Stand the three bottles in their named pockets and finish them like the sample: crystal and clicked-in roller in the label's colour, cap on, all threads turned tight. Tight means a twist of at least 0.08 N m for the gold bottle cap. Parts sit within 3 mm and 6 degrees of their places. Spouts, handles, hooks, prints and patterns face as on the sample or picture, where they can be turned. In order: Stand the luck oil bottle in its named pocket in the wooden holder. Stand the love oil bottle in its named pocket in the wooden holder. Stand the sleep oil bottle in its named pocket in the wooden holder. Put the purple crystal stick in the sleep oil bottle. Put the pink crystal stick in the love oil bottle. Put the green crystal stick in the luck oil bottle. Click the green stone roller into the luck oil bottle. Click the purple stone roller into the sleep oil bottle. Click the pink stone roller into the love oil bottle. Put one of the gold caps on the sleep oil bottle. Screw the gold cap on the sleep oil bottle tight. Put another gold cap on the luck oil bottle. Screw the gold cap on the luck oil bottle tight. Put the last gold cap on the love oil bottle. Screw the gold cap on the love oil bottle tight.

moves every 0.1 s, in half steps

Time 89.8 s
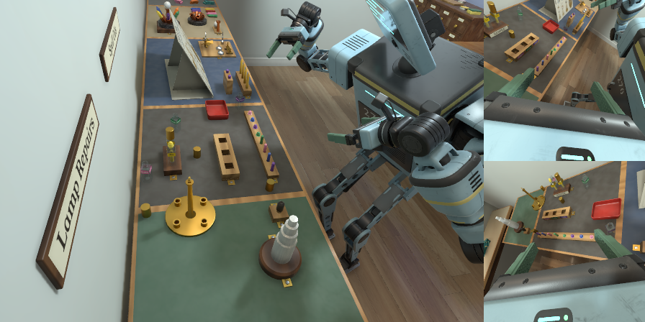C542 R546617537449560439447534578110e596645612 L581611421465554577586486549110e653631350

hold
R500496500 L500496500
R500484500e490492495 L500484500e497490503
R501470502e487484490 L501470502e497476505
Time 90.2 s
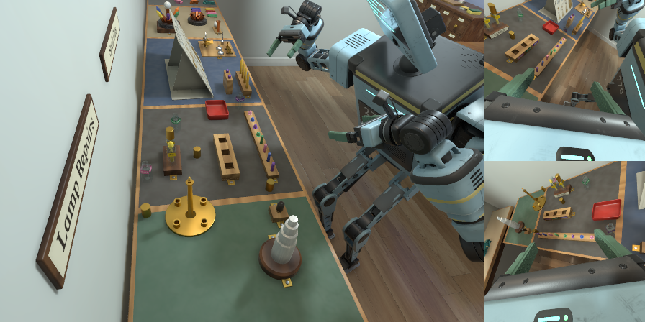C542 R546614537448560439447533578110e595644611 L581608421465554577586486549110e653630351

R501458502498500501500e488470492 L501456502498500501500e498464507
R500450500e485460495 L500448500e495458507
R502450499e486456496 L502448499e498458507
R502452499e490456498 L500452500e502456506
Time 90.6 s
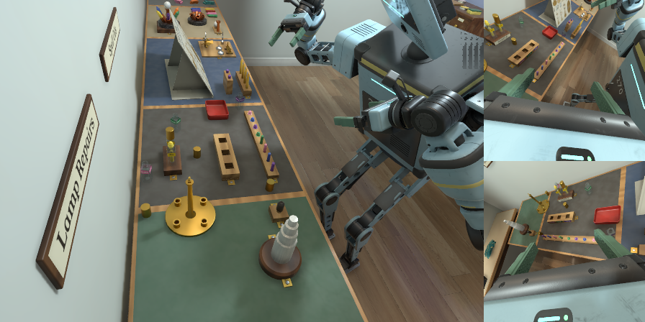C542 R547603537448559438446534577110e592636610 L582597421465554577586486549110e652621352

R500456500e495460497 L501456502e504458505
R501458502501500502500e497462497 L501458502500500503500e505458506
R501460502e500464497 L500460500e508458506
R500458500e500462497 L500458500500500500500e507454508
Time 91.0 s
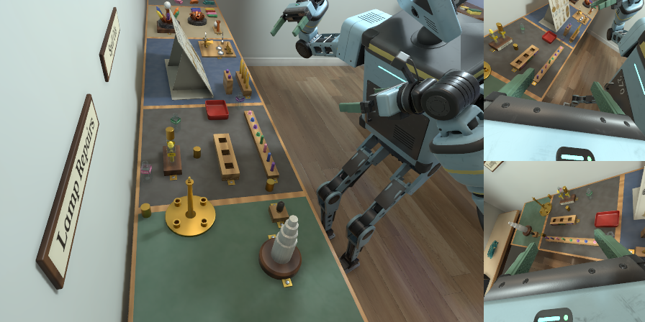C542 R547594538448559439446533578110e591627609 L582587422464553576586487549110e653611354

R500456500e500460497 L500458500e508452509
R500456500e502458499 L500456500e511452509
R500460500e503460497 L500460500e512454511
R499468498e507466496 L499470498e513458512
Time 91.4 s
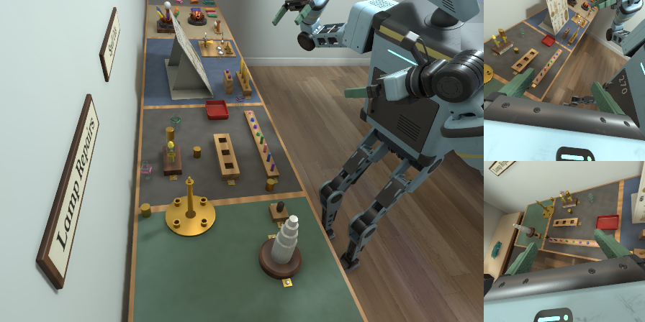C542 R547584538448559438446533577110e591618609 L582578422464554577586487549110e655601356

R497482497500500497500e512478495 L497484497500500497500e516468513
R496498498e506492495 L497500497
R497504500502500499500e500502497 L497508500502500499500
hold
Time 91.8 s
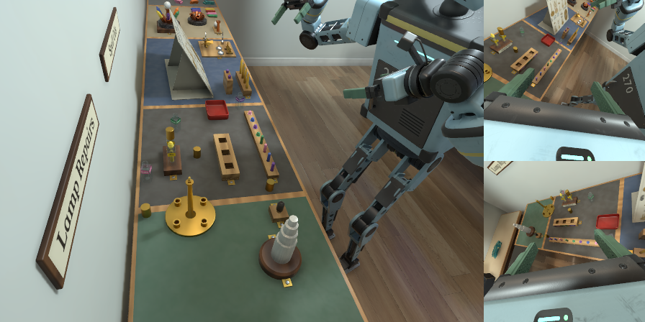C542 R546584537449560439447534578110e593616608 L581578421465554577586485549110e657597358

R501494502
hold
hold
B501502500
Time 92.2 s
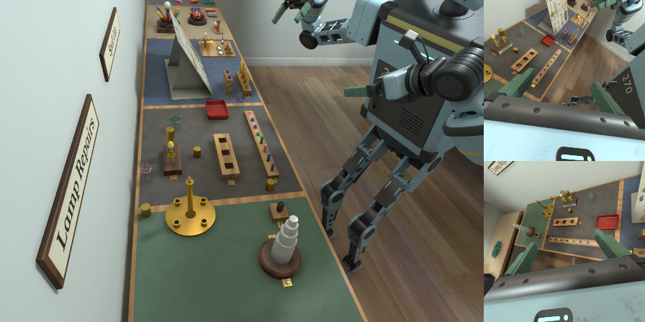C542 R546583537449560439447533578110e592615608 L581577422465553577586486549110e657597358

B503505500
L500498497 B506508499
B508512499
B510516499
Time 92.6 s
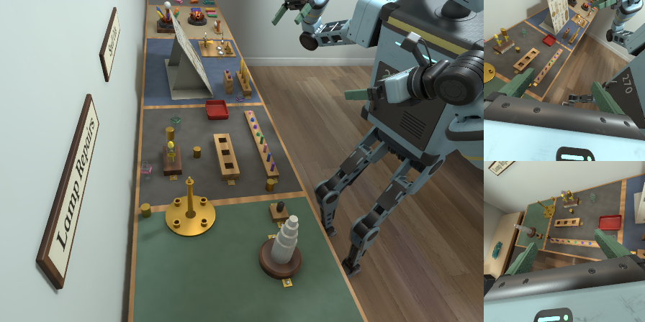C542 R546583534448560439447533578110e592615604 L581577418465553577586486549110e657597354

B513519499
B515522499
B516525499
B518527498
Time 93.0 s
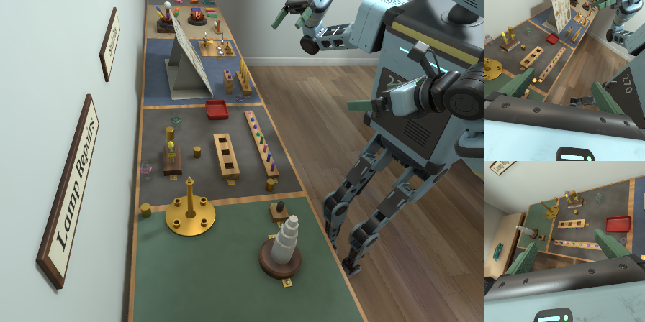C542 R545583521448560439447533578110e592615593 L579577405465553577586486549110e655597342

B520530498
B522532498
B523534498
B523535498
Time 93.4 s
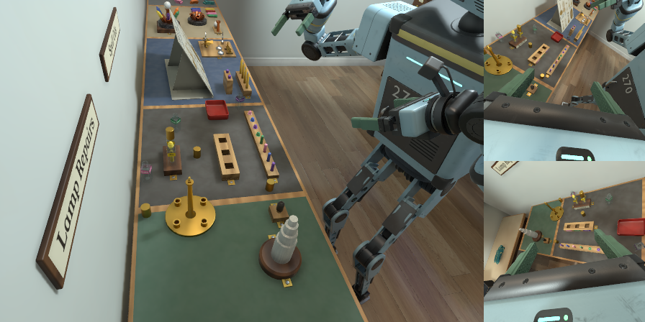C542 R543583504448560439447533578110e590615576 L577577388466553577587486548110e652597326

B524537497
B525537497
B525538498
B525538498
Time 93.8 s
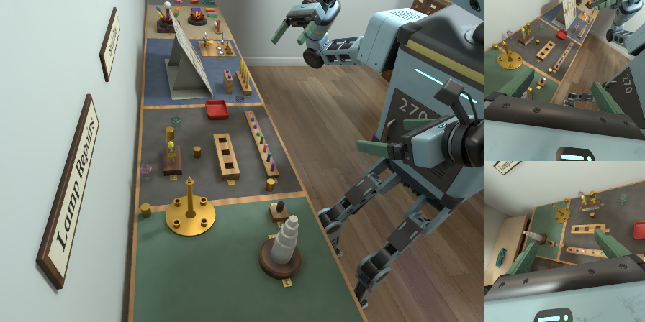C542 R542583485447560440448533579110e589615557 L574577369467553578587486547110e649597306

B526538498
B525538497
B524537497
B524535498
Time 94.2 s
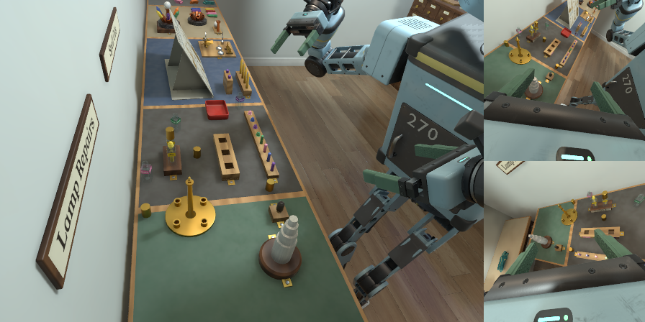C542 R540583466447560440449533579110e588615538 L572577350467553578587486547110e646597286

B523533498
B521532498
B519530498
B518527498
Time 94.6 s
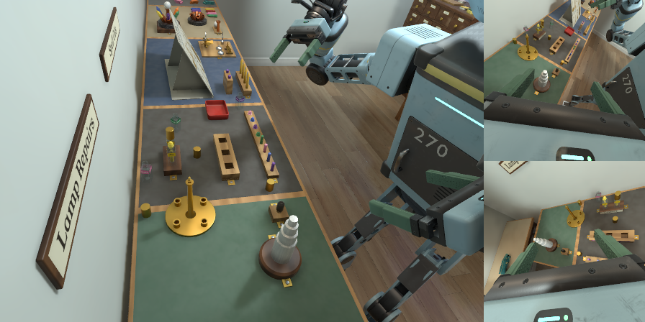C542 R538583451446560441449533579110e587615522 L569577334468553578588486546110e643597269

B516524499
B515522499
B513519499
B510515499
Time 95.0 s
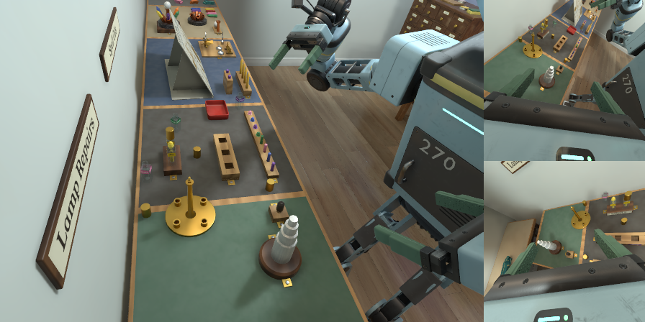C542 R537583441446560441449533580110e586615510 L568577324468553578588486546110e641597258

B507512499
B505508499
B503505500
hold
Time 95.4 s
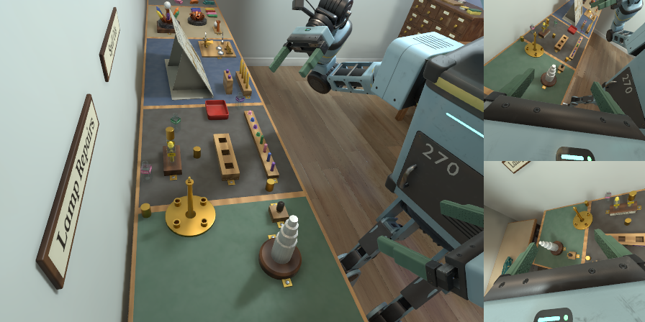C542 R537583437446560441450533580110e585615506 L567577320468553578588486546110e641597253

hold
hold
hold
R499500496500498500500
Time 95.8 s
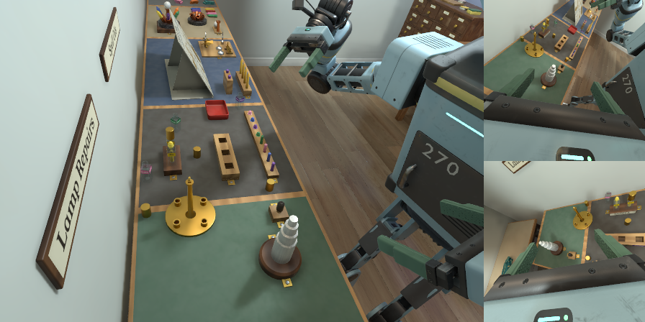C542 R537583437446560441450533580110e585615506 L567577320468553578588486546110e641597253

R499498490498494501500
R500494484495488504500
R499492477495482507500
R498490470492478509500e500500500
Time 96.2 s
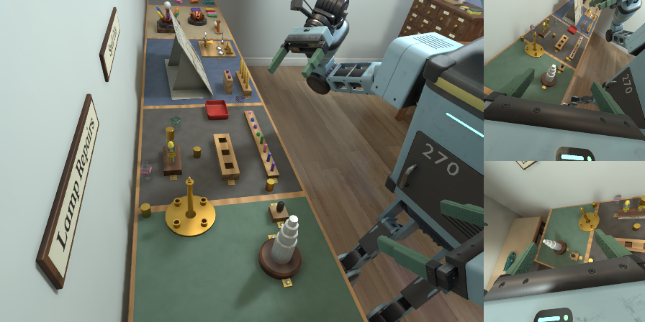C542 R536582433451556433440534573110e585616505 L567577320468553578588486546110e641597253

R498486464489474509500e501498502
R497482463486472512500e497500497
R496474459482470516500e496502495
R495472457479468518500e496504495
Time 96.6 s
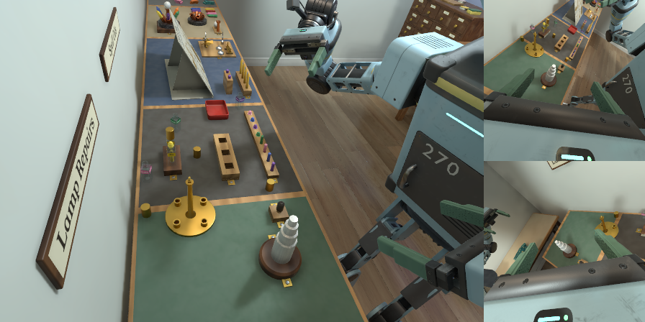C542 R536577424463543418423534553110e584616505 L567577320468553578588486546110e641597253

R492466457476468521500e493502495
R487462461471472522500e495504494
R481456466467478523500e495504494
R474452473463482524500e495504494
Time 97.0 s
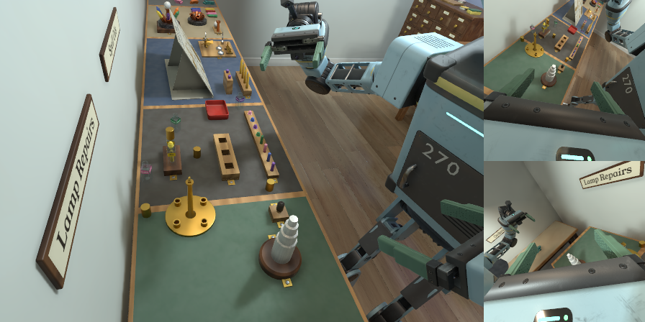C542 R533570416474522406410530532110e583616504 L567577320468553578588486546110e641597253

R463452479461488526500e495506494
R451452489458498525500e495506494
R438458498457508524500e495506494
R424466510460516521500e495506494
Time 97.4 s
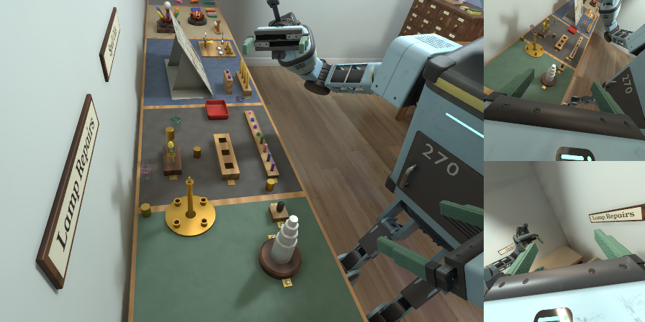C542 R520559414475483405404519522110e581617503 L567577320468553578588486546110e641597253

R412474520463526519500e495504494
R399492529468536515500e496506493
R389512540474544509500e496508493
R384530550480552504500e496506495
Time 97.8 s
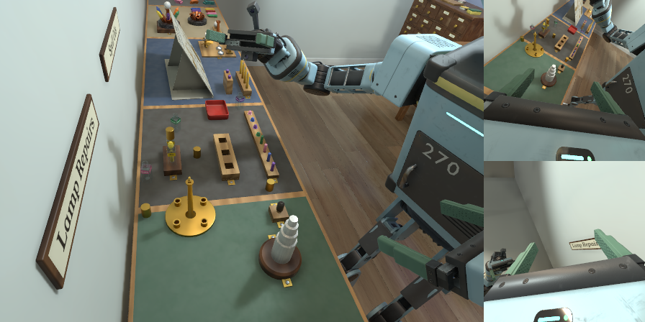C542 R498558421452460422412518544110e580617501 L567577320468553578588486546110e641597253

R380552556487556498500e496504495
R380572564495558491500e496500495
R384594571503560482500e495498497
R389622580505558469500e494498500
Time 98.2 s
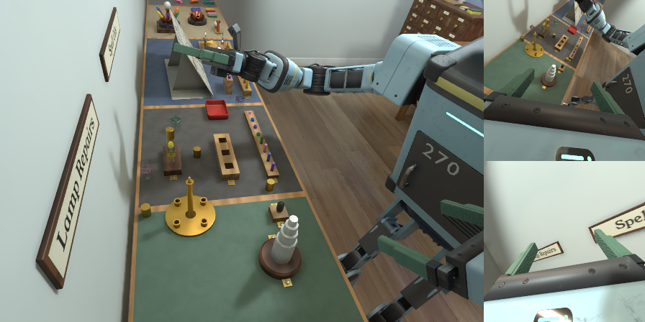C542 R475573433424463447437525573110e579618500 L567577320468553578588486546110e641597253

R400634589503554461500e493494501
R416646596506552455500e493490501
R437654599509548452500e494488502
R459654599512546453500e494490502
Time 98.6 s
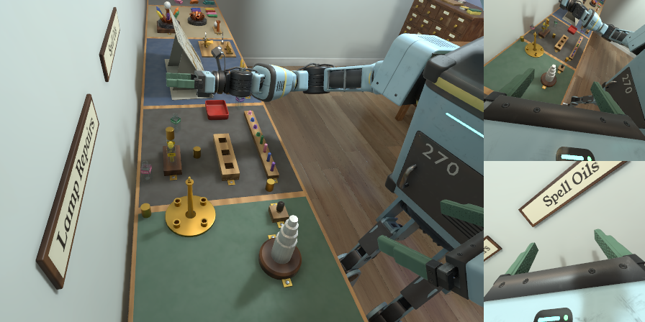C542 R455609457401498484485534593110e578617500 L567577320468553578588486546110e641597253

R479648598515542453500e494490502
R495638592516538454500e496490501
R509624587517534456500e496492501
R518610579516528460500
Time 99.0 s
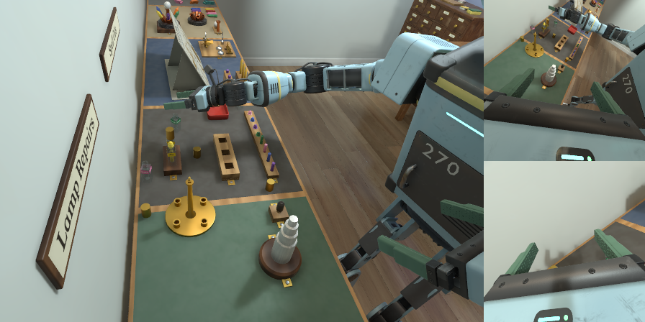C542 R455639476406531513520520596110e577616500 L567577320468553578588486546110e641597253

R526596570514524464500
R528576560514520470500
R527564550511518472500
R524550540507514478500
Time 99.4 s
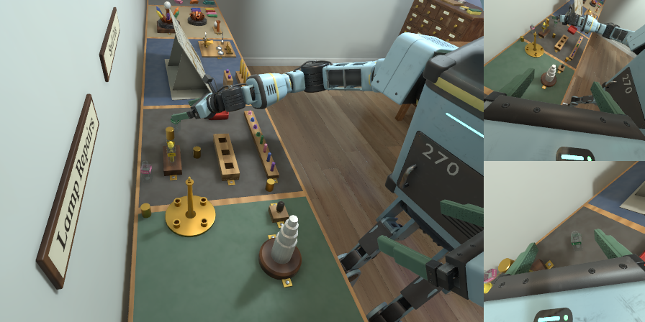C542 R460655489418549530537505593110e576614500 L567577320468553578588486546110e641597253

R519534528507510483500
R512520516505506490500
R505510506502502496500
hold
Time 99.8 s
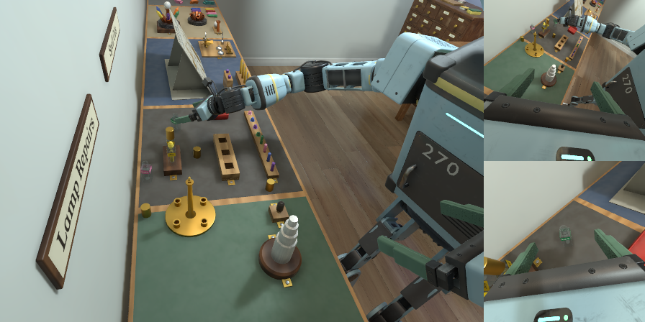C542 R463659492423553534540500591110e576614500 L567577320468553578588486546110e641597253

hold
R500498500
hold
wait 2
R500498500
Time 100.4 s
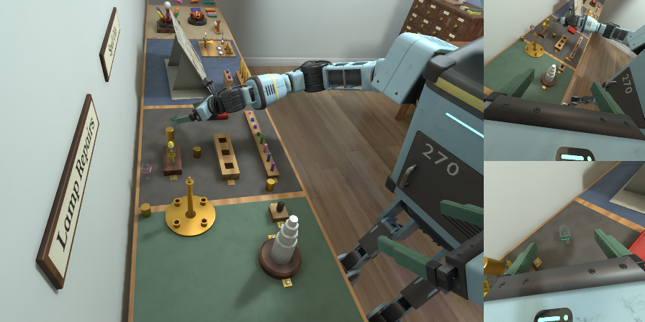C542 R463659492422553534540500592110e576614500 L567577320468553578588486546110e641597253

hold
hold
R500500500500500500460
R499502498500500500460
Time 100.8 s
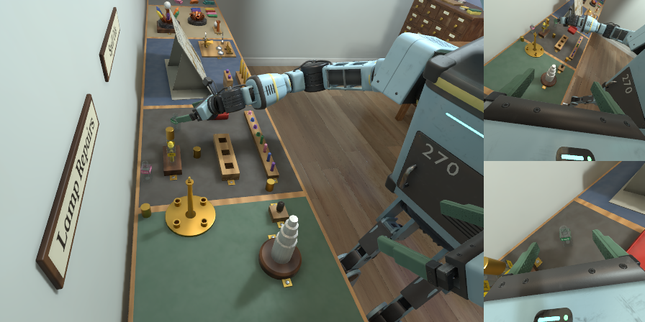C542 R463659492422553534540500592096e576614500 L567577320468553578588486546110e641597253

R499504498499502498460
R500502500499502498467
R500500500500500500500
hold
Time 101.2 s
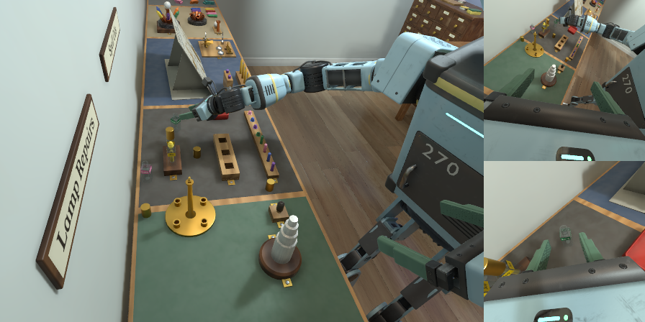C542 R463659492423554534541500591056e575614500 L567577320468553578588486546110e641597253

hold
hold
hold
R500502500
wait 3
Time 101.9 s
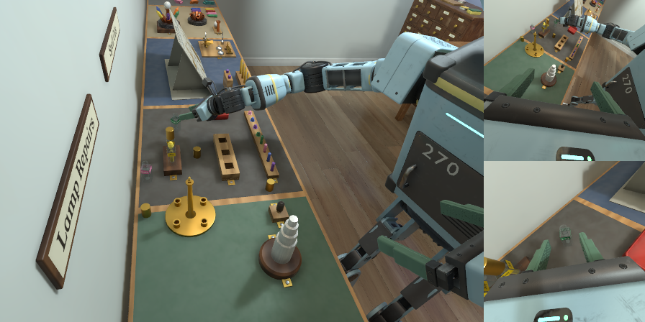C542 R463659492423554534541500591056e575614500 L567577320468553578588486546110e641597253

R491510502500504500500
R481520506500508500500
R469530511500512500500
R464536513500512500500
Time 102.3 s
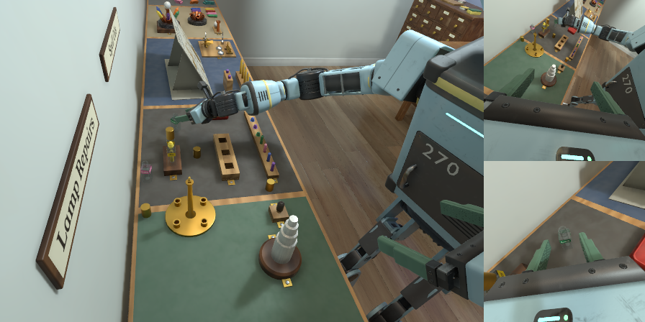C542 R459663494425554539546500589056e572619494 L567577320468553578588486546110e641597253

R465536514
R466532516
R473526515
R481522511
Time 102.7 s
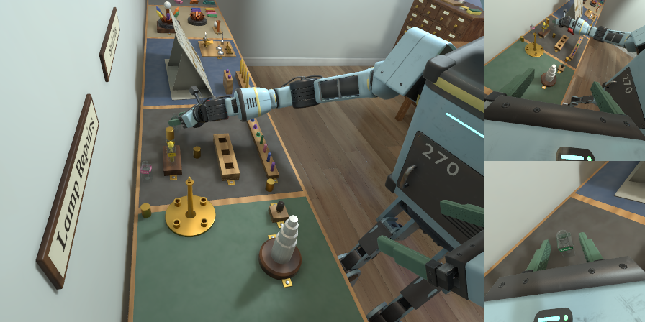C542 R451671497426554541548500588056e566622485 L567577320468553578588486546110e641597253

R490512506
hold
hold
R500500500500500500460
R500500500500500500460
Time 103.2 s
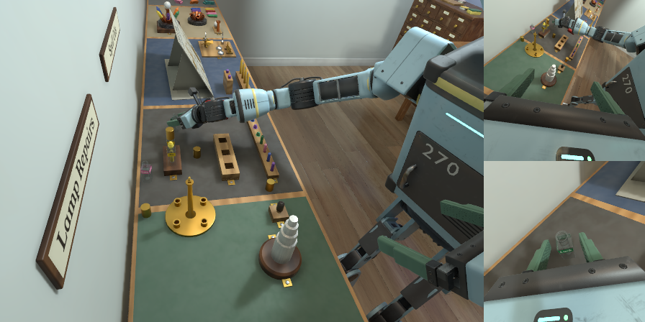C542 R450672498426554541548500588049e565623483 L567577320468553578588486546110e641597253

R500500500500500500460
R500500500500500500465
hold
hold
R500498500
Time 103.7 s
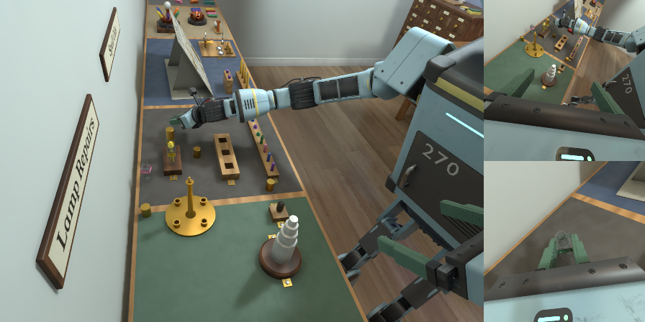C542 R450672498426554541548500588028e565623483 L567577320468553578588486546110e641597253

R500484500
R500464500
R509442495502498499500
R524432485503492497500
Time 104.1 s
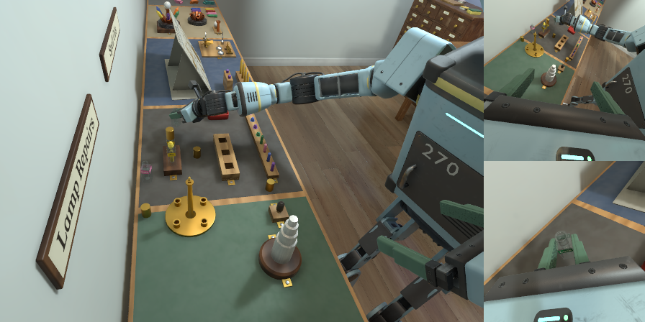C542 R451665497426554540548500588028e566620487 L567577320468553578588486546110e641597253

R548452464505480496500
R569478443505468493500e555460576
R582492432506464492500
R585494430506464492500
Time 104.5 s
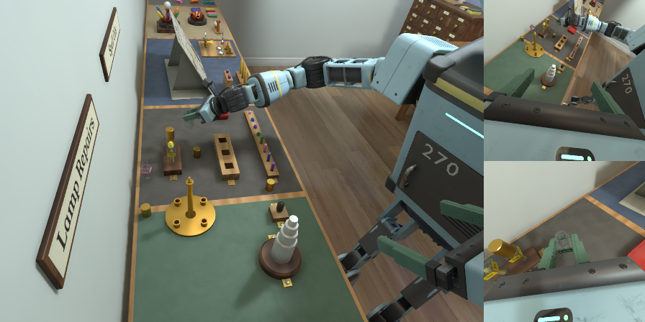C542 R467657484421556525526493596028e576611502 L567577320468553578588486546110e641597253

R585496430505464490500
R586496431505462490500
R584496432506462492500
R582496429506464492500
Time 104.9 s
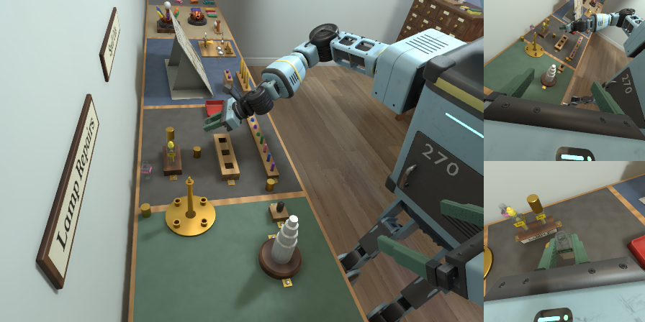C542 R486656469420560505498488599028e579588511 L567577320468553578588486546110e640597253

R577502433505466490500
R572512443503468492500
R549522465503480495500
R524528485500492497500
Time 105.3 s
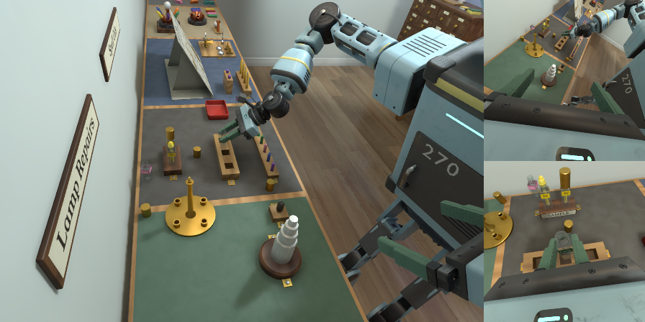C542 R498658459423564493479486597028e575572509 L567577319468553578588486546110e641597253

R509522495
hold
R499500498
hold
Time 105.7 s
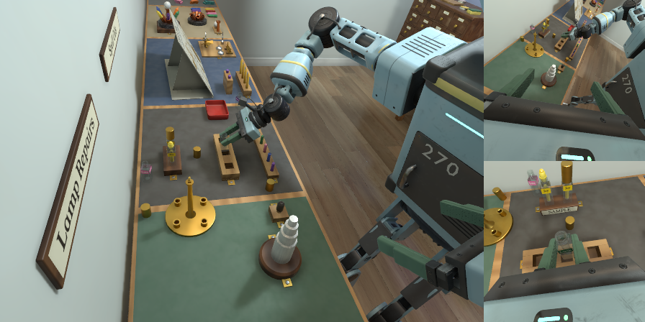C542 R499661458424564492478487597028e576576510 L567577320468553578588486546110e641597253

hold
R506500498
R510502496
R507508496
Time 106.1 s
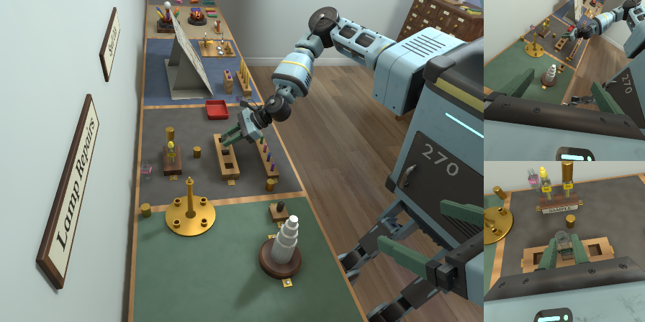C542 R500662458424564492479487597028e576576510 L567577320468553578588486546110e641597253

R502516499500498500500
R500516500
R499510498
R499504496
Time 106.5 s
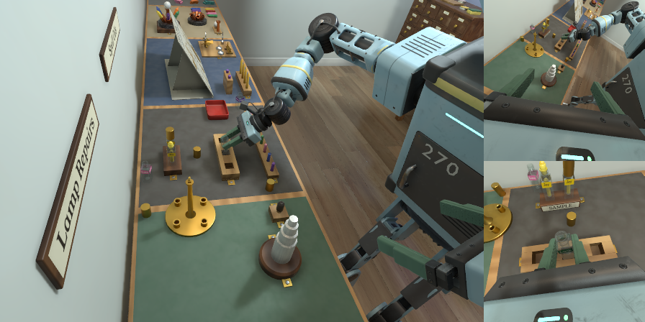C542 R500664458424564491478487597028e578581511 L567577320468553578588486546110e641597253

R498502494
R497504497494500505500
R501506504487500509500
R504506507481500514500
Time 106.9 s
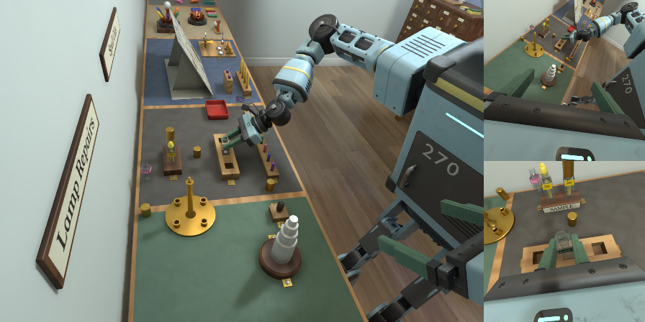C542 R500665458421559487478492597028e578582511 L568577320468553578588486546110e640597253

R505510509478500514500
R504516507484500509500
R503518503
R500518500
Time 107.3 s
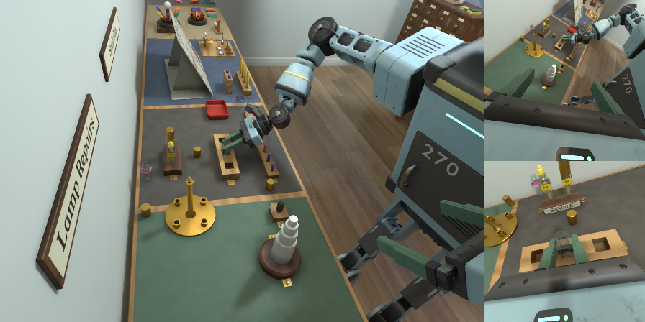C542 R501668459418554482479500598028e579583512 L567577320468553578588486546110e641597253

R499514498
R500510500
hold
hold
hold
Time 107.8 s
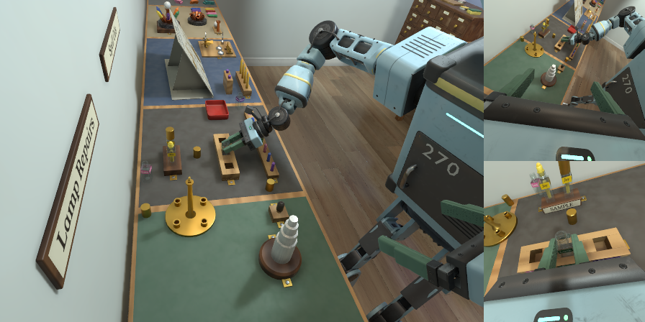C542 R501670459417553482479500598028e580586512 L568577320468553578588486546110e641597253

Re507510505
Re514516507
Re519522507
R502506499e526530509
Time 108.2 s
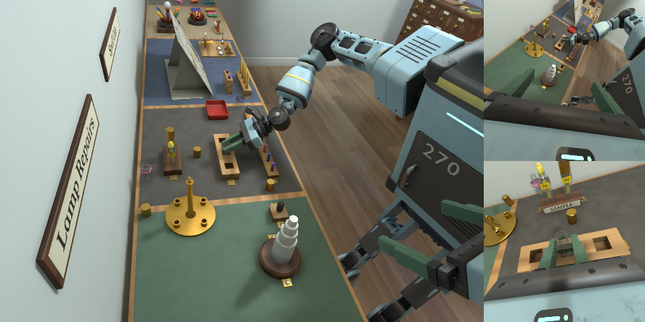C542 R501670459417553482479500598028e582589513 L568577320468553578588486546110e641597253

Re533536511
Re538542510
Re541546507
Re539548503
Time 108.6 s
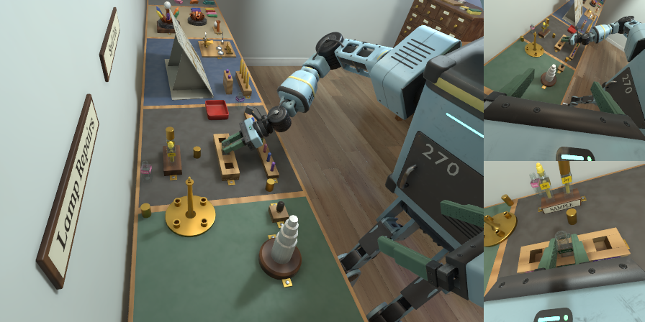C542 R501670459417553482479500598028e590597515 L567577320468553578588486546110e641597253

Re537546500
Re536546498
Re529538496
hold
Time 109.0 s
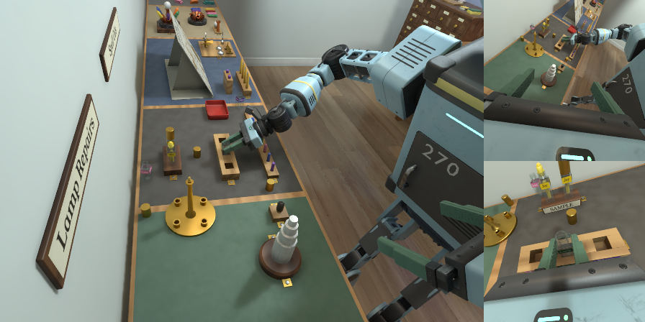C542 R501670459417553482479500598028e598606515 L567577320468553578588485546110e641597253

hold
hold
hold
hold
R502508499500498497519
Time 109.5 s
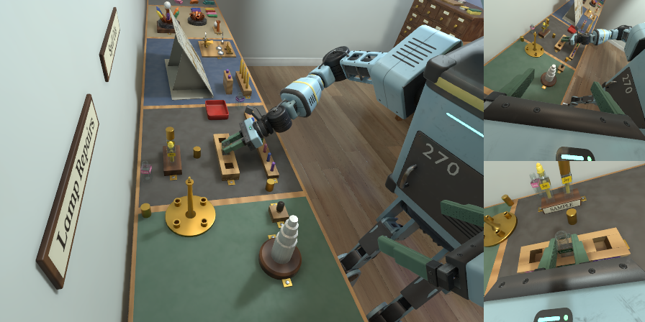C542 R501670459417553482479500598028e598607515 L567577320468553578588486546110e641597253

hold
hold
R499498498500500500500
R508492501
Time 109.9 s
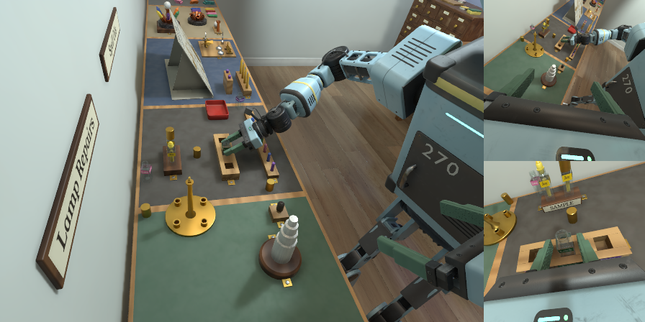C542 R501670459417553482479500598047e598607515 L567577320468553578588486546110e641597253

R518482503
R534466502499500498500
R554450498499502498500
R565442481499506498500
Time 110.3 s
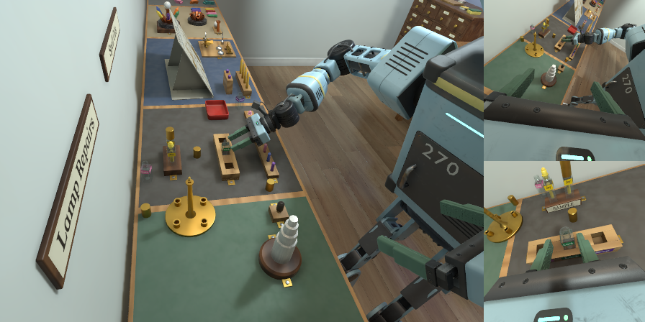C542 R508663459418554482479501598047e603601518 L567577320468553578588486546110e641597253

R566444454500510500500
R548454440500514500500e493514495
R524466445500514500500
R506474452500514500500e430492486
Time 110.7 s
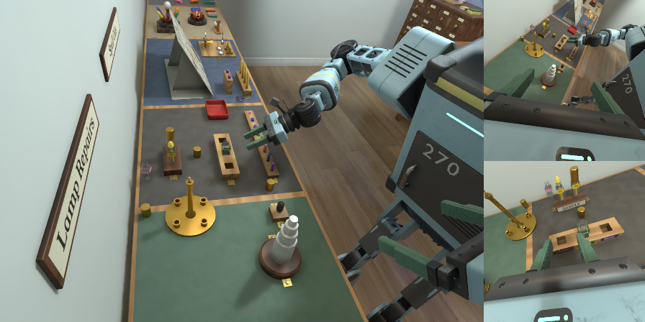C542 R519653448417554490488501599047e603602518 L567577320468553578588486546110e641597253

R503476458500514500500e416478482
R493482467500512500500e434496478
R476490478500510500500e462526477
R464498483500508500500e483554475
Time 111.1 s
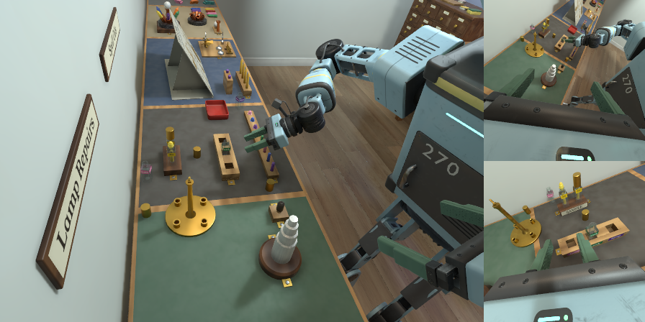C542 R517649441416554498498501600047e589602513 L567577320468553578588486546110e641597253

R463498482500506500500e494566471
R465498480500506500500e494570466
R450502479500508500500e486572456
R422506477500510500500e468572438
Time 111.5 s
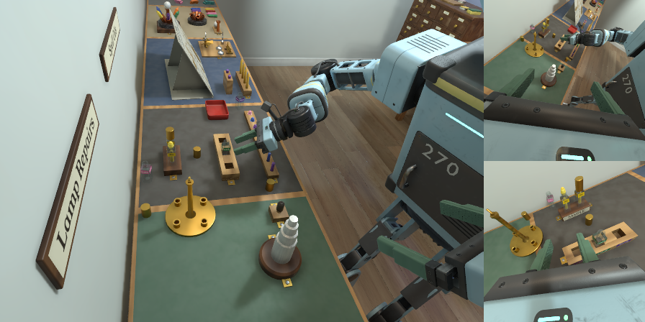C542 R508649437416554503503500600047e587618505 L567577320468553578588486546110e641597253

R401506474500512500500e453564427
R394510475500512500500e446554419
R394512478500512500500
R395512480500514500500
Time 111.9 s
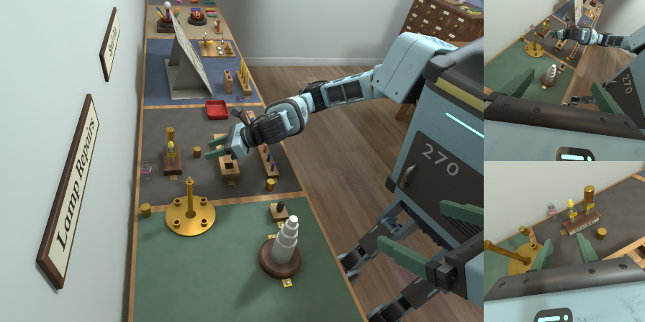C542 R486652432417555510513500599047e576630488 L567577320468553578588486546110e641597253

R395510480498514501500
R394510481498514501500
R396510481500514500500
R401510483500514500500
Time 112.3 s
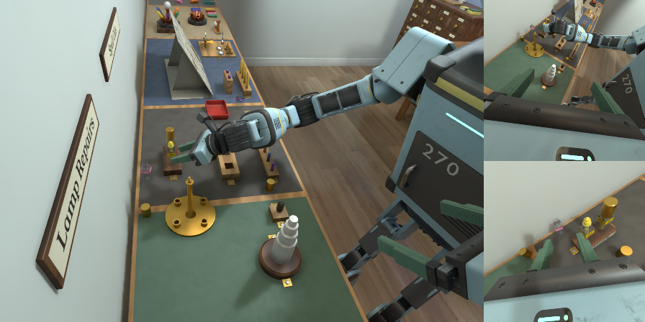C542 R462654427419555519523500597047e563632468 L567577320468553578588486546110e641597253

R416510485498512501500
R440508491498508501500
R465506496501506502500
R486502502
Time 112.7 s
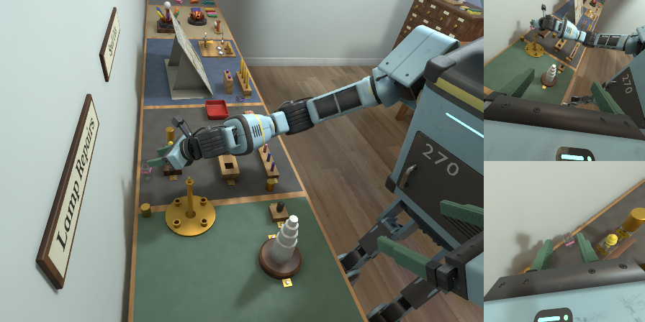C542 R449655424420555524529501596047e555628454 L567577320468553578588486546110e641597253

hold
hold
hold
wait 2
R498502501
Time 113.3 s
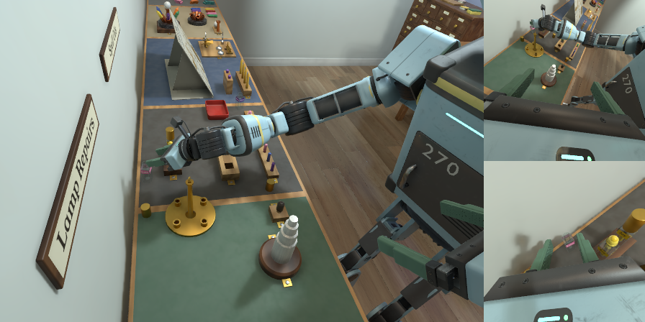C542 R448656424420554525530500595047e555628454 L567577320468553578588486546110e641597253

hold
R500500500
hold
hold
R490510506
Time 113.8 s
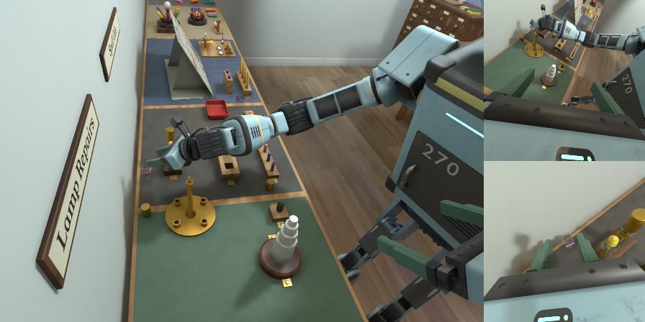C542 R448656425420554525530500595047e555628454 L567577320468553578588486546110e641597253

R478520511
R471530512
R467536510
R469534511
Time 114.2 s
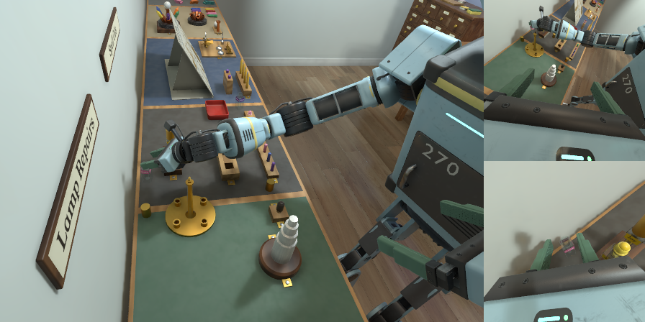C542 R442662427420554525531500595047e553627449 L567577320468553578588486546110e641597253

R478524508
R488514505
hold
hold
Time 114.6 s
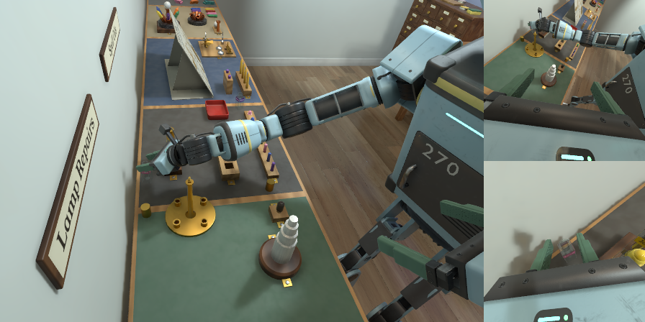C542 R439666428420554525530500595047e552625446 L567577320468553578588486546110e641597253

R502500499500500500460
R501500502500500500460
R501500502500500500460
R500500500500500500467
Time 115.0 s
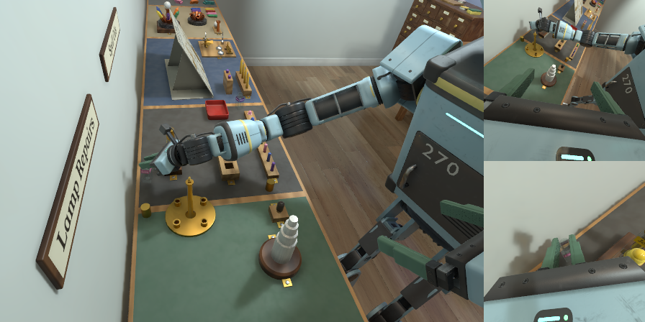C542 R439665428420554525530500595019e552625446 L567577320468553578588486546110e641597253

hold
hold
R500498500
R500484500
R501466502
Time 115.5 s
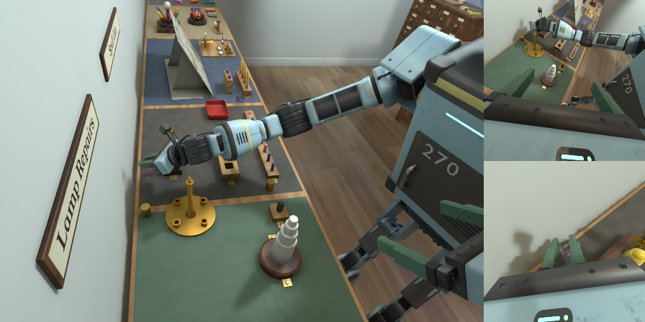C542 R439664428420554525530500595019e552625447 L567577320468553578588486546110e641597253

R508440501
R522424504499498498500
R548432509496494495500
R576448514495490494500
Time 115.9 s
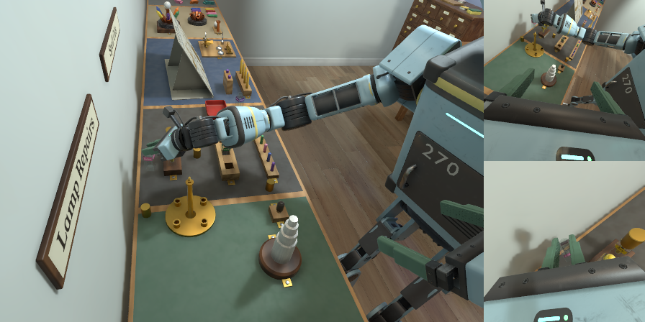C542 R444650429420556523528501596019e553625457 L567577320468553578588486546110e641597253

R591462517495488494500e546518590
R598472519495488494500
R601484522495490494500
R602490523495490494500
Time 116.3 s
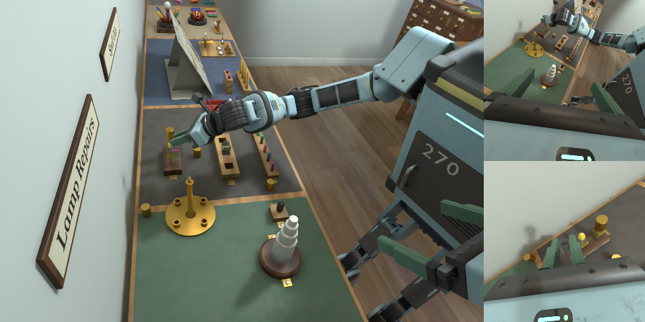C542 R465643433421560514520504598019e564627476 L567577320468553578588486546110e641597253

R603498525495492494500
R603502527495492494500e561484580
R601508529495492494500
R599516529495492494500
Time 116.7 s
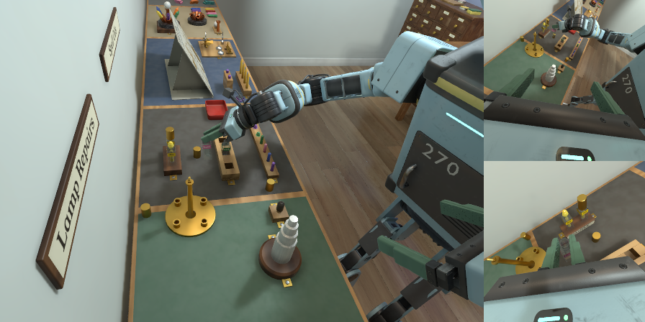C542 R488643439423563506513507599019e577623495 L567577320468553578588486546110e641597253

R583532526496490493500
R561548524496490493500e557474551
R534550518496494495500
R513542510
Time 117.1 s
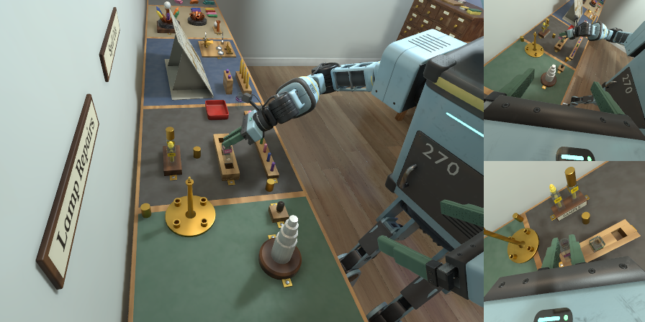C542 R501651443426567499507509599019e588617506 L567577320468553578588486546110e641597253

R503524503
R500510500
hold
hold
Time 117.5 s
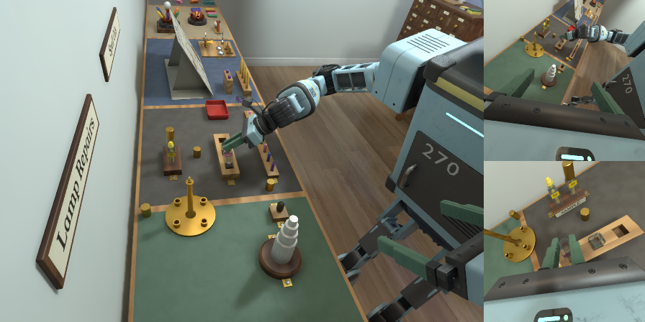C542 R502655444426567499507510599019e590619506 L567577320468553578588486546110e641597253

R504498502
R505498503
R504504505
R501514502
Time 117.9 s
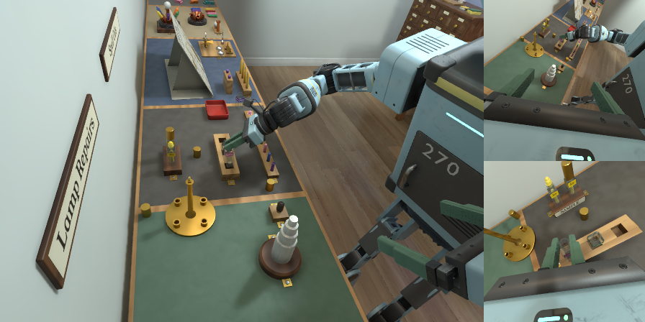C542 R503655445426567499507510599019e590618506 L567577320468553578588486546110e641597253

R500516500
R498510501
R495504504
R495504504
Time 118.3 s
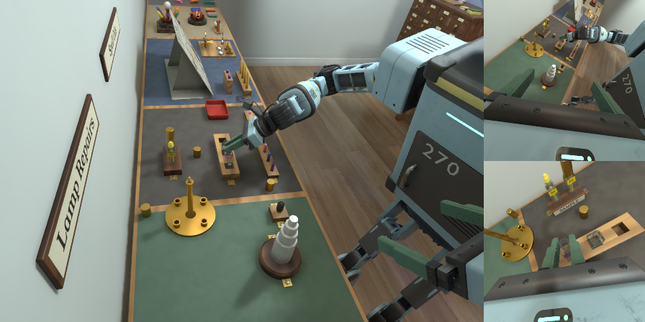C542 R503657445426567499507510599019e591619506 L567577320468553578588486546110e641597253

R498506501505502506500
R506508498510502512500
R512512492514500519500
R515518490515498521500
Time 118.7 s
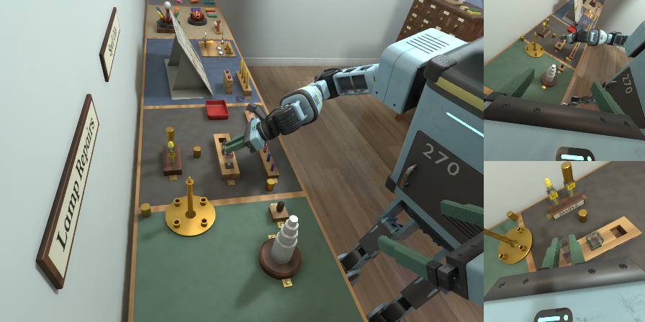C542 R504658444420560503507504600019e593623504 L567577320468553578588486546110e641597253

R511518491510500515500
R505516496
R502518499
R502516499
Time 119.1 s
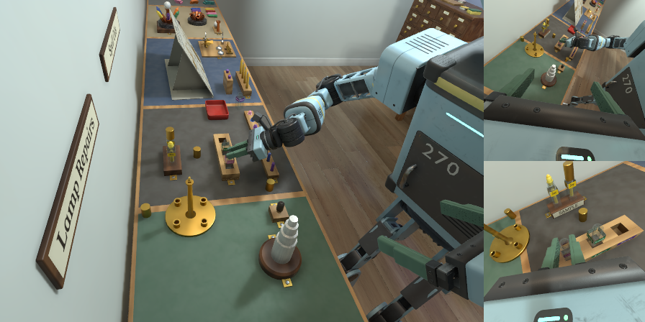C542 R505662443416554506507500600019e596627502 L567577320468553578588486546110e641597253

hold
R500506500
hold
hold
R500506500499500498517
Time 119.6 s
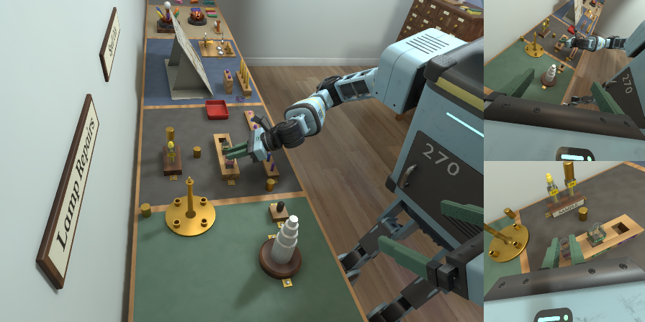C542 R505663443416553506507500600019e596628502 L567577320468553578588486546110e641597253

hold
hold
hold
R504492499500500500520
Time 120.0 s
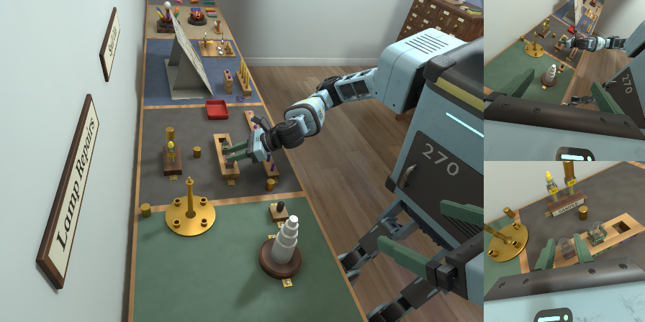C542 R505663443416554506507500600043e596628502 L567577320468553578588486546110e641597253

R513480500e505494506
R528474502500504500500e513494510
R545474509500510500500e521500509
R550482531500518500500
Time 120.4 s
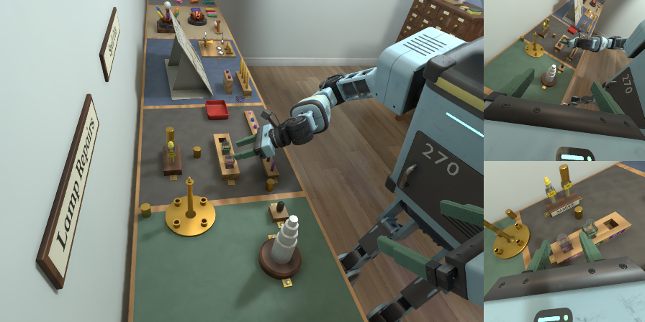C542 R513658445417554510512500599056e599627504 L567577320468553578588486546110e641597253

R542492564499528498500
R529498589499528498500
R522502600500524500500e552470529
R516502605500522500500e559470528
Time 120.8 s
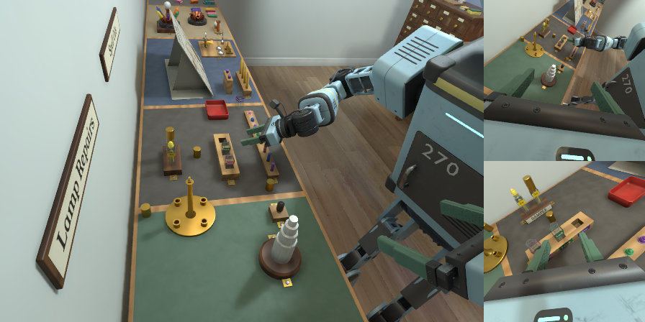C542 R518657461420555524529501596056e608622509 L567577320468553578588486546110e641597253

R515502606500520500500e561472524
R515500606502520499500e558476518
R515500606502522499500e556486510
R513500607500524500500
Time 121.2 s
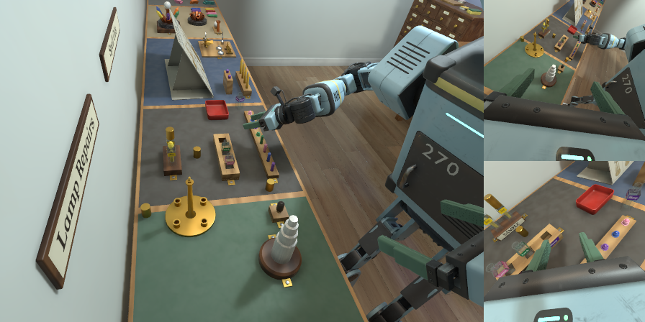C542 R522657488426555538546501589056e621617513 L567577320468553578588486546110e641597253

R515502606500524500500
R514500605500522500500
R512502606500520500500
R509502606500520500500
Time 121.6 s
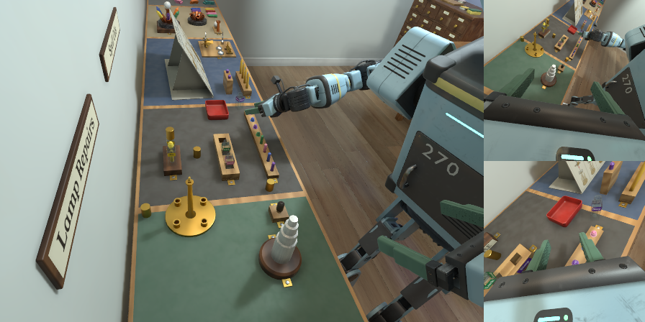C542 R524658511433555549560501580056e630614514 L567577320468553578588486546110e641597253

R506502605500522500500
R501504599500524500500
R495506592499526498500
R490504572502524499500
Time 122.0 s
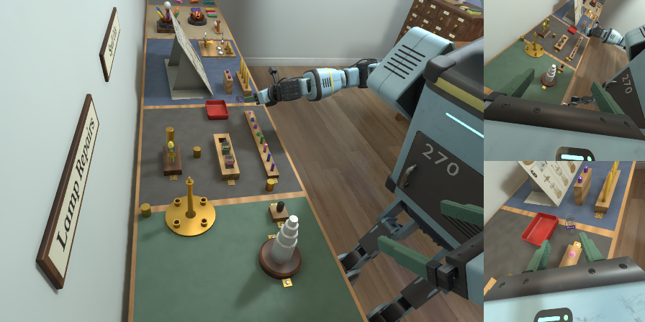C542 R524659532443556560573501568056e630613515 L567577320468553578588486546110e641597253

R488504545502518499500
R493502522500510500500
R497500508500504500500
hold
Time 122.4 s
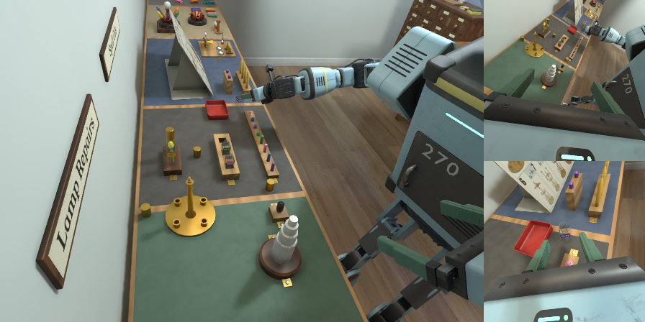C542 R523659537447556564578500563056e626614515 L567577320468553578588486546110e641597253

hold
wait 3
R500500497
hold
hold
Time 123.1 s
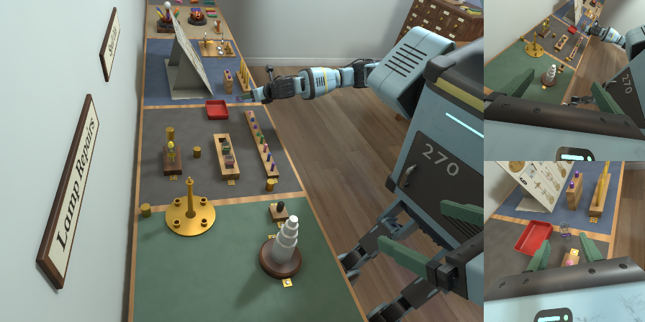C542 R523659536447556564577500563056e626614515 L567577320468553578588486546110e641597253

hold
R492510509500498500500
R486520520500496500500
R478530530500494500500
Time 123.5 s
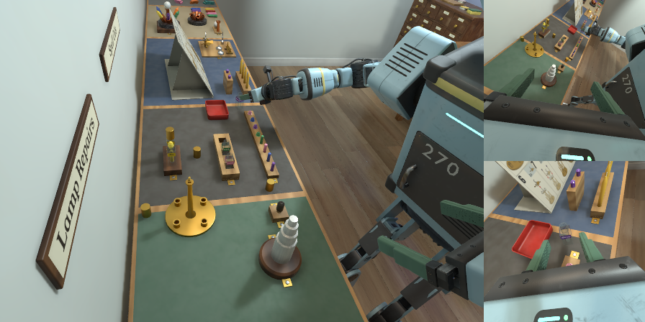C542 R520662539446556563576500565056e624614515 L567577320468553578588486546110e641597253

R472536535500492500500
R471536533
R474534531
R477528525
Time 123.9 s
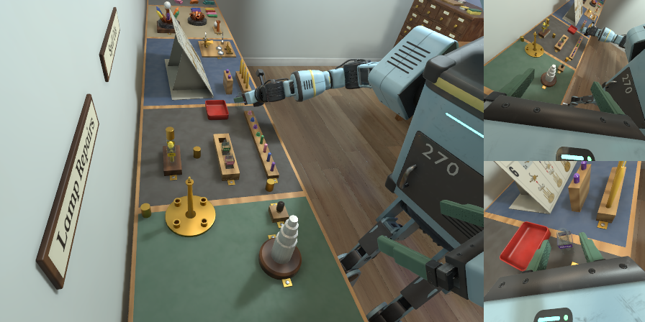C542 R514670547444556562574500567056e618615514 L567577320468553578588486546110e641597253

R483522520
R491512511
R497504503
hold
R500500500502500499460
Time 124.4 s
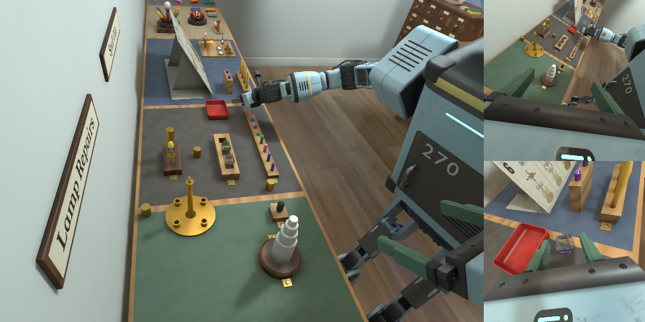C542 R512672548444556562574500567056e615616514 L567577320468553578588486546110e641597253

R500500500502500499460
R500500500500500500460
hold
hold
hold
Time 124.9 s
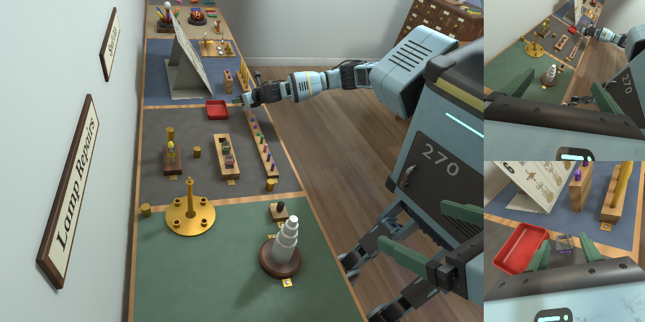C542 R512672548444556562574500567049e615616514 L567577320468553578588486546110e641597253

R500500500500500500460
R500500500500500500465
hold
hold
R500498500
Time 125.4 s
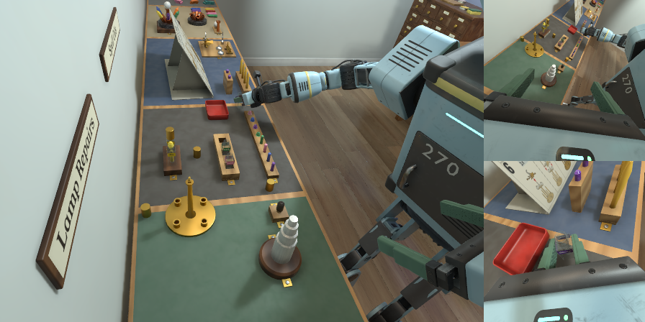C542 R512672548444556562574500567028e615616514 L567577320468553578588486546110e641597253

R500486500
R499468498
R499446493500498500500
R496434483500494500500e515478511
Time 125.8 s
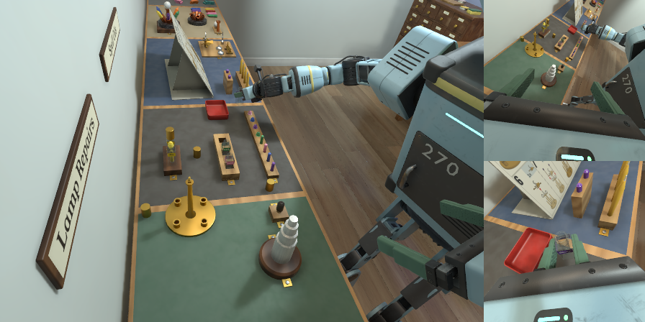C542 R512666548444556561574500568028e616612516 L567577320468553578588486546110e641597253

R489450459503484497500
R483476438505472496500
R479490423503466495500
R478494419503466495500
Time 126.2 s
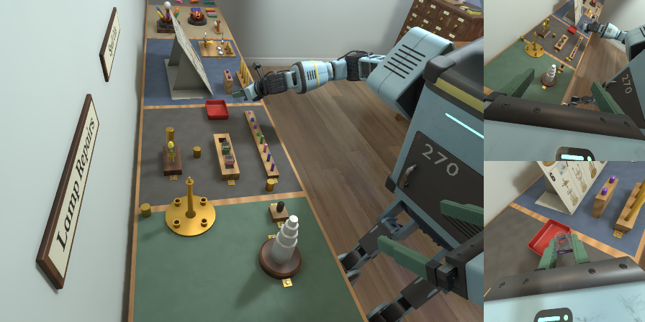C542 R508658533434557550558496582028e618608517 L567577320468553578588486546110e640597253

R479496418503466495500
R479496418503466495500
R479496418503466495500
R479496418502466493500
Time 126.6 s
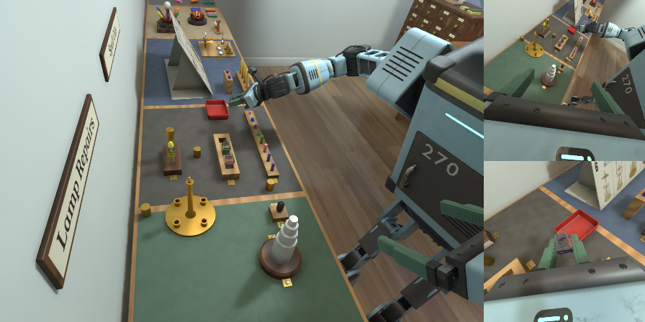C542 R504658515426559533534491593028e615604519 L567577320468553578588486546110e640597253

R481496416502466493500
R482496418503466495500
R482496418503466495500
R481494416502464496500
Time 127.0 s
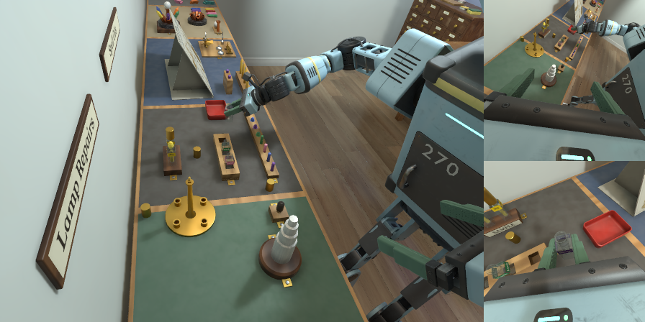C542 R500657496423562514509488599028e609598520 L567577320468553578588486546110e640597253

R482494418502466496500
R483496419503466495500
R486504425502468493500
R487512440503472495500e468492493
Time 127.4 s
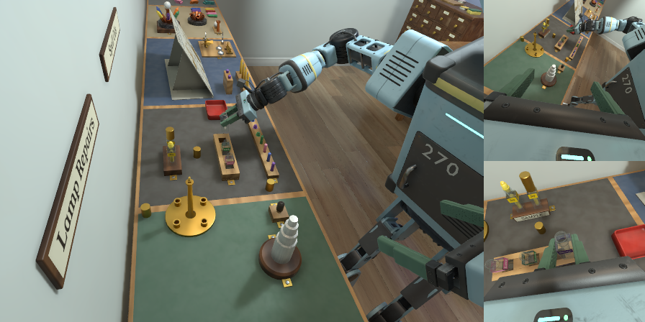C542 R497657479424565496483487598028e600592519 L567577320468553578588486546110e640597253

R491520462503484497500e474506491
R496524483500494500500
R500518494
hold
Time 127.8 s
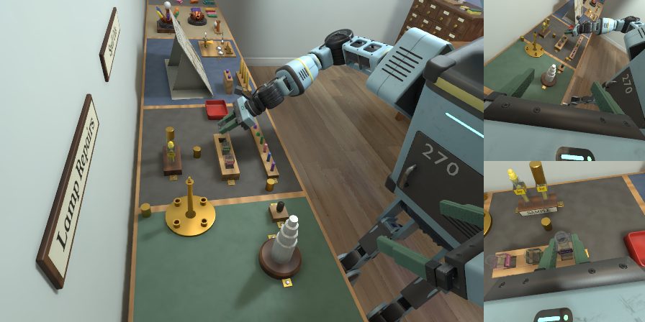C542 R496661476425565492478486597028e596593518 L567577320468553578588486546110e641597253

R500500500
hold
R500502500
R502510499
R503516497
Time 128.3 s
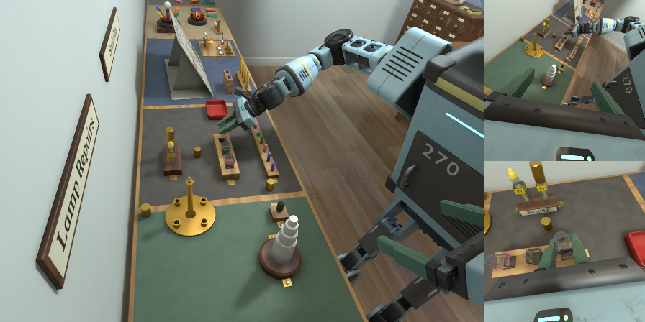C542 R496663476425565492478486597028e595593518 L567577320468553578588486546110e641597253

R500514497
R500510497499500498500
R499506496
R496502495
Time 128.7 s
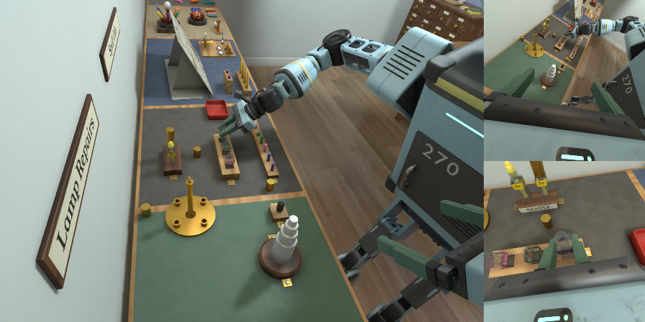C542 R496665475425566492478487597028e594593517 L567577320468553578588486546110e641597253

R497502497494500505500
R503506503487500509500
R505508506479500513500
R507510508478500514500
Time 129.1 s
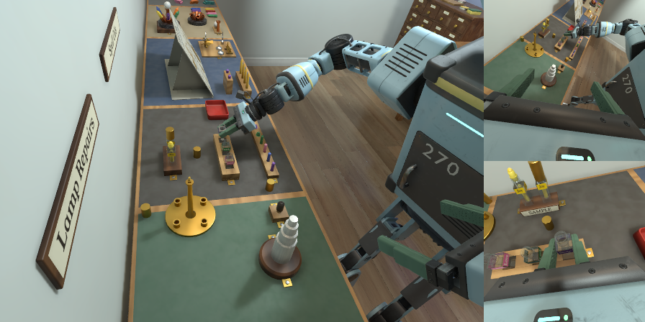C542 R496666475421560487479495598028e599598517 L567577320468553578588486546110e641597253

R505514506485500510500
R504518502
R502518499
R500516497
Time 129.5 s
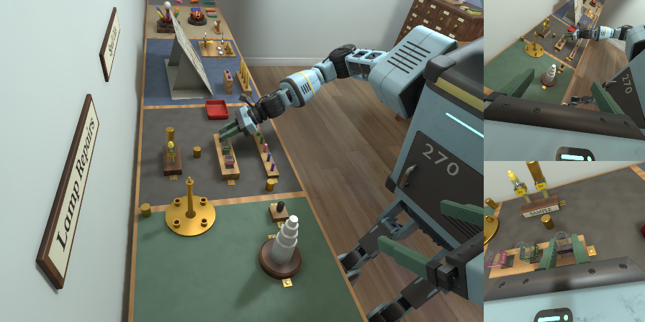C542 R497669476419556483479500598028e603605516 L567577320468553578588486546110e641597253

R500510497
hold
hold
R502502499499498498518
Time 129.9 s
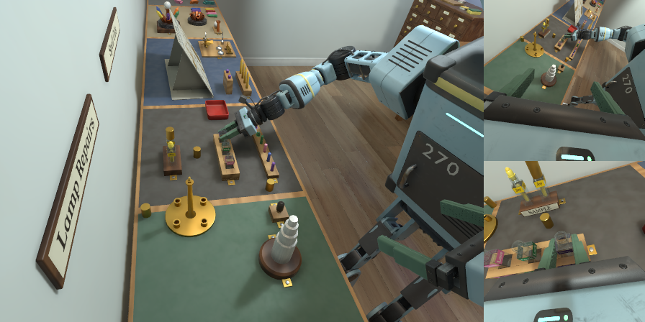C542 R497671476419555483479500598028e603606516 L567577320468553578588486546110e641597253

hold
R500500500500500500500
hold
R505492503
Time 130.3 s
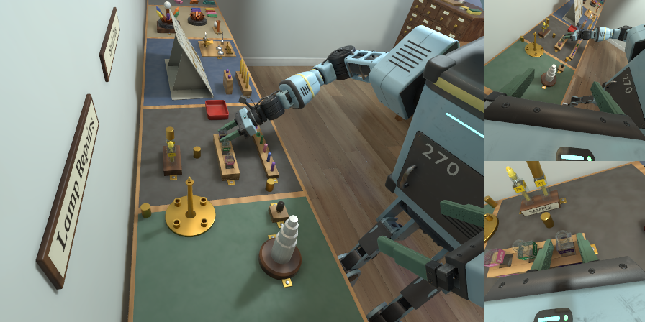C542 R497671476419556482479500598046e603606516 L567577320468553578588486546110e641597253

R515482505
R534470505500502500500
R551456504500504500500
R557458490499514498500
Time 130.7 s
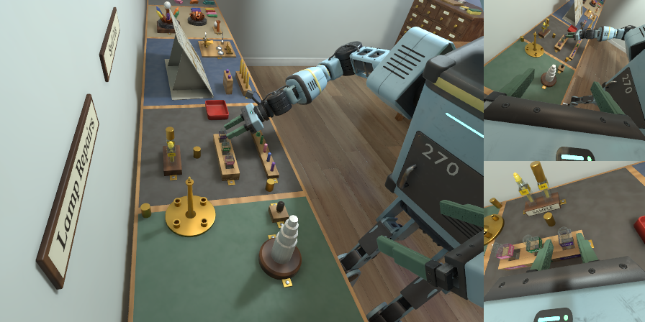C542 R504664477419556484480500598046e610602519 L567577320468553578588486546110e641597253

R553474470499526498500
R547486460500534497500
R544490456499536496500
R544492459497536497500e504564470
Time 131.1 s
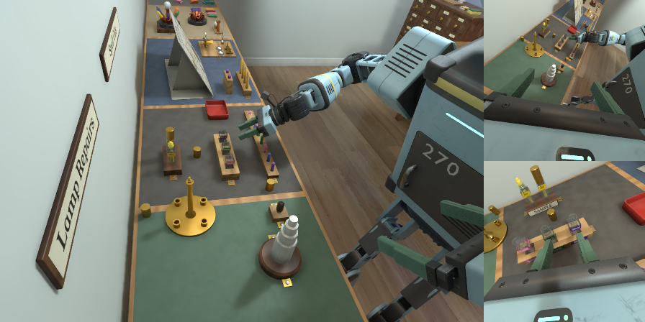C542 R515660469418557502503501600046e617611516 L567577320468553578588486546110e641597253

R544496462499538496500
R544500462500538497500
R544502462500536497500
R548506458499536496500
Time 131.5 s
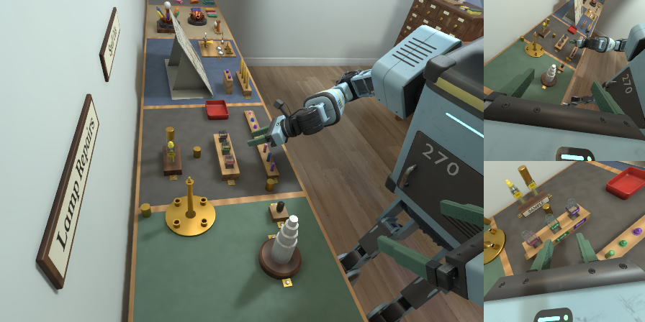C542 R525659461423559524531502595046e615626508 L567577320468553578588486546110e641597253

R551508456499536496500
R556512452499536496486
R558514448499538496500e497588402
R559516446500536497500e519590384
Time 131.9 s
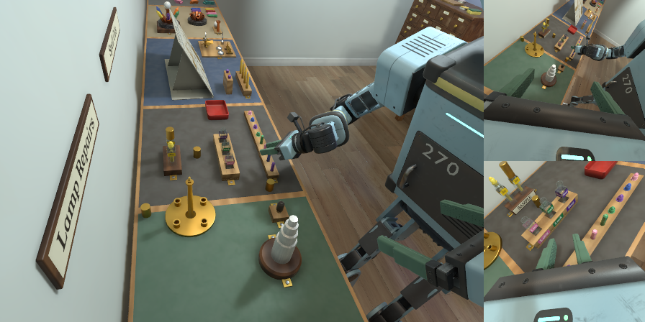C542 R535661452433561541553502585033e612644490 L567577320468553578588486546110e641597253

R559518446500534497500e532576380
R550516454500528497500e530554400
R534510468500520497500e528534423
R518508484500512497500e525520449
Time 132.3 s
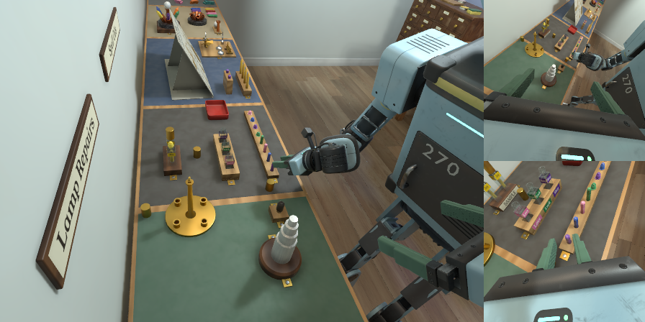C542 R548664441446563557573500569032e619657468 L567577320468553578588486546110e641597253

hold
hold
hold
hold
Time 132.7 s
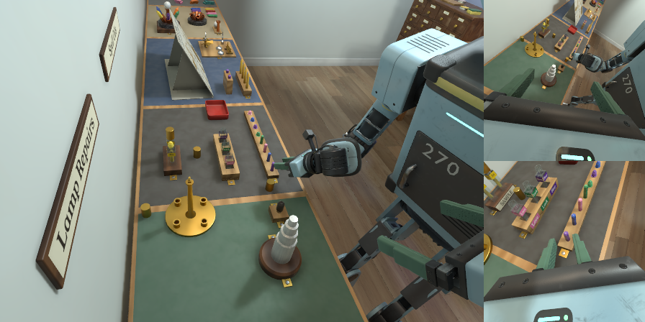C542 R548665440448563558574500567032e620658466 L567577320468553578588486546110e641597253

R495508510498500501500e517502496
R489516518e532504491
R486520523e534502487
R483520523e529502485
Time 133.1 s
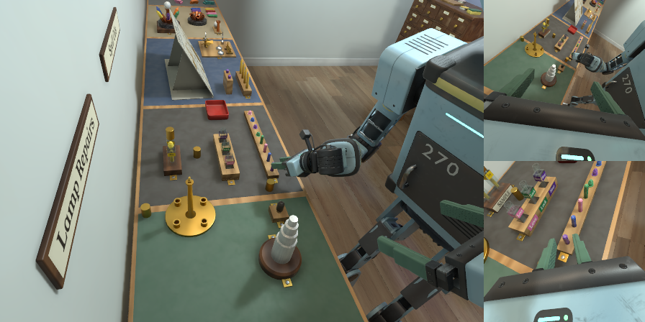C542 R546668444448563558574501567032e625658464 L567577320468553578588486546110e641597253

R483522520e522502489
R487520516500500500500e515500493
R494510508
R498502501
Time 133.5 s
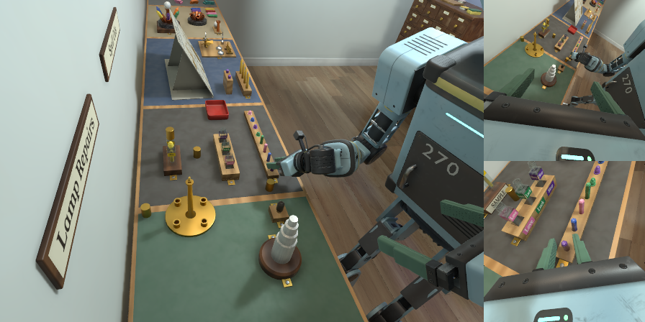C542 R544671447448563558574501567032e629658462 L567577320468553578588486546110e641597253

hold
R500500500500500500468
hold
hold
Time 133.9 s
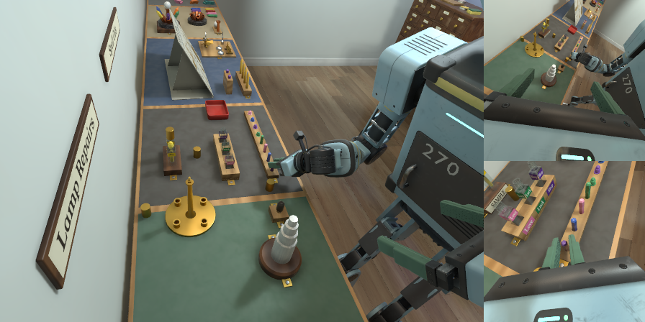C542 R544671447448563558574501567018e629658462 L567577320468553578588486546110e641597253

hold
R500496500
R500486500e504504483
R498474501e501504480
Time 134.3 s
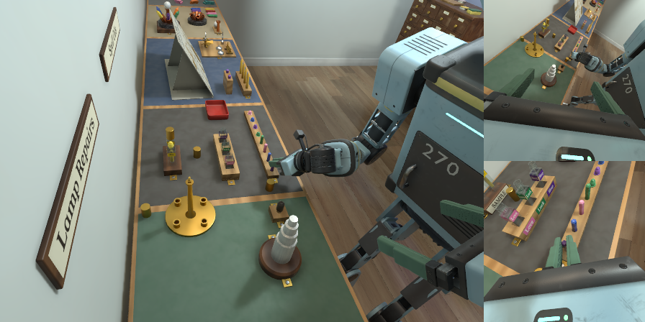C542 R544670447448563558574501567010e629659461 L567577320468553578588486546110e641597253

R494464502500498500500
R485460510500494500500
R463464527500484500500
R442470540500474500500
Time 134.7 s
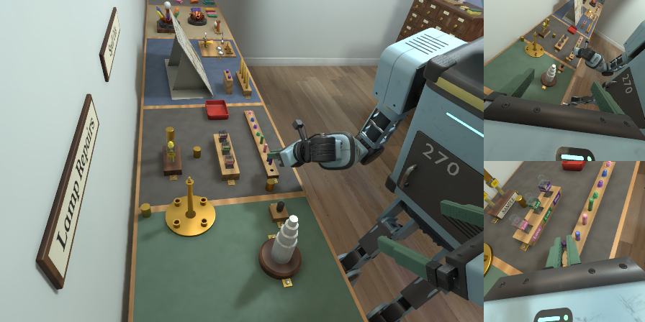C542 R539662450445563554570500571010e625658463 L567577320468553578588486546110e641597253

R431474546500468500500
R431476546500466500500
R434476546500466500500
R438474548498466501500
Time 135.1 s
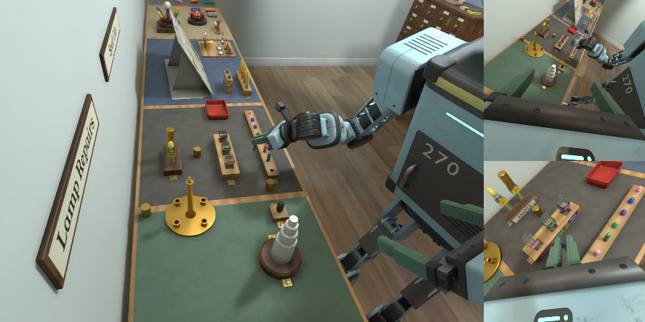C542 R524657460433563539550500586010e619652478 L567577320468553578588486546110e641597253

R442472550498466501500e492458570
R445472553500466500500e494454566
R451472553500468500500e497452564
R459470551498470501500e499452557
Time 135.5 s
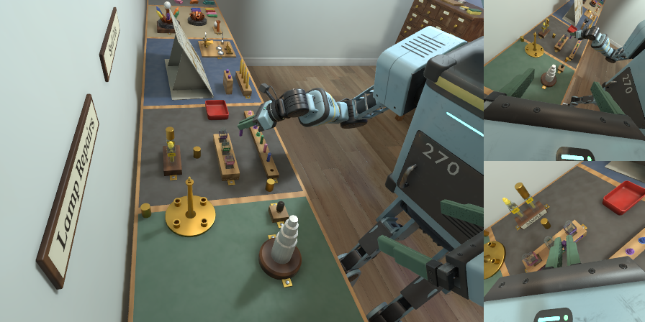C542 R513651470426563523529500596010e617642493 L567577320468553578588486546110e641597253

R472476538498478501500
R481482524501486502500
R492492512
R498500504500498500500
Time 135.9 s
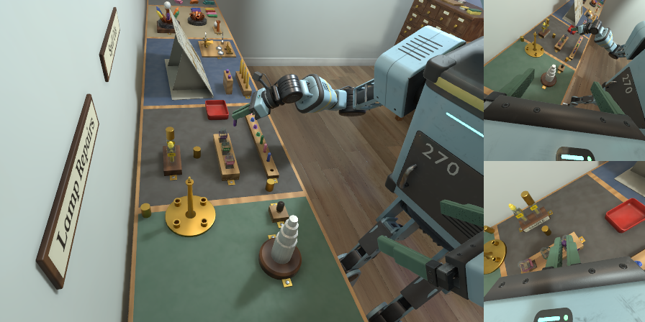C542 R508647477423563511515500599010e617636500 L567577320468553578588486546110e641597253

hold
hold
R487504500
R472506501
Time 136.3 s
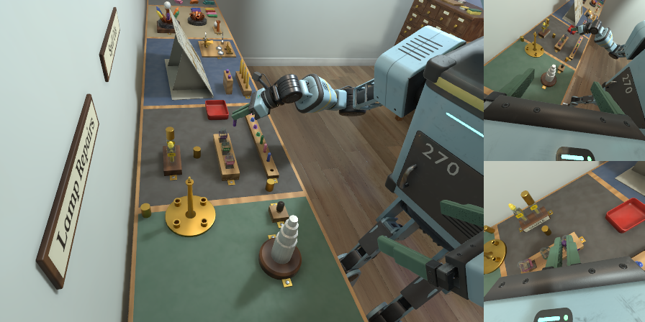C542 R507647477423563511514501599010e616636500 L567577320468553578588486546110e641597253

R459508501502500499500
R454510502
R469512503e475504492
R487514500
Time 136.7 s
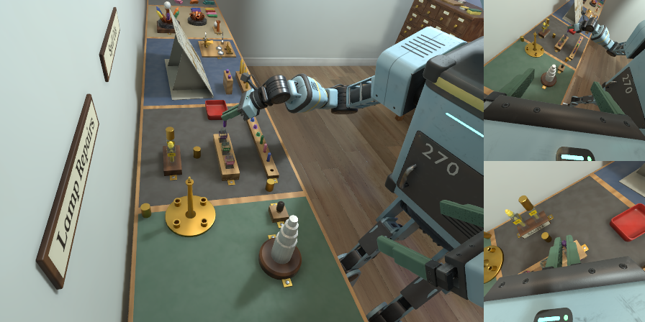C542 R498649478423563511514500599010e608635499 L567577320468553578588486546110e641597253

R496516498
R499516498
R500524500
R500532500
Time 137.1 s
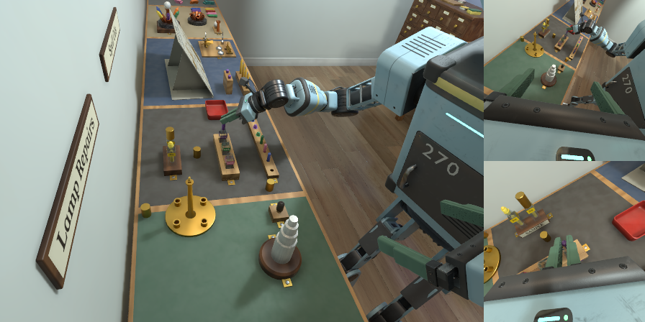C542 R497653477423563511514500599010e609637498 L567577320468553578588486546110e641597253

R500534500
R501530502
R501516502
hold
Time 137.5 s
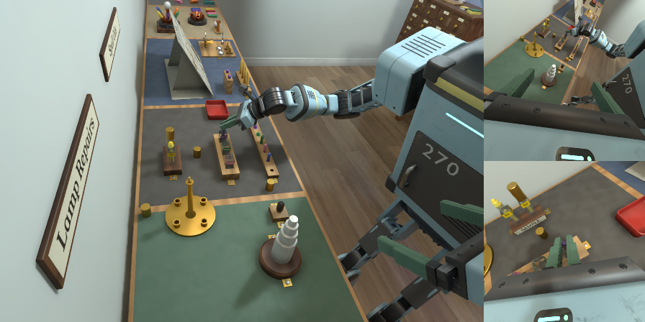C542 R497659478423563511514500599010e611638497 L567577320468553578588486546110e641597253

hold
R502500499500500500515
hold
hold
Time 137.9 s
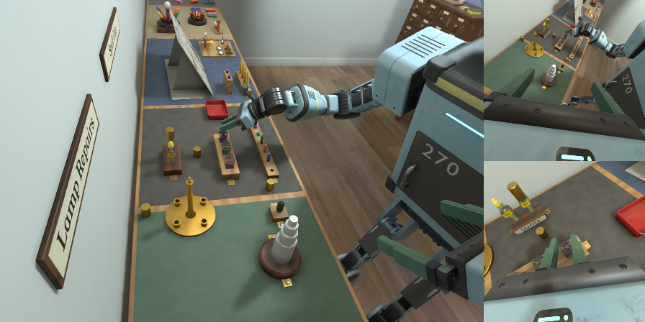C542 R498659477423563511514500599025e611638497 L567577320468553578588486546110e641597253

hold
R504494499500500500507
R514484498
R532482494500506500500e520510493
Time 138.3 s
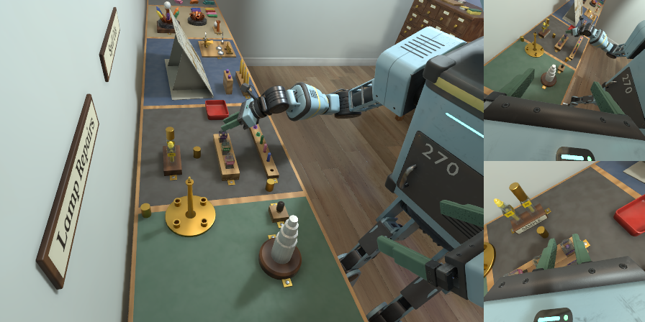C542 R499658477423563511514500599032e612638498 L567577320468553578588486546110e641597253

R549492487500518500500e529528472
R564506482500528500500e534538457
R570512480500534500500e539542450
R574518479502536499500e540542445
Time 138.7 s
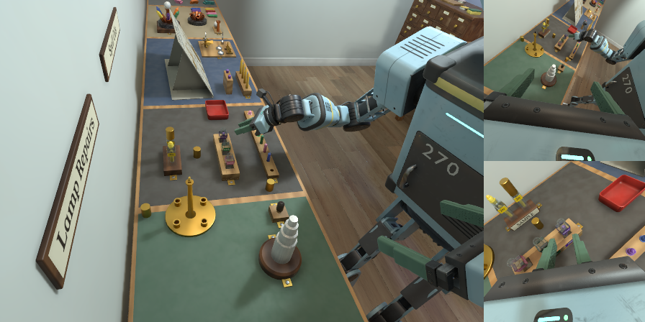C542 R514658473428563528536500593032e620645490 L567577320468553578588486546110e641597253

R575516477502536499500e540538442
R575516477500536500500e538534440
R575516477500536500500e538530440
R574516479500536500500e537526442
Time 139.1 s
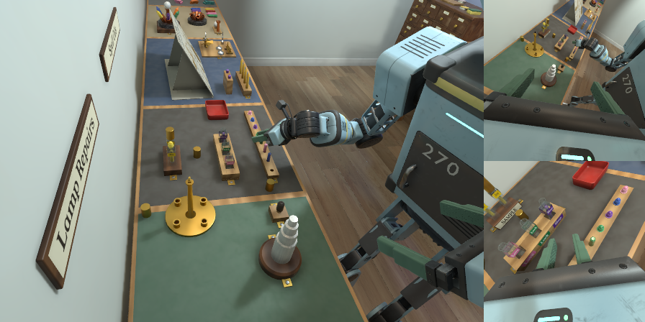C542 R529661469436563544557500582032e629653477 L567577320468553578588486546110e641597253

R570516480500534500500e535520443
R558514482502526499500
R542508488502518499500
R524506495500512500500
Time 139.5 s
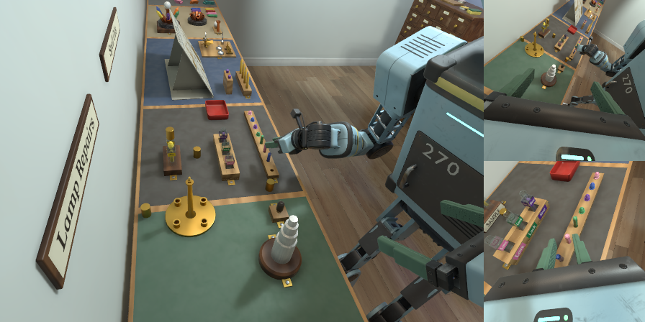C542 R543664465447563557573500568032e635656467 L567577320468553578588486546110e641597253

R509504498
hold
hold
R494510508
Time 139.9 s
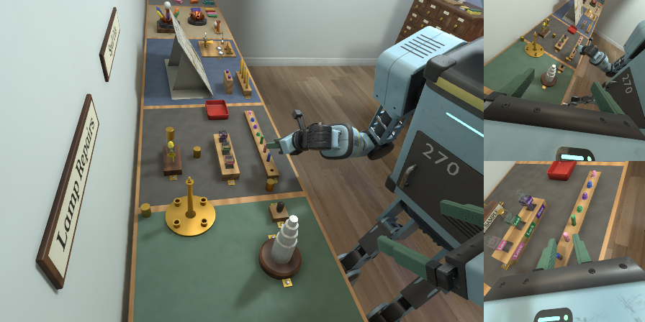C542 R543664465448563558574500567032e636656466 L567577320468553578588486546110e641597253

R487518516
R484522522
R483522523
R484520519499500498500
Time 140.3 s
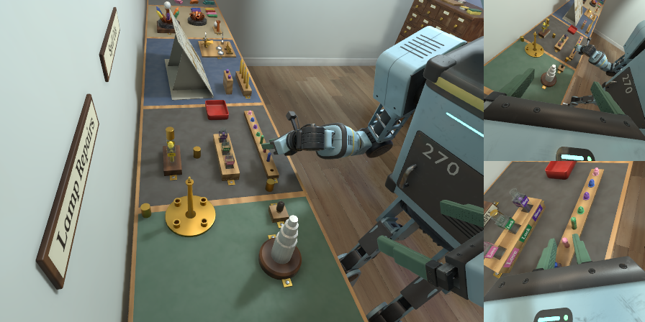C542 R540669470448563558574500567032e635655468 L567577320468553578588486546110e641597253

R486518515
hold
R498502504
R501500502
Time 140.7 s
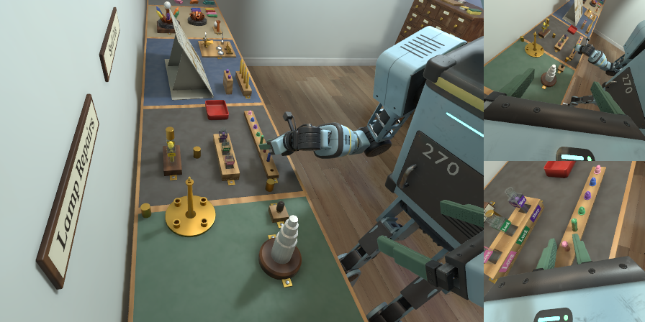C542 R538671472448563558574500567032e635655469 L567577320468553578588486546110e641597253

R500500500500502500468
hold
hold
hold
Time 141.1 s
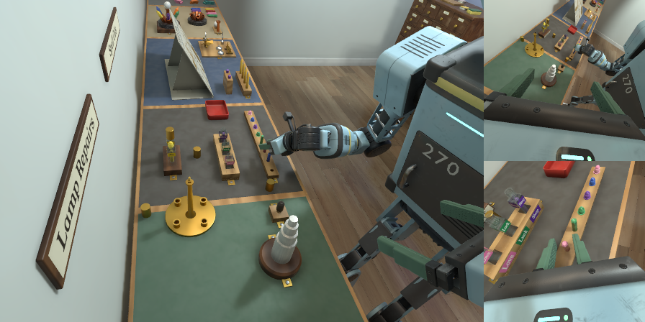C542 R538671471449563558575500566025e634655469 L567577320468553578588486546110e641597253

hold
hold
hold
hold
R500492500
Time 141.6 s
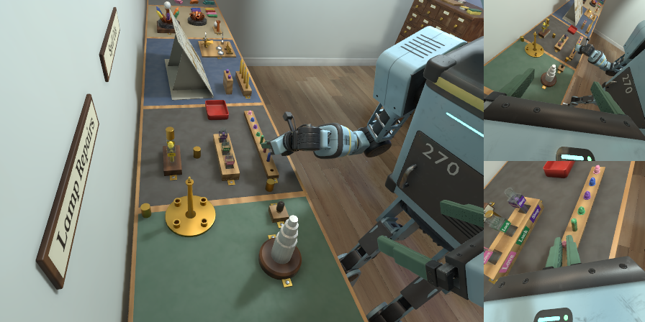C542 R538671471449563558575500566010e634655469 L567577320468553578588486546110e641597253

R500478500
R497468500500496500500
R494462500500494500500
R488464495501486502500
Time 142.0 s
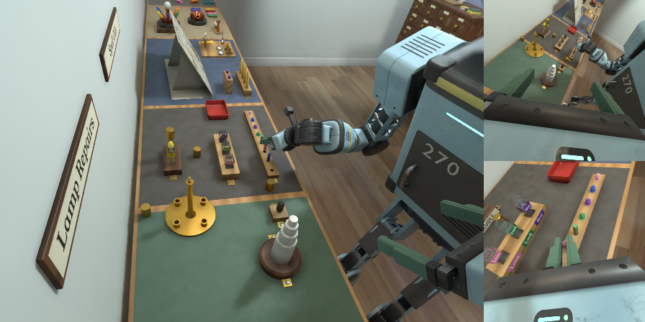C542 R538666471448563557574500568010e632655470 L567577320468553578588486546110e641597253

R480472486500474500500
R473476475500466500500e492488531
R467474468500464500500e485488529
R466474463500462500500e479486531
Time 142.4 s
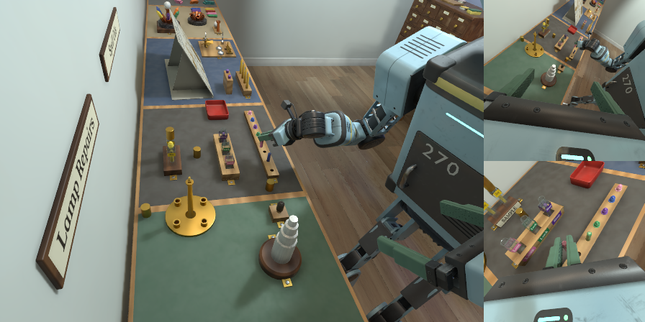C542 R532659466436563543556500583010e630653477 L567577320468553578588486546110e641597253

R467476465500462500500
R471482467500464500500
R473480468498464501500
R473480468498464501500
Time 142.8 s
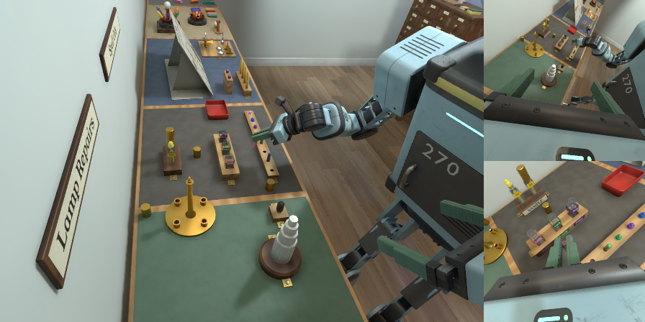C542 R525654459426563524530500595010e625648485 L567577320468553578588486546110e641597253

R473480468500464500500
R473482468500464500500
R473482468500462500500e476472537
R475480468500464500500
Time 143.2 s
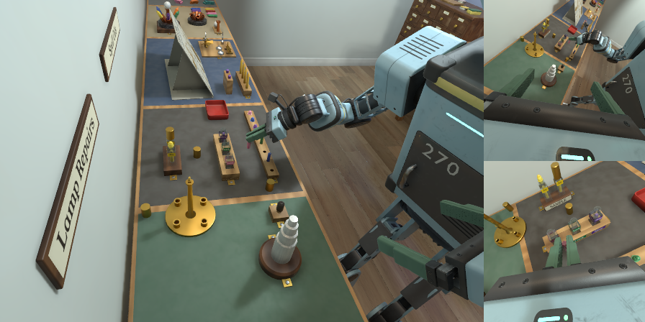C542 R519650451423563502503500600010e619642493 L567577320468553578588486546110e641597253

R478480471498468501500
R482486476498472501500
R486490483500480500500
R492492491500488500500
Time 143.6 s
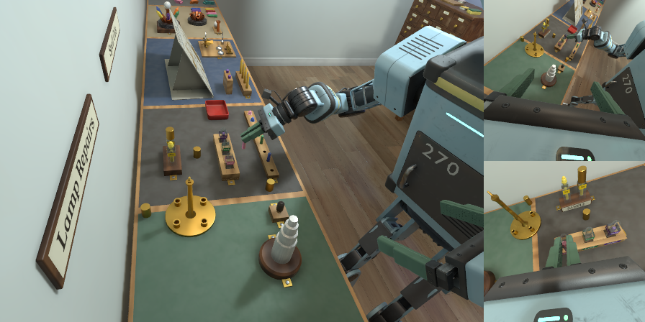C542 R515647446424563486482500598010e614636499 L567577320468553578588486546110e641597253

hold
hold
R486504496
R471508491e472508489
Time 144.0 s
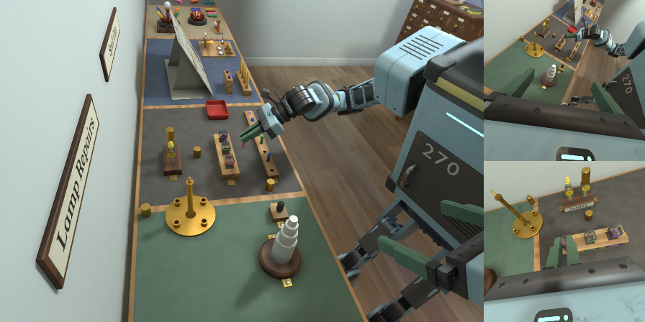C542 R514647445424563484480500598010e612636500 L567577320468553578588486546110e641597253

R460510487501500502500e463508484
R455510488e461506486
R469512492
R486516496
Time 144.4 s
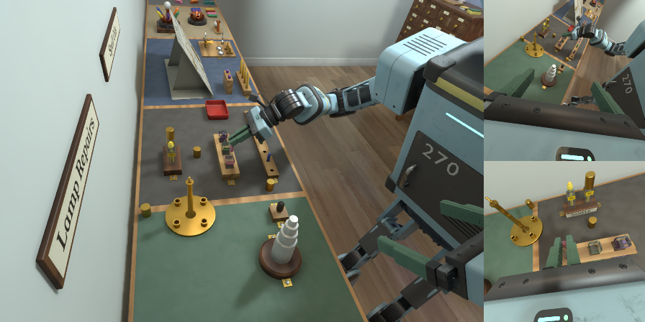C542 R506649443424563485480499598010e605637497 L567577320468553578588486546110e641597253

R496514498
R500516500
R500526500
R500532500
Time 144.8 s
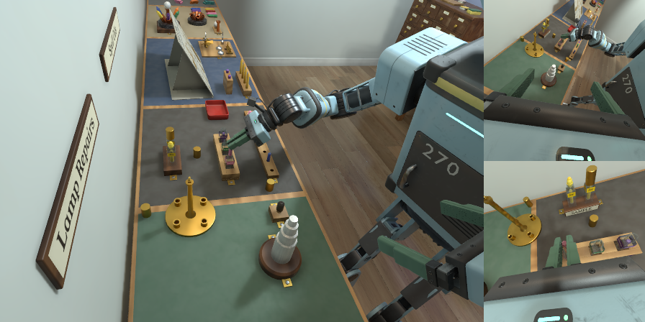C542 R505654443424563484480500598010e606638496 L567577320468553578588486546110e641597253

R500532500e513512491
R501530502e513512491
R502518499e508506493
Re502502499
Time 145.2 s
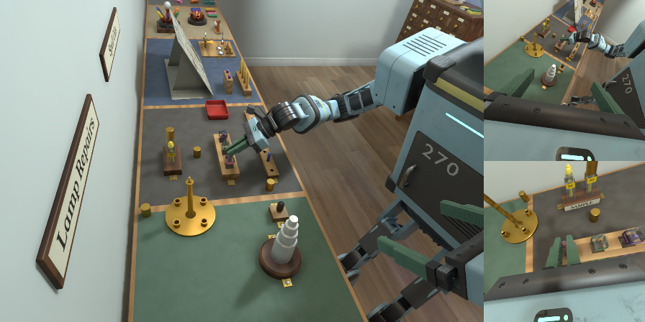C542 R505660443424563484480500598010e608640494 L567577320468553578588486546110e641597253

R500500500
hold
hold
hold
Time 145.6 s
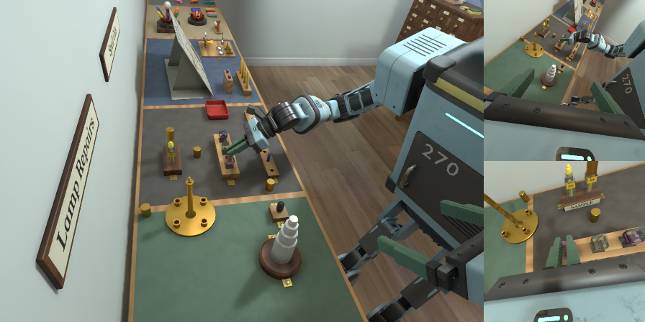C542 R505660443424563484480500598010e608640494 L567577320468553578588486546110e641597253

R500498500
R498498501
hold
hold
hold
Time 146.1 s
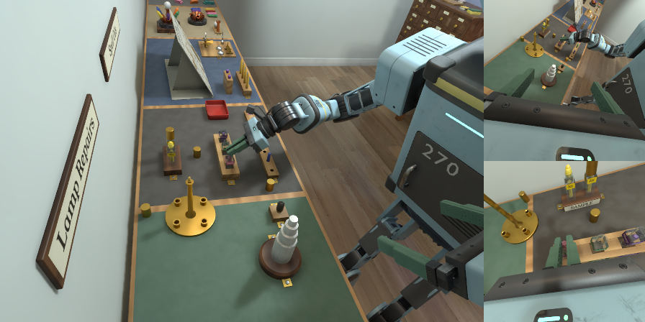C542 R505659443424563484480500598010e608640495 L567577320468553578588486546110e641597253

R500500500500500500515
hold
hold
hold
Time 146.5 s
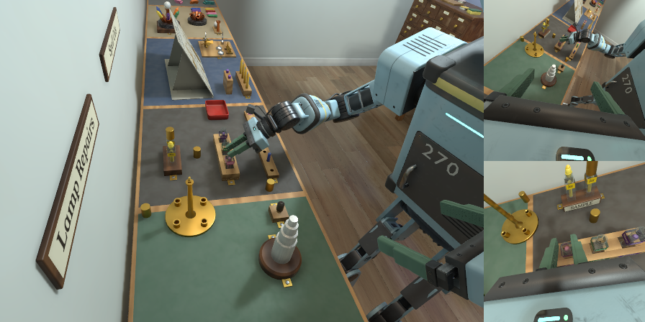C542 R505659443424563484480500598025e608640495 L567577320468553578588486546110e641597253

R507494502500500500507
R518482506
R527480513500508500500
R532492525500520500500
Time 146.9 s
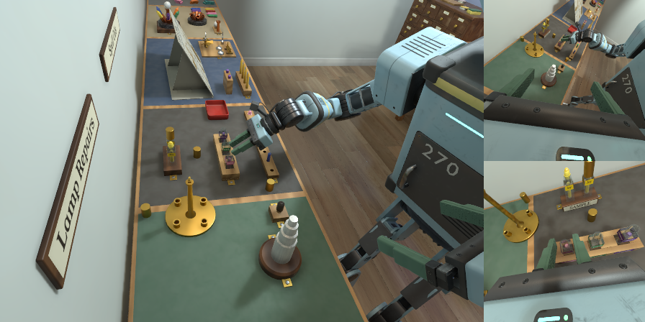C542 R508656444423563486482500598032e611639496 L567577320468553578588486546110e641597253

R534504534500532500500e543530471
R535508541500536500500e548536461
R539510543500538500500
R541514544500538500500
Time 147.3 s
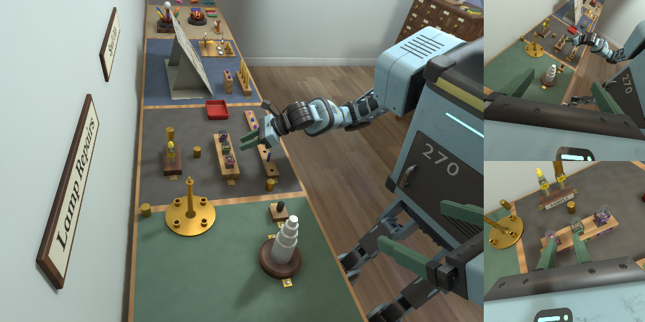C542 R516658453422563506508500600032e621646489 L567577320468553578588486546110e641597253

R539512543500538500500
R539512543500538500500
R541514541501538502500e536522456
R541512541501538502500e535522454
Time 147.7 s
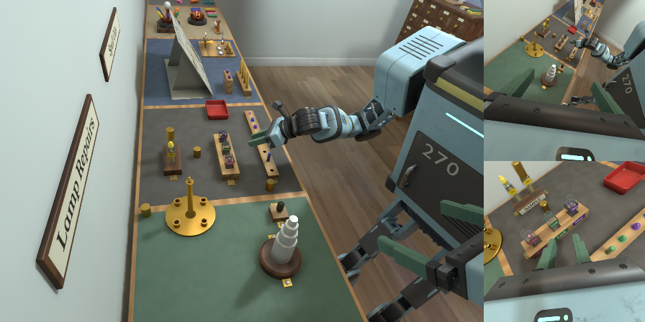C542 R525660463427562528536500593032e630650481 L567577320468553578588486546110e641597253

R544512542502538499500
R544512542502538499500
R541512541500538500500
R540510540500536500500
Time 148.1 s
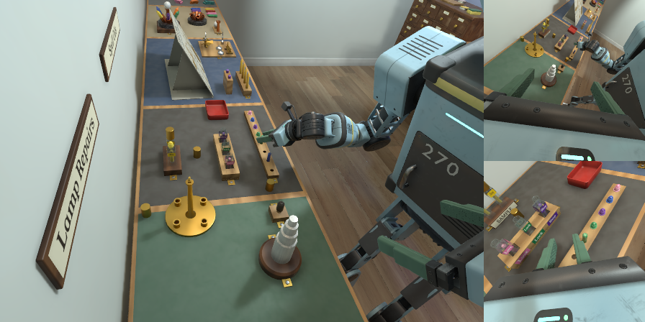C542 R535663472438562548561500579032e636653473 L567577320468553578588486546110e641597253

R533508532500530500500
R525508523500522500500
R515504514500512500500
hold
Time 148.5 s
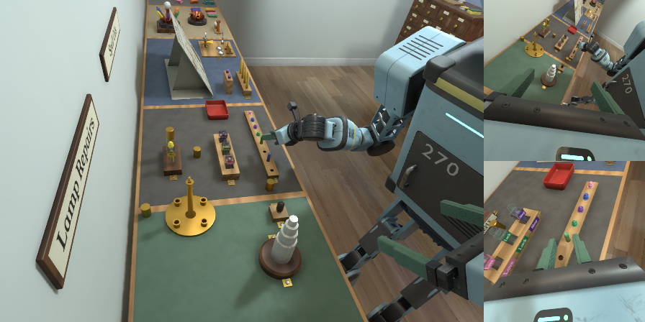C542 R541664477447562558574500567032e638655469 L567577320468553578588486546110e641597253

hold
hold
hold
R494510508500502500500e500502494
R487518516
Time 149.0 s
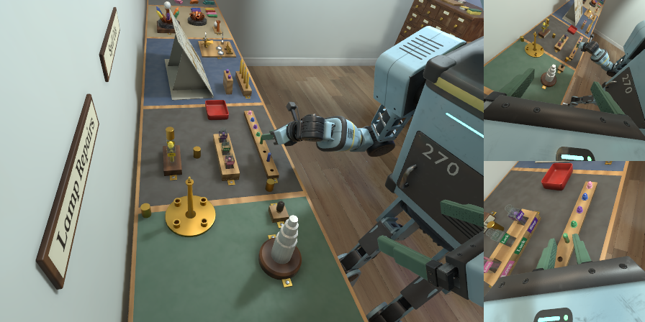C542 R540666479448562559575500567032e638655469 L567577320468553578588486546110e641597253

R484522522501502502500
R484522522
R484520519
R486516515
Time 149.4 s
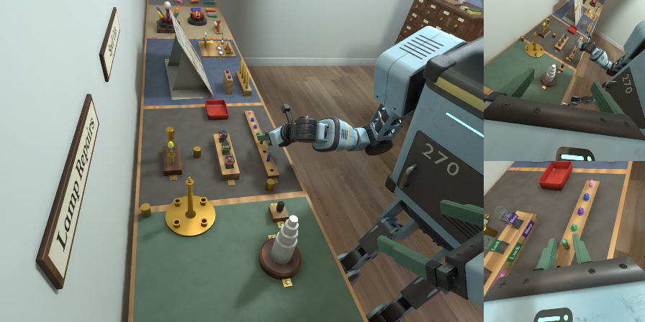C542 R536670483448561559575500566032e637654470 L567577320468553578588486546110e641597253

R494510508
R498504501
hold
R500500500500500500468
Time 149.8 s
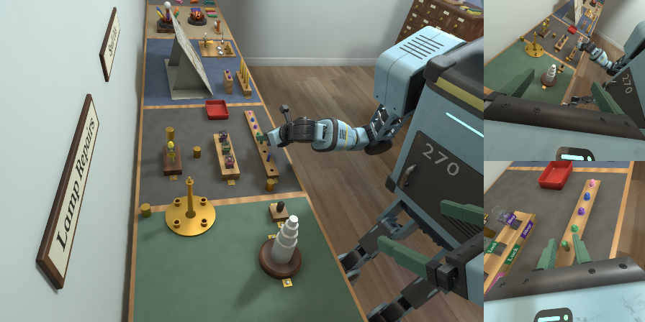C542 R536671484448561559575500566030e636654470 L567577320468553578588486546110e641597253

hold
hold
hold
R500498500
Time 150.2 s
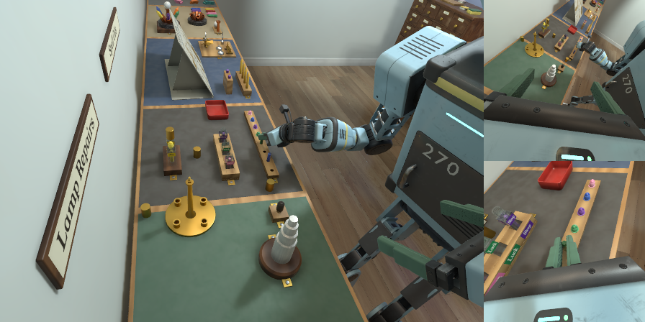C542 R536671484448561559575500566010e636654470 L567577320468553578588486546110e641597253

R500486500
R500474500
R496466501500498500500
R490460498500494500500
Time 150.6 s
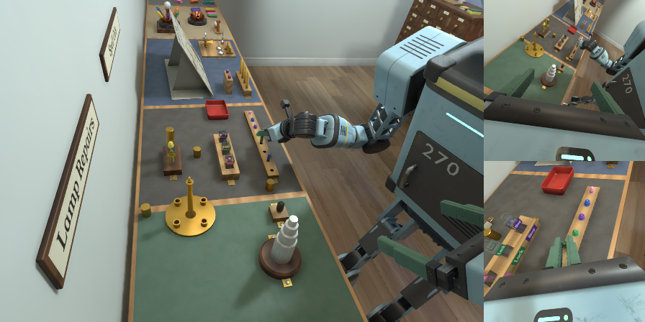C542 R535665484447561559574500567010e635654472 L567577320468553578588486546110e641597253

R478462487500482500500
R467466473500472500500e481492524
R459466462500468500500e473492524
R454466455500466500500e464492526
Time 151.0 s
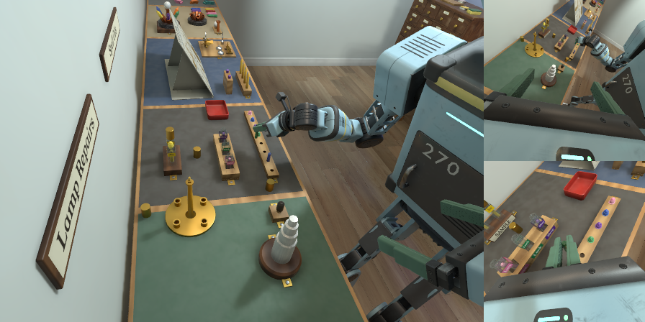C542 R529658478438561549561500579010e630653477 L567577320468553578588486546110e641597253

R455470454500464500500
R456472456500464500500
R461472457498466501500
R462474459498466501500
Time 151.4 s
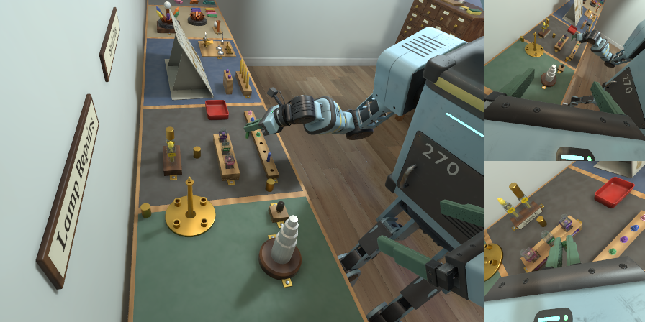C542 R518651467426561528535500594010e622649483 L567577320468553578588486546110e641597253

R463474460500468500500e466484524
R467476465500472500500e466486519
R475482474500478500500e476488515
R484490485500486500500e485490513
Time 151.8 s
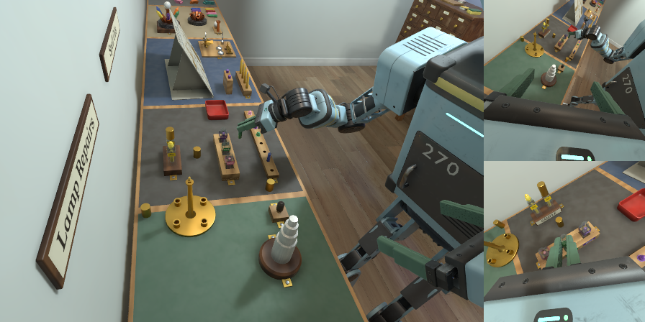C542 R512647460422561513517500599010e615646488 L567577320468553578588486546110e641597253

R493494492500494500500e492494507
R499498496500498500500e498500501
hold
R500502500
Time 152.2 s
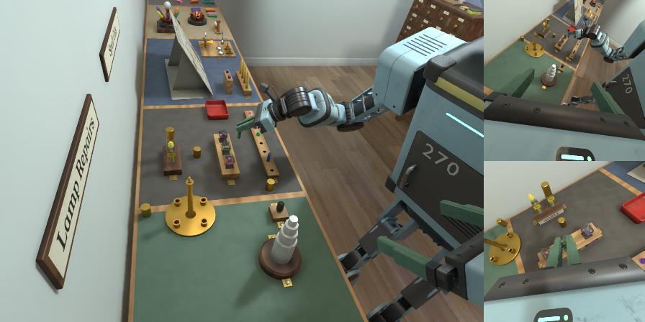C542 R511646460422561512515500599010e614645489 L567577320468553578588486546110e641597253

hold
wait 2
R501502502
hold
hold
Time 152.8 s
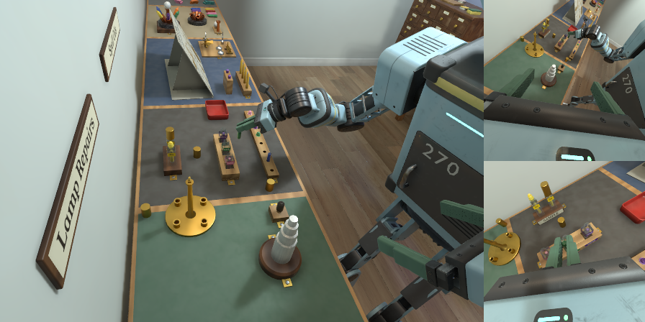C542 R511647460422561512515500599010e614645489 L567577320468553578588486546110e641597253

hold
R484502500
R470506502
R459508504
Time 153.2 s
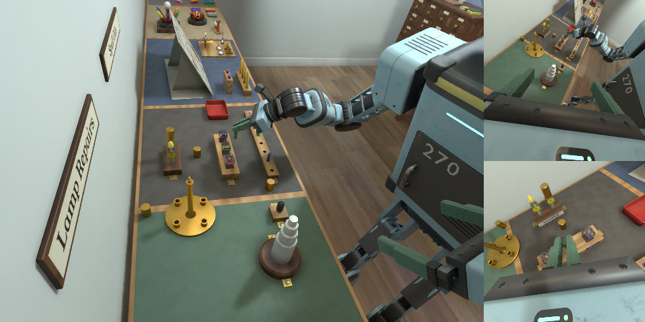C542 R508647460422561512515500599010e611645489 L567577320468553578588486546110e641597253

R456508504
R467512502
R484514500
R496514501e503506492
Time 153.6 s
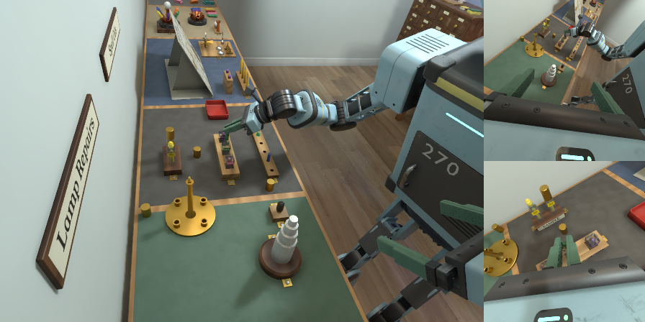C542 R501650461422561512515500599010e606645488 L567577320468553578588486546110e641597253

R500516500e509508492
R500524500e510508494
R500532500e513508494
R500534500e513506494
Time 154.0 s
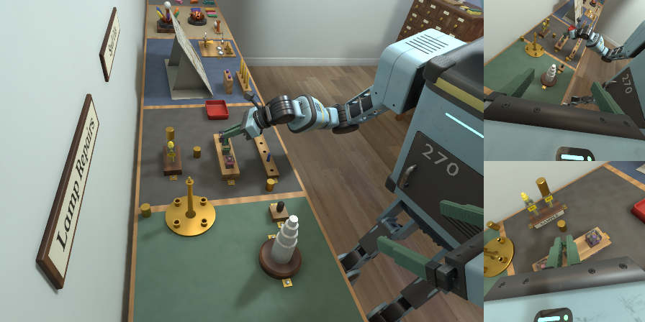C542 R501656461422561512515500599010e609647486 L567577320468553578588486546110e641597253

R500530500e513504494
R502518499e507504496
Re503502500
hold
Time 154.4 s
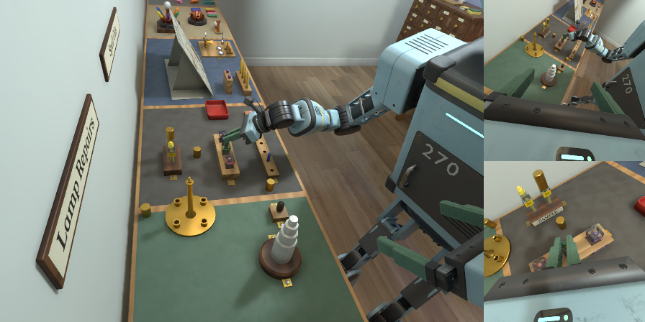C542 R501659460422561512515500599010e610647486 L567577320468553578588486546110e641597253

hold
hold
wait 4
R500500500499500498515
hold
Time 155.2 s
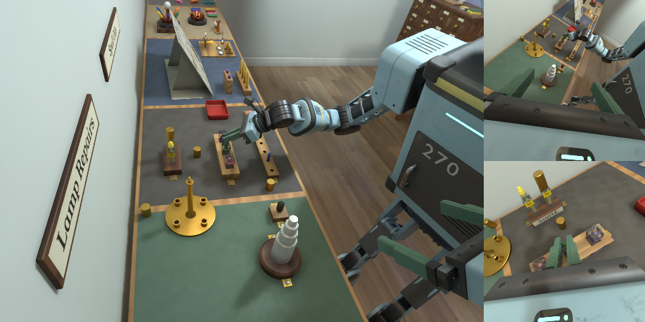C542 R501659460422562512515500599012e610647486 L567577320468553578588486546110e641597253

hold
R500500500
R506494500500500500510
R516482500
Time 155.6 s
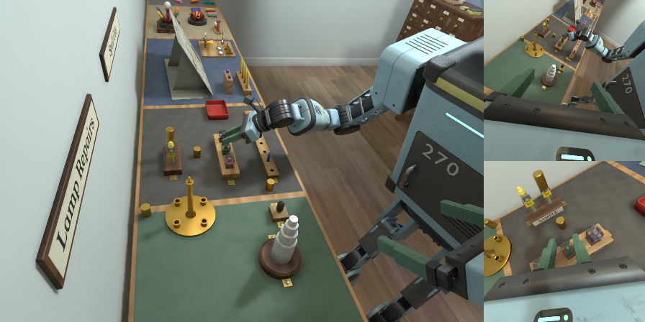C542 R501659461422562512515500599035e610647486 L567577320468553578588486546110e641597253

R530484511500506500500
R548500535500516500500e550508494
R563518554500526500500e572514485
R572526565501532502500e581512480
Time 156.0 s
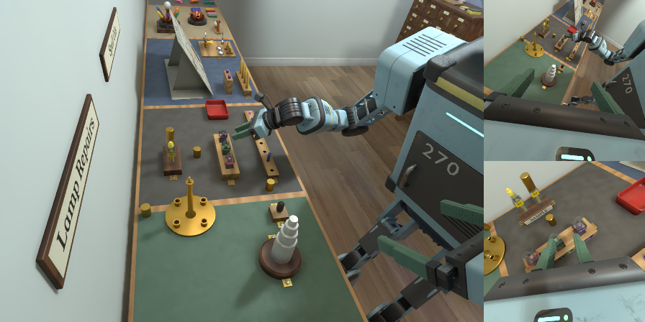C542 R509657466423562518523500597035e620648485 L567577320468553578588486546110e641597253

R574530568501534502500e584510478
R576530569500534500500e581506475
R574532568500532500500e574502473
R569530565500530500500e567500474
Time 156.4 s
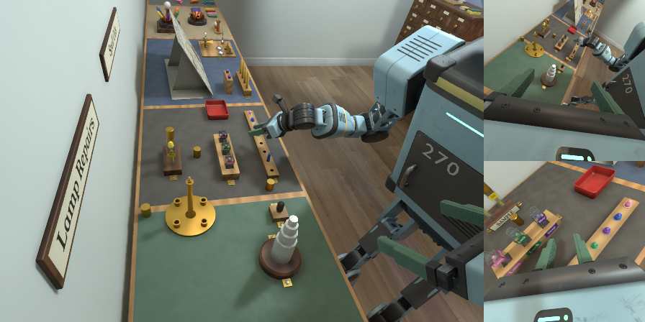C542 R526664481430561537547500588035e638649480 L567577320468553578588486546110e641597253

R556524552500526500500e551498477
R539516535500518500500e534498481
R523510520502510499500
R509506508502504499500
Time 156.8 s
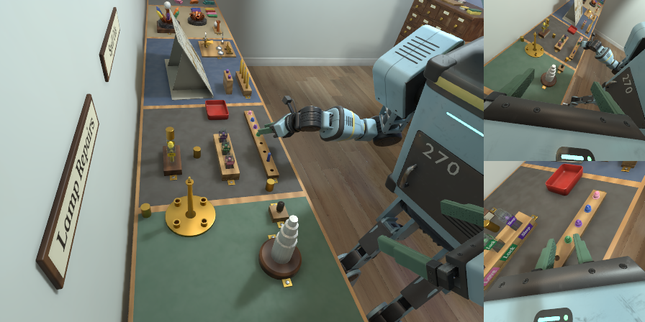C542 R537668491437561548561500579035e646649476 L567577320468553578588486546110e641597253

R501500502
hold
hold
R494508505
R488518510501502502500
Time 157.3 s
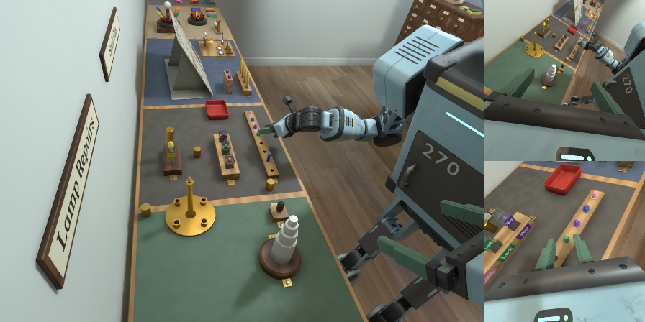C542 R537669492437561549561500579035e646649476 L567577320468553578588486546110e641597253

R485524513
R484526512
R485524513
R488518510
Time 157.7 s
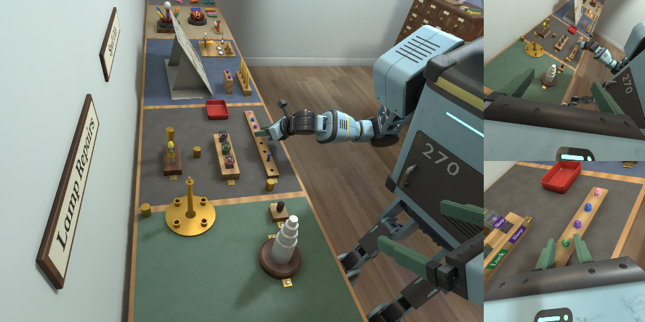C542 R534674495437560550562500578035e643650476 L567577320468553578588486546110e641597253

R492510507
hold
hold
R500500500500500500465
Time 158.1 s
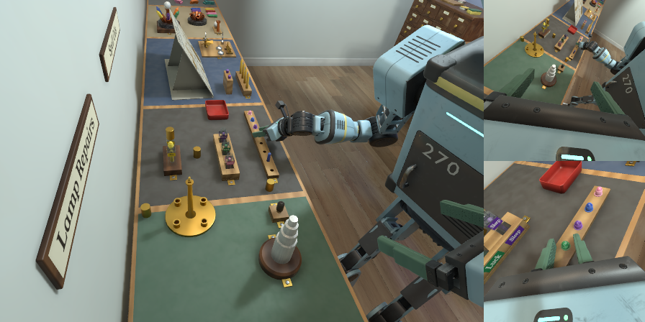C542 R533676495437560550562500578035e643650477 L567577320468553578588486546110e641597253

hold
hold
hold
R502498499
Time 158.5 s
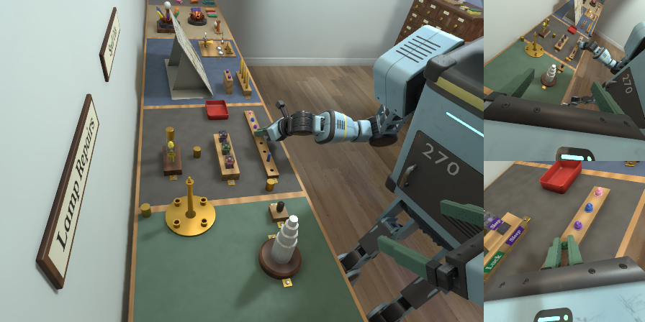C542 R533676496437560550562500578014e643650477 L567577320468553578588486546110e641597253

R502488499
R499474498
R496464498500496500500
R490460495500492500500e489494518
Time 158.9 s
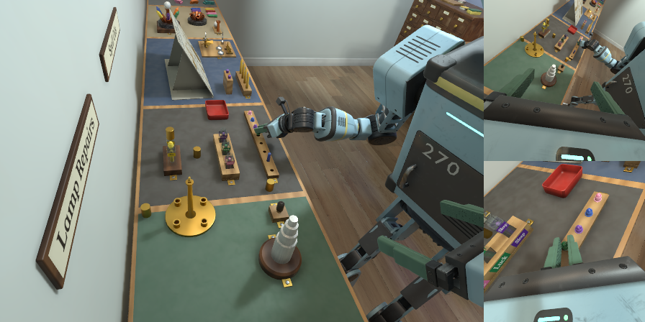C542 R532671495437560549561500579014e642649479 L567577320468553578588486546110e641597253

R480462477500484500500
R469466458500474500500
R462468443500468500500
R462470438500466500500
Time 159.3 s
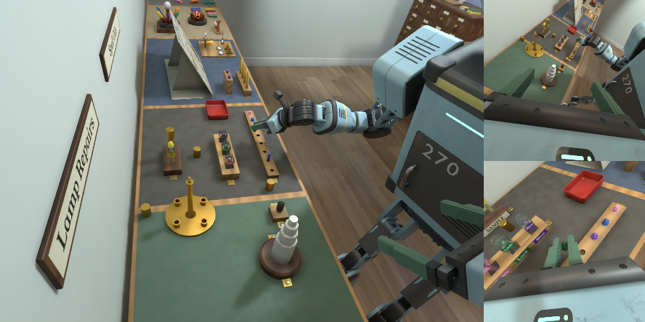C542 R526663487429560537546500589014e637646485 L567577320468553578588486546110e641597253

R462472438500464500500e468484533
R463474439500464500500e466482532
R463474439498466501500e462480533
R465474441498466501500e459478532
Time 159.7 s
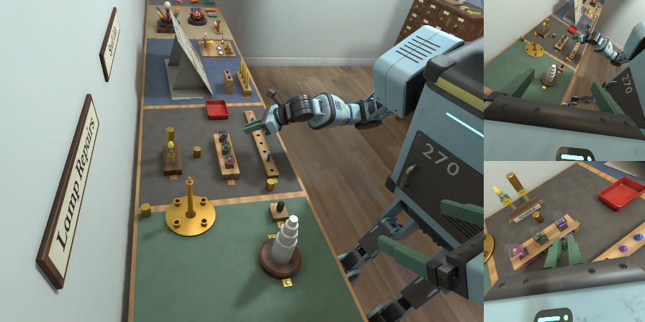C542 R518657473422560517521500598014e629642492 L567577320468553578588486546110e641597253

R469476445500468500500e458478531
R471478451500472500500e461476528
R479484463500478500500e470482520
R488488476500484500500
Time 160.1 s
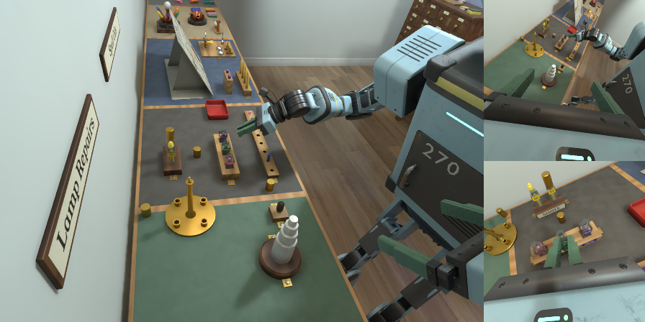C542 R512653463420560500500500600014e621638498 L567577320468553578588486546110e641597253

R495496488
hold
hold
hold
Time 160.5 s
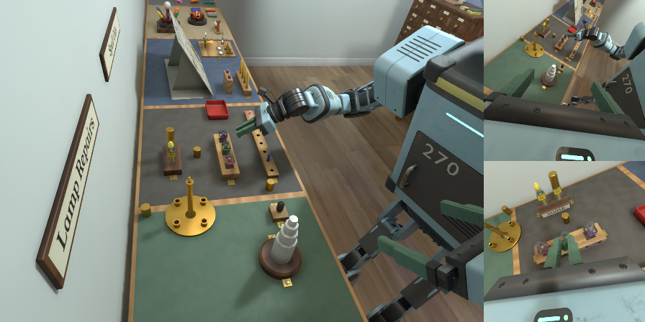C542 R511652461420560498497500600014e620637499 L567577320468553578588486546110e641597253

R486504499
R470508499
R458512497
R455514497
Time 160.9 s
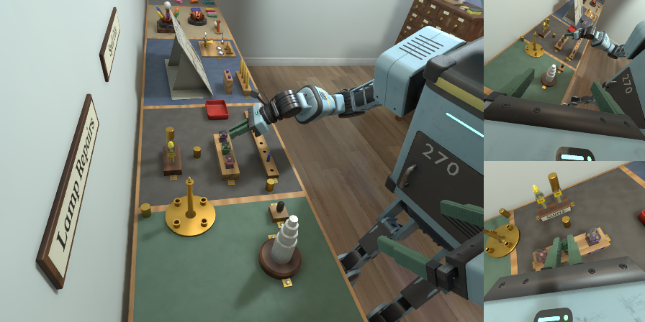C542 R504654460420560498497500600014e614637498 L567577320468553578588486546110e641597253

R469516498
R486514499
R496514498e501508492
R499516498e503510492
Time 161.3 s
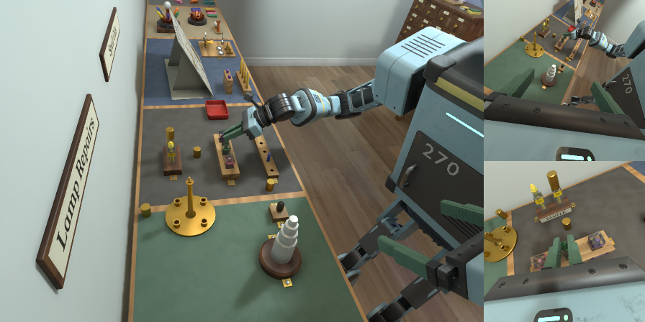C542 R501658460420560498497500600014e611638497 L567577320468553578588486546110e641597253

R502518499e505508493
R502520499e506506495
R503524500e505504493
R503534500e508506493
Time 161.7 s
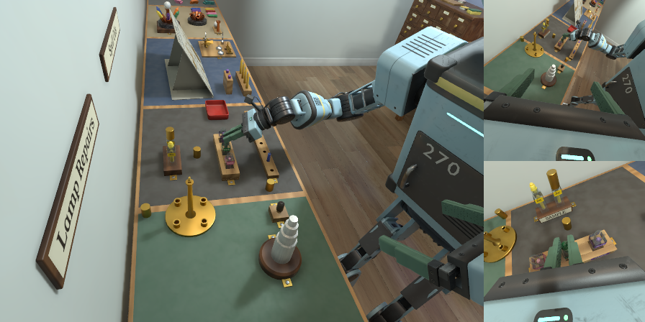C542 R501659460419558498497500600014e612639496 L568577320468553578588486546110e641597253

R503542500e506508492
R503550500e505508493
R503552500e503506495
R503550500e499504496
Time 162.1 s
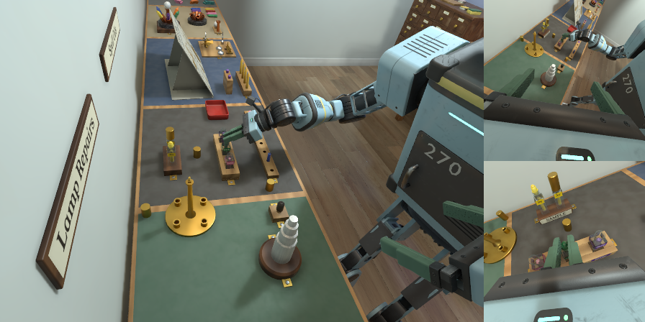C542 R501659460417555498497499600014e614640495 L568577319468553578588486546110e641597253

R503536500e494498502
R503522500e490494506
R503506500e487492509
R503492500e487490509
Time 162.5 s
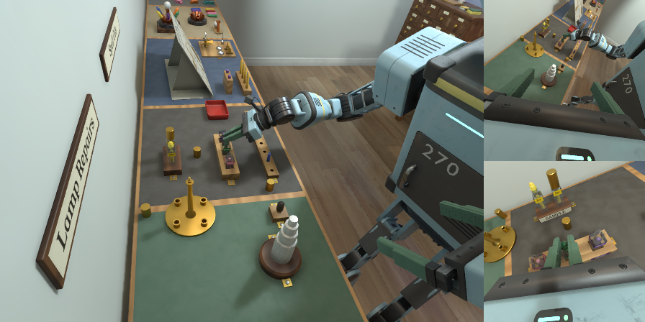C542 R501659460420559498497500600014e613640496 L567578320468553578588485546110e641597253

R503482500e488488508
R500474500e491490508
R502484499e494494505
Re498498501
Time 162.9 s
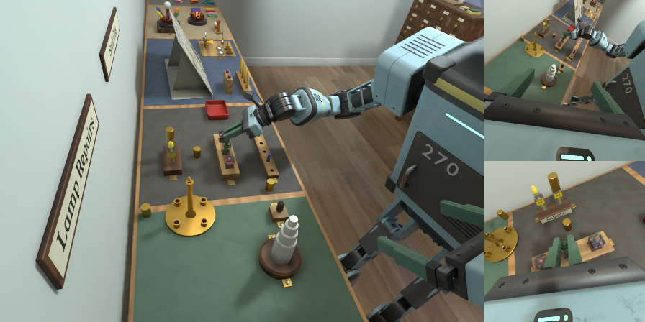C542 R501656460420560498497500600014e611638497 L567577320468553578588486546110e641597253

hold
hold
hold
hold
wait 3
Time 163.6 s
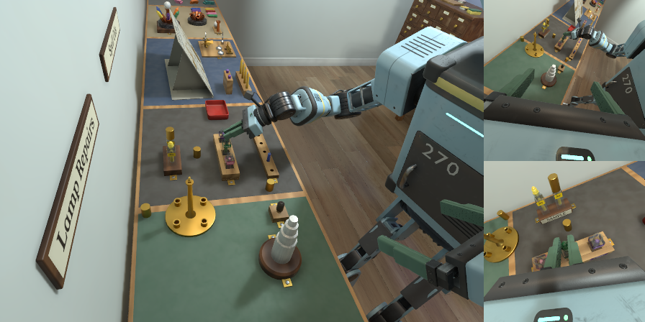C542 R501656460420560498497500600014e611638497 L567577320468553578588486546110e641597253

R503510500
R503516500
R500520500
R500518500500500497514
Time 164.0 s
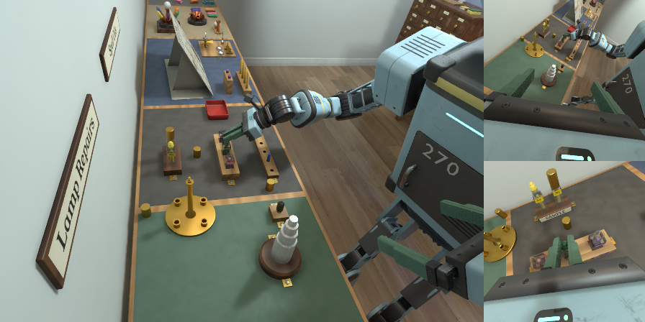C542 R501658460420560498497500600014e612639496 L567577320468553578588486546110e641597253

hold
hold
hold
R503498500500500500506
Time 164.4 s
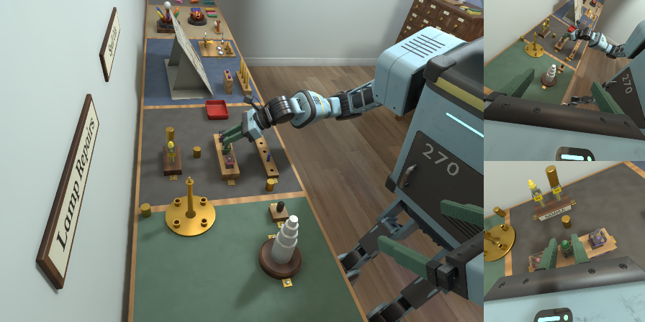C542 R501659460421561498497500600033e612639496 L567577320468553578588486546110e641597253

R508486501
R517474504500502500500e512498505
R530480519500512500500e527506498
R540494540500522500500e542516488
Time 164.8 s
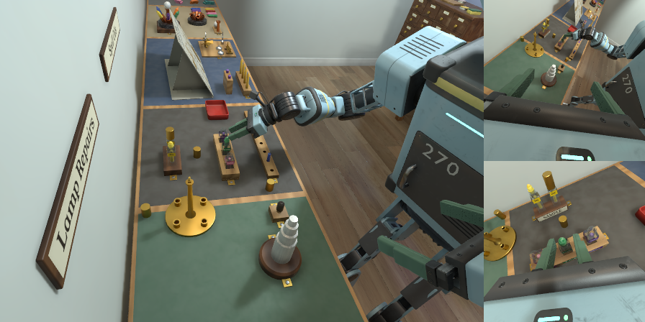C542 R505656462421561501501500600034e615639497 L567577320468553578588486546110e641597253

R543508556500530500500
R544520563500536500500
R542524564501538502500
R544526563501538502500e548526461
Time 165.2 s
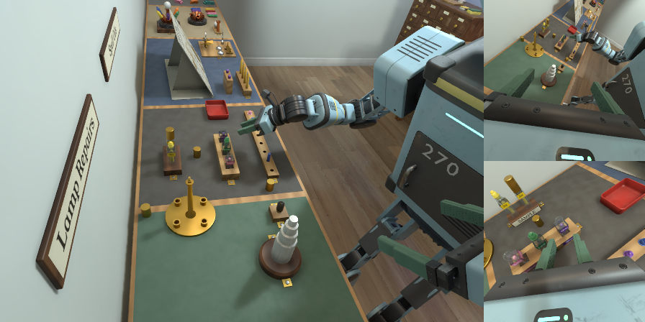C542 R516659477424560524530500596034e626643492 L567577320468553578588486546110e641597253

R545524564500538500500e543526458
R545524564500538500500
R545526564501538502500
R545524561501538502500
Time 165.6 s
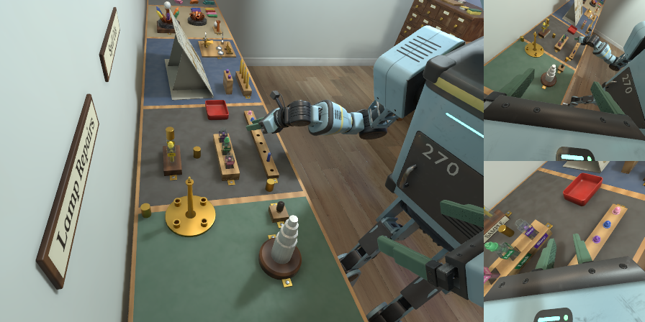C542 R526665491433559545556500583034e635648484 L567577320468553578588486546110e641597253

R545522559500536500500
R541520554500534500500
R532518544502526499500e511512472
R521512527502516499500
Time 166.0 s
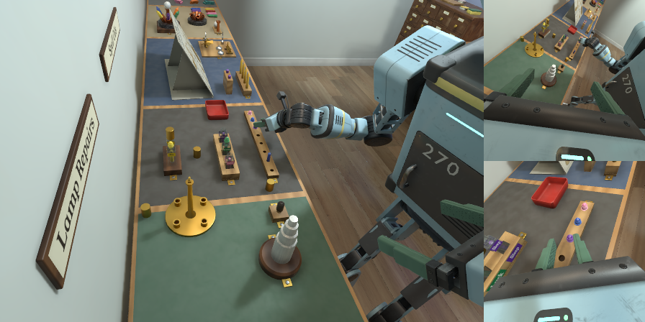C542 R534668502445559558573500569034e639650478 L567577320468553578588486546110e641597253

R510506512500508500500
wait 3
R500500500
R498500501
R494506508500502500500
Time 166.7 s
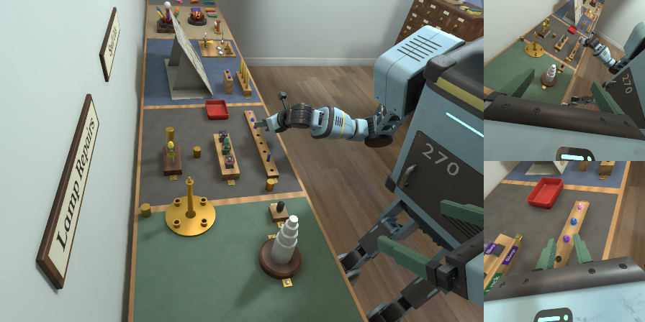C542 R535669503446559560574500567034e639651477 L567577320468553578588486546110e641597253

R489514515
R486520517
R484524519
R486522515
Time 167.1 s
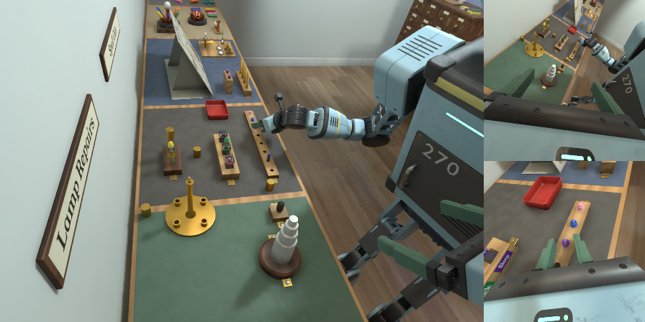C542 R532673507446559560575500567034e637651477 L567577320468553578588486546110e641597253

R489518512501500502500
R494512505
R498504501
hold
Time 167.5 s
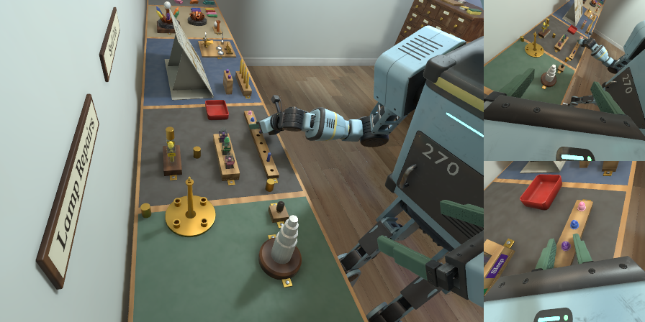C542 R530676508446558561575500567034e636651477 L567577320468553578588486546110e641597253

R501500502500500500466
hold
R500500500
hold
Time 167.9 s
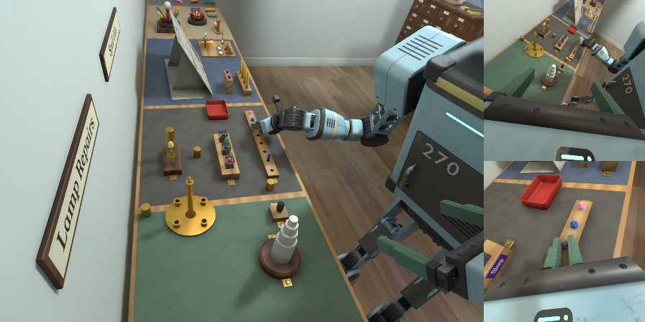C542 R530676508446558561575500566014e636651477 L567577320468553578588486546110e641597253

R500498500
R500488500
R500474500
R496464498500498500500
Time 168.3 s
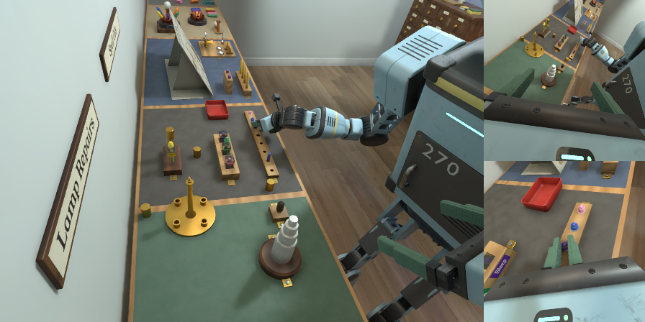C542 R530673508446558561575500567014e636651478 L567577320468553578588486546110e641597253

R490460495500494500500
R479462481500482500500e490490522
R469468464500472500500e490486525
R461470449500468500500e485484529
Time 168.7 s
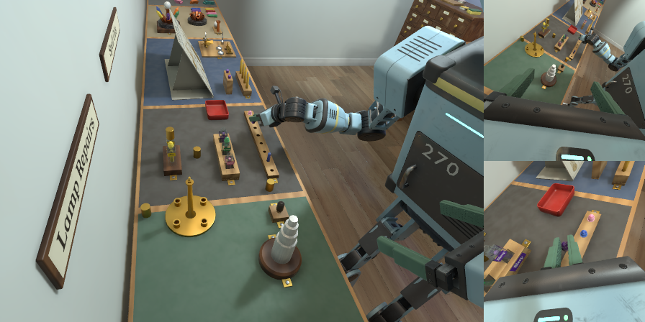C542 R526665504439559553566500575014e634648483 L567577320468553578588486546110e641597253

R458468442500466500500e479482531
R459474443500466500500e478482532
R461474446500464500500e478480532
R463474445500464500500
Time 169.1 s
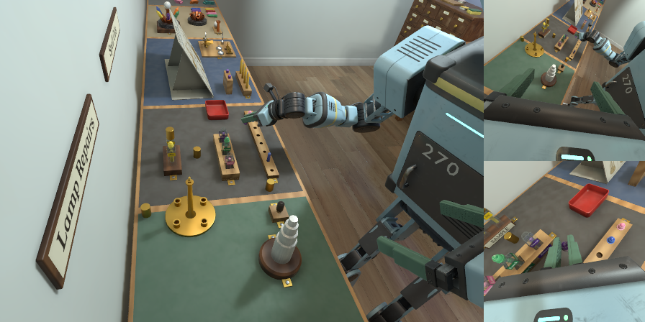C542 R517659491427559536544499590014e629644490 L567577320468553578588486546110e641597253

R464474446500466500500
R465476451500468500500
R469478455498472501500
R477484464498478501500
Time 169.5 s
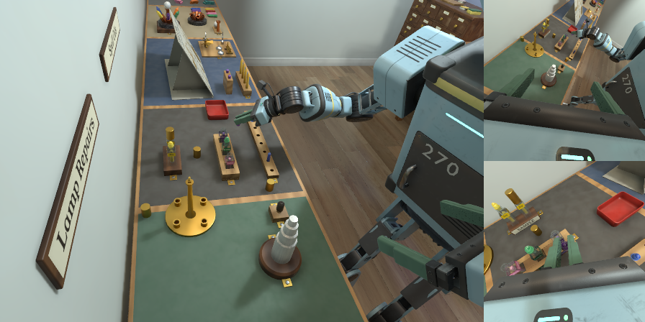C542 R509653480421559517521500598014e622639497 L567577320468553578588486546110e641597253

R486490478500486500500
R494494490e491498502
R497498497500498500500e497502497
hold
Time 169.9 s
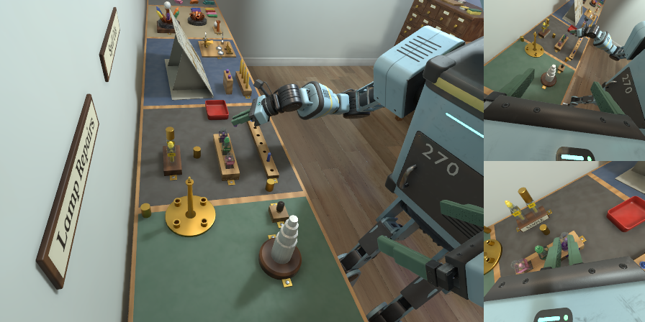C542 R507652477420559512515500599014e620638498 L567577320468553578588486546110e641597253

hold
R486504502
R471508504
R459510504
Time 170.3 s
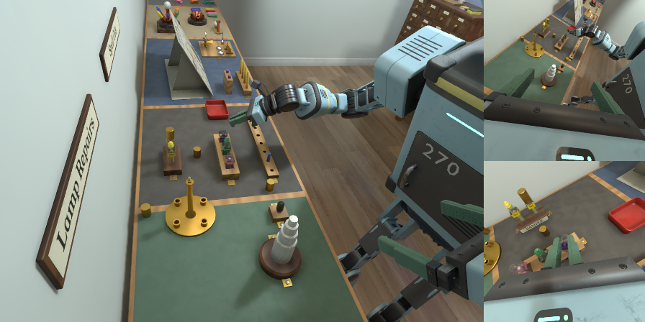C542 R504653477420559512515500599014e618637498 L567577320468553578588486546110e641597253

R456514504
R470514502
R487514500
R496514501
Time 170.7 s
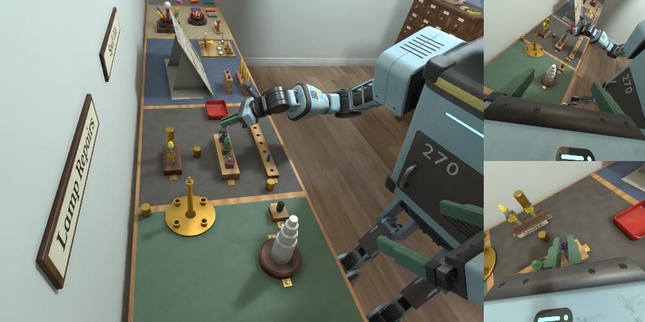C542 R498656478420559512515500599014e612637498 L567577320468553578588486546110e641597253

R498516501e501508492
R500520500e503510492
R502522499e503508492
R502522499500500497500e503506492
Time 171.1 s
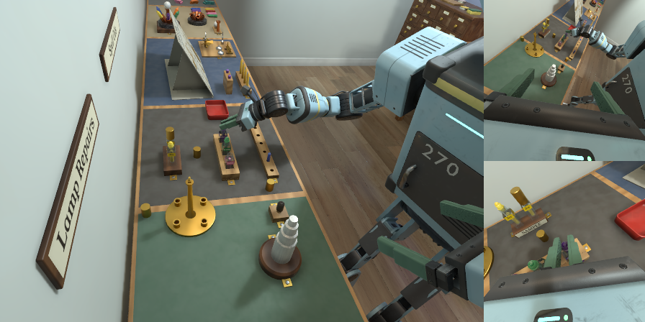C542 R497659478419558512515500599014e613639496 L567577320468553578588486546110e641597253

R503532500
R503540500
R503550500
hold
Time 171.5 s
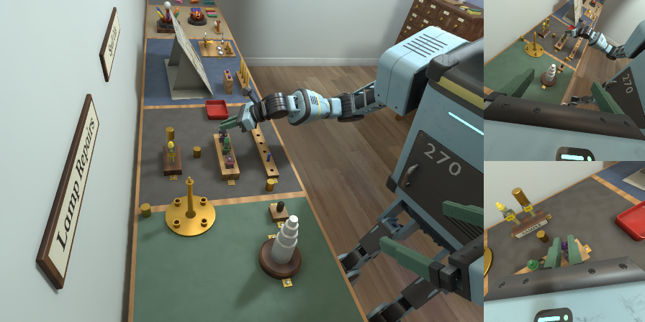C542 R497659478417555513514499599014e614640495 L568577319468553578588486546110e641597253

hold
R504536502
R504520502
R503506500
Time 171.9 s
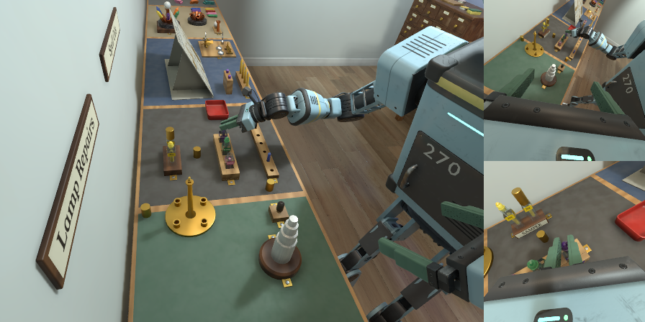C542 R497659478418556512514499599014e613639496 L567578319468553578588485546110e641597253

R503492500
R503482500e492492507
R500474500e494494505
R502482499
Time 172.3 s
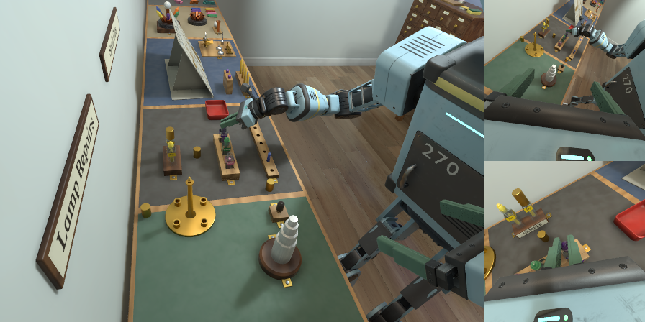C542 R497656478420559512515500599014e612638497 L567577320468553578588486546110e641597253

hold
hold
hold
R501506502
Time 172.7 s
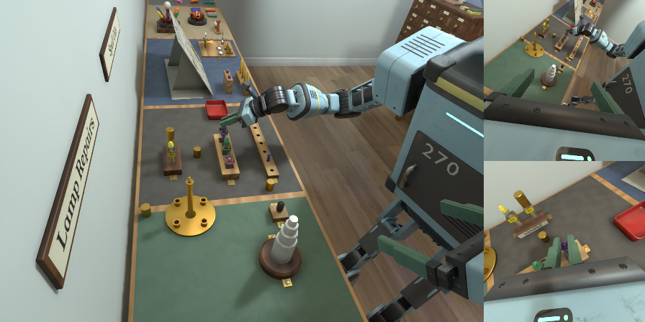C542 R497656478420559512515500599014e611638498 L567577320468553578588486546110e641597253

R501514502
R503520500
R502518499500500500514
R502512499
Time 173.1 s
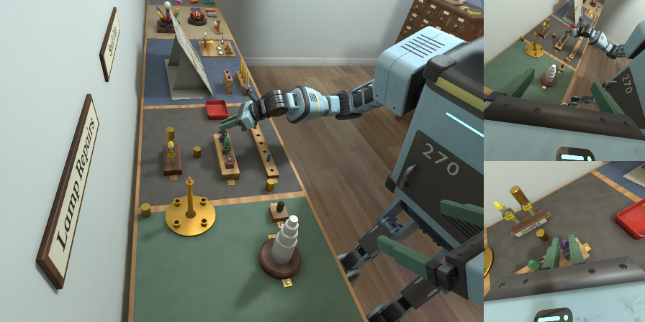C542 R497659478420559512515500599018e612638497 L567577320468553578588486546110e641597253

hold
hold
R501498502500500500506
R508486501
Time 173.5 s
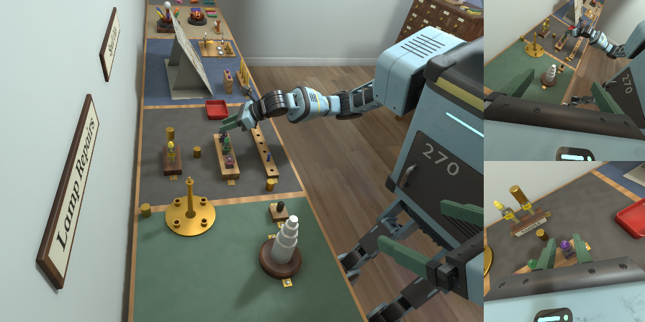C542 R498659478420559512515500599034e613638497 L567577320468553578588486546110e641597253

R517472501500502500500
R530474522500512500500e520502501
R538482547500522500500e530510492
R541494563499530498500e532516485
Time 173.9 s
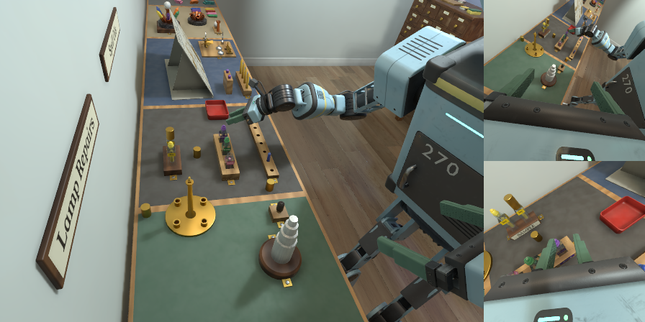C542 R505654484422559521526500597034e617639497 L567577320468553578588486546110e641597253

R539502570500536500500
R536512569500538500500
R535512565500538500500
R536518566502538499500
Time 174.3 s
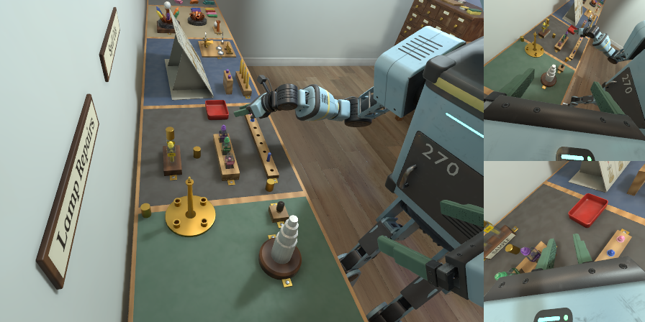C542 R513656499431559542552500585034e623642493 L567577320468553578588486546110e641597253

R539526570502538499500e515522471
R541530575500538500500
R545534577500538500500
R547540579500536500500
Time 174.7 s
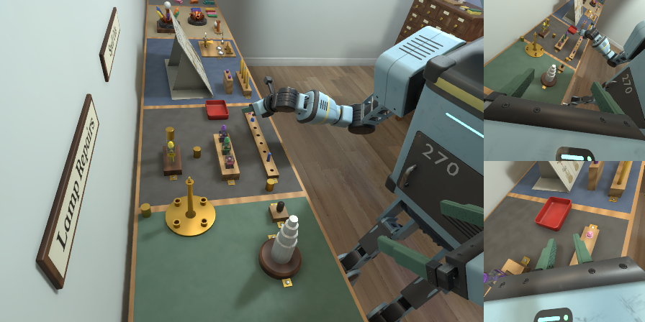C542 R522663516446559560574500567034e626646488 L567577320468553578588486546110e641597253

R544542573500534500500
R533532556502526499500e504512480
R520518533502516499500
R510508515500508500500
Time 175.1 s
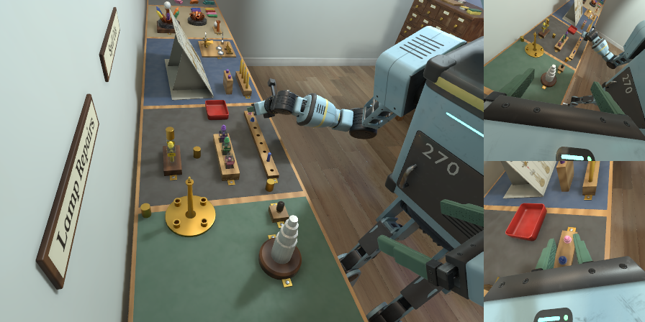C542 R528668526456559568584500554034e628648484 L567577320468553578588486546110e641597253

R504504505500504500500
hold
hold
R495508507
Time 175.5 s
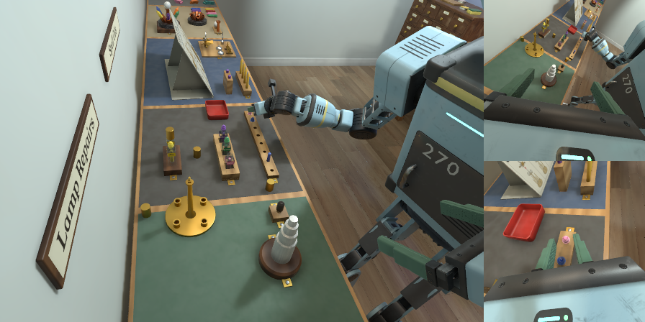C542 R529669527457559569585500553034e627649484 L567577320468553578588486546110e641597253

R490516513501500502500
R486522517
R487524519
R490522516
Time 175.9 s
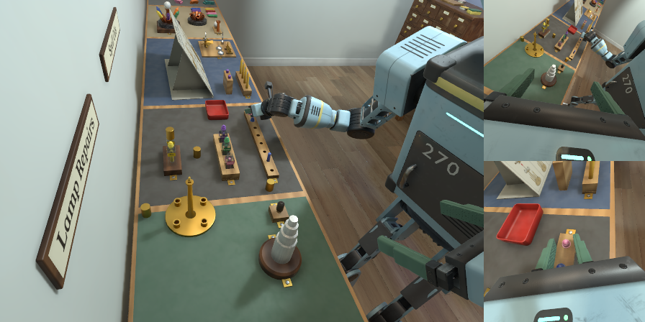C542 R526674531457558569585500553034e625649484 L567577320468553578588486546110e641597253

R492518512
R495510507
hold
R500500500
R500500500500500500466
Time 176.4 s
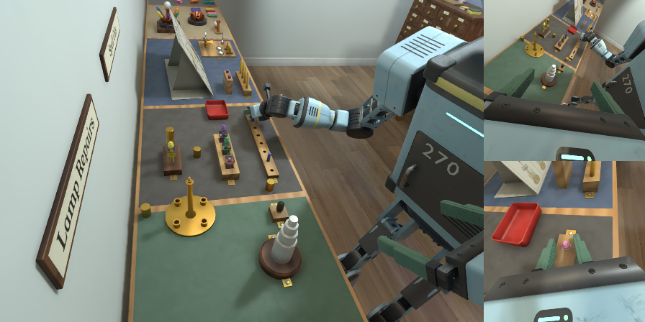C542 R525676532457558569585500553034e625648485 L567577320468553578588486546110e641597253

hold
hold
hold
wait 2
R500498500
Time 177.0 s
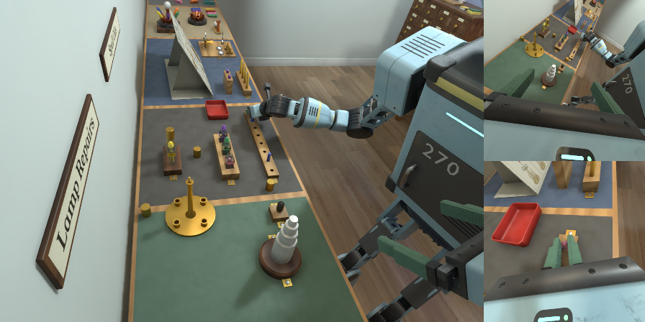C542 R525676532457558569585500553013e624648485 L567577320468553578588486546110e641597253

R500486500
R500472500
R496462495500494500500
R494460484500490500500
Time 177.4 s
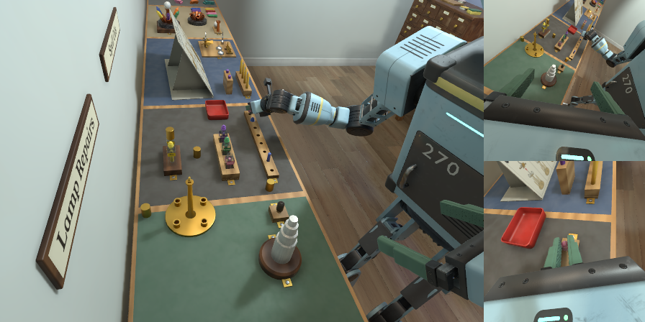C542 R525670532456558568584500554014e625647487 L567577320468553578588486546110e641597253

R491464450500482500500e511496504
R486472414500472500500e519502497
R485478397500466500500e523500499
R485482391500464500500e520496501
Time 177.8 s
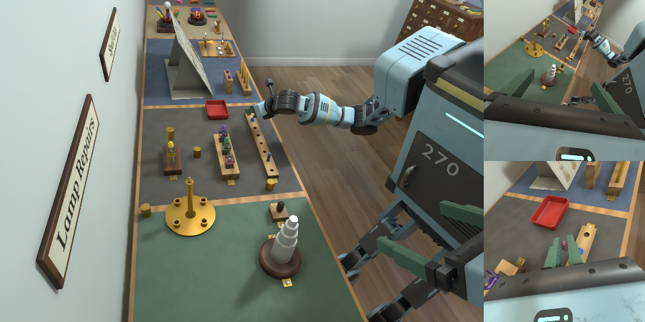C542 R522663513442558557570500572014e628647487 L567577320468553578588486546110e641597253

R485482391500462500500e515494505
R485484391500462500500
R485482391498462501500
R485480391498464501500
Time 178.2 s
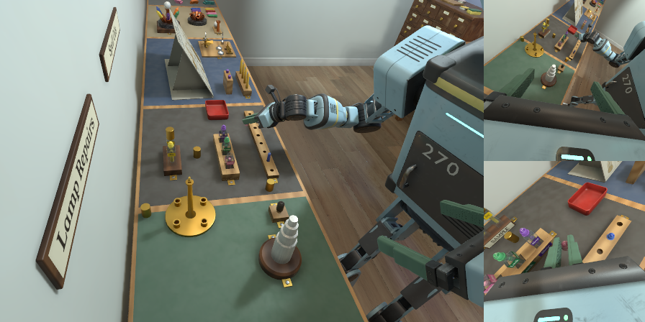C542 R519659488428558538547500588014e630645489 L567577320468553578588486546110e641597253

R488482391500464500500e488496508
R488482391500462500500e481498506
R488482391500462500500e474496509
R490482390500462500500e465496509
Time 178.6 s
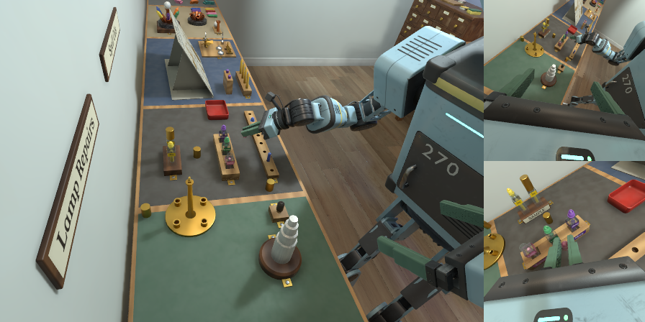C542 R516655464420558517520500598014e626644490 L567577320468553578588486546110e641597253

R491482394500464500500e461496507
R491484404500468500500e459496504
R493488427498476501500e467496502
R495492451498484501500e477498501
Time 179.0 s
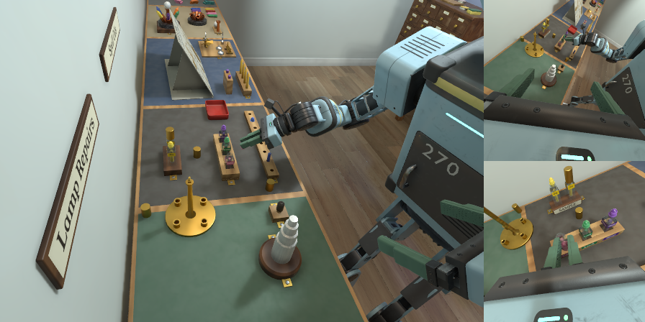C542 R515653446418558499499500600014e618644491 L567577320468553578588486546110e641597253

R498496476500490500500e487498500
hold
hold
hold
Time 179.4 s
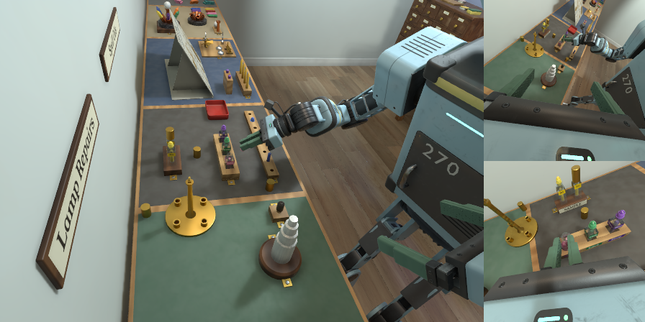C542 R515652444419558497496500600013e616644491 L567577320468553578588486546110e641597253

R487504500
R472508501
R459512498499500498500
R455514499
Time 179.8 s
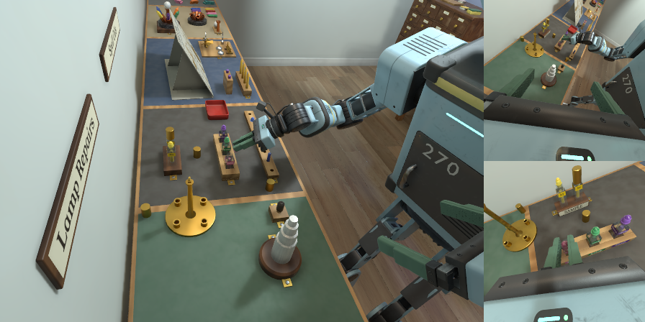C542 R508654444419558497496500600013e611644491 L567577320468553578588486546110e641597253

R469514501
R486514499
R497516500
R500516500
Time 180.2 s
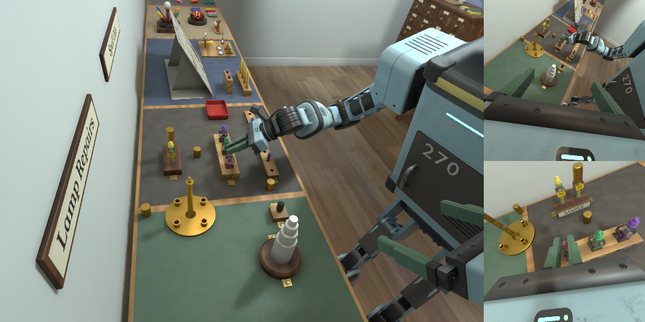C542 R505658443419558497496500600013e609644490 L567577320468553578588486546110e641597253

R500518500e508508491
R500520500
R501522502
R501532502
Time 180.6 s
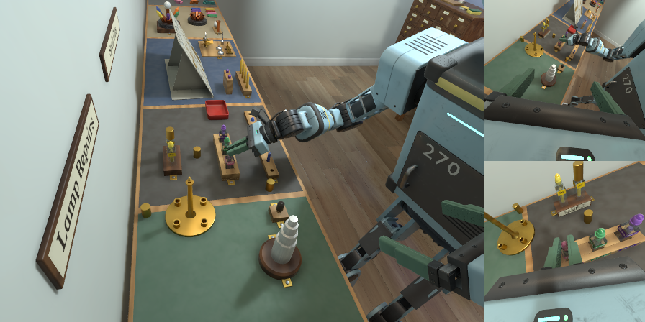C542 R505659443417556496496500600014e611645488 L568577320468553578588486546110e641597253

R501540502
R501548502
R501550502
R501548502
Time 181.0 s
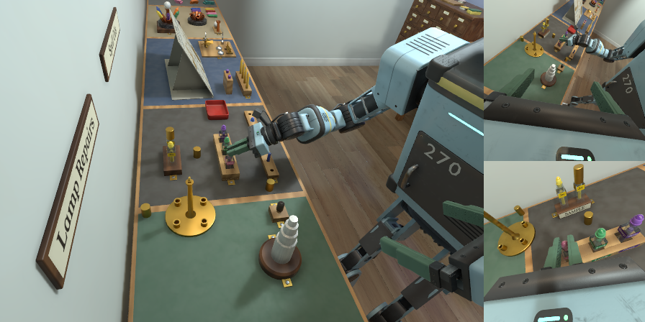C542 R505659443415553496496500600014e612646488 L568577319468553578588486546110e641597253

R500536503
R500520503
R500506503e486498502
R501492502
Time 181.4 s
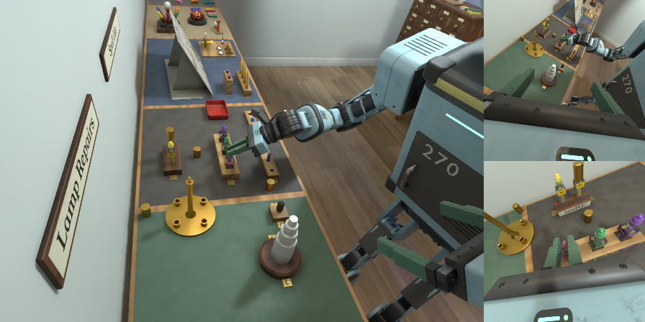C542 R505659443418558496496500600014e611645489 L567578320468553578588485546110e641597253

R501480502
R500474500
R500484500
R500494500
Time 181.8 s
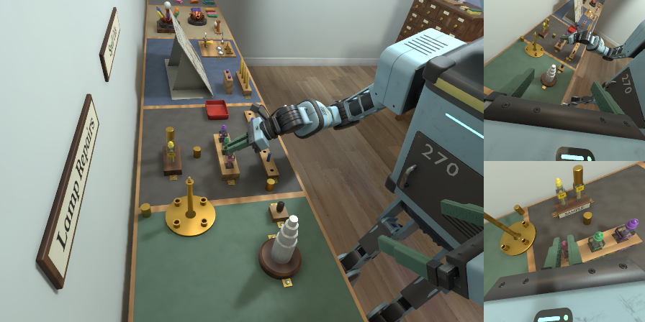C542 R505656443419558497496500600013e608644490 L567577320468553578588486546110e640597253

hold
hold
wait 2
R500508500
R500516500
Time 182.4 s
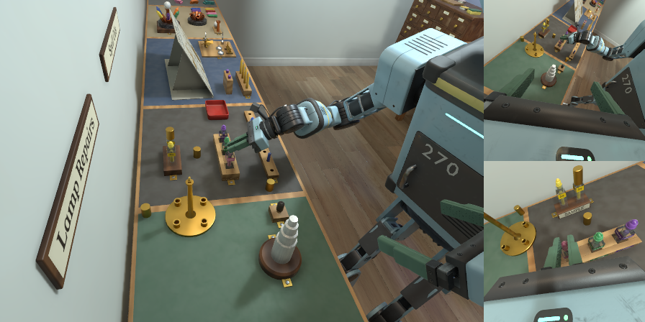C542 R505656443419558497496500600013e608644490 L567577320468553578588486546110e640597253

R501518502
R502516499500500500515
R502510499
R500504500
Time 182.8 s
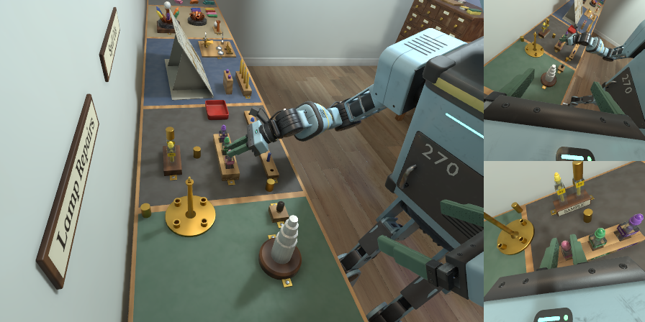C542 R505659443419558497496500600028e609645489 L567577320468553578588486546110e640597253

hold
R501500502
R508490501
R514476501e504498502
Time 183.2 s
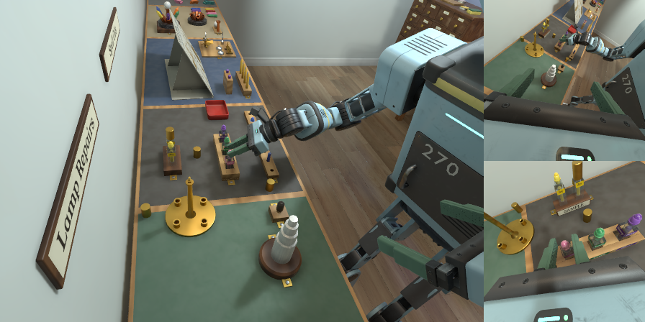C542 R506658444419558497496500600028e610645490 L567577320468553578588486546110e640597253

R516456500e497494505
R514444501e488488510
R508450501e482488510
R501464502e483492504
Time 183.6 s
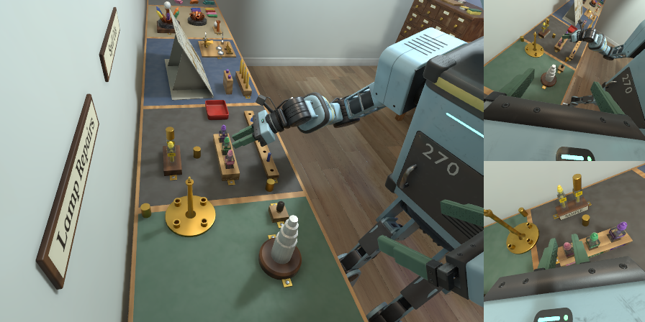C542 R508648444419558497496500600028e608643491 L567577320468553578588486546110e641597253

R500482500e489496502
hold
hold
hold
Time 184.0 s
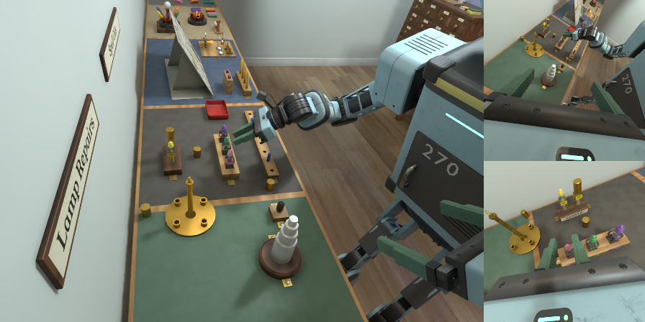C542 R508646444419559497496500600028e607642492 L567577320468553578588486546110e640597253

hold
hold
B501497500
B502491500
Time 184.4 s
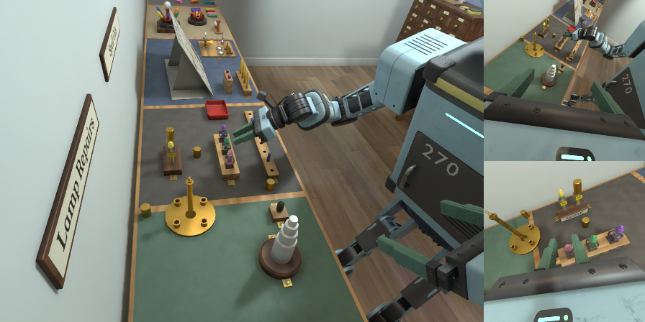C542 R508645444419558497496500600028e606642492 L567577320468553578588486546110e640597253

B502484500
B503478500
R498502504 B504474500
B505470501
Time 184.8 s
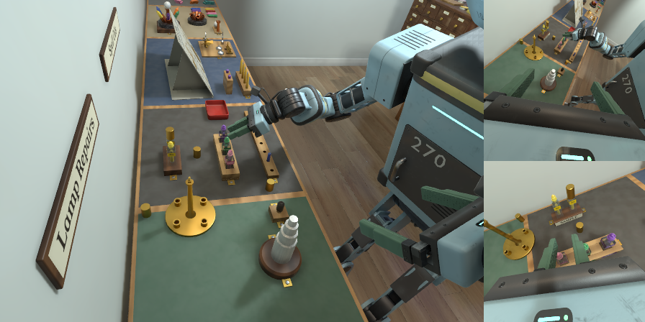C542 R503645451419558497496500600028e601642499 L562577327468553578588486546110e635597261

B506468501
B506466500
B505466500
B505467500
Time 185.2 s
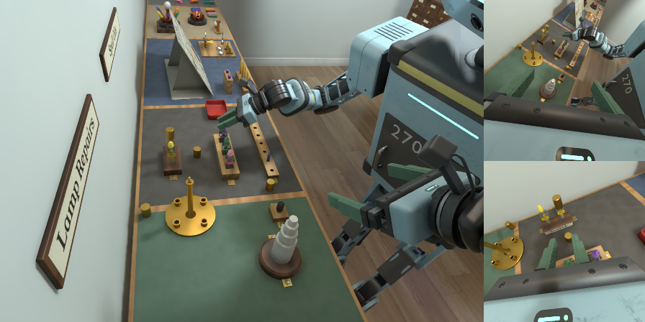C542 R494646463419559497496500600028e592642511 L553577339468553578588486546110e627597273

B505469501
B504473501
B504478500
B503483500
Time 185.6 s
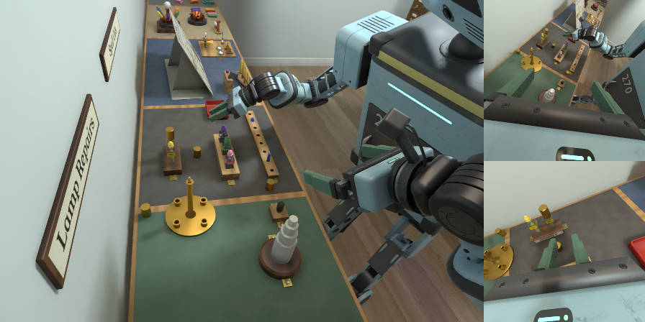C542 R487646473419559496496500600028e585642521 L546577350468554578588486546110e620597283

B502489500
hold
hold
hold
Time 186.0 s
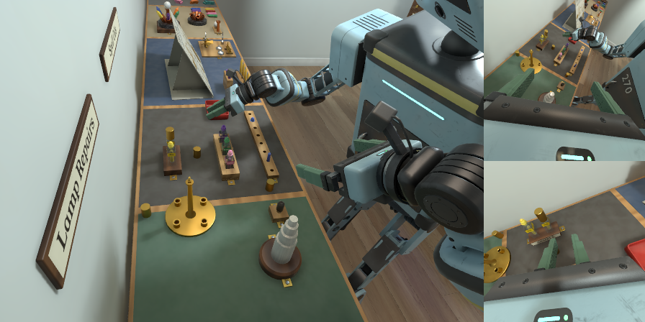C542 R485646476419559496496500600028e583642524 L544577352468554578588486546110e618597285

hold
hold
R488500489500500497525
R474500473500498494500
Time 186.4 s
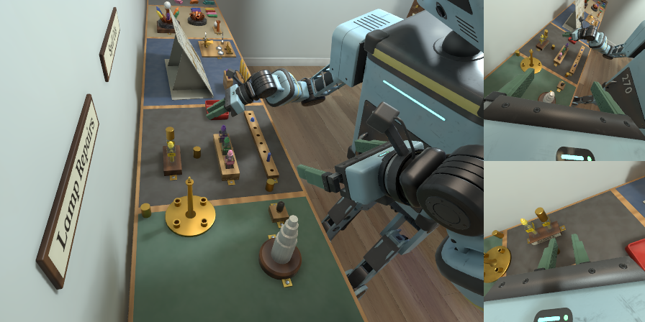C542 R484646474419559497496500600031e582642523 L545577352468553578588486546110e618597285

R455498451501496492500
R439500436501496489500e409504449
R432498427501496486500e402502432
R428498422501494486500e402496423
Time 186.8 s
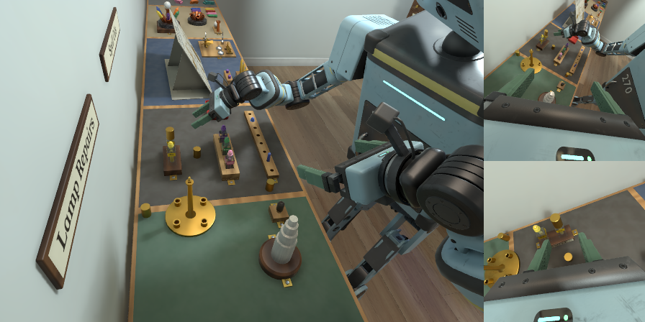C542 R474646464424564495494500600053e563642513 L545577352468553578588486546110e618597285

R426498421501494486500e410488420
R429500421501496486500e416482414
R431500420501494486500e424478412
R435508416501494486500
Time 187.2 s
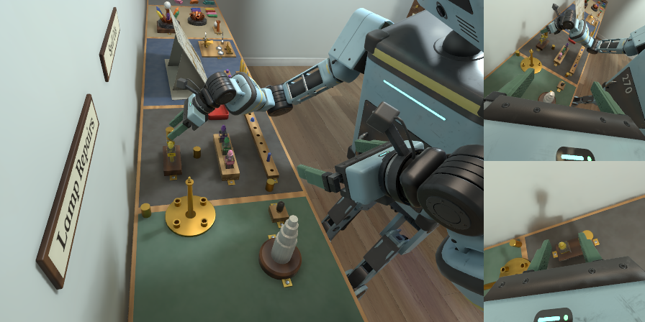C542 R456646444433574493489500599053e544639494 L545577352468553578588486546110e618597285

R444514411501494483500
R456520406501494483500
R469532403503494485500
R482542402503494485500
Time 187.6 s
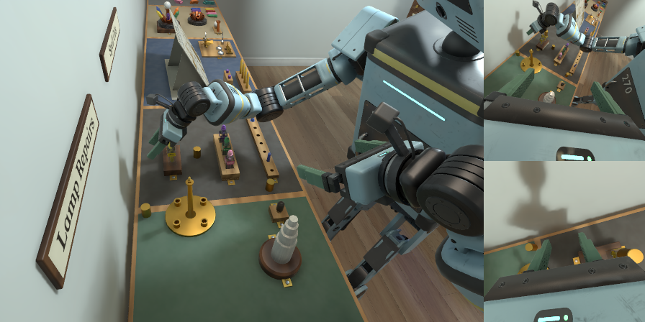C542 R446651424443582492485500599053e533631474 L544577351468553578588486546110e618597285

R496550403501494483500
R508556406503494485500
R519560412502496487500
R523556422502496487500
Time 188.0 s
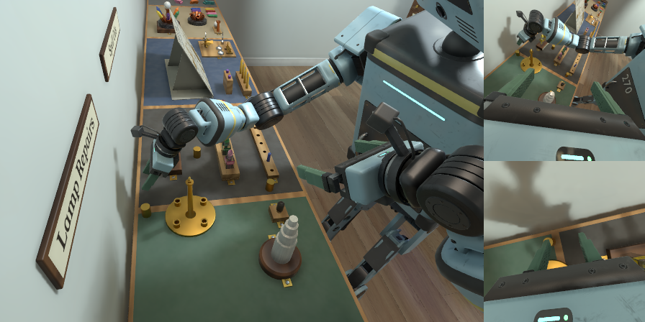C542 R447662403454588491481500598053e530626456 L544577351468553578588486546110e618597285

R520542443502496490500
R514528461500498494500
R508514482
R503504495
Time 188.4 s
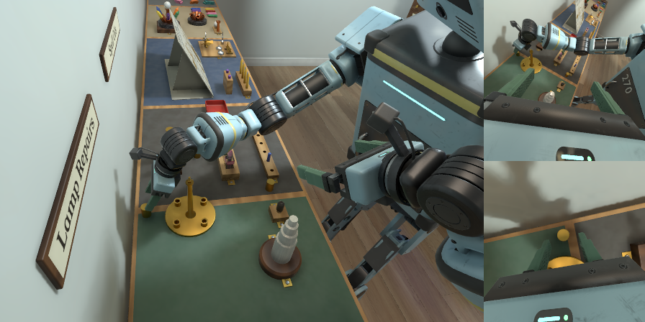C542 R450669394458591492479500598053e531624448 L545577351468553578588486546110e618597285

hold
hold
R496512498499500498500
R493524498
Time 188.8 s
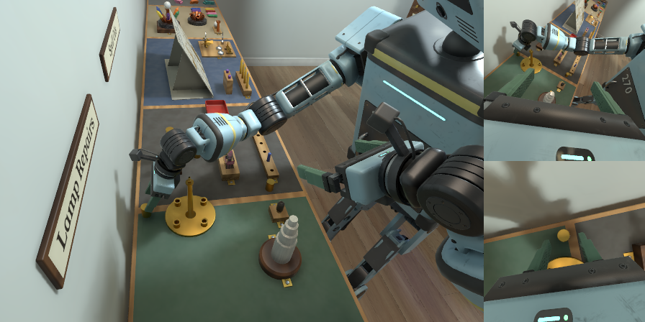C542 R450671394459591491479500598053e531624448 L545577351468553578588486546110e618597285

R489534496
R483538496
R483532496
R489524496
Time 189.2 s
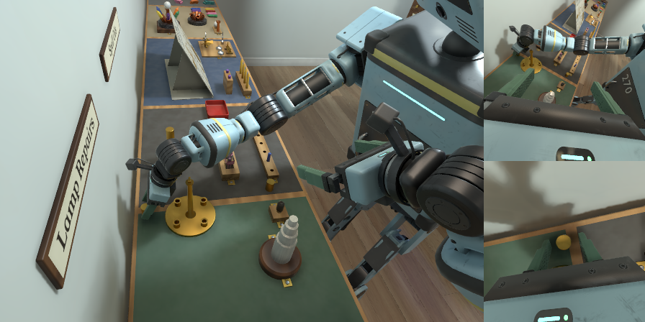C542 R447678393459591491479500598053e531621444 L544577351468553578588486546110e618597285

R493512498
hold
R500500500
R500500500500500500460
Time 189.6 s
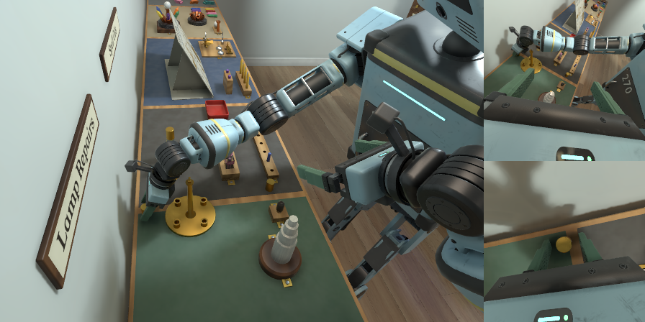C542 R446680393459591491479501598053e530619442 L545577351468553578588486546110e618597285

R500500500500500500460
R500500500500500500460
R501500502500500500461
R500500500
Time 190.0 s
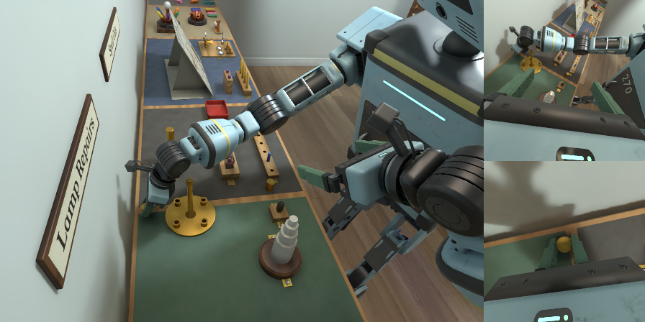C542 R446680393459591491479500598026e530620443 L545577351468553578588486546110e618597285

hold
R500498500
R500484500
R501466502
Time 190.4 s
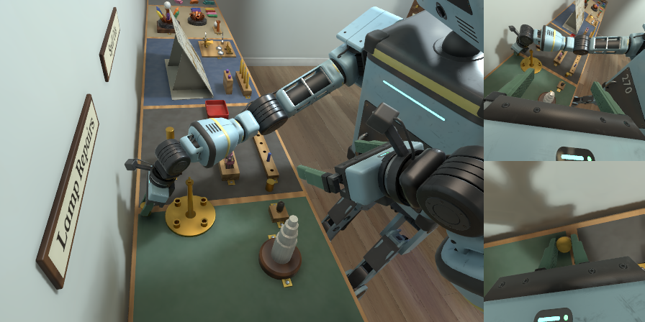C542 R446677393459591491479500598026e530620443 L544577351468553578588486546110e618597285

R504440507
R507424520e498512528
R514424546499502498500e501524547
R520432570499504498500
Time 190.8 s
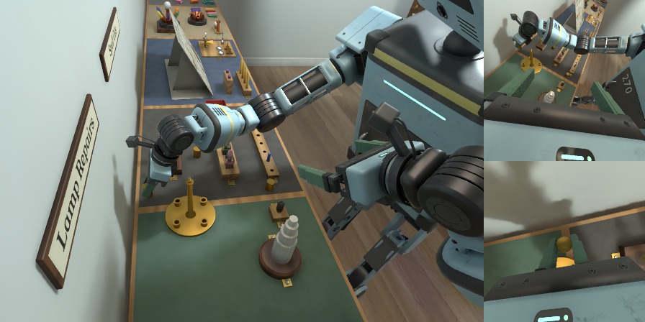C542 R448661400459591491480501598026e530623450 L545577351468553578588486546110e618597285

R525440581502506499500
R527442583502506499500
R531446585
R536454588502504499500
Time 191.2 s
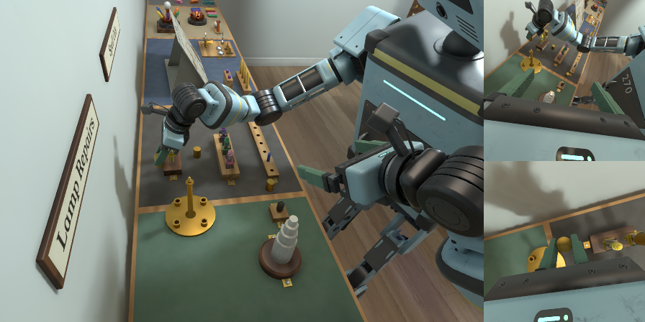C542 R455648418458591492483501599026e531629466 L545577351468553578588486546110e618597285

R543464590500506500500e512516582
R551474590499508498500e512506603
R557486588500506497500e512490621
R562496587500504497500e522488618
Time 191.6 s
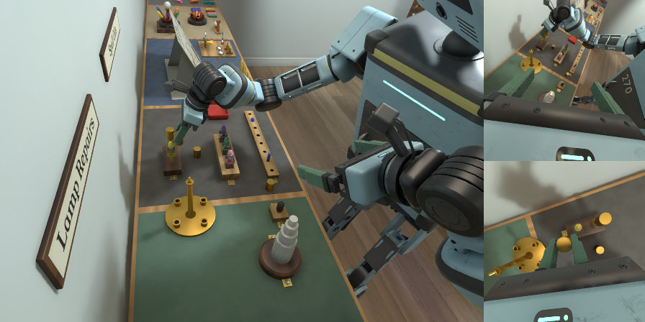C542 R466643438458591494488500599026e534630488 L545577351468553578588486546110e618597285

R566506583499504498500
R569512580499506498500e549498603
R571518579502506499500e553484607
R571522579502506499500e561482601
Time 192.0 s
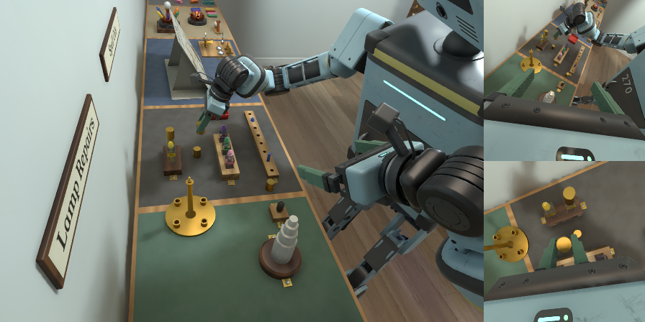C542 R482645455458590496491500600026e544628511 L545577351468553578588486546110e618597285

R572524578e571486592
R572524575499504498500e579484585
R569520570499506498500e581482575
R562518566e581486560
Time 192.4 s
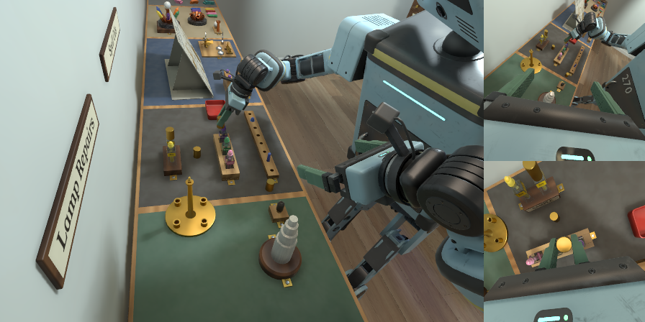C542 R496649469458591497494501600026e561625530 L545577352468553578588486546110e618597285

R547514552502504499500
R532510534
R514506517
hold
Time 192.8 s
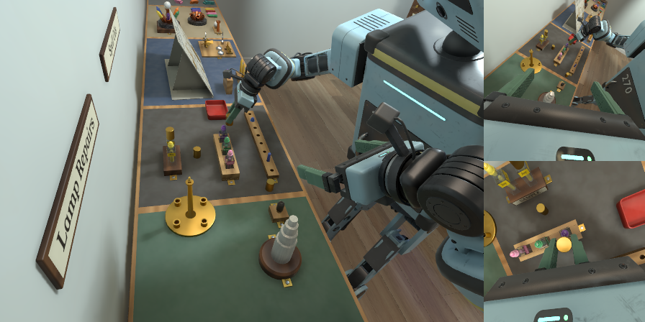C542 R503651478458591498496501600026e571624536 L545577351468553578588486546110e618597285

R500502500
hold
R497500500
R486502499
R475506498
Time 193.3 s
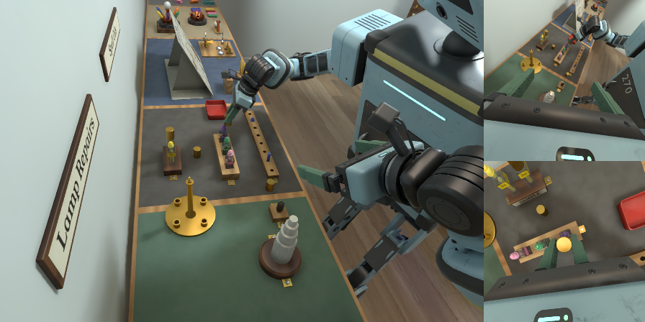C542 R502652478458591498496500600026e570624536 L545577351468553578588486546110e618597285

R477512498501500502500
R486520499
R494526500
R497528500
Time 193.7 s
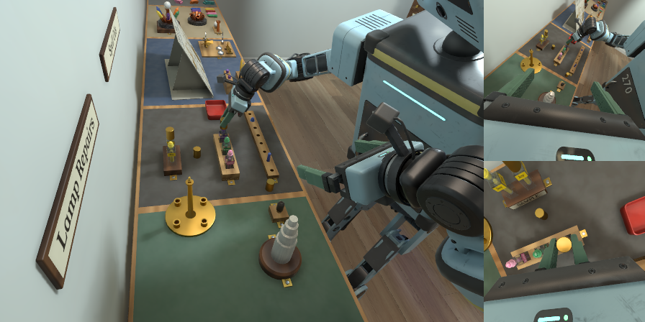C542 R498657477458591499496500600026e569624535 L545577351468553578588486546110e618597285

R500526500e512514495
R500522500
R500514500
hold
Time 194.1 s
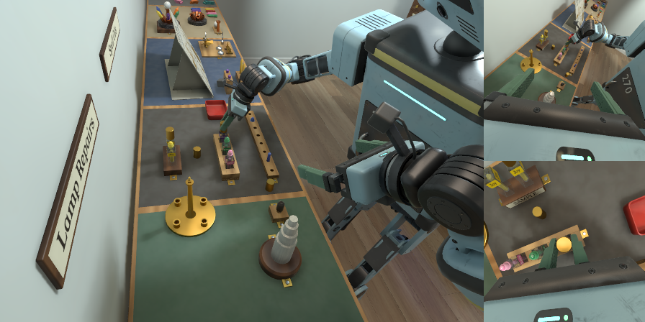C542 R498659477457590499496500600026e571626535 L545577351468553578588486546110e618597285

hold
hold
R500508500500500500524
hold
hold
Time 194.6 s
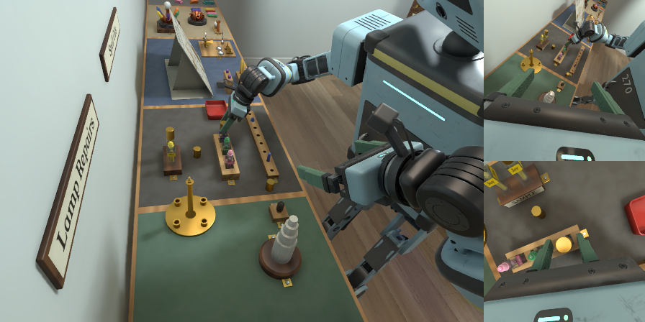C542 R498661477458591499496500600050e571626534 L544577351468553578588486546110e618597285

hold
hold
R502498499500500494500
R502498499501500489500
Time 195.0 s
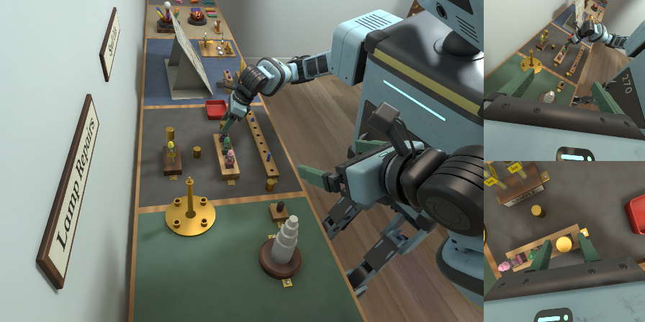C542 R498660477460592499496500600050e570626534 L545577351468553578588486546110e618597285

R500496500500500482500
R501494502499500474500
R503492500499500469500
R504492499501500467500e451476489
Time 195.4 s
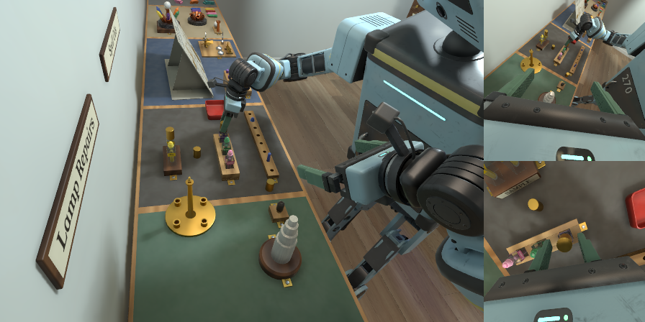C542 R499659477479598499496500600050e563624532 L545577352468553578588486546110e618597285

R504492499502500469500e452466494
R504492502502500472500e456464495
R501494502500500479500e469474498
R501496502500500484500
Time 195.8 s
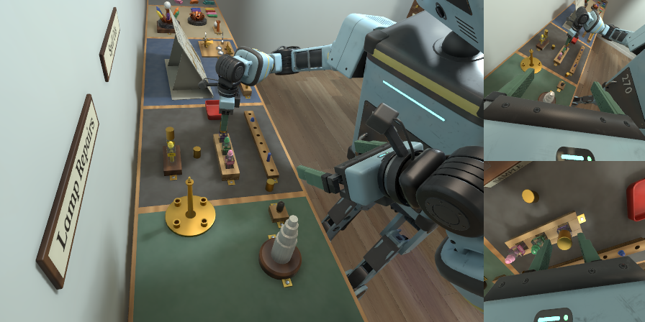C542 R499658477498600500496500600050e554617531 L544577351468553578588486546110e618597285

Re490490498
R502498499
hold
hold
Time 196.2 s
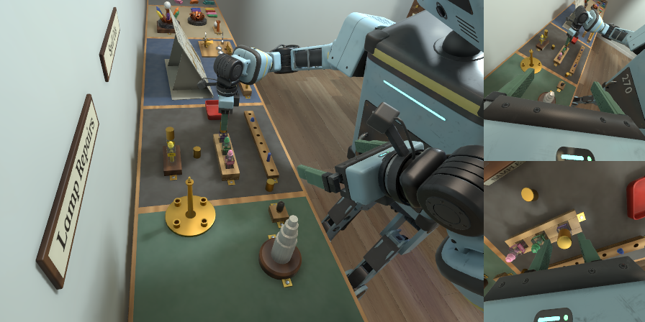C542 R500657477500600500496500600050e553616531 L545577352468553578588486546110e618597285

R499510498
R497518500500500500460e500494503
R500514500500500500460
R500502500500500500460
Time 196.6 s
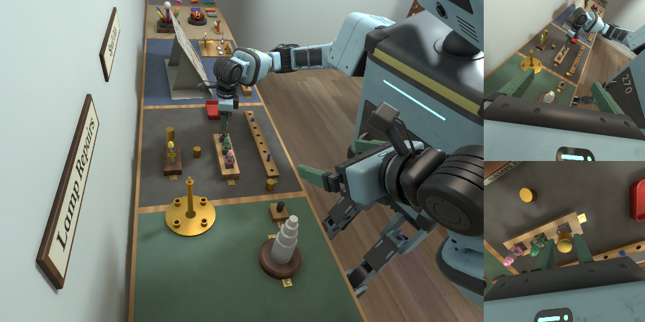C542 R499660477500600500496500600029e553615532 L545577352468553578588486546110e618597285

R500500500500500500464
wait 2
R500500500
R500502500
R500506500500506500500
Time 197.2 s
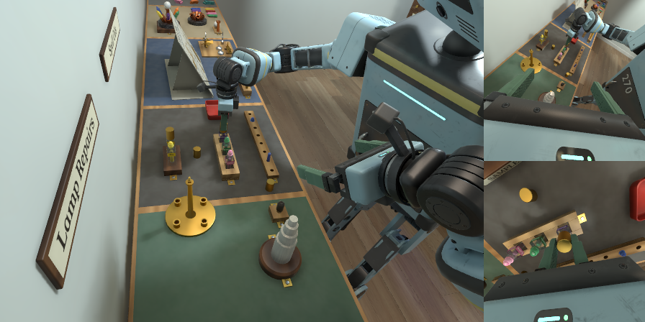C542 R499660477500600500496500600026e553615532 L545577351468553578588486546110e618597285

R500506500500544500500
R500506500499584498500
R502506499499602498500
R502506499499606498500e509540479
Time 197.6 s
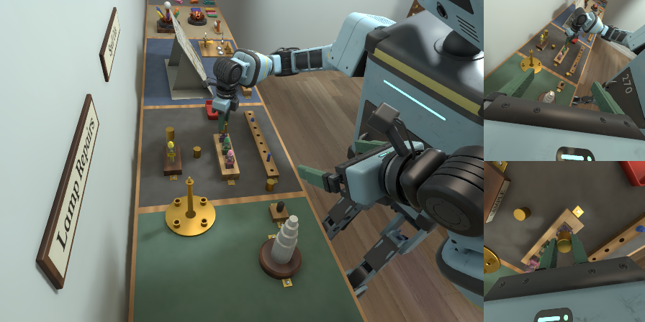C542 R499660477500600500546500589026e553619530 L545577351468553578588486546110e618597285

R500506497499604498500
R500506497499602498500e505522488
R500506497499602498500e503510495
R500506497497602500500e503502500
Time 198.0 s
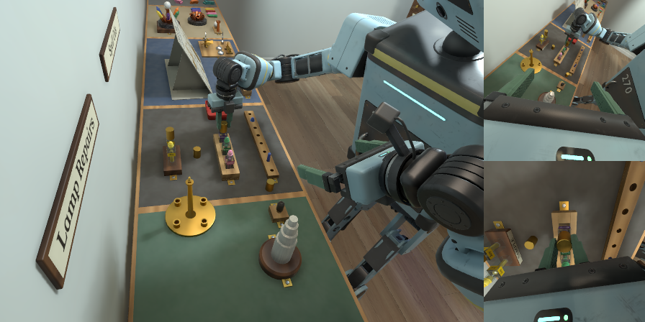C542 R499660477500600501592500540026e554624527 L545577351468553578588486546110e618597285

R500506497497600500500
R500506497497600500500e503506497
R500506497497602500500e503502500
R500506497499602498500e503500500
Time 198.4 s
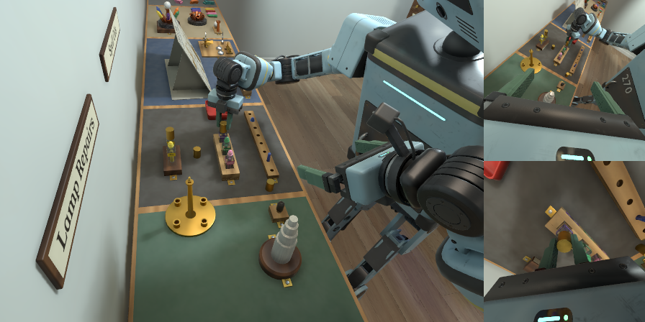C542 R499660477500600500590500457026e555624527 L545577351468553578588486546110e618597285

R500506497499602498500
R500506497497602500500e503506497
R500506497497602500500e503502503
R500506497499600498500e502504499
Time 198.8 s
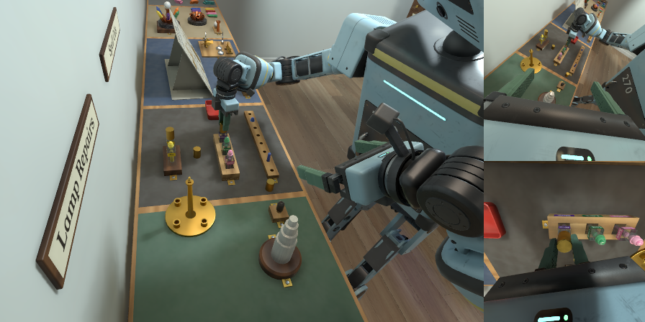C542 R499660477500600500535500406026e555625526 L545577351468553578588486546110e618597285

R500506497499600498500e502502499
R500506497497602500500e503504497
R502506499497602500500e501502502
R500506497497602500500e502506499
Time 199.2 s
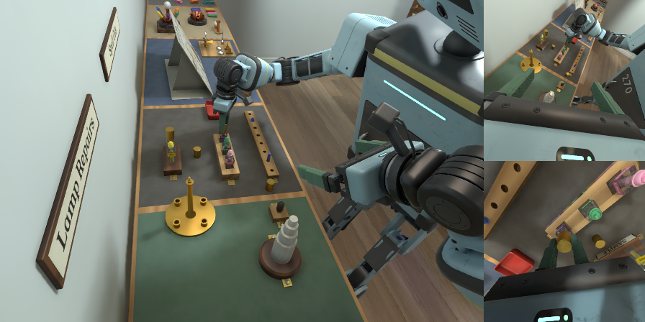C542 R499660477499600501461500408026e555625526 L545577351468553578588486546110e618597285

R499506498497602500500e502502499
R499506498497602500500e503502497
R499506498497600500500e503504497
R500506497497602500500e503502500
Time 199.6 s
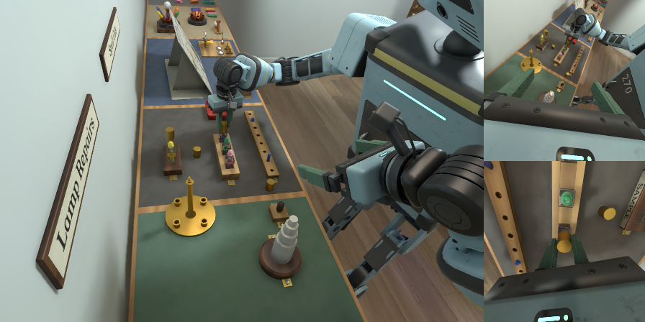C542 R499660477500600501409500459026e555626526 L545577351468553578588486546110e618597285

R500506497497602500500e503508497
R499506498497602500500
R500506497497598500500
R500506497500562500500
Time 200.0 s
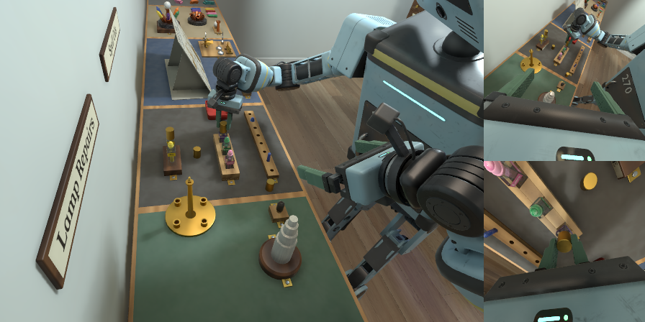C542 R499660477500600500406500533026e556630523 L545577351468553578588486546110e618597285

R502506499500524500500
hold
hold
R500504500500500500514e498492507
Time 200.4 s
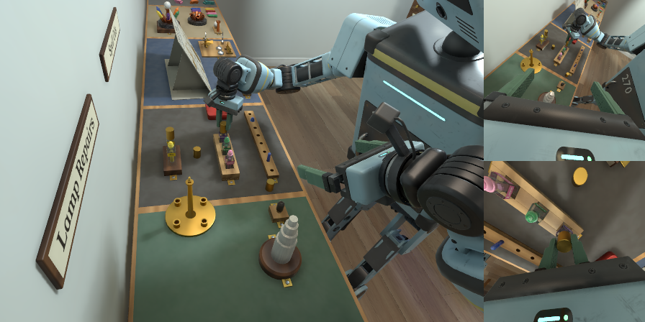C542 R499660477500600500410500543026e556631522 L545577351468553578588486546110e618597285

R500500500500492500500e496476520
R500498500500454500500e488440542
R500496500500416500500e480410554
R500500503500398500500
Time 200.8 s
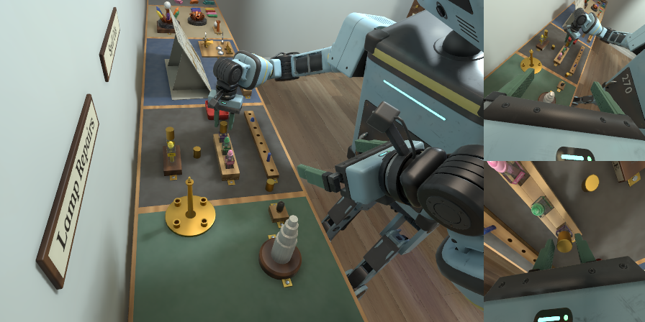C542 R499660477500600501401500511040e553619530 L545577352468553578588486546110e618597285

R500502503500394500500e491454523
R500500500500394500500
R500498500500394500500
R500498500500394500500
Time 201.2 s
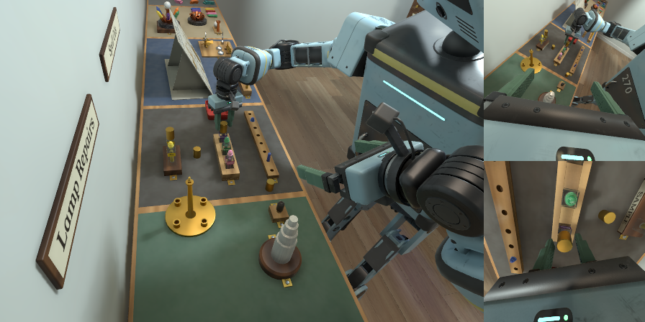C542 R499660477500600500423500436040e552611533 L544577351468553578588486546110e618597285

R500500500500394500500
R500500500500394500500
R500500500501394502500
R500500500501394502500
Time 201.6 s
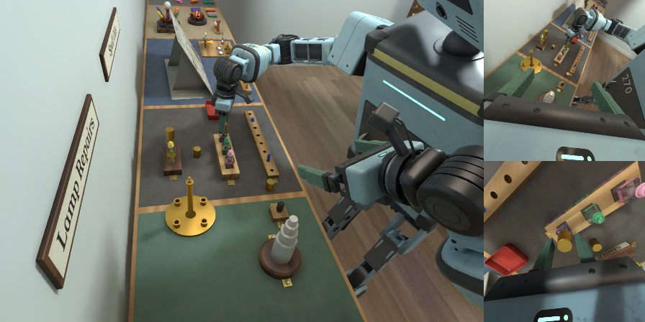C542 R499660477500600500493500400040e551606535 L545577351468553578588486546110e618597285

R500500500500392500500
R498500501500394500500
R500500500501394502500
R500502500501394502500
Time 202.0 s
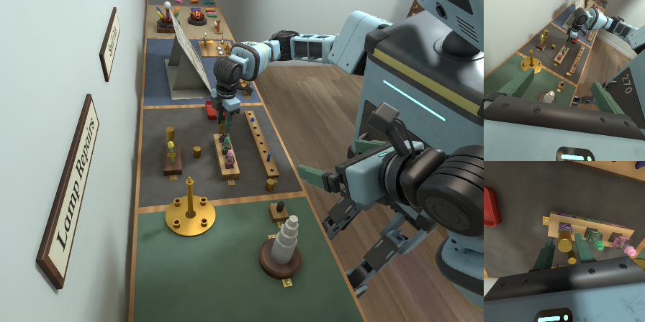C542 R499660477500600499568500426040e550603536 L545577352468553578588486546110e618597285

R500500500502394499500
R500500500502394499500
R500500500501392502500
R500500500501392502500
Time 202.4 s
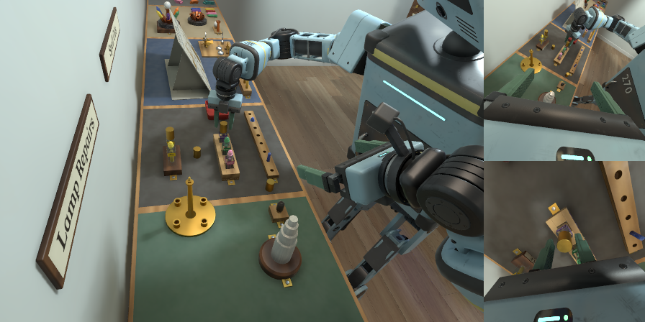C542 R499660477500600500600500498040e549601536 L544577351468553578588486546110e618597285

R500500500500394500500
R500500500500394500500
R500500500501394502500
R500500500501394502500
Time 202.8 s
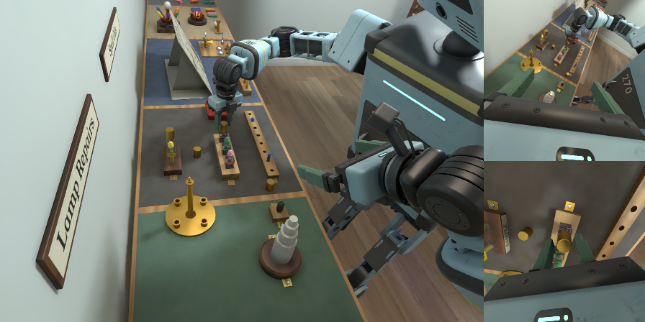C542 R500660477500600500570500571040e549600536 L545577351468553578588486546110e618597285

R500500500500394500500
R500500500500392500500
R500500500501394502500
R500500500501394502500
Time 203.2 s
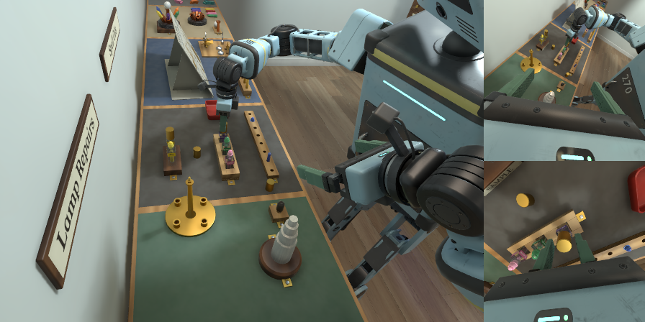C542 R499660477500600500507500600040e549598536 L545577351468553578588486546110e618597285

R500500500501400502500
R498500501500438500500
R500500500
R500500500500498500500
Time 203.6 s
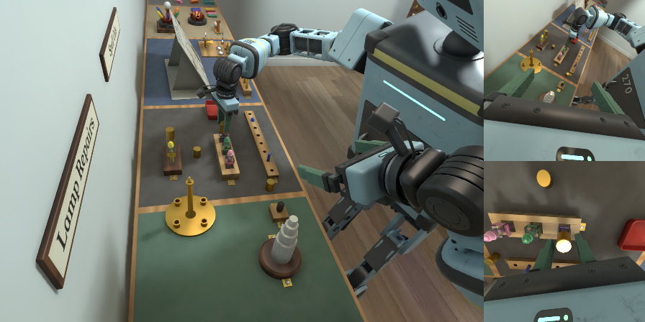C542 R499660477500600500452500587040e548598536 L545577351468553578588486546110e618597285

R500500500500500500460
hold
hold
hold
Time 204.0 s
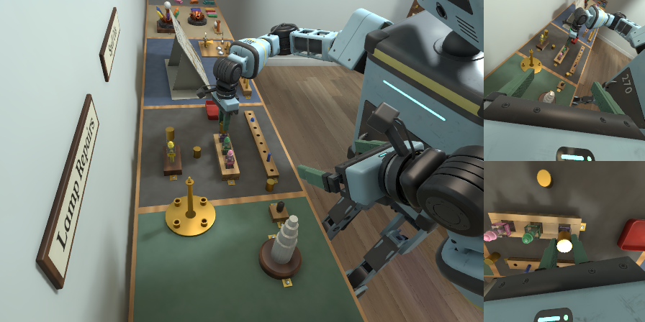C542 R499660477500600500451500587026e548598536 L545577351468553578588486546110e618597285

R500500500500508500500
R500500500500546500500
R500500500500586500500
R500500500500606500500
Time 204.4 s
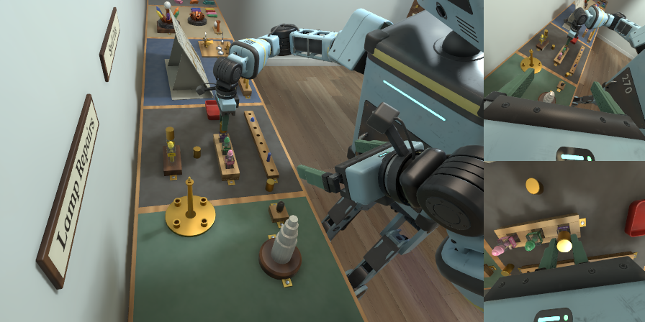C542 R499660477500600500483500599026e549598536 L545577351468553578588486546110e618597285

R500500500499608498500
R500500500497610500500
R500500497498610501500
R500502497500608500500
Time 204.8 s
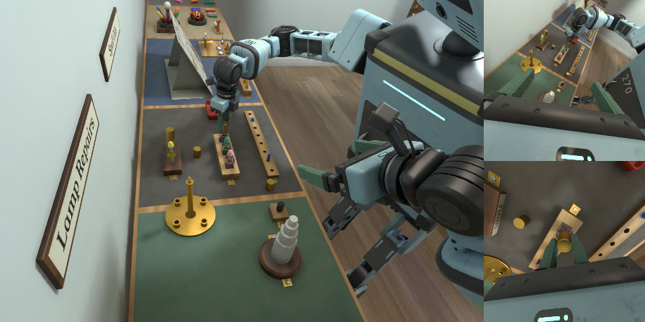C542 R500660478500600500553500585026e549600536 L545577352468553578588486546110e618597285

R499502498497608500500
R499502498497610500500
R499502498497610500500
R499502498498610501500
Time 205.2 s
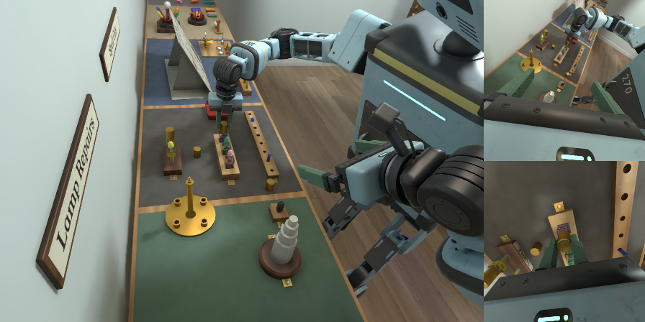C542 R500660477501600500598499518026e549602536 L545577352468553578588486546110e618597285

R499502498498608501500
R499502498498608501500
R497502500498610501500
R497502500498610501500
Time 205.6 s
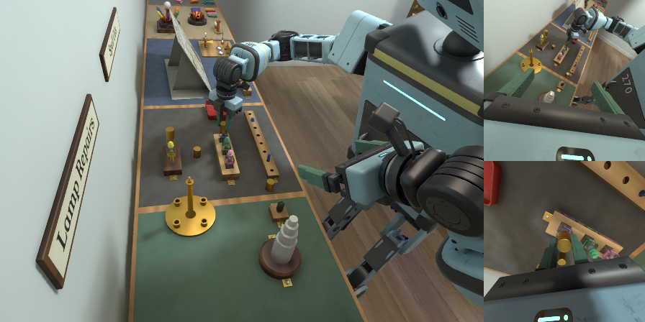C542 R500660477501600500573500432026e550604535 L545577351468553578588486546110e618597285

R497502500498610501500
R497502500498610501500
R497502500498608501500
R499502498498608501500
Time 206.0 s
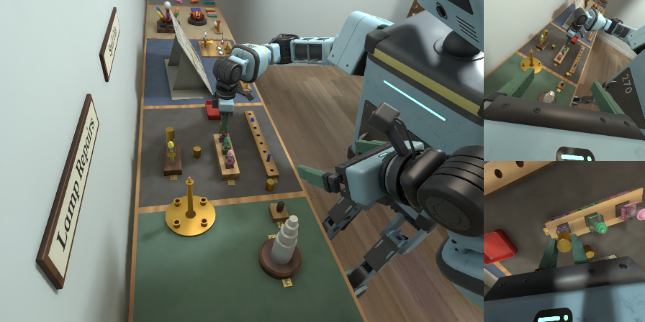C542 R500660477501600500500500400026e551607534 L545577351468553578588486546110e618597285

R500502500500610500500
R500502500500610500500
R500502500500608500500
R500502500500608500500e505516496
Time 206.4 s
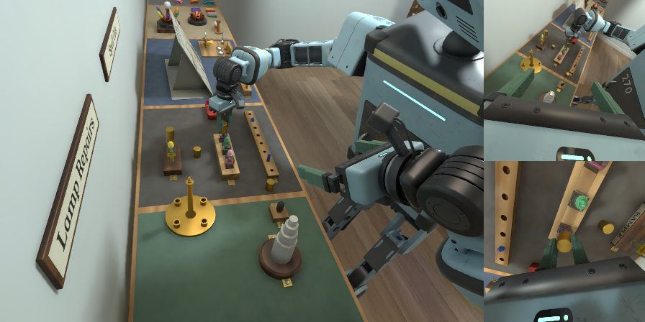C542 R500660477500600500426500433026e552611533 L545577351468553578588486546110e618597285

R500502500500610500500
R500502500500610500500
R500502500500608500500
R500502500500608500500
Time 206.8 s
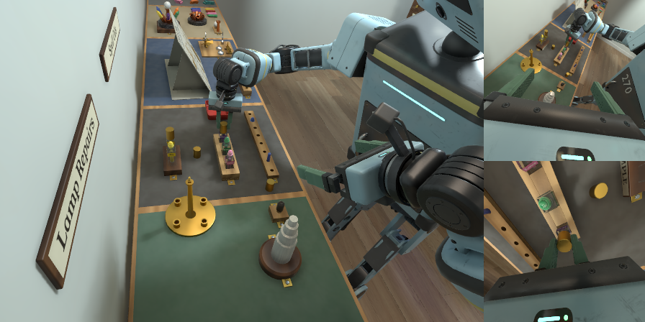C542 R499661477500600500400500499026e553616531 L545577351468553578588486546110e618597285

R500502500500602500500
R500502500500564500500
R502502499500522500500
hold
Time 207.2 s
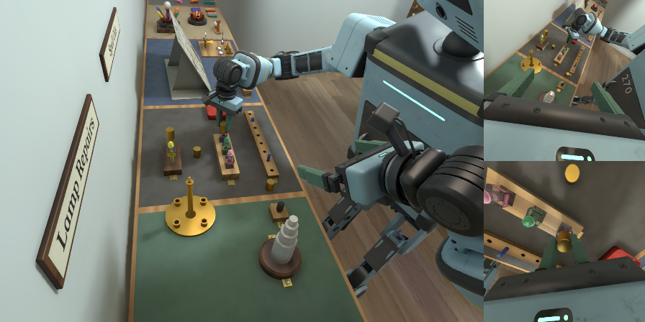C542 R499661477500600501416500555026e554621529 L545577351468553578588486546110e618597285

hold
R500502500499500498514
hold
hold
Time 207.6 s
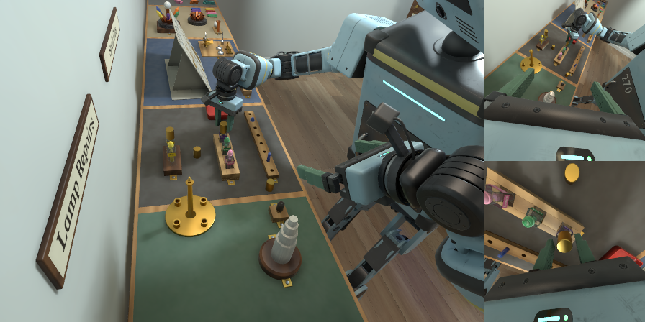C542 R500661477500600500417500555040e554621529 L545577351468553578588486546110e618597285

hold
R500498500500492500500
R500498500501456502500
R499500498500416503500
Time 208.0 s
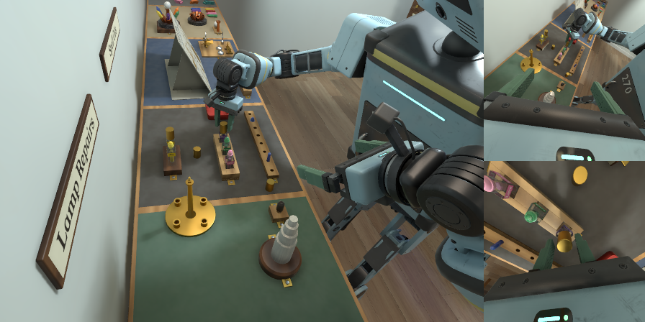C542 R499661477500600501406499535040e554620529 L545577351468553578588486546110e618597285

R500500500500400500500
R500500500500398500500
R500500500500396500500
R500500500500396500500
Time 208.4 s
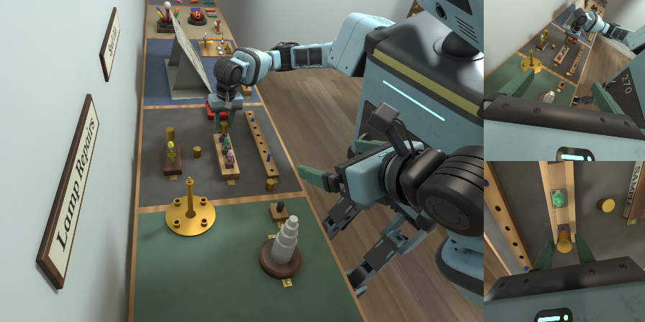C542 R499661477500600500409500458040e552613532 L545577351468553578588486546110e618597285

R500498500500396500500
R498500501501398502500
R500500500501398502500
R500500500500396500500
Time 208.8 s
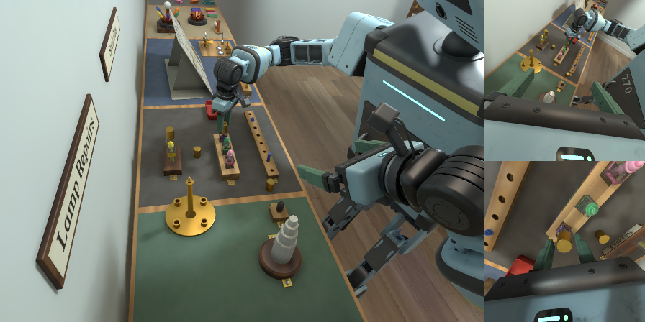C542 R500661477499600500465500406040e551608534 L545577351468553578588486546110e618597285

R500500500500396500500
R500500500500396500500
R500500500501396502500
R498500501501398502500
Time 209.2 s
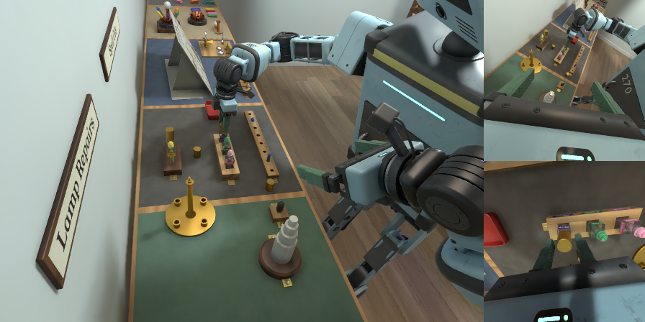C542 R499661477499600500542500409040e550605535 L545577351468553578588486546110e618597285

R500500500502396499500
R500500500502396499500
R500500500501396502500
R500500500501396502500
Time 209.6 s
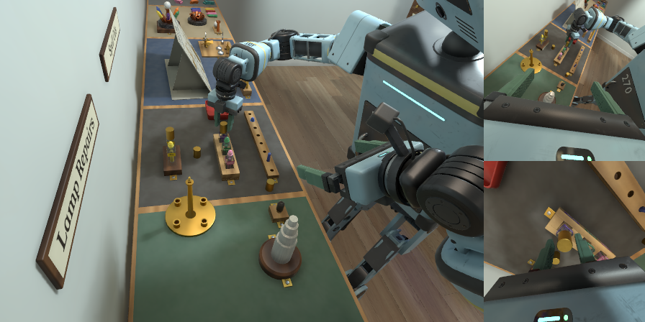C542 R499661477500600500594500466040e550603535 L544577351468553578588486546110e618597285

R500500500500396500500
R500500500500398500500
R500500500501398502500
R500498500501396502500
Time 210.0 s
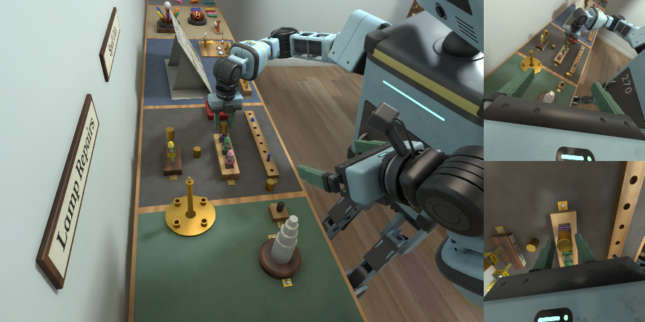C542 R499661477500600500591500542040e549601536 L545577351468553578588486546110e618597285

R500500500500396500500
R500500500500396500500
R500500500501396502500
R500500500501396502500
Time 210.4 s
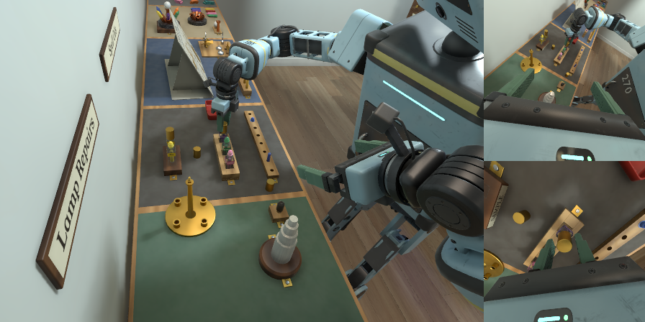C542 R499661477500600500534500594040e549599536 L545577351468553578588486546110e618597285

R500500500500398500500
R500500500500398500500
R500500500501396502500
R500500500501402502500
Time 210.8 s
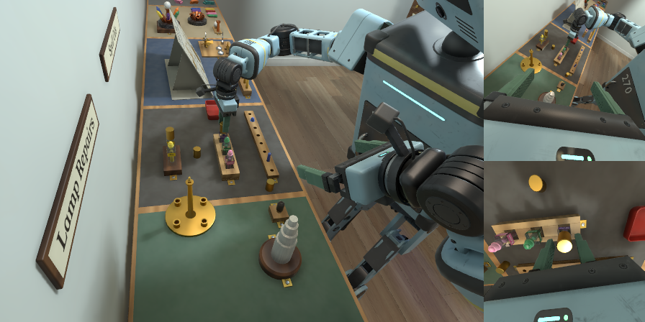C542 R499661477500600500458500591040e548598536 L545577351468553578588486546110e618597285

R500500500500440500500
R500500500500480500500
hold
R500500500500500500460
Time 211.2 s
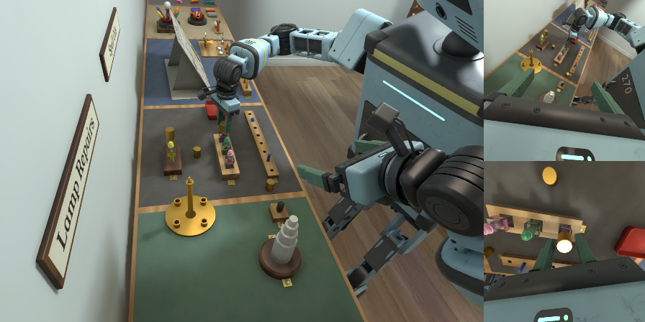C542 R499661477500600500443500582040e548598536 L545577351468553578588486546110e618597285

hold
hold
hold
R500500500500508500500
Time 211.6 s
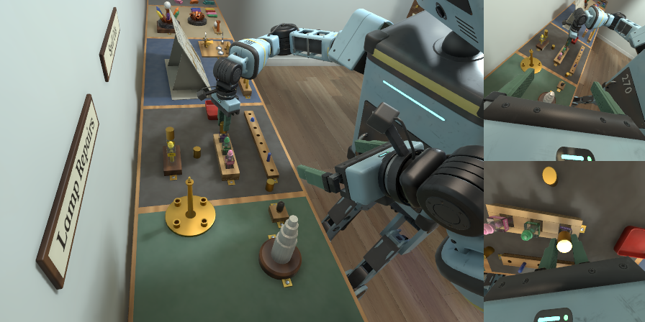C542 R499661477500600500443500582026e548598536 L545577351468553578588486546110e618597285

R500500500500546500500
R500500500500588500500
R500500500499606498500
R500500500499608498500
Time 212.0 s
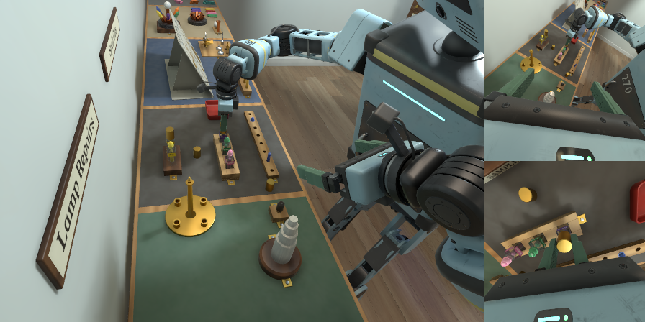C542 R499661477500600500504500600026e549599536 L545577351468553578588486546110e618597285

R500500500499608498500
R502500499499610498500
R502500499500610500500
R502500499499610498500
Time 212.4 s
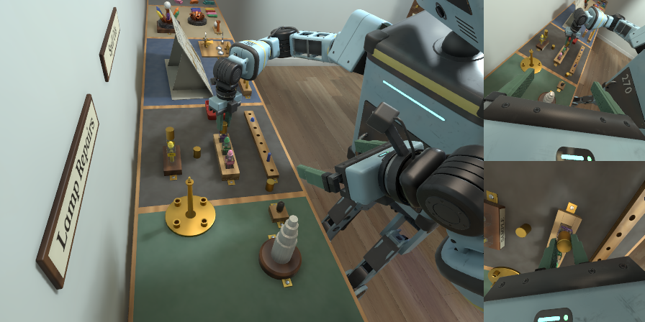C542 R500661477500600501577499564026e549600536 L545577352468553578588486546110e618597285

R499500498497608500500
R499500498497608500500
R500500497497610500500
R499500498497610500500
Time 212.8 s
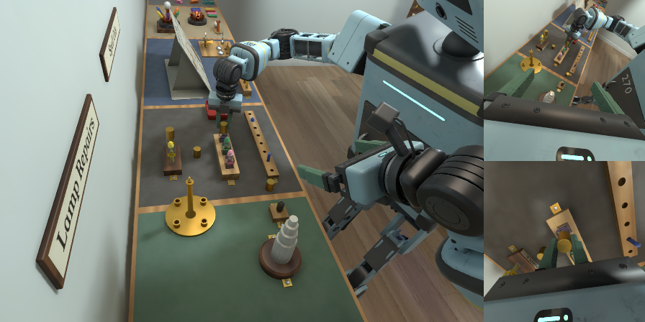C542 R500661477500600500599500487026e549602536 L545577352468553578588486546110e618597285

R499502498498608501500
R499500498498608501500
R499500498498610501500
R499500498498610501500
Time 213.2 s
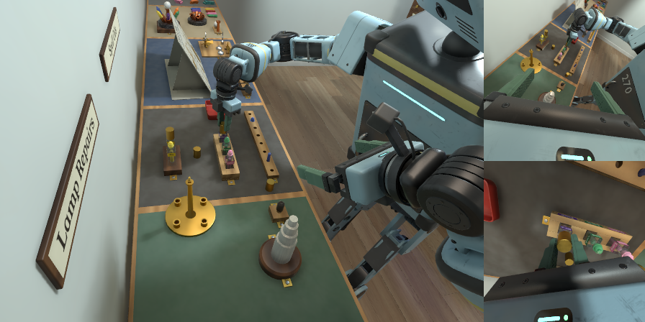C542 R500661477500600500558500418026e550604535 L545577351468553578588486546110e618597285

R499502498498610501500
R497502500498610501500
R498502501497610500500
R500502500497608500500
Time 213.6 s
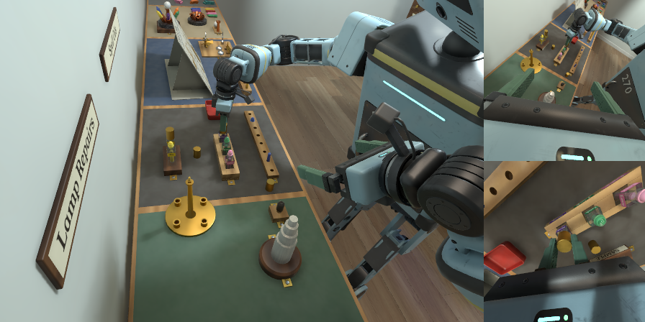C542 R500661477500600500478500402026e551607535 L545577351468553578588486546110e618597285

R500502500500608500500e503512497
R500502500500610500500
R500502500500610500500
R500502500500608500500
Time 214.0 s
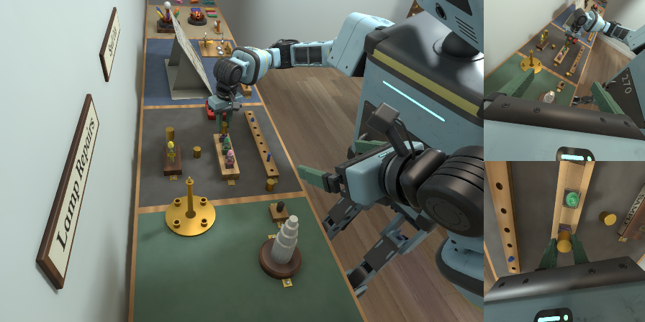C542 R500661477500600500414500450026e552611533 L545577351468553578588486546110e618597285

R500502500498608501500
R500502500498610501500
R500502500499610498500
R500502500499602498500
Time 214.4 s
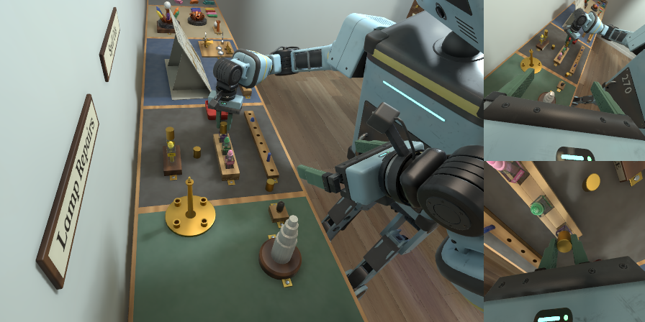C542 R499661477500600500404500529026e553617531 L545577351468553578588486546110e618597285

R500502500500564500500
hold
hold
hold
R500502500500500500514
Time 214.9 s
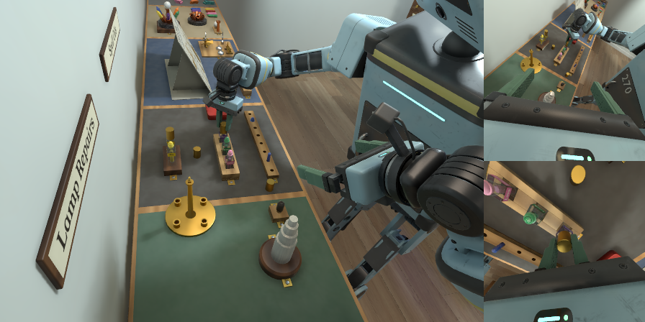C542 R500661477500600500411500546026e554620530 L545577351468553578588486546110e618597285

hold
hold
hold
R499498498500474500500
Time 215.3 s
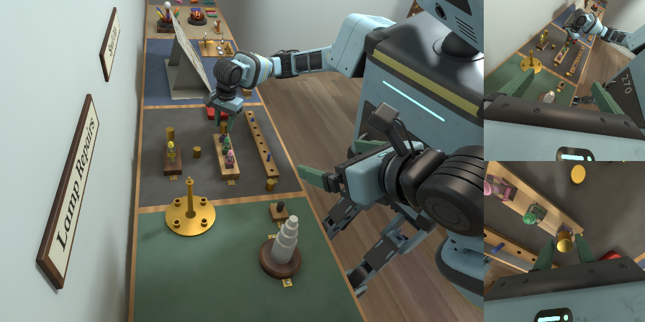C542 R500661477500600500411500547040e554620530 L545577351468553578588486546110e618597285

R499498498500430500500
R500498500500402500500
R501500502500392500500
R500500500501390502500
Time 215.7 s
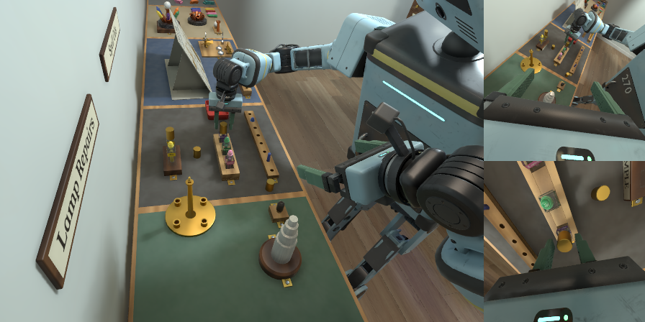C542 R499661477500600500400500493040e552614532 L545577351468553578588486546110e618597285

R498500501501392502500
R500500500500392500500
R500500500500390500500
R500500500500390500500
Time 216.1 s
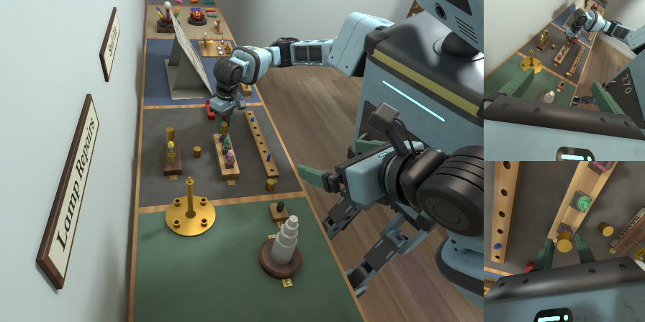C542 R499661477500600500446500416040e551609534 L545577351468553578588486546110e618597285

R500500500500392500500
R498500501501392502500
R500500500501390502500
R500498500502390499500
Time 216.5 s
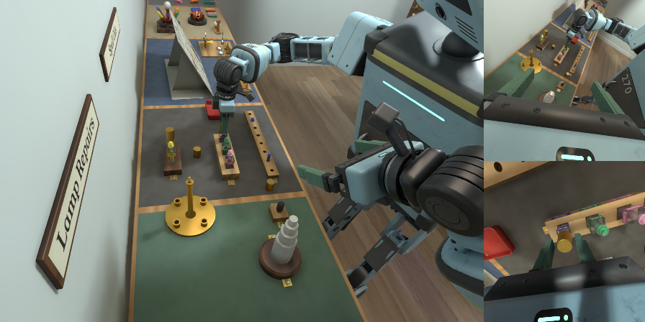C542 R499661477499600500515500401040e550605535 L545577351468553578588486546110e618597285

R500498500500392500500
R500500500500392500500
R500500500501390502500
R500500500501390502500
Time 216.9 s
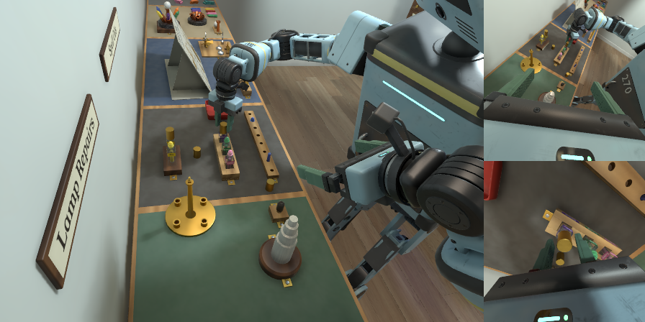C542 R499661477500600500589500454040e550602536 L545577351468553578588486546110e618597285

R500500500501390502500
R500500500500392500500
R500500500502392499500
R500500500501390502500
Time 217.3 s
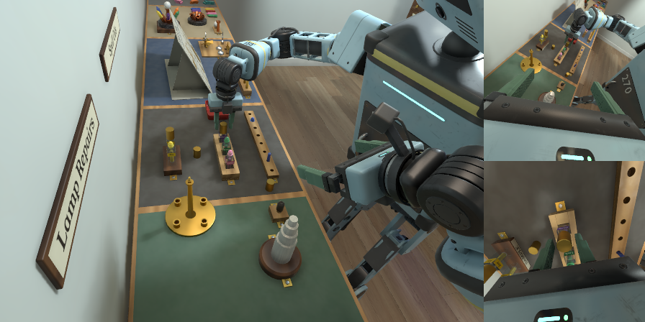C542 R499661477501600500594499534040e549601536 L545577351468553578588486546110e618597285

R500500500501390502500
R500500500501392502500
R500500500500392500500
R500500500500390500500
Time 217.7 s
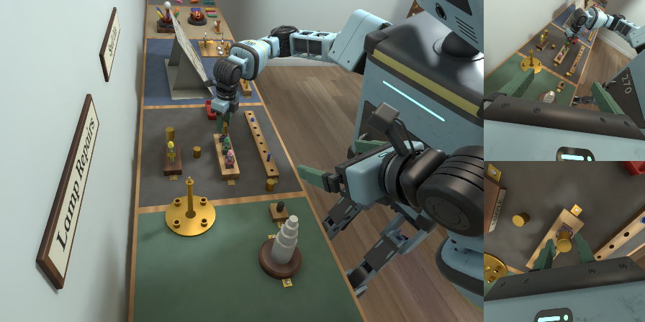C542 R500661477500600500539500592040e549599536 L545577351468553578588486546110e618597285

R500500500501390502500
R500500500501390502500
R500500500501390502500
R500500500500416500500
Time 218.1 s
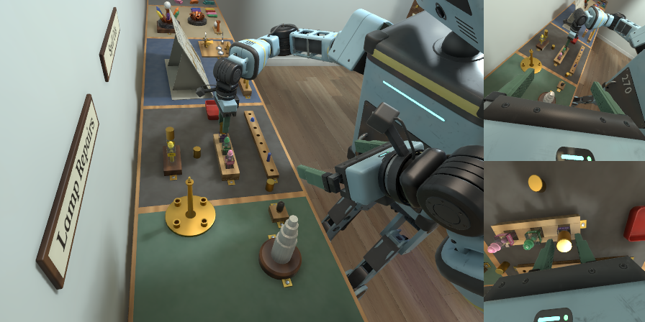C542 R500661477500600500458500591040e548598536 L545577351468553578588486546110e618597285

R500500500500460500500
hold
hold
R500500500500500500460
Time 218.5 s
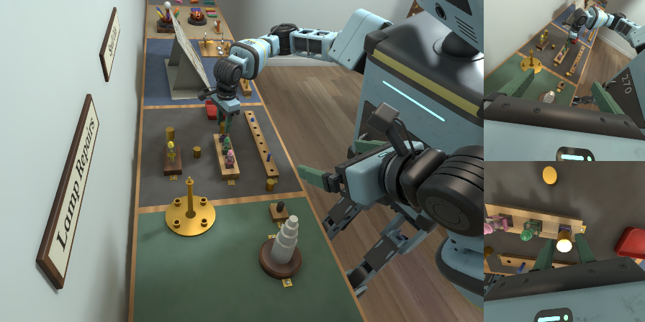C542 R500661477500600500442500582040e548598536 L545577351468553578588486546110e618597285

hold
hold
hold
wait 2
R500500500500524500500
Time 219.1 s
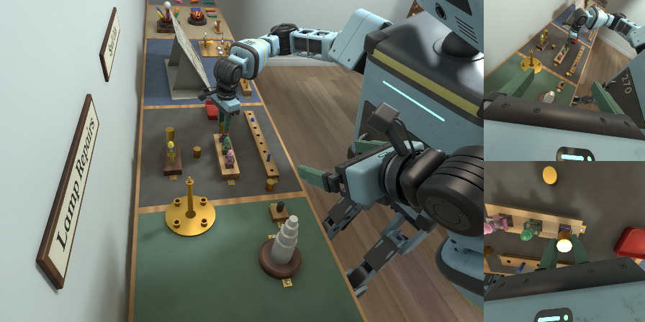C542 R500661477500600500442500581026e548598536 L545577351468553578588486546110e618597285

R500500500500566500500
R500500500499594498500
R500500500499602498500
R500500500499604498500
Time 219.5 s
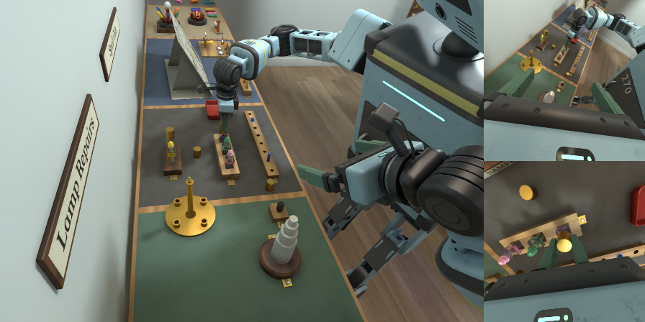C542 R500661477500600500500500600026e549599536 L545577352468553578588486546110e618597285

R500500500500604500500
R500502500500604500500
R500502500499604498500
R499502498497604500500
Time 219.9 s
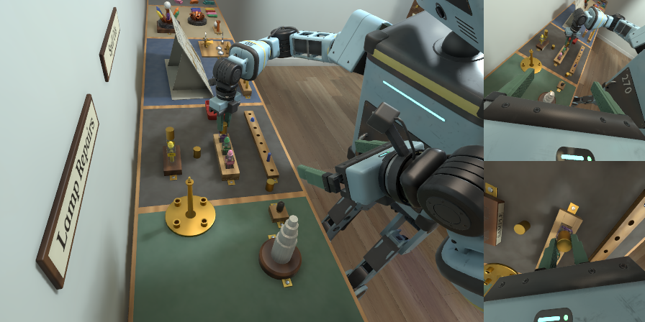C542 R500661477501600500571499570026e549600536 L545577351468553578588486546110e618597285

R499502498498604501500
R499502498498604501500
R499502498498604501500
R499502498498604501500
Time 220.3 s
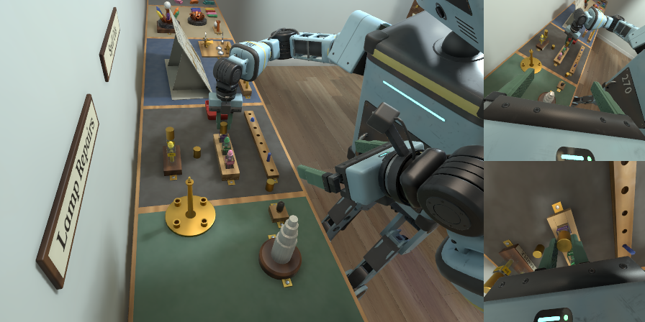C542 R500661477500600500600500500027e549602536 L545577351468553578588486546110e618597285

R500502500497604500500
R500500500499582498500
R500500500500542500500
hold
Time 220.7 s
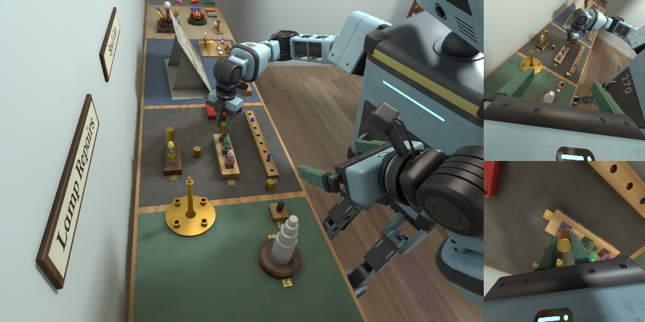C542 R500661477500600500585500447027e550603535 L545577351468553578588486546110e618597285

hold
R500500500500524500500
R500500500500546500500
R500500500500534500500
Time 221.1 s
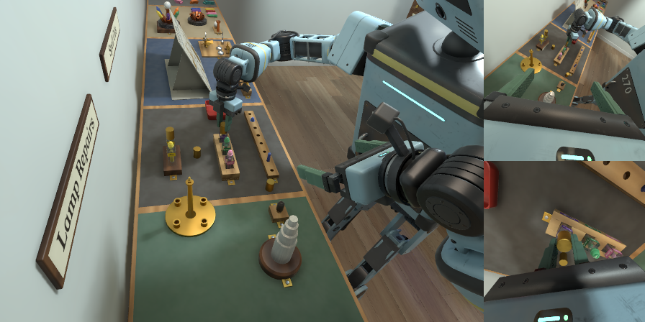C542 R500661477500600500575500433027e550604535 L545577351468553578588486546110e618597285

hold
hold
R501500502500504500520
hold
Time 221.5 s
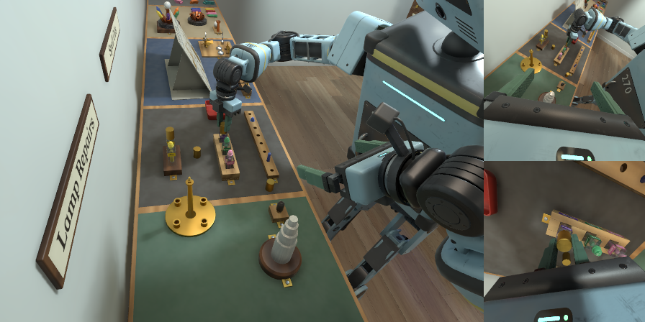C542 R500661477500600500571500430034e550604535 L544577351468553578588486546110e618597285

R500500500
hold
R499498498500500500508
R500484500
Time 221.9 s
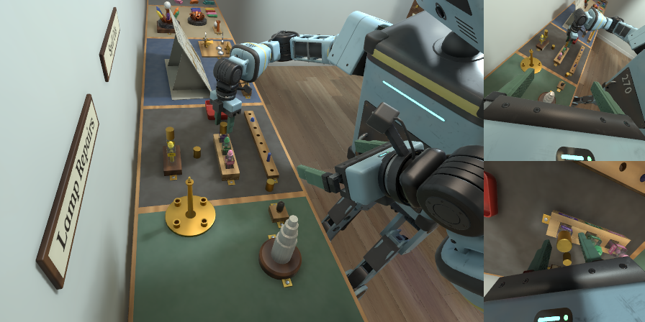C542 R499661477500600500570500429054e550604535 L545577351468553578588486546110e618597285

R496470498
R477464483500508500500
R456474467500516500500
R440504454500524500500
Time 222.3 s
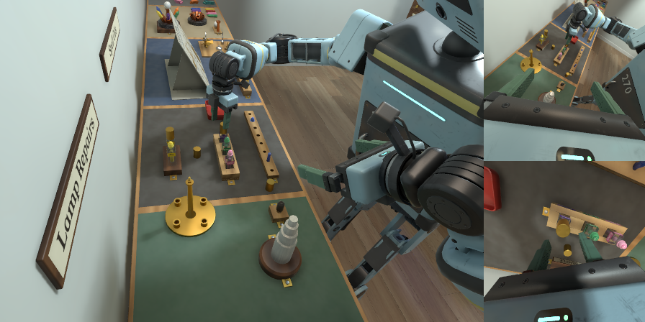C542 R495655474500600500566500425054e546607531 L545577352468553578588486546110e618597285

R431534451500528500500
R435552453500526500500
R443558459500522500500
R458550470500516500500
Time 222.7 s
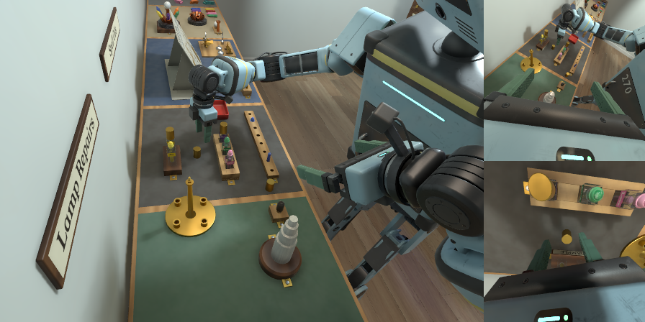C542 R481664464500600499550499414054e538619514 L544577351468553578588486546110e618597285

R473534481501510502500
R487516490501506502500
R496506498
hold
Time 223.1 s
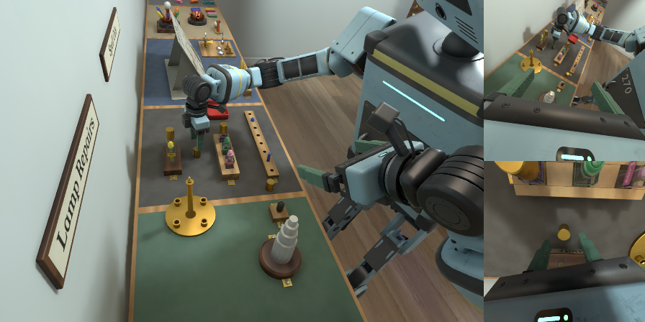C542 R477669461500600500546500411054e536621509 L545577351468553578588486546110e618597285

hold
R501510502
R501522502
R501534502
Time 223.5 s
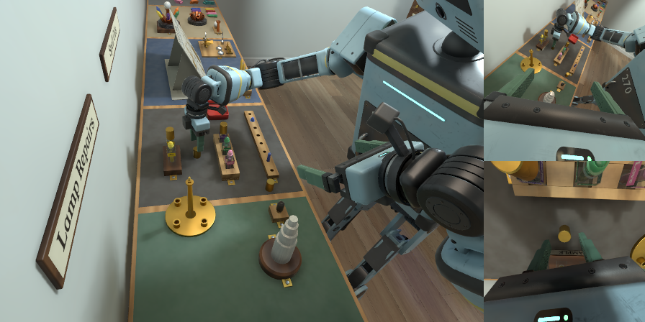C542 R477671461500600500546500411054e536622509 L545577351468553578588486546110e618597285

R500538500
R500534500
R501526502
R500514500
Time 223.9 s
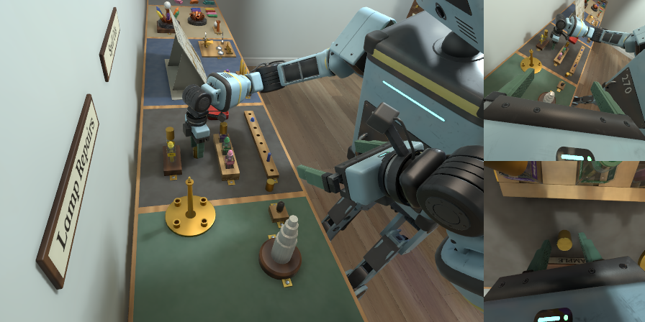C542 R477679461500600500546500411054e538624509 L544577351468553578588486546110e618597285

R500504500
hold
R500500500500500500460
R500500500500500500460
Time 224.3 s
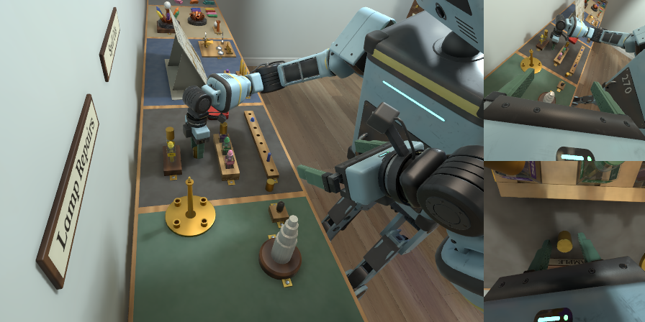C542 R477679461500600500546500411052e538624508 L545577351468553578588486546110e618597285

R500500500500500500460
R500498500500500500470
R500496500
R500484500
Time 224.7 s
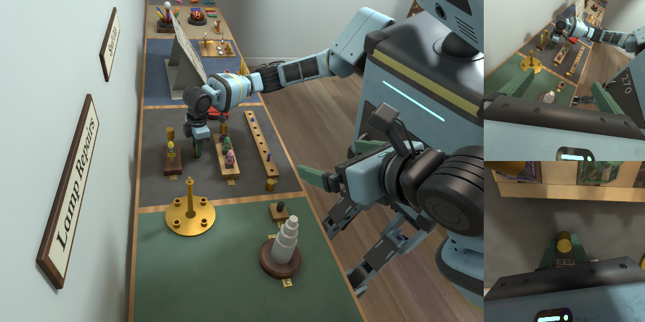C542 R477679461500600500546500411026e538624508 L545577351468553578588486546110e618597285

R500466500e494482508
R502442499500498500500
R507424499500494500500
R514424498500482500500
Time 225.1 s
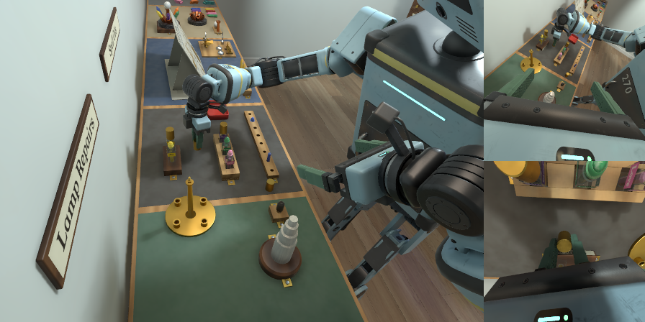C542 R478667461500600500548500412026e536619511 L545577352468553578588486546110e618597285

R520434496500470500500
R527450495499464498500
R534464497500464500500
R547474499502464499500
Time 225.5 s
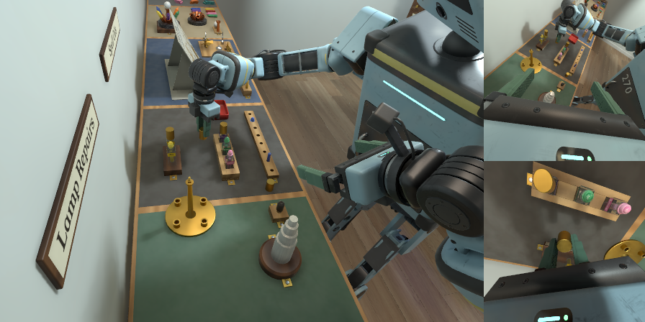C542 R484655460499600500568500427026e536615515 L544577351468553578588486546110e618597285

R560478499502464499500
R571484500499466498500
R574490500499470498500
R557494501500478500500
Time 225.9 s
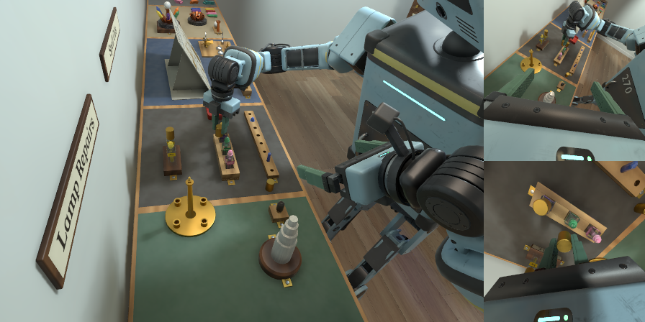C542 R498651460500600500585500447026e541611523 L545577351468553578588486546110e618597285

R534496500500486500500
R517498498500492497500
hold
R500502500500500500500
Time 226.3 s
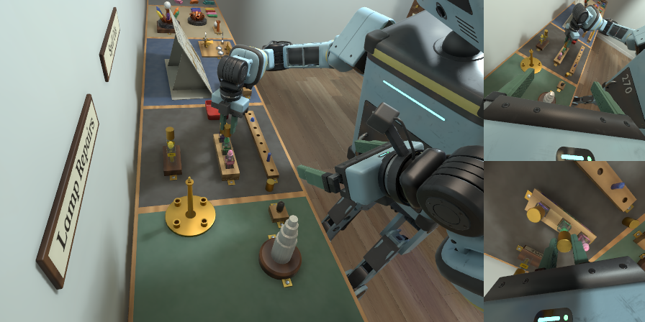C542 R503651460501600500588500453026e542610525 L544577351468553578588486546110e618597285

hold
R498502501
R498512501
R498524501
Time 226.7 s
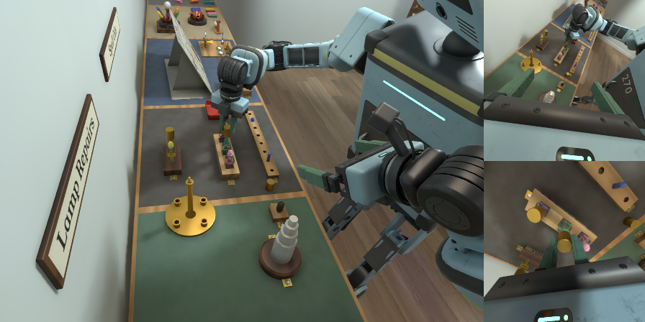C542 R503652460500600500588500453026e542611525 L545577351468553578588486546110e618597285

R500530500501500502500
R500530500
R500530500
R500526500500508500500
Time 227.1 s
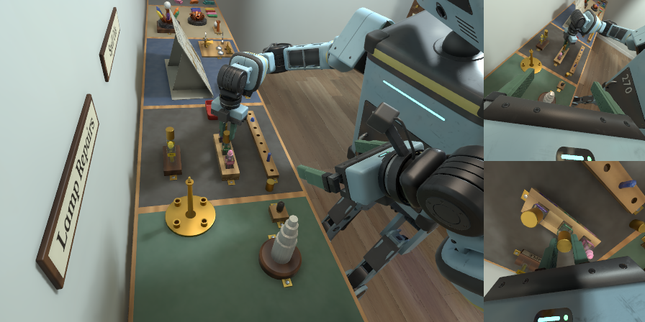C542 R503659461500600501588501453026e543613525 L545577351468553578588486546110e618597285

R500516500500546500500
R500508500500586500500
R500508500499604498500
R500508500499608498500
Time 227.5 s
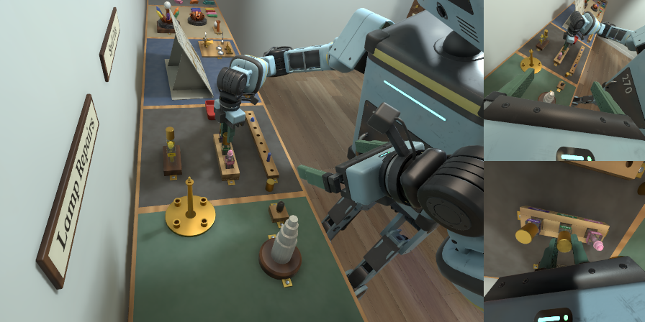C542 R503660460500600501560501420026e544616524 L545577351468553578588486546110e618597285

R500508500500608500500
R500508500500608500500
R500508500499608498500
R500508500499610498500
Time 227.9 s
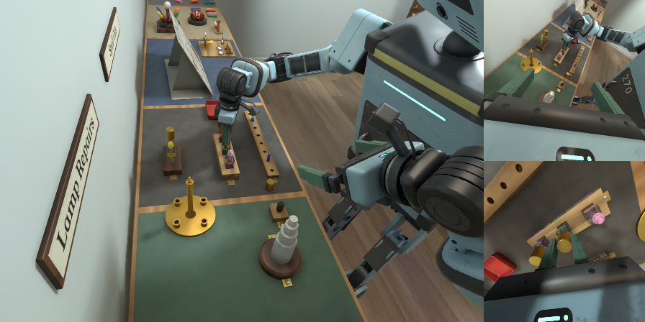C542 R503660461500600501474501404026e546621522 L545577351468553578588486546110e618597285

R502508499500610500500
R502508499497608500500
R500508500497608500500
R502508499499608498500
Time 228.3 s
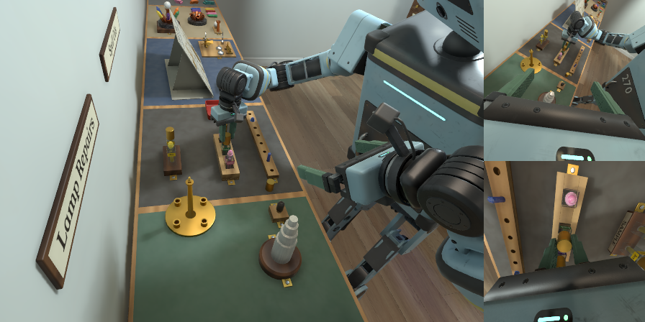C542 R503660461500600500412500453026e548628518 L545577351468553578588486546110e618597285

R502508499499610498500
R502508499499602498500e516530478
R502508499500562500500
R502508499500522500500
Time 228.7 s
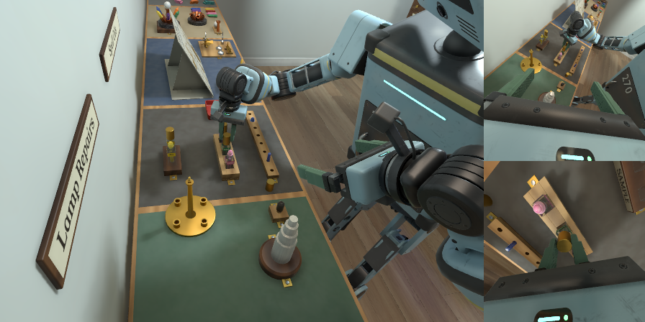C542 R503660460500600500402500519026e551634513 L545577351468553578588486546110e618597285

hold
hold
R502504499499500498514
R502500499499494498500e495488512
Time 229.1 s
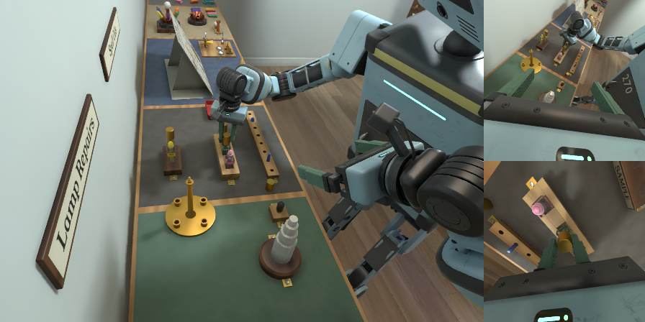C542 R503660460500600500402500521029e551634513 L545577351468553578588486546110e618597285

R497496500498456501500e480444544
R498496501501416502500e465404564
R500498503501398502500e468402554
R500500503500396500500
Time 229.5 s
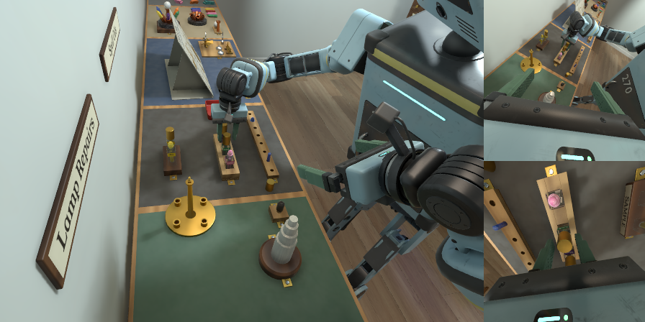C542 R503660460500600501405500469040e545618523 L545577352468553578588486546110e618597285

R498498501499396498500
R500500500500396500500
R500500500500394500500
R500500500500394500500
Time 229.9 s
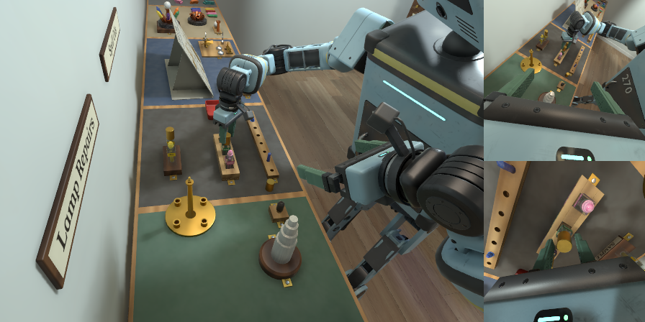C542 R503660460500600500447500415040e543613525 L545577351468553578588486546110e618597285

R498500501500394500500
R500500500501394502500
R500500500501396502500
R500500500500396500500
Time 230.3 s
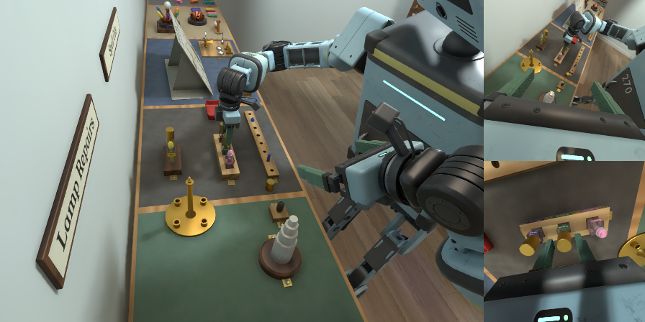C542 R503660460500600500524500403040e543610526 L545577351468553578588486546110e618597285

R500500500500394500500
R501500502501394502500
R500500500501396502500
R500500500503396500500
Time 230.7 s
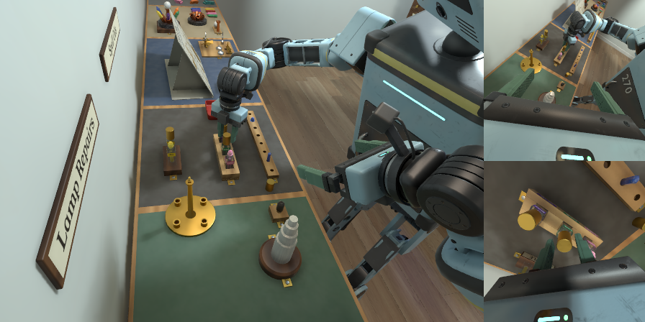C542 R503660460499600500591501458040e542607527 L545577352468553578588486546110e618597285

R500500500503394500500
R500500500500394500500
R500500500500396500500
R500500500500396500500
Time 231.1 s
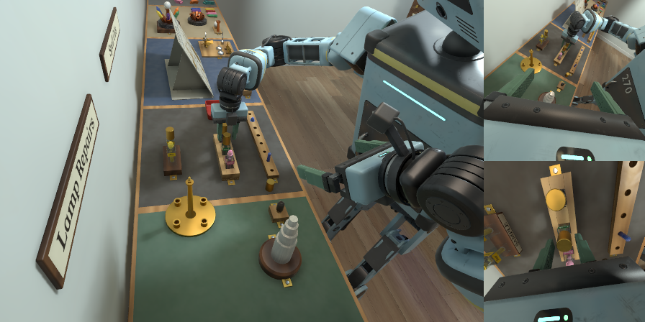C542 R503660460500600500593500536040e541605527 L545577351468553578588486546110e618597285

R500500500500394500500
R498500501501394502500
R500500500501396502500
R500500500501396502500
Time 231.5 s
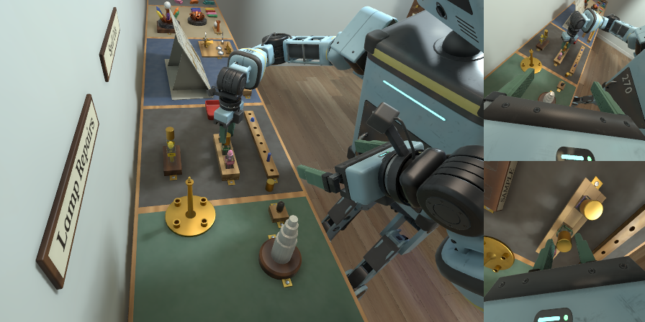C542 R503660460500600500539500592040e541604528 L545577351468553578588486546110e618597285

R500500500500394500500
R500500500500394500500e496486501
R500500500501396502500
R500500500501402502500
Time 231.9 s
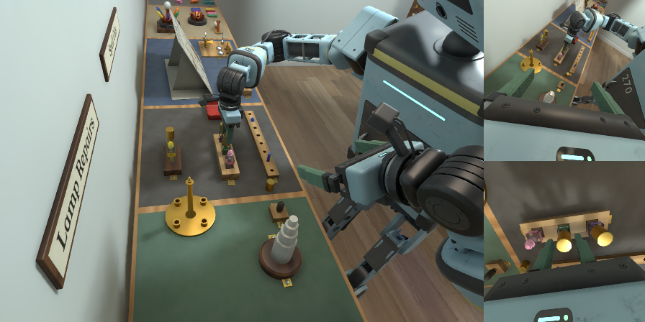C542 R503660460500600500471500596040e540601528 L545577351468553578588486546110e618597285

R500500500500438500500
hold
hold
R500500500500500500460
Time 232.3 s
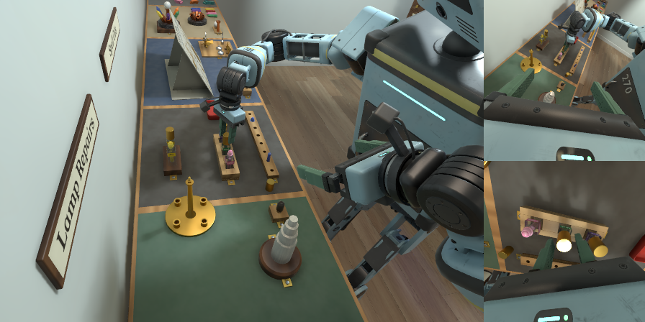C542 R503660460500600499438500578040e540601528 L545577351468553578588486546110e618597285

hold
hold
hold
R500500500500508500500
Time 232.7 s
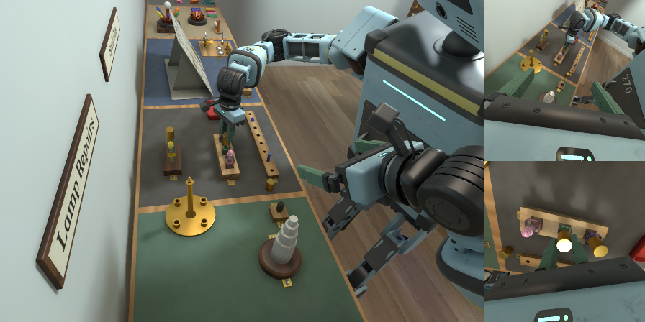C542 R503660460500600499438500578026e540601528 L545577351468553578588486546110e618597285

R500500500500546500500
R500500500500588500500
R500500500499606498500
R500500500499608498500
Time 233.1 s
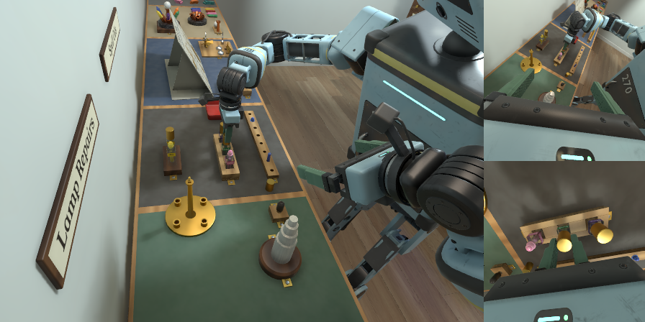C542 R503660460500600500488500599026e541602528 L545577351468553578588486546110e618597285

R499502498500608500500
R499502498500610500500
R499502498498610501500
R500502500498610501500
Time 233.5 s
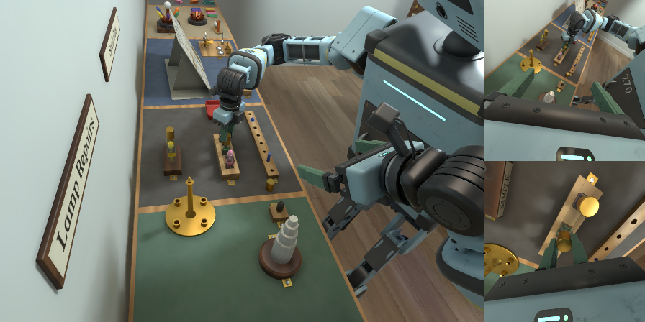C542 R503660460500600500565500576026e541604527 L545577351468553578588486546110e618597285

R499502498497610500500
R497502500497608500500
R499502498498608501500e501502502
R499502498498610501500
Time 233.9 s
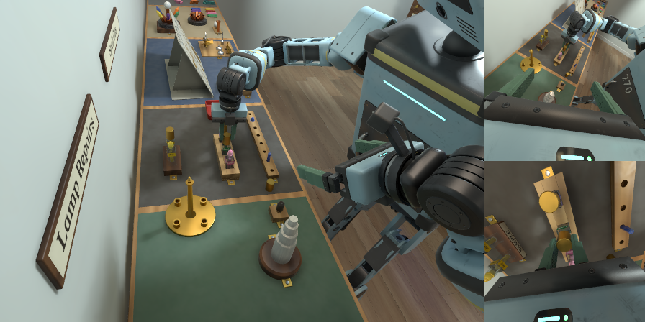C542 R503660460500600501600500504026e541606527 L545577352468553578588486546110e618597285

R497502500498610501500
R497502500498610501500
R497502500498608501500
R497502500500608503500
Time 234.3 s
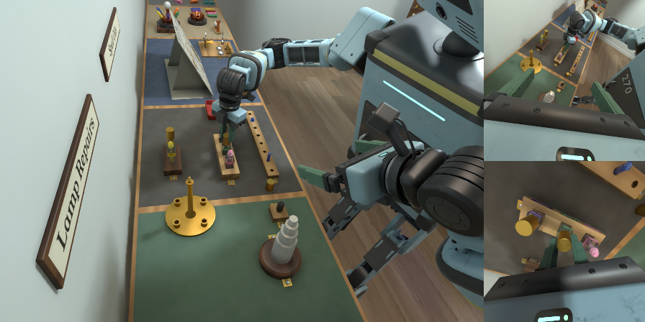C542 R503660460501600500570500429026e542608526 L545577351468553578588486546110e618597285

R498502501500610503500
R498502501500610500500
R498502501500610500500
R500502500500608500500
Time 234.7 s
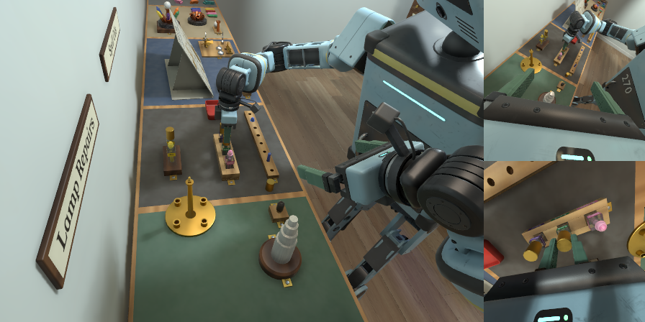C542 R503660460501600500505500400026e543611525 L545577351468553578588486546110e618597285

R500502500500608500500
R500502500500610500500
R500502500500610500500
R500502500500610500500e506514495
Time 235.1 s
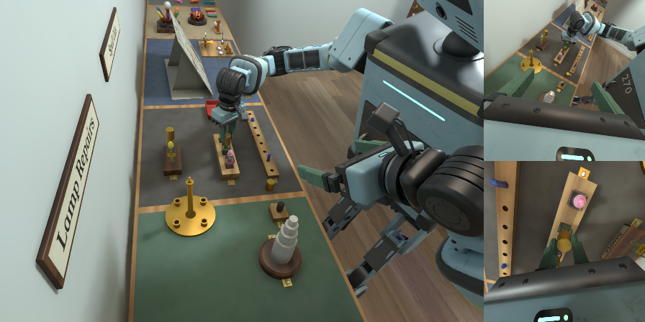C542 R503660460501600500423501436026e544615524 L545577351468553578588486546110e618597285

R500502500500608500500
R500502500500608500500
R500502500500602500500
R500502497500594500500
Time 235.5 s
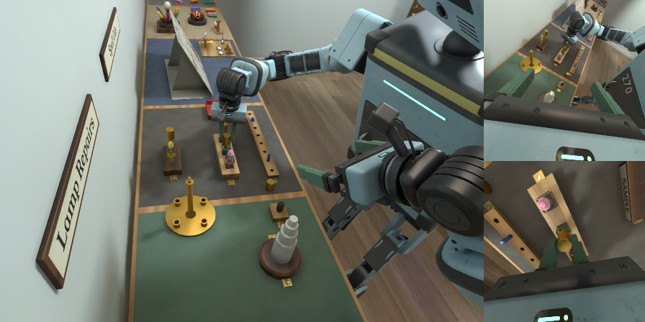C542 R503660460501600500401501511026e546619523 L545577351468553578588486546110e618597285

R502502499500566500500e513534484
R500502500498530501500
hold
hold
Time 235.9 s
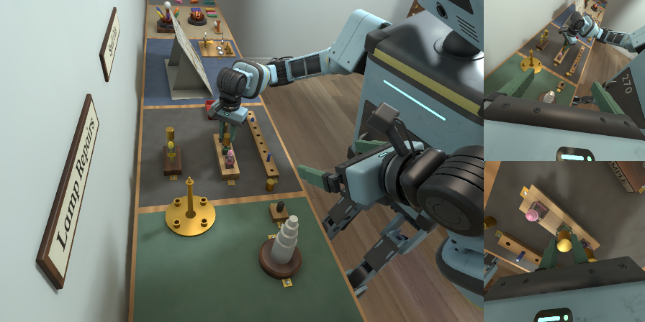C542 R503660461500600500409500541026e547624521 L545577351468553578588486546110e618597285

R499502498500500500514
hold
hold
hold
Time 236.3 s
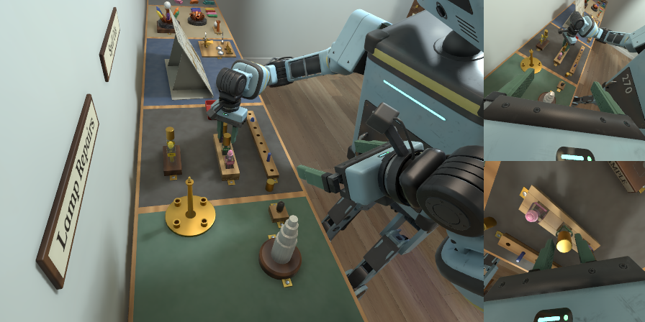C542 R503661460500600500409500541040e547624520 L544577351468553578588486546110e618597285

R500498500500488500500
R500498500500452500500
R500500500500414500500
R501500502500398500500
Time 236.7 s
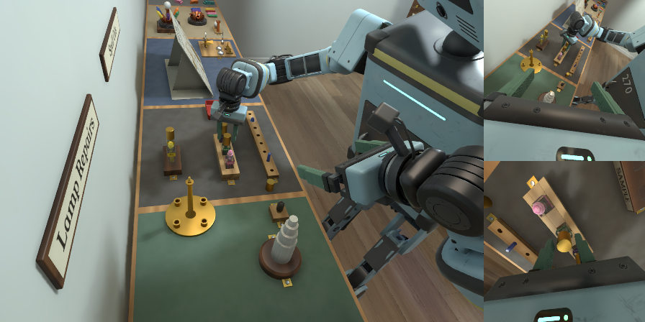C542 R503660460500600500400500508040e546621522 L545577351468553578588486546110e618597285

R500500500500396500500
R500500500500396500500
R500500500501398502500
R500500500501398502500
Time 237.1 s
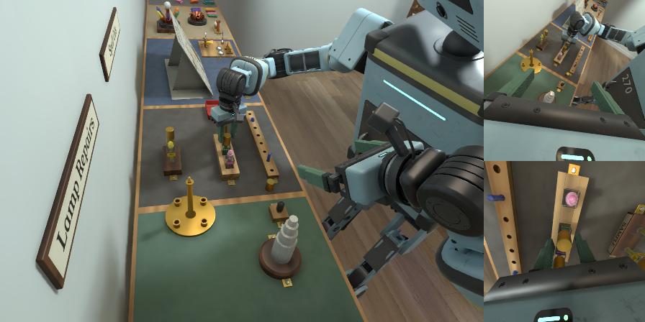C542 R503660460500600500424500435040e545616524 L545577351468553578588486546110e618597285

R500500500500396500500
R498498501500396500500
R498500501500396500500
R500500500500396500500
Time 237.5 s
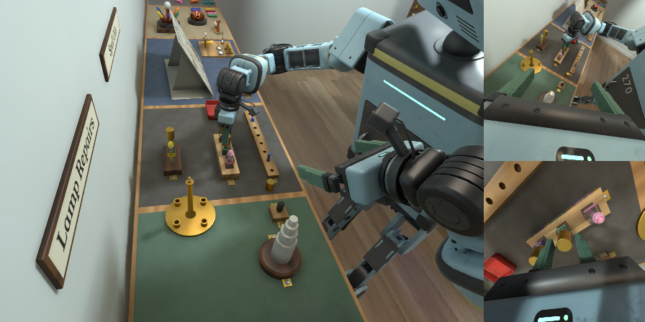C542 R503660460500600500493500400040e543612525 L545577351468553578588486546110e618597285

R500500500501396502500
R500500500501396502500
R500500500502396499500
R500500500502396499500
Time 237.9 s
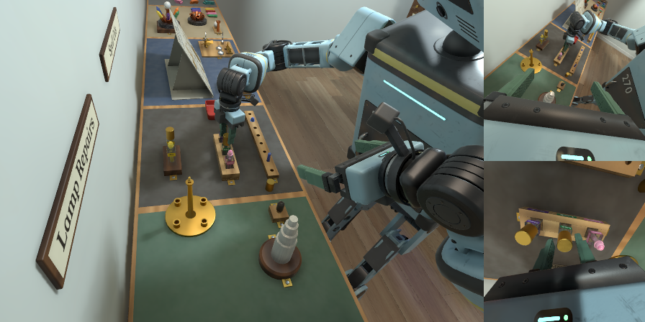C542 R503660460500600500566500425040e543610526 L545577351468553578588486546110e618597285

R500500500501396502500
R500500500501396502500
R500500500500398500500
R500500500500398500500
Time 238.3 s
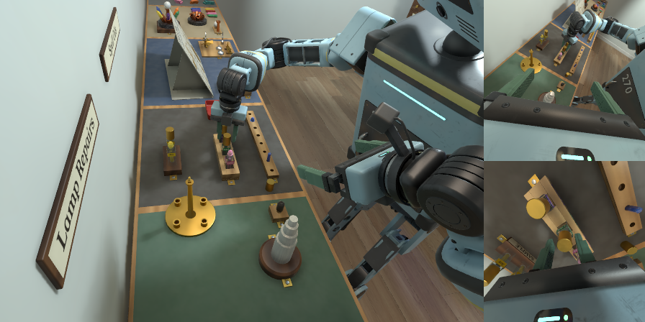C542 R503660460500600500599501484040e542607527 L545577351468553578588486546110e618597285

R500500500500396500500
R500498500500396500500
R500500500501396502500
R500500500501396502500
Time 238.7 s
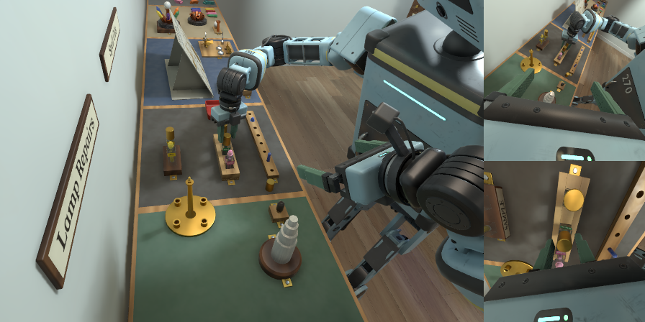C542 R503660460500600500575500566040e541605527 L545577351468553578588486546110e618597285

R500500500500396500500
R500500500500396500500
R498500501501396502500
R500500500501396502500
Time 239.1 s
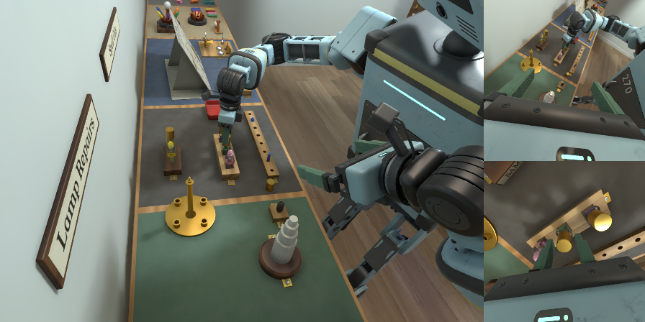C542 R503660460500600500506500600040e541604528 L545577351468553578588486546110e618597285

R500500500500398500500
R500500500500396500500
R500500500501406502500
R500500500500444500500
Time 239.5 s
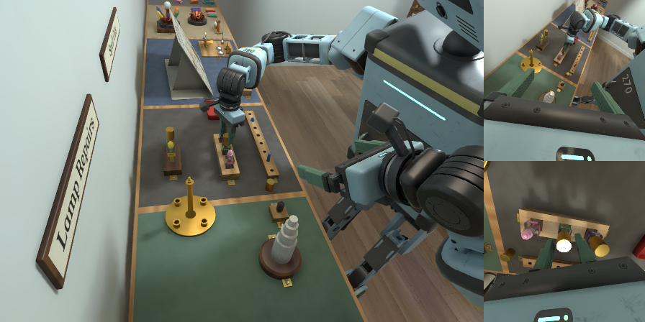C542 R503660460500600500436500577040e541602528 L545577351468553578588486546110e618597285

R500500500500482500500
hold
R500500500500500500460
hold
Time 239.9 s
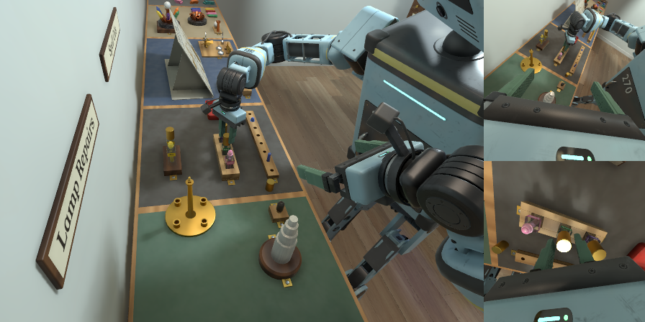C542 R503660460500600499429500571030e541602528 L545577351468553578588486546110e618597285

hold
hold
R500500500500512500500
R500500500500552500500
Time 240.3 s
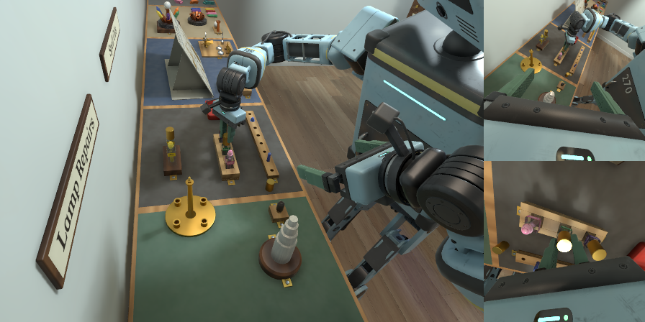C542 R503660460500600499432500573026e541602528 L545577351468553578588486546110e618597285

R500500500500590500500e498496501
R500500500499606498500
R500500500499608498500
R500500500499608498500
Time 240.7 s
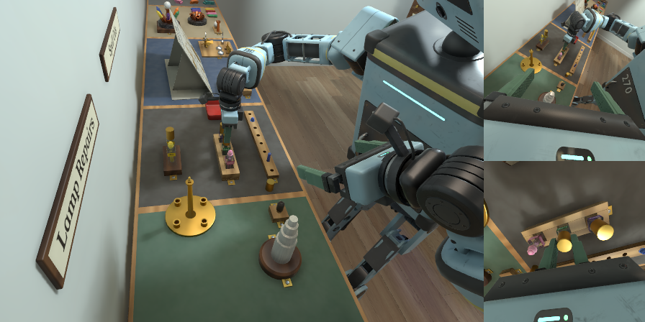C542 R503660460500600500499500600026e541602528 L544577351468553578588486546110e618597285

R500500500498610501500
R499500498498610501500
R499502498499608498500
R499502498497608500500
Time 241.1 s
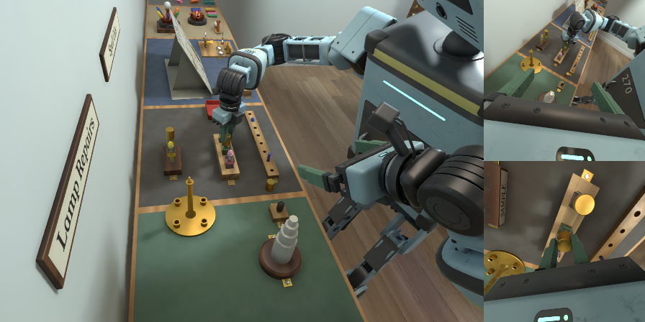C542 R503660461500600500573500568026e541604527 L545577352468553578588486546110e618597285

R499500498498610501500
R499500498498610501500
R499502498498610501500
R499502498498610501500
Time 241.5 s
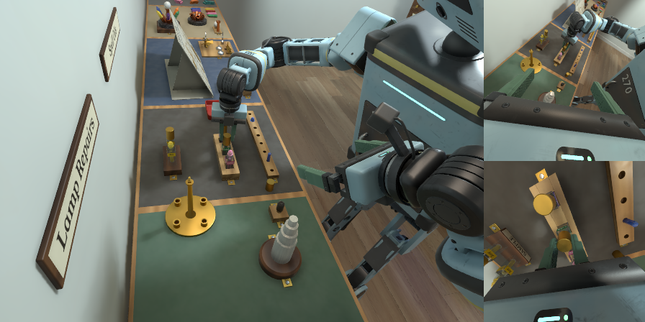C542 R503660460500600501600500492026e542607527 L545577352468553578588486546110e618597285

R499502498498610501500
R497502500498608501500
R498500501498608501500
R498500501500610500500
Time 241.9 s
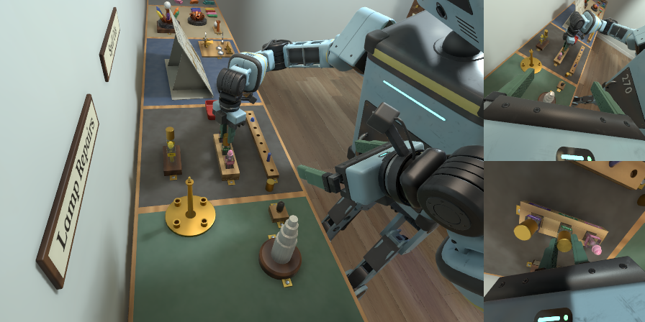C542 R503661460500600500562500421026e543610526 L545577351468553578588486546110e618597285

R500502500500610500500
R500502500500608500500
R500502500498608501500
R500502500498610501500
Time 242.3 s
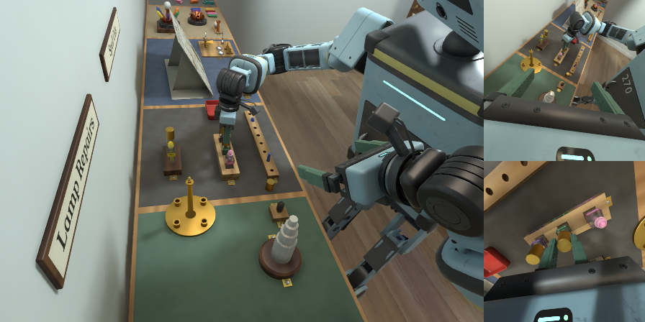C542 R503661460500600500484501401026e544613525 L545577351468553578588486546110e618597285

R500502500500610500500e505512496
R500502500499608498500
R500502500499608498500
R502502499500610500500
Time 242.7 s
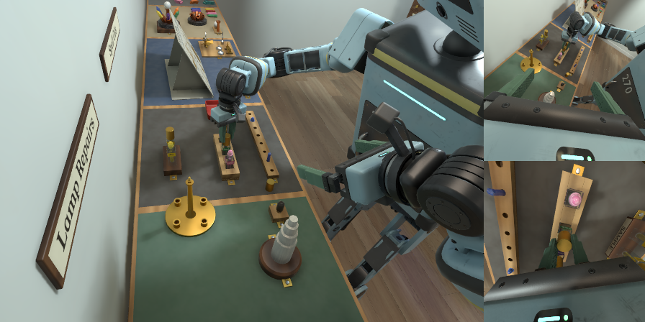C542 R503661461501600500416501445026e545617524 L545577351468553578588486546110e618597285

R502502499500610500500
R502502499500608500500
R502502499497598500500
R500502500497560500500
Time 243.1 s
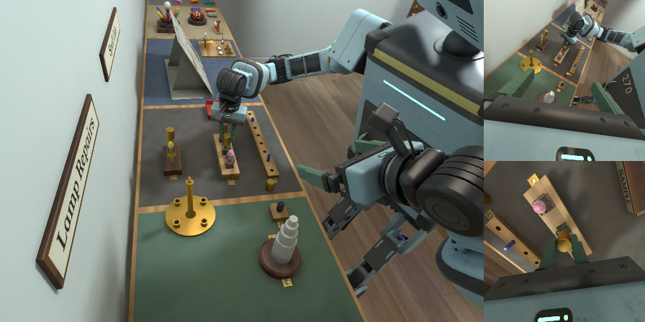C542 R503661461500600500402500522026e547622521 L545577351468553578588486546110e618597285

hold
R499502498500502500500
hold
R502502499500498500514
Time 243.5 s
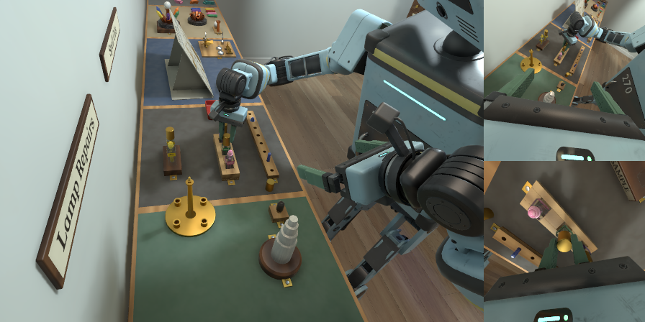C542 R503661460500600500405500531026e547623521 L545577351468553578588486546110e618597285

hold
R500500500
hold
R500498500500490500500
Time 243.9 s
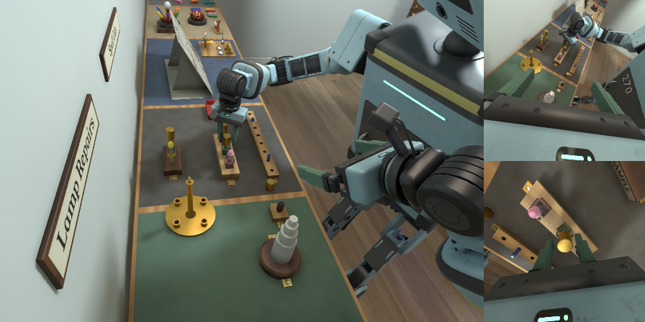C542 R503661460500600500405500530040e547623521 L545577351468553578588486546110e618597285

R500498500500450500500
R500500500500410500500
R500500500500394500500
R498500501501392502500
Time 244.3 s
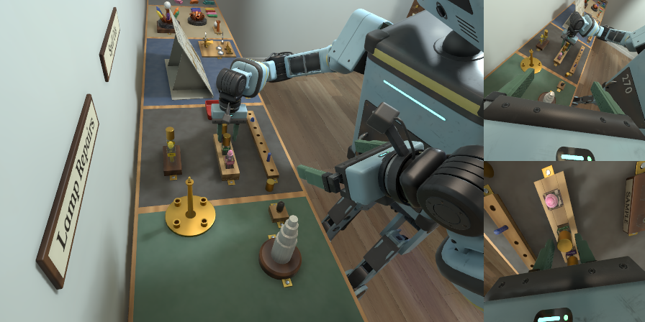C542 R503661460501600500403501475040e546619523 L545577351468553578588486546110e618597285

R500500500501390502500
R500500500500390500500
R500500500500390500500
R498500501500392500500
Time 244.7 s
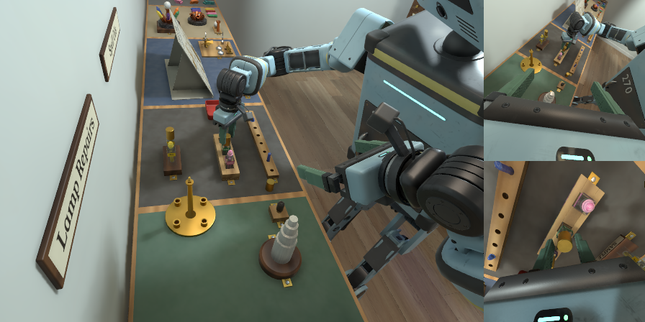C542 R503661460500600500445500417040e544614525 L545577351468553578588486546110e618597285

R500500500500392500500
R500500500500390500500
R500500500501390502500
R498500501501392502500
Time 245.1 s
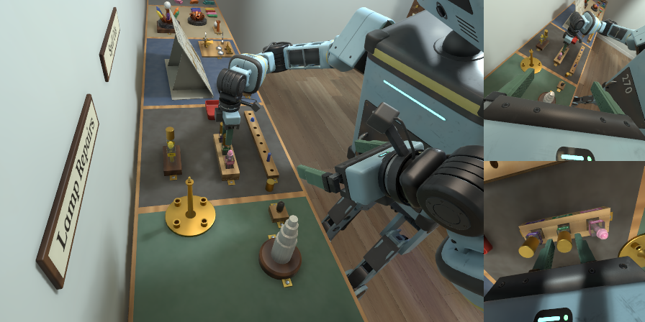C542 R503661460500600500534500406040e543611526 L545577351468553578588486546110e618597285

R499498498500392500500
R500500500502390499500
R500500500501390502500
R500500500501390502500
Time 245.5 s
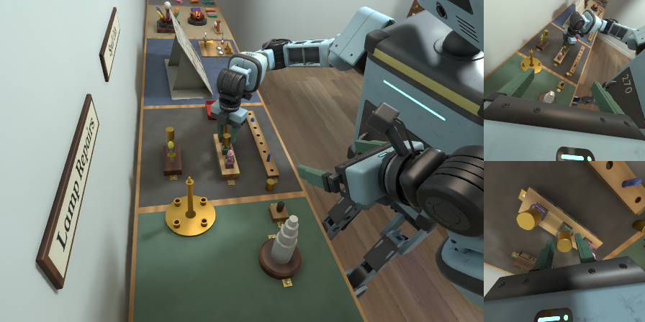C542 R503661460500600500592500462040e542608527 L544577351468553578588486546110e618597285

R500500500501392502500
R500500500500392500500
R500500500500390500500
R498500501501390502500
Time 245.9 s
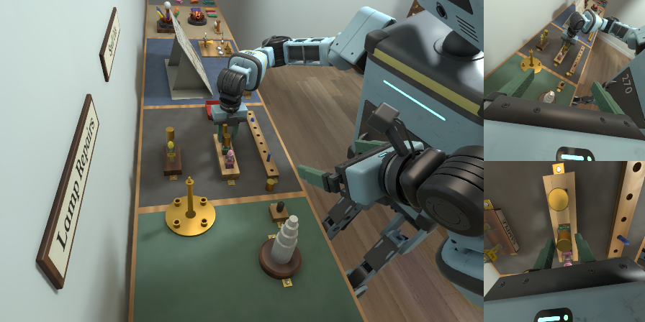C542 R503661460500600500591501542040e542606527 L545577351468553578588486546110e618597285

R500500500501392502500
R500500500500390500500
R500500500502390499500
R500500500501390502500
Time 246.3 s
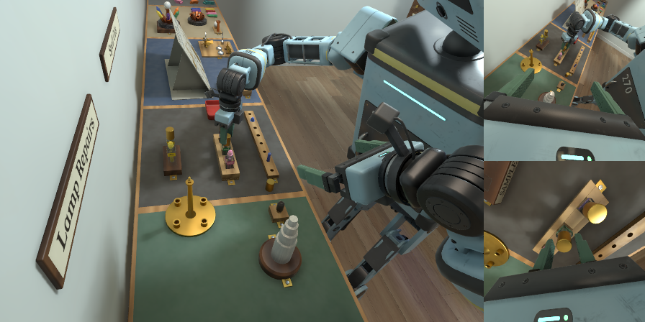C542 R503661461500600500530500595040e541604527 L545577351468553578588486546110e618597285

R500500500501390502500
R500498500501392502500
R500500500500392500500
R500500500500402500500e496488501
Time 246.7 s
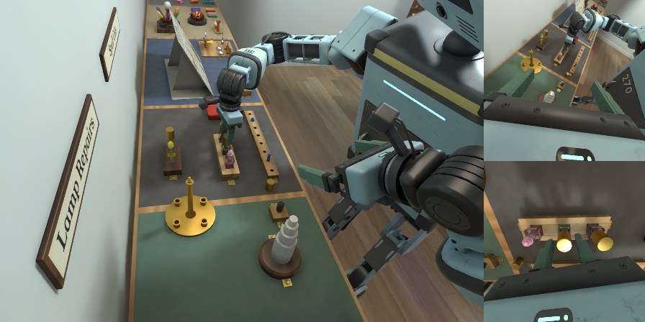C542 R503661460500600500459500591040e541603528 L545577351468553578588486546110e618597285

R500500500500440500500
hold
R500500500
R500500500500500500460
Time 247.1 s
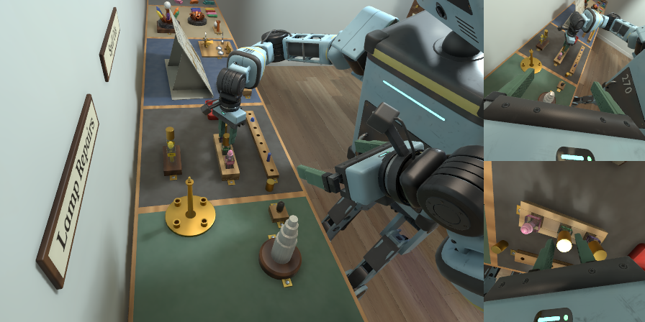C542 R503661460500600499429501570040e540601528 L545577351468553578588486546110e618597285

hold
hold
hold
R500500500500510500500
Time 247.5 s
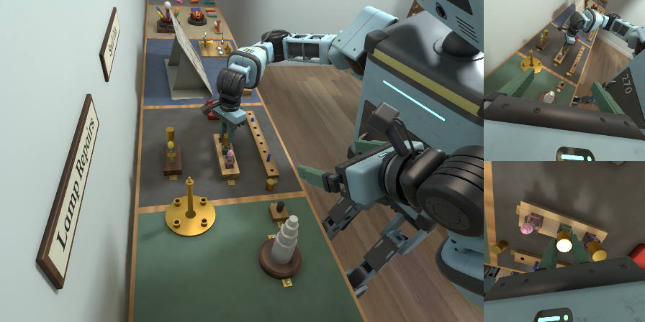C542 R503661460500600499429501570026e540601528 L545577351468553578588486546110e618597285

R500500500500548500500
R500500500500586500500
R500500500500600500500
R500500500499602498500
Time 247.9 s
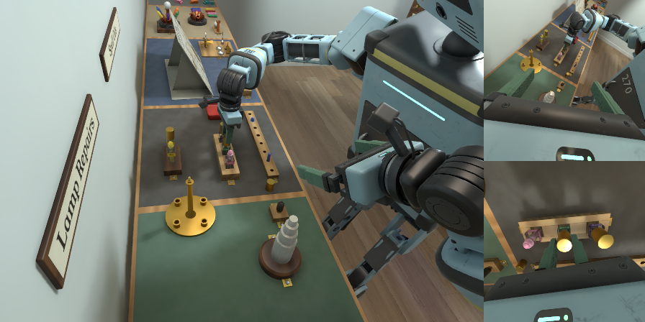C542 R503661460500600500466500594026e541603528 L545577351468553578588486546110e618597285

R500500500499604498500
R500500500500604500500
R500500500500604500500
R499500498498604501500
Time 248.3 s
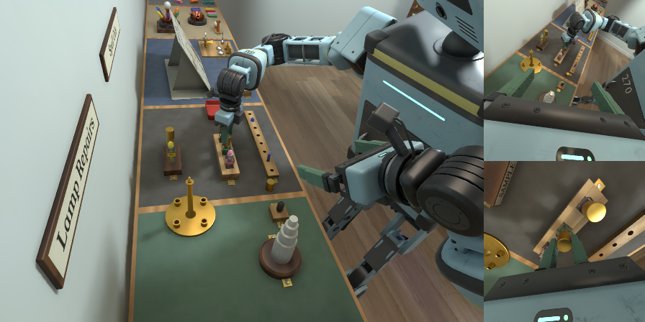C542 R503661460500600500551500586026e541604527 L545577351468553578588486546110e618597285

R499500498498602501500
R499502498498602501500
R497502500497604500500
R497502500497604500500e501502502
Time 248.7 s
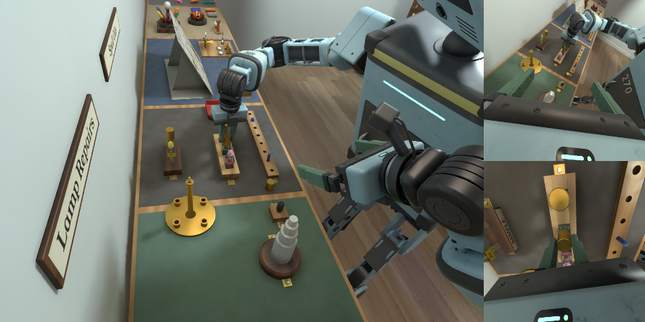C542 R503661460500600500597500525026e542607527 L545577351468553578588486546110e618597285

R499502498498602501500
R499502498498602501500
R500502500498604501500
R498502501498604501500
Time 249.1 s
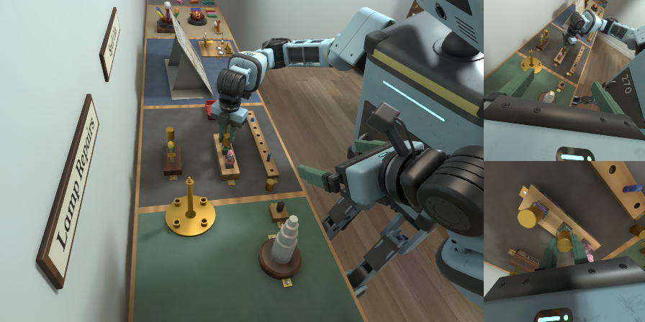C542 R503661460500600500586500450026e542608527 L545577351468553578588486546110e618597285

R498502501500604500500
R497502500500604500500
R500502500500604500500
R500502500500602500500
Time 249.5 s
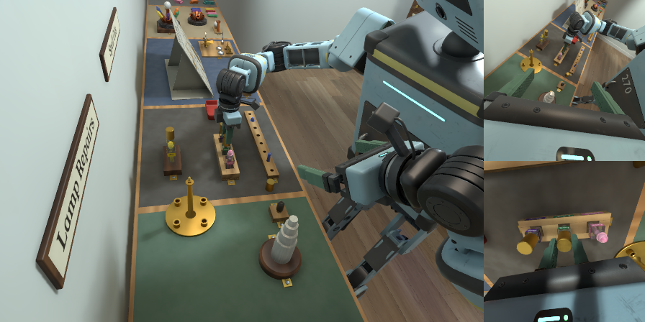C542 R503661460501600500535500406026e543611526 L545577351468553578588486546110e618597285

R500502500500602500500
R500502500500604500500
R500502500500604500500
R500502500498602501500
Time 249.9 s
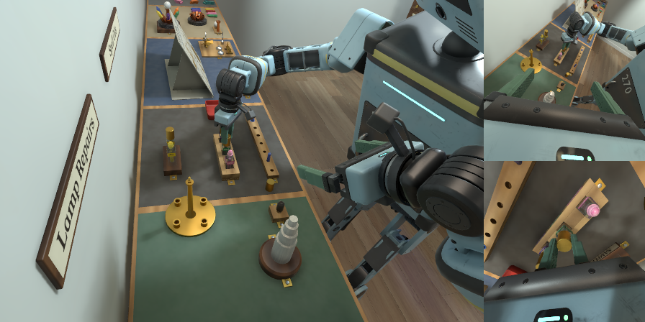C542 R503661460501600500450501413026e544615524 L545577351468553578588486546110e618597285

R500502500498604501500
R502502499500594500500
R500502500500558500500
hold
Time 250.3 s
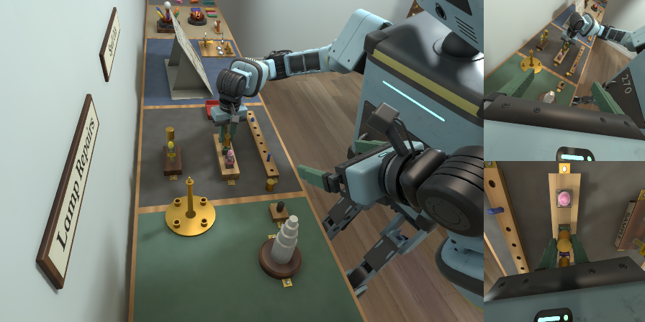C542 R503661460500600500410501457027e545618523 L545577351468553578588486546110e618597285

R500500500500504500500
hold
hold
R500502500500524500500e501498502
R500502500500546500500
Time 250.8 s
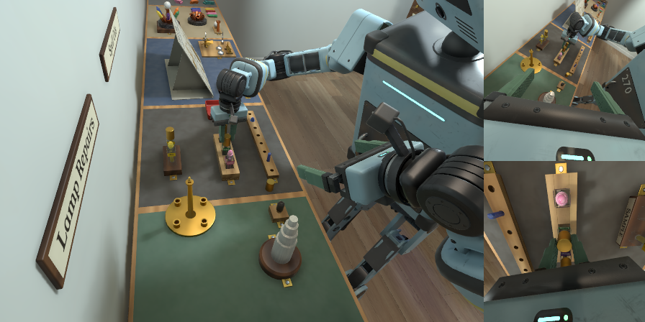C542 R503661460500600500407500462026e545618523 L545577351468553578588486546110e618597285

R500502500500536500500
hold
hold
R498500501500502500520
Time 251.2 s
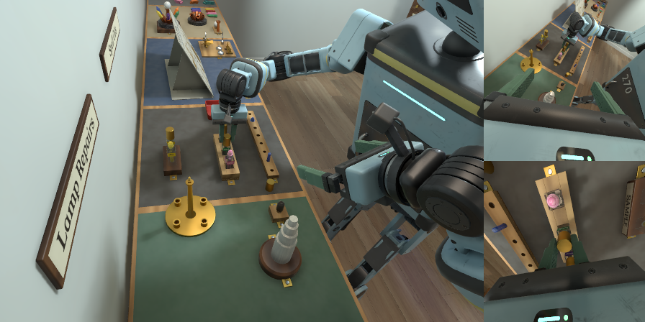C542 R503661460500600500402500481026e545619523 L545577351468553578588486546110e618597285

hold
hold
hold
R502498499500500500507
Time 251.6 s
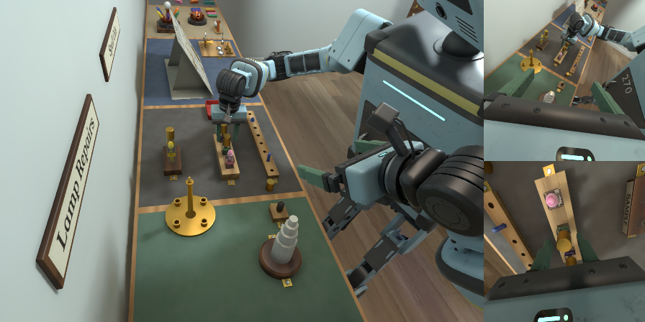C542 R503661460500600500402500481046e545619523 L545577352468553578588486546110e618597285

R502484499
R502468496e490478506
R510456481498492501500e479466503
R525454462500480500500e472470492
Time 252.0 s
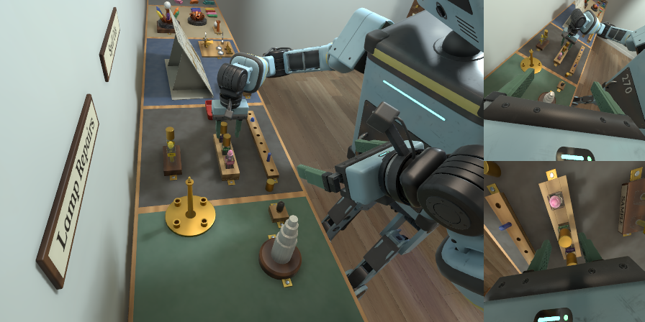C542 R504656460500600500402500481053e543615523 L545577352468553578588486546110e618597285

R535468449500472500500e470484478
R538482440500466500500e470490471
R543498442499462498500e472490474
R546508450499462498500e481498474
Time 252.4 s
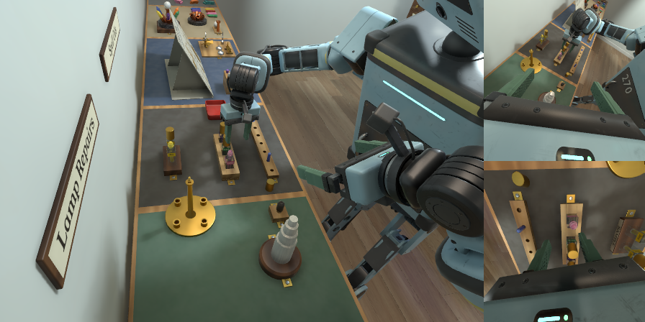C542 R512651447500600500410500455053e536612518 L544577351468553578588486546110e618597285

R553522451500464500500e488516471
R560532451500464500500
R569542451500462500500
R574550452500464500500
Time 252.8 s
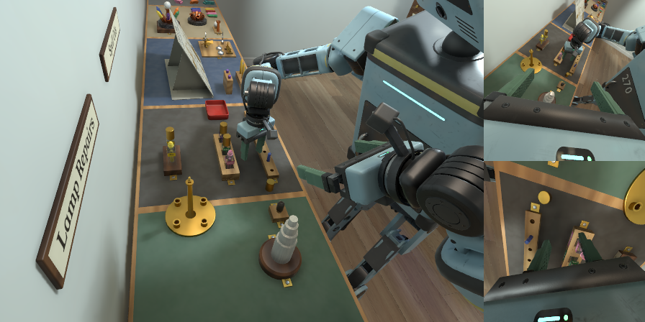C542 R526657436500600500427500432053e535617511 L544577351468553578588486546110e618597285

R573554456502468499500
R567550461502472499500
R550538473500478500500
R531524484500484500500
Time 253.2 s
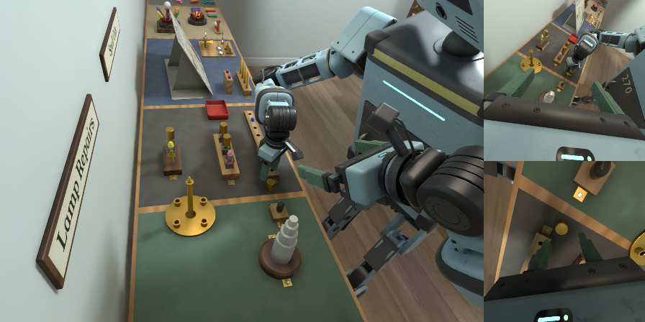C542 R540667428500600501443501418053e537626503 L545577351468553578588486546110e618597285

R515512493
R503504497499498498500
hold
hold
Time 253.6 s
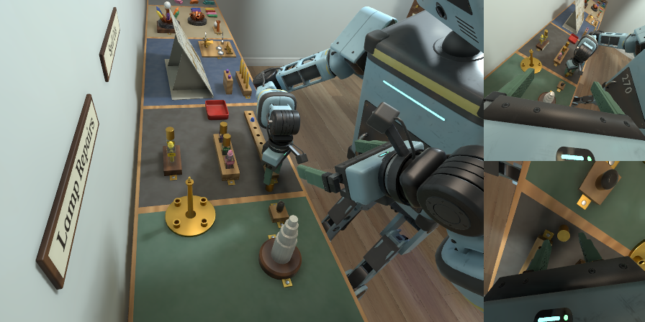C542 R542669427501600500446501416053e537627502 L545577352468553578588486546110e618597285

R501508502
R503520503498500501500
R500532503
R500538503
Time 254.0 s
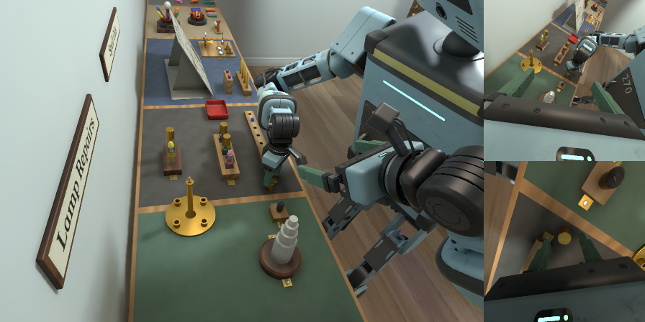C542 R542673427500600500446500416053e538628503 L545577351468553578588486546110e618597285

R501534502
R501524502
R500512500
R500504500
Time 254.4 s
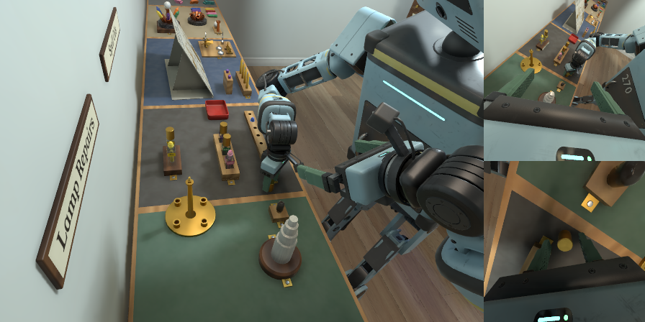C542 R542678427500600500446500416053e540630504 L545577351468553578588486546110e618597285

hold
R500500500501500502460
R500500500501500502460
R500500500500500500460
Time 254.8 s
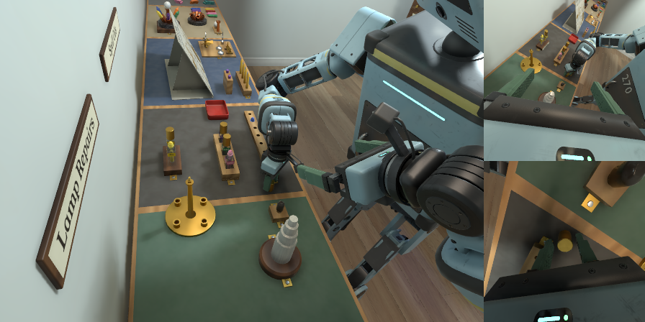C542 R542679427500600500446500416044e540630504 L545577351468553578588486546110e618597285

R500500500500500500463
hold
hold
R500498500
R500484500e492490499
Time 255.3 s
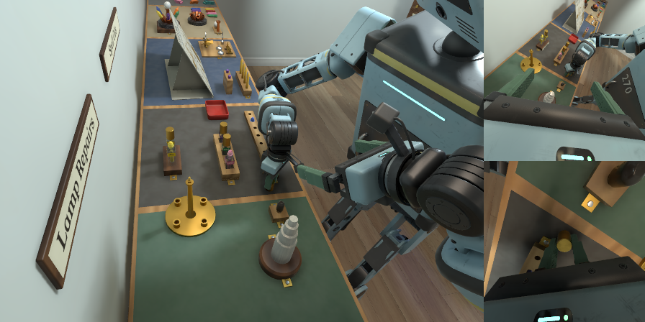C542 R542678427500600500446500416026e540630504 L545577351468553578588486546110e618597285

R497466500
R496446501499498498500
R493432504499494498500
R485442507500484500500
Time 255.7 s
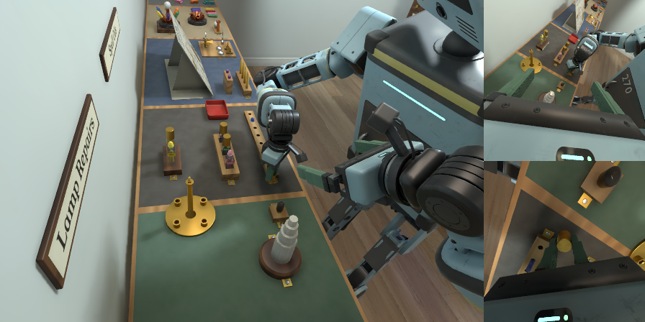C542 R541667428500600499448499415026e537626504 L545577351468553578588486546110e618597285

R481464509502472499500
R478476511502466499500
R474478512500464500500
R472478514500464500500
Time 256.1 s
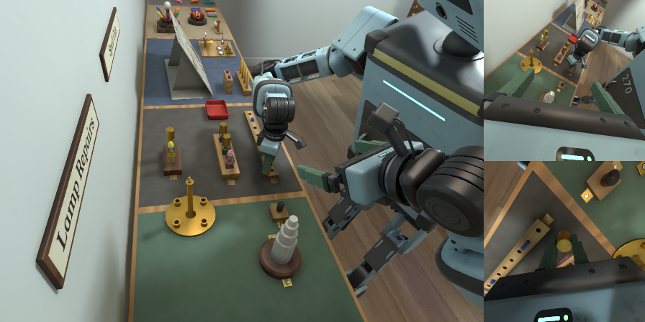C542 R536661430500600500470500405026e534620506 L544577351468553578588486546110e618597285

R472478514500466500500
R475480511500466500500
R475484511500464500500
R474486512500464500500
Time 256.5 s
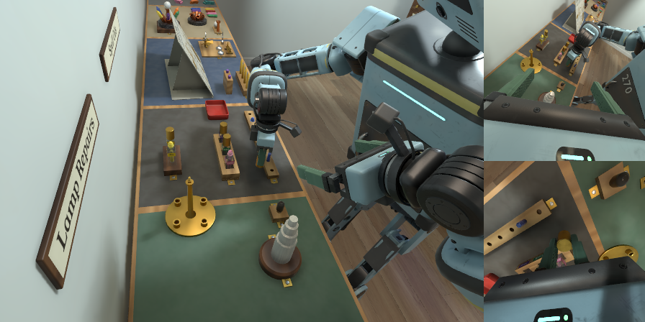C542 R530657433500600500496500400026e532615509 L545577351468553578588486546110e618597285

R474486512500466500500
R472486514501466502500
R471486515501464502500
R468488515500464500500
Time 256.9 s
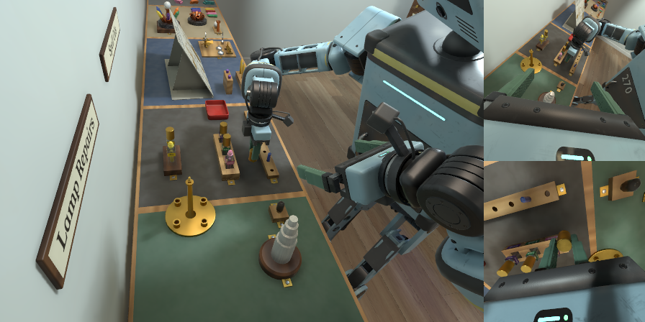C542 R524654436500600500523500403026e532611511 L545577351468553578588486546110e618597285

R468490515500466500500
R468492515500466500500e499476514
R465492517500464500500e499476514
R465492517500464500500
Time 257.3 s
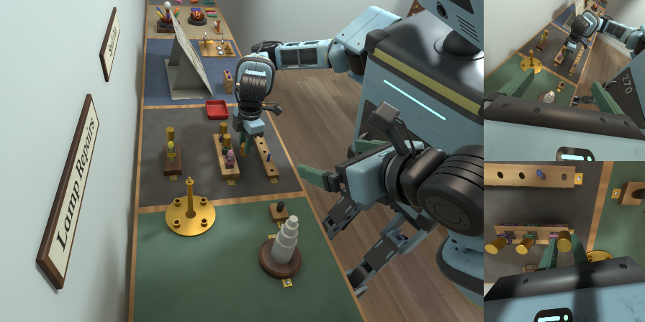C542 R518652439500600500545500411026e531606514 L545577352468553578588486546110e618597285

R465496517500466500500
R462494517500468503500
R466496516501470502500
R476498512500476500500
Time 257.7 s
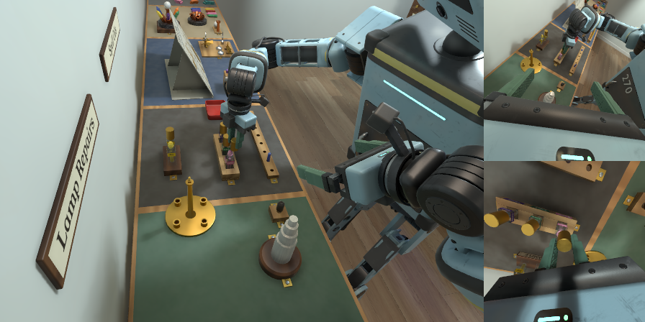C542 R509651443500600500568500427026e531604516 L545577352468553578588486546110e618597285

R485500507500484500500
hold
hold
hold
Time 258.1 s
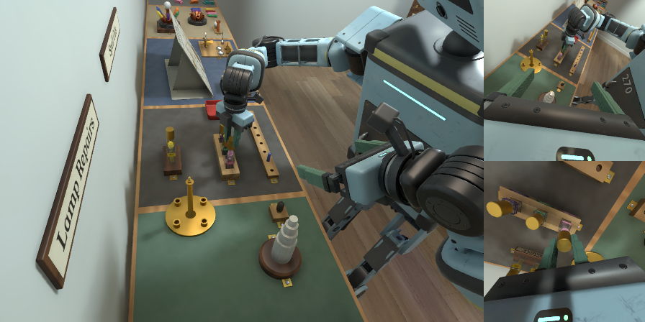C542 R507651444500600500573500432026e531603516 L545577351468553578588486546110e618597285

R500510500
R499520498
R499524498
R500524500
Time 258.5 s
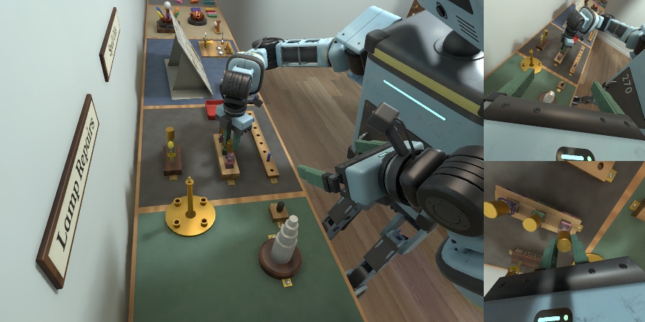C542 R507653443500600500573500432026e532605516 L545577351468553578588486546110e618597285

R500522500
R500522500
R500522500
R500520500500506500500
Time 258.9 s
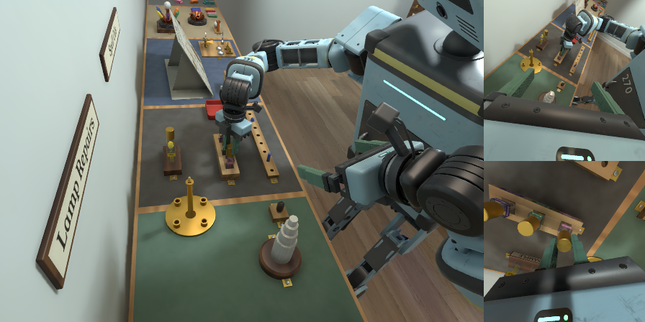C542 R507659443500600500573500432026e533606516 L545577351468553578588486546110e618597285

R500512500500544500500
R500506500499584498500
R500506500499602498500
R500506500499604498500
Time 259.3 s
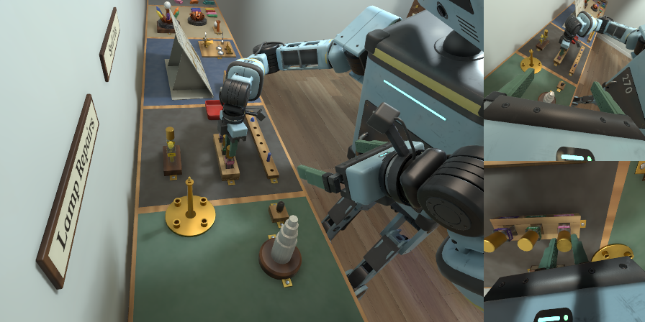C542 R507660443500600500530500405026e533609515 L545577351468553578588486546110e618597285

R500506500499606498500e503508500
R500506500499606498500
R502506499499606498500
R502506499497606500500
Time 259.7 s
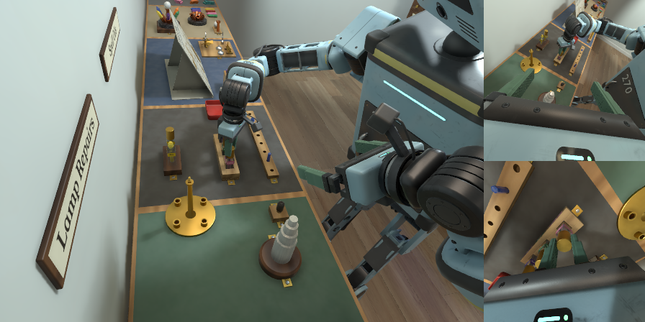C542 R507660443500600500462500407026e534611515 L545577351468553578588486546110e618597285

R502506499497606500500
R502506499499606498500
R502506499499606498500e506514498
R500506500498600501500
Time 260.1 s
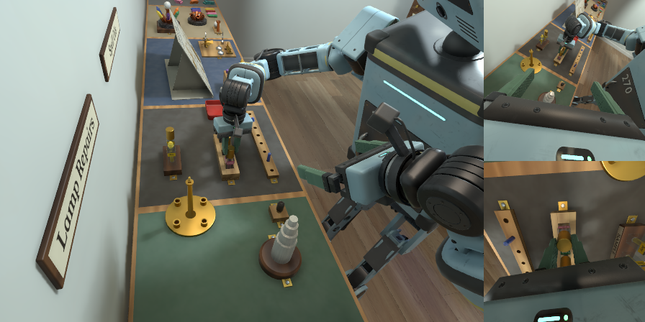C542 R507660443500600500404500471026e535614514 L545577351468553578588486546110e618597285

R500506500498564501500
hold
hold
hold
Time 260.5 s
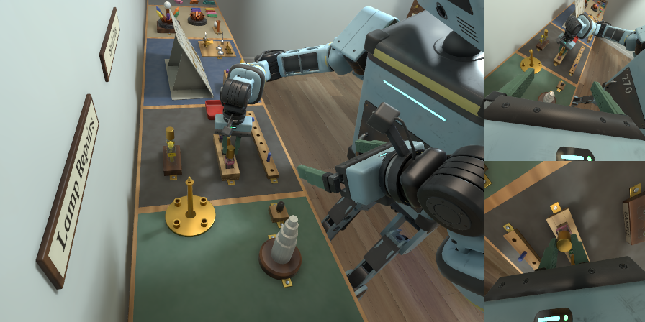C542 R507660443500600500400500499026e536615514 L545577351468553578588486546110e618597285

R500502497500500500514
R502500499500494500500
R502498499500456500500
R500498500500416500500
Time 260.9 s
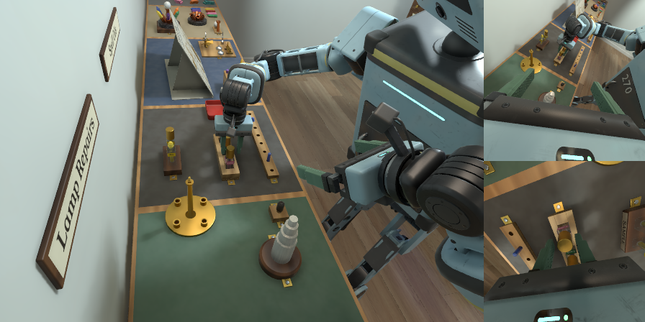C542 R507660443500600500403500476040e535615514 L544577351468553578588486546110e618597285

R500500500500398500500
R498500501500394500500
R498500501500392500500e494480505
R500500500500394500500
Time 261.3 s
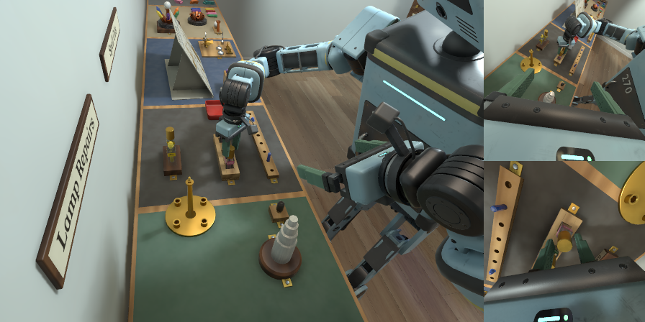C542 R507660443500600500450500413040e534611515 L545577352468553578588486546110e618597285

R500498500500394500500
R500500500500394500500
R500500500501394502500
R500500500501394502500
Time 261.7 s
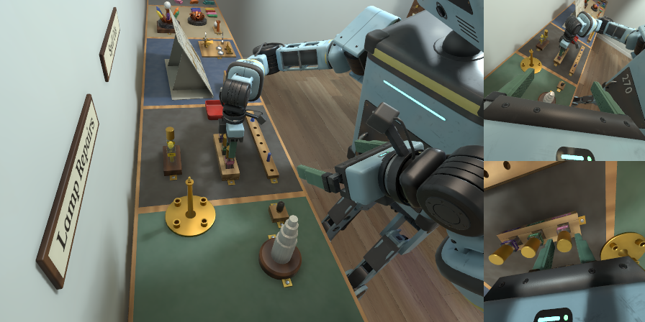C542 R507660443500600500518500402040e533609515 L545577351468553578588486546110e618597285

R500500500500394500500
R500500500500394500500e494484502
R500500500501394502500
R500500500501394502500
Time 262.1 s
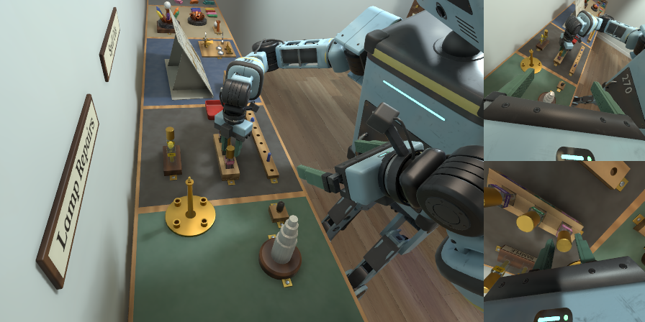C542 R507660443500600500588500453040e532606516 L545577351468553578588486546110e618597285

R500500500502394499500
R500500500502394499500
R498500501501394502500
R498500501501394502500
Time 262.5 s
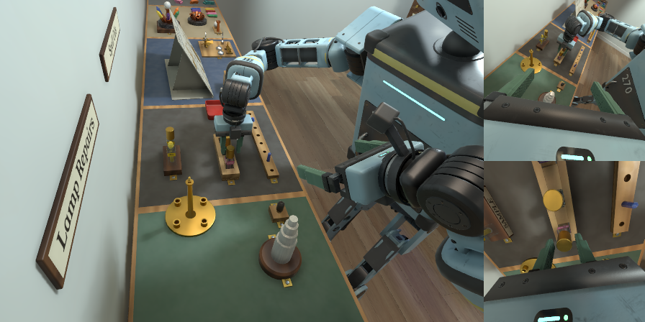C542 R507660443500600501595500532040e532604516 L545577351468553578588486546110e618597285

R500500500500394500500
R500500500500394500500e497486503
R500500500500392500500
R500500500500392500500
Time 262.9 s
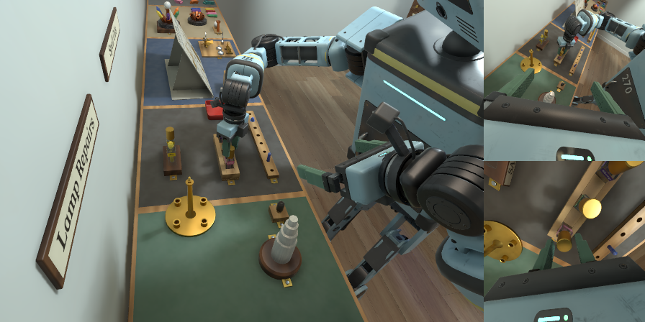C542 R507660443500600500542500591040e531602516 L545577351468553578588486546110e618597285

R500500500501394502500
R500500500501394502500
R500500500500394500500
R500500500500394500500
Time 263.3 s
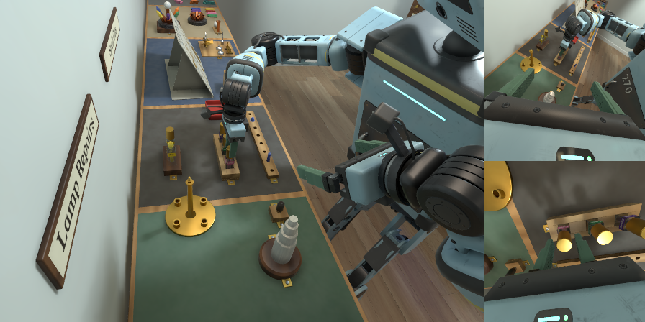C542 R507660443500600500464500593040e531601517 L545577351468553578588486546110e618597285

R500500500501394502500e496488501
R500500500501402502500
R500500500500440500500
R500500500500478500500
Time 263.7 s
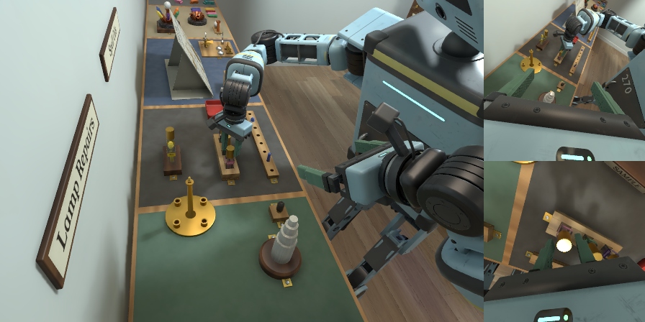C542 R507660443499600500419500559040e530599517 L545577351468553578588486546110e618597285

R500500500
R500500500500500500460
hold
hold
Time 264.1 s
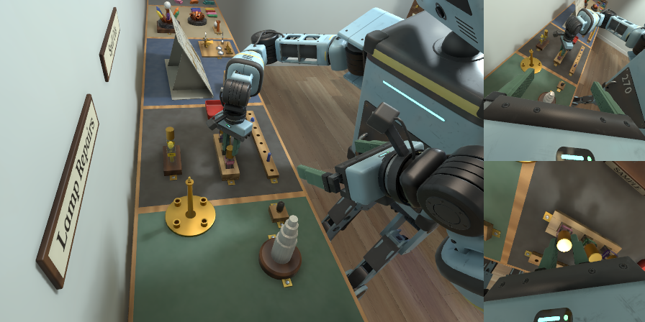C542 R507660443499600500419500558026e530599517 L545577351468553578588486546110e618597285

hold
R500500500500508500500
R500500500500546500500
R502500499499586498500
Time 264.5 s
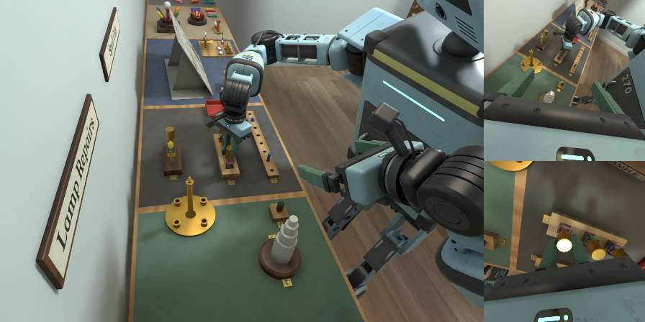C542 R507660443499600500435500576026e530599517 L545577351468553578588486546110e618597285

R500500500499604498500
R500500500500606500500
R499500498500608500500
R500500500497608500500e502502499
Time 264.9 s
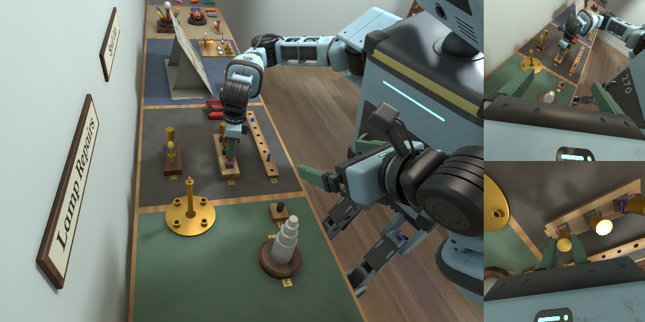C542 R507660443500600501511499599026e531602516 L545577351468553578588486546110e618597285

R500500500497608500500
R499500498498608501500
R499502498500608500500
R499502498498608501500
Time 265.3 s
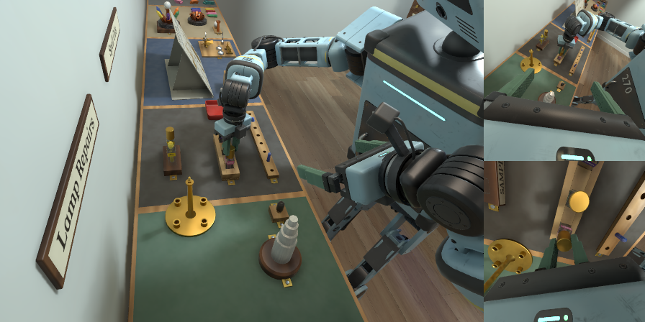C542 R507660443500600501573499568026e531603516 L545577352468553578588486546110e618597285

R499502498498608501500
R500502500498608501500
R500502500498606501500e503502503
R497502500498608501500
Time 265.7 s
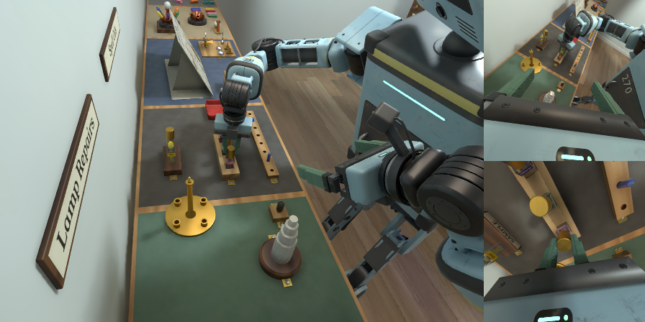C542 R507660443501600501599500484026e532605516 L545577351468553578588486546110e618597285

R497502500498608501500
R498502501498608501500
R498502501498608501500
R498502501500608500500
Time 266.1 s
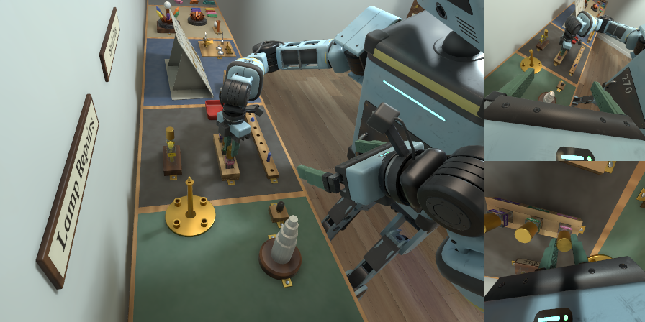C542 R507660443501600500563499423026e533607516 L545577351468553578588486546110e618597285

R500502500500608500500
R500502500500608500500e503508500
R500502500500606500500
R500502500500606500500
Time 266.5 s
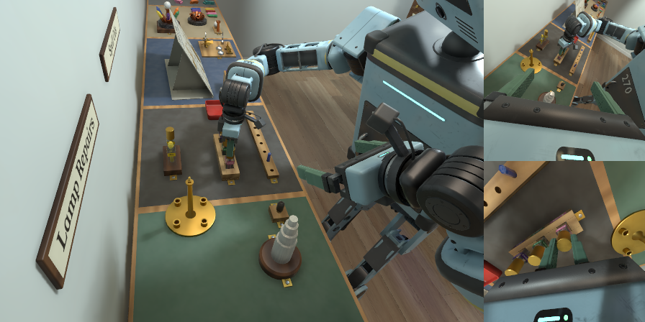C542 R507660443501600500487500401026e533610515 L545577351468553578588486546110e618597285

R500502500500608500500
R500502500500608500500
R500502500500608500500
R500502500500608500500e506510498
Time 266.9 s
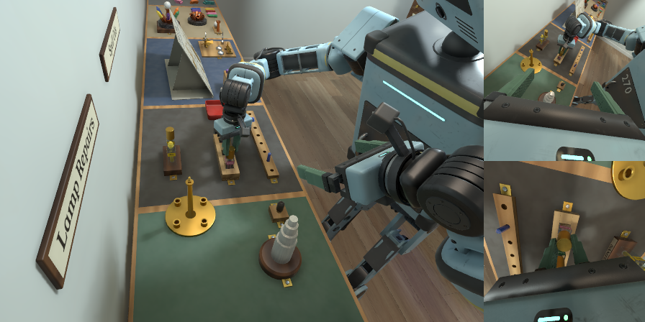C542 R507660443500600499413500450026e535613515 L545577351468553578588486546110e618597285

R500502500500608500500
R500502500500600500500
R500502500500562500500
R500502500500522500500
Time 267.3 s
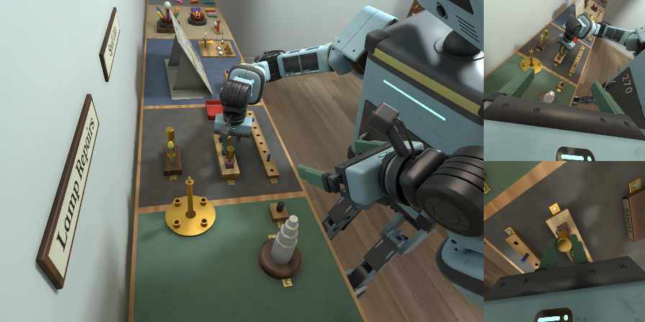C542 R507660443500600500400500506026e536615514 L545577351468553578588486546110e618597285

hold
hold
R500502500500498500514
hold
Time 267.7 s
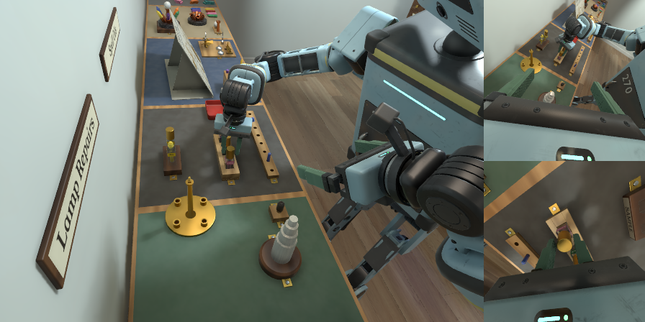C542 R507660443500600500400500507040e536616514 L545577351468553578588486546110e618597285

R500500500
hold
R502498499500492500500
R500498500500454500500
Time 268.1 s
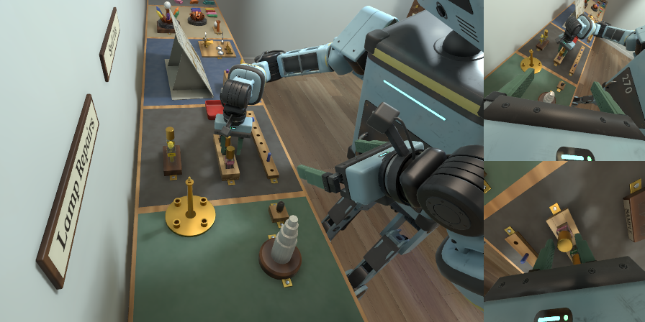C542 R507660443500600500400500500040e536615514 L545577351468553578588486546110e618597285

R500500500500414500500
R500500500500396500500
R500500500500392500500e491480505
R500500500501392502500
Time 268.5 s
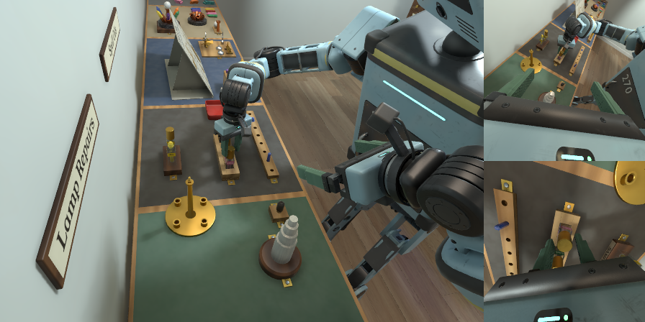C542 R507660443500600499422500437040e535612515 L545577351468553578588486546110e618597285

R500500500501394502500
R500500500500392500500
R498500501502392499500
R500500500503392500500
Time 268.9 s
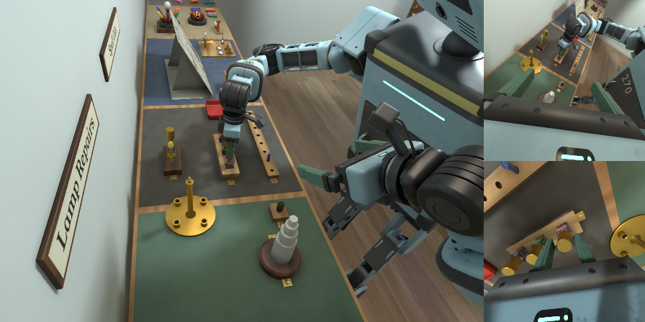C542 R507660443501600500503500400040e534610515 L545577352468553578588486546110e618597285

R500500500501392502500
R500500500500392500500e495482504
R500500500500394500500
R500500500500392500500
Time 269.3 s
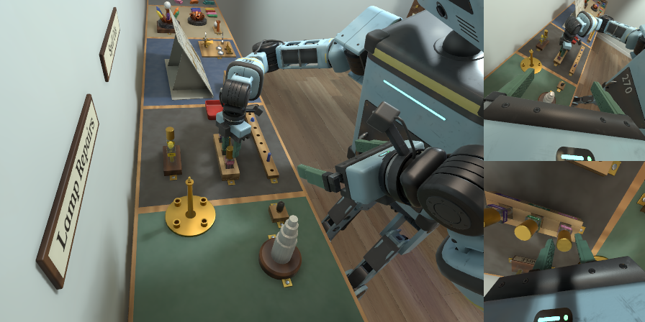C542 R507660443500600500575500434040e533607516 L545577352468553578588486546110e618597285

R501500502502392499500
R498498501501392502500
R498500501501392502500
R500500500500392500500
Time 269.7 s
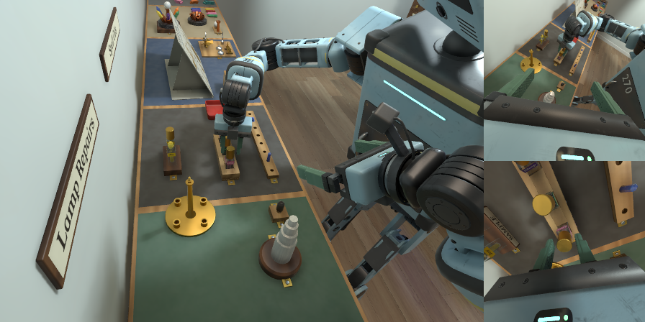C542 R507660443500600501600500510040e532605516 L545577351468553578588486546110e618597285

R499500498500394500500
R500500500501392502500
R500500500501392502500e496486501
R500500500500392500500
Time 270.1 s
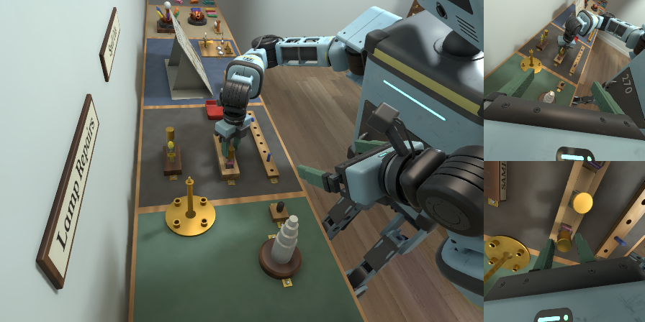C542 R507660443500600500561500579040e531603516 L545577351468553578588486546110e618597285

R500500500500392500500
R500500500501392502500
R500500500501392502500
R500500500500392500500
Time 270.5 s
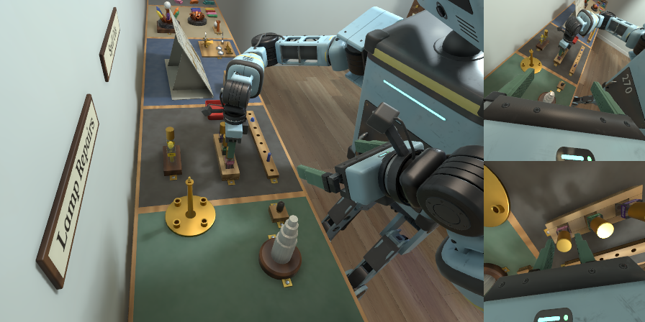C542 R507660443499600500484500599040e531601516 L545577351468553578588486546110e618597285

R500500500500392500500
R500500500501392502500
R500500500501400502500e495488497
R500500500500438500500
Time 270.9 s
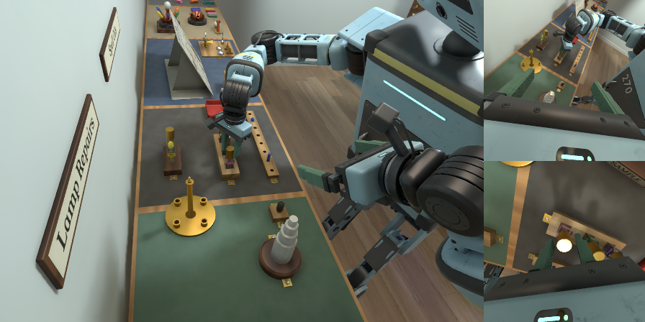C542 R507660443499600500421500561040e530599517 L545577351468553578588486546110e618597285

hold
R500500500500498500500
R500500500500500500460
hold
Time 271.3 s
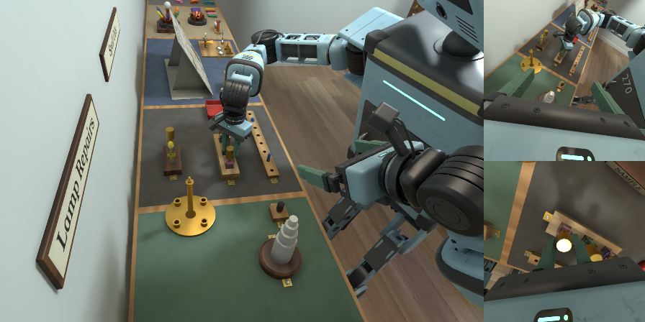C542 R507660443500600499418500558032e530599517 L545577351468553578588486546110e618597285

hold
hold
R500500500500508500500
R500500500500546500500
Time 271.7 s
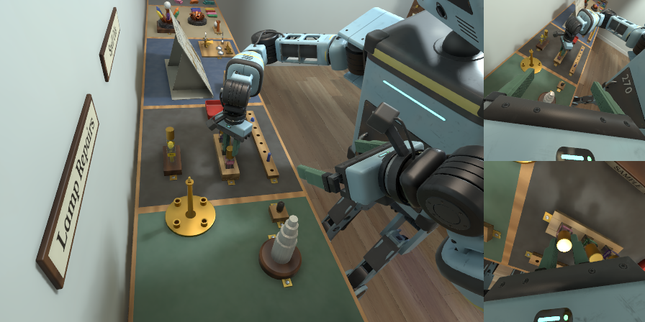C542 R507660443500600499420500560026e530599517 L545577351468553578588486546110e618597285

R500500500500586500500
R500500500500604500500
R500500500499606498500
R500500500499608498500
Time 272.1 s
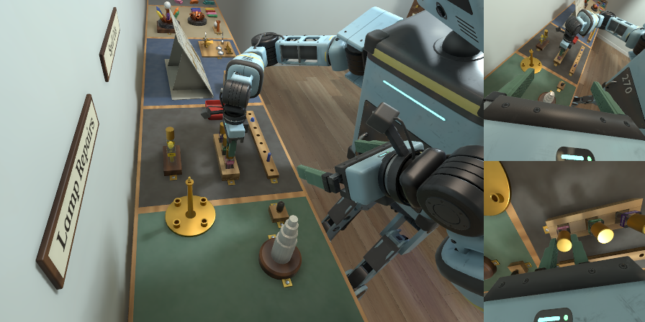C542 R507660443500600500489500599026e531601517 L545577351468553578588486546110e618597285

R500500500500608500500
R499500498500608500500e500502500
R500500500498608501500
R500500500498608501500
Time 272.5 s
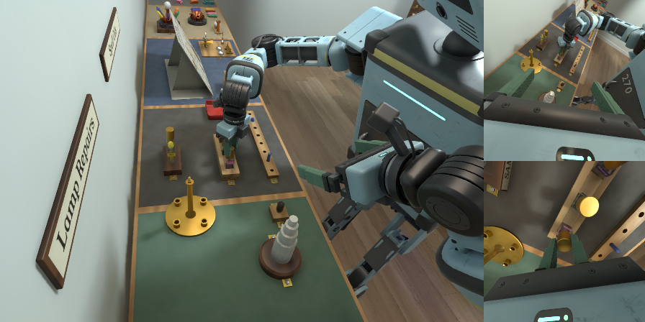C542 R507660443500600501565500576026e531602516 L545577351468553578588486546110e618597285

R499500498497608500500
R499500498497608500500
R499502498498608501500
R499502498500608500500
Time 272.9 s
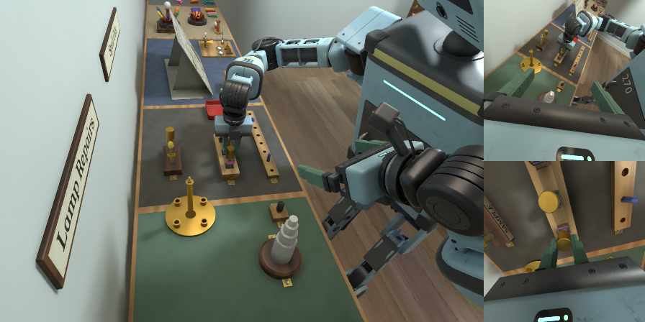C542 R507660443501600501600499504026e532605516 L545577352468553578588486546110e618597285

R499502498498608501500e503504500
R500502500498606501500
R498500501498606501500
R498502501498608501500
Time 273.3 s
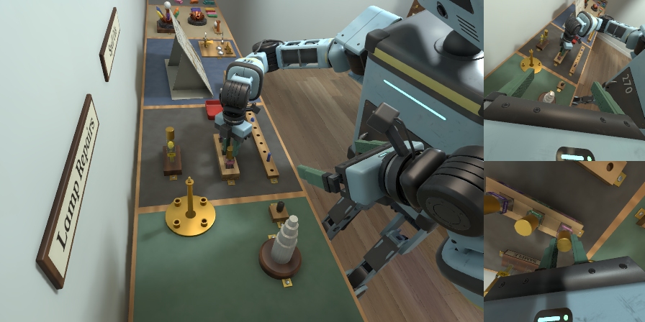C542 R507660443501600500572499430026e533606516 L545577351468553578588486546110e618597285

R499502498500608500500
R499502498500608500500
R500502500500608500500
R500502500498608501500e503506503
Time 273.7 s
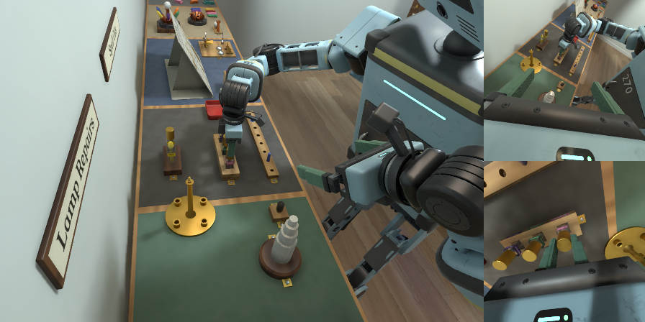C542 R507661443501600500498500400026e534610515 L545577351468553578588486546110e618597285

R500502500498608501500
R500502500500608500500
R500502500500608500500
R500502500500608500500
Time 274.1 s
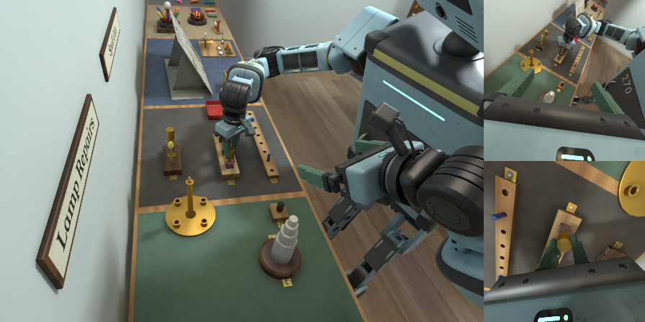C542 R507661443500600500433500426026e534612515 L545577351468553578588486546110e618597285

R500502500500606500500
R500502500500606500500
R500502500499600498500e506510498
R500502500500564500500
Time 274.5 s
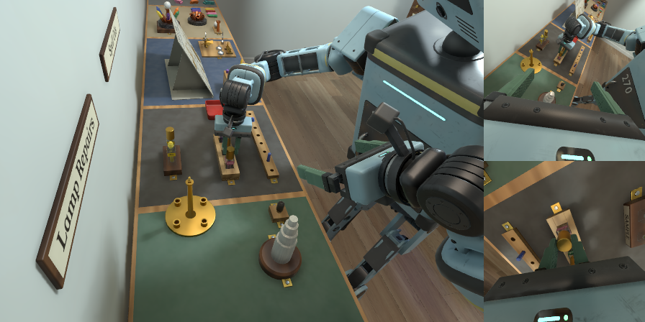C542 R507661443500600499400500501026e536615514 L545577352468553578588486546110e618597285

R500502500500522500500
hold
hold
R500500500500500500514
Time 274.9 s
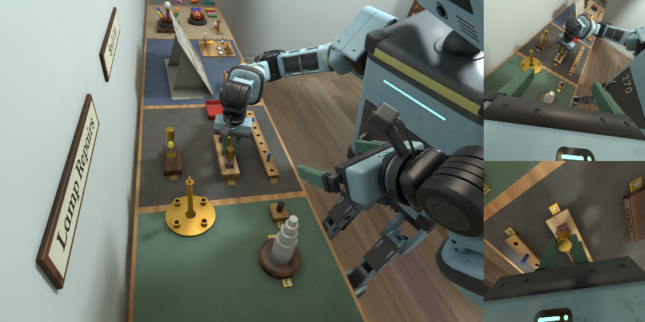C542 R507661443500600500400500506026e536615514 L545577351468553578588486546110e618597285

hold
hold
hold
R500500500500492500500
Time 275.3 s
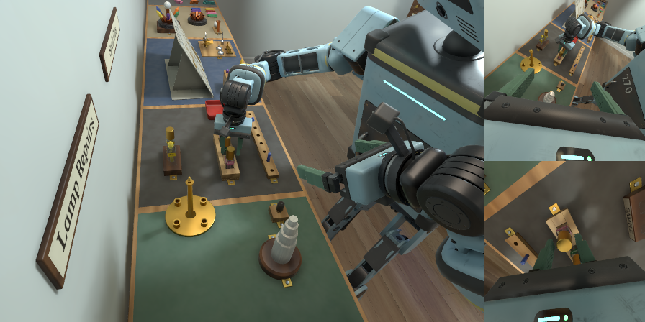C542 R507661443500600500400500505040e536615514 L545577351468553578588486546110e618597285

R500500500500454500500
R500500500500412500500
R500500500501394502500
R500500500501392502500
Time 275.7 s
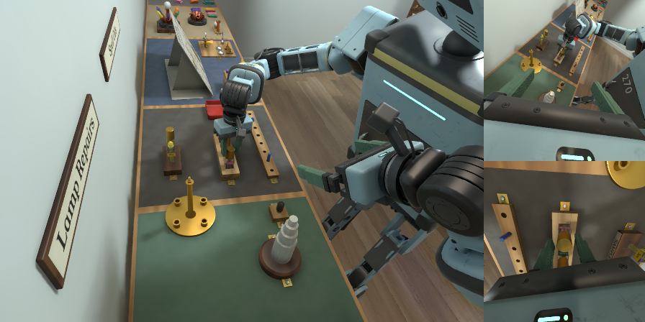C542 R507661443500600500417500444040e535613515 L545577351468553578588486546110e618597285

R500500500500392500500
R500500500502390499500
R500498500500390500500e491482502
R500500500500392500500
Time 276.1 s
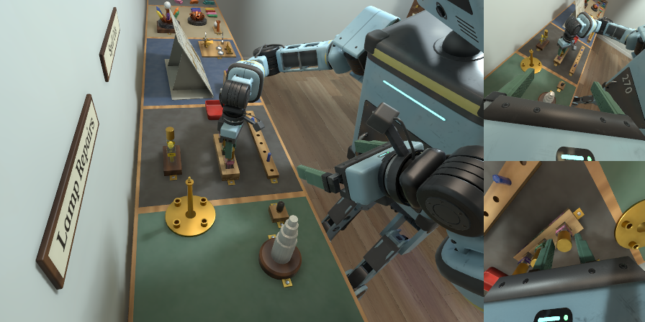C542 R507661443501600499485500401040e534610515 L544577351468553578588486546110e618597285

R500500500501392502500
R500500500501390502500
R500500500500390500500
R500500500500392500500
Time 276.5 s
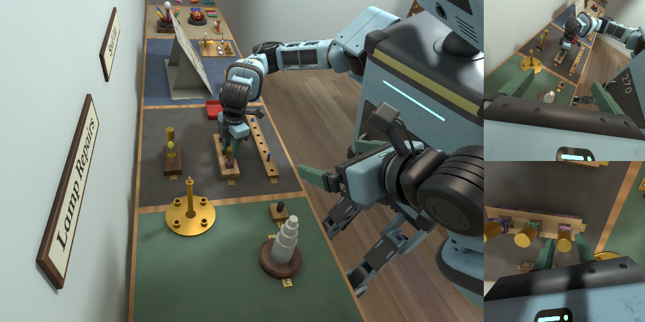C542 R507661443501600500563499422040e533608516 L545577351468553578588486546110e618597285

R498500501501392502500e494484500
R500500500503390500500
R500498500501390502500
R500500500500390500500
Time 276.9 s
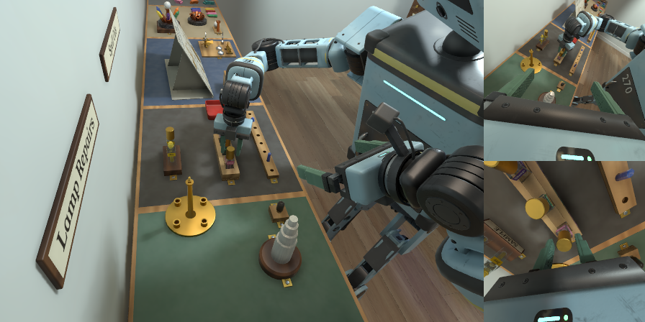C542 R507661443500600500600500494040e532605516 L544577351468553578588486546110e618597285

R498500501500392500500
R500500500501392502500
R500500500501392502500
R500500500503390500500
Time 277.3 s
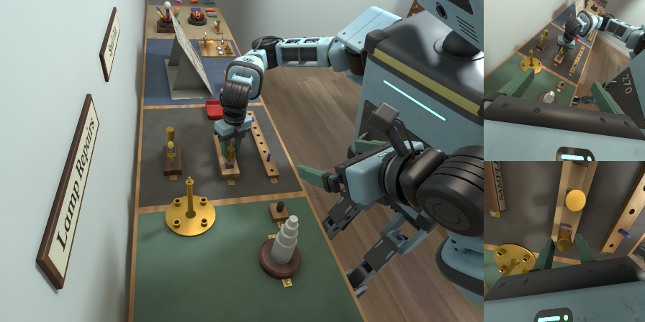C542 R507661443500600500572500569040e532604516 L545577351468553578588486546110e618597285

R500500500500390500500e496486501
R500500500500392500500
R500500500501392502500
R500500500501390502500
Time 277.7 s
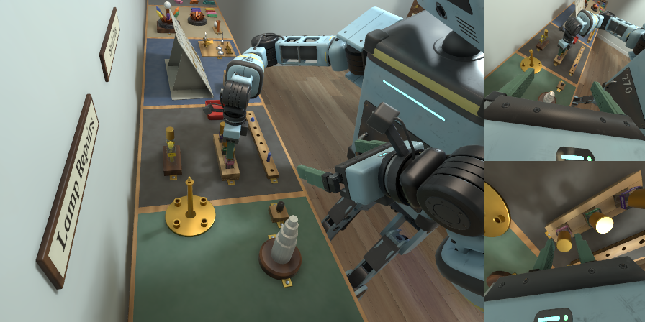C542 R507661443499600500498500600040e531601516 L545577351468553578588486546110e618597285

R500500500500390500500
R500500500502392499500
R500500500501392502500
R500500500501398502500e497488503
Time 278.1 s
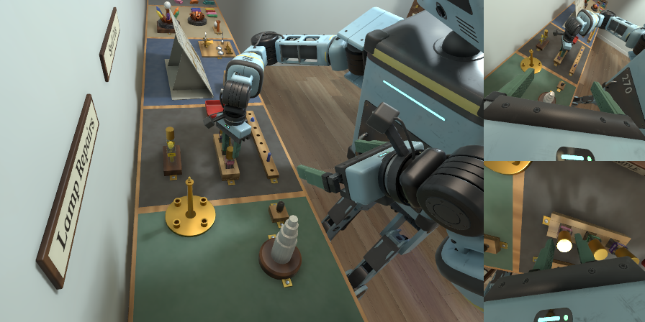C542 R507661443499600500425500567040e531600517 L544577351468553578588486546110e618597285

R500500500500436500500
hold
hold
R500500500500500500460
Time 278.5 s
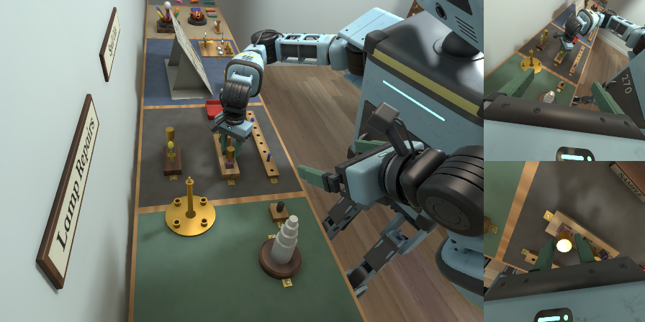C542 R507661443500600499414500552040e530599517 L545577351468553578588486546110e618597285

hold
hold
hold
R500500500500508500500
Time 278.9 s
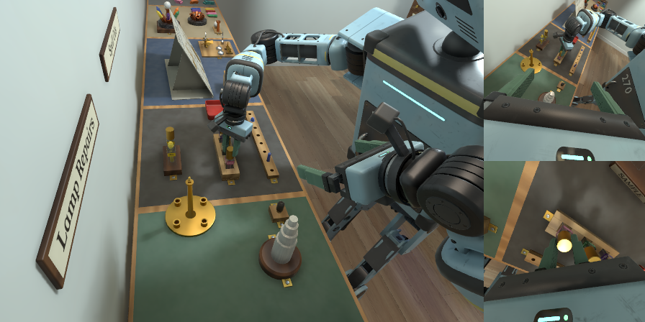C542 R507661443500600499414500551026e530599517 L545577351468553578588486546110e618597285

R500500500500546500500
R500500500500586500500
R500500500499604498500
R500500500499606498500
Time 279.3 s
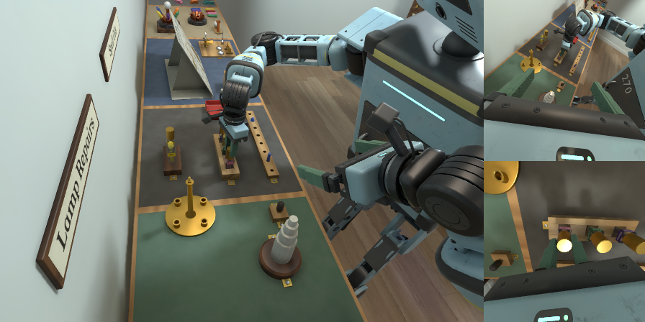C542 R507661443499600500453500588026e531600516 L545577351468553578588486546110e618597285

R500500500499606498500
R500500500500608500500
R500500500498608501500e502502499
R500500500497608500500
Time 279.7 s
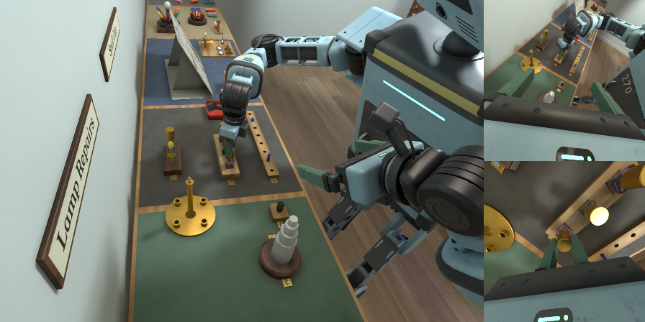C542 R507661443499600501532499595026e531602516 L545577352468553578588486546110e618597285

R500500500497608500500
R500502497500608500500
R500502497500608500500
R499502498497608500500
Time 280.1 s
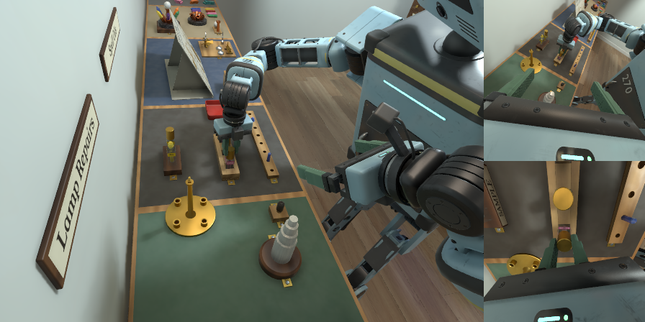C542 R507661443500600502591499541026e531604515 L545577352468553578588486546110e618597285

R500500500497608500500e503504503
R500500500498608501500
R499502498498608501500
R499502498498608501500
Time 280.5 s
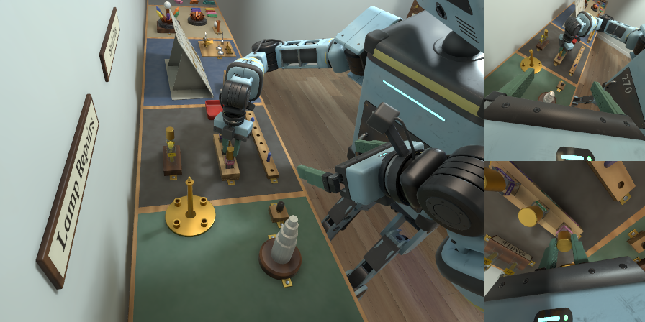C542 R507661443501600501588500452026e532606516 L545577351468553578588486546110e618597285

R497502500498606501500
R498502501498606501500
R498502501498608501500e503506500
R500502500500608500500
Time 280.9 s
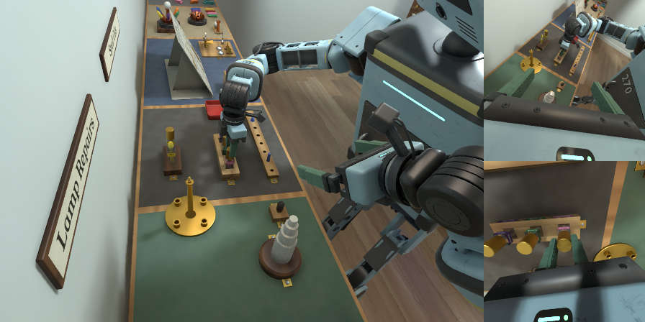C542 R507661443501600500526500403026e533608516 L545577351468553578588486546110e618597285

R500502500500608500500
R500502500500608500500
R500502500500608500500
R500502500500608500500
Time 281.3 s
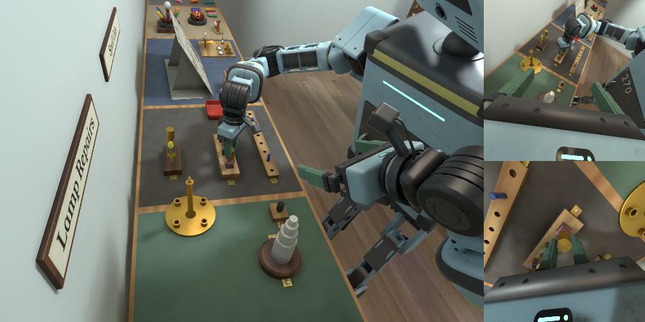C542 R507661443501600500447500415026e534611515 L545577351468553578588486546110e618597285

R500502500500608500500e504508499
R500502500500608500500
R500502500500608500500
R500502500500602500500
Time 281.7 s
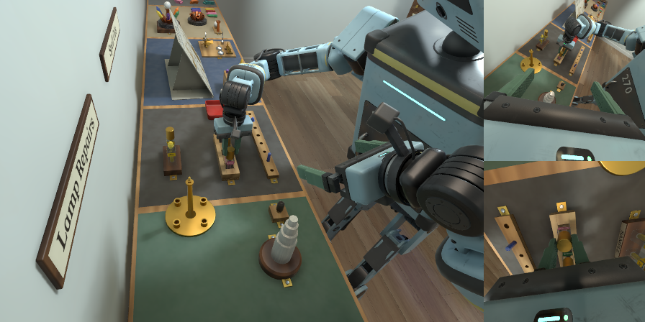C542 R507661443500600500402500478027e535614514 L545577351468553578588486546110e618597285

R500502500498564501500
R500500500498524501500
R500500500500506500500
hold
R500500500500504500520
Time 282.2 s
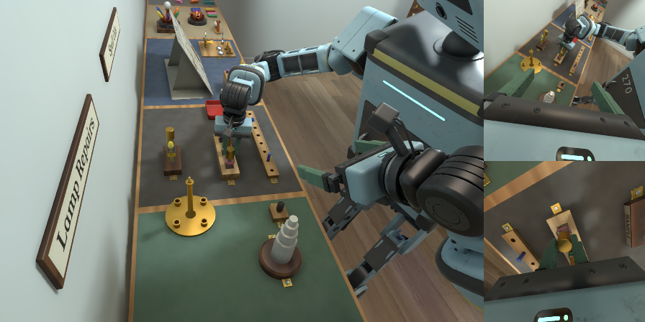C542 R507661443500600500400500497026e536615514 L544577351468553578588486546110e618597285

hold
R500500500500502500500
hold
R500498500
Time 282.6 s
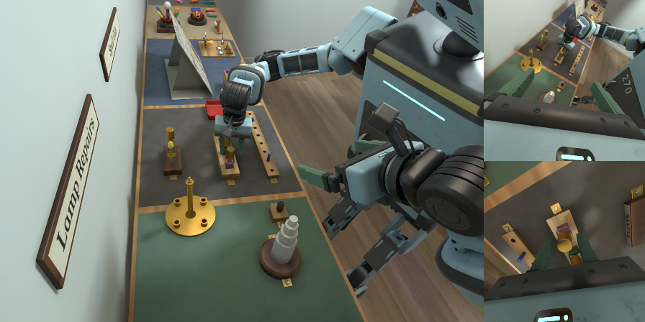C542 R507661443500600500400500497046e536615514 L545577351468553578588486546110e618597285

R500484500
R503466503
R517446514
R533434527
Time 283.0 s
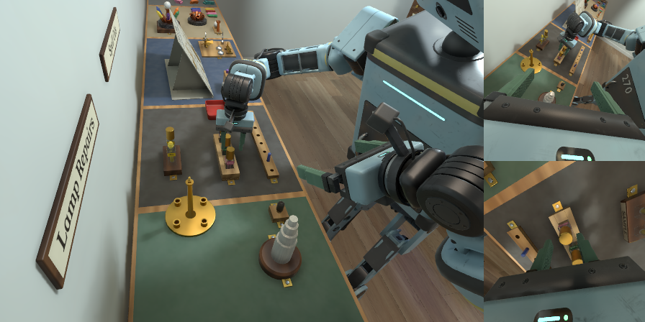C542 R509654444500600500400500498046e535613516 L544577351468553578588486546110e618597285

R545434540
R552444545
R544460539
R529474525
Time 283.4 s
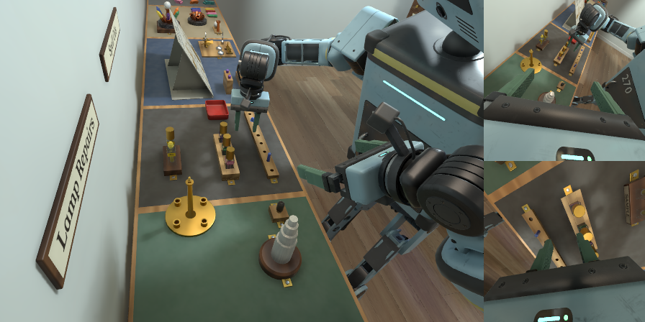C542 R518642453499600500400499498046e539604525 L545577352468553578588486546110e618597285

R515488511
hold
R500500500
hold
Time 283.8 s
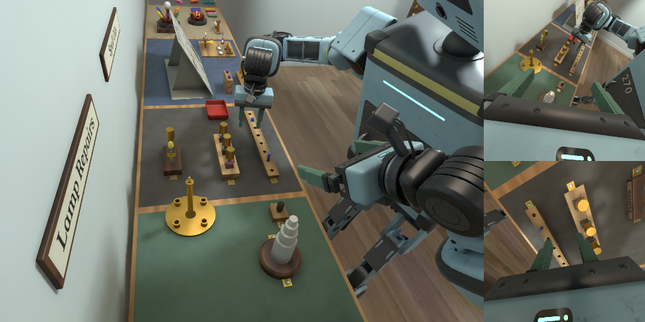C542 R520640455500600500400500498046e540603527 L544577351468553578588486546110e618597285

hold
hold
hold
hold
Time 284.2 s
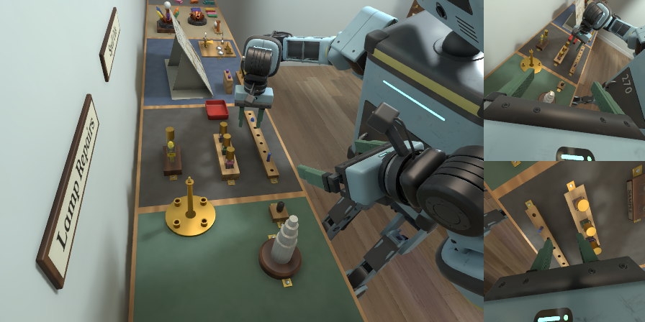C542 R520640455500600500400500498046e540603527 L545577351468553578588486546110e618597285

hold
hold
hold
hold
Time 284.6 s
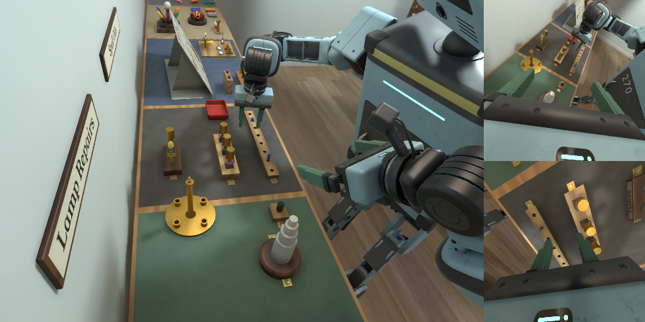C542 R520640455500600500400500498046e540603527 L545577351468553578588486546110e618597285

done
